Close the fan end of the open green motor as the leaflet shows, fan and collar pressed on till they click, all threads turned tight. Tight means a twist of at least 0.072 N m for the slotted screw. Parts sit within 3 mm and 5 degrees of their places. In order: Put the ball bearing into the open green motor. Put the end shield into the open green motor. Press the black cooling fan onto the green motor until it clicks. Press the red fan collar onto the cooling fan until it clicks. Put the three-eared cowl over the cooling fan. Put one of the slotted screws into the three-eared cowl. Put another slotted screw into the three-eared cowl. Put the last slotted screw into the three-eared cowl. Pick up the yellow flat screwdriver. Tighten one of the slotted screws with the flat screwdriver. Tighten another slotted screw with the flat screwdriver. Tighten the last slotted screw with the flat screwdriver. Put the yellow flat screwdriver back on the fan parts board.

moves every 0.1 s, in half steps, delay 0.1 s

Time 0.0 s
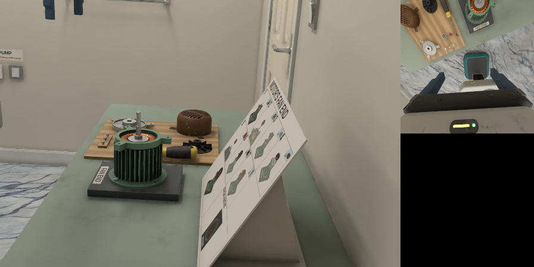C520 R422543557500600500469500405110e331462552

hold
R502500502
R508502505
R519518511500494500500
R529542516500488500460
R539568521500480500460
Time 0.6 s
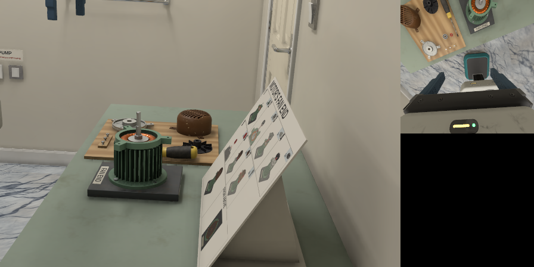C520 R423544558500600500470500405110e333462552

R548586527500472500460
R552596531500468500460
R552598531500468500460
R552598529500470498460
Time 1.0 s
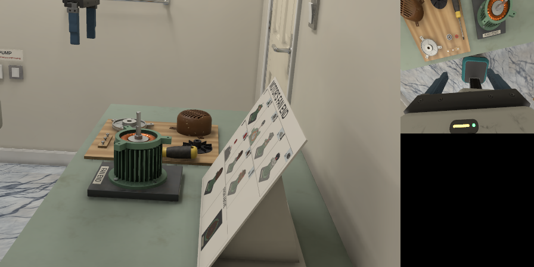C520 R432560563499600500487500401089e348464554

R550598529502468498466
R552600529502468498500
R552600529500468500500
R552600529500468498500
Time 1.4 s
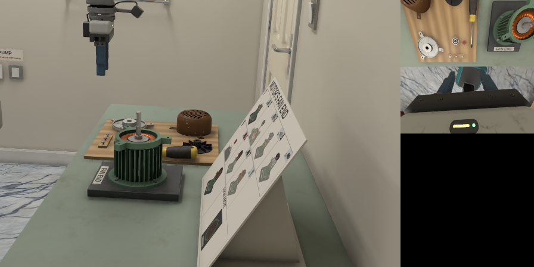C520 R444582570500600500511501401049e371471558

R550600529500468498500
R546594527500470498500
R542588525500474500500
R535576522500478500500
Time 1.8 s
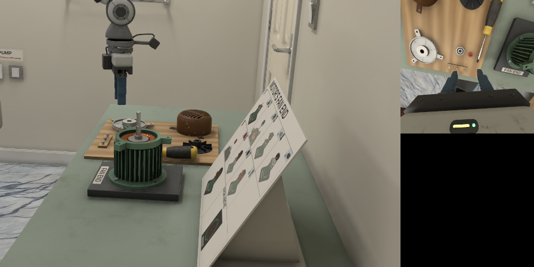C520 R453600574500600500530500405046e384479562

R529562516502480498500
R519544511502486498500
R510528505500492498500
R504514502
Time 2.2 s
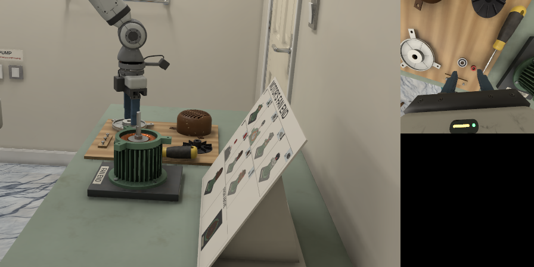C520 R459613578500600500543501410046e395488565

hold
R500500500
hold
hold
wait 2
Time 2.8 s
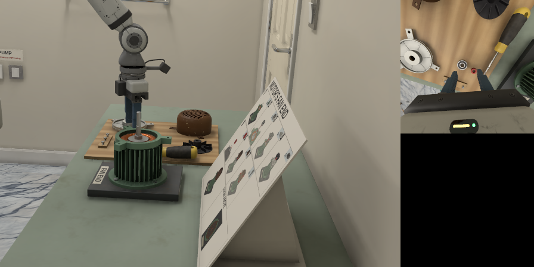C520 R459615578500600500544500410046e396489565

R498510504
R499522508
R497540516
R497552520
R497552516
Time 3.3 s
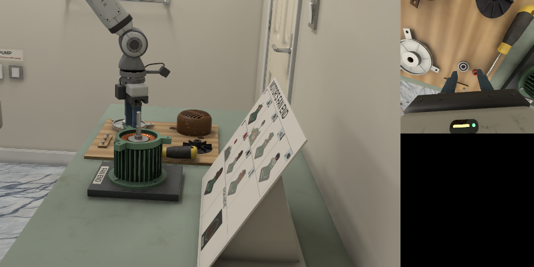C520 R459619580500600500544500410046e398491567

R497544508502498500500
R498530502
R500520500500500500500
hold
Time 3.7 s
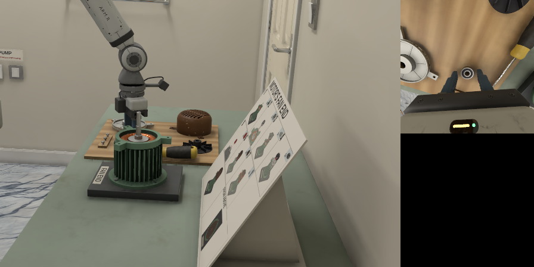C520 R459629582500600501545501411046e403497569

hold
R498500500
hold
hold
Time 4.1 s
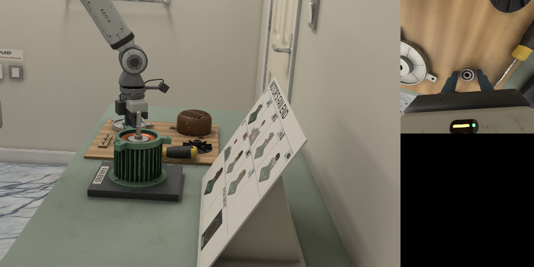C520 R459630582500600500545500410046e403497569

R500500500500500500473
hold
hold
hold
hold
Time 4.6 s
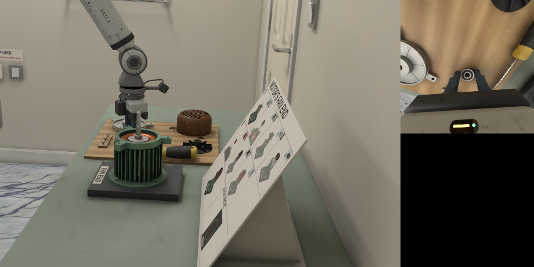C520 R459630582500600500545500410032e403497569

hold
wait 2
R500488500
R500474498
R503452484500504500500
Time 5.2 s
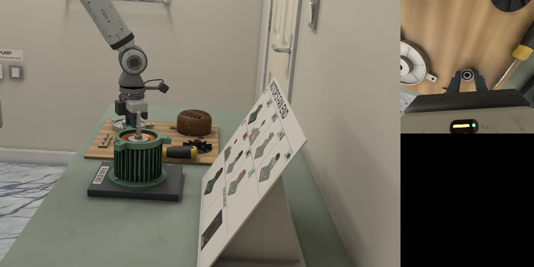C520 R459629582500600500545500410030e403497569

R506436466500510500500
R510426445500516500500
R512424431500518500500
R513426421500520500500
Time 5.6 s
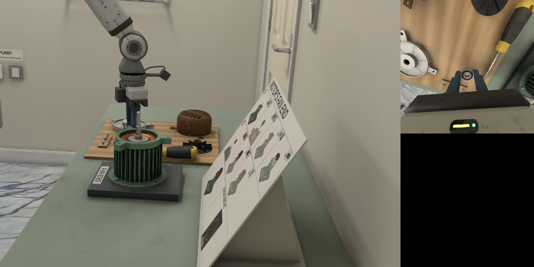C520 R460618576500600500539500408030e398490564

R515428417500520500500
R514430415500520500500
R514432415498520500500
R514436413498522500500
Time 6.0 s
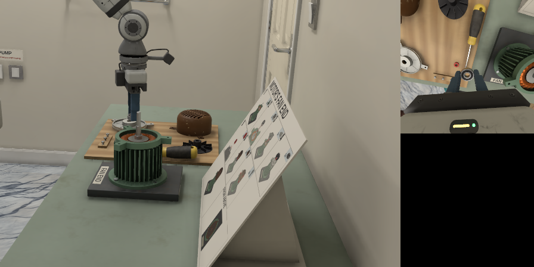C520 R463603560500600501526501403030e391484555

R514438413500522500500
R514440411500520502500
R516442411500520500500
R514450415498518500500
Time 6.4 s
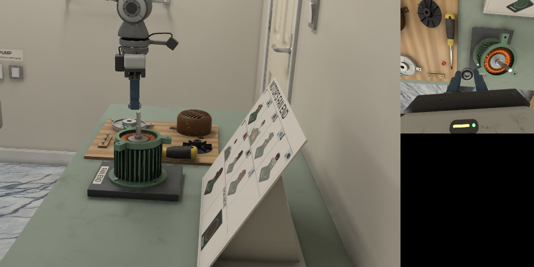C520 R465590542500600501512501401030e387481547

R513460423498518500500
R512476435498514500500
R511490447500510500500
R506502468500506500500
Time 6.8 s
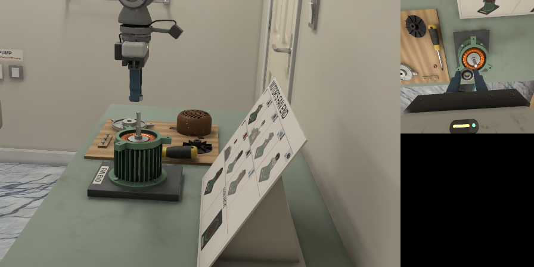C520 R468582526500600500499500400030e386480541

R501508486500504500500
R500508498
hold
hold
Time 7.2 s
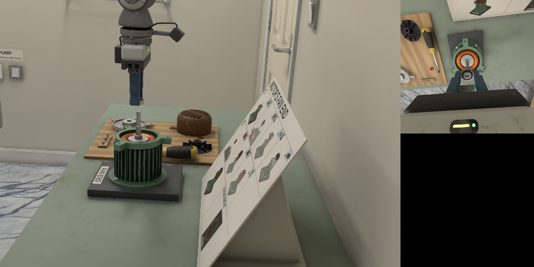C520 R469583522500600500496500400030e387482539

hold
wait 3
R500502500
R502506500
R504510500
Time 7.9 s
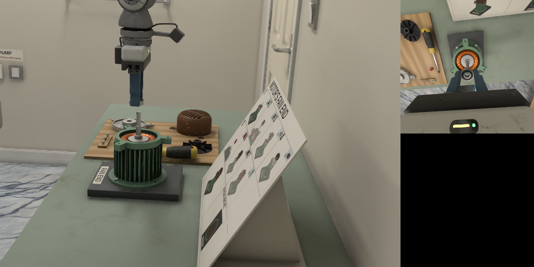C520 R469584522500600500496500400030e388482539

R504512500
R504512500
R504510500
R502510500
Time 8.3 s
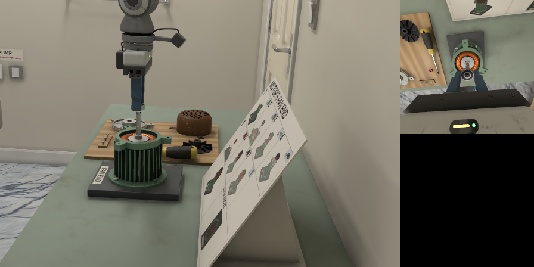C520 R470586522500600500496500400030e389483539

R500510500
R500512500
R500512500
R500512500
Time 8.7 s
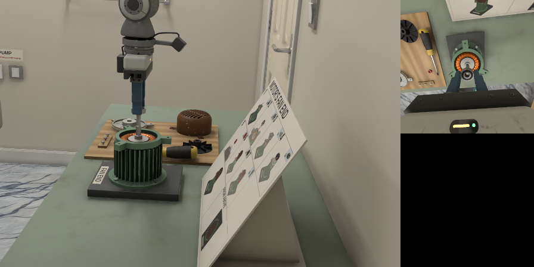C520 R470588522500600500496500400030e390484539

R500512500
R498512500
R498512500
R500510500
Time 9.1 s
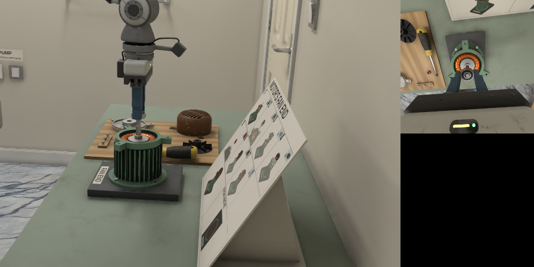C520 R470591522500600500496500400030e391485538

R500510500
R500512500
R500512500
R500512500
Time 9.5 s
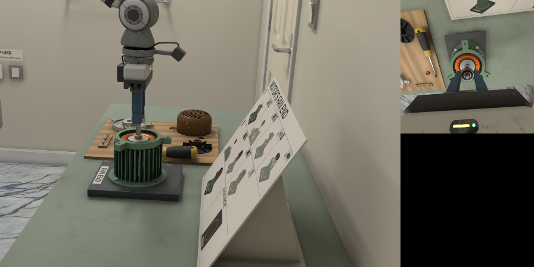C520 R470594522500600500496500400030e392485538

R500512500
R498512500
R500510500
R500512500
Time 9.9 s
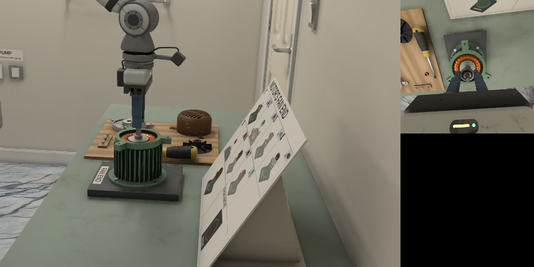C520 R470596522500600500496500400030e393486538

R500500500
hold
hold
hold
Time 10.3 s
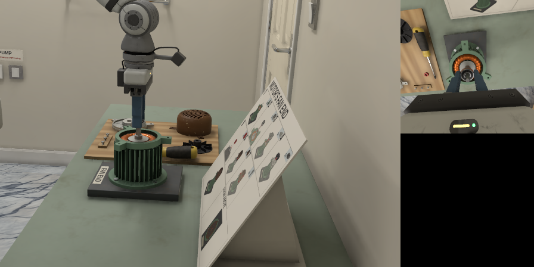C520 R470596522500600500496500400030e393486538

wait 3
R500502500
R500508500
R500512500
R500512500
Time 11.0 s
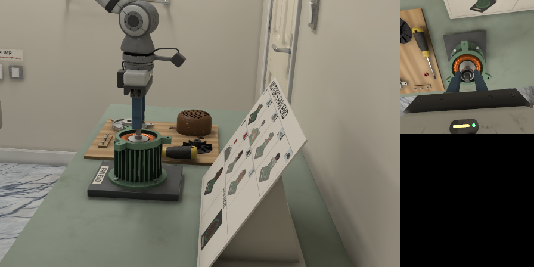C520 R470597522500600500496500400030e394487538

R498510500
R498512500
R500512500
R500512500
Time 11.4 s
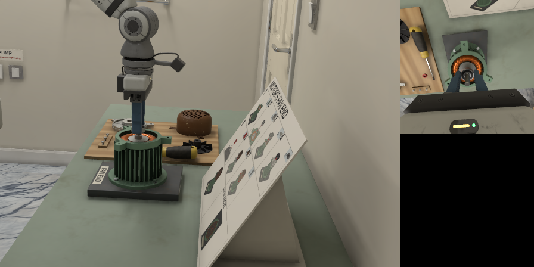C520 R470599522500600500496500400030e394487538

R500512500
R498512500
R498510500
R498510500
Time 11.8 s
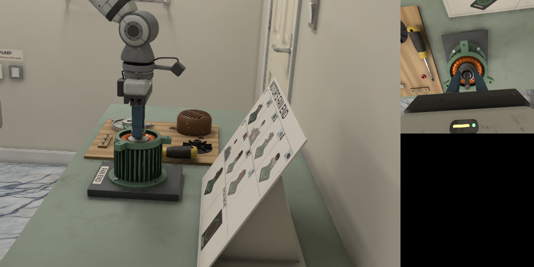C520 R470601522501600500496500400030e395488537

hold
R500500500500500500500
hold
hold
hold
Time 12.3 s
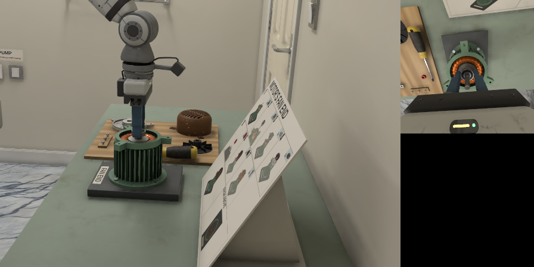C520 R470601522501600500496500400030e395488537

hold
hold
R498500500500500502513
hold
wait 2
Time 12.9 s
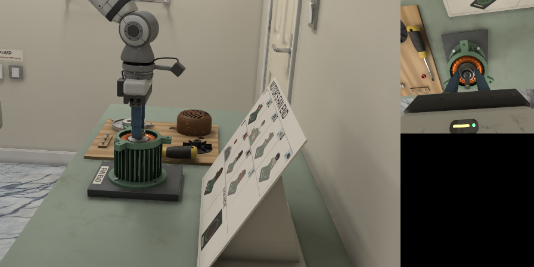C520 R470601522500600500496500400041e395488537

hold
hold
R500486500
R500470500
R500444500
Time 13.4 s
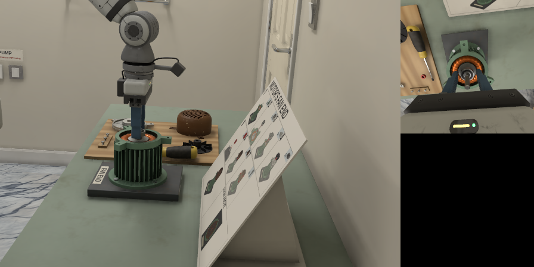C520 R470600522500600500496500400043e394487538

R498428504
R497430518
R490448539500496500500
R487474571500492500500
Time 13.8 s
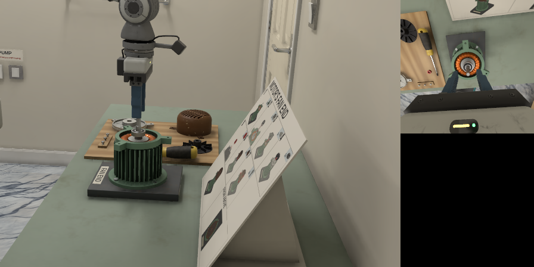C520 R470588523500600500496500400043e390483539

R480492597500490500512
R477508612500490500500
R477514616500488500500
R477520614500488500500
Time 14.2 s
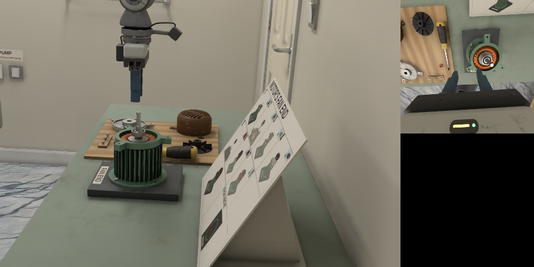C520 R466586543500600500503500400049e385479549

R477524614502488500500
R477526614502488500500
R479528614502488500500
R479530614500488500500
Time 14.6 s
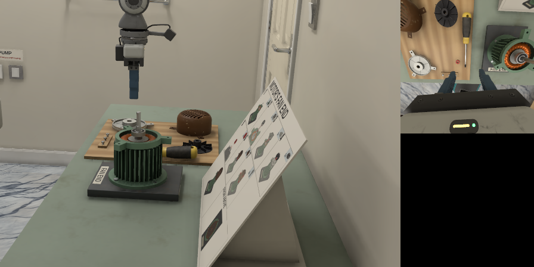C520 R462590563500600500511500401055e385479557

R477532614500488500500
R477534612500488502500
R477536612502488500500
R479538610502488500500
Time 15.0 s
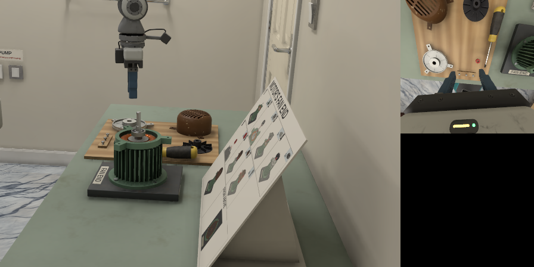C520 R458596586500600499519499402055e386481567

R479540608502488500500
R481542601502490500500
R482544589502490500500
R488546561500492500500
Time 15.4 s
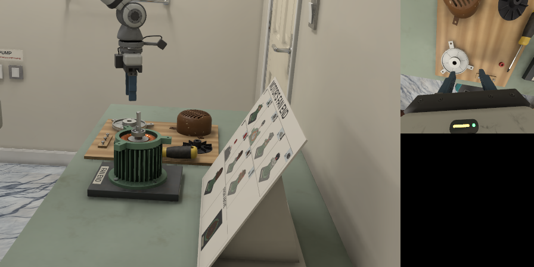C520 R454605608500600500527500404055e389486579

R494546534
R499540512
R500526502
R500512500
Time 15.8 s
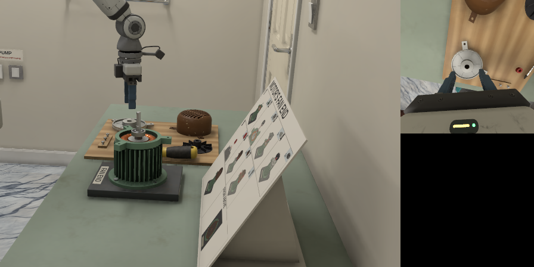C520 R452614617500600500530500405055e392492585

hold
hold
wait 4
R498508500
R498518500
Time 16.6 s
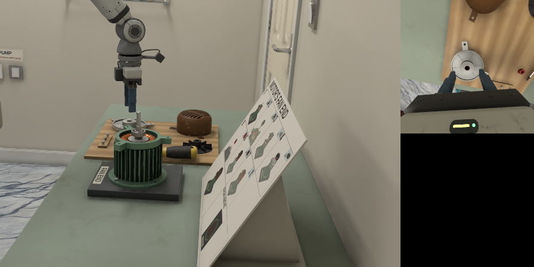C520 R452615617500600500530500405055e393492585

R496532500500498500500
R498540500
R498540498500498500500
R498534498
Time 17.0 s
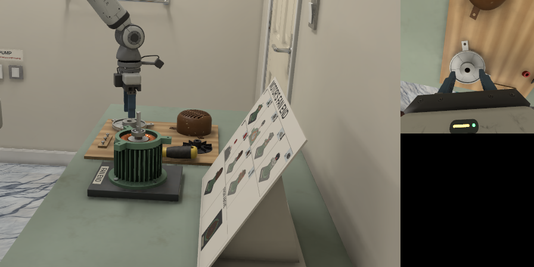C520 R452621617500600500531500405055e395495587

R498522500
R500516500
hold
hold
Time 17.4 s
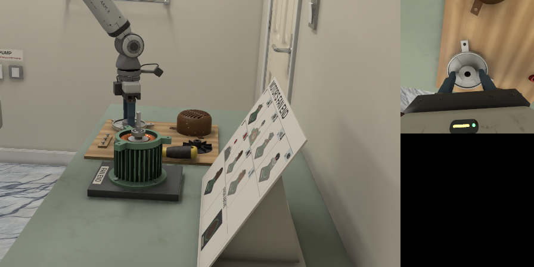C520 R452626617500600500531500405055e397498588

hold
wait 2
R500500500500498500473
hold
hold
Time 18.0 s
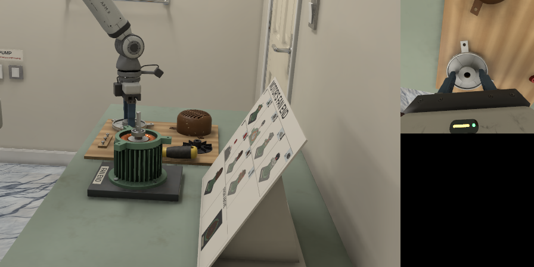C520 R452627617500600500532500405055e397498588

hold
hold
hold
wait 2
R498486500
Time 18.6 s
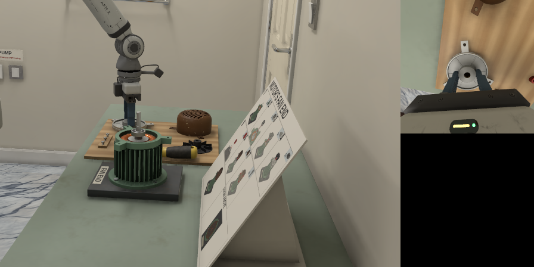C520 R452627617500600500532500405041e397498588

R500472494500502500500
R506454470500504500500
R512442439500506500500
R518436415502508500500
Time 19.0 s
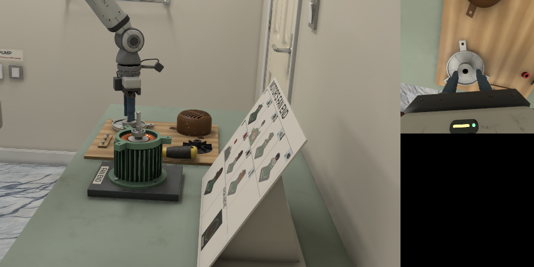C520 R453620613500600500531500405042e395495586

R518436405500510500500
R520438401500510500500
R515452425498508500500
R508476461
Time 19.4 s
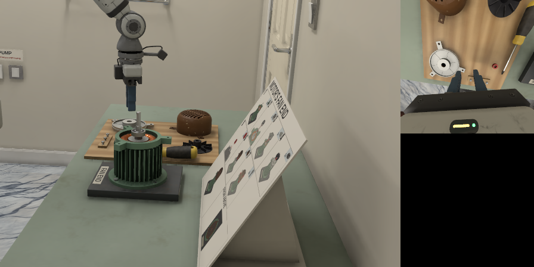C520 R456608594501600501524501403028e391487573

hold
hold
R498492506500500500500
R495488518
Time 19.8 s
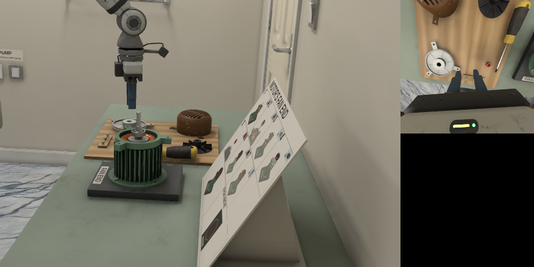C520 R457606592500600500523500403028e390485571

R491496545500498500500
R488512569500494500527
R485526583500494500500
R486534585500494500500
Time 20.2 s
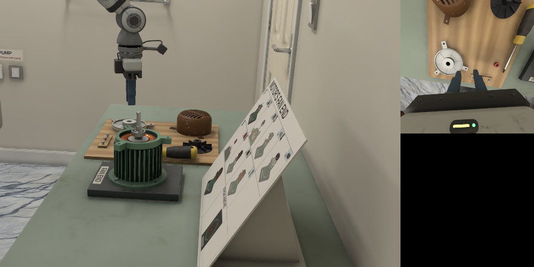C520 R455606602500600500526500403028e389485575

R487536571500494500500
R492534555500494500500
R494526532
R495520516
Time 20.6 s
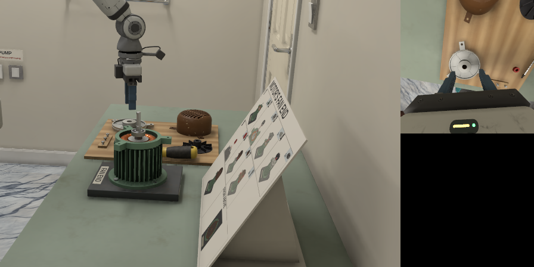C520 R453614616500600500529500404055e392491584

hold
hold
hold
hold
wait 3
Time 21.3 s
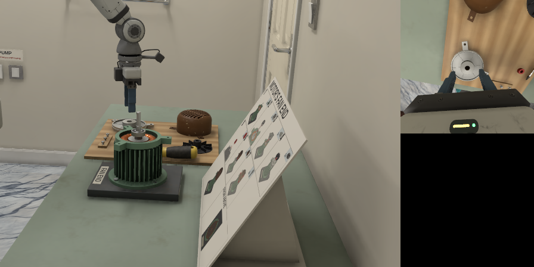C520 R452615616500600500529500404055e392492585

R500508500
R500518500
R498534498500498500500
R496542498
R496540498500498500500
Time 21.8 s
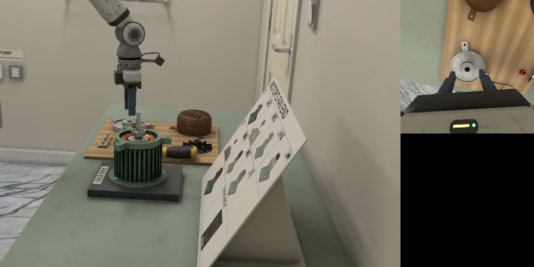C520 R452619616500600500530500405055e394494586

R498534500
R500522500
R500516500
hold
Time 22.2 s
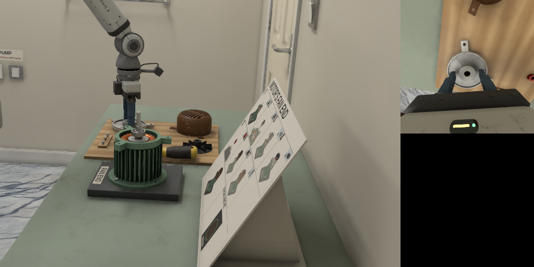C520 R452626616500600500531500405055e397497587

R500502500
hold
hold
R500500500500498500473
hold
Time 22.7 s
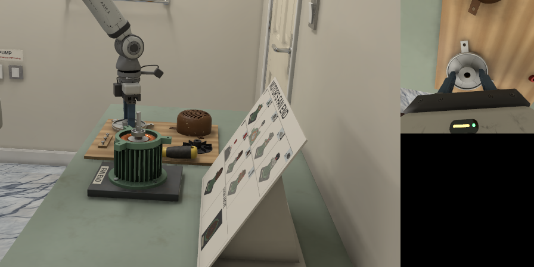C520 R452627616500600500531500405055e397498587

hold
hold
hold
hold
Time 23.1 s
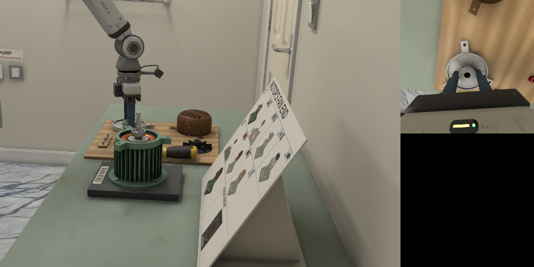C520 R452627616500600500531500405042e397498587

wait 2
R500486500
R502472494500502500500
R506452470500504500500
R510442439500506500500
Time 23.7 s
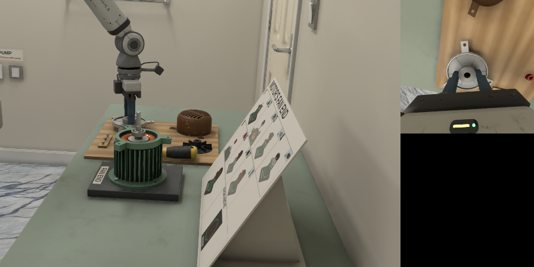C520 R452623615500600500531500405041e396497587

R517434417500508500500
R518434407500510500500
R522434402500510500500
R521436398500510500500
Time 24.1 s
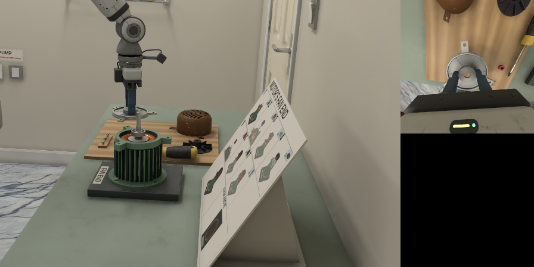C520 R455611598500600500525500403041e392488576

R519438399500510500500
R519440399498512500500
R519440399498512500500
R521440396500510500500
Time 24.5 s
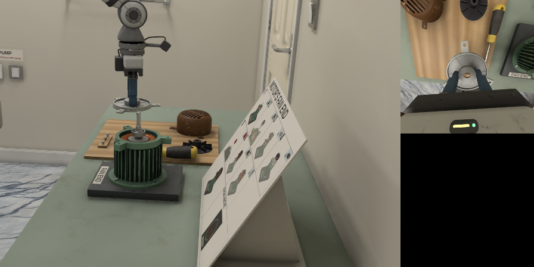C520 R460597575500600500517500401041e387481562

R521442396500510500500
R521444394500510500500
R521446394498512500500
R521448392498512500500
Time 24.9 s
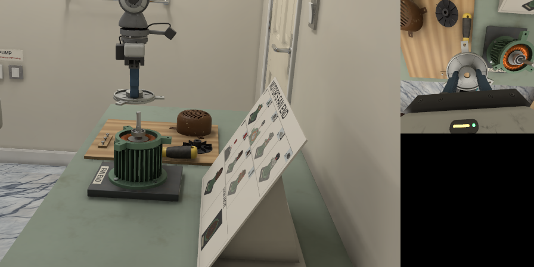C520 R463587557500600501511501401041e384479555

R521452392498510500500
R523460392500510500500
R521470396500510500500
R520484405500510500500
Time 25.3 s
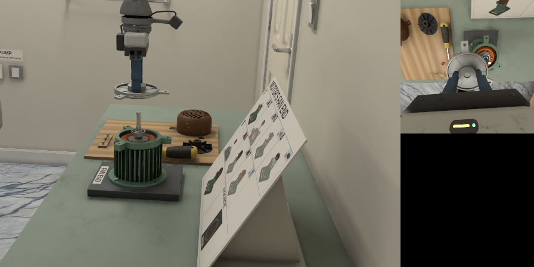C520 R468578532500600501502501400041e384479544

R513508429498508500500
R509528455
R505532480498502500500
R502522494
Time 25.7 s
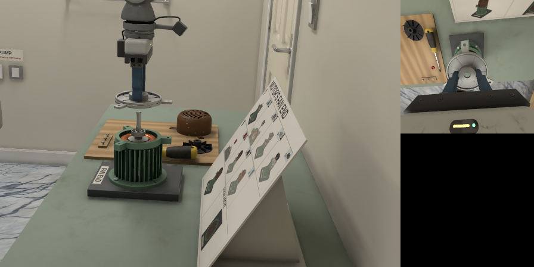C520 R470581522500600500499500400041e387481539

R498512500
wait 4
R500498500
hold
hold
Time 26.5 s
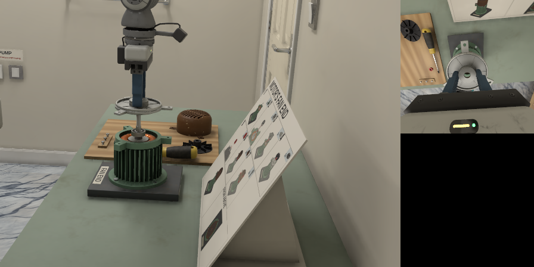C520 R470583522500600500498500400041e388482539

hold
R500508500
R500518500
R500528500
R500532500
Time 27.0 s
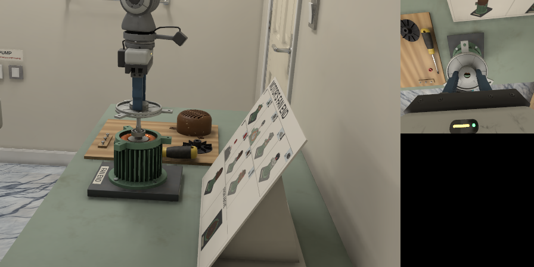C520 R470586522500600500498500400041e389483539

R498534500
R498534500
R500526500
R500518500
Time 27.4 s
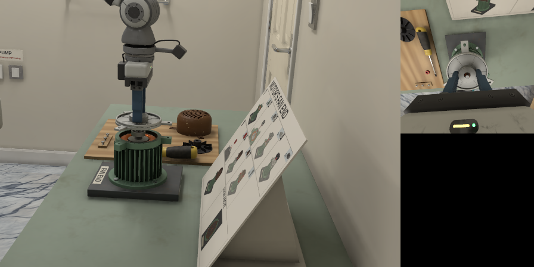C520 R470593522500600500498500400041e392485538

hold
hold
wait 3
R498502500
R498506500
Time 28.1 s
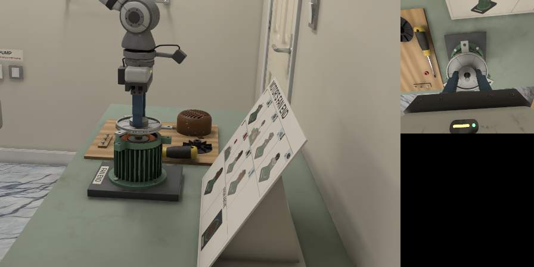C520 R470594522500600500498500400041e393486538

R500510500
R500510500
R500510500
R500510500
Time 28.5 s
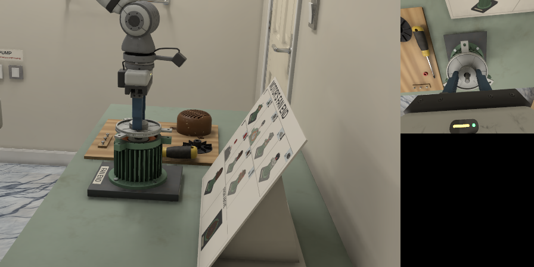C520 R470597522500600500498500400041e394487538

R500510500
R500510500
R498510500
R498512500
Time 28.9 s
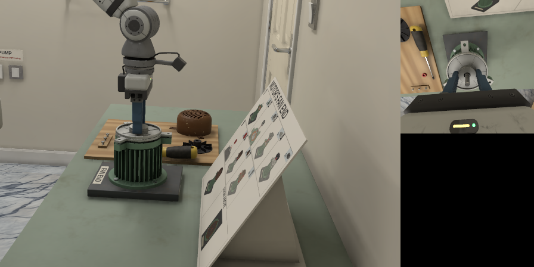C520 R470599522500600500498500400041e394488538

hold
R500498500
hold
hold
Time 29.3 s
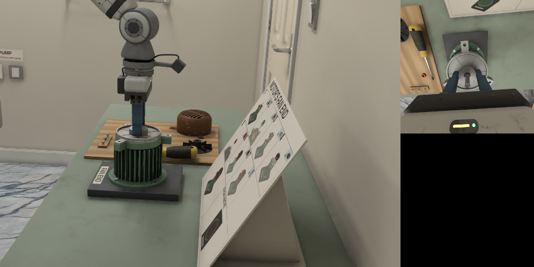C520 R470600522500600500498500400041e395488538

hold
hold
hold
R500500500500500500511
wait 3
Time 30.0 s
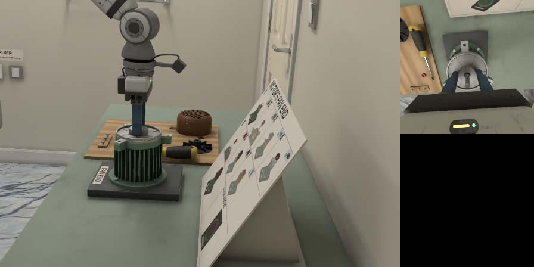C520 R470600522500600500498500400049e395488538

hold
hold
R500486500
R498472500
R498446500
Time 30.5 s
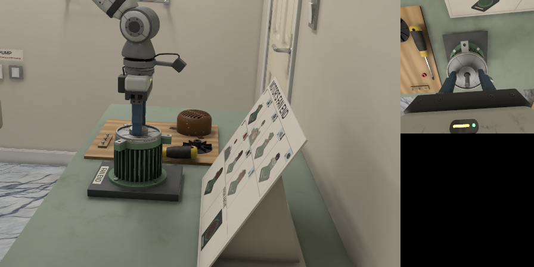C520 R470597522500600500498500400052e394487538

R500430502
R507430512
R514446527
R529476552
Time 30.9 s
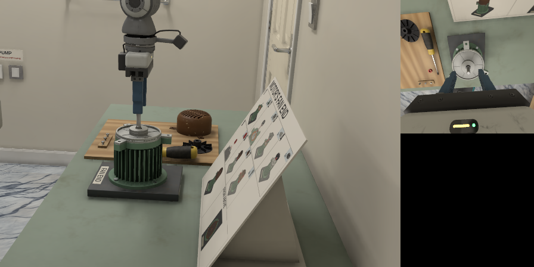C520 R471584524500600500498500400052e390483540

R543502575502500500483
R550524589
R552534593500502500500
R550542595
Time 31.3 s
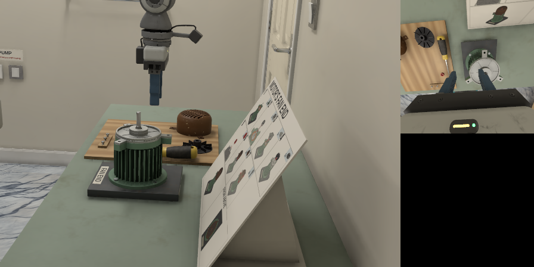C520 R481587540500600500498500400044e397489546

R552546595
R552548591
R550550589
R548554587
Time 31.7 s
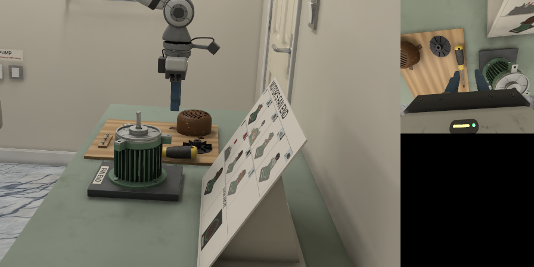C520 R490596556499600500497500400035e405496553

R548556585502500498500
R543558577
R538556568
R529550552
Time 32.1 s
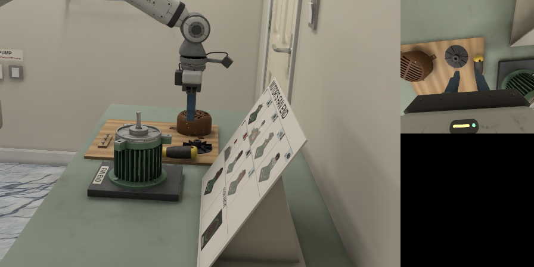C520 R499607573500600500497500400035e414510561

R520544537
R511532519
R505522510
hold
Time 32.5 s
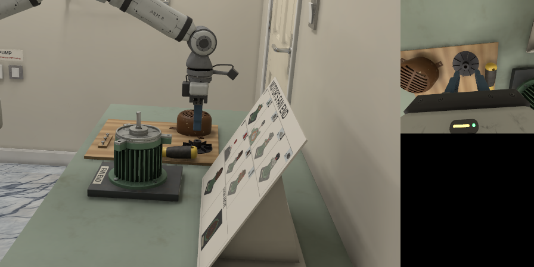C520 R503616579500600501497501400035e419519566

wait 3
R500500500
hold
hold
R500512502
R500526502
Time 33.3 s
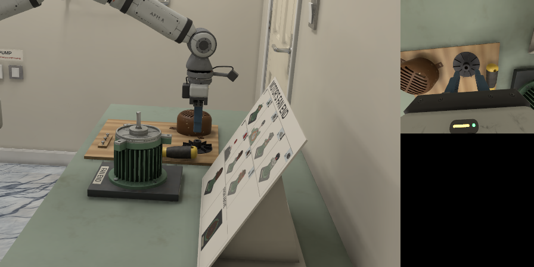C520 R503616580500600501497501400035e419520566

R502542504
R502544504
R500536502
R500524500
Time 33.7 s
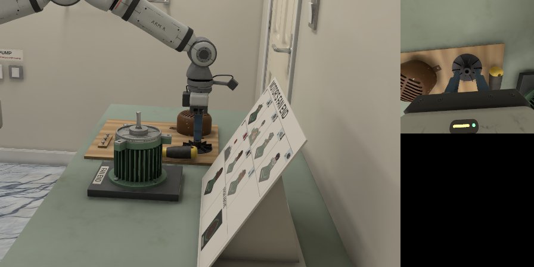C520 R504623580500600501497501400035e421524566

R500512500
hold
hold
hold
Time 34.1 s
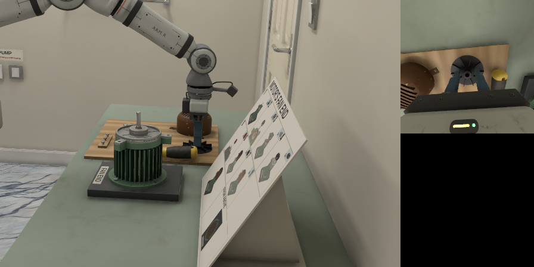C520 R504627580500600501497501400035e421526567

R500498500500500500474
hold
hold
hold
hold
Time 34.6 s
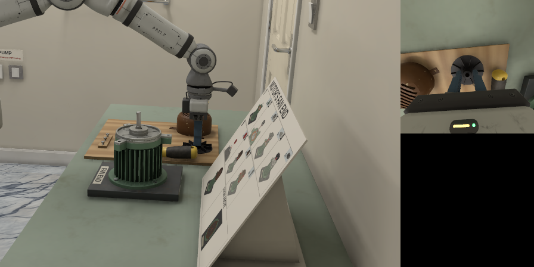C520 R504627580500600501497501400022e421526567

hold
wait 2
R500488500
R498470498
R495440492
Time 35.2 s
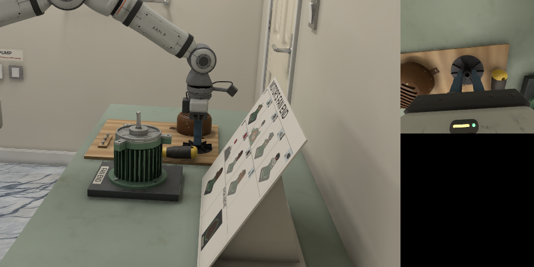C520 R504626580500600501497501400021e421526567

R489416483
R480402465
R471402448
R462408432
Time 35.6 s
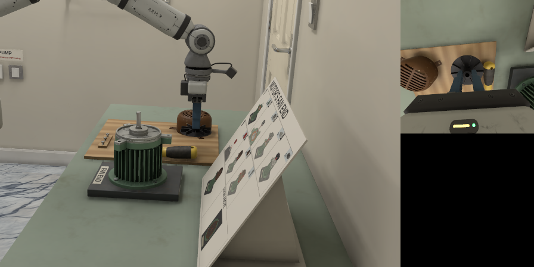C520 R502611577501600501497501400021e417515564

R457418425
R453426419498502502500
R450434413
R448442407
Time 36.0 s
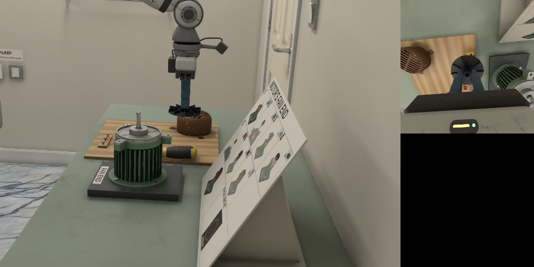C520 R492593560500600500497500400021e405496554

R448448405
R446456403
R445462401
R446472405
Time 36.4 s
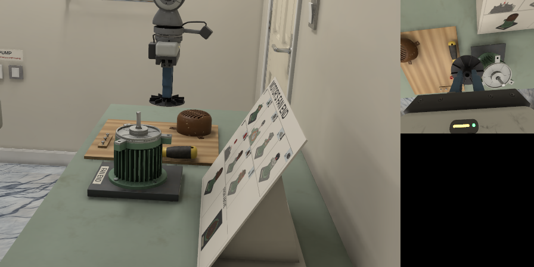C520 R483584544500600500497500400021e397488548

R450480411
R459496427
R468506444
R482514467
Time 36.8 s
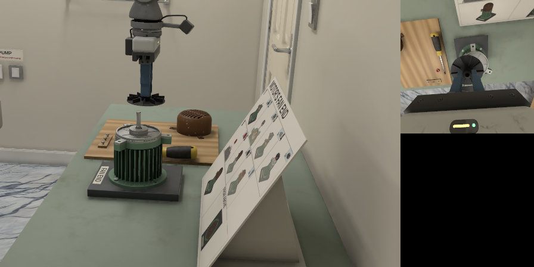C520 R472580526500600501497501400021e389482541

R491516485
hold
hold
hold
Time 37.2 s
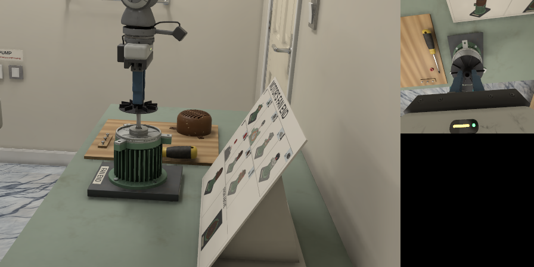C520 R470582522500600500497500400021e388482539

hold
R500500500
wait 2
R500502500
R500504500
R500508500
R498510500
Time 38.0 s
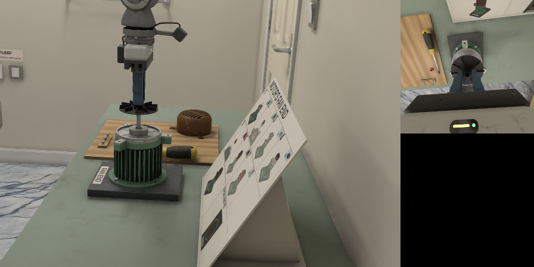C520 R470583522500600500496500400021e389483539

R498512500
R500512500
R500512500
R500512500
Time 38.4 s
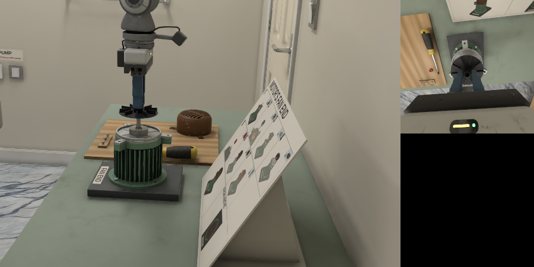C520 R470585522500600500496500400021e389483539

R500512500
R500512500
R500512500
R498512500
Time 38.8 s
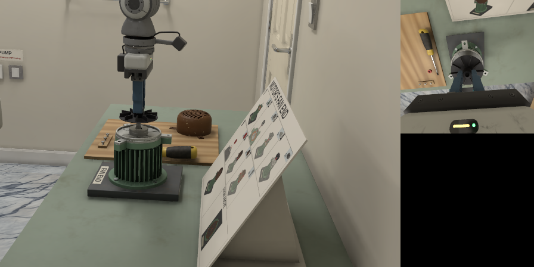C520 R470588522500600500496500400021e390484538

R498512500
R500510500
R500510500
R500512500
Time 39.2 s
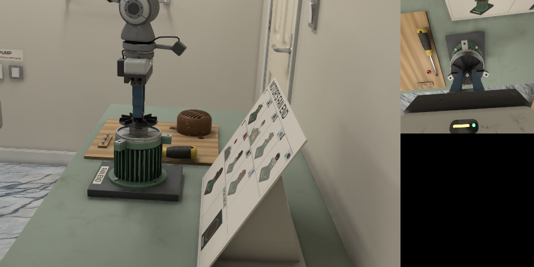C520 R470590522500600500496500400021e391485538

R498512500
R498512500
R500514500
R500518500
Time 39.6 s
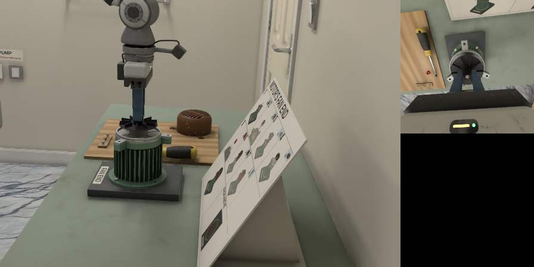C520 R470592522500600500496500400021e392485538

R500524500
R500528500
R500500500
hold
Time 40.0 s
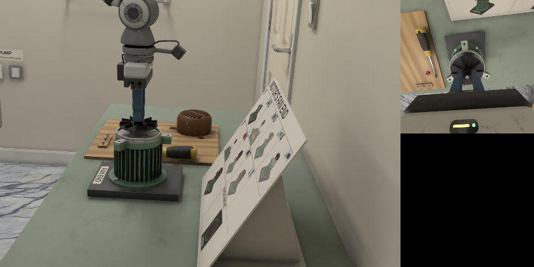C520 R470592522501600500496500400021e392485538

hold
hold
hold
hold
R500496500
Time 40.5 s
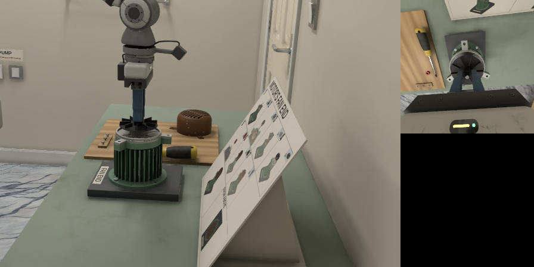C520 R470592522500600500496500400021e392485538

R500492500
R498490500
R500498500
hold
hold
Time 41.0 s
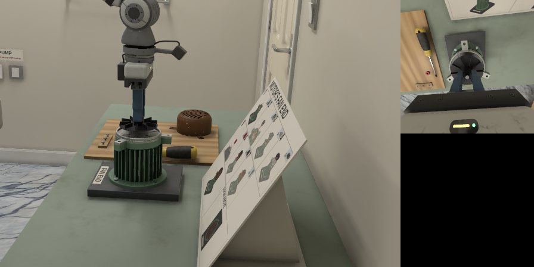C520 R470592522500600500496500400021e392485538

hold
hold
hold
R498500500500500500512
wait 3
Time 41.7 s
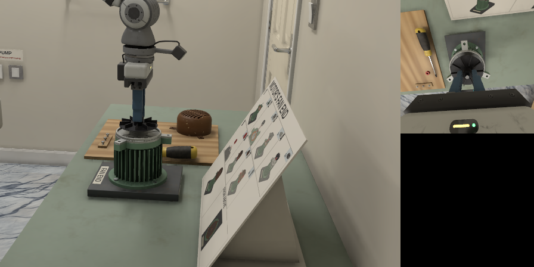C520 R470592522500600500496500400031e392485538

R500500500
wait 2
R500498500
R500486502
R498472504
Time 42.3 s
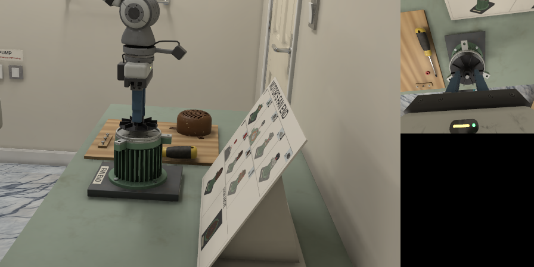C520 R470592522500600500496500400033e392485538

R493456518
R488452539
R480470569
R476498594
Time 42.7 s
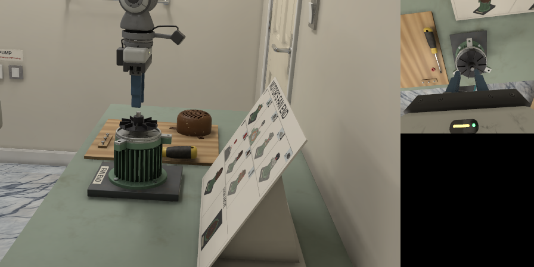C520 R468584529500600500496500400033e387481542

R473524604
R473540604
R472554600502498500500
R474562596
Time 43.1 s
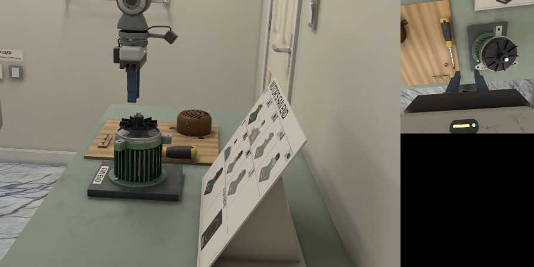C520 R463589547500600500496500400033e385479549

R474572590
R477576584
R480580569
R486580555
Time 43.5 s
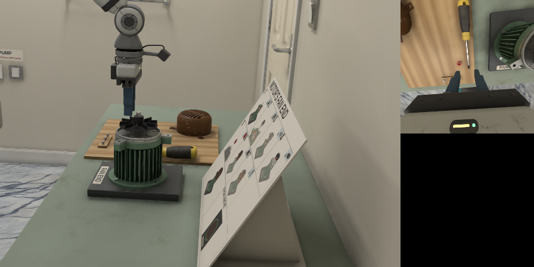C520 R459604565500600500497500400033e389482557

R490572535
R495560520
R497542508
R498526502
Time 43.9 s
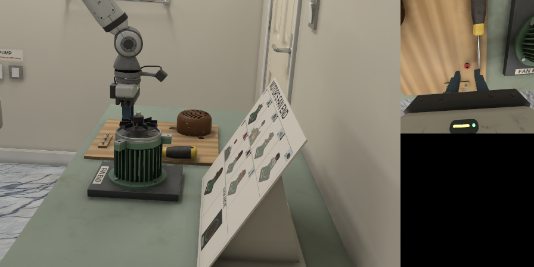C520 R457619572500600500497500400033e397489562

R500512500
hold
hold
hold
hold
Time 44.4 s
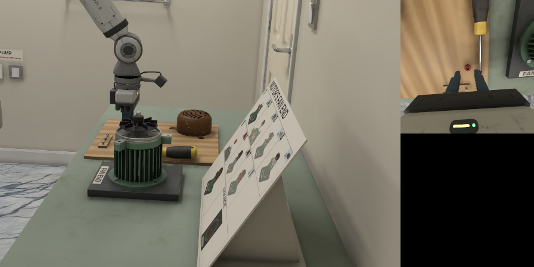C520 R457620572500600500497500400033e398490562

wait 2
R500508500
R500516498
R500520498500510500500
R500516498500522498500
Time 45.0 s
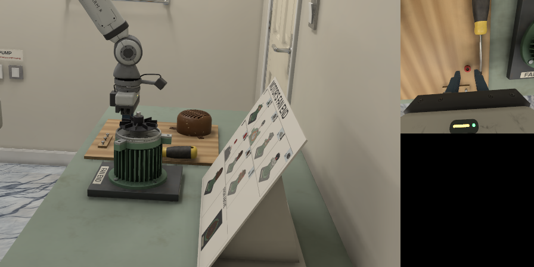C520 R457622572500600500497500400033e399491562

R500516500500532498500
R500516500500534500500
R500518500500530500500
R500518500500522500500
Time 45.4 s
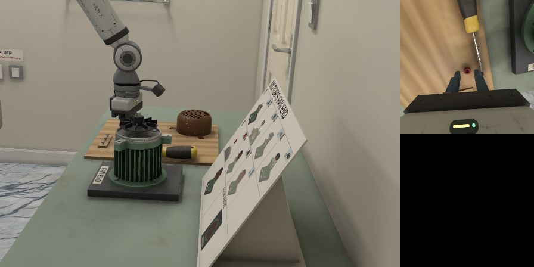C520 R457626571500600500473500404033e401493563

R498518500500512500500
R500516500
R500510500
hold
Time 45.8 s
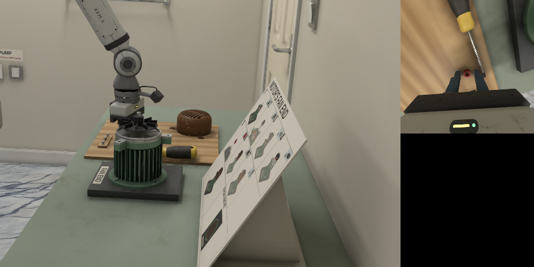C520 R457629571500600500468500405033e402495563

hold
hold
R500500500500500500476
hold
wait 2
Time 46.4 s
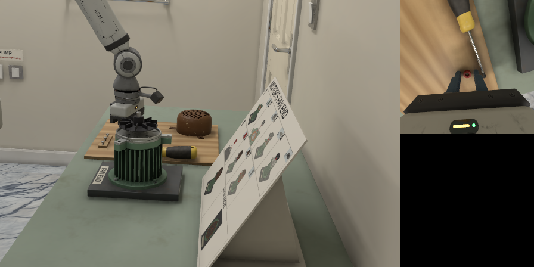C520 R457630571500600500468500405026e403495563

hold
hold
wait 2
R500486500
R500470500
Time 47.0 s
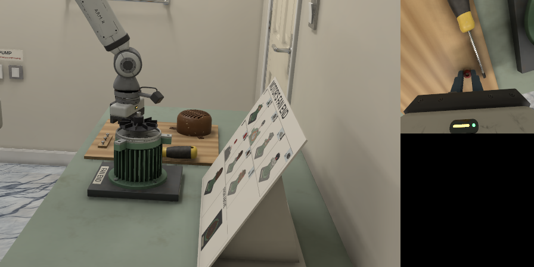C520 R457629571500600500468500405018e403495563

R500440494500496500500
R503418486500494500500
R508402469500490500500
R511400453500488500500
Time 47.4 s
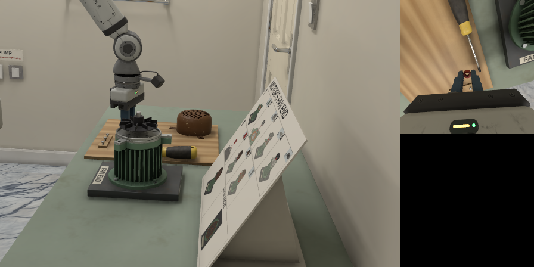C520 R458617570501600500471501404018e397489561

R516404437500486500500
R519410427498486500500
R523420416498486502500
R524430410498486502500
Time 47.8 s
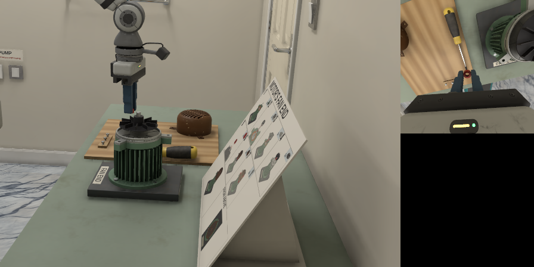C520 R461597557501600500481500402018e388481555

R526438404500486500500
R526446400500486500500
R526458402500488500500
R526472408498488500500
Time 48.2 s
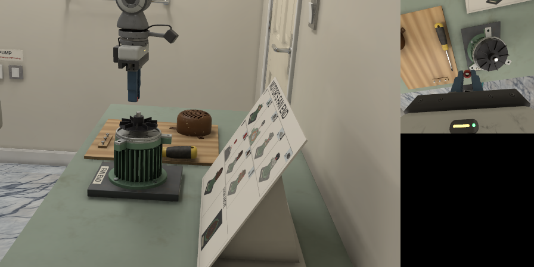C520 R466585537500600501490501400018e385479546

R523490422498490500500
R516504441498492500500
R510514465
R503516486500498500500
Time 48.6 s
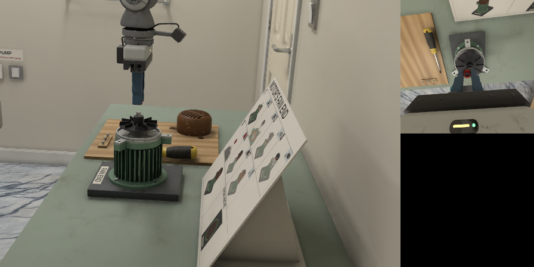C520 R470584523500600500497500400018e388482540

R500510496
R500504498
hold
hold
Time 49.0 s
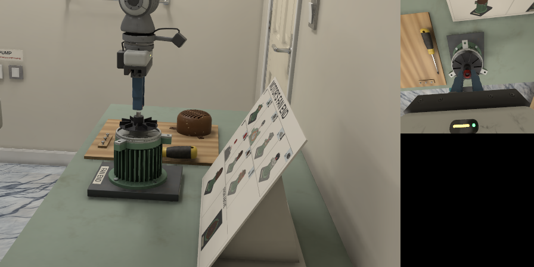C520 R470586522500600500497500400018e389483539

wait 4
R498504500
R498508500
R500510500
R500512500
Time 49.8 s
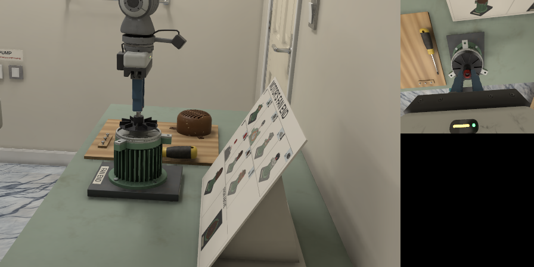C520 R470587522500600500497500400018e390483538

R500512500
R498512502
R498512500
R498512500
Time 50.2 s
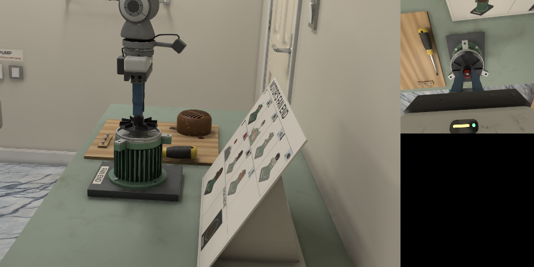C520 R470589522500600500497500400018e390484538

R498512500
R498518500
R498524500
R502502500500500500500
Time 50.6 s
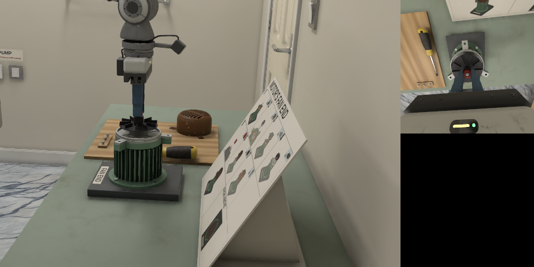C520 R470590522501600500497500400018e391484538

R500500500
hold
R500500500500500500500
hold
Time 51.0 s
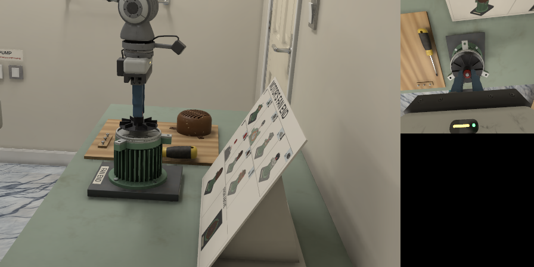C520 R470590522501600500497500400018e390484538

hold
hold
R498496500
R498492500
R498490500
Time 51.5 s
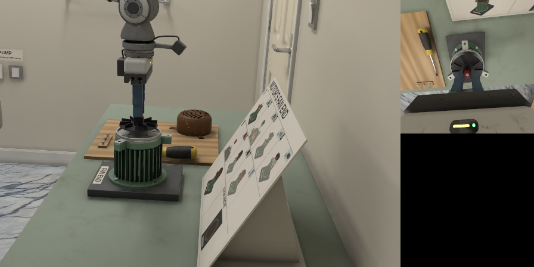C520 R470590522501600500497500400018e391484538

R498500500
hold
hold
hold
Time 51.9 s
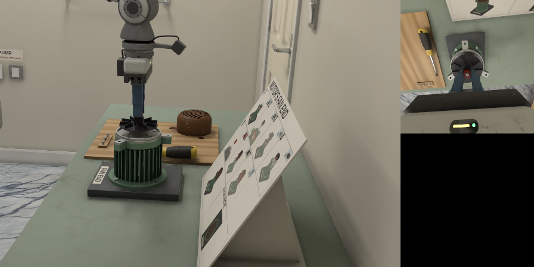C520 R470590522501600500497500400018e390484538

hold
hold
R498500500500500500512
hold
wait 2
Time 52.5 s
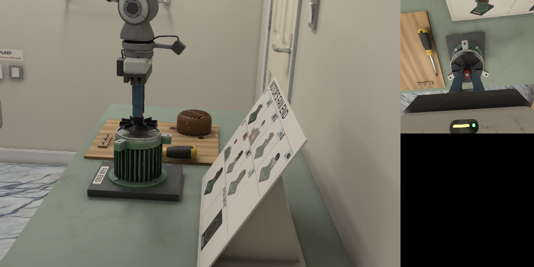C520 R470590522501600500497500400025e390484538

hold
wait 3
R500486502
R502472506
R508460524500494500500
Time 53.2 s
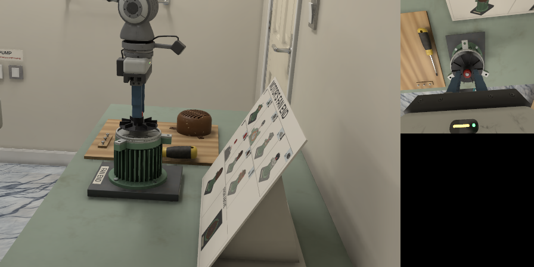C520 R470589522501600500497500400030e390484538

R513460545500488500540
R525472577500480500540
R530490598500476500540
R535508610500472502540
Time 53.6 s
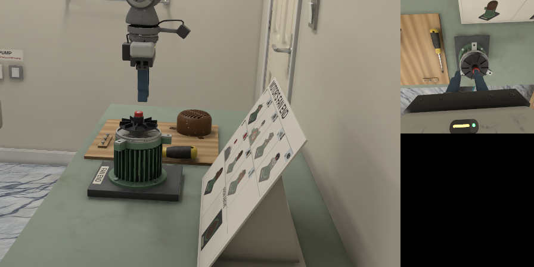C520 R473582533501600500507500400040e390483545

R535518610500472502540
R535524608500472500540
R535526606500474498540
R533528606500472500538
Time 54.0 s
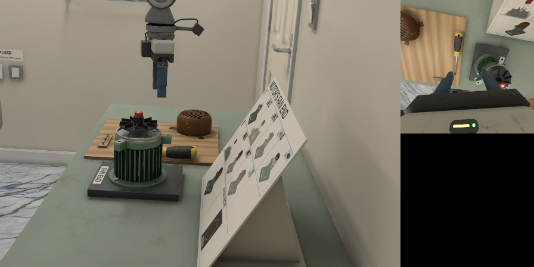C520 R481585555500600500526500404076e397488554

R533532606500472500500
R533534606502472500500
R533536606502474500500
R533536604500474500500
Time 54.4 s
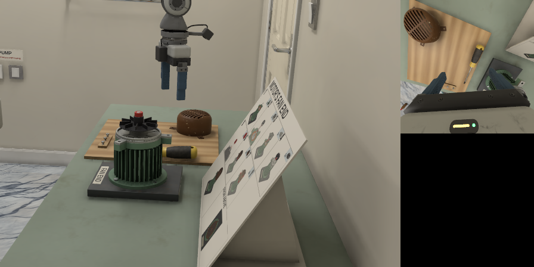C520 R487591573500600500542500409108e402495562

R533538604500472498500
R533540604500472498500
R533540602502474500500
R530542596502476500500
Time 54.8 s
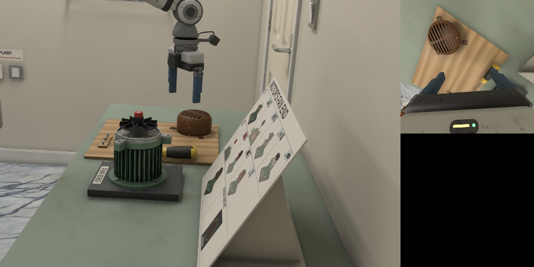C520 R494599594500600499559500419110e410506573

R528540584500476500500
R521534569500480500500
R517528553500486500500
R510522533502492498500
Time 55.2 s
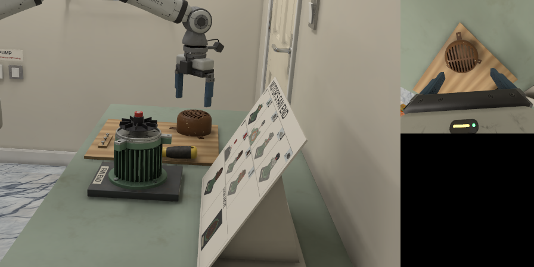C520 R500607612499600499571500430110e416522582

R505516518502494498500
hold
hold
hold
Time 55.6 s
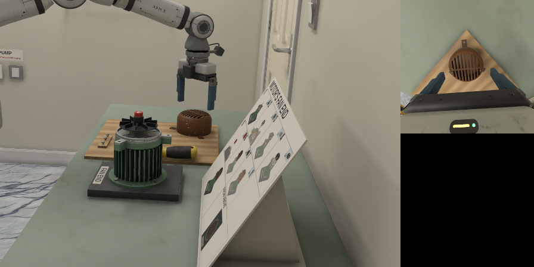C520 R501610616500600500574500433110e417527585

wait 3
R500500500
hold
hold
R500506502
R498514504
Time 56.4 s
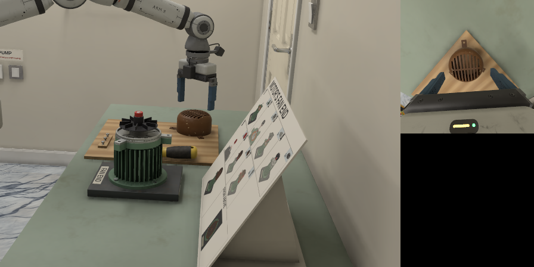C520 R501610616500600500574500433110e417527585

R498524506
R498526504500498500500
R498522502
R498514502
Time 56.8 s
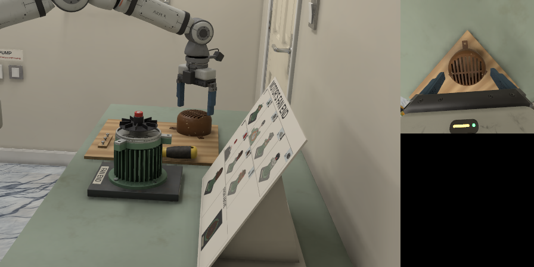C520 R501615617500600500575500434110e417529585

hold
R500502500
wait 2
R500502500
R500506500
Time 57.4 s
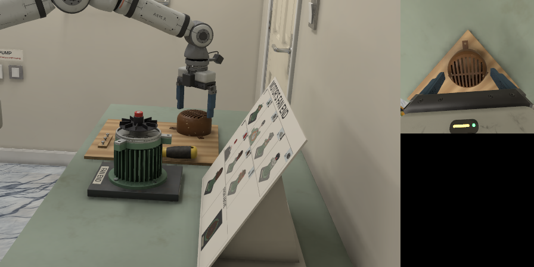C520 R501616617500600500575500434110e418530585

R500510500
R500512500
R498512500
R498512500
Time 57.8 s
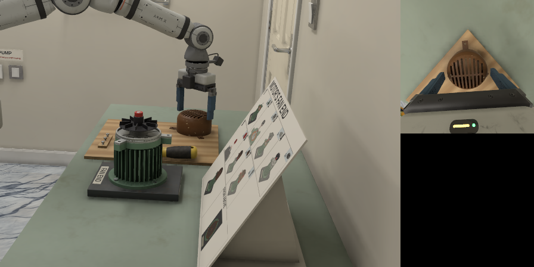C520 R501618617500600500575500434110e418531586

R500512500
R500512500
R500512500
R500512500
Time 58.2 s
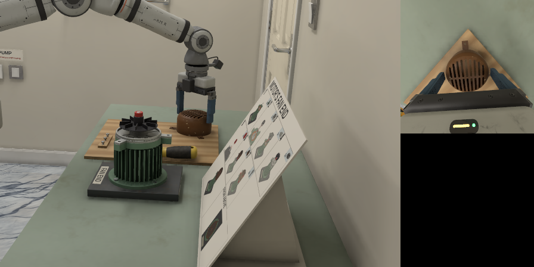C520 R501621617500600500575500434110e418532586

R500512500
R500512500
R500512500
R500512500
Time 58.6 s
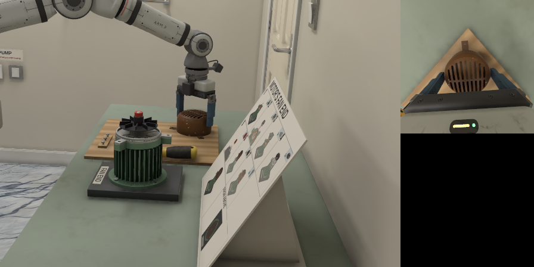C520 R501623617500600500575500434110e419534586

R500510500
R500510500
R498510500
hold
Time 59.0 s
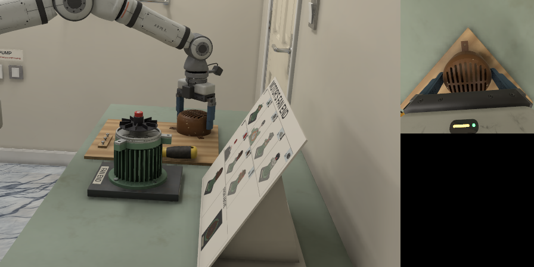C520 R501626617500600500575500434110e419535586

hold
hold
R500498500500500500485
hold
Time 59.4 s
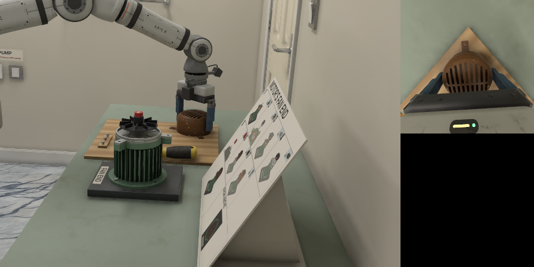C520 R501626617500600500575500434110e419535586

hold
hold
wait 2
R500488500
R498474494500502500500
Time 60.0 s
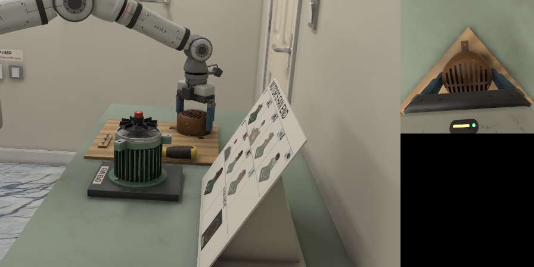C520 R501626617500600500575500434107e419535586

R492456472500506500500
R483446447500512500500
R477438425500518500500
R472436414500522500500
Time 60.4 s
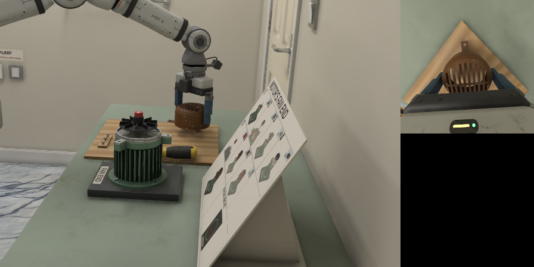C520 R499618610500600500571500430107e417527583

R470436408500524500500
R470438406498524502500
R470440406498526502500
R470442406500526502500
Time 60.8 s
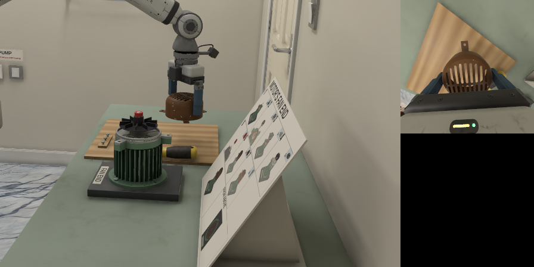C520 R493606592500600500558500419107e411509573

R470444406500526500500
R470444404500526500500
R470446404498524500500
R470446404498524500500
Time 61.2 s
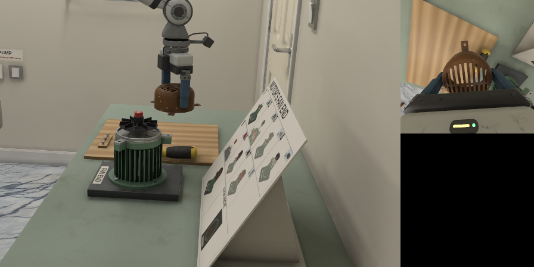C520 R487595573500600500542500409107e404497563

R470446402500524500500
R470448402500526500500
R469452400500526502500
R467454400498526502500
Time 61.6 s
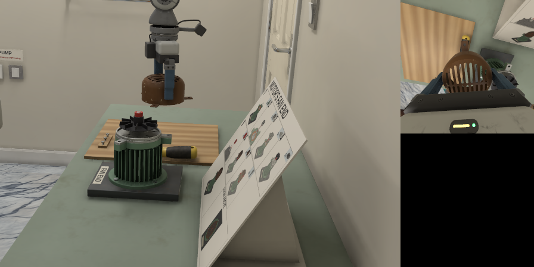C520 R480584553500600500526500403107e396488553

R469458398498524500500
R467464400500524500500
R470476406500524500500
R472490416500520500500
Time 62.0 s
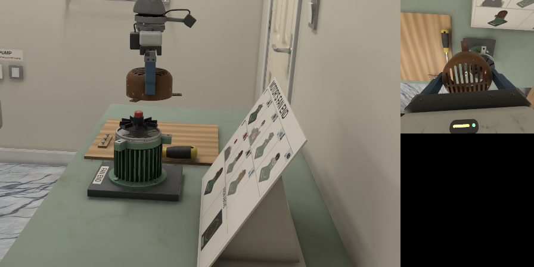C520 R474577533500600500509500400107e389482545

R482512439498516500500
R490528463500512500500
R495532484
R498522494500502500500
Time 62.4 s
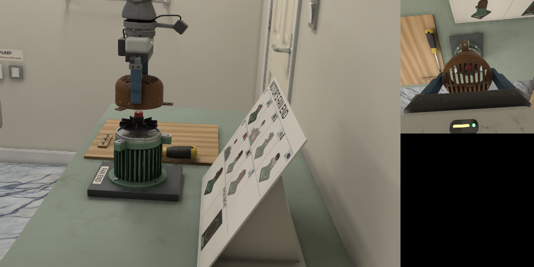C520 R470580522500600500498500400107e387481539

R498510500
hold
R500498500
hold
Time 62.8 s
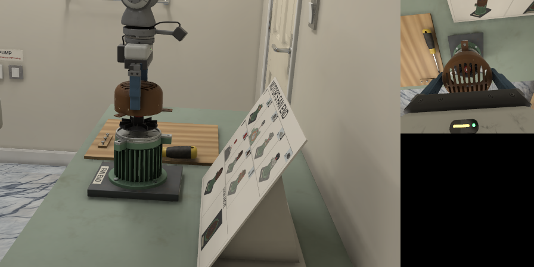C520 R470582522500600500498500400107e388482539

hold
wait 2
R500508500
R500518500
R500528500
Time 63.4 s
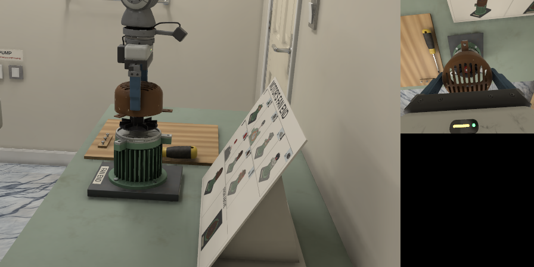C520 R470583522500600500498500400107e388482539

R500532500
R498534500
R498534500
R500526500
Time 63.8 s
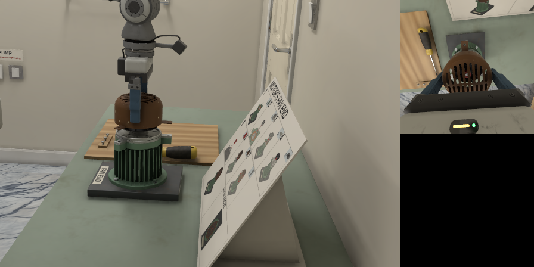C520 R470590522500600500498500400107e391484538

R500518500
hold
hold
hold
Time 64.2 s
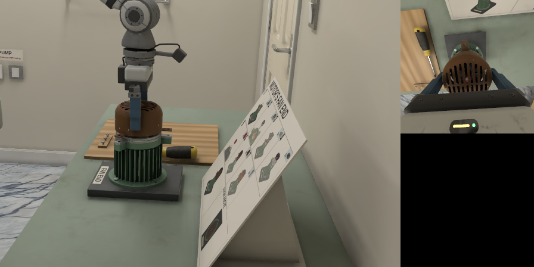C520 R470594521500600500498500400107e392486538

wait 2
R500502500
R500506500
R498510500
R498510500
R498510500
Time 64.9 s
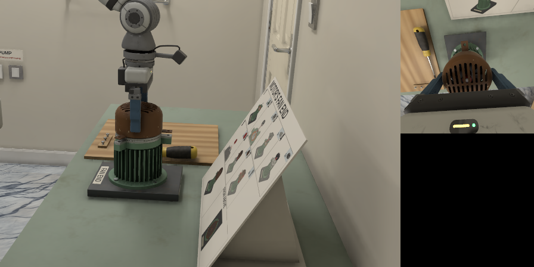C520 R470595521500600500498500400107e393486538

R500510500
R500510500
hold
R500498500
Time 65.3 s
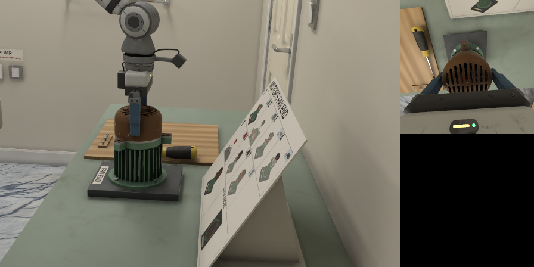C520 R470597522500600500498500400107e394487538

hold
hold
hold
hold
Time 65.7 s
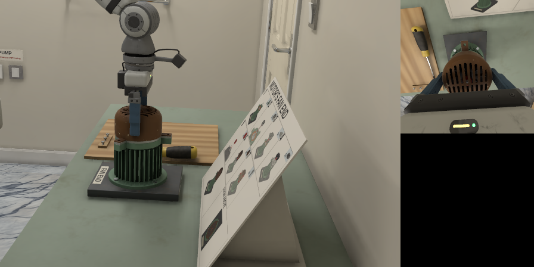C520 R470597522500600500498500400107e394487538

hold
R500500500500500500510
hold
hold
hold
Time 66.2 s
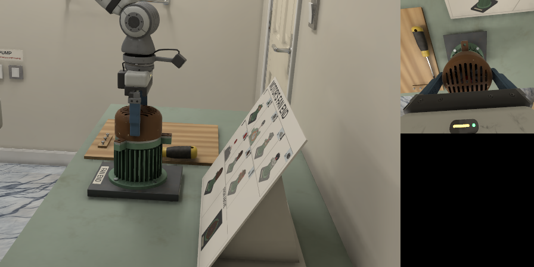C520 R470597521500600500498500400110e394487538

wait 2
R500486500
R500472500
R498446502
R495430508500498500500
R484428527500490500500
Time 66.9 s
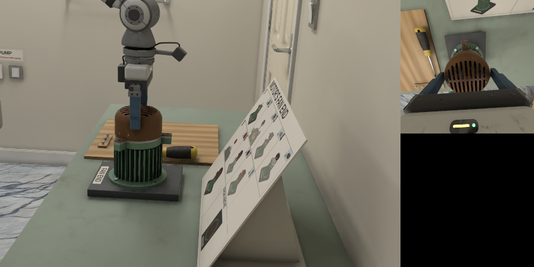C520 R470592522500600500498500400110e392485538

R469442550500480500460
R455468577500472500460
R448490592500470502460
R444512598500468502460
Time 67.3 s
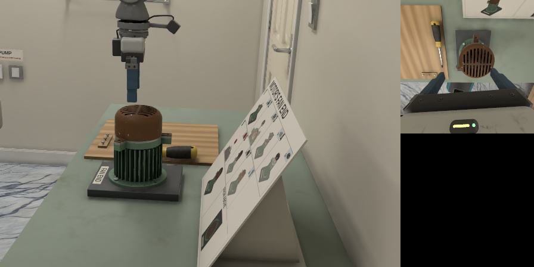C520 R465580531501600500510500400108e383478543

R444524596500468500460
R446536594500468500460
R448546590500468500460
R451558585502468502460
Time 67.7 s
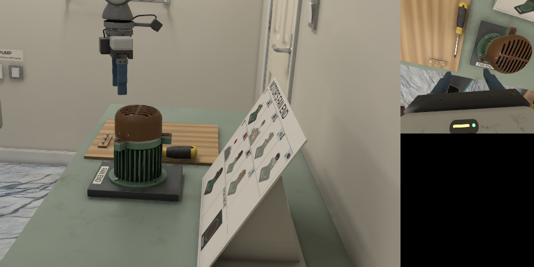C520 R454584550500600499532499405072e376474551

R453566581502468502460
R457576573502468500465
R462582565500468500500
R471586550500470500500
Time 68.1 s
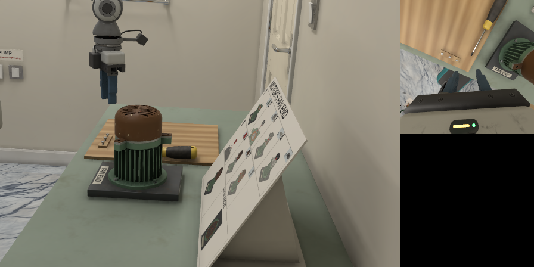C520 R444599568500600500554500416032e379476560

R480584535500472500500
R487574519502478500500
R495560508502484500500
R498540502
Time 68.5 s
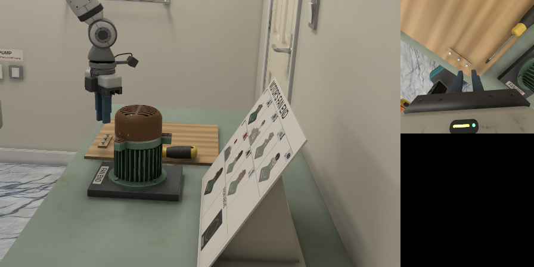C520 R440614575500600500567500426019e386480563

R500526502
hold
hold
hold
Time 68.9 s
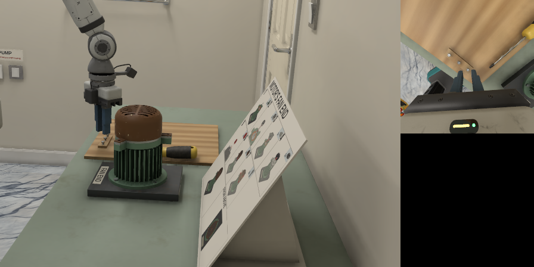C520 R440620575500600500570500428019e390483564

hold
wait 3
R500510498
R500520498
R500528498
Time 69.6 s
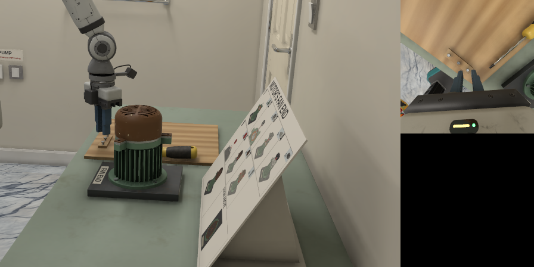C520 R440621575500600500570500428019e390484564

R500530498
R500526498
R500518498
R500508500
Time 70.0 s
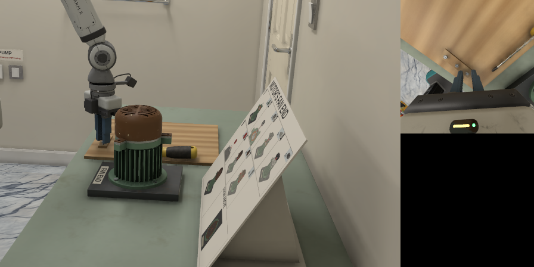C520 R440627575500600500570500428019e394487565

hold
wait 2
R500500500500498500481
hold
hold
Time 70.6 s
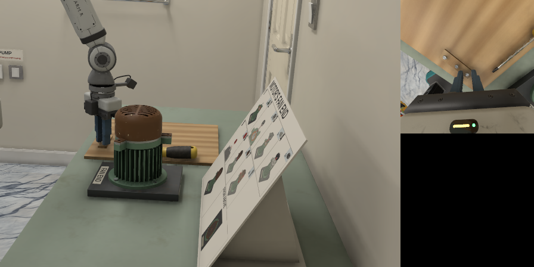C520 R440627575500600500570500429019e395488565

hold
hold
hold
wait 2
R498490500
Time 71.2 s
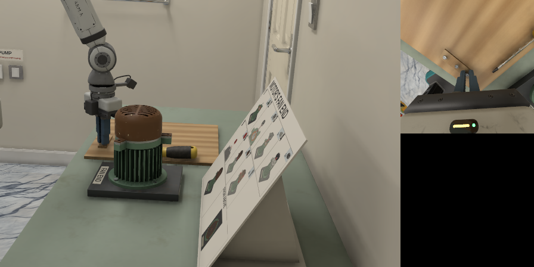C520 R440628575500600500570500429008e395488565

R500478498
R507462491500504500500
R517448481500506500500
R532434464500514500500
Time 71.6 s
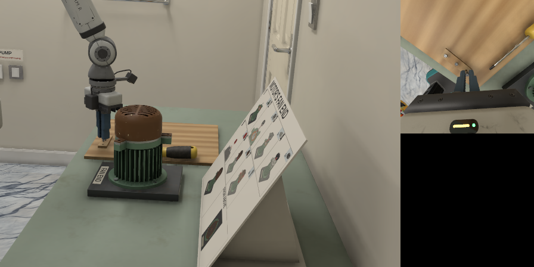C520 R441622574500600500569500428008e392485564

R543422451500522500500
R552418442500528500500
R556418438498528500500
R558422436498528500500
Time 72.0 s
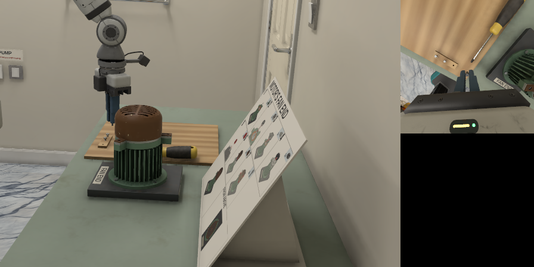C520 R451605562500600500555500417008e386480556

R558424436500528500500
R558426434500528500500
R562428432500528500500
R564434430498528500500
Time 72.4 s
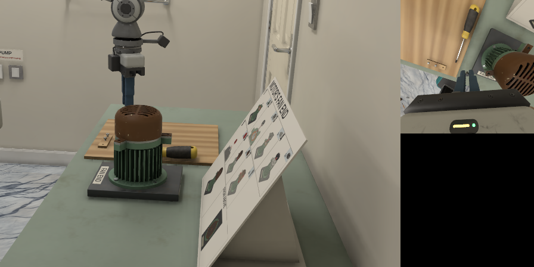C520 R461591550500600500540500409008e385479552

R565440428498526500500
R567448423498526500500
R569460421500528498500
R567486425500526498500
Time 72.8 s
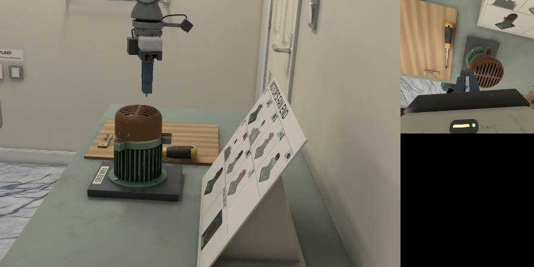C520 R474580535500600500522500403008e389482546

R560512434500524500500
R545544451500522500500
R532566466500522500500
R515570483498518498500
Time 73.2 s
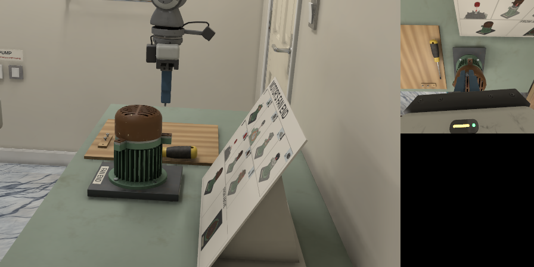C520 R486586522499600500504500400008e401493538

R507560491498514498500
R500542498
R500526500
R500512500
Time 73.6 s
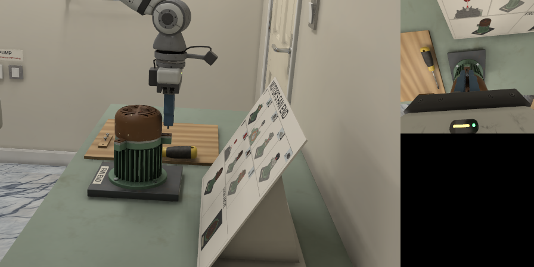C520 R487595521500600500498500400008e404497537

hold
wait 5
R500502500
R500506500
R500508500
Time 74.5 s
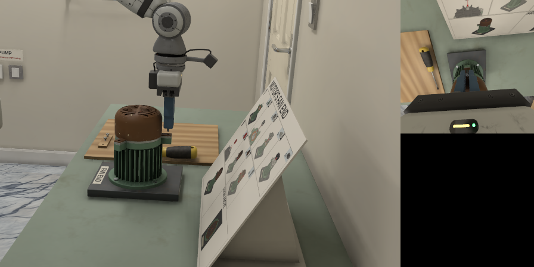C520 R487596521500600500498500400008e404497537

R498508500
R498508500
R500510500
R500512500
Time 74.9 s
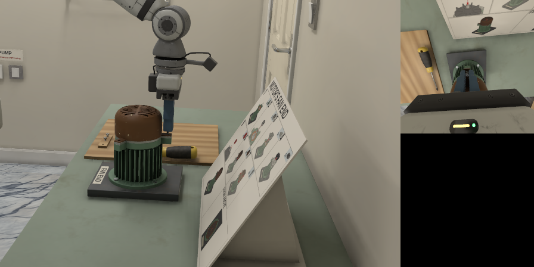C520 R487598521500600500498500400008e404498537

R500512500
R498512500
R498498500
hold
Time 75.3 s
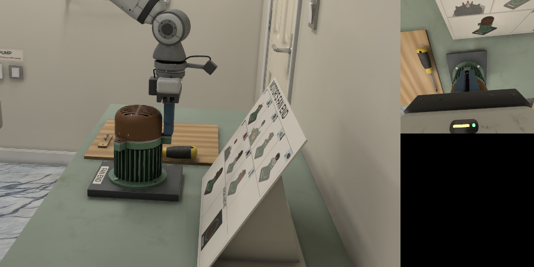C520 R487600521500600499498499400008e405499537

hold
hold
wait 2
R498498500500500500510
R498498500502500500507
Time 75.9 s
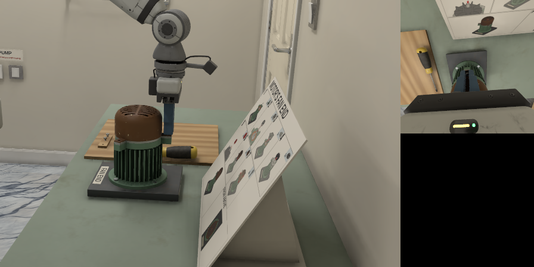C520 R487600521500600500498500400008e405498537

hold
R500500500
hold
hold
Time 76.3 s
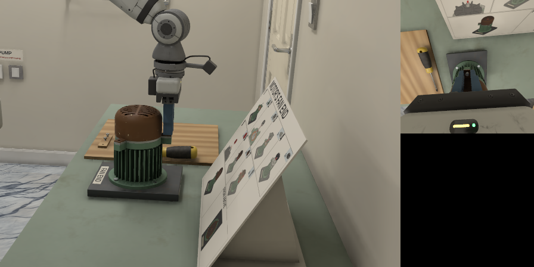C520 R487600521500600500498500400015e405498537

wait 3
R500486500
R500470500
R500440500
R498420502
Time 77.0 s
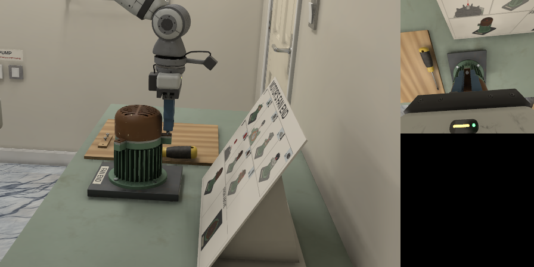C520 R487596521500600500498500400015e404498537

R493414509500502500500
R483424519500504500500
R467454542500506500500
R448484566500508502504
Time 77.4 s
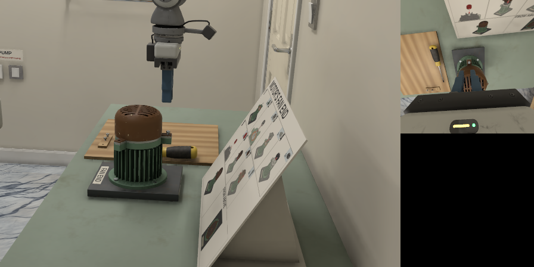C520 R485580524501600500496500400015e399491539

R437514580500510502500
R435532584500512500500
R433546585500512500500
R433552585500512500500
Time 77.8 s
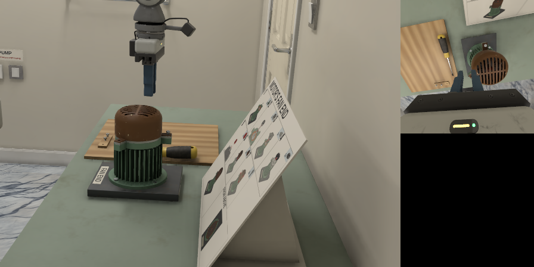C520 R473583540501600500488500401019e390483546

R435556582500512500500
R437558580502512500500
R439562578502512502500
R439564578502512502500
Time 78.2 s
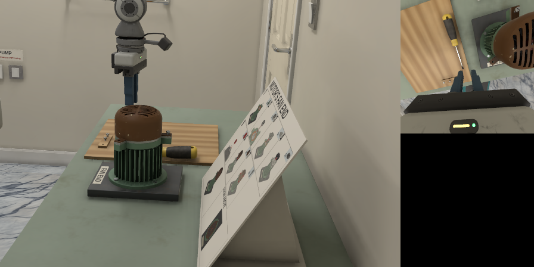C520 R460595557501600500480500402019e386479553

R441566578500510500500
R441566576500510500500
R445564572500510500500
R452560563502510500500
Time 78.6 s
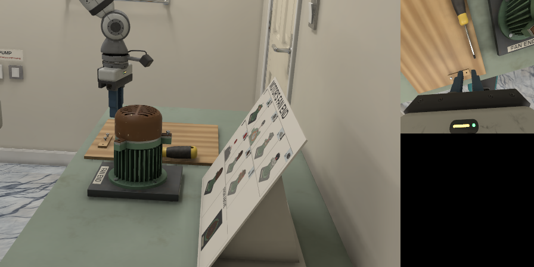C520 R447610574500600500472500404019e387481563

R461550551502508500500
R468542538502508500500
R481530523
R491520513
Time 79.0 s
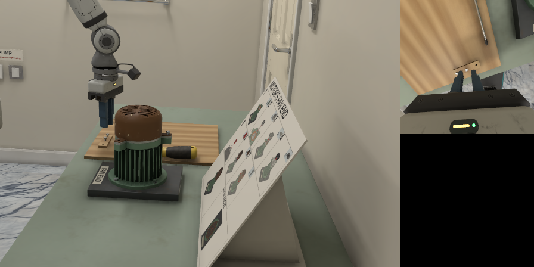C520 R441618582500600500467500406019e388483567

R496510504
R498504502
hold
hold
hold
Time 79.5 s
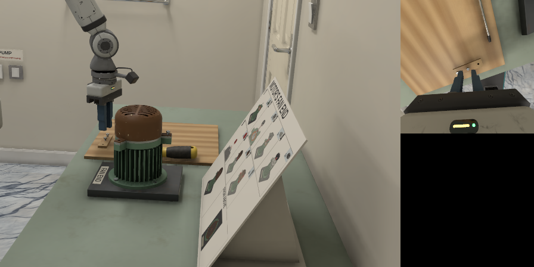C520 R440620583500600500467501406019e390484569

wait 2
R500508498
R500518498
R500528498
R500530498
R500526498
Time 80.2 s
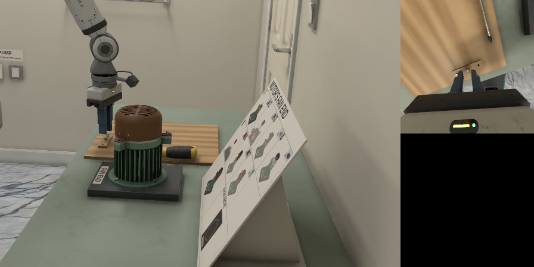C520 R440623583500600500467501406019e392486569

R500518498
R500510500
hold
hold
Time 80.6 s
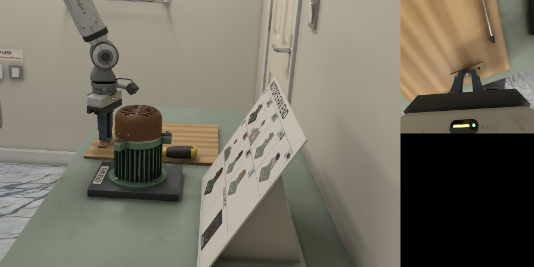C520 R440627582500600500467501406019e394488570

hold
R500498500500500500481
hold
hold
hold
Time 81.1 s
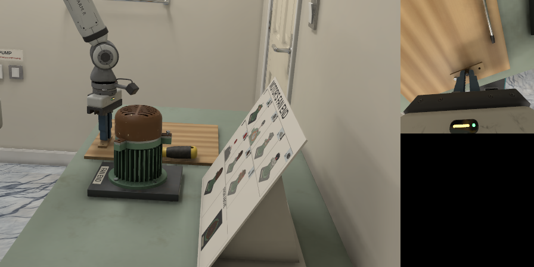C520 R440627582500600500467501406008e394488570

hold
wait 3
R500492500
R500482498
R503466490500504500500
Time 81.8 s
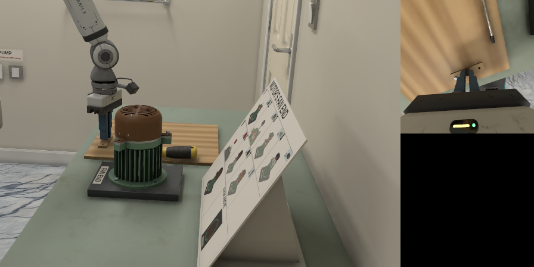C520 R440626582500600500467501406008e393487569

R510454475500508500500
R523442454500520500500
R530436436500530502500
R535434426498536502500
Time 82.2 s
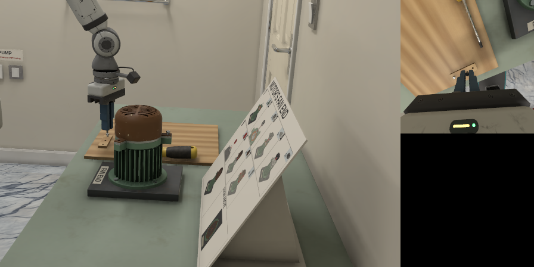C520 R443617576500600501458501409008e390483565

R539436421498538500500
R539440419498538500500
R539442419500538500500
R539444417500538500500
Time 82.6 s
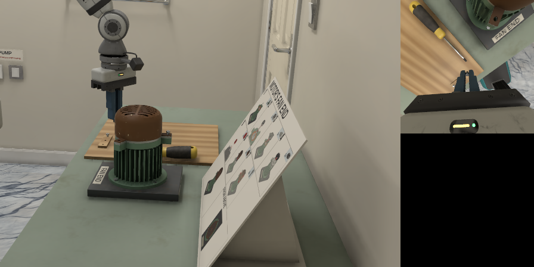C520 R451604560500600500436500423008e385479556

R539446417498538500500
R539454421498536500500
R535466428498532500500
R528486442500526500500
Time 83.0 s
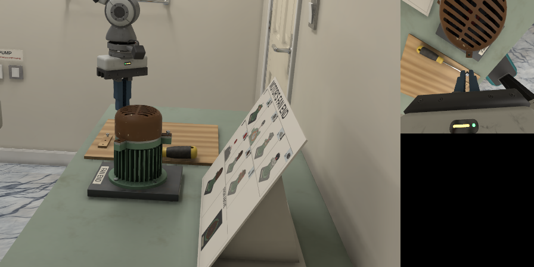C520 R458594544500600500418500442008e384478549

R521504457500520500500
R513516477
R505518492
R500510500500500498500
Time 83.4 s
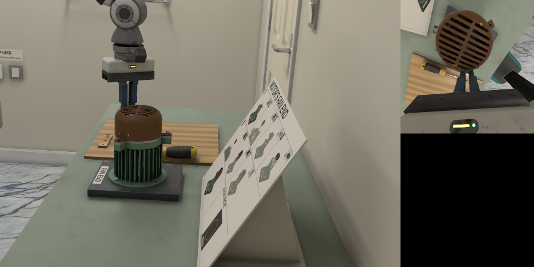C520 R462595536499600500412500452008e388481545

R498504500
hold
hold
hold
hold
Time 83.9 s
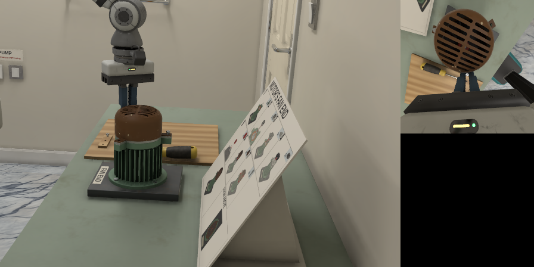C520 R462596536500600500412500452008e388481545

hold
R500500500
R500504500
R498508500
R498510500
R500510500
R500510500
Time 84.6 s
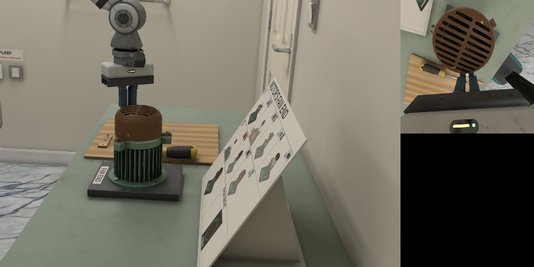C520 R462597536500600500412500452008e388481545

R500512500
R500512500
R500512500
R500500500
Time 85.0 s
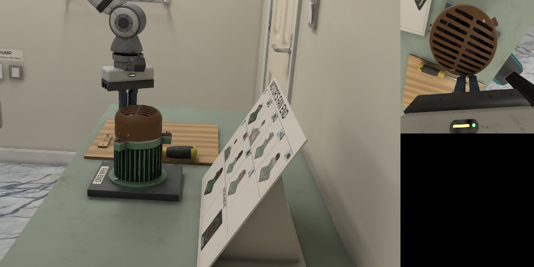C520 R462599536500600500412500452008e389482544

hold
hold
hold
hold
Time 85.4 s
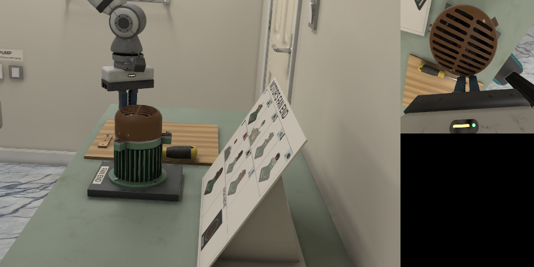C520 R462599536500600500412500452008e389482544

hold
R500500500500500500510
R498500502500500500507
hold
R500498500
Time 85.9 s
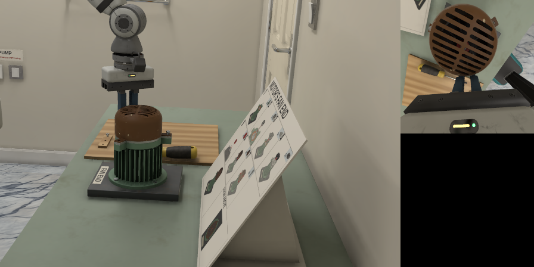C520 R462599536500600500412500452018e389482545

hold
hold
hold
hold
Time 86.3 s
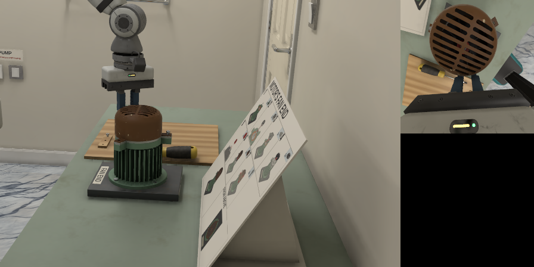C520 R462599536500600500412500452018e389482544

hold
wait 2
R498488506
R493480514
R483480541500496500500
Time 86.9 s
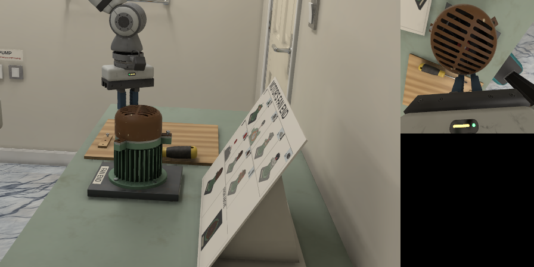C520 R462598537500600500412500452015e389482545

R470494570500490500504
R462510595500484500500
R457524605500482500500
R457532607500482500500
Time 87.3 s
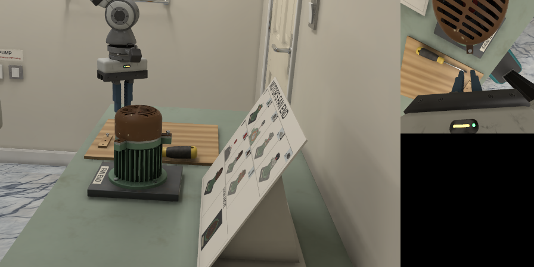C520 R456598552500600500416500446015e385479550

R457538607500482500500
R457544605500482500500
R458548601500484500500
R462550593502484500500
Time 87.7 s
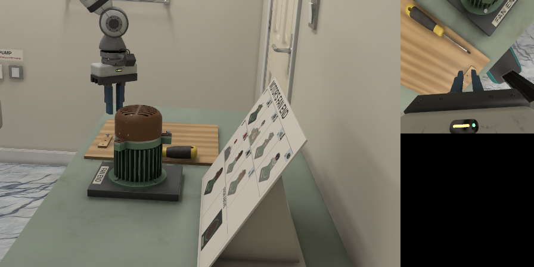C520 R446607576500600499424500435019e385479563

R465550584502484500500
R474548566502486500500
R481544547500490500500
R488536525500494500500
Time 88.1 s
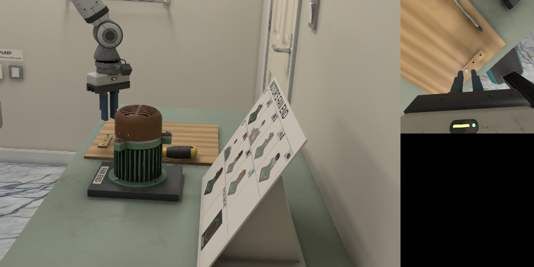C520 R441617590500600499431500428019e388483572

R495524510
R498512504502498500500
hold
hold
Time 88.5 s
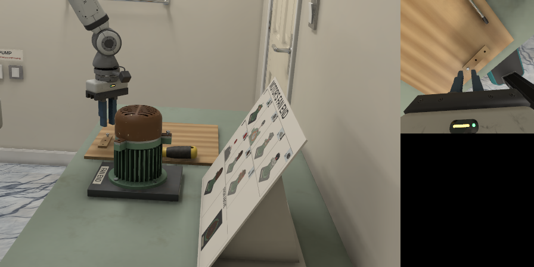C520 R440620591501600500432500427019e389485573

hold
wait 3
R500508498
R500518496
R500528496
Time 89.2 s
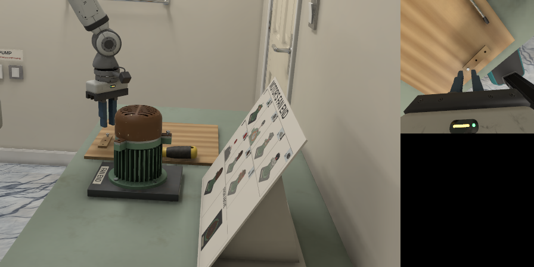C520 R440621591501600500432501427019e390485573

R500530496
R500526498
R498518500
hold
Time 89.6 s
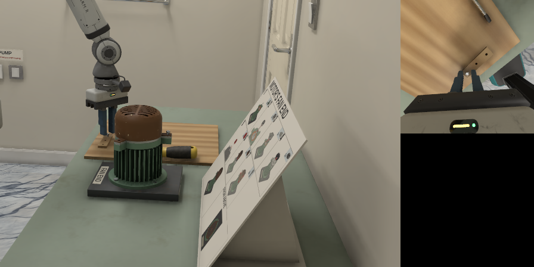C520 R440627590500600500432500427019e393488574

R500502500
hold
hold
hold
R500500500500500502481
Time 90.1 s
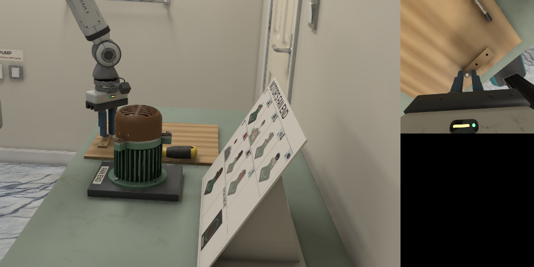C520 R440627590501600500432500427019e394489574

hold
R500500500
hold
hold
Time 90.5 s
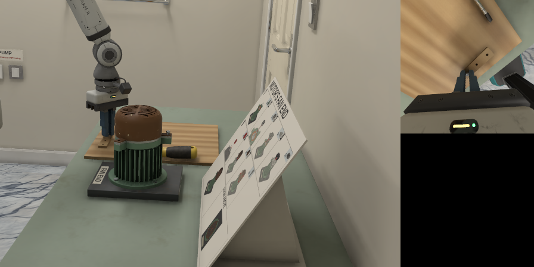C520 R440628590500600500432500427008e394489574

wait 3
R500490500
R500480498
R503464488500496498500
R506452474500490500500
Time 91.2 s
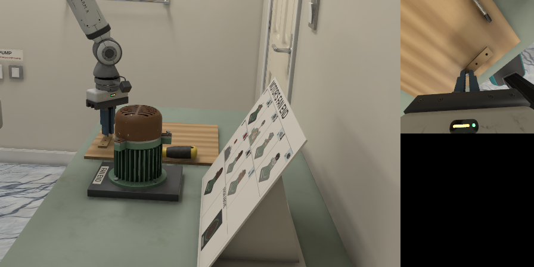C520 R440626590500600500432500427008e393488574

R511444459500478500500
R513444447498468500500
R514444441498462500500
R516446439498460500500
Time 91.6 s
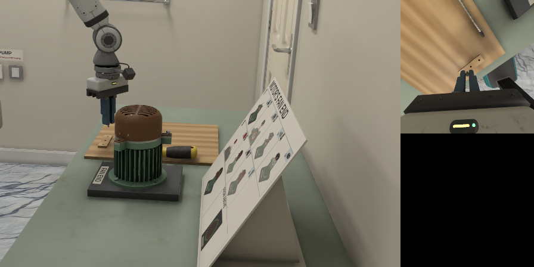C520 R442614581500600500446500416008e386481566

R518446437500460500500
R516448437500462500500
R516448437500462500500
R516452435498462500500
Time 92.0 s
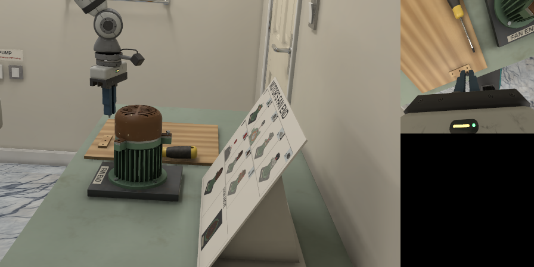C520 R446603569501600501471501404008e381477558

R518452435498462500500
R518452435498462502500
R518454433498460502500
R518456433498460500500
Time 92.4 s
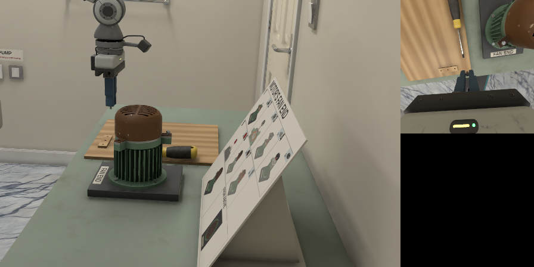C520 R449595557500600500494500400008e378475554

R518458431500462500500
R518458431500462500500
R519460429500462500500
R519464429498460500500
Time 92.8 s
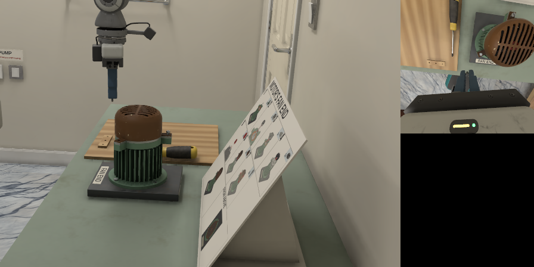C520 R452586543500600500521500402008e376474548

R519468427498462500500
R519474425498462500500
R521480422500462500500
R521488422500460500500
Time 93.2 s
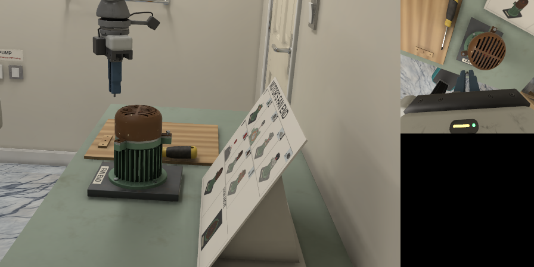C520 R456579528500600500547500412008e376474543

R521506424500460500500
R519526429498462500500
R514548443498462500500
R509562459500462500500
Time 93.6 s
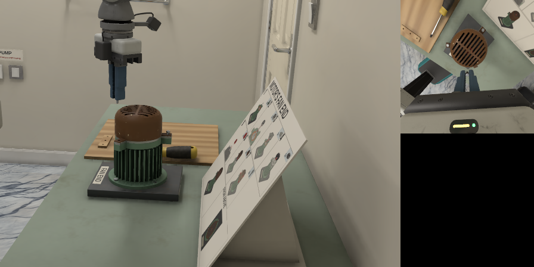C520 R460580513500600500569500428008e381478536

R505566480500468500500
R503558490500474500500
R502542498
R500526500500494498500
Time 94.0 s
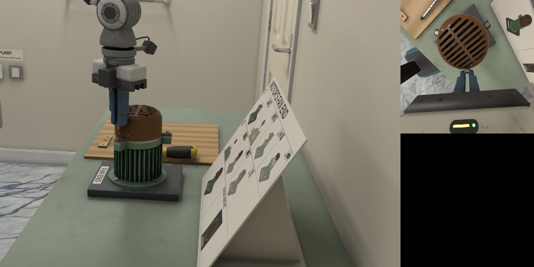C520 R461593507500600500584501445008e387483532

hold
hold
hold
R500500500
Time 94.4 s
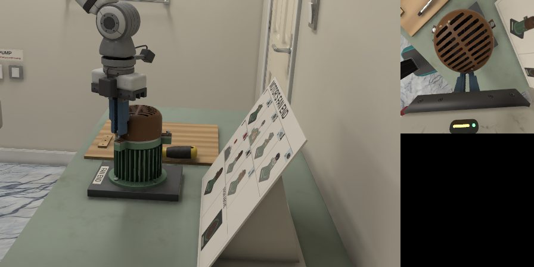C520 R461596507500600500585500448008e388484532

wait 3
R500502500
R500504500
R500508500
R500508500
R500510500
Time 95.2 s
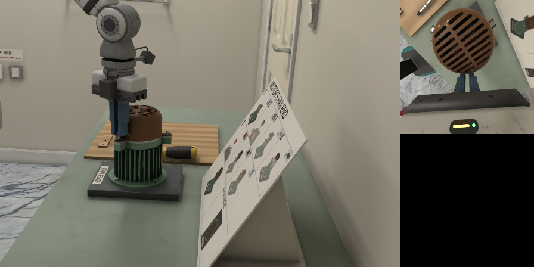C520 R461597507500600500585500448008e389484531

R500510500
R498512502
R498512502
R500512500
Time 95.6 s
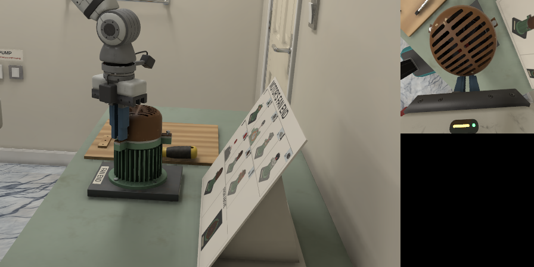C520 R461599507501600500585500448008e390485531

R500500500
hold
hold
hold
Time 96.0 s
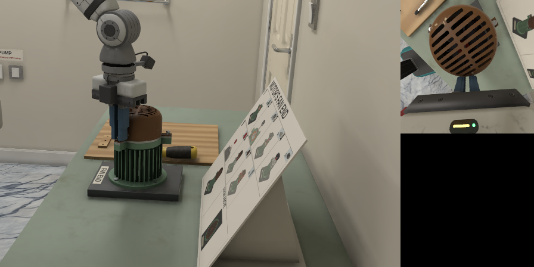C520 R461599507500600500585500448008e390485531

hold
hold
R500500500500500500510
R500500500500500500507
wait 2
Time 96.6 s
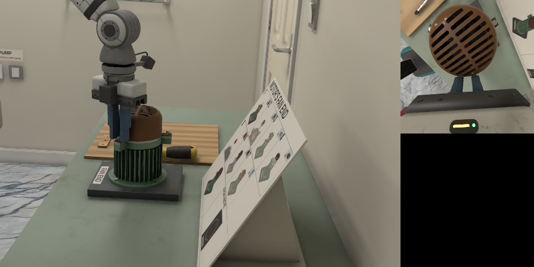C520 R461600507500600500585500448018e390485531

hold
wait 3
R500486500
R500470500
R498442500
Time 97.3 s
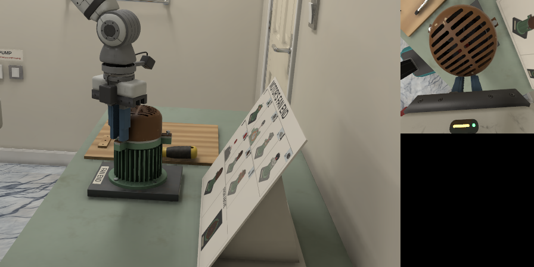C520 R462598507500600500585500448015e389484531

R500424504
R509422515500508502500
R520434533500516506533
R534456554499526508500
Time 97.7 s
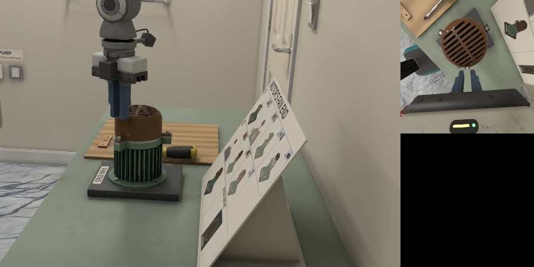C520 R462586508500600500584500446015e385481533

R545474571499532510500
R549490581499538510500
R552502583499538510500
R549510581497538510500
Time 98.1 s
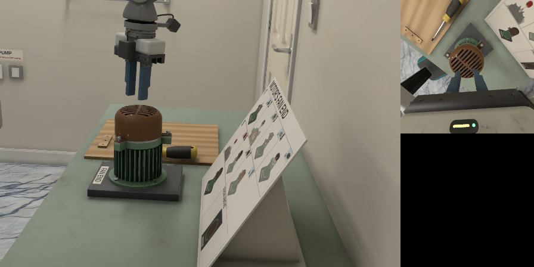C520 R470579521494600500571504430035e390484539

R549516581497538510500
R549522579497538510500
R547528579497538510500
R547536577495538510500
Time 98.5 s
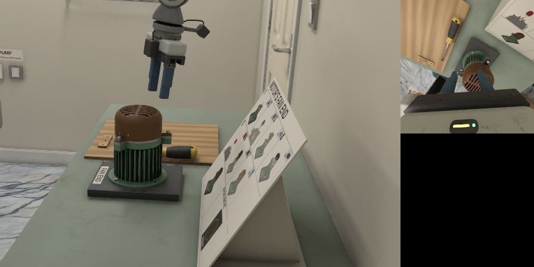C520 R480582538486599500549507413048e401493545

R545544573495538510500
R540554568495536510500
R536564560493536510500
R529572550493536510500
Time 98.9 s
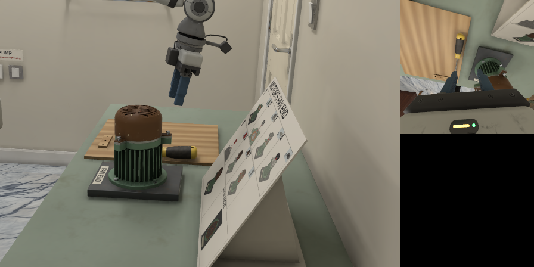C520 R491592554477597501521506403048e415512553

R522578537493534509500
R513572521492530507500
R505560512494522506500
R500542504496512504500
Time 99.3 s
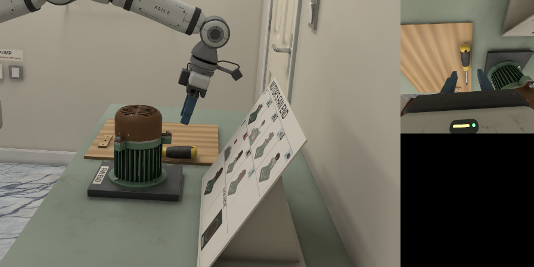C520 R495606560472596501501501400048e421524556

R500528500
hold
hold
hold
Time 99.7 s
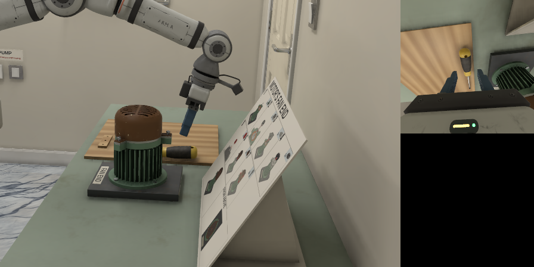C520 R495612561470595501495500400048e423529556

R500500500
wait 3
R502510502
R504526502
R508548503
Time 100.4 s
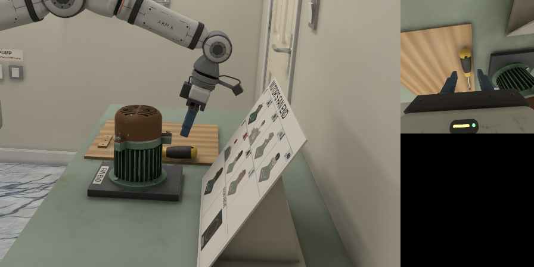C520 R495613561470595501496500400048e423529556

R510562503500498498500
R506560504
R502550502500498500500
R500534500500498500500
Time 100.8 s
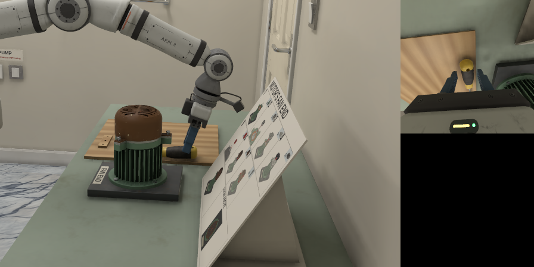C520 R497625561470596501496500400048e426537556

R500524500
R500510500
hold
hold
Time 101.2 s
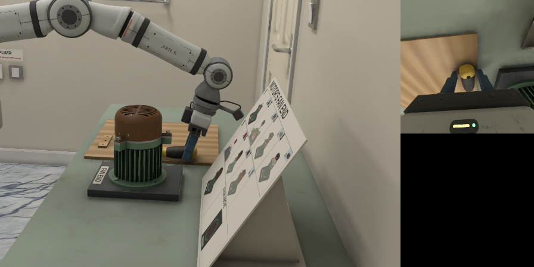C520 R497629561470596501497500400048e427541557

R500500500500500500481
hold
hold
hold
hold
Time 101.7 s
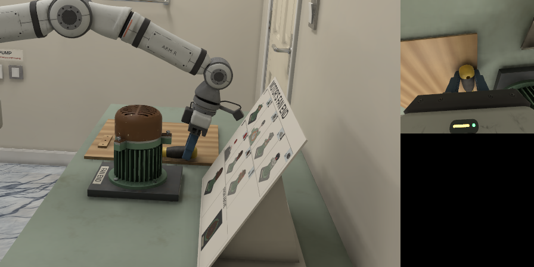C520 R497629561470596501497500400033e427541557

hold
R498486500
R498472500
R500450500
R498438500
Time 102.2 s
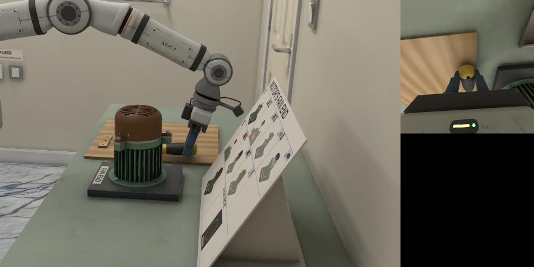C520 R496624561471596501497500400033e426537556

R496438504498502496500
R493450510495506492500
R493462514489510483500
R493468516484512477500
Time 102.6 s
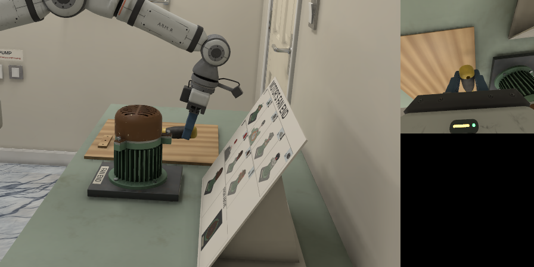C520 R496615563474597499495498400033e423529557

R491466517482514471500
R491466517482516469500
R493468516484516469500
R493470516484516469500
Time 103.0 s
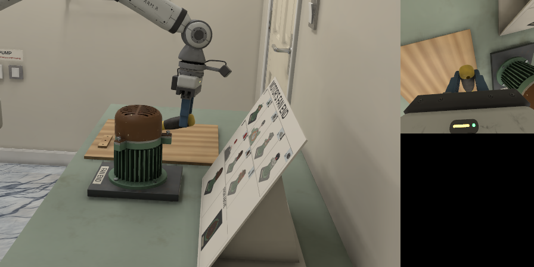C520 R494608566496599487481487403033e413509563

R491468517486514469500
R491468519486514469500
R491468519486514469500
R491468519486514467500
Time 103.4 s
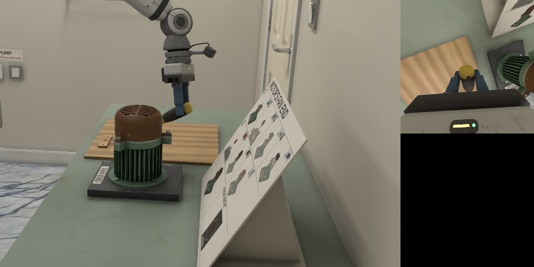C520 R493602569514596478469483406033e407500566

R491468517488512467500
R491466519490512467500
R491468519490512467500
R491466519490510465500
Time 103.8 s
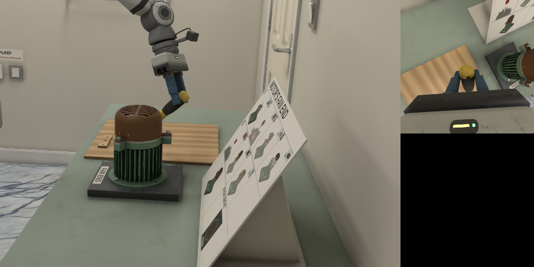C520 R491596573533589467457483411033e399492571

R489466521490510465500
R489466521492510464500
R489468521492510462500
R489468521492508462500
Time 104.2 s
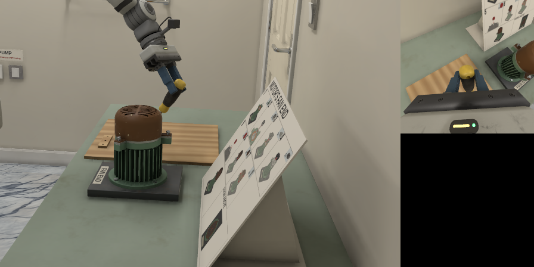C520 R489589577553573458447490416033e391487576

R487468521492506462500
R487470521492506464500
R491482517494504472500
R495492512497502482500
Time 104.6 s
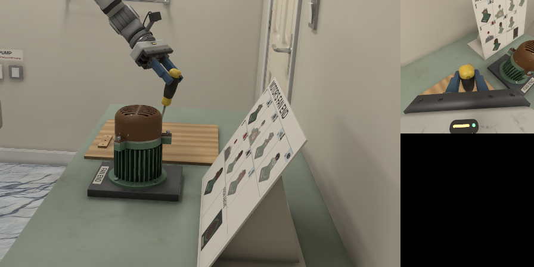C520 R487583582567556452442498418033e387486580

R498500504499502492500
hold
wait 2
R500502500
R500506500
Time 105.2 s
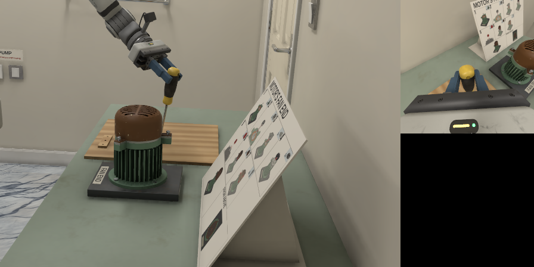C520 R487584582568554451442500419033e387486581

R498510500
R498512500
R498512500500500498500
R500512500
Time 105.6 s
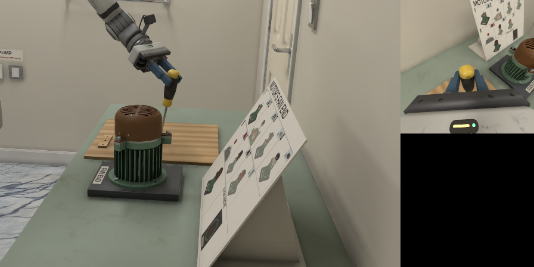C520 R487585582568554451442500419033e388487582

R500500500500500500500
hold
hold
hold
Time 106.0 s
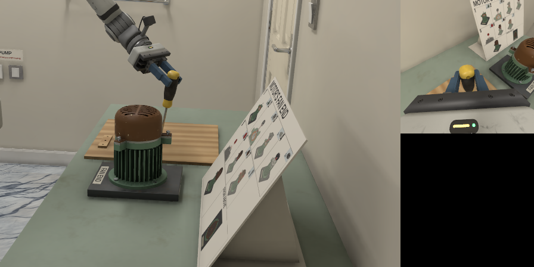C520 R487586582569553451442500419033e388487582

hold
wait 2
R498502502
R498506502
R496506502504500506500
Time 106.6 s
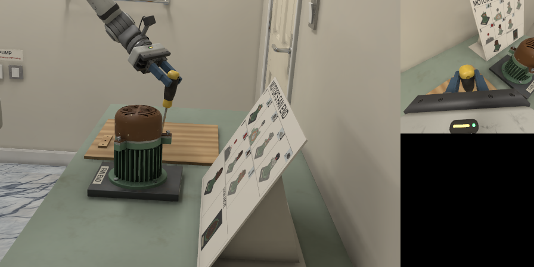C520 R487586582569553451441500419033e389487582

R494508504509500513500
R490508505515500521500
R486510507518500529500
R486510507520500533500
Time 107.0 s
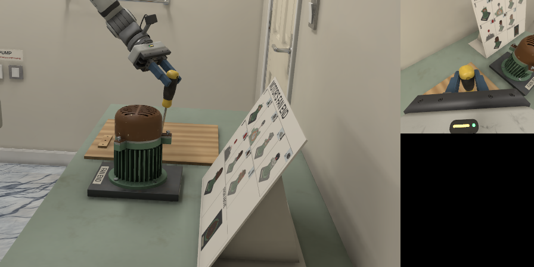C520 R486586583565560453441501419033e387486581

R487512509520500533500
R487512509522500533500
R485512509522500533500
R484512507520500533500
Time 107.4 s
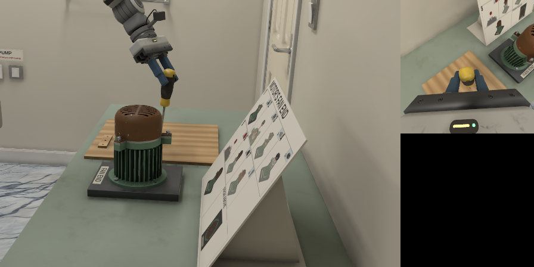C520 R483586585551578463441501419032e386483577

R485512509520500533500
R485512509522500533500
R485512509522500533500
R487512509522500533500
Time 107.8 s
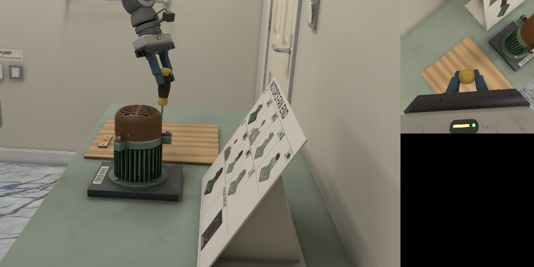C520 R481587587534591476441500419032e387483573

R485512509522500533500
R485510509522500533500
R485508509522500531500
R487508509518500527500
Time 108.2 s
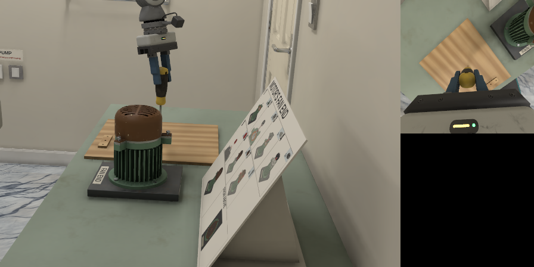C520 R478587589515598490441500419032e391486571

R490508507513500521500
R494506504509500513500
hold
hold
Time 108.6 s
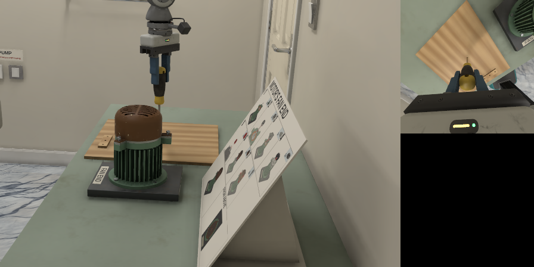C520 R476588590501600499441500419032e395488569

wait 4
R500500500500500500490
R500502500500500502490
R500504500500500502490
hold
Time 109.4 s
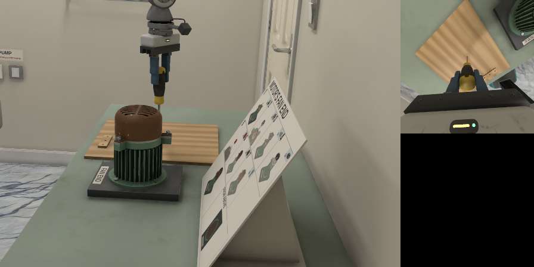C520 R476588590500600500441500419031e395488569

R498504498
hold
hold
hold
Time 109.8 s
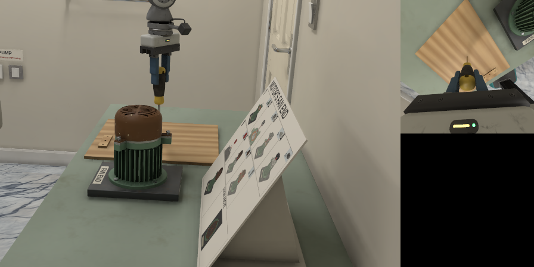C520 R476588590501600500441500419031e395488569

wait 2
R500492498
R499476490500494502500
R506454468500466500500
R508438441500432500500
R513428421500402500500
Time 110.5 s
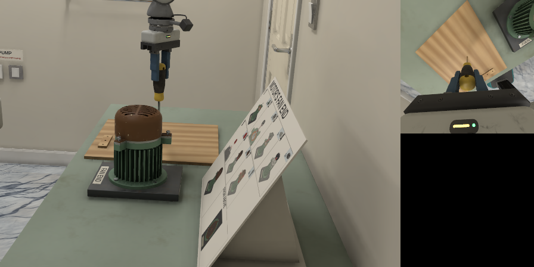C520 R477582586500600500454500411031e393486566

R514426413500388502500
R514426409498382500500
R514428407498380500500
R514430405498380500500
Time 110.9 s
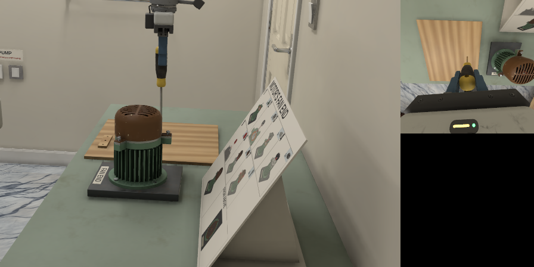C520 R479567568500600500529500404031e390483557

R516432405498380500500
R516434403498380500500
R516436403498380500500
R517442399498380500500
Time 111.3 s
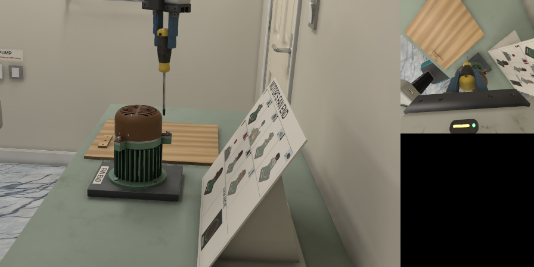C520 R482554549500600500591500458031e390482550

R517448399498382502500
R516460403498390502500
R514478411498400500500
R512506433500418500500
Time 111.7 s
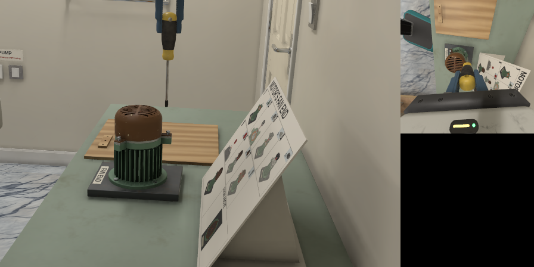C520 R485545531500600500596500527031e393485543

R507530457500438500500
R503534482500464500500
R500524494
R498512500
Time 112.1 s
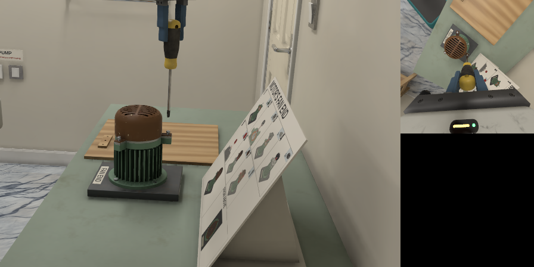C520 R487549521500600500575500566031e395488539

hold
hold
hold
hold
hold
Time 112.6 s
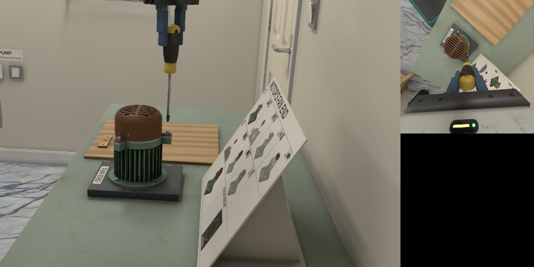C520 R487550521500600500574500567031e395488539

hold
R500510500500498500500
R502522500
R502526500
R502522500
R500514500
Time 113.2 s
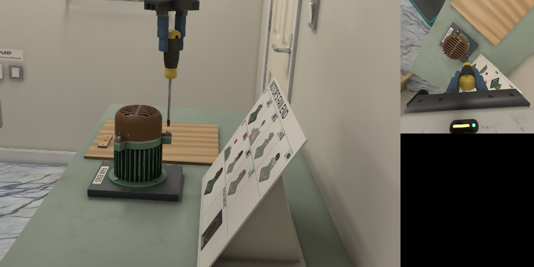C520 R487554521500600500574500567031e396488539

R500510500
R500506500
hold
hold
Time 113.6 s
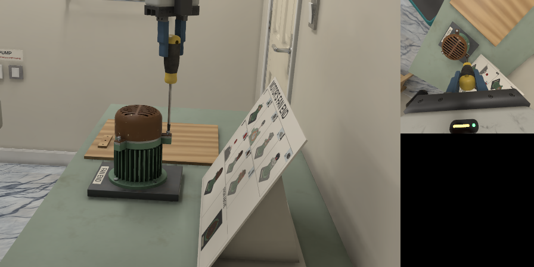C520 R487556521500600500574500567031e396488539

R498498500
R498494500
R498498500
R498504500
hold
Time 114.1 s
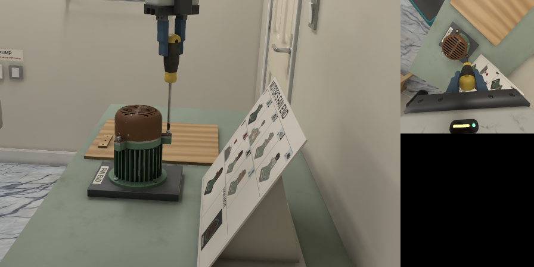C520 R487555521500600500574500567031e395488539

hold
hold
R500500502500544500500
R500502502500588500500
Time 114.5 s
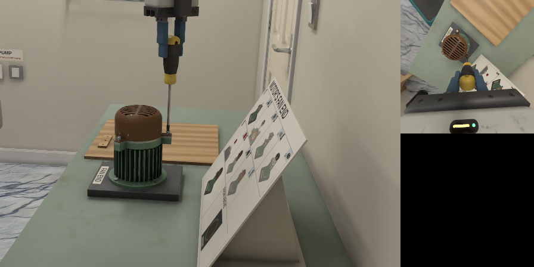C520 R487556521500600500575500566031e395488539

R500502502500612500500
R498502500502614498500
R498500500502614498500
R498502500502614498500
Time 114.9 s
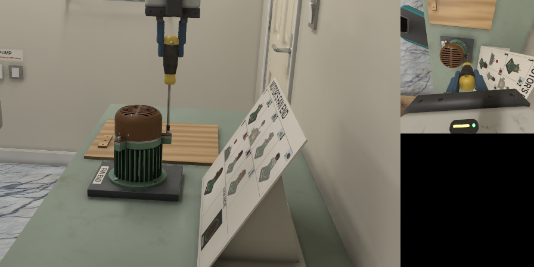C520 R487556521500600499600500506031e396488539

R500502502500614500500
R500500502500614500500
R500500500500614500500
R498502500500616498500
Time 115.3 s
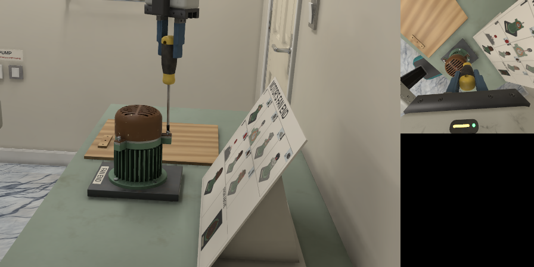C520 R486556522500600499574500433031e395488539

R498502500500616498500
R500500502500614500500
R500502500500614500500
R500502502500614500500
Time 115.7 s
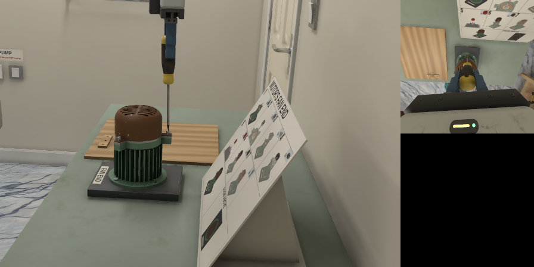C520 R486556522500600500493500400031e395488539

R498500500500614500500
R500500500500608500500
R500494500500572500500
R498490500500522500500
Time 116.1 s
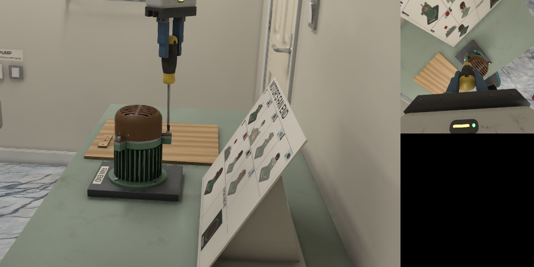C520 R487556522500600500432500427031e395488539

R498490500500454502500
R498494500500404502500
R500498498500378502500
R500498498500372500500
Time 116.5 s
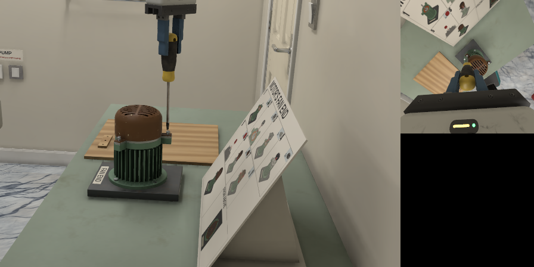C520 R486555522499600500447500415031e395488539

R500500498500372500500
R500500498500372500500
R500500498500372500500
R500500500500372500500
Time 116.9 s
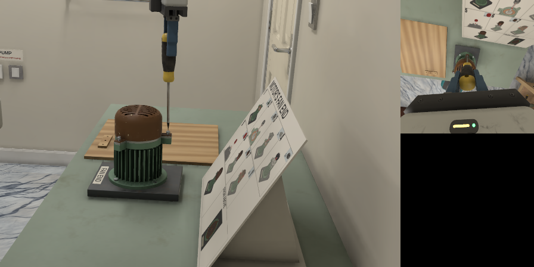C520 R486555521500600500532500405031e395488539

R500498500500372500500
R500498500498372500500
R502498500498372500500
R502500500500372500500
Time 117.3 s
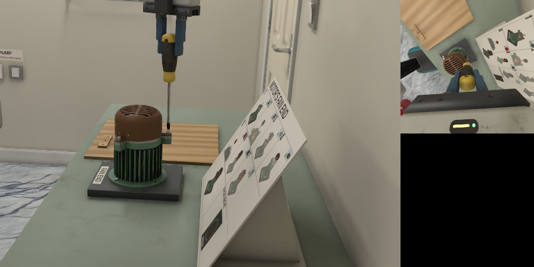C520 R487555521500600500594500466031e395488539

R502500500500372502500
R500500500500378502500
R500500502500414500500
R500500502500454498500
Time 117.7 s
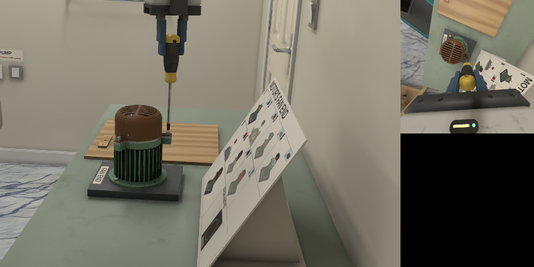C520 R487555521500600500586500551031e396489539

R500502500
R498506500500496500500
hold
hold
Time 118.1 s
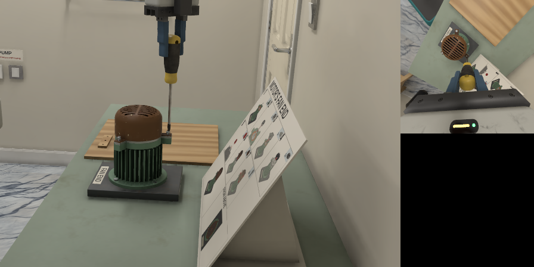C520 R487556521501600500574500567031e395488539

hold
R500500498500544502500
R500500498502588502500
R498502498502612500500
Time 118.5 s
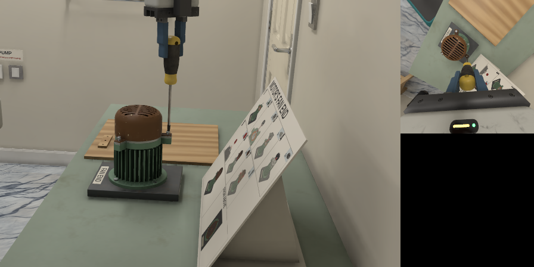C520 R487556521500600500585500552031e396489539

R496502500500614500500
R498502502500614500500
R500502502500614502500
R498502500502614500500
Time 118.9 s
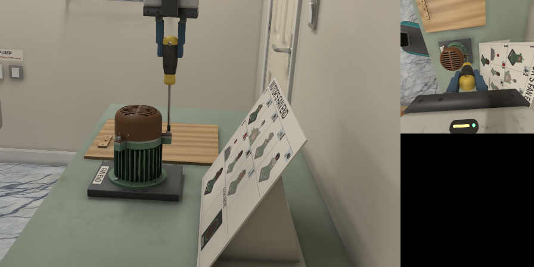C520 R487556521500600500597499476031e395488539

R498500500502614500500
R498502502502614500500
R500502502502614500500
R498502502500614500500
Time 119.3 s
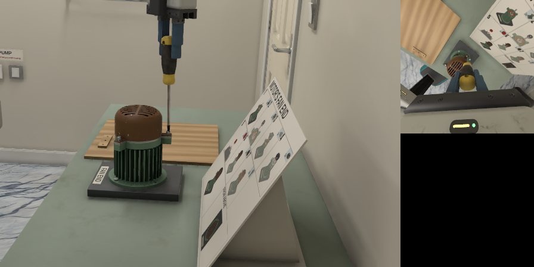C520 R487556521500600500559500419031e395488539

R500500502502616500500
R500502502502616500500
R500502502502614500500
R500500502500614498500
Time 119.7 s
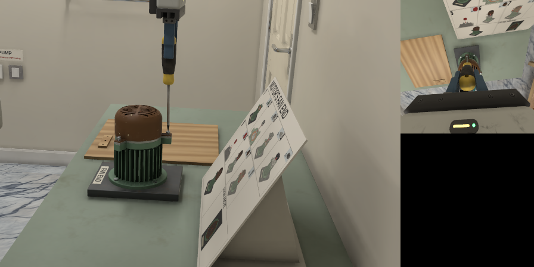C520 R487556521500600500483500402031e395488539

R500500502500608500500
R502494502502570500500
R500490500502520500500
R498490500502456498500
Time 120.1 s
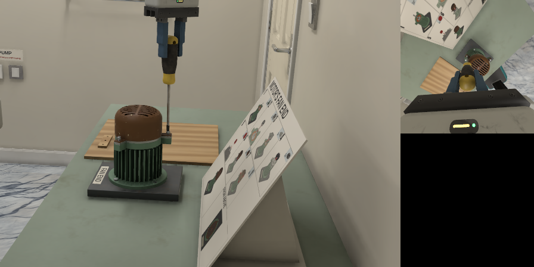C520 R487556522499600500424499435031e396488539

R498494500500406500500
R498498498500378500500
R500500498498372500500
R500500498500372500500
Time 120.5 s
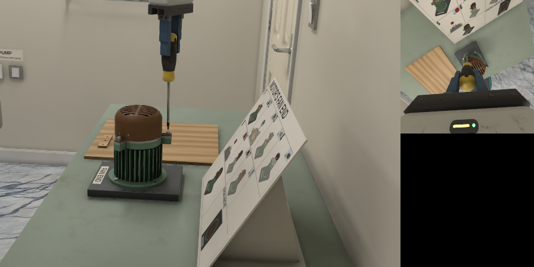C520 R486555522500600500466500406031e395488539

R500498500500372500500
R500500498500372502500
R500500498498372500500
R500498500500372500500
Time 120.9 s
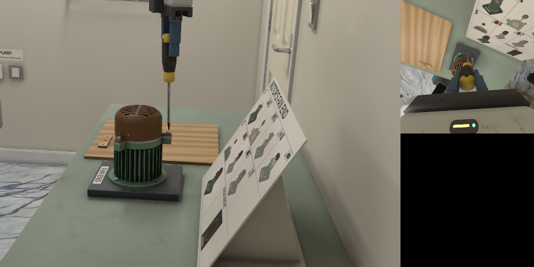C520 R487555521500600500552500415031e395488539

R502498500500372500500
R502500500500372500500
R502500500500372500500
R500498500500370500500
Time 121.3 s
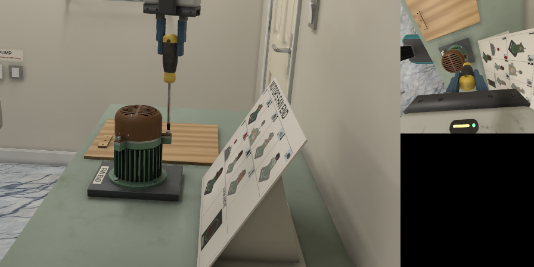C520 R487555521500600500600500498031e396488539

R500498500500378500500
R500500500500414500500
R500502500500454500500
R500504500
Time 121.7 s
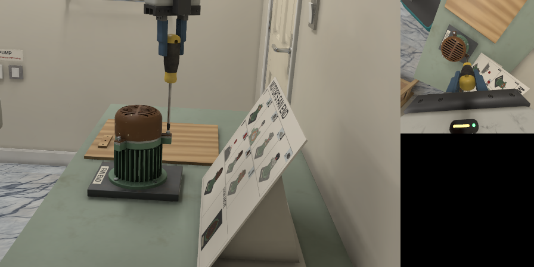C520 R487555521500600500577500564031e396489539

R500506500
R500504500500500500500
hold
hold
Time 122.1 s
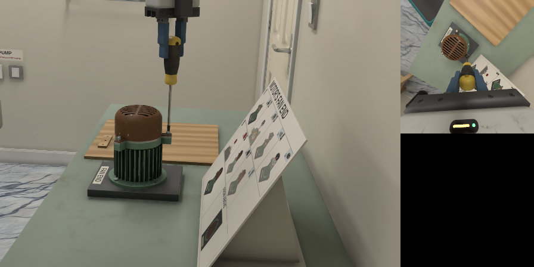C520 R487556521500600500574500567031e396489539

R498500500500544500500
R498500500500588500500
R496502500500612500500
R498500500500614500500
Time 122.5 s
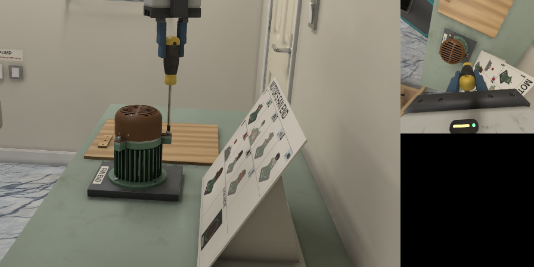C520 R487556521500600500594500535031e396489539

R498500500500614500500
R498502500500614500500
R498502502500614500500
R498500502500614500500
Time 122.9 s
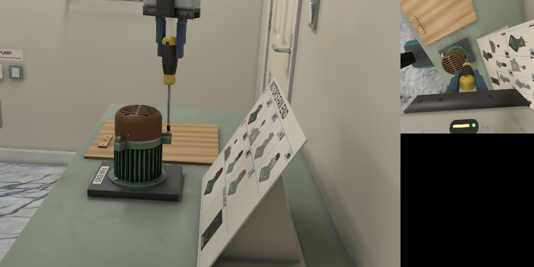C520 R487556521500600500590500457031e395488539

R500502502500614500500
R498502500502616500500
R498502500502616498500
R500500502502614500500
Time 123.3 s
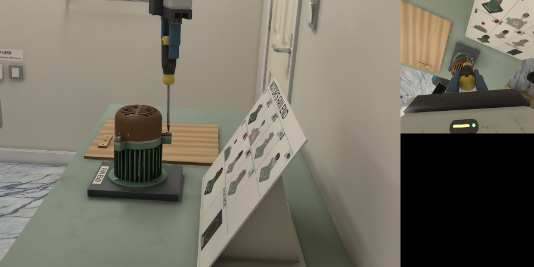C520 R486556521500600500522500403031e395488539

R500502502500614500500
R500502502500614500500
R500502502502616498500
R500500500502608500500
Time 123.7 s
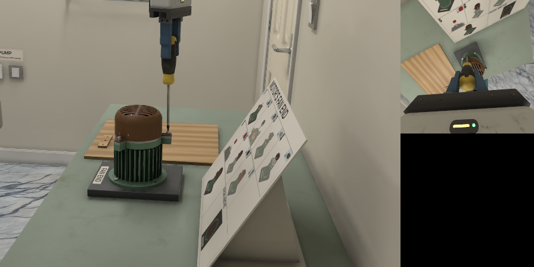C520 R486557522500600500446500416031e395488539

R502494500500570500500
R500490500500520500500
R498488500500456500500
R498494500500404500500
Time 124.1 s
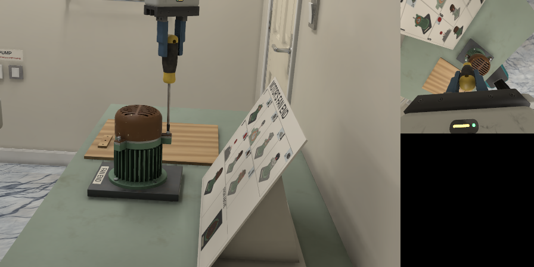C520 R487556522500600500426500433031e396488539

R500498500500378500500
R500500498500372500500
R498500498500372500500
R498500498500372502500
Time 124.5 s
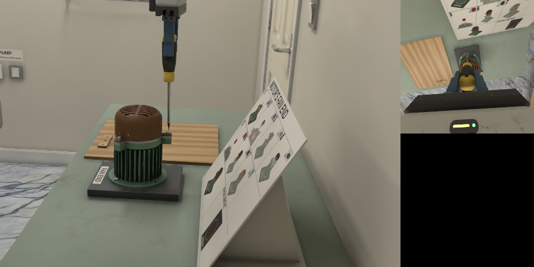C520 R487555521500600500500500400031e395488539

R500498498500372502500
R502498498500372500500
R502500498500372500500
R500500500500372500500
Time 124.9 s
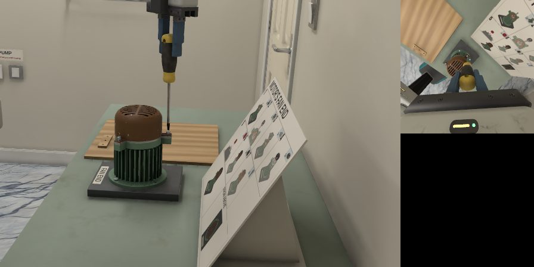C520 R487555521500600500578500437031e395488539

R500500502500372500500
R502498500500372500500
R502498500500372500500
R502500500500378500500
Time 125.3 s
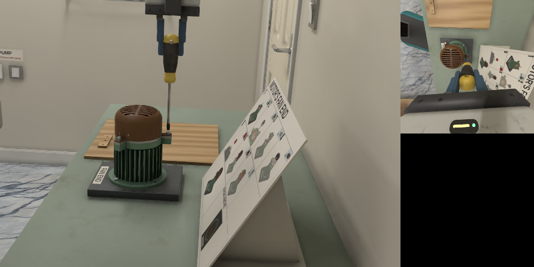C520 R487555521500600500598500521031e396488539

R500500502500414500500
R498500500500454500500
R498502500
R500506500500496500500
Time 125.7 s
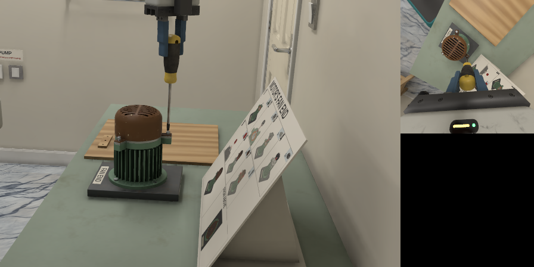C520 R487556521500600500574500567031e396489539

hold
hold
R500498500
R500494500
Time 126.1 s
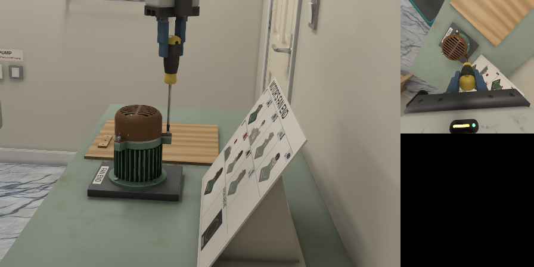C520 R487556521500600500574500567031e396489539

R500498500
R500504500
hold
hold
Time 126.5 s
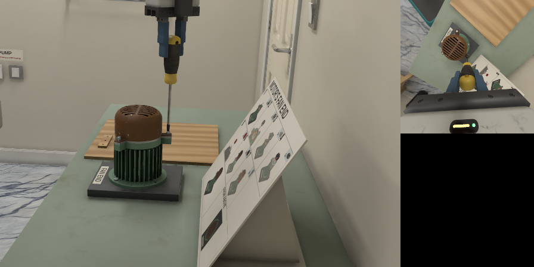C520 R487556521500600500574500567031e396489539

R500498500
R500494500
R500498500
R500504500500498498500
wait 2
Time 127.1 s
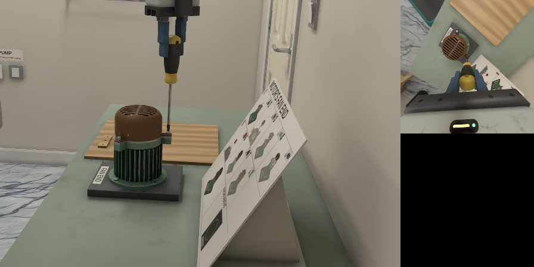C520 R487556521500600500574500567031e396489539

hold
R498500500500544500500
R498500498500590500500
R496502498500614500500
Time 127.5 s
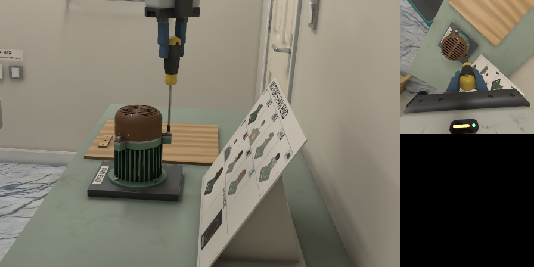C520 R487556521500600500585500553031e396488539

R498502500500614500500
R498500500500614500500
R498500502500614502500
R498500500500614500500
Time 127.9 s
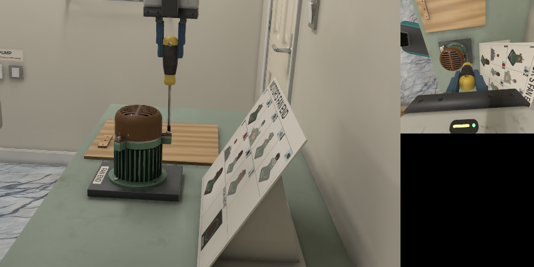C520 R487557521501600500599499486031e395488539

R498500502500614500500
R498500502500614500500
R498500502502614500500
R498500500502614500500
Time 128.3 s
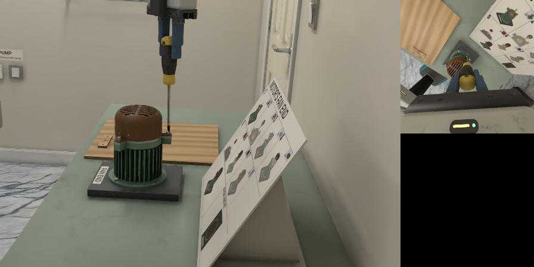C520 R487557521500600499559499419031e395488539

R498500502502616500500
R500500502502616500500
R500500502502614500500
R500500502502614500500
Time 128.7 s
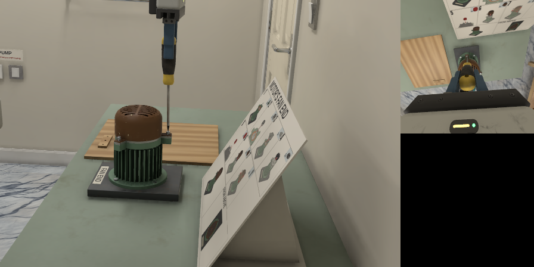C520 R486557521500600499483499401031e395488539

R500500502502608498500
R500496502500570498500
R500490502500520500500
R500488500502456500500
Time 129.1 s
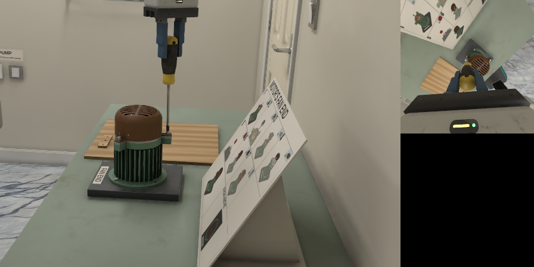C520 R486557522500600499424499435031e395488539

R498494498502406500500
R498498498500378500500
R500500498498372500500
R500500500498372500500
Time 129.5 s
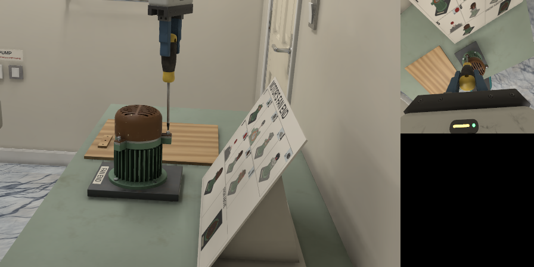C520 R486555521500600500467500406031e395488539

R500500498500372502500
R500498498500372502500
R500500498500372500500
R500500500500372500500
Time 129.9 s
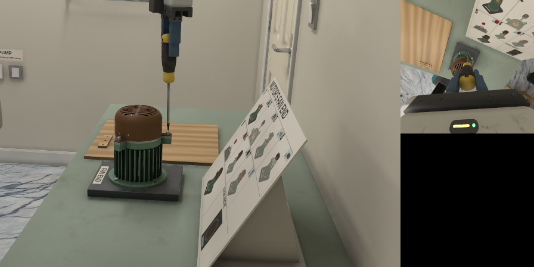C520 R487555521500600500562500421031e395488539

R500498500500372500500
R502498500500372500500
R502500500500372500500
R500498500500372500500
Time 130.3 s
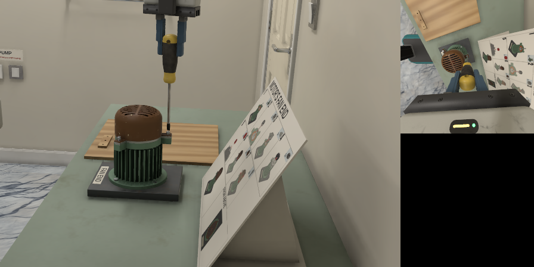C520 R487555521500600500599500487031e395488539

R500500500500378500500
R500500500500414500500
R500502500500454500500
R500504500500484500500
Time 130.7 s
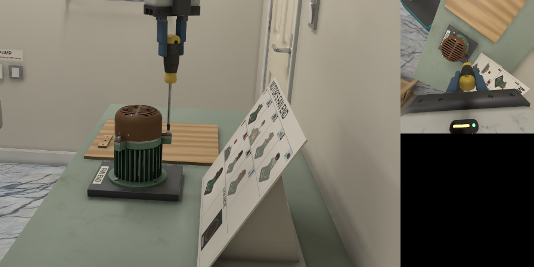C520 R487556521500600500577500564031e396488539

R500506502
hold
hold
R500500500500498500500
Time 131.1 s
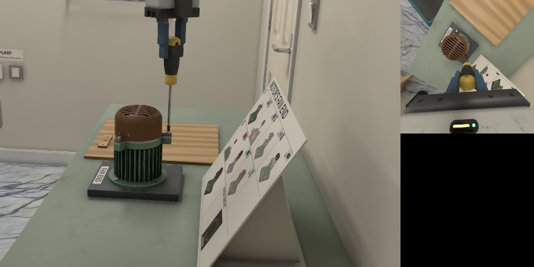C520 R487557521500600500574500567031e396489539

hold
hold
hold
R498500500500546500500
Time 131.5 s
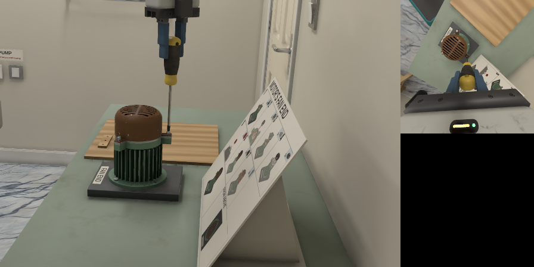C520 R487557521500600500573500568031e396489539

R498500498500590500500
R498500500500614500500
R498500500500614500500
R498500500500614500500
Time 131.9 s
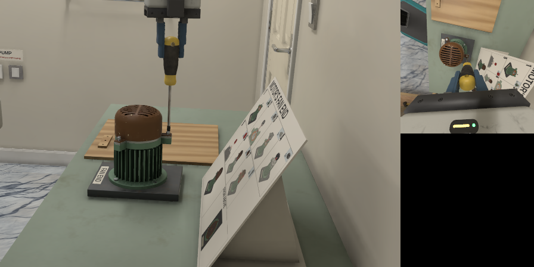C520 R487557521500600500600500505031e396488539

R498500500500614500500
R498500500500614500500
R498500500500614500500
R498500502500614500500
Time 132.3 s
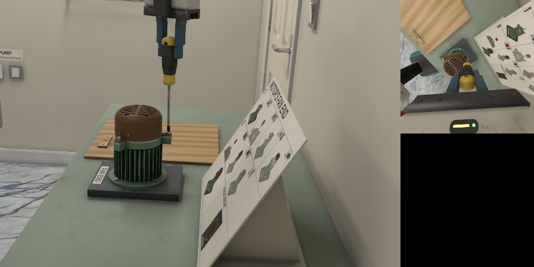C520 R487557521500600500580500440031e395488539

R498500502500614500500
R498500502500616500500
R498500502502616500500
R500500500502614500500
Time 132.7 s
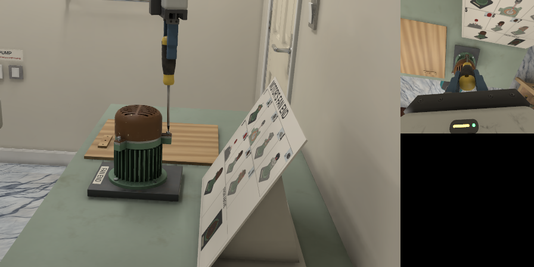C520 R486557521500600499512499401031e395488539

R500500502502614500500
R500500502500614500500
R500500502500608500500
R500496500500570500500
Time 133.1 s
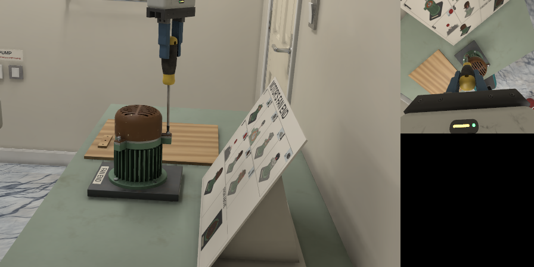C520 R487557522500600500438499422031e395488539

R500490500500522500500
R498488500500456500500
R498492500500404500500
R498498498500376500500
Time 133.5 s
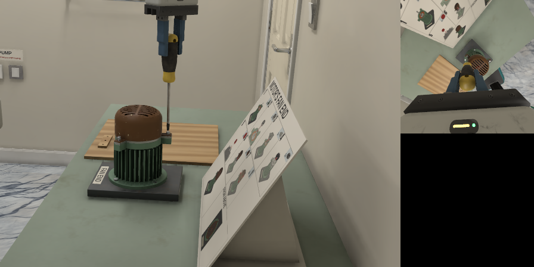C520 R486555522500600500438500422031e395488539

R500500498500372500500
R500500498500372500500
R500500498500372502500
R500500498500372502500
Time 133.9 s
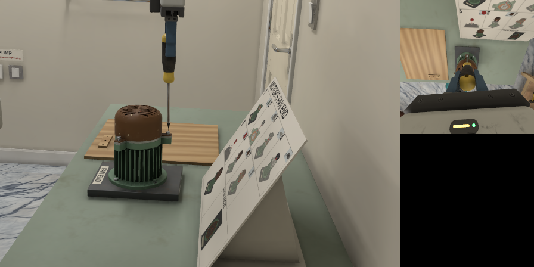C520 R486555521500600500522500402031e395488539

R500500498500372500500
R500498500500372500500
R500498500500372500500
R502500500500372500500
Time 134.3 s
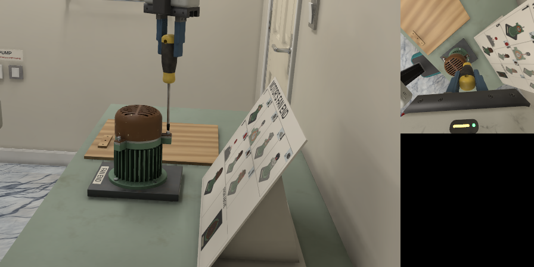C520 R487555521500600500594500466031e395488539

R502500500500372500500
R500498500500372500500
R500498502500378500500
R500500502500414500500
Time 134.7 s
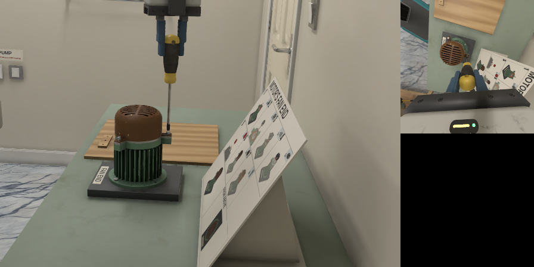C520 R487556521500600500591500542031e396488539

R500502500500454500500
R500504500
R500506500500496500500
hold
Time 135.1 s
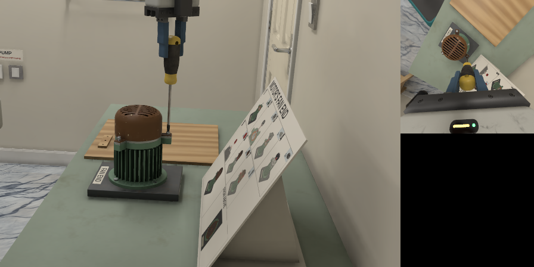C520 R487556521500600500574500567031e396489539

hold
hold
R498500500500544500500
R498500500500588500500
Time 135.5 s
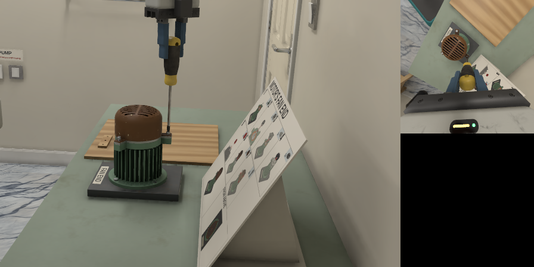C520 R487557521500600500575500566031e396489539

R498500500500612500500
R498500500500614500500
R498500500500614500500
R498500500500614500500
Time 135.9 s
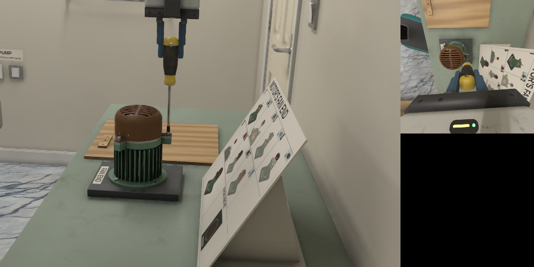C520 R487557521500600500600500495031e396488539

R498500500500614500500
R498500500500614500500
R498500500500614500500
R498500500500616500500
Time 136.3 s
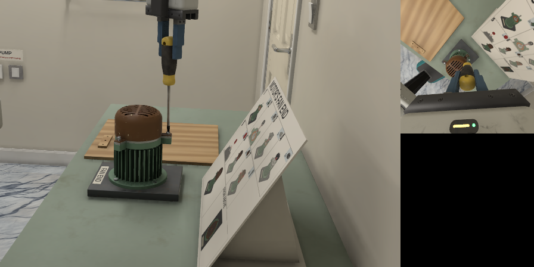C520 R487557521500600500567500425031e395488539

R498500502500616500500
R498500502500614500500
R500500502500614500500
R500500500500614500500
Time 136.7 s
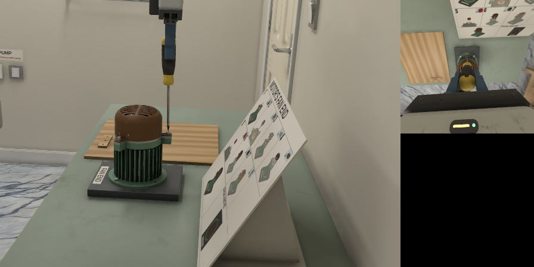C520 R486557522500600500493500400031e395488539

R500500500500614500500
R500500500500608500500
R500496500500572500500
R500490500500522500500
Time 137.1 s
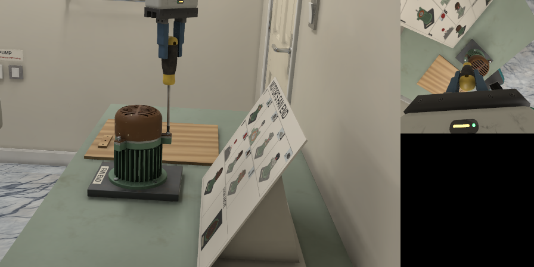C520 R487557522500600500426500433031e396488539

R498488500500454500500
R498492500500404500500
R498498500500378500500
R500500498500372500500
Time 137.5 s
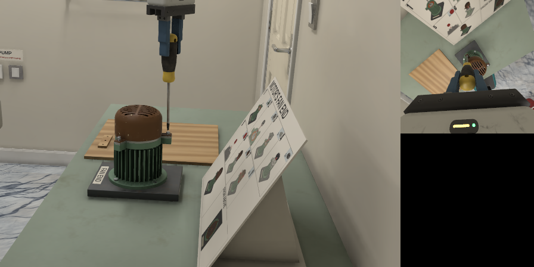C520 R487555522500600500466500406031e395488539

R498500498500372500500
R500500498500372500500
R500500498498372500500
R500498498498372500500
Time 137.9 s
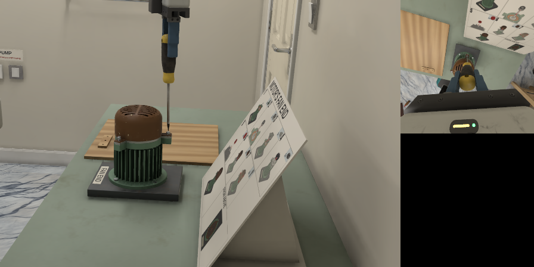C520 R487556521500600500552500415031e395488539

R500498500500372500500
R502498500500372502500
R502500500500372502500
R502500500500372500500
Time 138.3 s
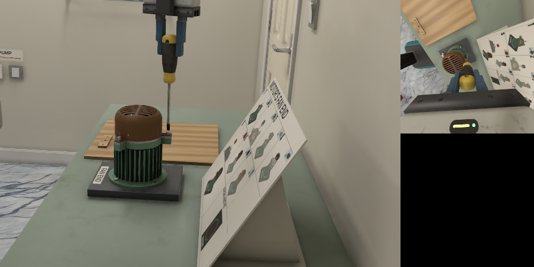C520 R487556521500600500597500476031e395488539

R500500500500372500500
R500500500500378500500
R500500502500414500500
R500500502500454500500
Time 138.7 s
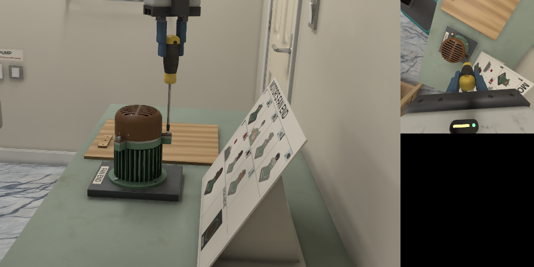C520 R487556521500600500582500558031e396489539

R498502500500484500500
R500506500
hold
hold
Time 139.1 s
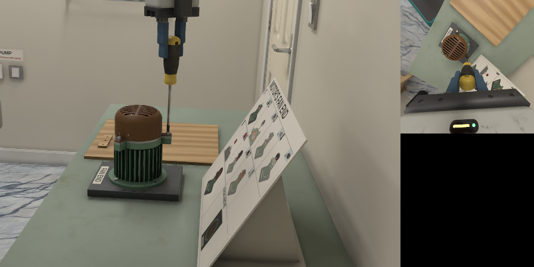C520 R487556521500600500574500567031e396489539

R500498500
R500494500
R500498500
R498504500
R500506500500498500500
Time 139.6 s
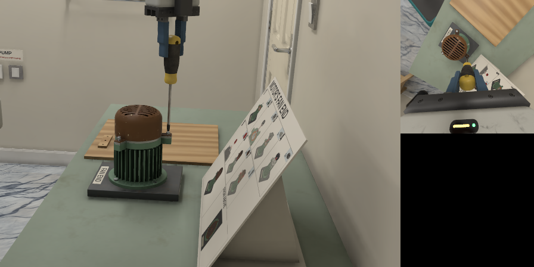C520 R487556521500600500574500567031e396489539

R500502500
hold
hold
R498500500500544498500
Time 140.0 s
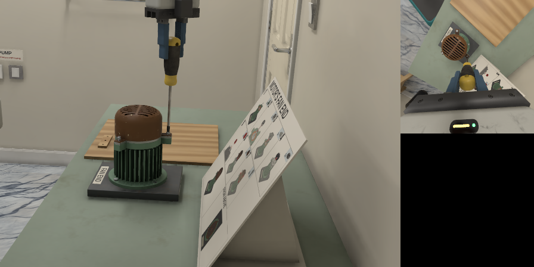C520 R487557521500600500574500568031e396489539

R498500500500590498500
R498500500500614500500
R500500500500614500500
R498500500500614500500
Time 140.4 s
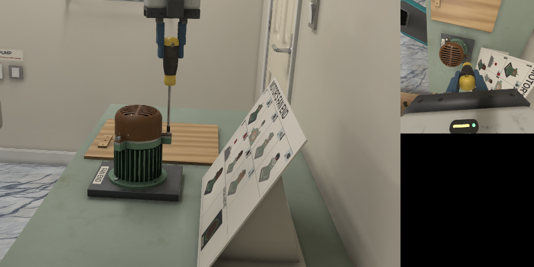C520 R487557521500600500600500505031e396488539

R498500500500614498500
R498500500500614500500
R500500500500614500500
R500500500500614500500
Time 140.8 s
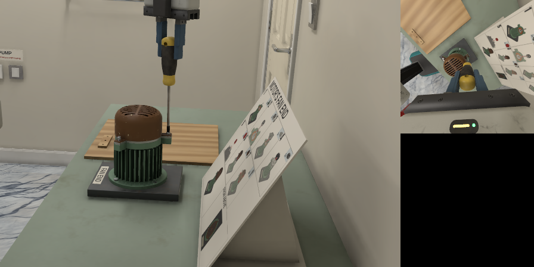C520 R487557521500600500580500440031e395488539

R498500500500614498500
R498500500500614498500
R500500502500616500500
R500500502500616500500
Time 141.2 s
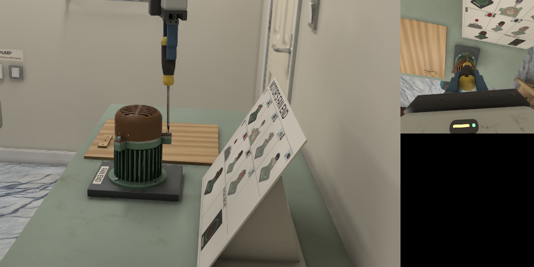C520 R486557521500600500513500401031e395488539

R500500502500614500500
R500500500500614498500
R500500500500608500500
R500494500500570500500
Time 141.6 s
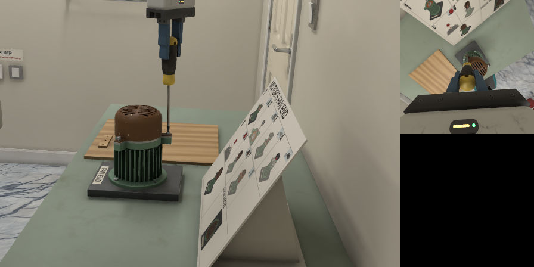C520 R487557522500600500431500427031e396488539

R500490500500520500500
R498488500500456500500
R498494500500406500500
R498500498500378500500
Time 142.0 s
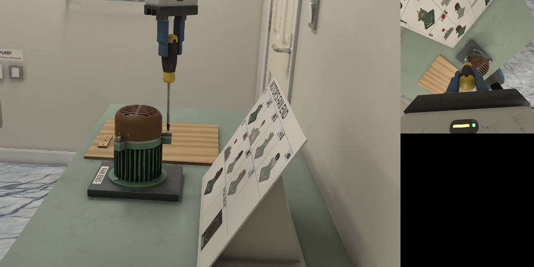C520 R486555522500600500438500422031e395488539

R500500498500372500500
R500498498500372500500
R500498500498372500500
R500500500498372500500
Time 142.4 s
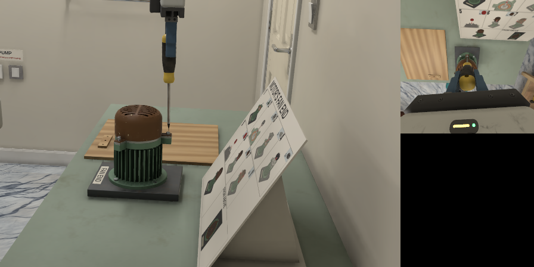C520 R487556521500600500532500405031e395488539

R500500500498372502500
R500500498500372502500
R502500498500372500500
R500498498500372500500
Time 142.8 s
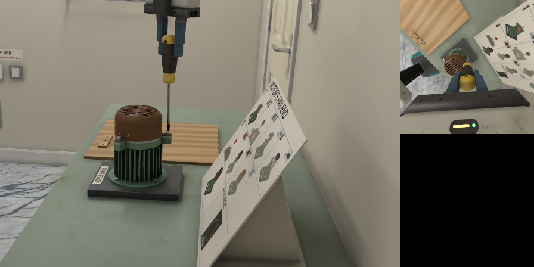C520 R487556521500600500589500455031e395488539

R500498500500372500500
R502500502500372500500
R502500502500378500500
R500500500500414500500
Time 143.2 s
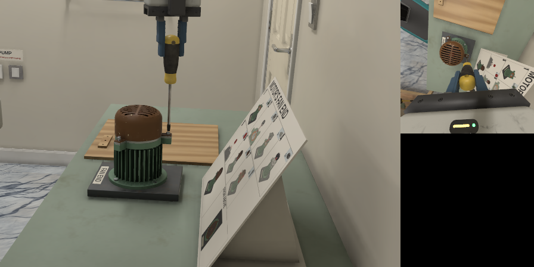C520 R487556521500600500591500541031e396488539

R498500500500454500500
R500504500500484500500
R500506500
hold
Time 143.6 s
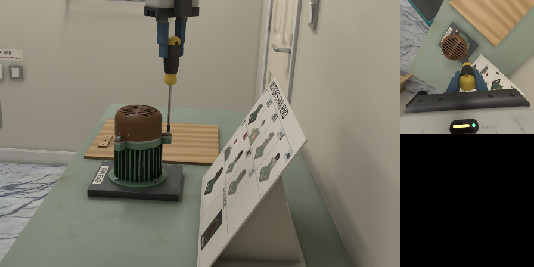C520 R487556521500600500574500567031e396488539

R500500500500500500500
hold
hold
R498500500500544500500
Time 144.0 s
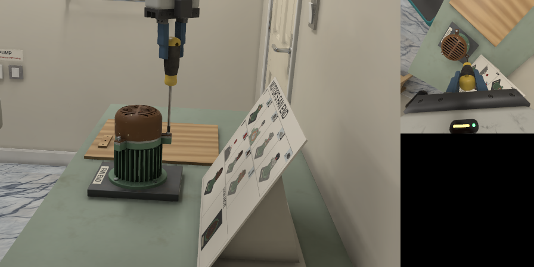C520 R487557521500600500574500567031e396489539

R498500500500588500500
R498500500500612500500
R498500500500614500500
R498500500500614500500
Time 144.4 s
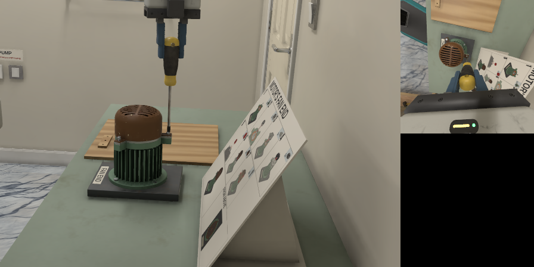C520 R487557521500600500599500515031e396488539

R498500500500614500500
R498500500500614500500
R498500500500614500500
R498500500500614500500
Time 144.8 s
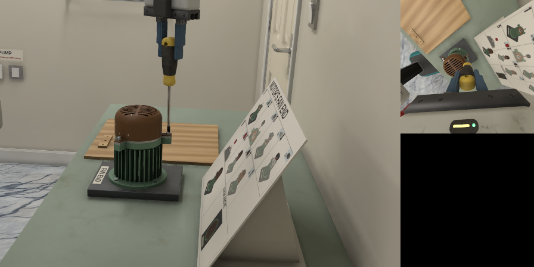C520 R487557521500600500580500440031e395488539

R498500502500614500500
R498500502500616500500
R498500502500616500500
R500500500502614500500
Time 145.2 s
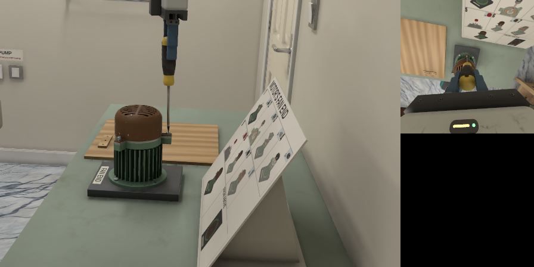C520 R486557521500600499513499401031e395488539

R500500500502614500500
R500500502500614500500
R500500502500608500500
R500494502500570500500
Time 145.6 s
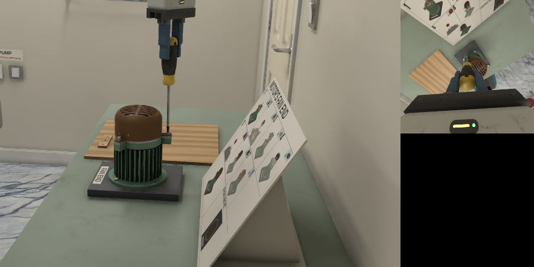C520 R487557522499600500431499427031e396488539

R500490500500522500500
R498488500500456500500
R498494500500404500500
R498498498500378500500
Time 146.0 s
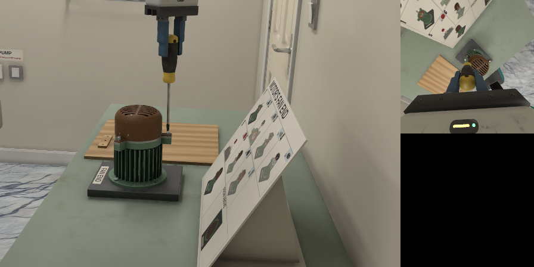C520 R487556522499600500438499422031e396488539

R500500498500374500500
R500500498500372500500
R500500498500372500500
R500500498500372502500
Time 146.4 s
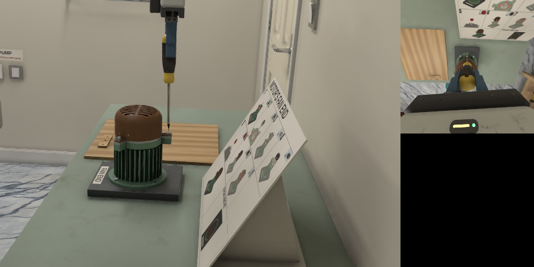C520 R487556521500600500532500405031e395488539

R500498498500372502500
R500498500500372500500
R500500500500372500500
R500500500500372500500
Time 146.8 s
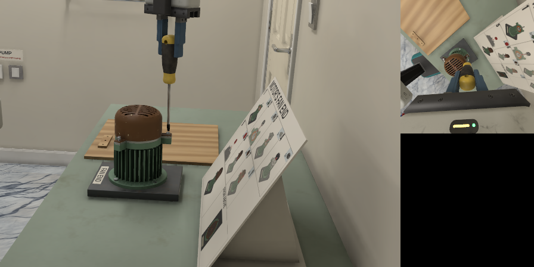C520 R487556521500600500589500455031e395488539

R502500500500372500500
R502498500500372500500
R500498500500378500500
R500500502500414500500
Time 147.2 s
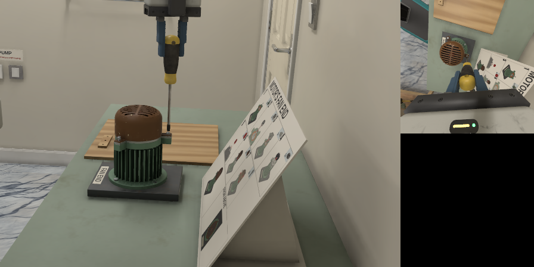C520 R487556521500600500591500541031e396488539

R500502502500454500500
R500504500500484500500
R500506500500494500500
hold
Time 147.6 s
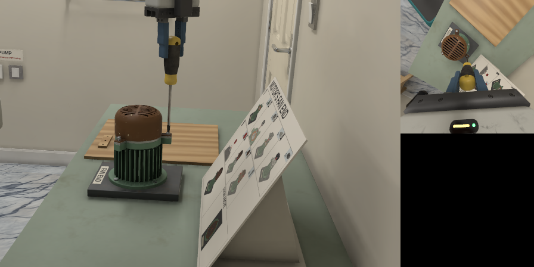C520 R487557521500600500574500567031e396489539

hold
hold
R498500500500544500500
R498500500500590500500
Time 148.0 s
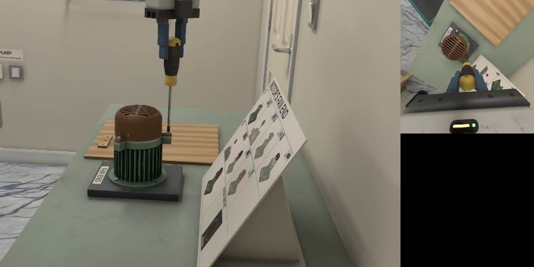C520 R487557521500600500575500566031e396489539

R498500500500614500500
R498500500500614500500
R498500500500614500500
R498500500500614500500
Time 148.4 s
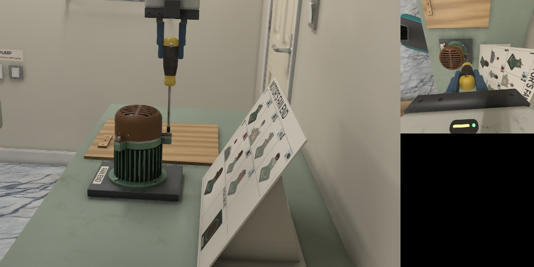C520 R487557521500600500600500495031e396488539

R498500500500614500500
R498500500500614500500
R498500500500614500500
R498500500500614500500
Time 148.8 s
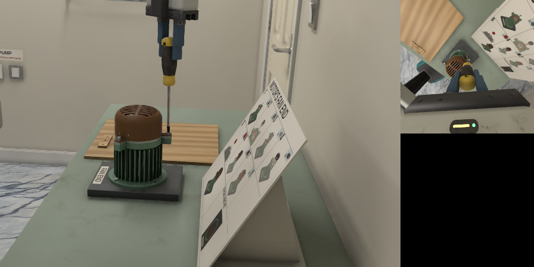C520 R487557521500600500566500425031e395488539

R498500502500616500500
R498500502500616500500
R500500502500614500500
R500500502500614500500
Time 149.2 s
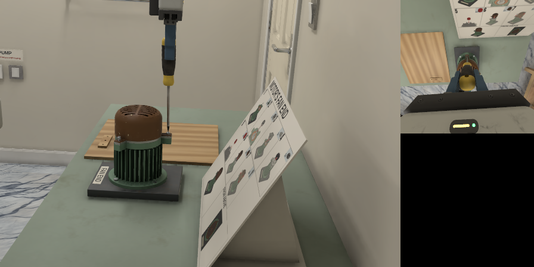C520 R486557522500600500483500402031e395488539

R500500500500614500500
R500500500500608498500
R500494500500570498500
R500490500500522500500
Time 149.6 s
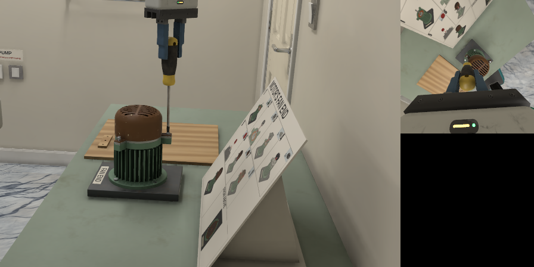C520 R487557522500600500426500433031e396488539

R500488500500456500500
R498494498500404500500
R498498498500376500500
R498500498500372500500
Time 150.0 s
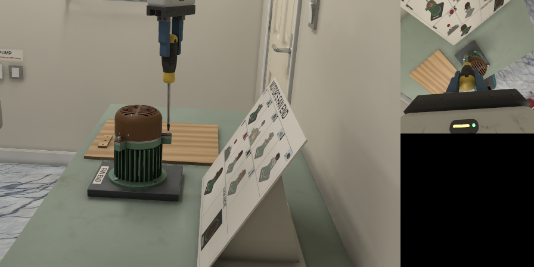C520 R486556521500600500467500406031e395488539

R500500500500372500500
R500500500498372502500
R500500498498372502500
R500500498500372500500
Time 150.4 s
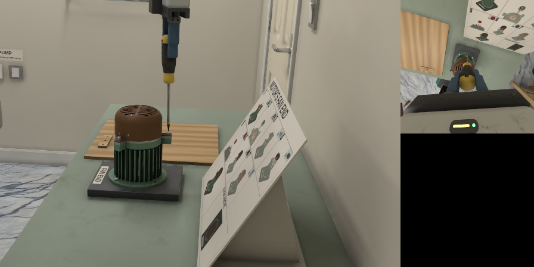C520 R487556521500600499552500415031e395488539

R500498498500372500500
R500498500500372500500
R502498502500372500500
R502500500500372500500
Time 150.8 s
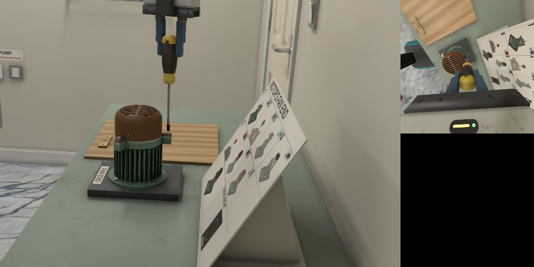C520 R487556521500600500597500476031e395488539

R500500500500372500500
R500500500500378500500
R500500502500414500500
R500500500500454500500
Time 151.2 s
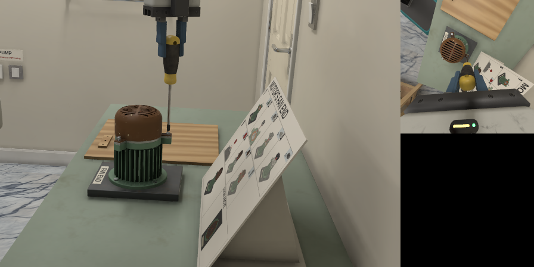C520 R487556521500600500579499562031e396488539

R500504500
R500506500
R500504500500500500500
hold
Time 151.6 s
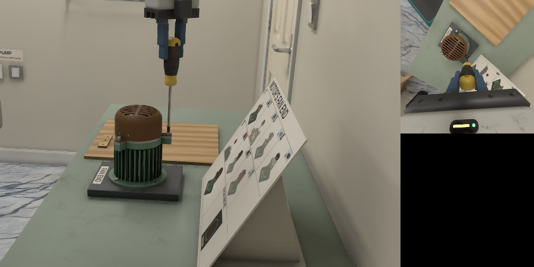C520 R487557521500600500574500567031e396489539

hold
R500500500500546500500
R498500500500594500500
R498500500500620500500
R498500500500622500500
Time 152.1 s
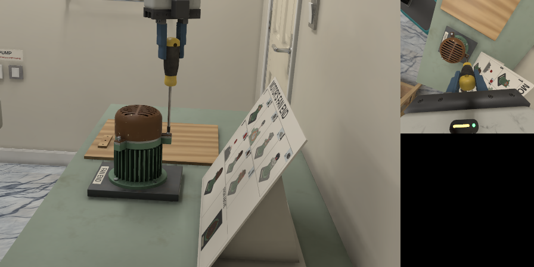C520 R487557521500600500595500532031e396488539

R498500500500624500500
R498500500500624500500
R498500500500622500500
R498500500500622500500
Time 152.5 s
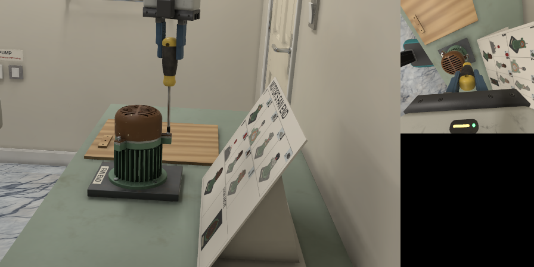C520 R487557521500600500591500459031e395488539

R498500502500622500500
R498500502500622500500
R498500502500622500500
R500500502502624500500
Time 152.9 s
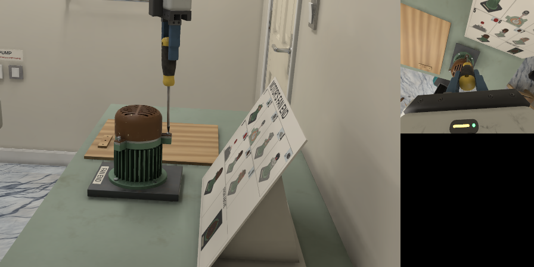C520 R486557521500600499519499402031e395488539

R500500502502624500500
R500500502500624500500
R500500502500622498500
R500500500500620498500
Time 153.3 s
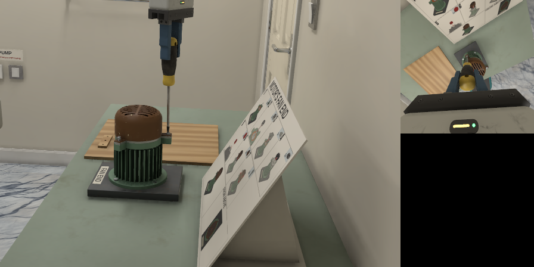C520 R487557522499600500446499416031e396488539

R500500500502604498500
R502500500502586500500
R500500500500574500500
R500500502500566500500
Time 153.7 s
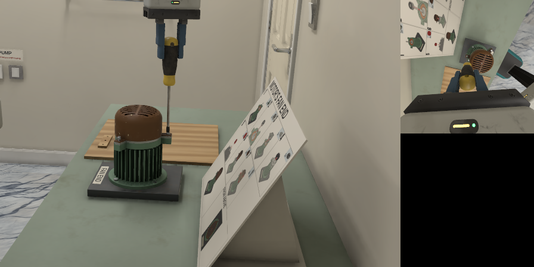C520 R487557522500600500404500473031e396488539

R500500500500544500500
R500500500500520500500
hold
hold
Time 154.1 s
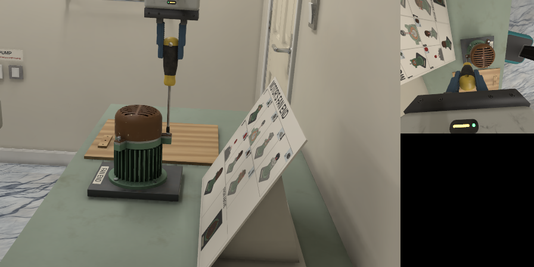C520 R487557522499600500400499504031e396489539

R498500500500490500500
R498496500500482500500
R498484500500484500500
R498470500500488500500
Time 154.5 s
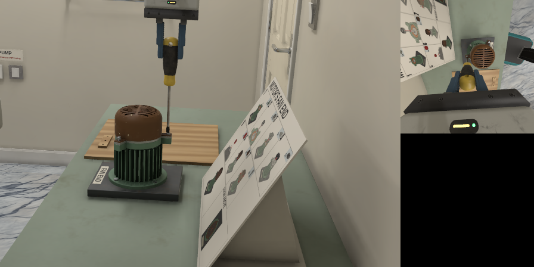C520 R487557522500600500400500497031e396488539

R498456498500466500500
R496448498500432500500
R492442495500404500500
R486444493500390500500
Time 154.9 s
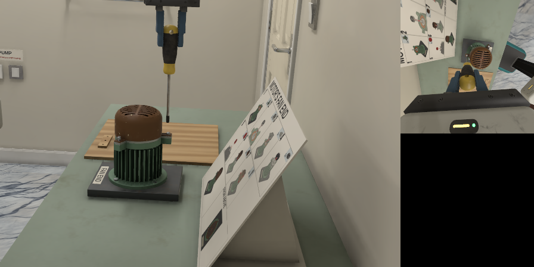C520 R486549522500600500404500473031e395488539

R479448489500384500500
R473452486500382500500
R465462480498382502500
R456474475498382502500
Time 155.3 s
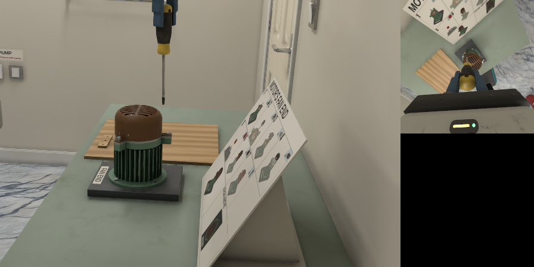C520 R483539520500600500451500413031e391485538

R452488473500382502500
R452500473500382500500
R452512473500382500500
R454520473500382500500
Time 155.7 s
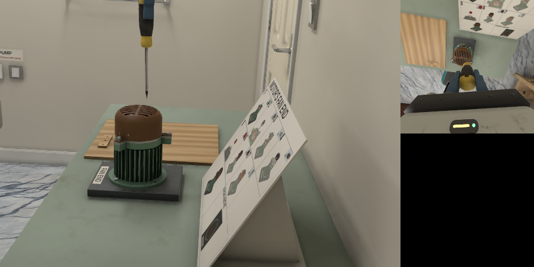C520 R474536514500600500531500405031e383479538

R458528477500382502500
R463534478498382502500
R469540482498384500500
R473540486500394500500
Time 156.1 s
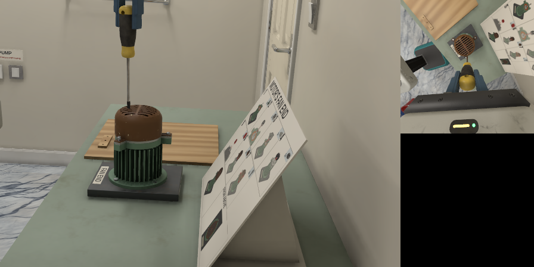C520 R465542510500600500591500458031e376475537

R483534491500420500500
R494522496500450500500
R498512500500478500500
hold
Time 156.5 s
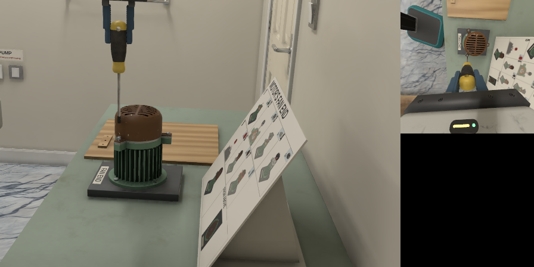C520 R461549508500600500599500514031e374474537

R500500500
R500498500500500500500
hold
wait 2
R500506500
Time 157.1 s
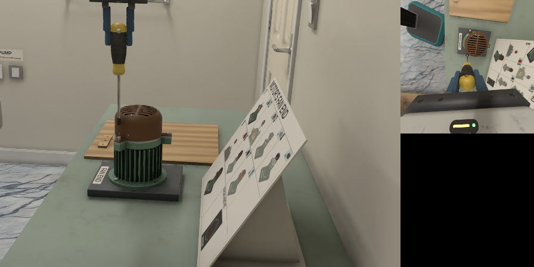C520 R461549508500600500599500517031e374474537

R500514500500498500500
R502522498
R502526496
R502522498
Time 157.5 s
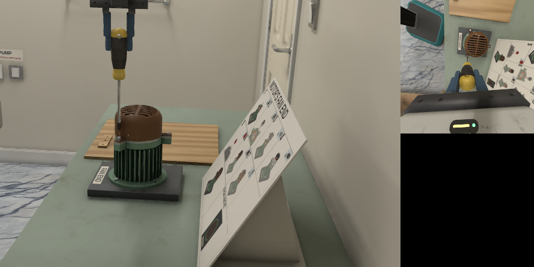C520 R461552507500600500598500518031e375474536

R500514500
R498510500
R498510500
hold
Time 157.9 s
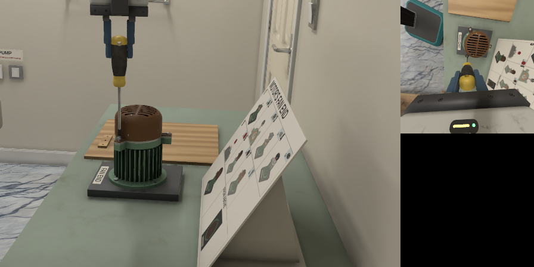C520 R461556507500600500598500518031e375475536

hold
hold
R500500500500544500500
R500502500500588500500
R498502500500612500500
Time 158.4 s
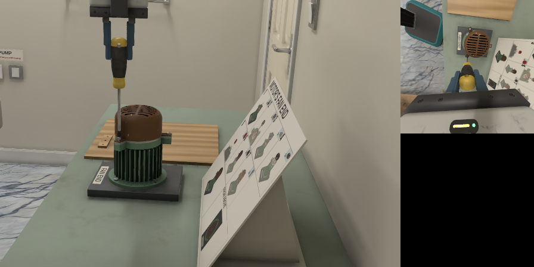C520 R461556507500600500600500509031e375475536

R498502500500614500500
R498502500500614500500
R498502500500614500500
R498502502500614500500
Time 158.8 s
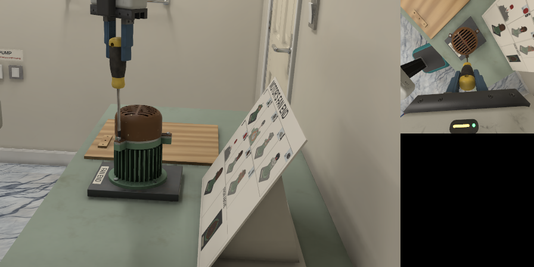C520 R461556507500600500576500435031e375475536

R498502502500614500500
R500502502500614500500
R500502502500614500500
R500502502500616500500
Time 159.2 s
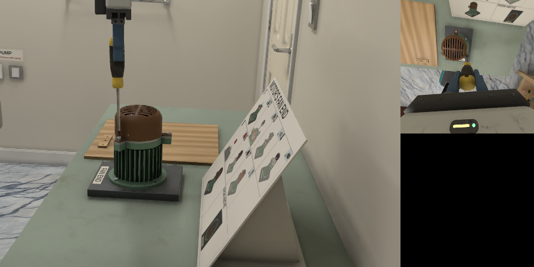C520 R461556507500600500507500400031e375474536

R500502502500616498500
R500502500500614498500
R500502500502614500500
R502502500502614500500
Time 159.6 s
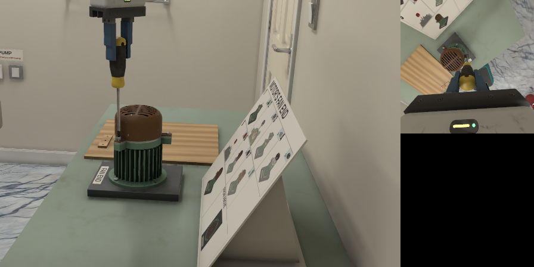C520 R461556508500600500433500425031e375474536

R502500500500608500500
R500496502500570500500
R500490500500522500500
R498490500500456500500
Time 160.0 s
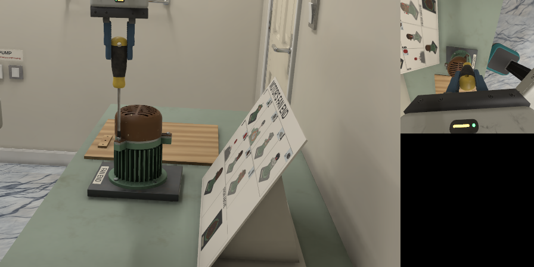C520 R461556508500600500401500485031e376475536

R498492500500404500500
R498498500500376500500
R500500498500372500500
R498500498500372500500
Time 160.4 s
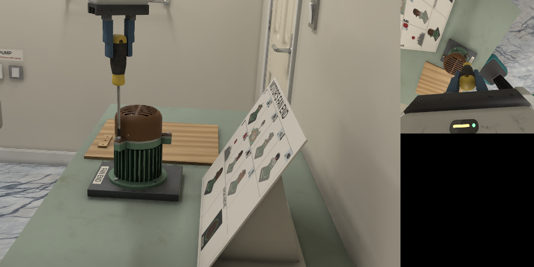C520 R461555508500600500422500437031e375474536

R498500498500372502500
R500498498500372502500
R502498498500372500500
R500500498500372500500
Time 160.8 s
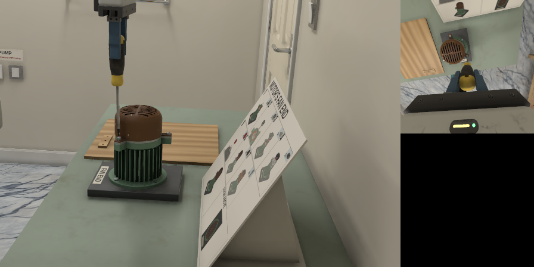C520 R461555507499600500500500400031e375475536

R500500498500372500500
R500500500500372500500
R502500500500372500500
R500500500500372500500
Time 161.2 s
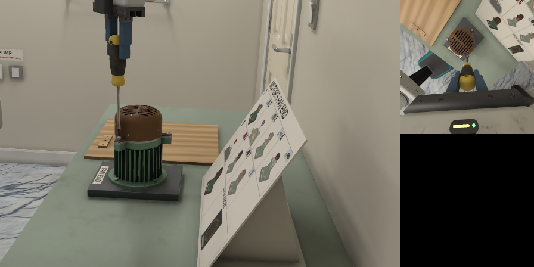C520 R461555507500600500578500437031e375475536

R502498500500378500500
R502500500500414500500
R500502500500454500500
R498504500
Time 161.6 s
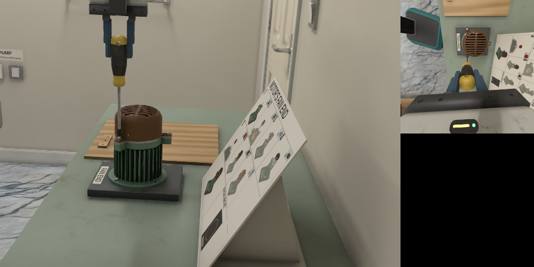C520 R462555507500600500599500514031e376475536

R498504500500496500500
R500504500
hold
hold
R500498500
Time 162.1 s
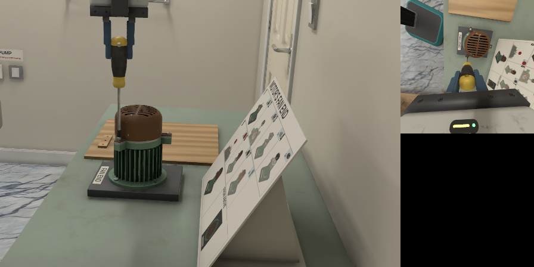C520 R461556507500600500598500518031e376475536

R500494500
R500498500
R500504500
R500506500
hold
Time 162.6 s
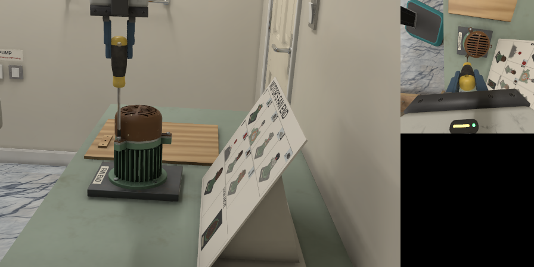C520 R461556507500600500598500518031e376475536

hold
hold
R498500500500544500500
R498502500500588500500
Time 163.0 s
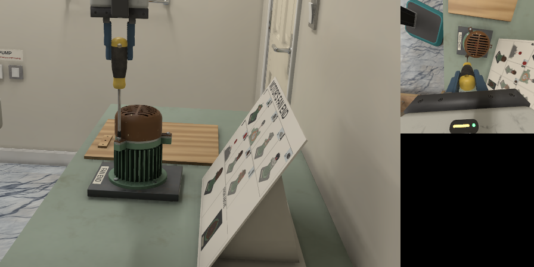C520 R462556507500600500598500518031e376475536

R498502500500612498500
R498502500500614500500
R500502500500614500500
R500502502500614500500
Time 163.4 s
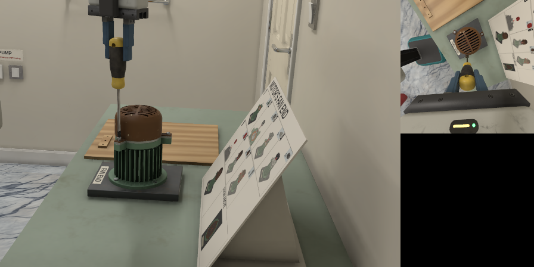C520 R461556507500600500588500452031e375475536

R498502502500614500500
R498502502500614498500
R500502502500614500500
R500502502500614500500
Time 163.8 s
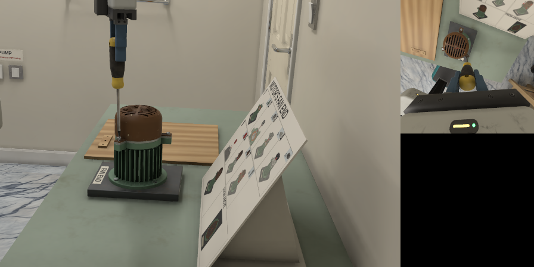C520 R461556507500600500527500404031e375474536

R500502502500616500500
R500502500500616498500
R500502500500614500500
R502502500500614500500
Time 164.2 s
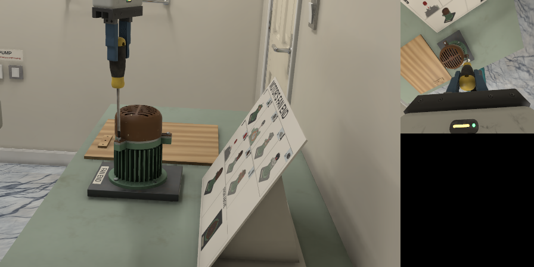C520 R461556508500600500441500419031e375475536

R502502502500614500500
R500500502500608500500
R500496500500570500500
R500490500500522500500
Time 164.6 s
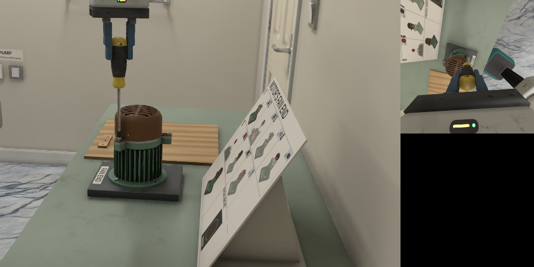C520 R461556508500600500402500482031e376475536

R498488500500456500500
R498492500500404500500
R498500498500376500500
R500500498500372500500
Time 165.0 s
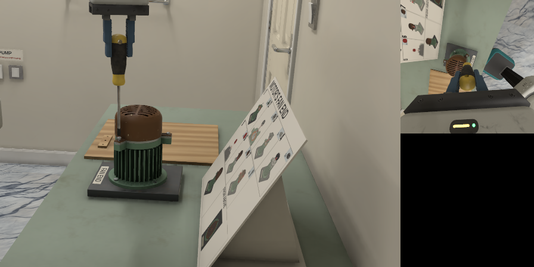C520 R461555508500600500410500456031e375474536

R498500498500372500500
R498498498500372502500
R500500498500372502500
R502500498500372500500
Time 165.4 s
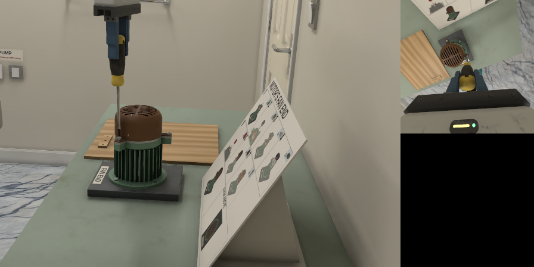C520 R461555507500600500478500403031e375474536

R500500498500372500500
R500498498500372500500
R500498500500372500500
R502500500500372500500
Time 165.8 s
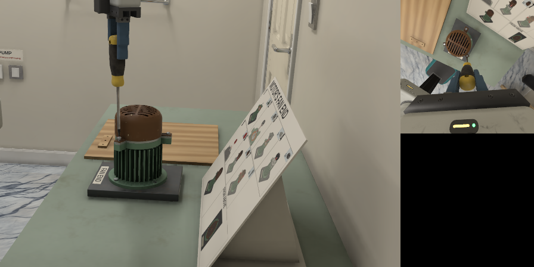C520 R461555507500600500562500421031e375475536

R500500500500372500500
R502500500500378500500
R502500500500414500500
R500502500500454500500
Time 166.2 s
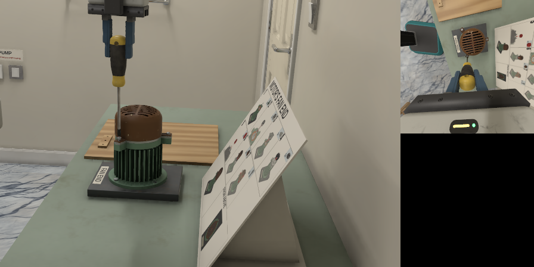C520 R461555507500600500600500498031e375475536

R498504500
R498506500
R500504500500500500500
hold
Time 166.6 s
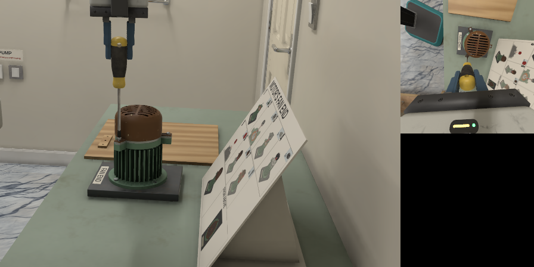C520 R461556507500600500598500518031e376475536

hold
R500500500500544500500
R498500500500588498500
R498502500500612498500
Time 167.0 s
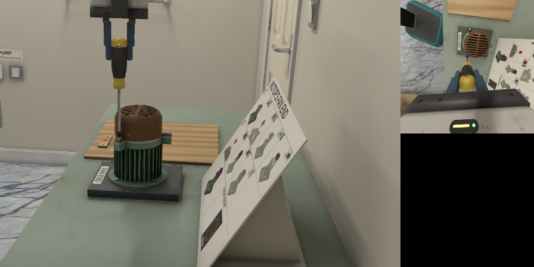C520 R462556507500600500600500509031e376475536

R498502500500614498500
R500502502500614500500
R500502502500614500500
R500502502500614500500
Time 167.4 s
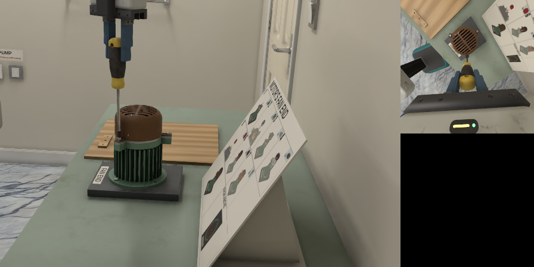C520 R461556507500600500576500436031e375475536

R500502500500616498500
R500502500500616498500
R500502502500614500500
R500502502500614500500
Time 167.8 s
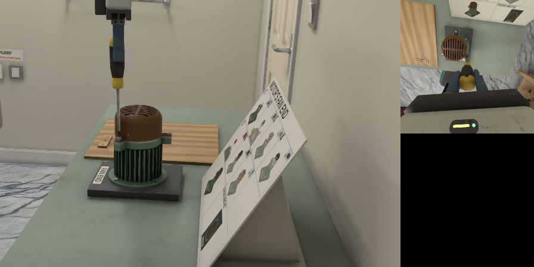C520 R461556507500600500507500400031e375475536

R500502502500614500500
R500502500500614498500
R500502500500614500500
R502502500500616500500
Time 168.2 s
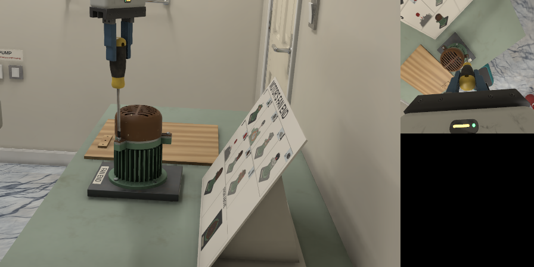C520 R461556508500600500434500425031e375475536

R502500500500608500500
R500496500500570500500
R500490500500520500500
R498488500500456500500
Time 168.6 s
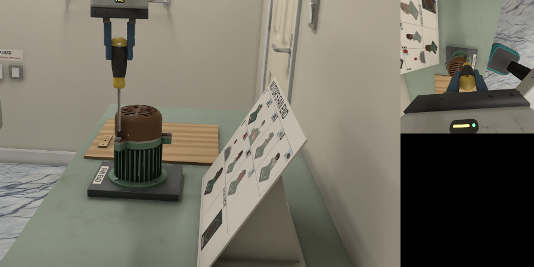C520 R461556508500600500401500485031e376475536

R498492500500404500500
R498500500500378500500
R500500498500372500500
R498500498500372500500
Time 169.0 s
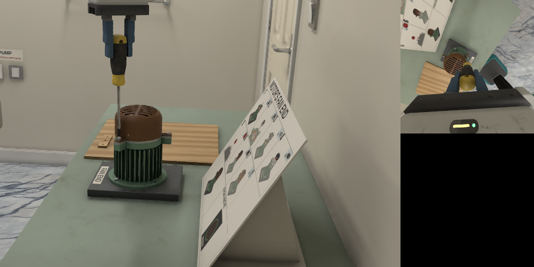C520 R461555508500600500429500429031e375474536

R498498498500372500500
R500500498498372500500
R500498498498372500500
R500500500500372502500
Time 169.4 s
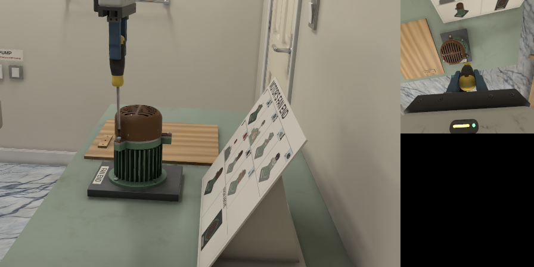C520 R461555507500600500499500400031e375474536

R500498498500372502500
R502500498500372500500
R502500500500372500500
R500500500500372500500
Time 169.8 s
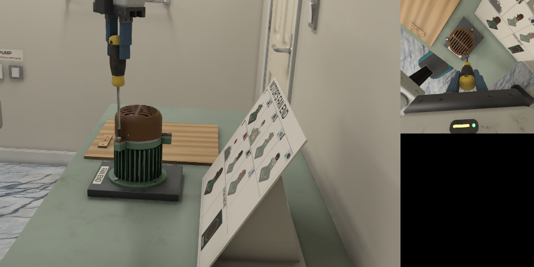C520 R461555507500600500584500446031e375475536

R502500500500378500500
R500500500500414500500
R500502500500454500500
R500504500500484500500
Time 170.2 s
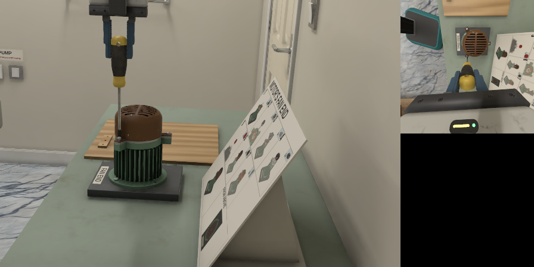C520 R462555507500600500599500511031e375475536

R500506500
hold
hold
hold
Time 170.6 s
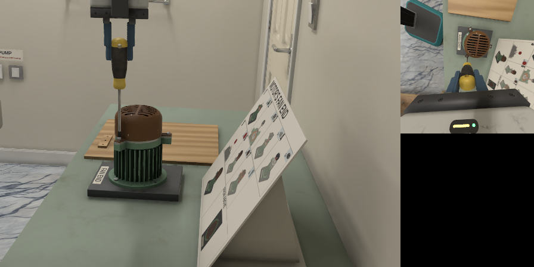C520 R462556507500600500598500518031e376475536

R498500500500544500500
R498500500500588500500
R498502500500612500500
R498502500500612500500
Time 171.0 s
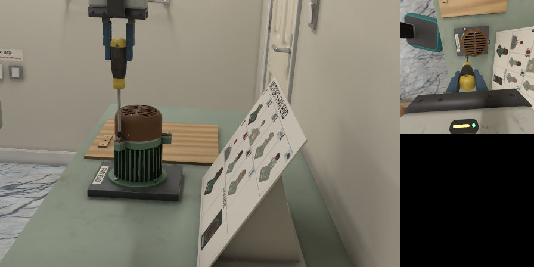C520 R461556507500600500599500489031e375475536

R498502500500614500500
R498502502500614500500
R498502502500614500500
R500502502500614500500
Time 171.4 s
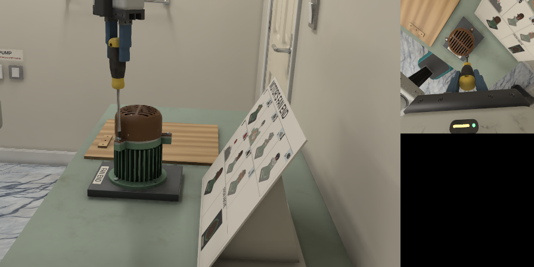C520 R461556507500600500562500422031e375475536

R500502502500616500500
R500502502500616500500
R500502502500614500500
R500502500500614498500
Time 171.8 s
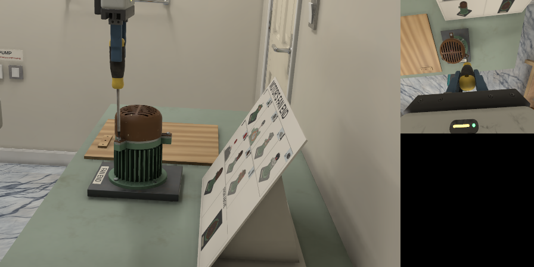C520 R461557508500600499487499401031e375475536

R500502500502614498500
R500502500500614498500
R502502502500614500500
R502500502500608500500
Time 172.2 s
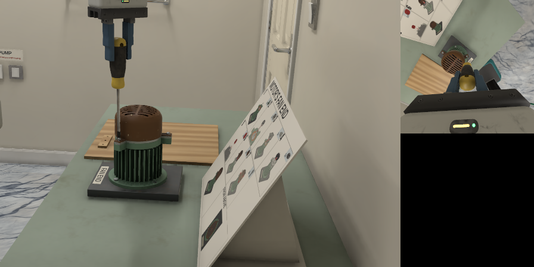C520 R461557508500600500420500440031e375475536

R502496500500570500500
R500490500500522498500
R500490500500456500500
R498492500500404500500
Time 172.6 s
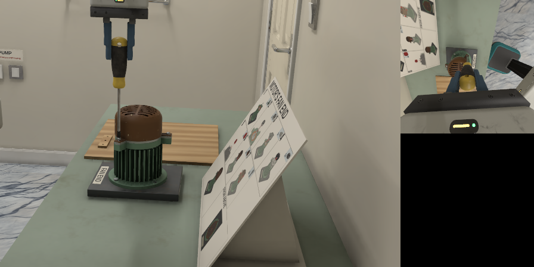C520 R461556508500600500401500485031e376475536

R498498498500378500500
R498500498500374500500
R498500498500372502500
R500498498500372502500
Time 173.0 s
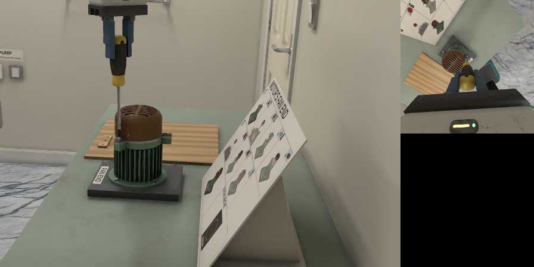C520 R461555508500600500437500422031e375474536

R500500498500372500500
R500500498500372500500
R500500498500372500500
R502498498500372500500
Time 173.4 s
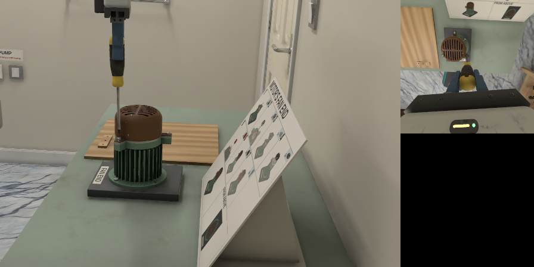C520 R461555507500600500532500405031e375475536

R500500500500372500500
R500498500498372500500
R500500500498370500500
R502500500500378500500
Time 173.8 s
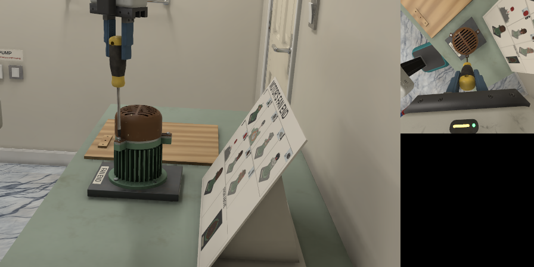C520 R461555507500600500589500455031e375474536

R500500500500414500500
R500500500500454500500
R500504500
R500506500
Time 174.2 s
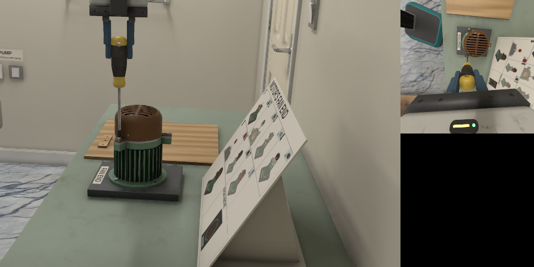C520 R461556507501600500599500516031e375475536

R500504500500500500500
hold
hold
R498500500500544500500
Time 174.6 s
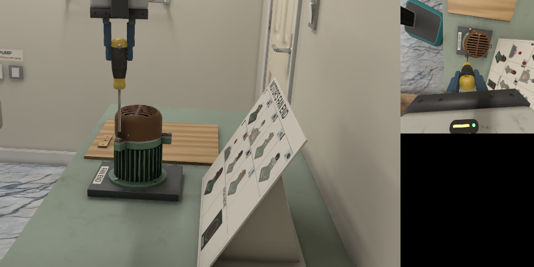C520 R462557507500600500598500518031e376475536

R498502500500588500500
R498502500500612500500
R498502500500614500500
R498502500500614500500
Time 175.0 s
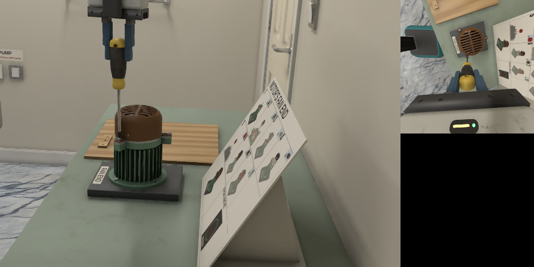C520 R461557507501600500595499470031e375475536

R498502502500614500500
R498502502500614500500
R500502502500614500500
R500502500502614500500
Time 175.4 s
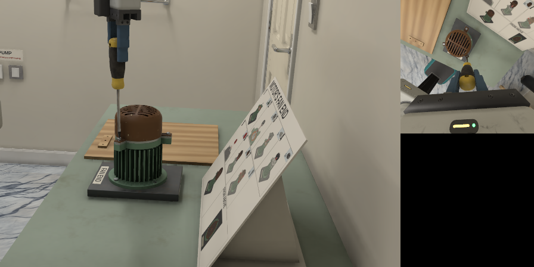C520 R461557507500600499545499411031e375474536

R500502500502616500500
R500502502500616500500
R500502504500614500500
R500502502500614498500
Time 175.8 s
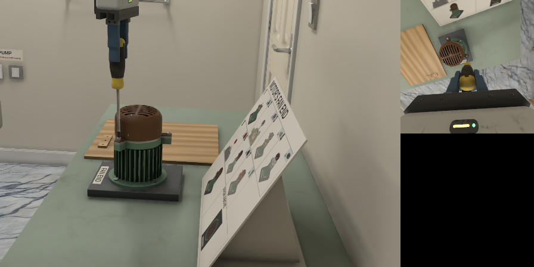C520 R461557507500600500467500405031e375475536

R500502500500614498500
R502502500500614498500
R502500500500608500500
R502496500500570500500
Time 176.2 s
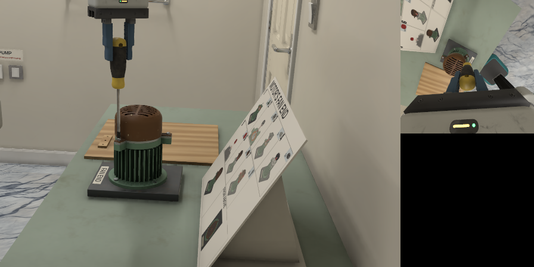C520 R461557508500600500406500466031e376475536

R500490500500522498500
R498490500500456498500
R498492500500404500500
R500498498500378502500
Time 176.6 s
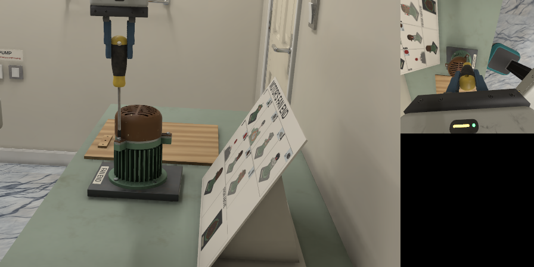C520 R461556508500600500403500475031e375474536

R500500498500372502500
R498500498500372500500
R498498498500372500500
R500498498500372500500
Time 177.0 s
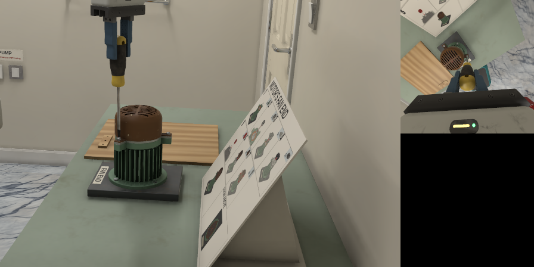C520 R461555507500600500467500406031e375474536

R500500498500372502500
R500500500500372500500
R500500500500372500500
R500500498500372500500
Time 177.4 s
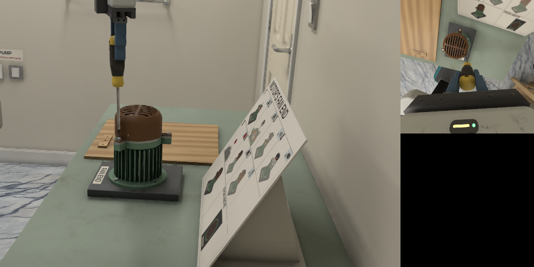C520 R461556507500600500543500410031e375475536

R502500498498372500500
R502498500500372500500
R502498502500378500500
R500500500500414500500
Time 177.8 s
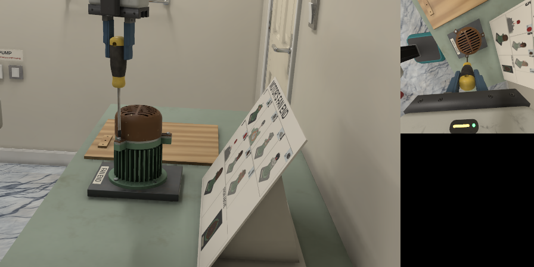C520 R461556507500600500597500477031e375475536

R500504500500454500500
R500504500500484500500
R500504500
hold
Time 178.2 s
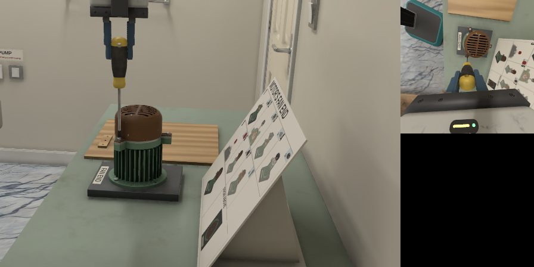C520 R462556507500600500598500518031e376475536

R498502500500500500500
hold
hold
hold
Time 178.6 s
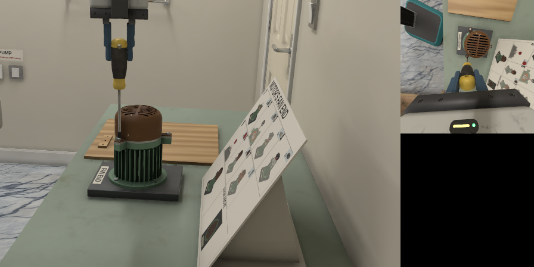C520 R462557507500600500598500518031e376475536

R500500500500544500500
R498500500500588500500
R498502500500612500500
R498502500500614500500
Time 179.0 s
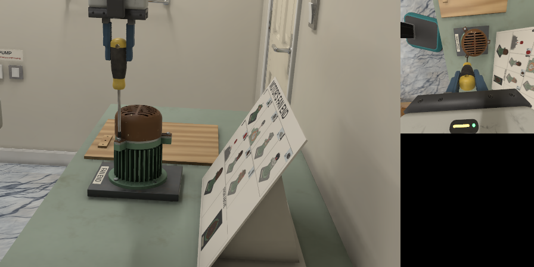C520 R461557507500600500599500489031e376475536

R498502500500614500500
R498502502500614500500
R498502502500614500500
R500502502500616500500
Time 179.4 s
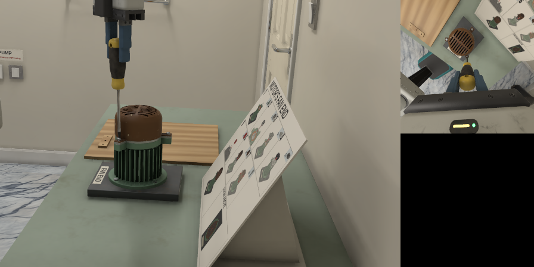C520 R461557507500600500562500422031e375475536

R500502502502616500500
R500502502502614500500
R500502502500614500500
R500502502500614500500
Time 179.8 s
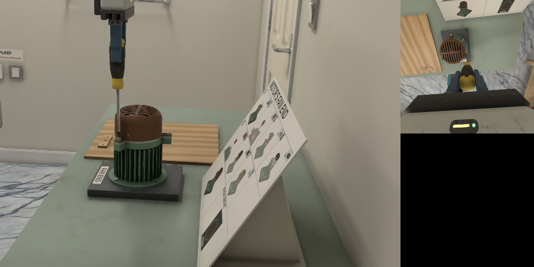C520 R461557507500600500487500401031e375475536

R500502502500614500500
R500502500500614498500
R500502500500614498500
R502500500500608500500
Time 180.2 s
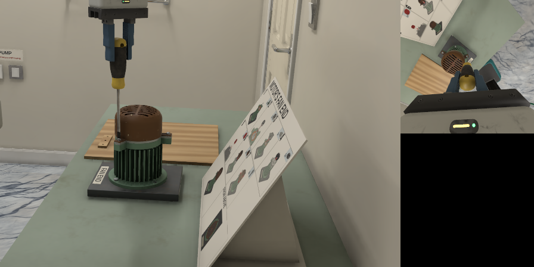C520 R461557508500600500420500440031e375475536

R502496500500572500500
R500490500500522500500
R498488500500454498500
R498492500500404500500
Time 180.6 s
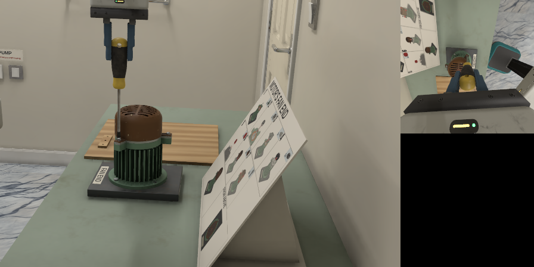C520 R461556508499600500401499483031e375474536

R500500498500378500500
R500500498500372502500
R498498498500372500500
R498498498500372500500
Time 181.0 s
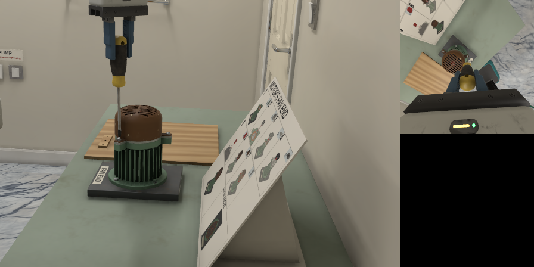C520 R461555508500600500447500415031e375474536

R500500498500372500500
R500500498500372502500
R500500500500372502500
R500500500500372500500
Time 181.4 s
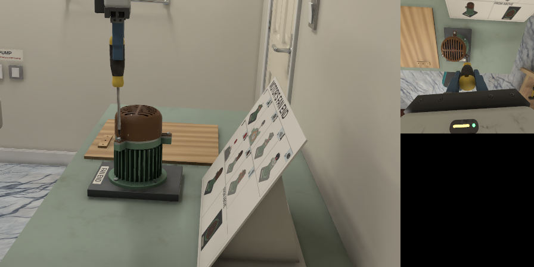C520 R461556507500600500522500402031e375475536

R500500500500372500500
R502500498500372500500
R502498498500372500500
R502500500500378500500
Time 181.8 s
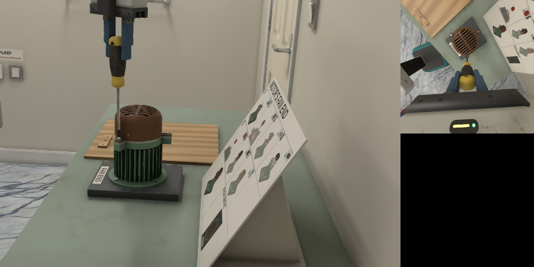C520 R461556507500600500590500456031e375475536

R500500500500414500500
R500502500500454500500
R500504500500484500500
R500506500
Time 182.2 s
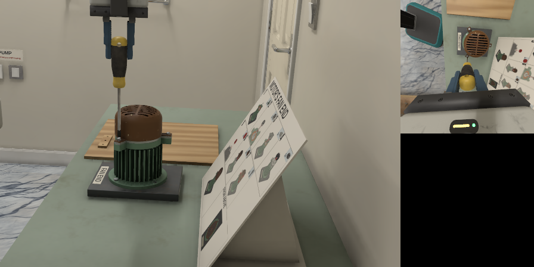C520 R462556507500600500598500517031e376475536

hold
hold
hold
R498500500500544500500
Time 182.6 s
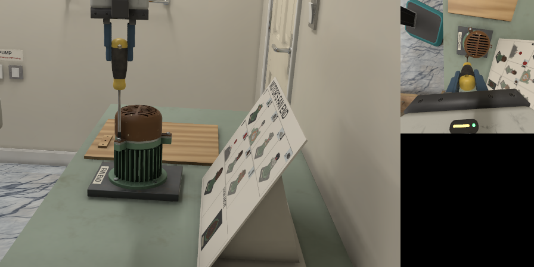C520 R462557507500600500598500518031e376475536

R498500500500588498500
R496502500500612498500
R498502500500614500500
R500502502500614500500
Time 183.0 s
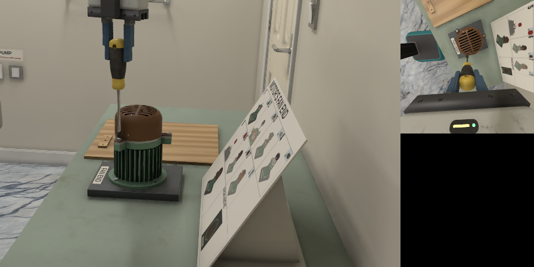C520 R461557507501600500592499461031e375475536

R500502502500614500500
R498502502500614500500
R498502500500614500500
R500502502500614500500
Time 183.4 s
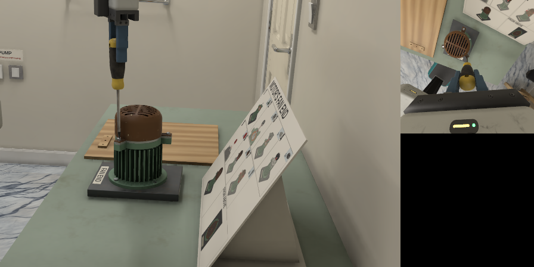C520 R461557507500600500536500407031e375475536

R500502502500616500500
R500502502500616500500
R500502500500614498500
R500502500500614498500
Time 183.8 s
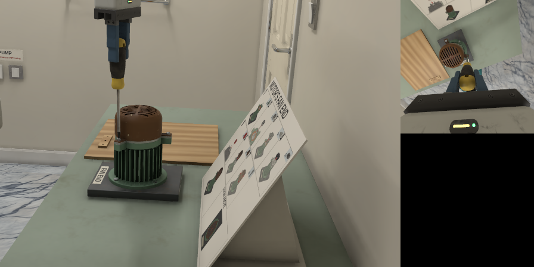C520 R461557508500600500458500409031e375475536

R500502500500614500500
R502502500500614500500
R502500500500608500500
R500496500500570500500
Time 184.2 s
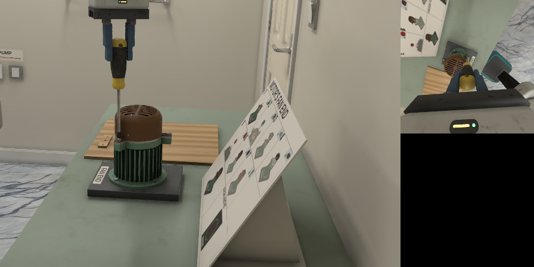C520 R461557508500600500406500466031e376475536

R500490500500522500500
R498488500500456500500
R498492500500404500500
R498500500500376500500
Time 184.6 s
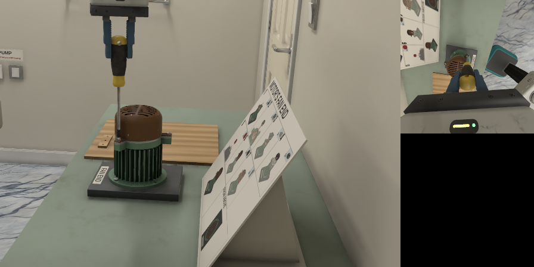C520 R461555508500600500406500466031e375475536

R500500500500372500500
R500500498500372500500
R500498498500372500500
R500500498500372500500
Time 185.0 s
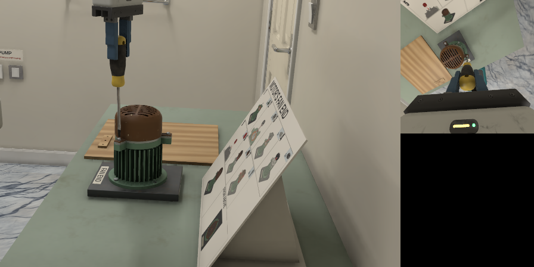C520 R461556508500600500467500406031e375474536

R500498498500372500500
R498498498498372500500
R500500498498372500500
R500500500500372502500
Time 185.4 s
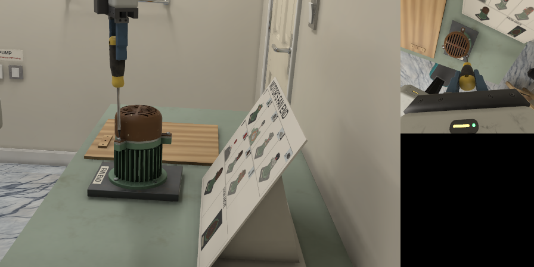C520 R461556507500600500553500415031e375474536

R502500500500372502500
R502500500500372500500
R502500500500378500500
R500500500500414500500
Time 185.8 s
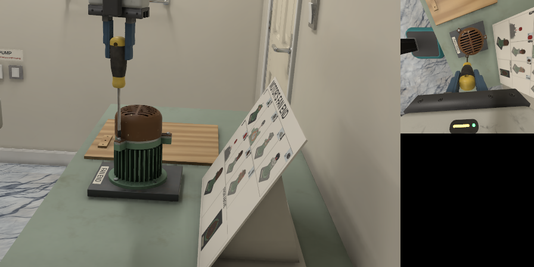C520 R461556507500600500600500497031e376475536

R500502500500454500500
R500504500
R498504500500496500500
hold
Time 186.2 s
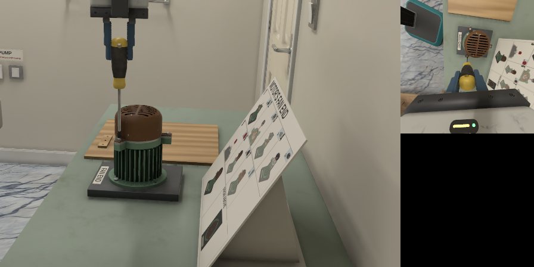C520 R462557507500600500598500518031e376475536

hold
R500500500
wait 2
R500500500500544500500
R498500500500588498500
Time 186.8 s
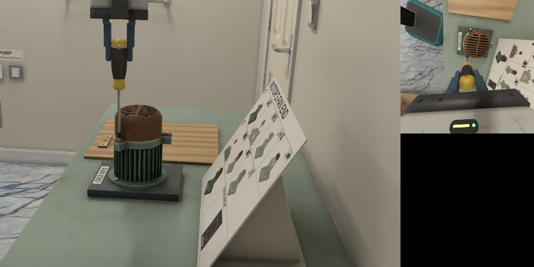C520 R461557507500600500598500518031e376475536

R498502500500612498500
R498502500500614498500
R500502500500614500500
R500502500500614500500
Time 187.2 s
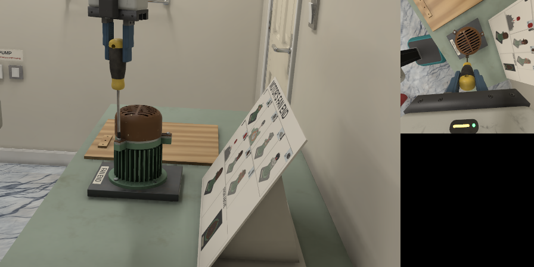C520 R461557507500600500588500452031e375475536

R500502502500614500500
R500502502500616500500
R500502502500614500500
R500502502500614500500
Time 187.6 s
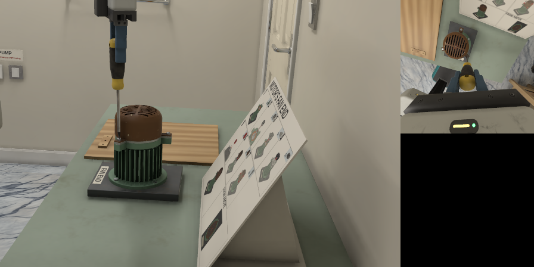C520 R461557507500600500526500404031e376475536

R500502502500614498500
R500502502500616498500
R500502500500614500500
R502502500500614500500
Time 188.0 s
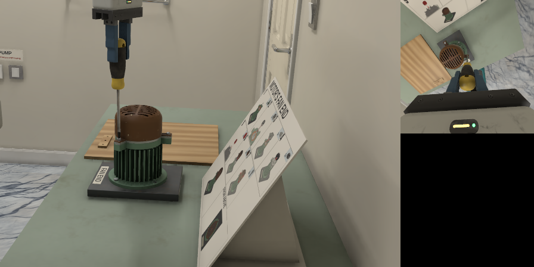C520 R461557508500600500449500414031e375475536

R502502500500614500500
R500500500500608500500
R500496500500570500500
R500490500500522500500
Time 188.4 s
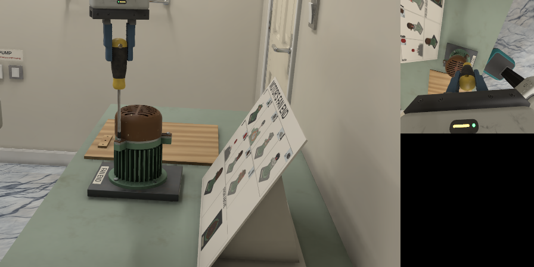C520 R461557508500600500403500475031e376475536

R498488500500456500500
R498492500500404500500
R498500500500378500500
R500500498500372500500
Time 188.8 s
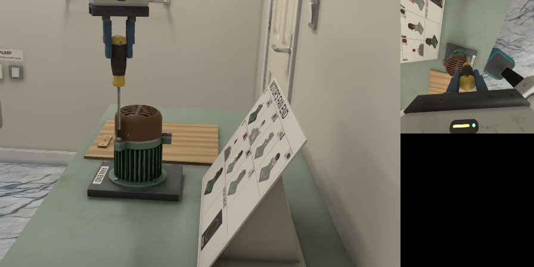C520 R461555508500600500410500456031e375475536

R498500498500372500500
R498498498500372500500
R500500498498372500500
R500498498498372500500
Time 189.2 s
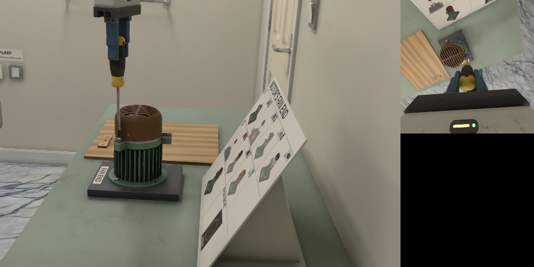C520 R461556507500600500477500403031e375474536

R500500500500372502500
R500500498500372502500
R502500498500372500500
R502500498500372500500
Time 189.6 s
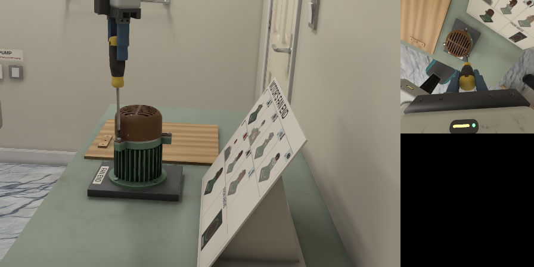C520 R461556507500600500562500421031e375475536

R500498500500372500500
R500500500500378500500
R500500500500414500500
R500502500500454500500
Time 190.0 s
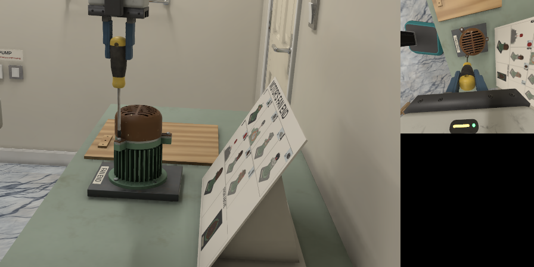C520 R461556507500600500600500497031e375475536

R500504500500484500500
R500506500
hold
hold
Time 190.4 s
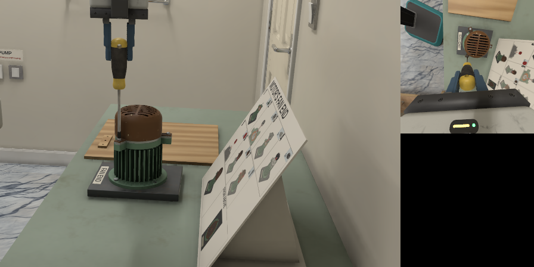C520 R462557507500600500598500518031e376475536

hold
R500500500500544500500
R498500502500588500500
R498502502500612500500
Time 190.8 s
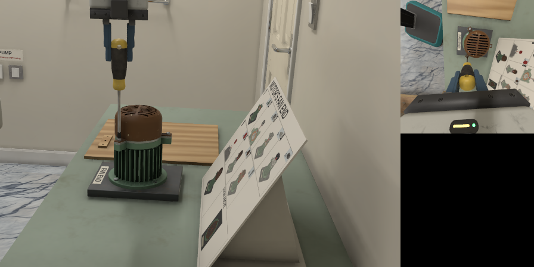C520 R462557507500600500600500499031e376475536

R498502502500614498500
R498502500500614500500
R500502500500614500500
R500502500500614500500
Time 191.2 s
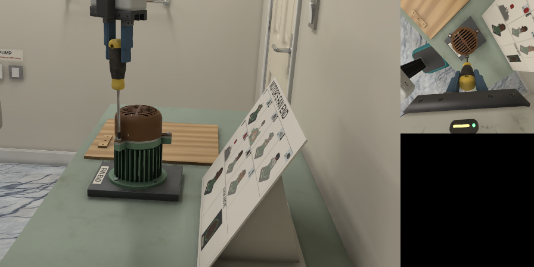C520 R461557507500600500569500428031e376475536

R498502502500614498500
R498502502500614498500
R500502502500614500500
R502502500500616500500
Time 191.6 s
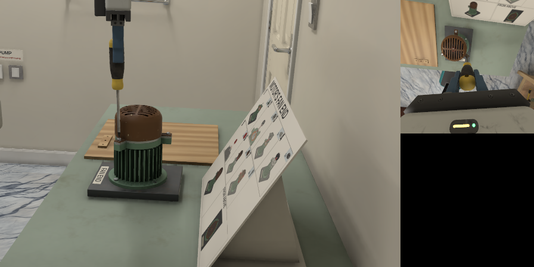C520 R461557507500600500507500400031e375474536

R502502500500616500500
R500502500500614498500
R500502500500614498500
R502502500500614498500
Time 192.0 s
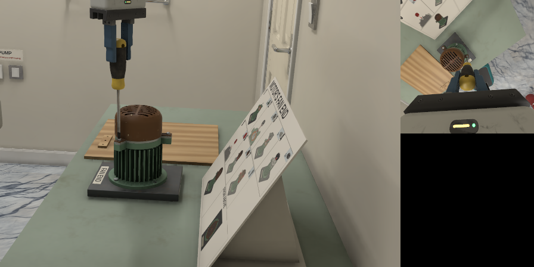C520 R461557508500600500433500426031e376475536

R502500500500608500500
R502496500500570500500
R500490500500522500500
R498488500500456500500
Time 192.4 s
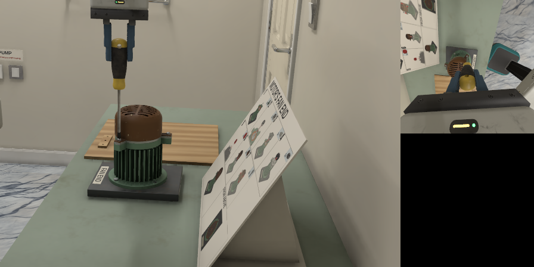C520 R461557508500600500401500485031e376475536

R498492500500404500500
R498500500500378500500
R500500498500372500500
R498498498500372500500
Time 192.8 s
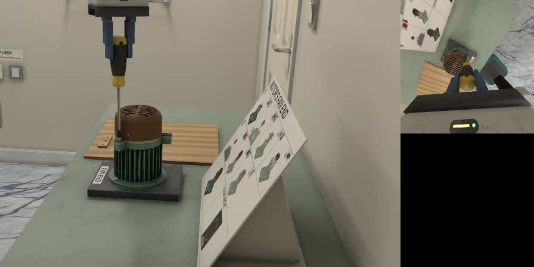C520 R461556508500600500422500438031e375475536

R498498498500372500500
R500500498500372502500
R500500498498372502500
R502500498500372500500
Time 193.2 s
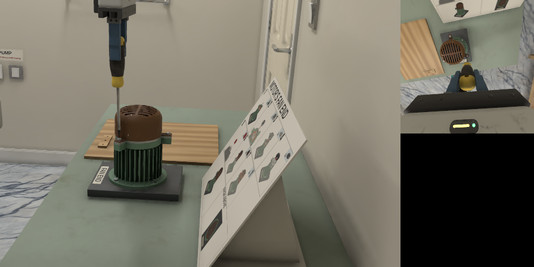C520 R461556507500600500499500400031e375474536

R500500500500372500500
R500498498500372500500
R500500500500372500500
R502500500500372500500
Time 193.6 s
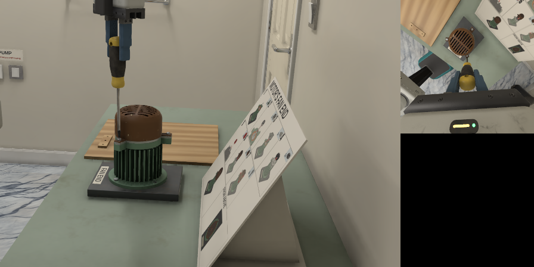C520 R461556507500600500577500437031e375475536

R502500500500378500500
R502500500500414500500
R500502500500454500500
R498504500500484500500
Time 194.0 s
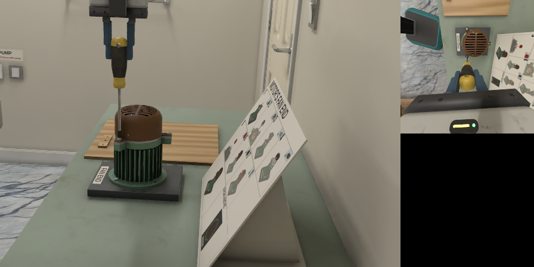C520 R462556507500600500599500511031e376475536

R498506500
hold
R500500500500500500500
hold
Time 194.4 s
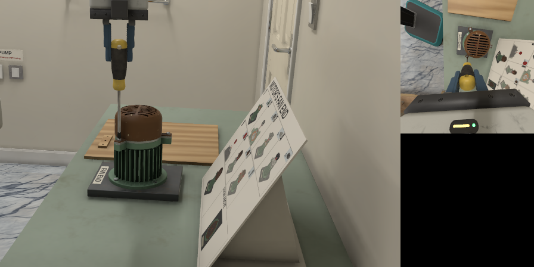C520 R462557507500600500598500518031e376475536

hold
R500500500500546500500
R498500500500594500500
R498502500500620500500
R498502500500622500500
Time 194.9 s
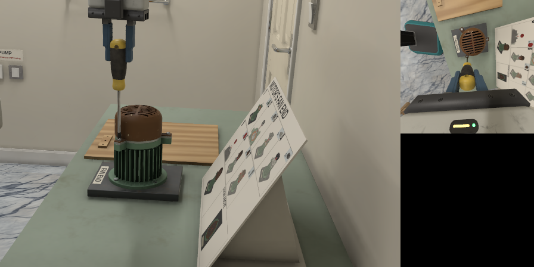C520 R461557507500600500597500477031e376475536

R498502502500624500500
R498502502500624500500
R498502502500622500500
R500502502500622500500
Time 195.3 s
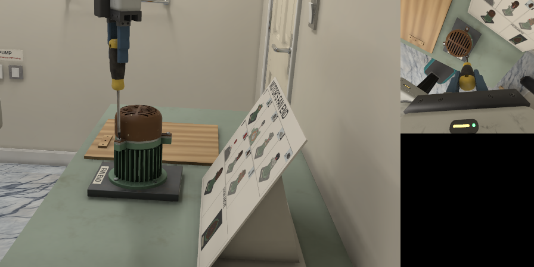C520 R461557507500600500537500407031e375475536

R500502502500622500500
R500502502500624500500
R500502502500624498500
R500502500500622498500
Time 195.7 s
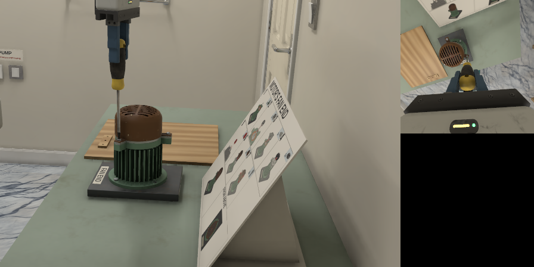C520 R461557508500600500463500407031e376475536

R500502500500622498500
R502502500500622500500
R502502500500624500500
R502502500500620500500
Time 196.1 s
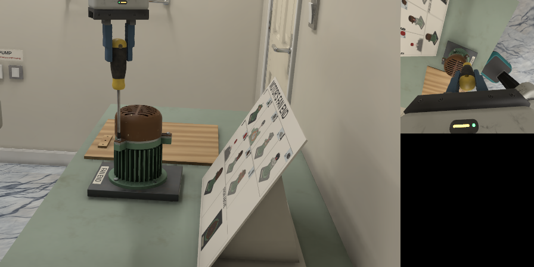C520 R461557508500600500406500466031e376475536

R500502500500604498500
R500502500500584500500
R502502500500574500500
R502502500500568500500
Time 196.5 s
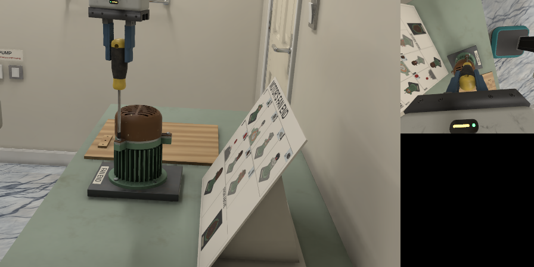C520 R461557508500600500406500533031e376475536

R500502500500546500500
hold
hold
hold
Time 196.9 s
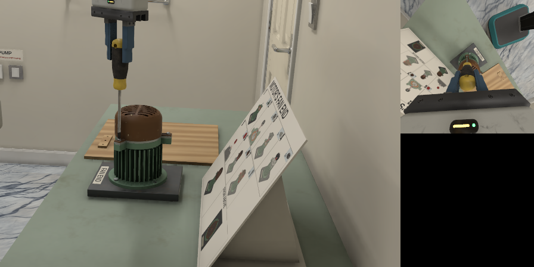C520 R462557508500600500417500556031e376475536

R500500500500490500500
R500496500500482500500
R500486500500484500500
R498472500500488500500
R498462502500470500500
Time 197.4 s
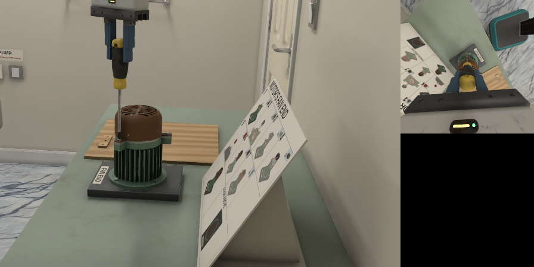C520 R462556508500600500413500549031e376475536

R498458502500442500500
R500456504500412500500
R500458506500394500500
R501458510500386500500
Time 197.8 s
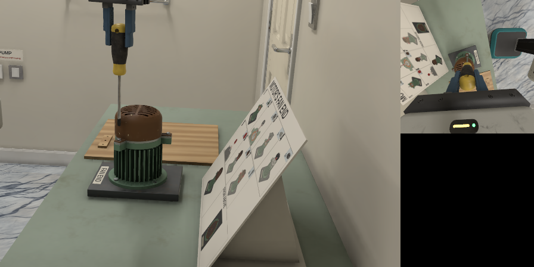C520 R461548508500600500401500515031e374474537

R499460514500384502500
R499464518500384502500
R499468522500384500500
R500472528500384500500
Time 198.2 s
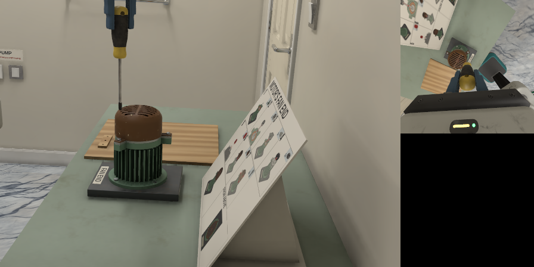C520 R462541511500600500421500439031e373473538

R500474532500384500500
R500482536500384500500
R500490538500384500500
R499500540500384500500
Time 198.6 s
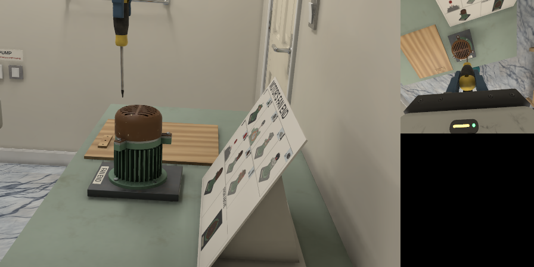C520 R462535518500600500499500400031e371472541

R499506540500384502500
R501510540500384502500
R500514538500384500500
R500518536500384500500
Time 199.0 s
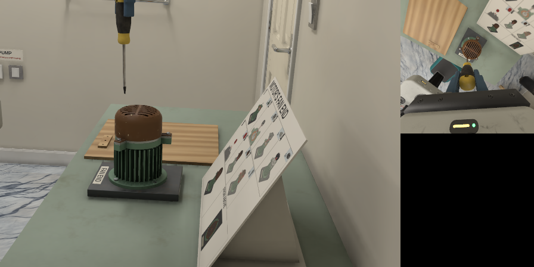C520 R462537526500600500572500431031e371471544

R498520534500384500500
R500526530500384500500
R500528528500384500500
R500532524500384500500
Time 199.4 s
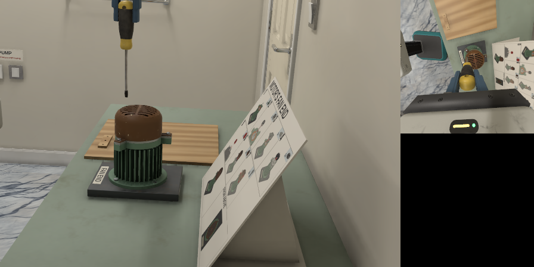C520 R462541532500600500600500494031e370471546

R499532520500388500500
R499528512500412500500
R500520504500442500500
R500512500500472500500
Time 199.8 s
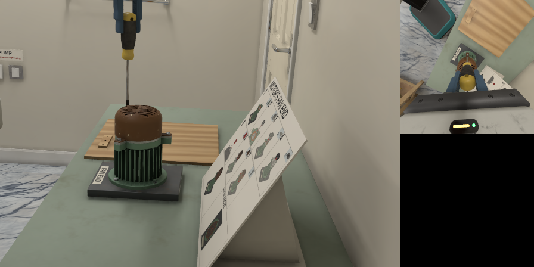C520 R462547536500600500577500563031e371471547

R500504500
hold
R498498500500500500500
R500498500
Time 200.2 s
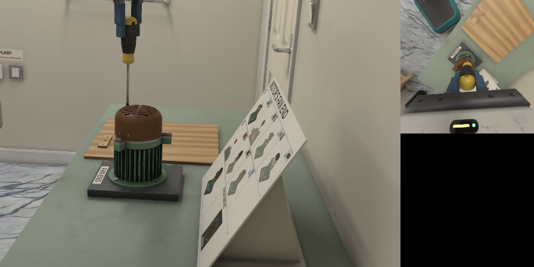C520 R462549536500600500569500572031e371471547

hold
hold
hold
R500506500
R500514500
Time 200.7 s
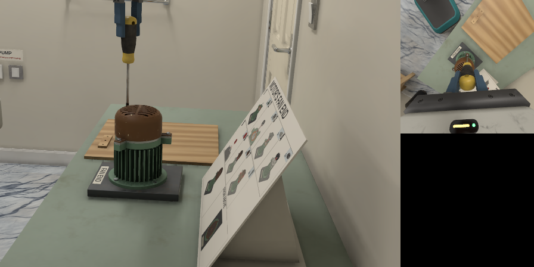C520 R462549536500600500569500573031e371471547

R500524500
R502526500
R500522500
R500514500
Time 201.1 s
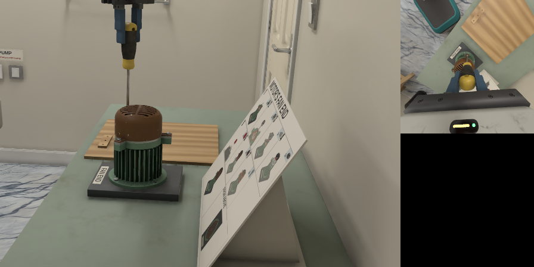C520 R462554536500600500569500573031e372472547

R500510500
R500510500
hold
hold
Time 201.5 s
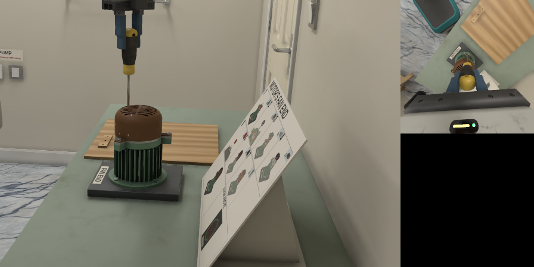C520 R462556536500600500569500572031e373472547

R498498500
R498494500
R498498500
R500504500
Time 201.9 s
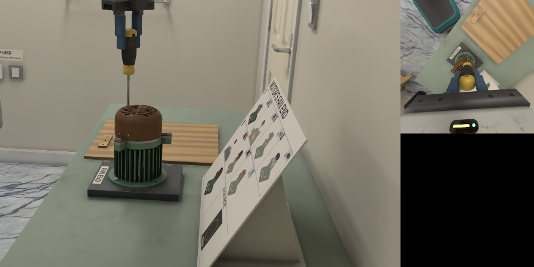C520 R462555536500600500569500572031e373472547

hold
R500504500
hold
hold
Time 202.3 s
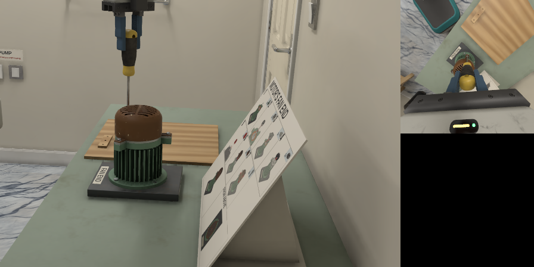C520 R462556536500600500569500572031e373472547

R500500500
R500500500500524500500
R500500500500566500500
R500502500500600500500
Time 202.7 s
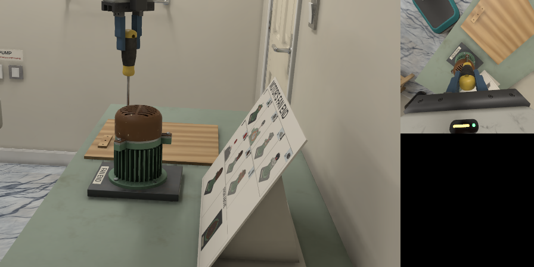C520 R462556536500600500572500569031e373472547

R500502500500612500500
R498502500500614498500
R498502500500616498500
R498502500500616498500
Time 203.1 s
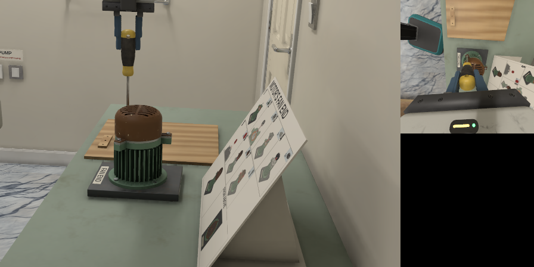C520 R462556536500600500600500503031e373472547

R500502500500614500500
R500502500500614500500
R500502500500614498500
R498502500500614498500
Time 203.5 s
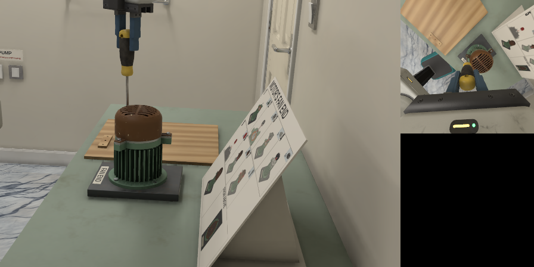C520 R462556536500600500571500430031e373472547

R500502500500614498500
R500502500500616500500
R500502502500616500500
R500502502500614500500
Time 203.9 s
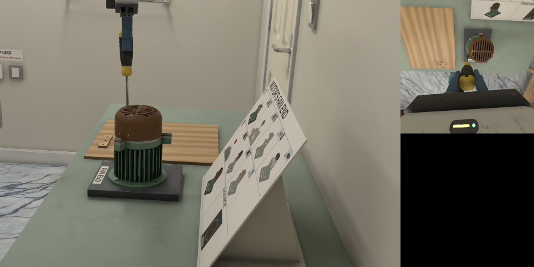C520 R462556536500600500500500400031e373472547

R500502502500614500500
R500498500500590500500
R500492500500548500500
R500490500500488500500
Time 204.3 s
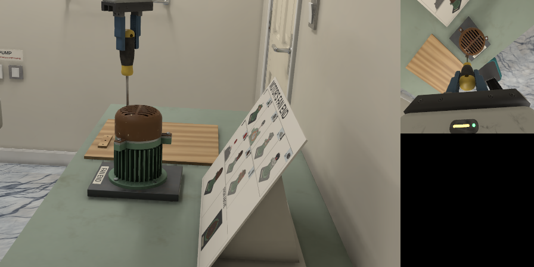C520 R462556537500600500432500427031e373472547

R500490500500428500500
R500496498500388500500
R500500498500374500500
R498500498500372500500
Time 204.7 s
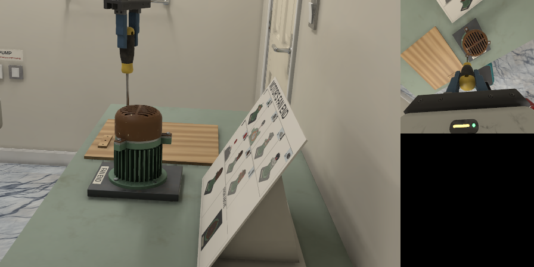C520 R462555537500600500473500404031e372472547

R498500498498372500500
R500498498498372500500
R502500498500372502500
R502500500500372502500
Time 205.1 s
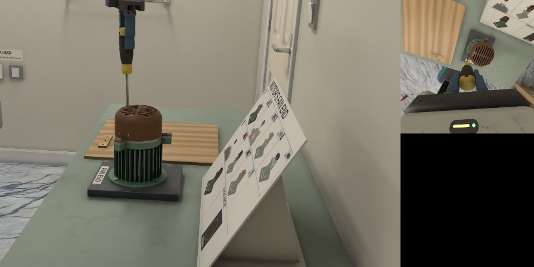C520 R462555536500600500548500413031e372472547

R502500500500372500500
R500498500500372500500
R500498500500372500500
R502500500500372500500
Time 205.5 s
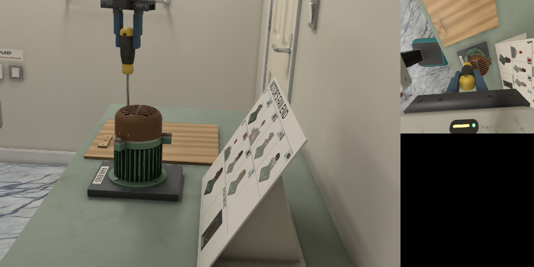C520 R462555536500600500599500483031e372472547

R502500500500372500500
R500500500500394500500
R500500500500434500500
R500502500500470500500
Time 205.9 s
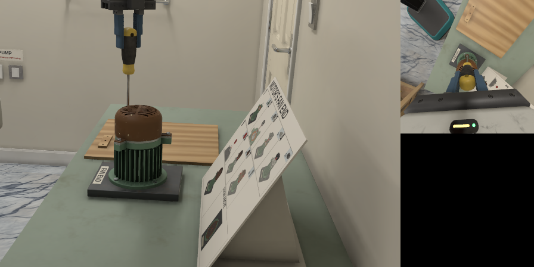C520 R462555536500600500578500562031e373472546

R500506500
hold
hold
hold
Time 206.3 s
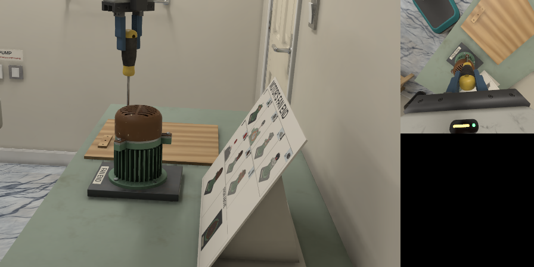C520 R462556536500600500569500572031e373472546

R500500500500544500500
R498502500500588500500
R498502500500612498500
R498502500500614498500
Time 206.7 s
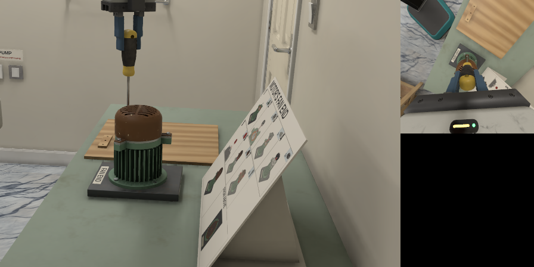C520 R462556536500600500587500550031e373472546

R498502500500614500500
R500502500500614500500
R498502500500614500500
R498502500500616498500
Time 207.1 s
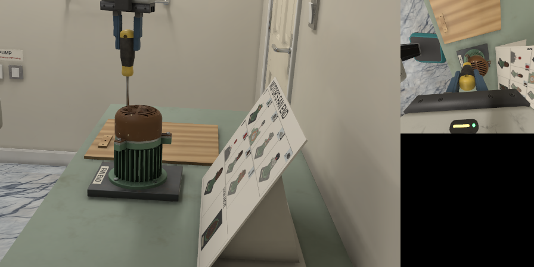C520 R462556536500600500596500473031e373472547

R498502500500616498500
R500502500500614500500
R500502500500614500500
R500502502500614500500
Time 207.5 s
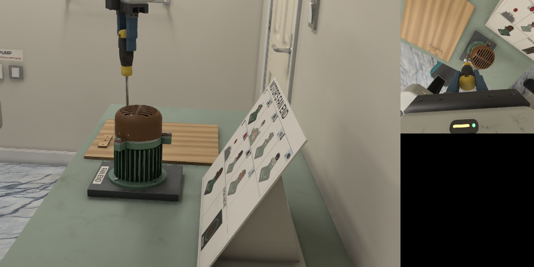C520 R462556536500600500547500412031e372472547

R500502502500616498500
R500502502500614500500
R500502500500614500500
R500500500500608500500
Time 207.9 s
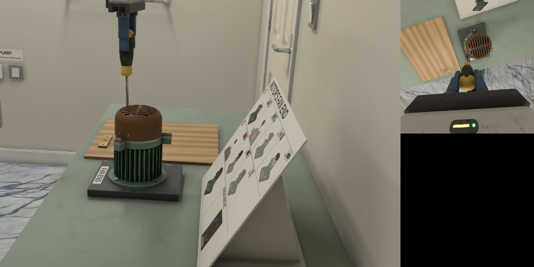C520 R462556537500600500470500405031e373472547

R500496500500572500500
R500490500500522500500
R500490500500454500500
R498494500500404500500
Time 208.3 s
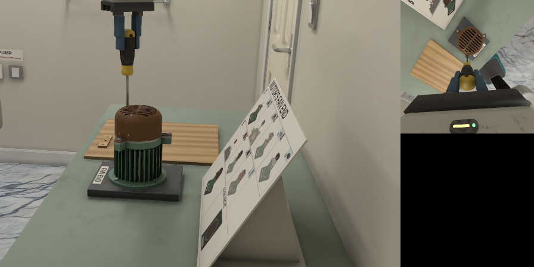C520 R462556537499600500428500431031e373472547

R498498498500378500500
R500500498500372500500
R500498498500372500500
R500500498498372500500
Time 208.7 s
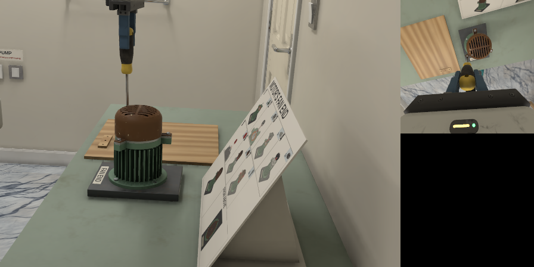C520 R462555536500600500506500400031e372472547

R502500498498372500500
R500500498500372502500
R502498500500372502500
R502500500500372500500
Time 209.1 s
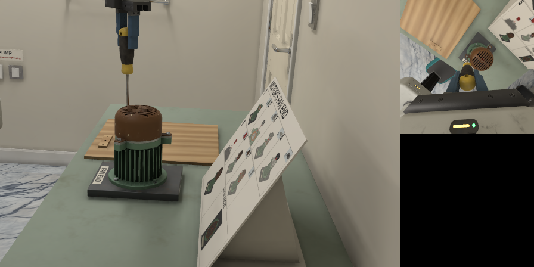C520 R462555536500600500581500442031e372472547

R502500500500372500500
R500498500500372500500
R500498500500372500500
R500500500500378500500
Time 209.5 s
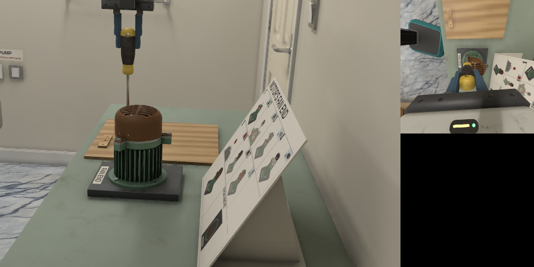C520 R462555536500600500599500516031e373472547

R500502500500414500500
R502502500500454500500
R500504500500484500500
R500504502
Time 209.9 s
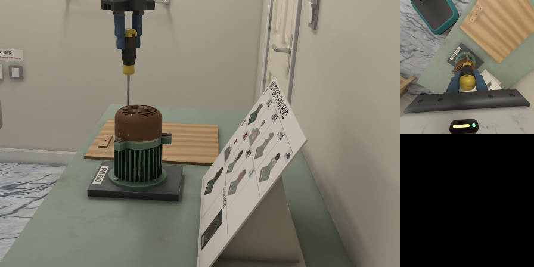C520 R462556536500600500571500571031e373472546

hold
R500502500500500500500
hold
hold
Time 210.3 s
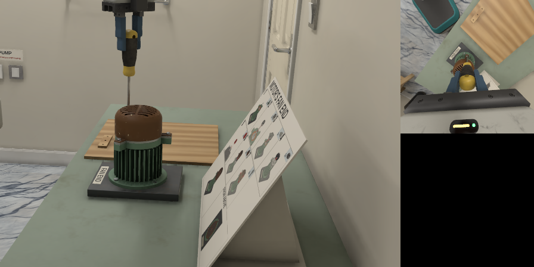C520 R462556536500600500569500572031e373472547

hold
R498500500500544500500
R498502498500588500500
R498502498500612500500
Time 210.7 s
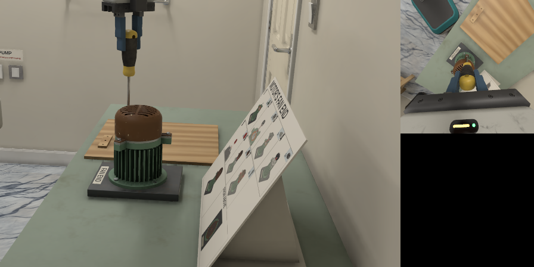C520 R462556536500600500576500565031e373472546

R498502500500614500500
R498502500500614500500
R498502500500614500500
R498502500500614500500
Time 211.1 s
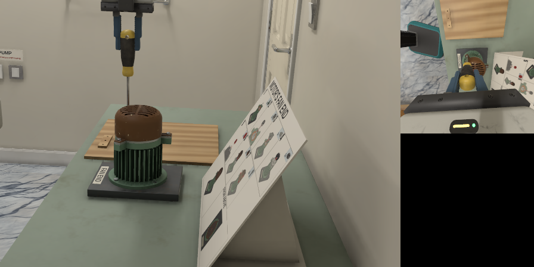C520 R462556536501600500598499483031e372472547

R498502500500616500500
R498502502500616500500
R500502502502614500500
R500502502502614500500
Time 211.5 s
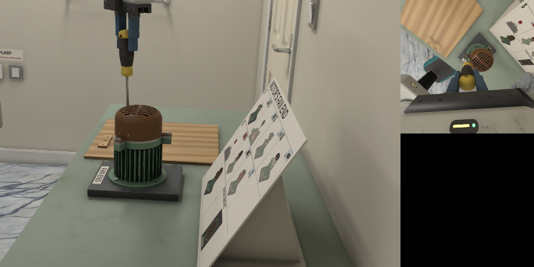C520 R462556536501600499564499423031e372472547

R500502502502614500500
R500502502500614500500
R500502502500614500500
R502502502502614500500
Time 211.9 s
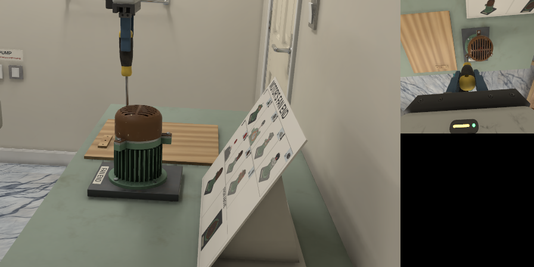C520 R462556537500600499480499402031e373472547

R500500502502608498500
R500496502500570498500
R500490502500522500500
R502490500500456500500
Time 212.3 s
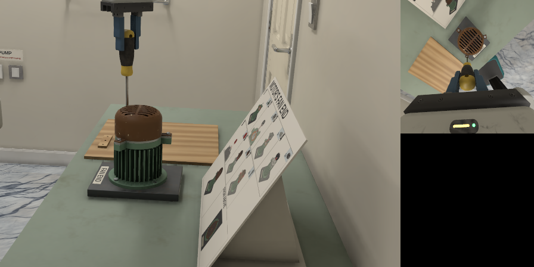C520 R462556537500600499428500431031e372472547

R500494498500404500500
R498498498500376500500
R498498498500372502500
R500500498500372502500
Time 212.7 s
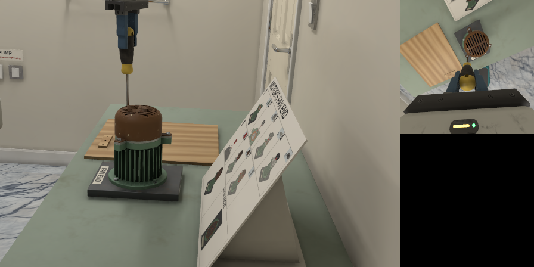C520 R462555537500600500473500404031e372472547

R502500498500372500500
R502500498500372500500
R500498498500372500500
R500500498498372500500
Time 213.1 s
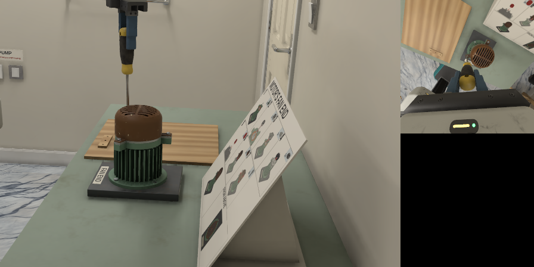C520 R462555536500600500558500419031e372472547

R502500500500372500500
R502500500500372500500
R502500500500372500500
R500500500500372500500
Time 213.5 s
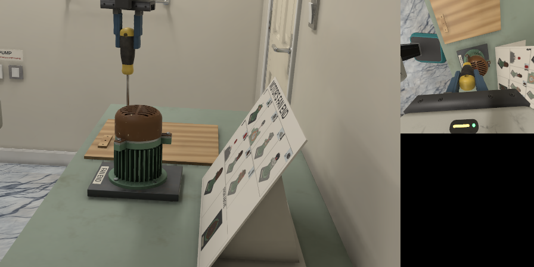C520 R462555536500600500600500494031e373472546

R500500502500378500500
R500500502500414500500
R500502500500456500500
R500504500500484500500
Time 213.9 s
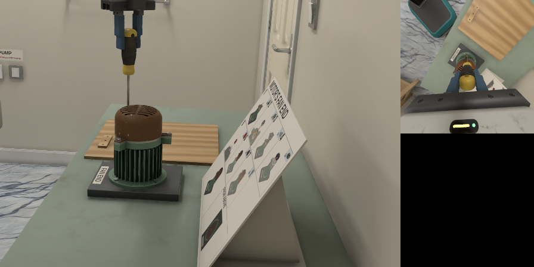C520 R462556536500600500574500567031e373472546

R500504500
hold
hold
R498500500
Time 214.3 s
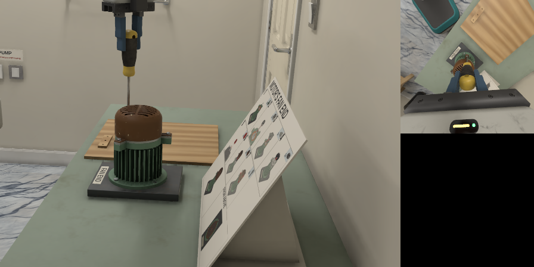C520 R462556536500600500569500572031e373472546

hold
hold
R500500500500544500500
R500502498500588500500
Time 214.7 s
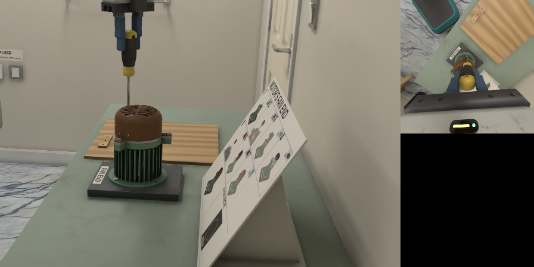C520 R462556536500600500571499571031e373472546

R498502498500612500500
R498502498500614500500
R498502500500614500500
R498502500500614500500
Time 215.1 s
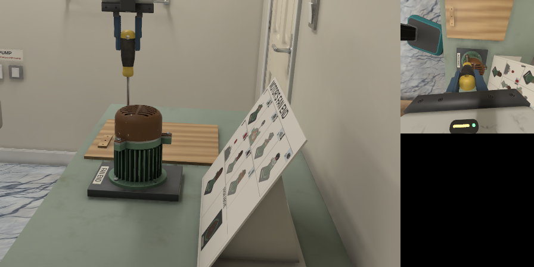C520 R462556536501600500600499502031e373472546

R498502500500614500500
R498502500500614500500
R498502502500614500500
R500502502500616500500
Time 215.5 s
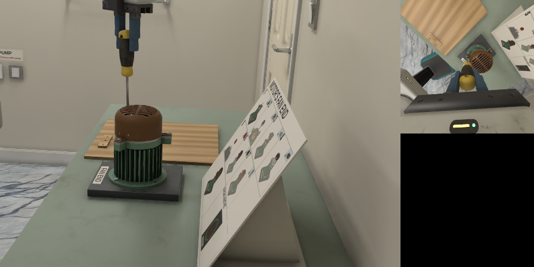C520 R462556536500600500571500430031e372472547

R500502502500616500500
R500502502502614500500
R500502502502614500500
R500502502500614500500
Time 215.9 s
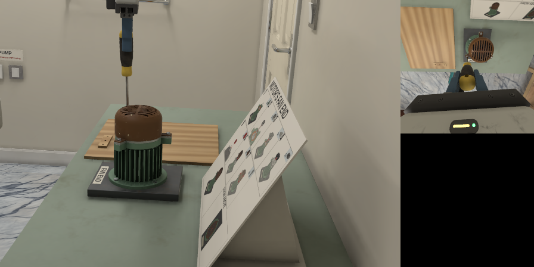C520 R462557536500600500489500401031e373472547

R500502502500614500500
R500500502500608500500
R500496500500570500500
R500490500500520500500
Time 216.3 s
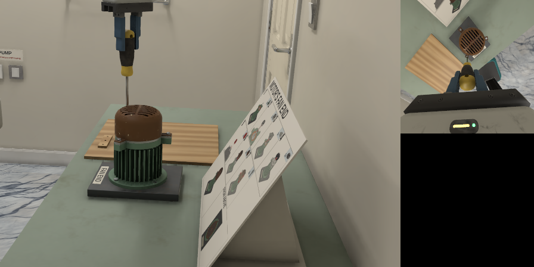C520 R462557537500600500431499428031e373472547

R500490500500456500500
R498494498500406500500
R500498498500378500500
R500500498500372500500
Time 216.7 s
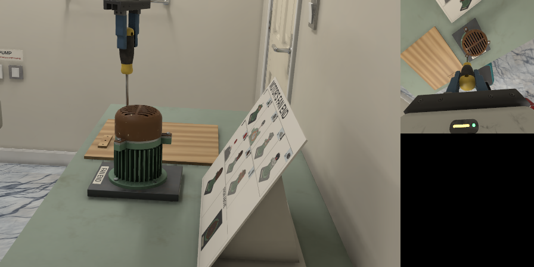C520 R462555537500600500462500407031e372472547

R500498498500372500500
R500500498500372502500
R500498498500372502500
R500500498500372500500
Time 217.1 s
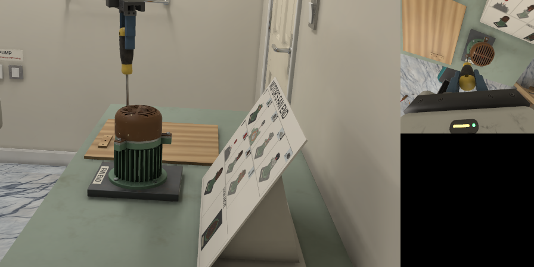C520 R462555536500600500548500412031e372472547

R500500500500372500500
R500500500500372500500
R502500500500372500500
R502500500500372500500
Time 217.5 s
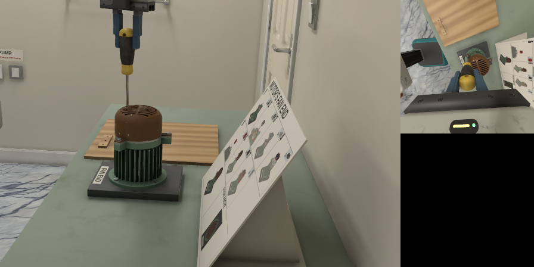C520 R462555536500600500598500483031e372472547

R502498500500372500500
R502500502500378500500
R502500502500414500500
R500502500500454500500
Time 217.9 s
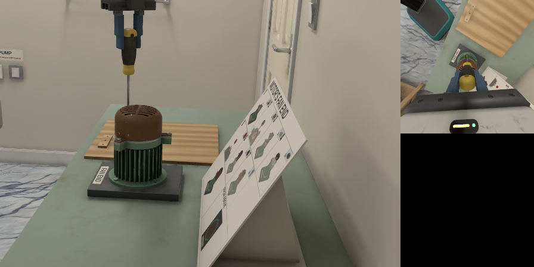C520 R462556536500600500578500563031e373472546

R498502500500484500500
R498506500
hold
R500502500500500500500
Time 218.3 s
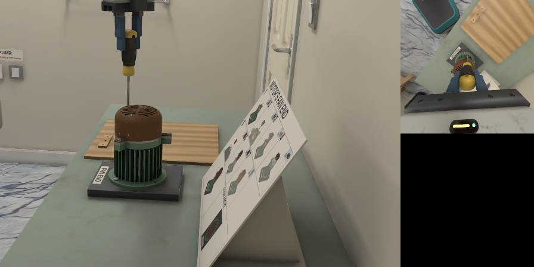C520 R462556536500600500570500572031e373472546

hold
hold
R500500500500544500500
R498502500500588500500
R498502500500612500500
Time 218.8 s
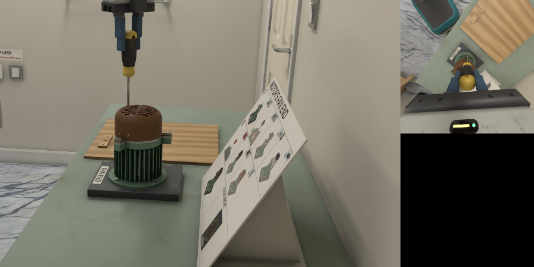C520 R462557536500600500576500565031e373472546

R498502500500614500500
R498502500500614500500
R498502500500614500500
R498502500500614498500
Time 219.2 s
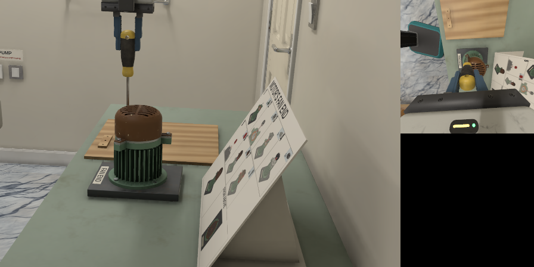C520 R462557536500600500598500482031e373472547

R498502500500614500500
R500502500500614500500
R500502500500614500500
R500502500500616500500
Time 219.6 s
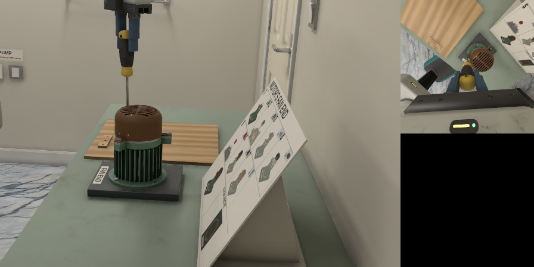C520 R462557536500600500564500423031e373472547

R498502502500616498500
R500502502500614498500
R500502502500614500500
R502502500500614500500
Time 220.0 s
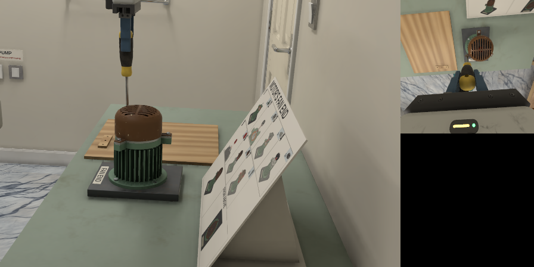C520 R461557537500600500480500402031e373472547

R500500500500608500500
R500496500500570498500
R500490500500522500500
R500490500500456500500
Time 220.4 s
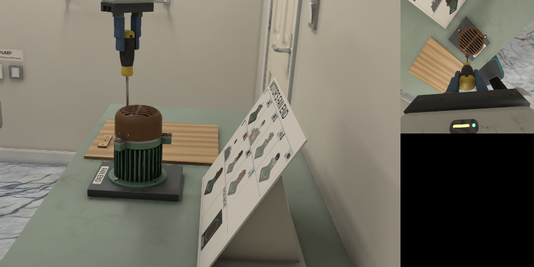C520 R462557537500600500429500430031e373472547

R500494498500404500500
R498498498500376500500
R500498498500372500500
R500500498500372500500
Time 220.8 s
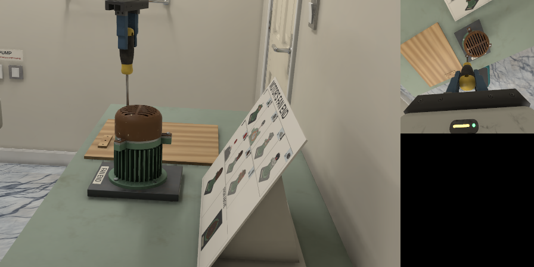C520 R462555536500600500484500401031e372472547

R500500498498372500500
R500500498498372500500
R500498500500372500500
R500498500500372502500
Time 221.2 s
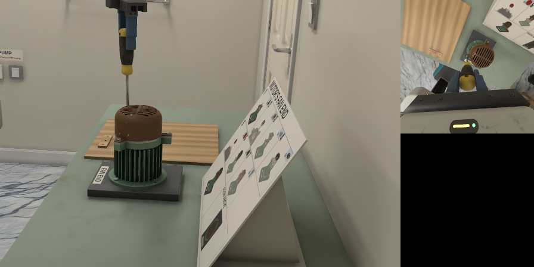C520 R462555536500600500567500426031e372472547

R502500500500372502500
R502500500500372500500
R502500500500372500500
R500498500500372500500
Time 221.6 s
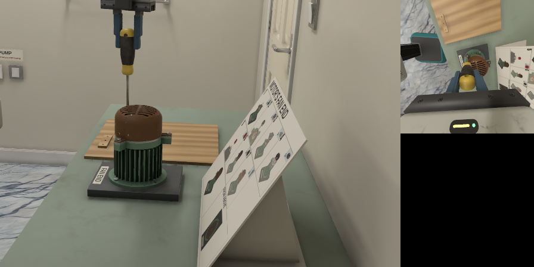C520 R462556536500600500600500505031e373472546

R502500502500378500500
R502502502500414500500
R500502500500456500500
R498504500500484500500
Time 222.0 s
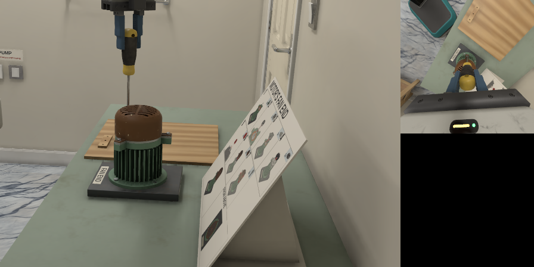C520 R462556536500600500574500567031e373472547

R498504500
R500504500
R500504500500500500500
hold
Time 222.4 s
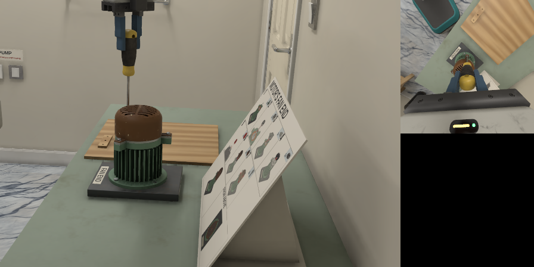C520 R462556536500600500569500572031e373472547

hold
R500498500
R500496500
R500498500
R500504500
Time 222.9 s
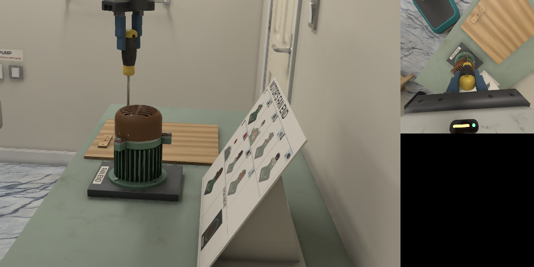C520 R462556536500600500569500572031e373472547

hold
hold
hold
R498500498500544500500
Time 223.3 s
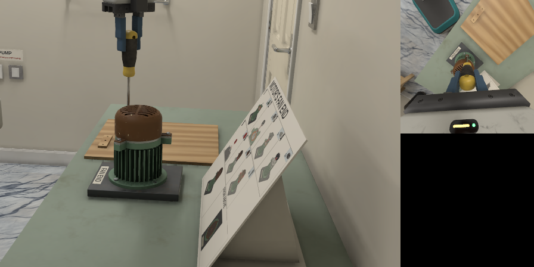C520 R462557536500600500569500572031e373472546

R498502498500588500500
R498502498500612500500
R498502500500614500500
R498502500500614500500
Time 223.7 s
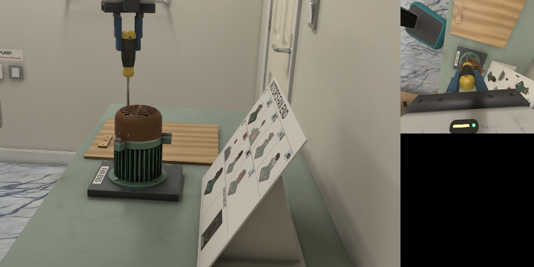C520 R462557536500600500599500512031e373472546

R498502500500614500500
R498502500500614500500
R498502500500616500500
R498502502500616500500
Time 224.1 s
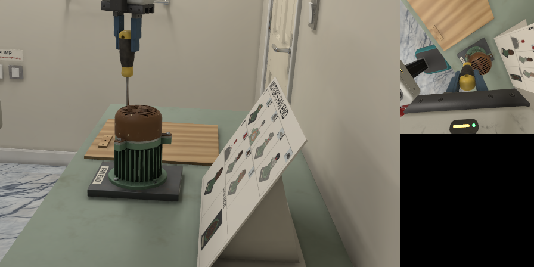C520 R462557536500600500584500446031e373472546

R500502502500614500500
R500502502500614500500
R500502502500614500500
R500502502500614500500
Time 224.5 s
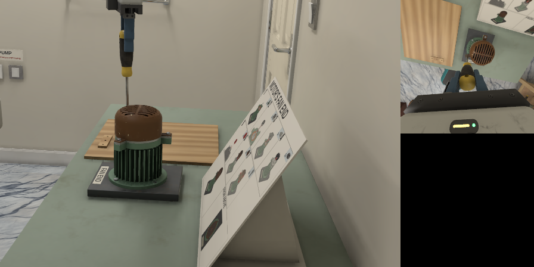C520 R462557536500600500519500402031e373472547

R500502502500614500500
R500502500500614500500
R500500500500608498500
R500496500500570500500
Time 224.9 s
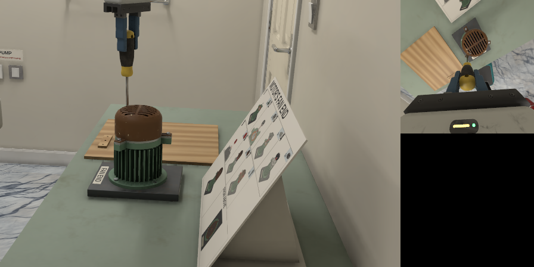C520 R462557537500600500436500423031e373472547

R500490500500522500500
R500490500500456500500
R498494500500404500500
R500498498500378500500
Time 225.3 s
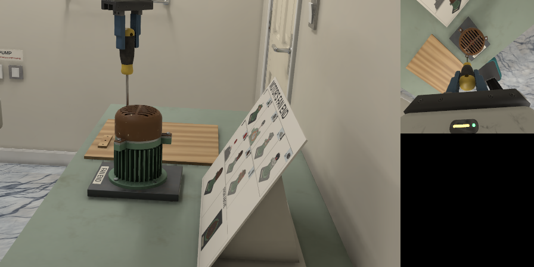C520 R461555537500600500452500412031e372472547

R500500498500372500500
R500500498500372500500
R500500498500372500500
R502498498498372500500
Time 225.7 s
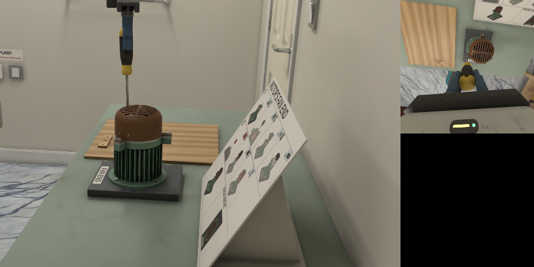C520 R462556536500600500528500404031e372472547

R502498498498372500500
R500498500500372502500
R500500500500372502500
R502500500500372500500
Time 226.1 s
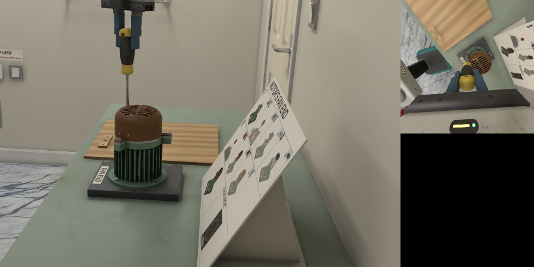C520 R462555536500600500592500461031e372472547

R502500500500372500500
R500500500500372500500
R500500500500378500500
R500500500500414500500
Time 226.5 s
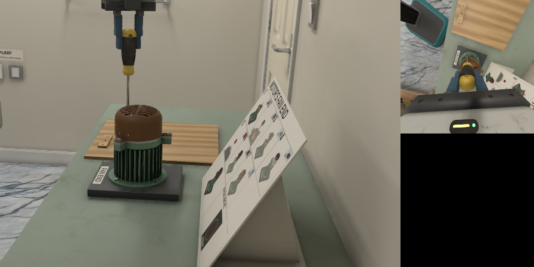C520 R462556536500600500588500548031e373472546

R500500502500454500500
R500504502500484500500
R500506500
hold
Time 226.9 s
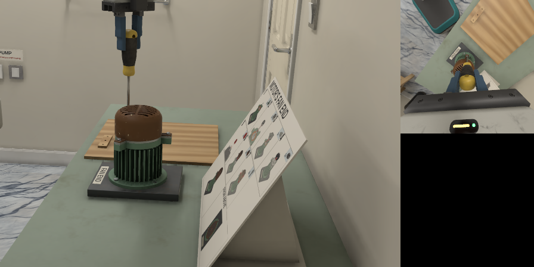C520 R462556536500600500569500572031e373472547

R500502500500500500500
R500500500
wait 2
R498500500500544500500
R498502500500588500500
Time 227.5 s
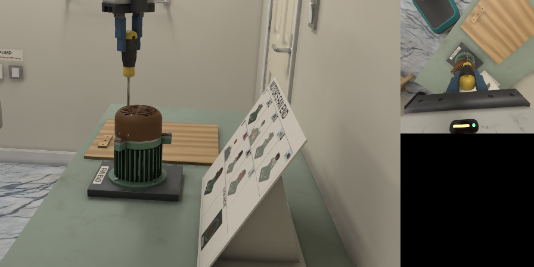C520 R462557536500600500569500572031e373472546

R498502498500612500500
R498502498500614500500
R498502500500614500500
R498502500500614500500
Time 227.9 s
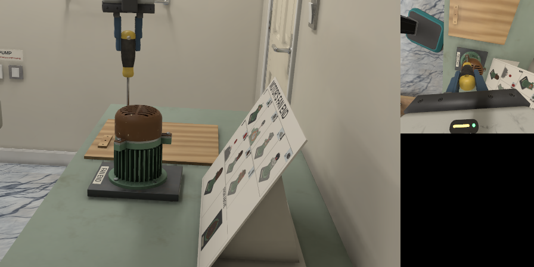C520 R462557536500600500600500502031e373472546

R498502500500614500500
R500502500500616500500
R500502500500616500500
R500502502500614500500
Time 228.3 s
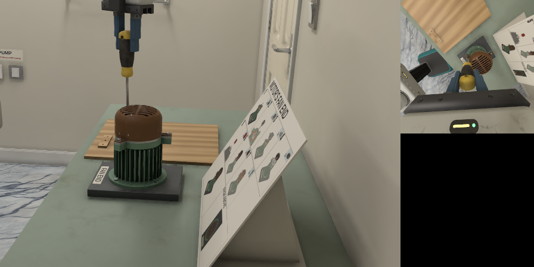C520 R462557536500600500578500437031e373472547

R498502502500614500500
R500502502500614498500
R500502502500614500500
R500502502500614500500
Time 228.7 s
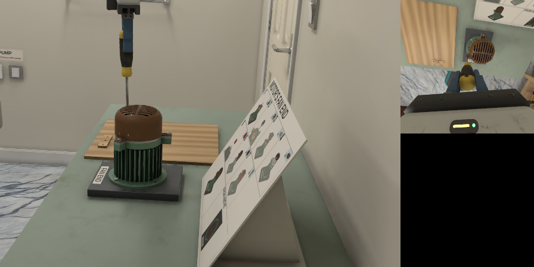C520 R461557537500600500499500400031e373472547

R500502500500616500500
R500500500500608498500
R500496500500570500500
R500490500500520500500
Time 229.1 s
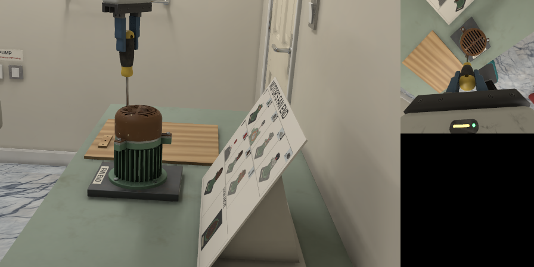C520 R462557537500600500431500428031e373472547

R500490500500456500500
R498492500500404500500
R500498498500378500500
R500500498500372500500
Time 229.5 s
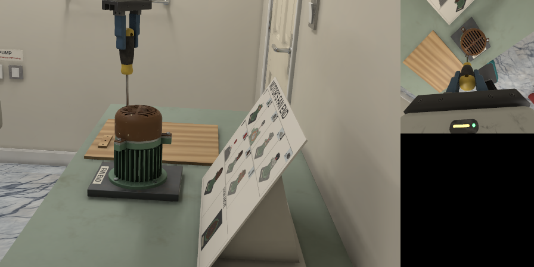C520 R462555537500600500462500407031e372472547

R500500498500372500500
R500500498498372500500
R502500498498372500500
R500500498500372502500
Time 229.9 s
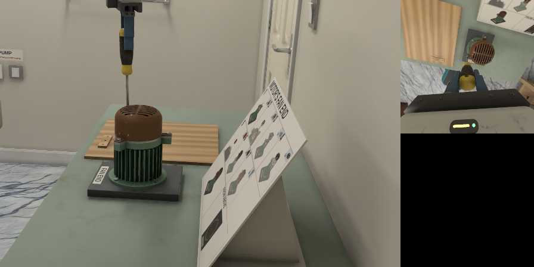C520 R462556536500600500548500412031e372472547

R500498500500372502500
R502500500500372500500
R502500500500372500500
R500500500500372500500
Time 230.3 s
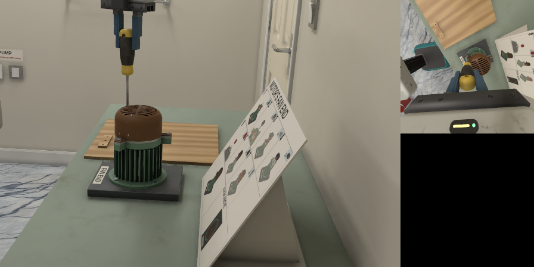C520 R462556536500600500596500472031e373472547

R500498500500372500500
R500498502500378500500
R502500502500414500500
R502502500500454500500
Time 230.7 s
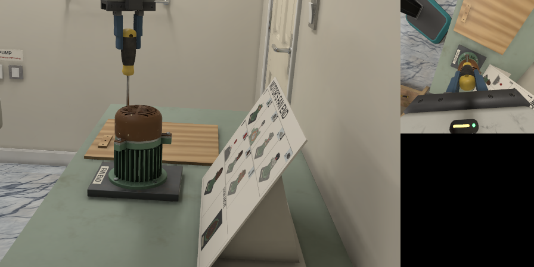C520 R462556536500600500583500556031e373472547

R500504500500484500500
R498506500
hold
R500502500500500500500
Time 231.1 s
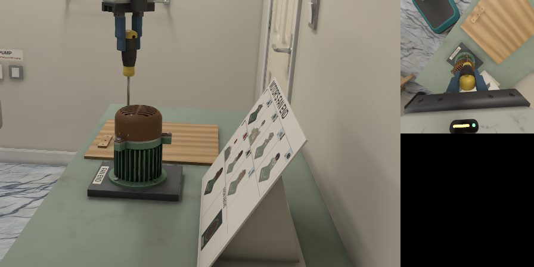C520 R462557536500600500569500572031e373472547

hold
hold
R500500498500544500500
R498502498500588500500
R498502498500612500500
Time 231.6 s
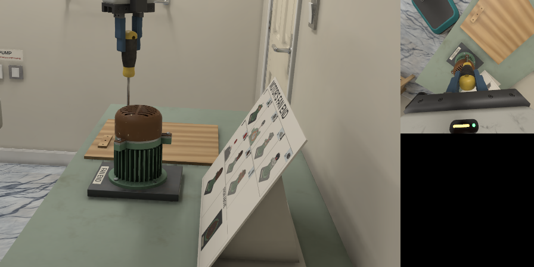C520 R462557536500600500582500558031e373472546

R498502500500614500500
R498502500500616500500
R498502500500616500500
R498502500500614500500
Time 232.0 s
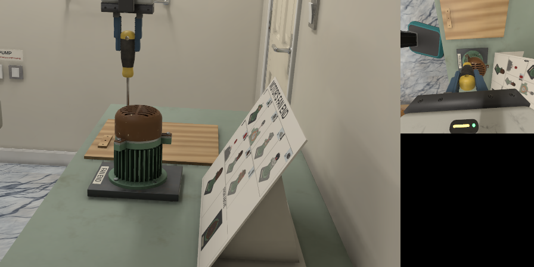C520 R462557536500600500600500492031e373472546

R498502500500614500500
R500502502500614500500
R500502502500614500500
R500502502500614500500
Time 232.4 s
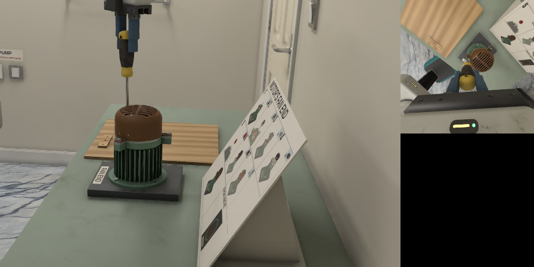C520 R462557536500600500556500417031e373472547

R500502502500614500500
R500502502500614498500
R500502502500614498500
R500502502500616498500
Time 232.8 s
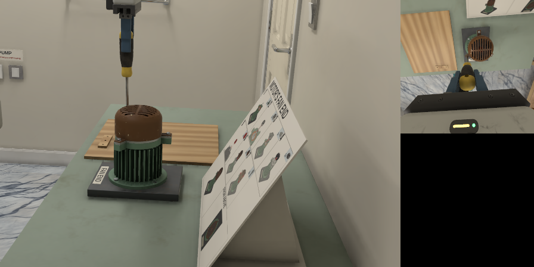C520 R462557537500600500489500401031e373472547

R502500500500608500500
R502496500500570500500
R500490500500520500500
R498490500500456498500
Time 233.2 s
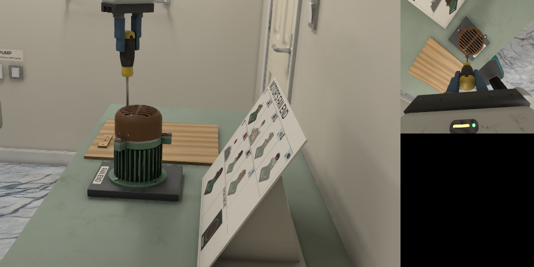C520 R462557537499600500427499431031e373472547

R498492498500404500500
R500500498500378500500
R500500498500372502500
R500500498500372500500
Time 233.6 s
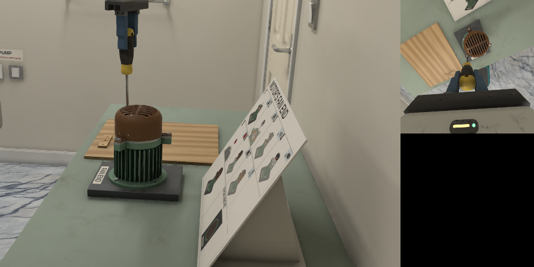C520 R462556536500600500473500404031e372472547

R500498498500372500500
R500500498500372500500
R500500498498372500500
R502500500498372500500
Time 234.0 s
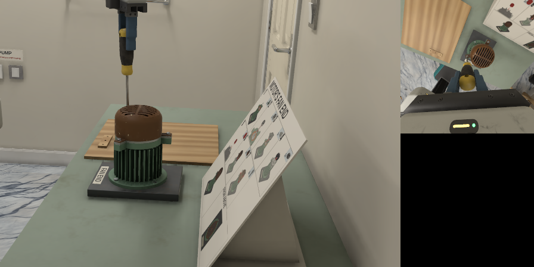C520 R462556536500600500567500425031e372472547

R502498500500372500500
R502498500500372502500
R500500500500372500500
R500500502500372500500
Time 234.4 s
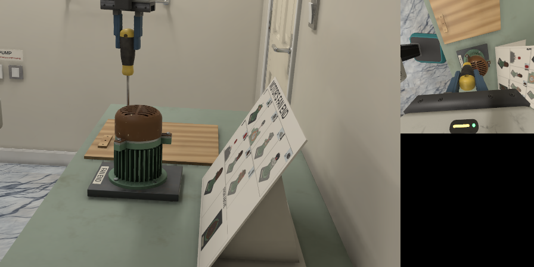C520 R462556536500600500600500494031e373472546

R500500502500378500500
R502500500500414500500
R502502500500454500500
R500504500500484500500
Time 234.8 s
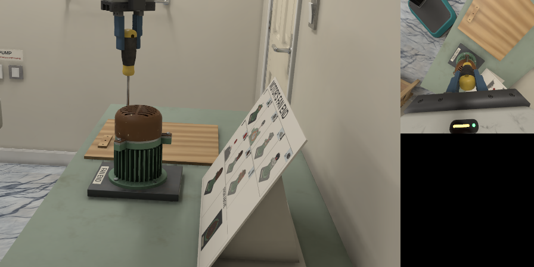C520 R462556536500600500575500567031e373472546

R498504500
R498504500
R500500500500500500500
R500500500
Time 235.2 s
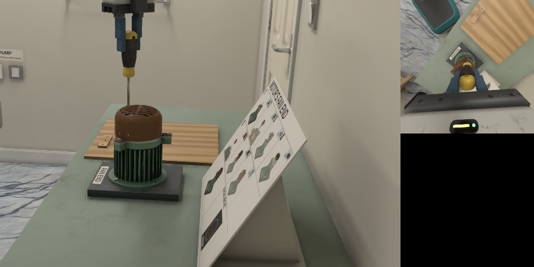C520 R462557536500600500570500572031e373472546

hold
hold
R498500500500544500500
R498502498500588500500
R498502498500612500500
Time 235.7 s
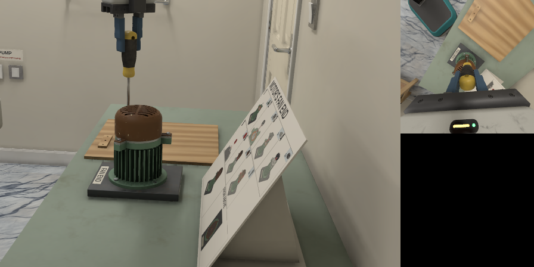C520 R462557536500600500582500558031e373472546

R498502498500614500500
R498502500500614500500
R498502500500614500500
R498502500500614500500
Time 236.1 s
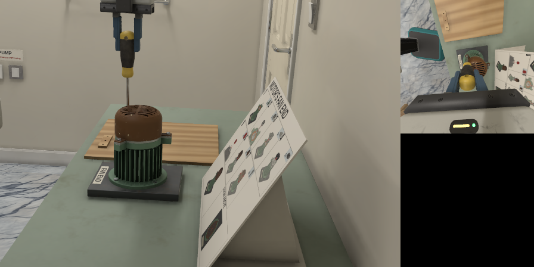C520 R462557536501600500596499473031e373472546

R500502500500616500500
R500502502500616500500
R500502502500614500500
R500502502500614500500
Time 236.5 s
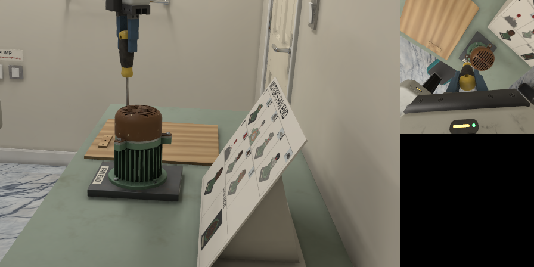C520 R462557536500600499555499417031e373472547

R500502500502614500500
R500502502502614500500
R500502502500614498500
R500502502500614500500
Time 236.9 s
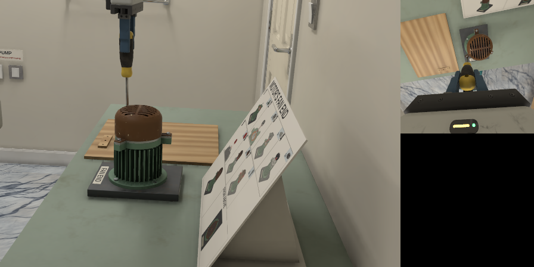C520 R462557536500600500479500402031e373472547

R500500502500608500500
R502496500500570500500
R500490500500522500500
R500490500500456500500
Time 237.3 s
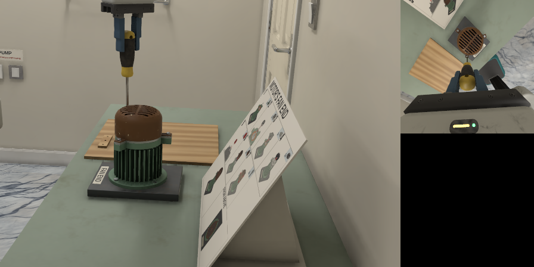C520 R462557537499600500428499431031e373472547

R498494498500404500500
R498498498500378500500
R500500498500372500500
R500500498500372500500
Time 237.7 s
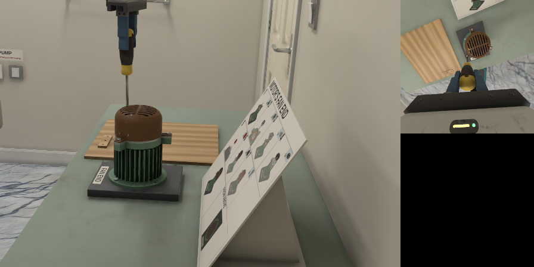C520 R462556536500600500483500401031e372472547

R500500498500372500500
R500498498500372500500
R500498500500372500500
R502500500498372500500
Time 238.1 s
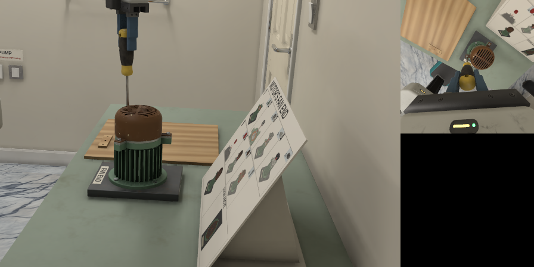C520 R462556536500600500567500425031e372472547

R502500500498372500500
R502500500500372502500
R500498500500372502500
R502500500500372500500
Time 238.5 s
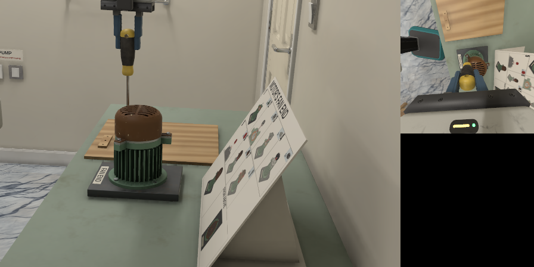C520 R462556536500600500600500505031e373472547

R502500500500378500500
R500500500500414500500
R500502500500454500500
R500504500
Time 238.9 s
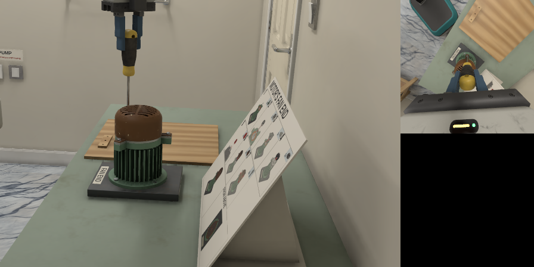C520 R462556536500600500572500569031e373472546

R498504500500496500500
R500504500
hold
R500504500500500500500
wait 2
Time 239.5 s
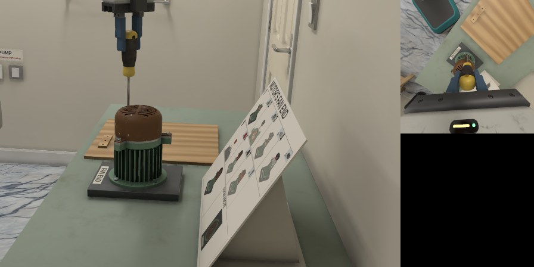C520 R462557536500600500569500572031e373472546

R500498500
R500496500
R498498500
R498504500
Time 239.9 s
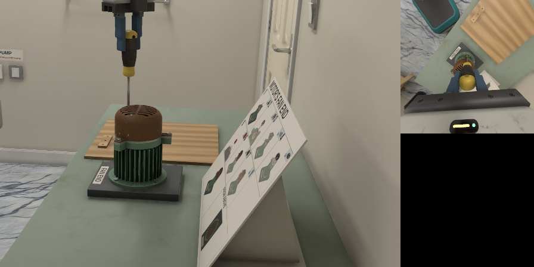C520 R462556536500600500569500572031e373472546

hold
hold
R500500500
hold
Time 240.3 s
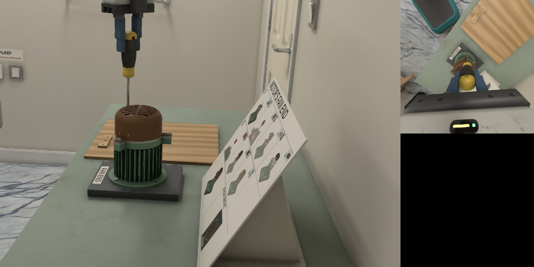C520 R462557536500600500570500572031e373472546

hold
R500500500500546500500
R500502500500594500500
R500502500500620500500
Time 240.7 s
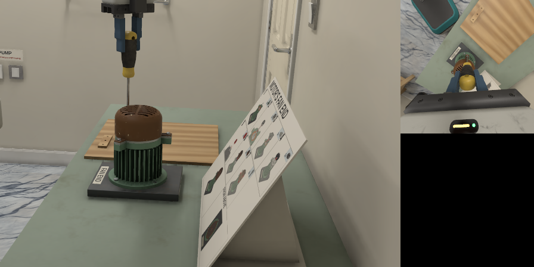C520 R462557536500600500582500557031e373472546

R498502500500622498500
R498502500500624498500
R498502500500624498500
R500502500500622500500
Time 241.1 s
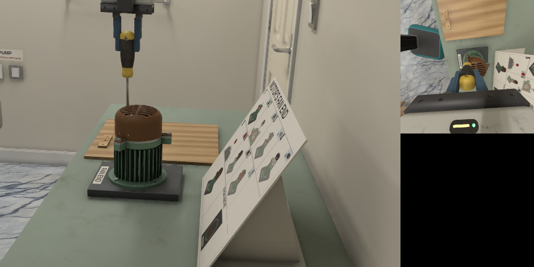C520 R462557536500600500599500486031e373472547

R500502500500622500500
R500502500500622498500
R500502500500624498500
R500502500500624498500
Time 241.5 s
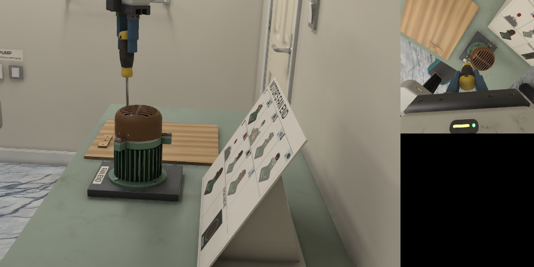C520 R462557536500600500554500416031e373472547

R500502502500622500500
R500502502500622500500
R500502502500622500500
R500502500500624500500
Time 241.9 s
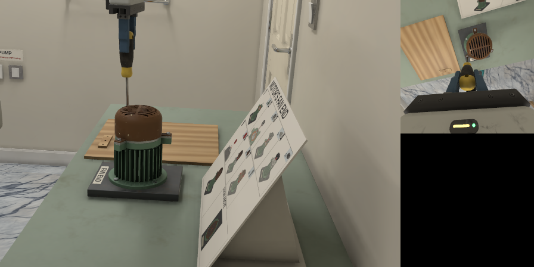C520 R462557537500600500462500408031e373472547

R500502500500620500500
R500502500500604500500
R500502500500584500500
R500502500500574500500
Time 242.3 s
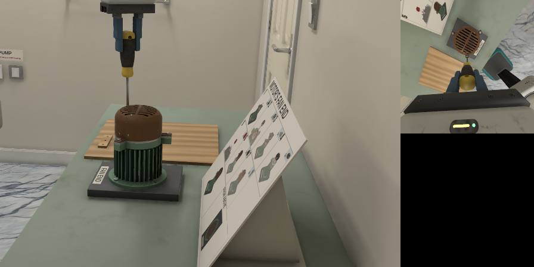C520 R462557537500600500411500454031e373472547

R502502500500568500500
R500502500500546500500
hold
hold
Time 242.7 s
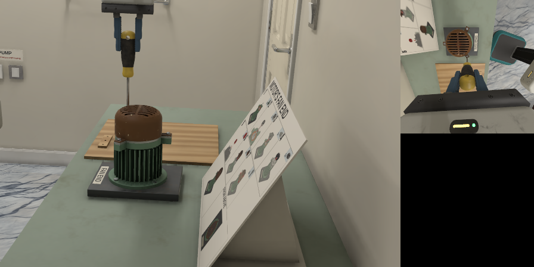C520 R462557537500600500400500496031e373472547

hold
R500500500500492500500
R500498500500484500500
R498490502500484500500
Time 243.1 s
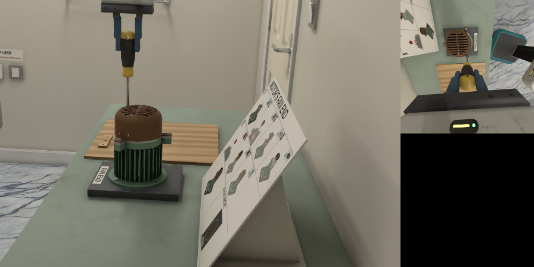C520 R462557537500600500400500494031e373472547

R497486508500488500500
R489500523500480500500
R483524539500460500500
R478548556498432500500
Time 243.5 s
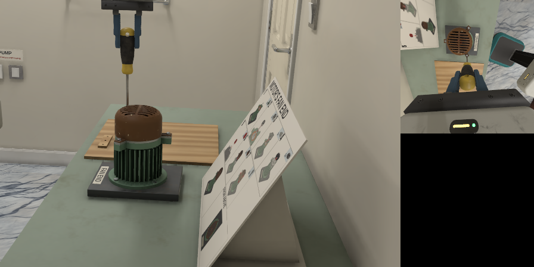C520 R461557540500600500402500481031e371471548

R472564564500410500500
R470572568500396502500
R470574566500394502500
R474570560500402500500
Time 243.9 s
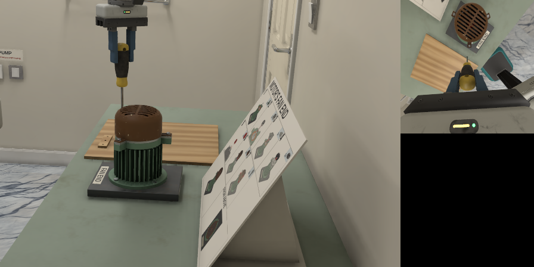C520 R456568551500600500425500434031e371471551

R477566552500412500500
R481554539500428500500
R486544531500444500500
R491530519500464500500
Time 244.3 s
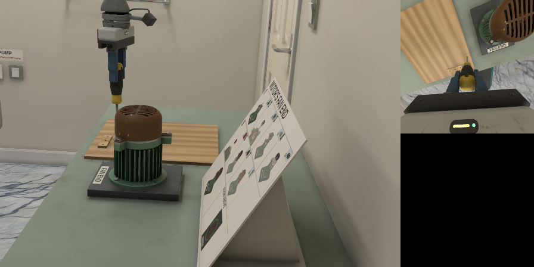C520 R451581561500600499478499402031e373472555

R495520508500478502500
hold
R500502500
hold
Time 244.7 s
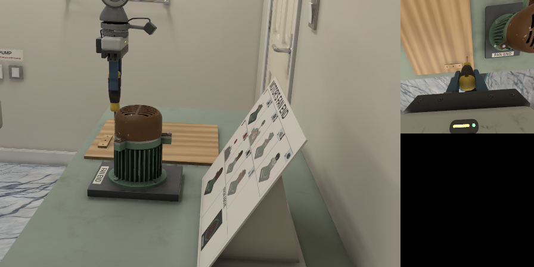C520 R450586564499600500497500400031e375473556

hold
R500502500500500500508
R500506500
R500510500
R500512500
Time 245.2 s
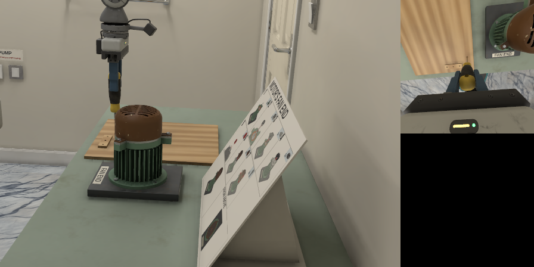C520 R450587564500600500497500400031e375473557

R500512500
R500500500
hold
hold
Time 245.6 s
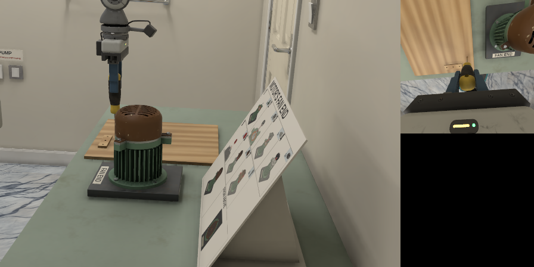C520 R450588564499600500497500400031e376474557

hold
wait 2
R506500500502500498500
R514502499502498498500
R526502500
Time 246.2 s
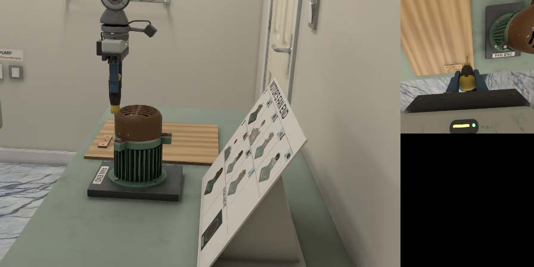C520 R451588564500600500497500400031e376474556

R534504500
R542508499
R546510499
R552516501
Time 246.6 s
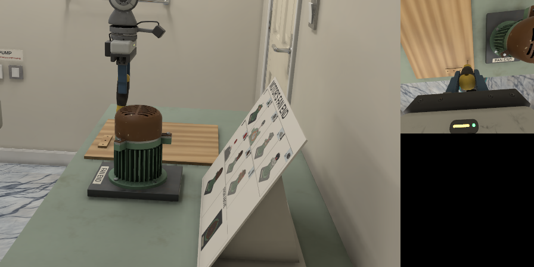C520 R457588564500600500498500400032e380476556

R556520500
R558526500
R560532500
R562540500
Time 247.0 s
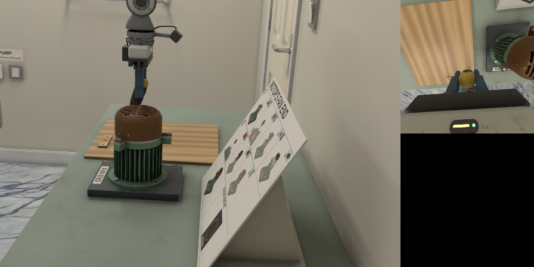C520 R468591564500600500497500400031e389482557

R564550500
R566562500
R564572500
R558580500
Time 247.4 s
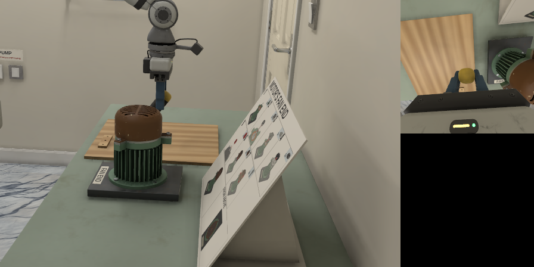C520 R482600563499600500498500400032e404496557

R552580499
R542582499
R534580500
R524570500
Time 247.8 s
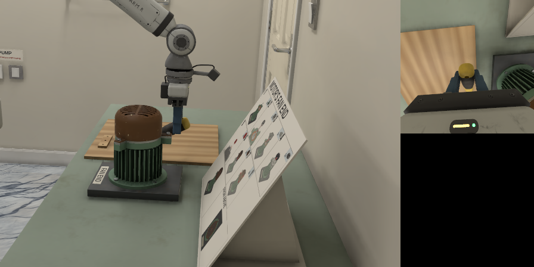C520 R491615563500600500498500400032e412507557

R516558499
R510542499
R506530500
R502516500
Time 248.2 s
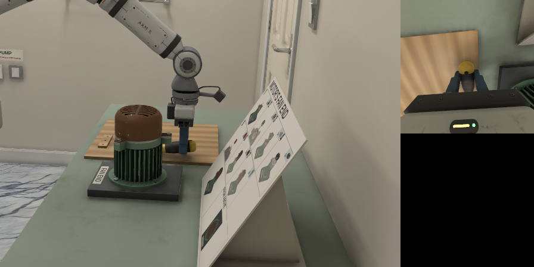C520 R495627563500600500497500400032e418516557

hold
hold
R500502500500500500514
hold
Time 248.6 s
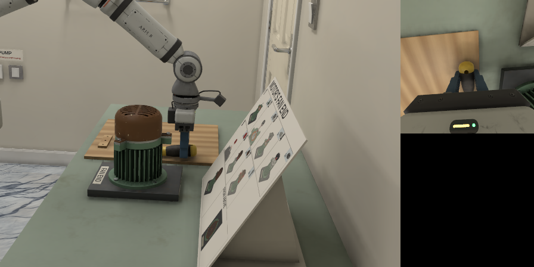C520 R495629563500600500497500400031e418517557

hold
hold
hold
hold
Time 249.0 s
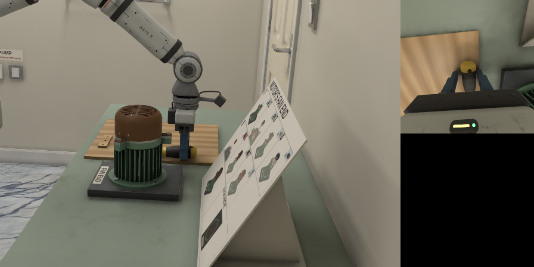C520 R495629563500600500497500400046e418517557

R500488500
R500472500
R498444500
R498420500500500500524
R500400500
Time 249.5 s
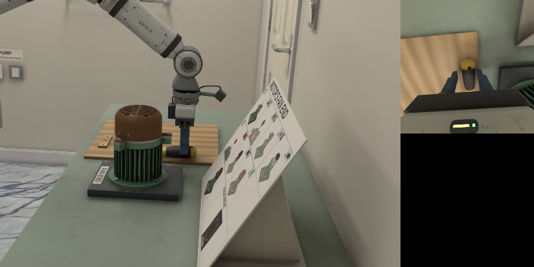C520 R495624563500600500497500400046e417514557

R500394500
R500396500
R500406500
R500422500
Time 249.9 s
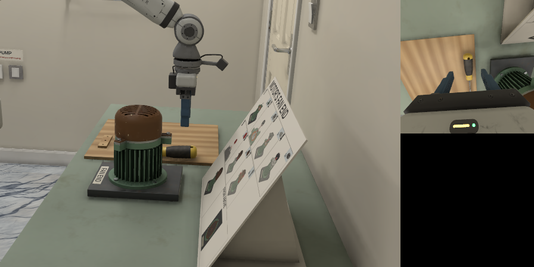C520 R495603563500600501498501400069e411505557

R498440500
R500460500
R500474500
hold
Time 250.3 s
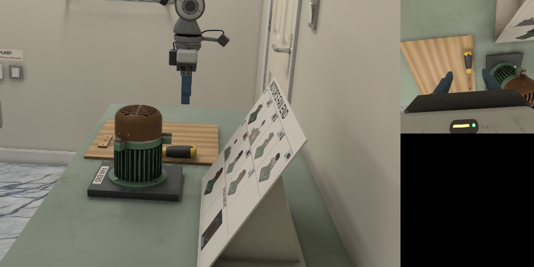C520 R495590563500600501498501400070e407500557

R500496500
hold
hold
hold
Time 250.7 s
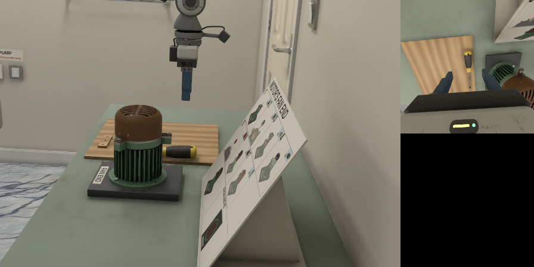C520 R495589563500600501498501400070e407500557

hold
hold
hold
hold
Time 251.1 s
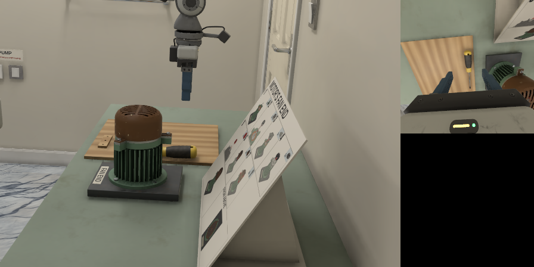C520 R495589563500600501498501400070e407500557

hold
hold
hold
hold
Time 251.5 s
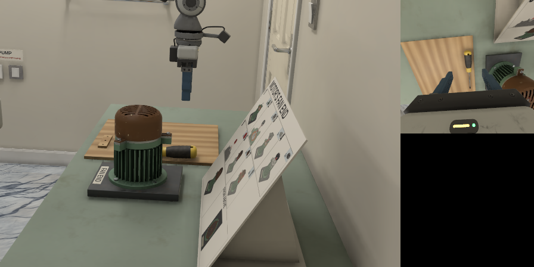C520 R495589563500600501498501400070e407500557

done
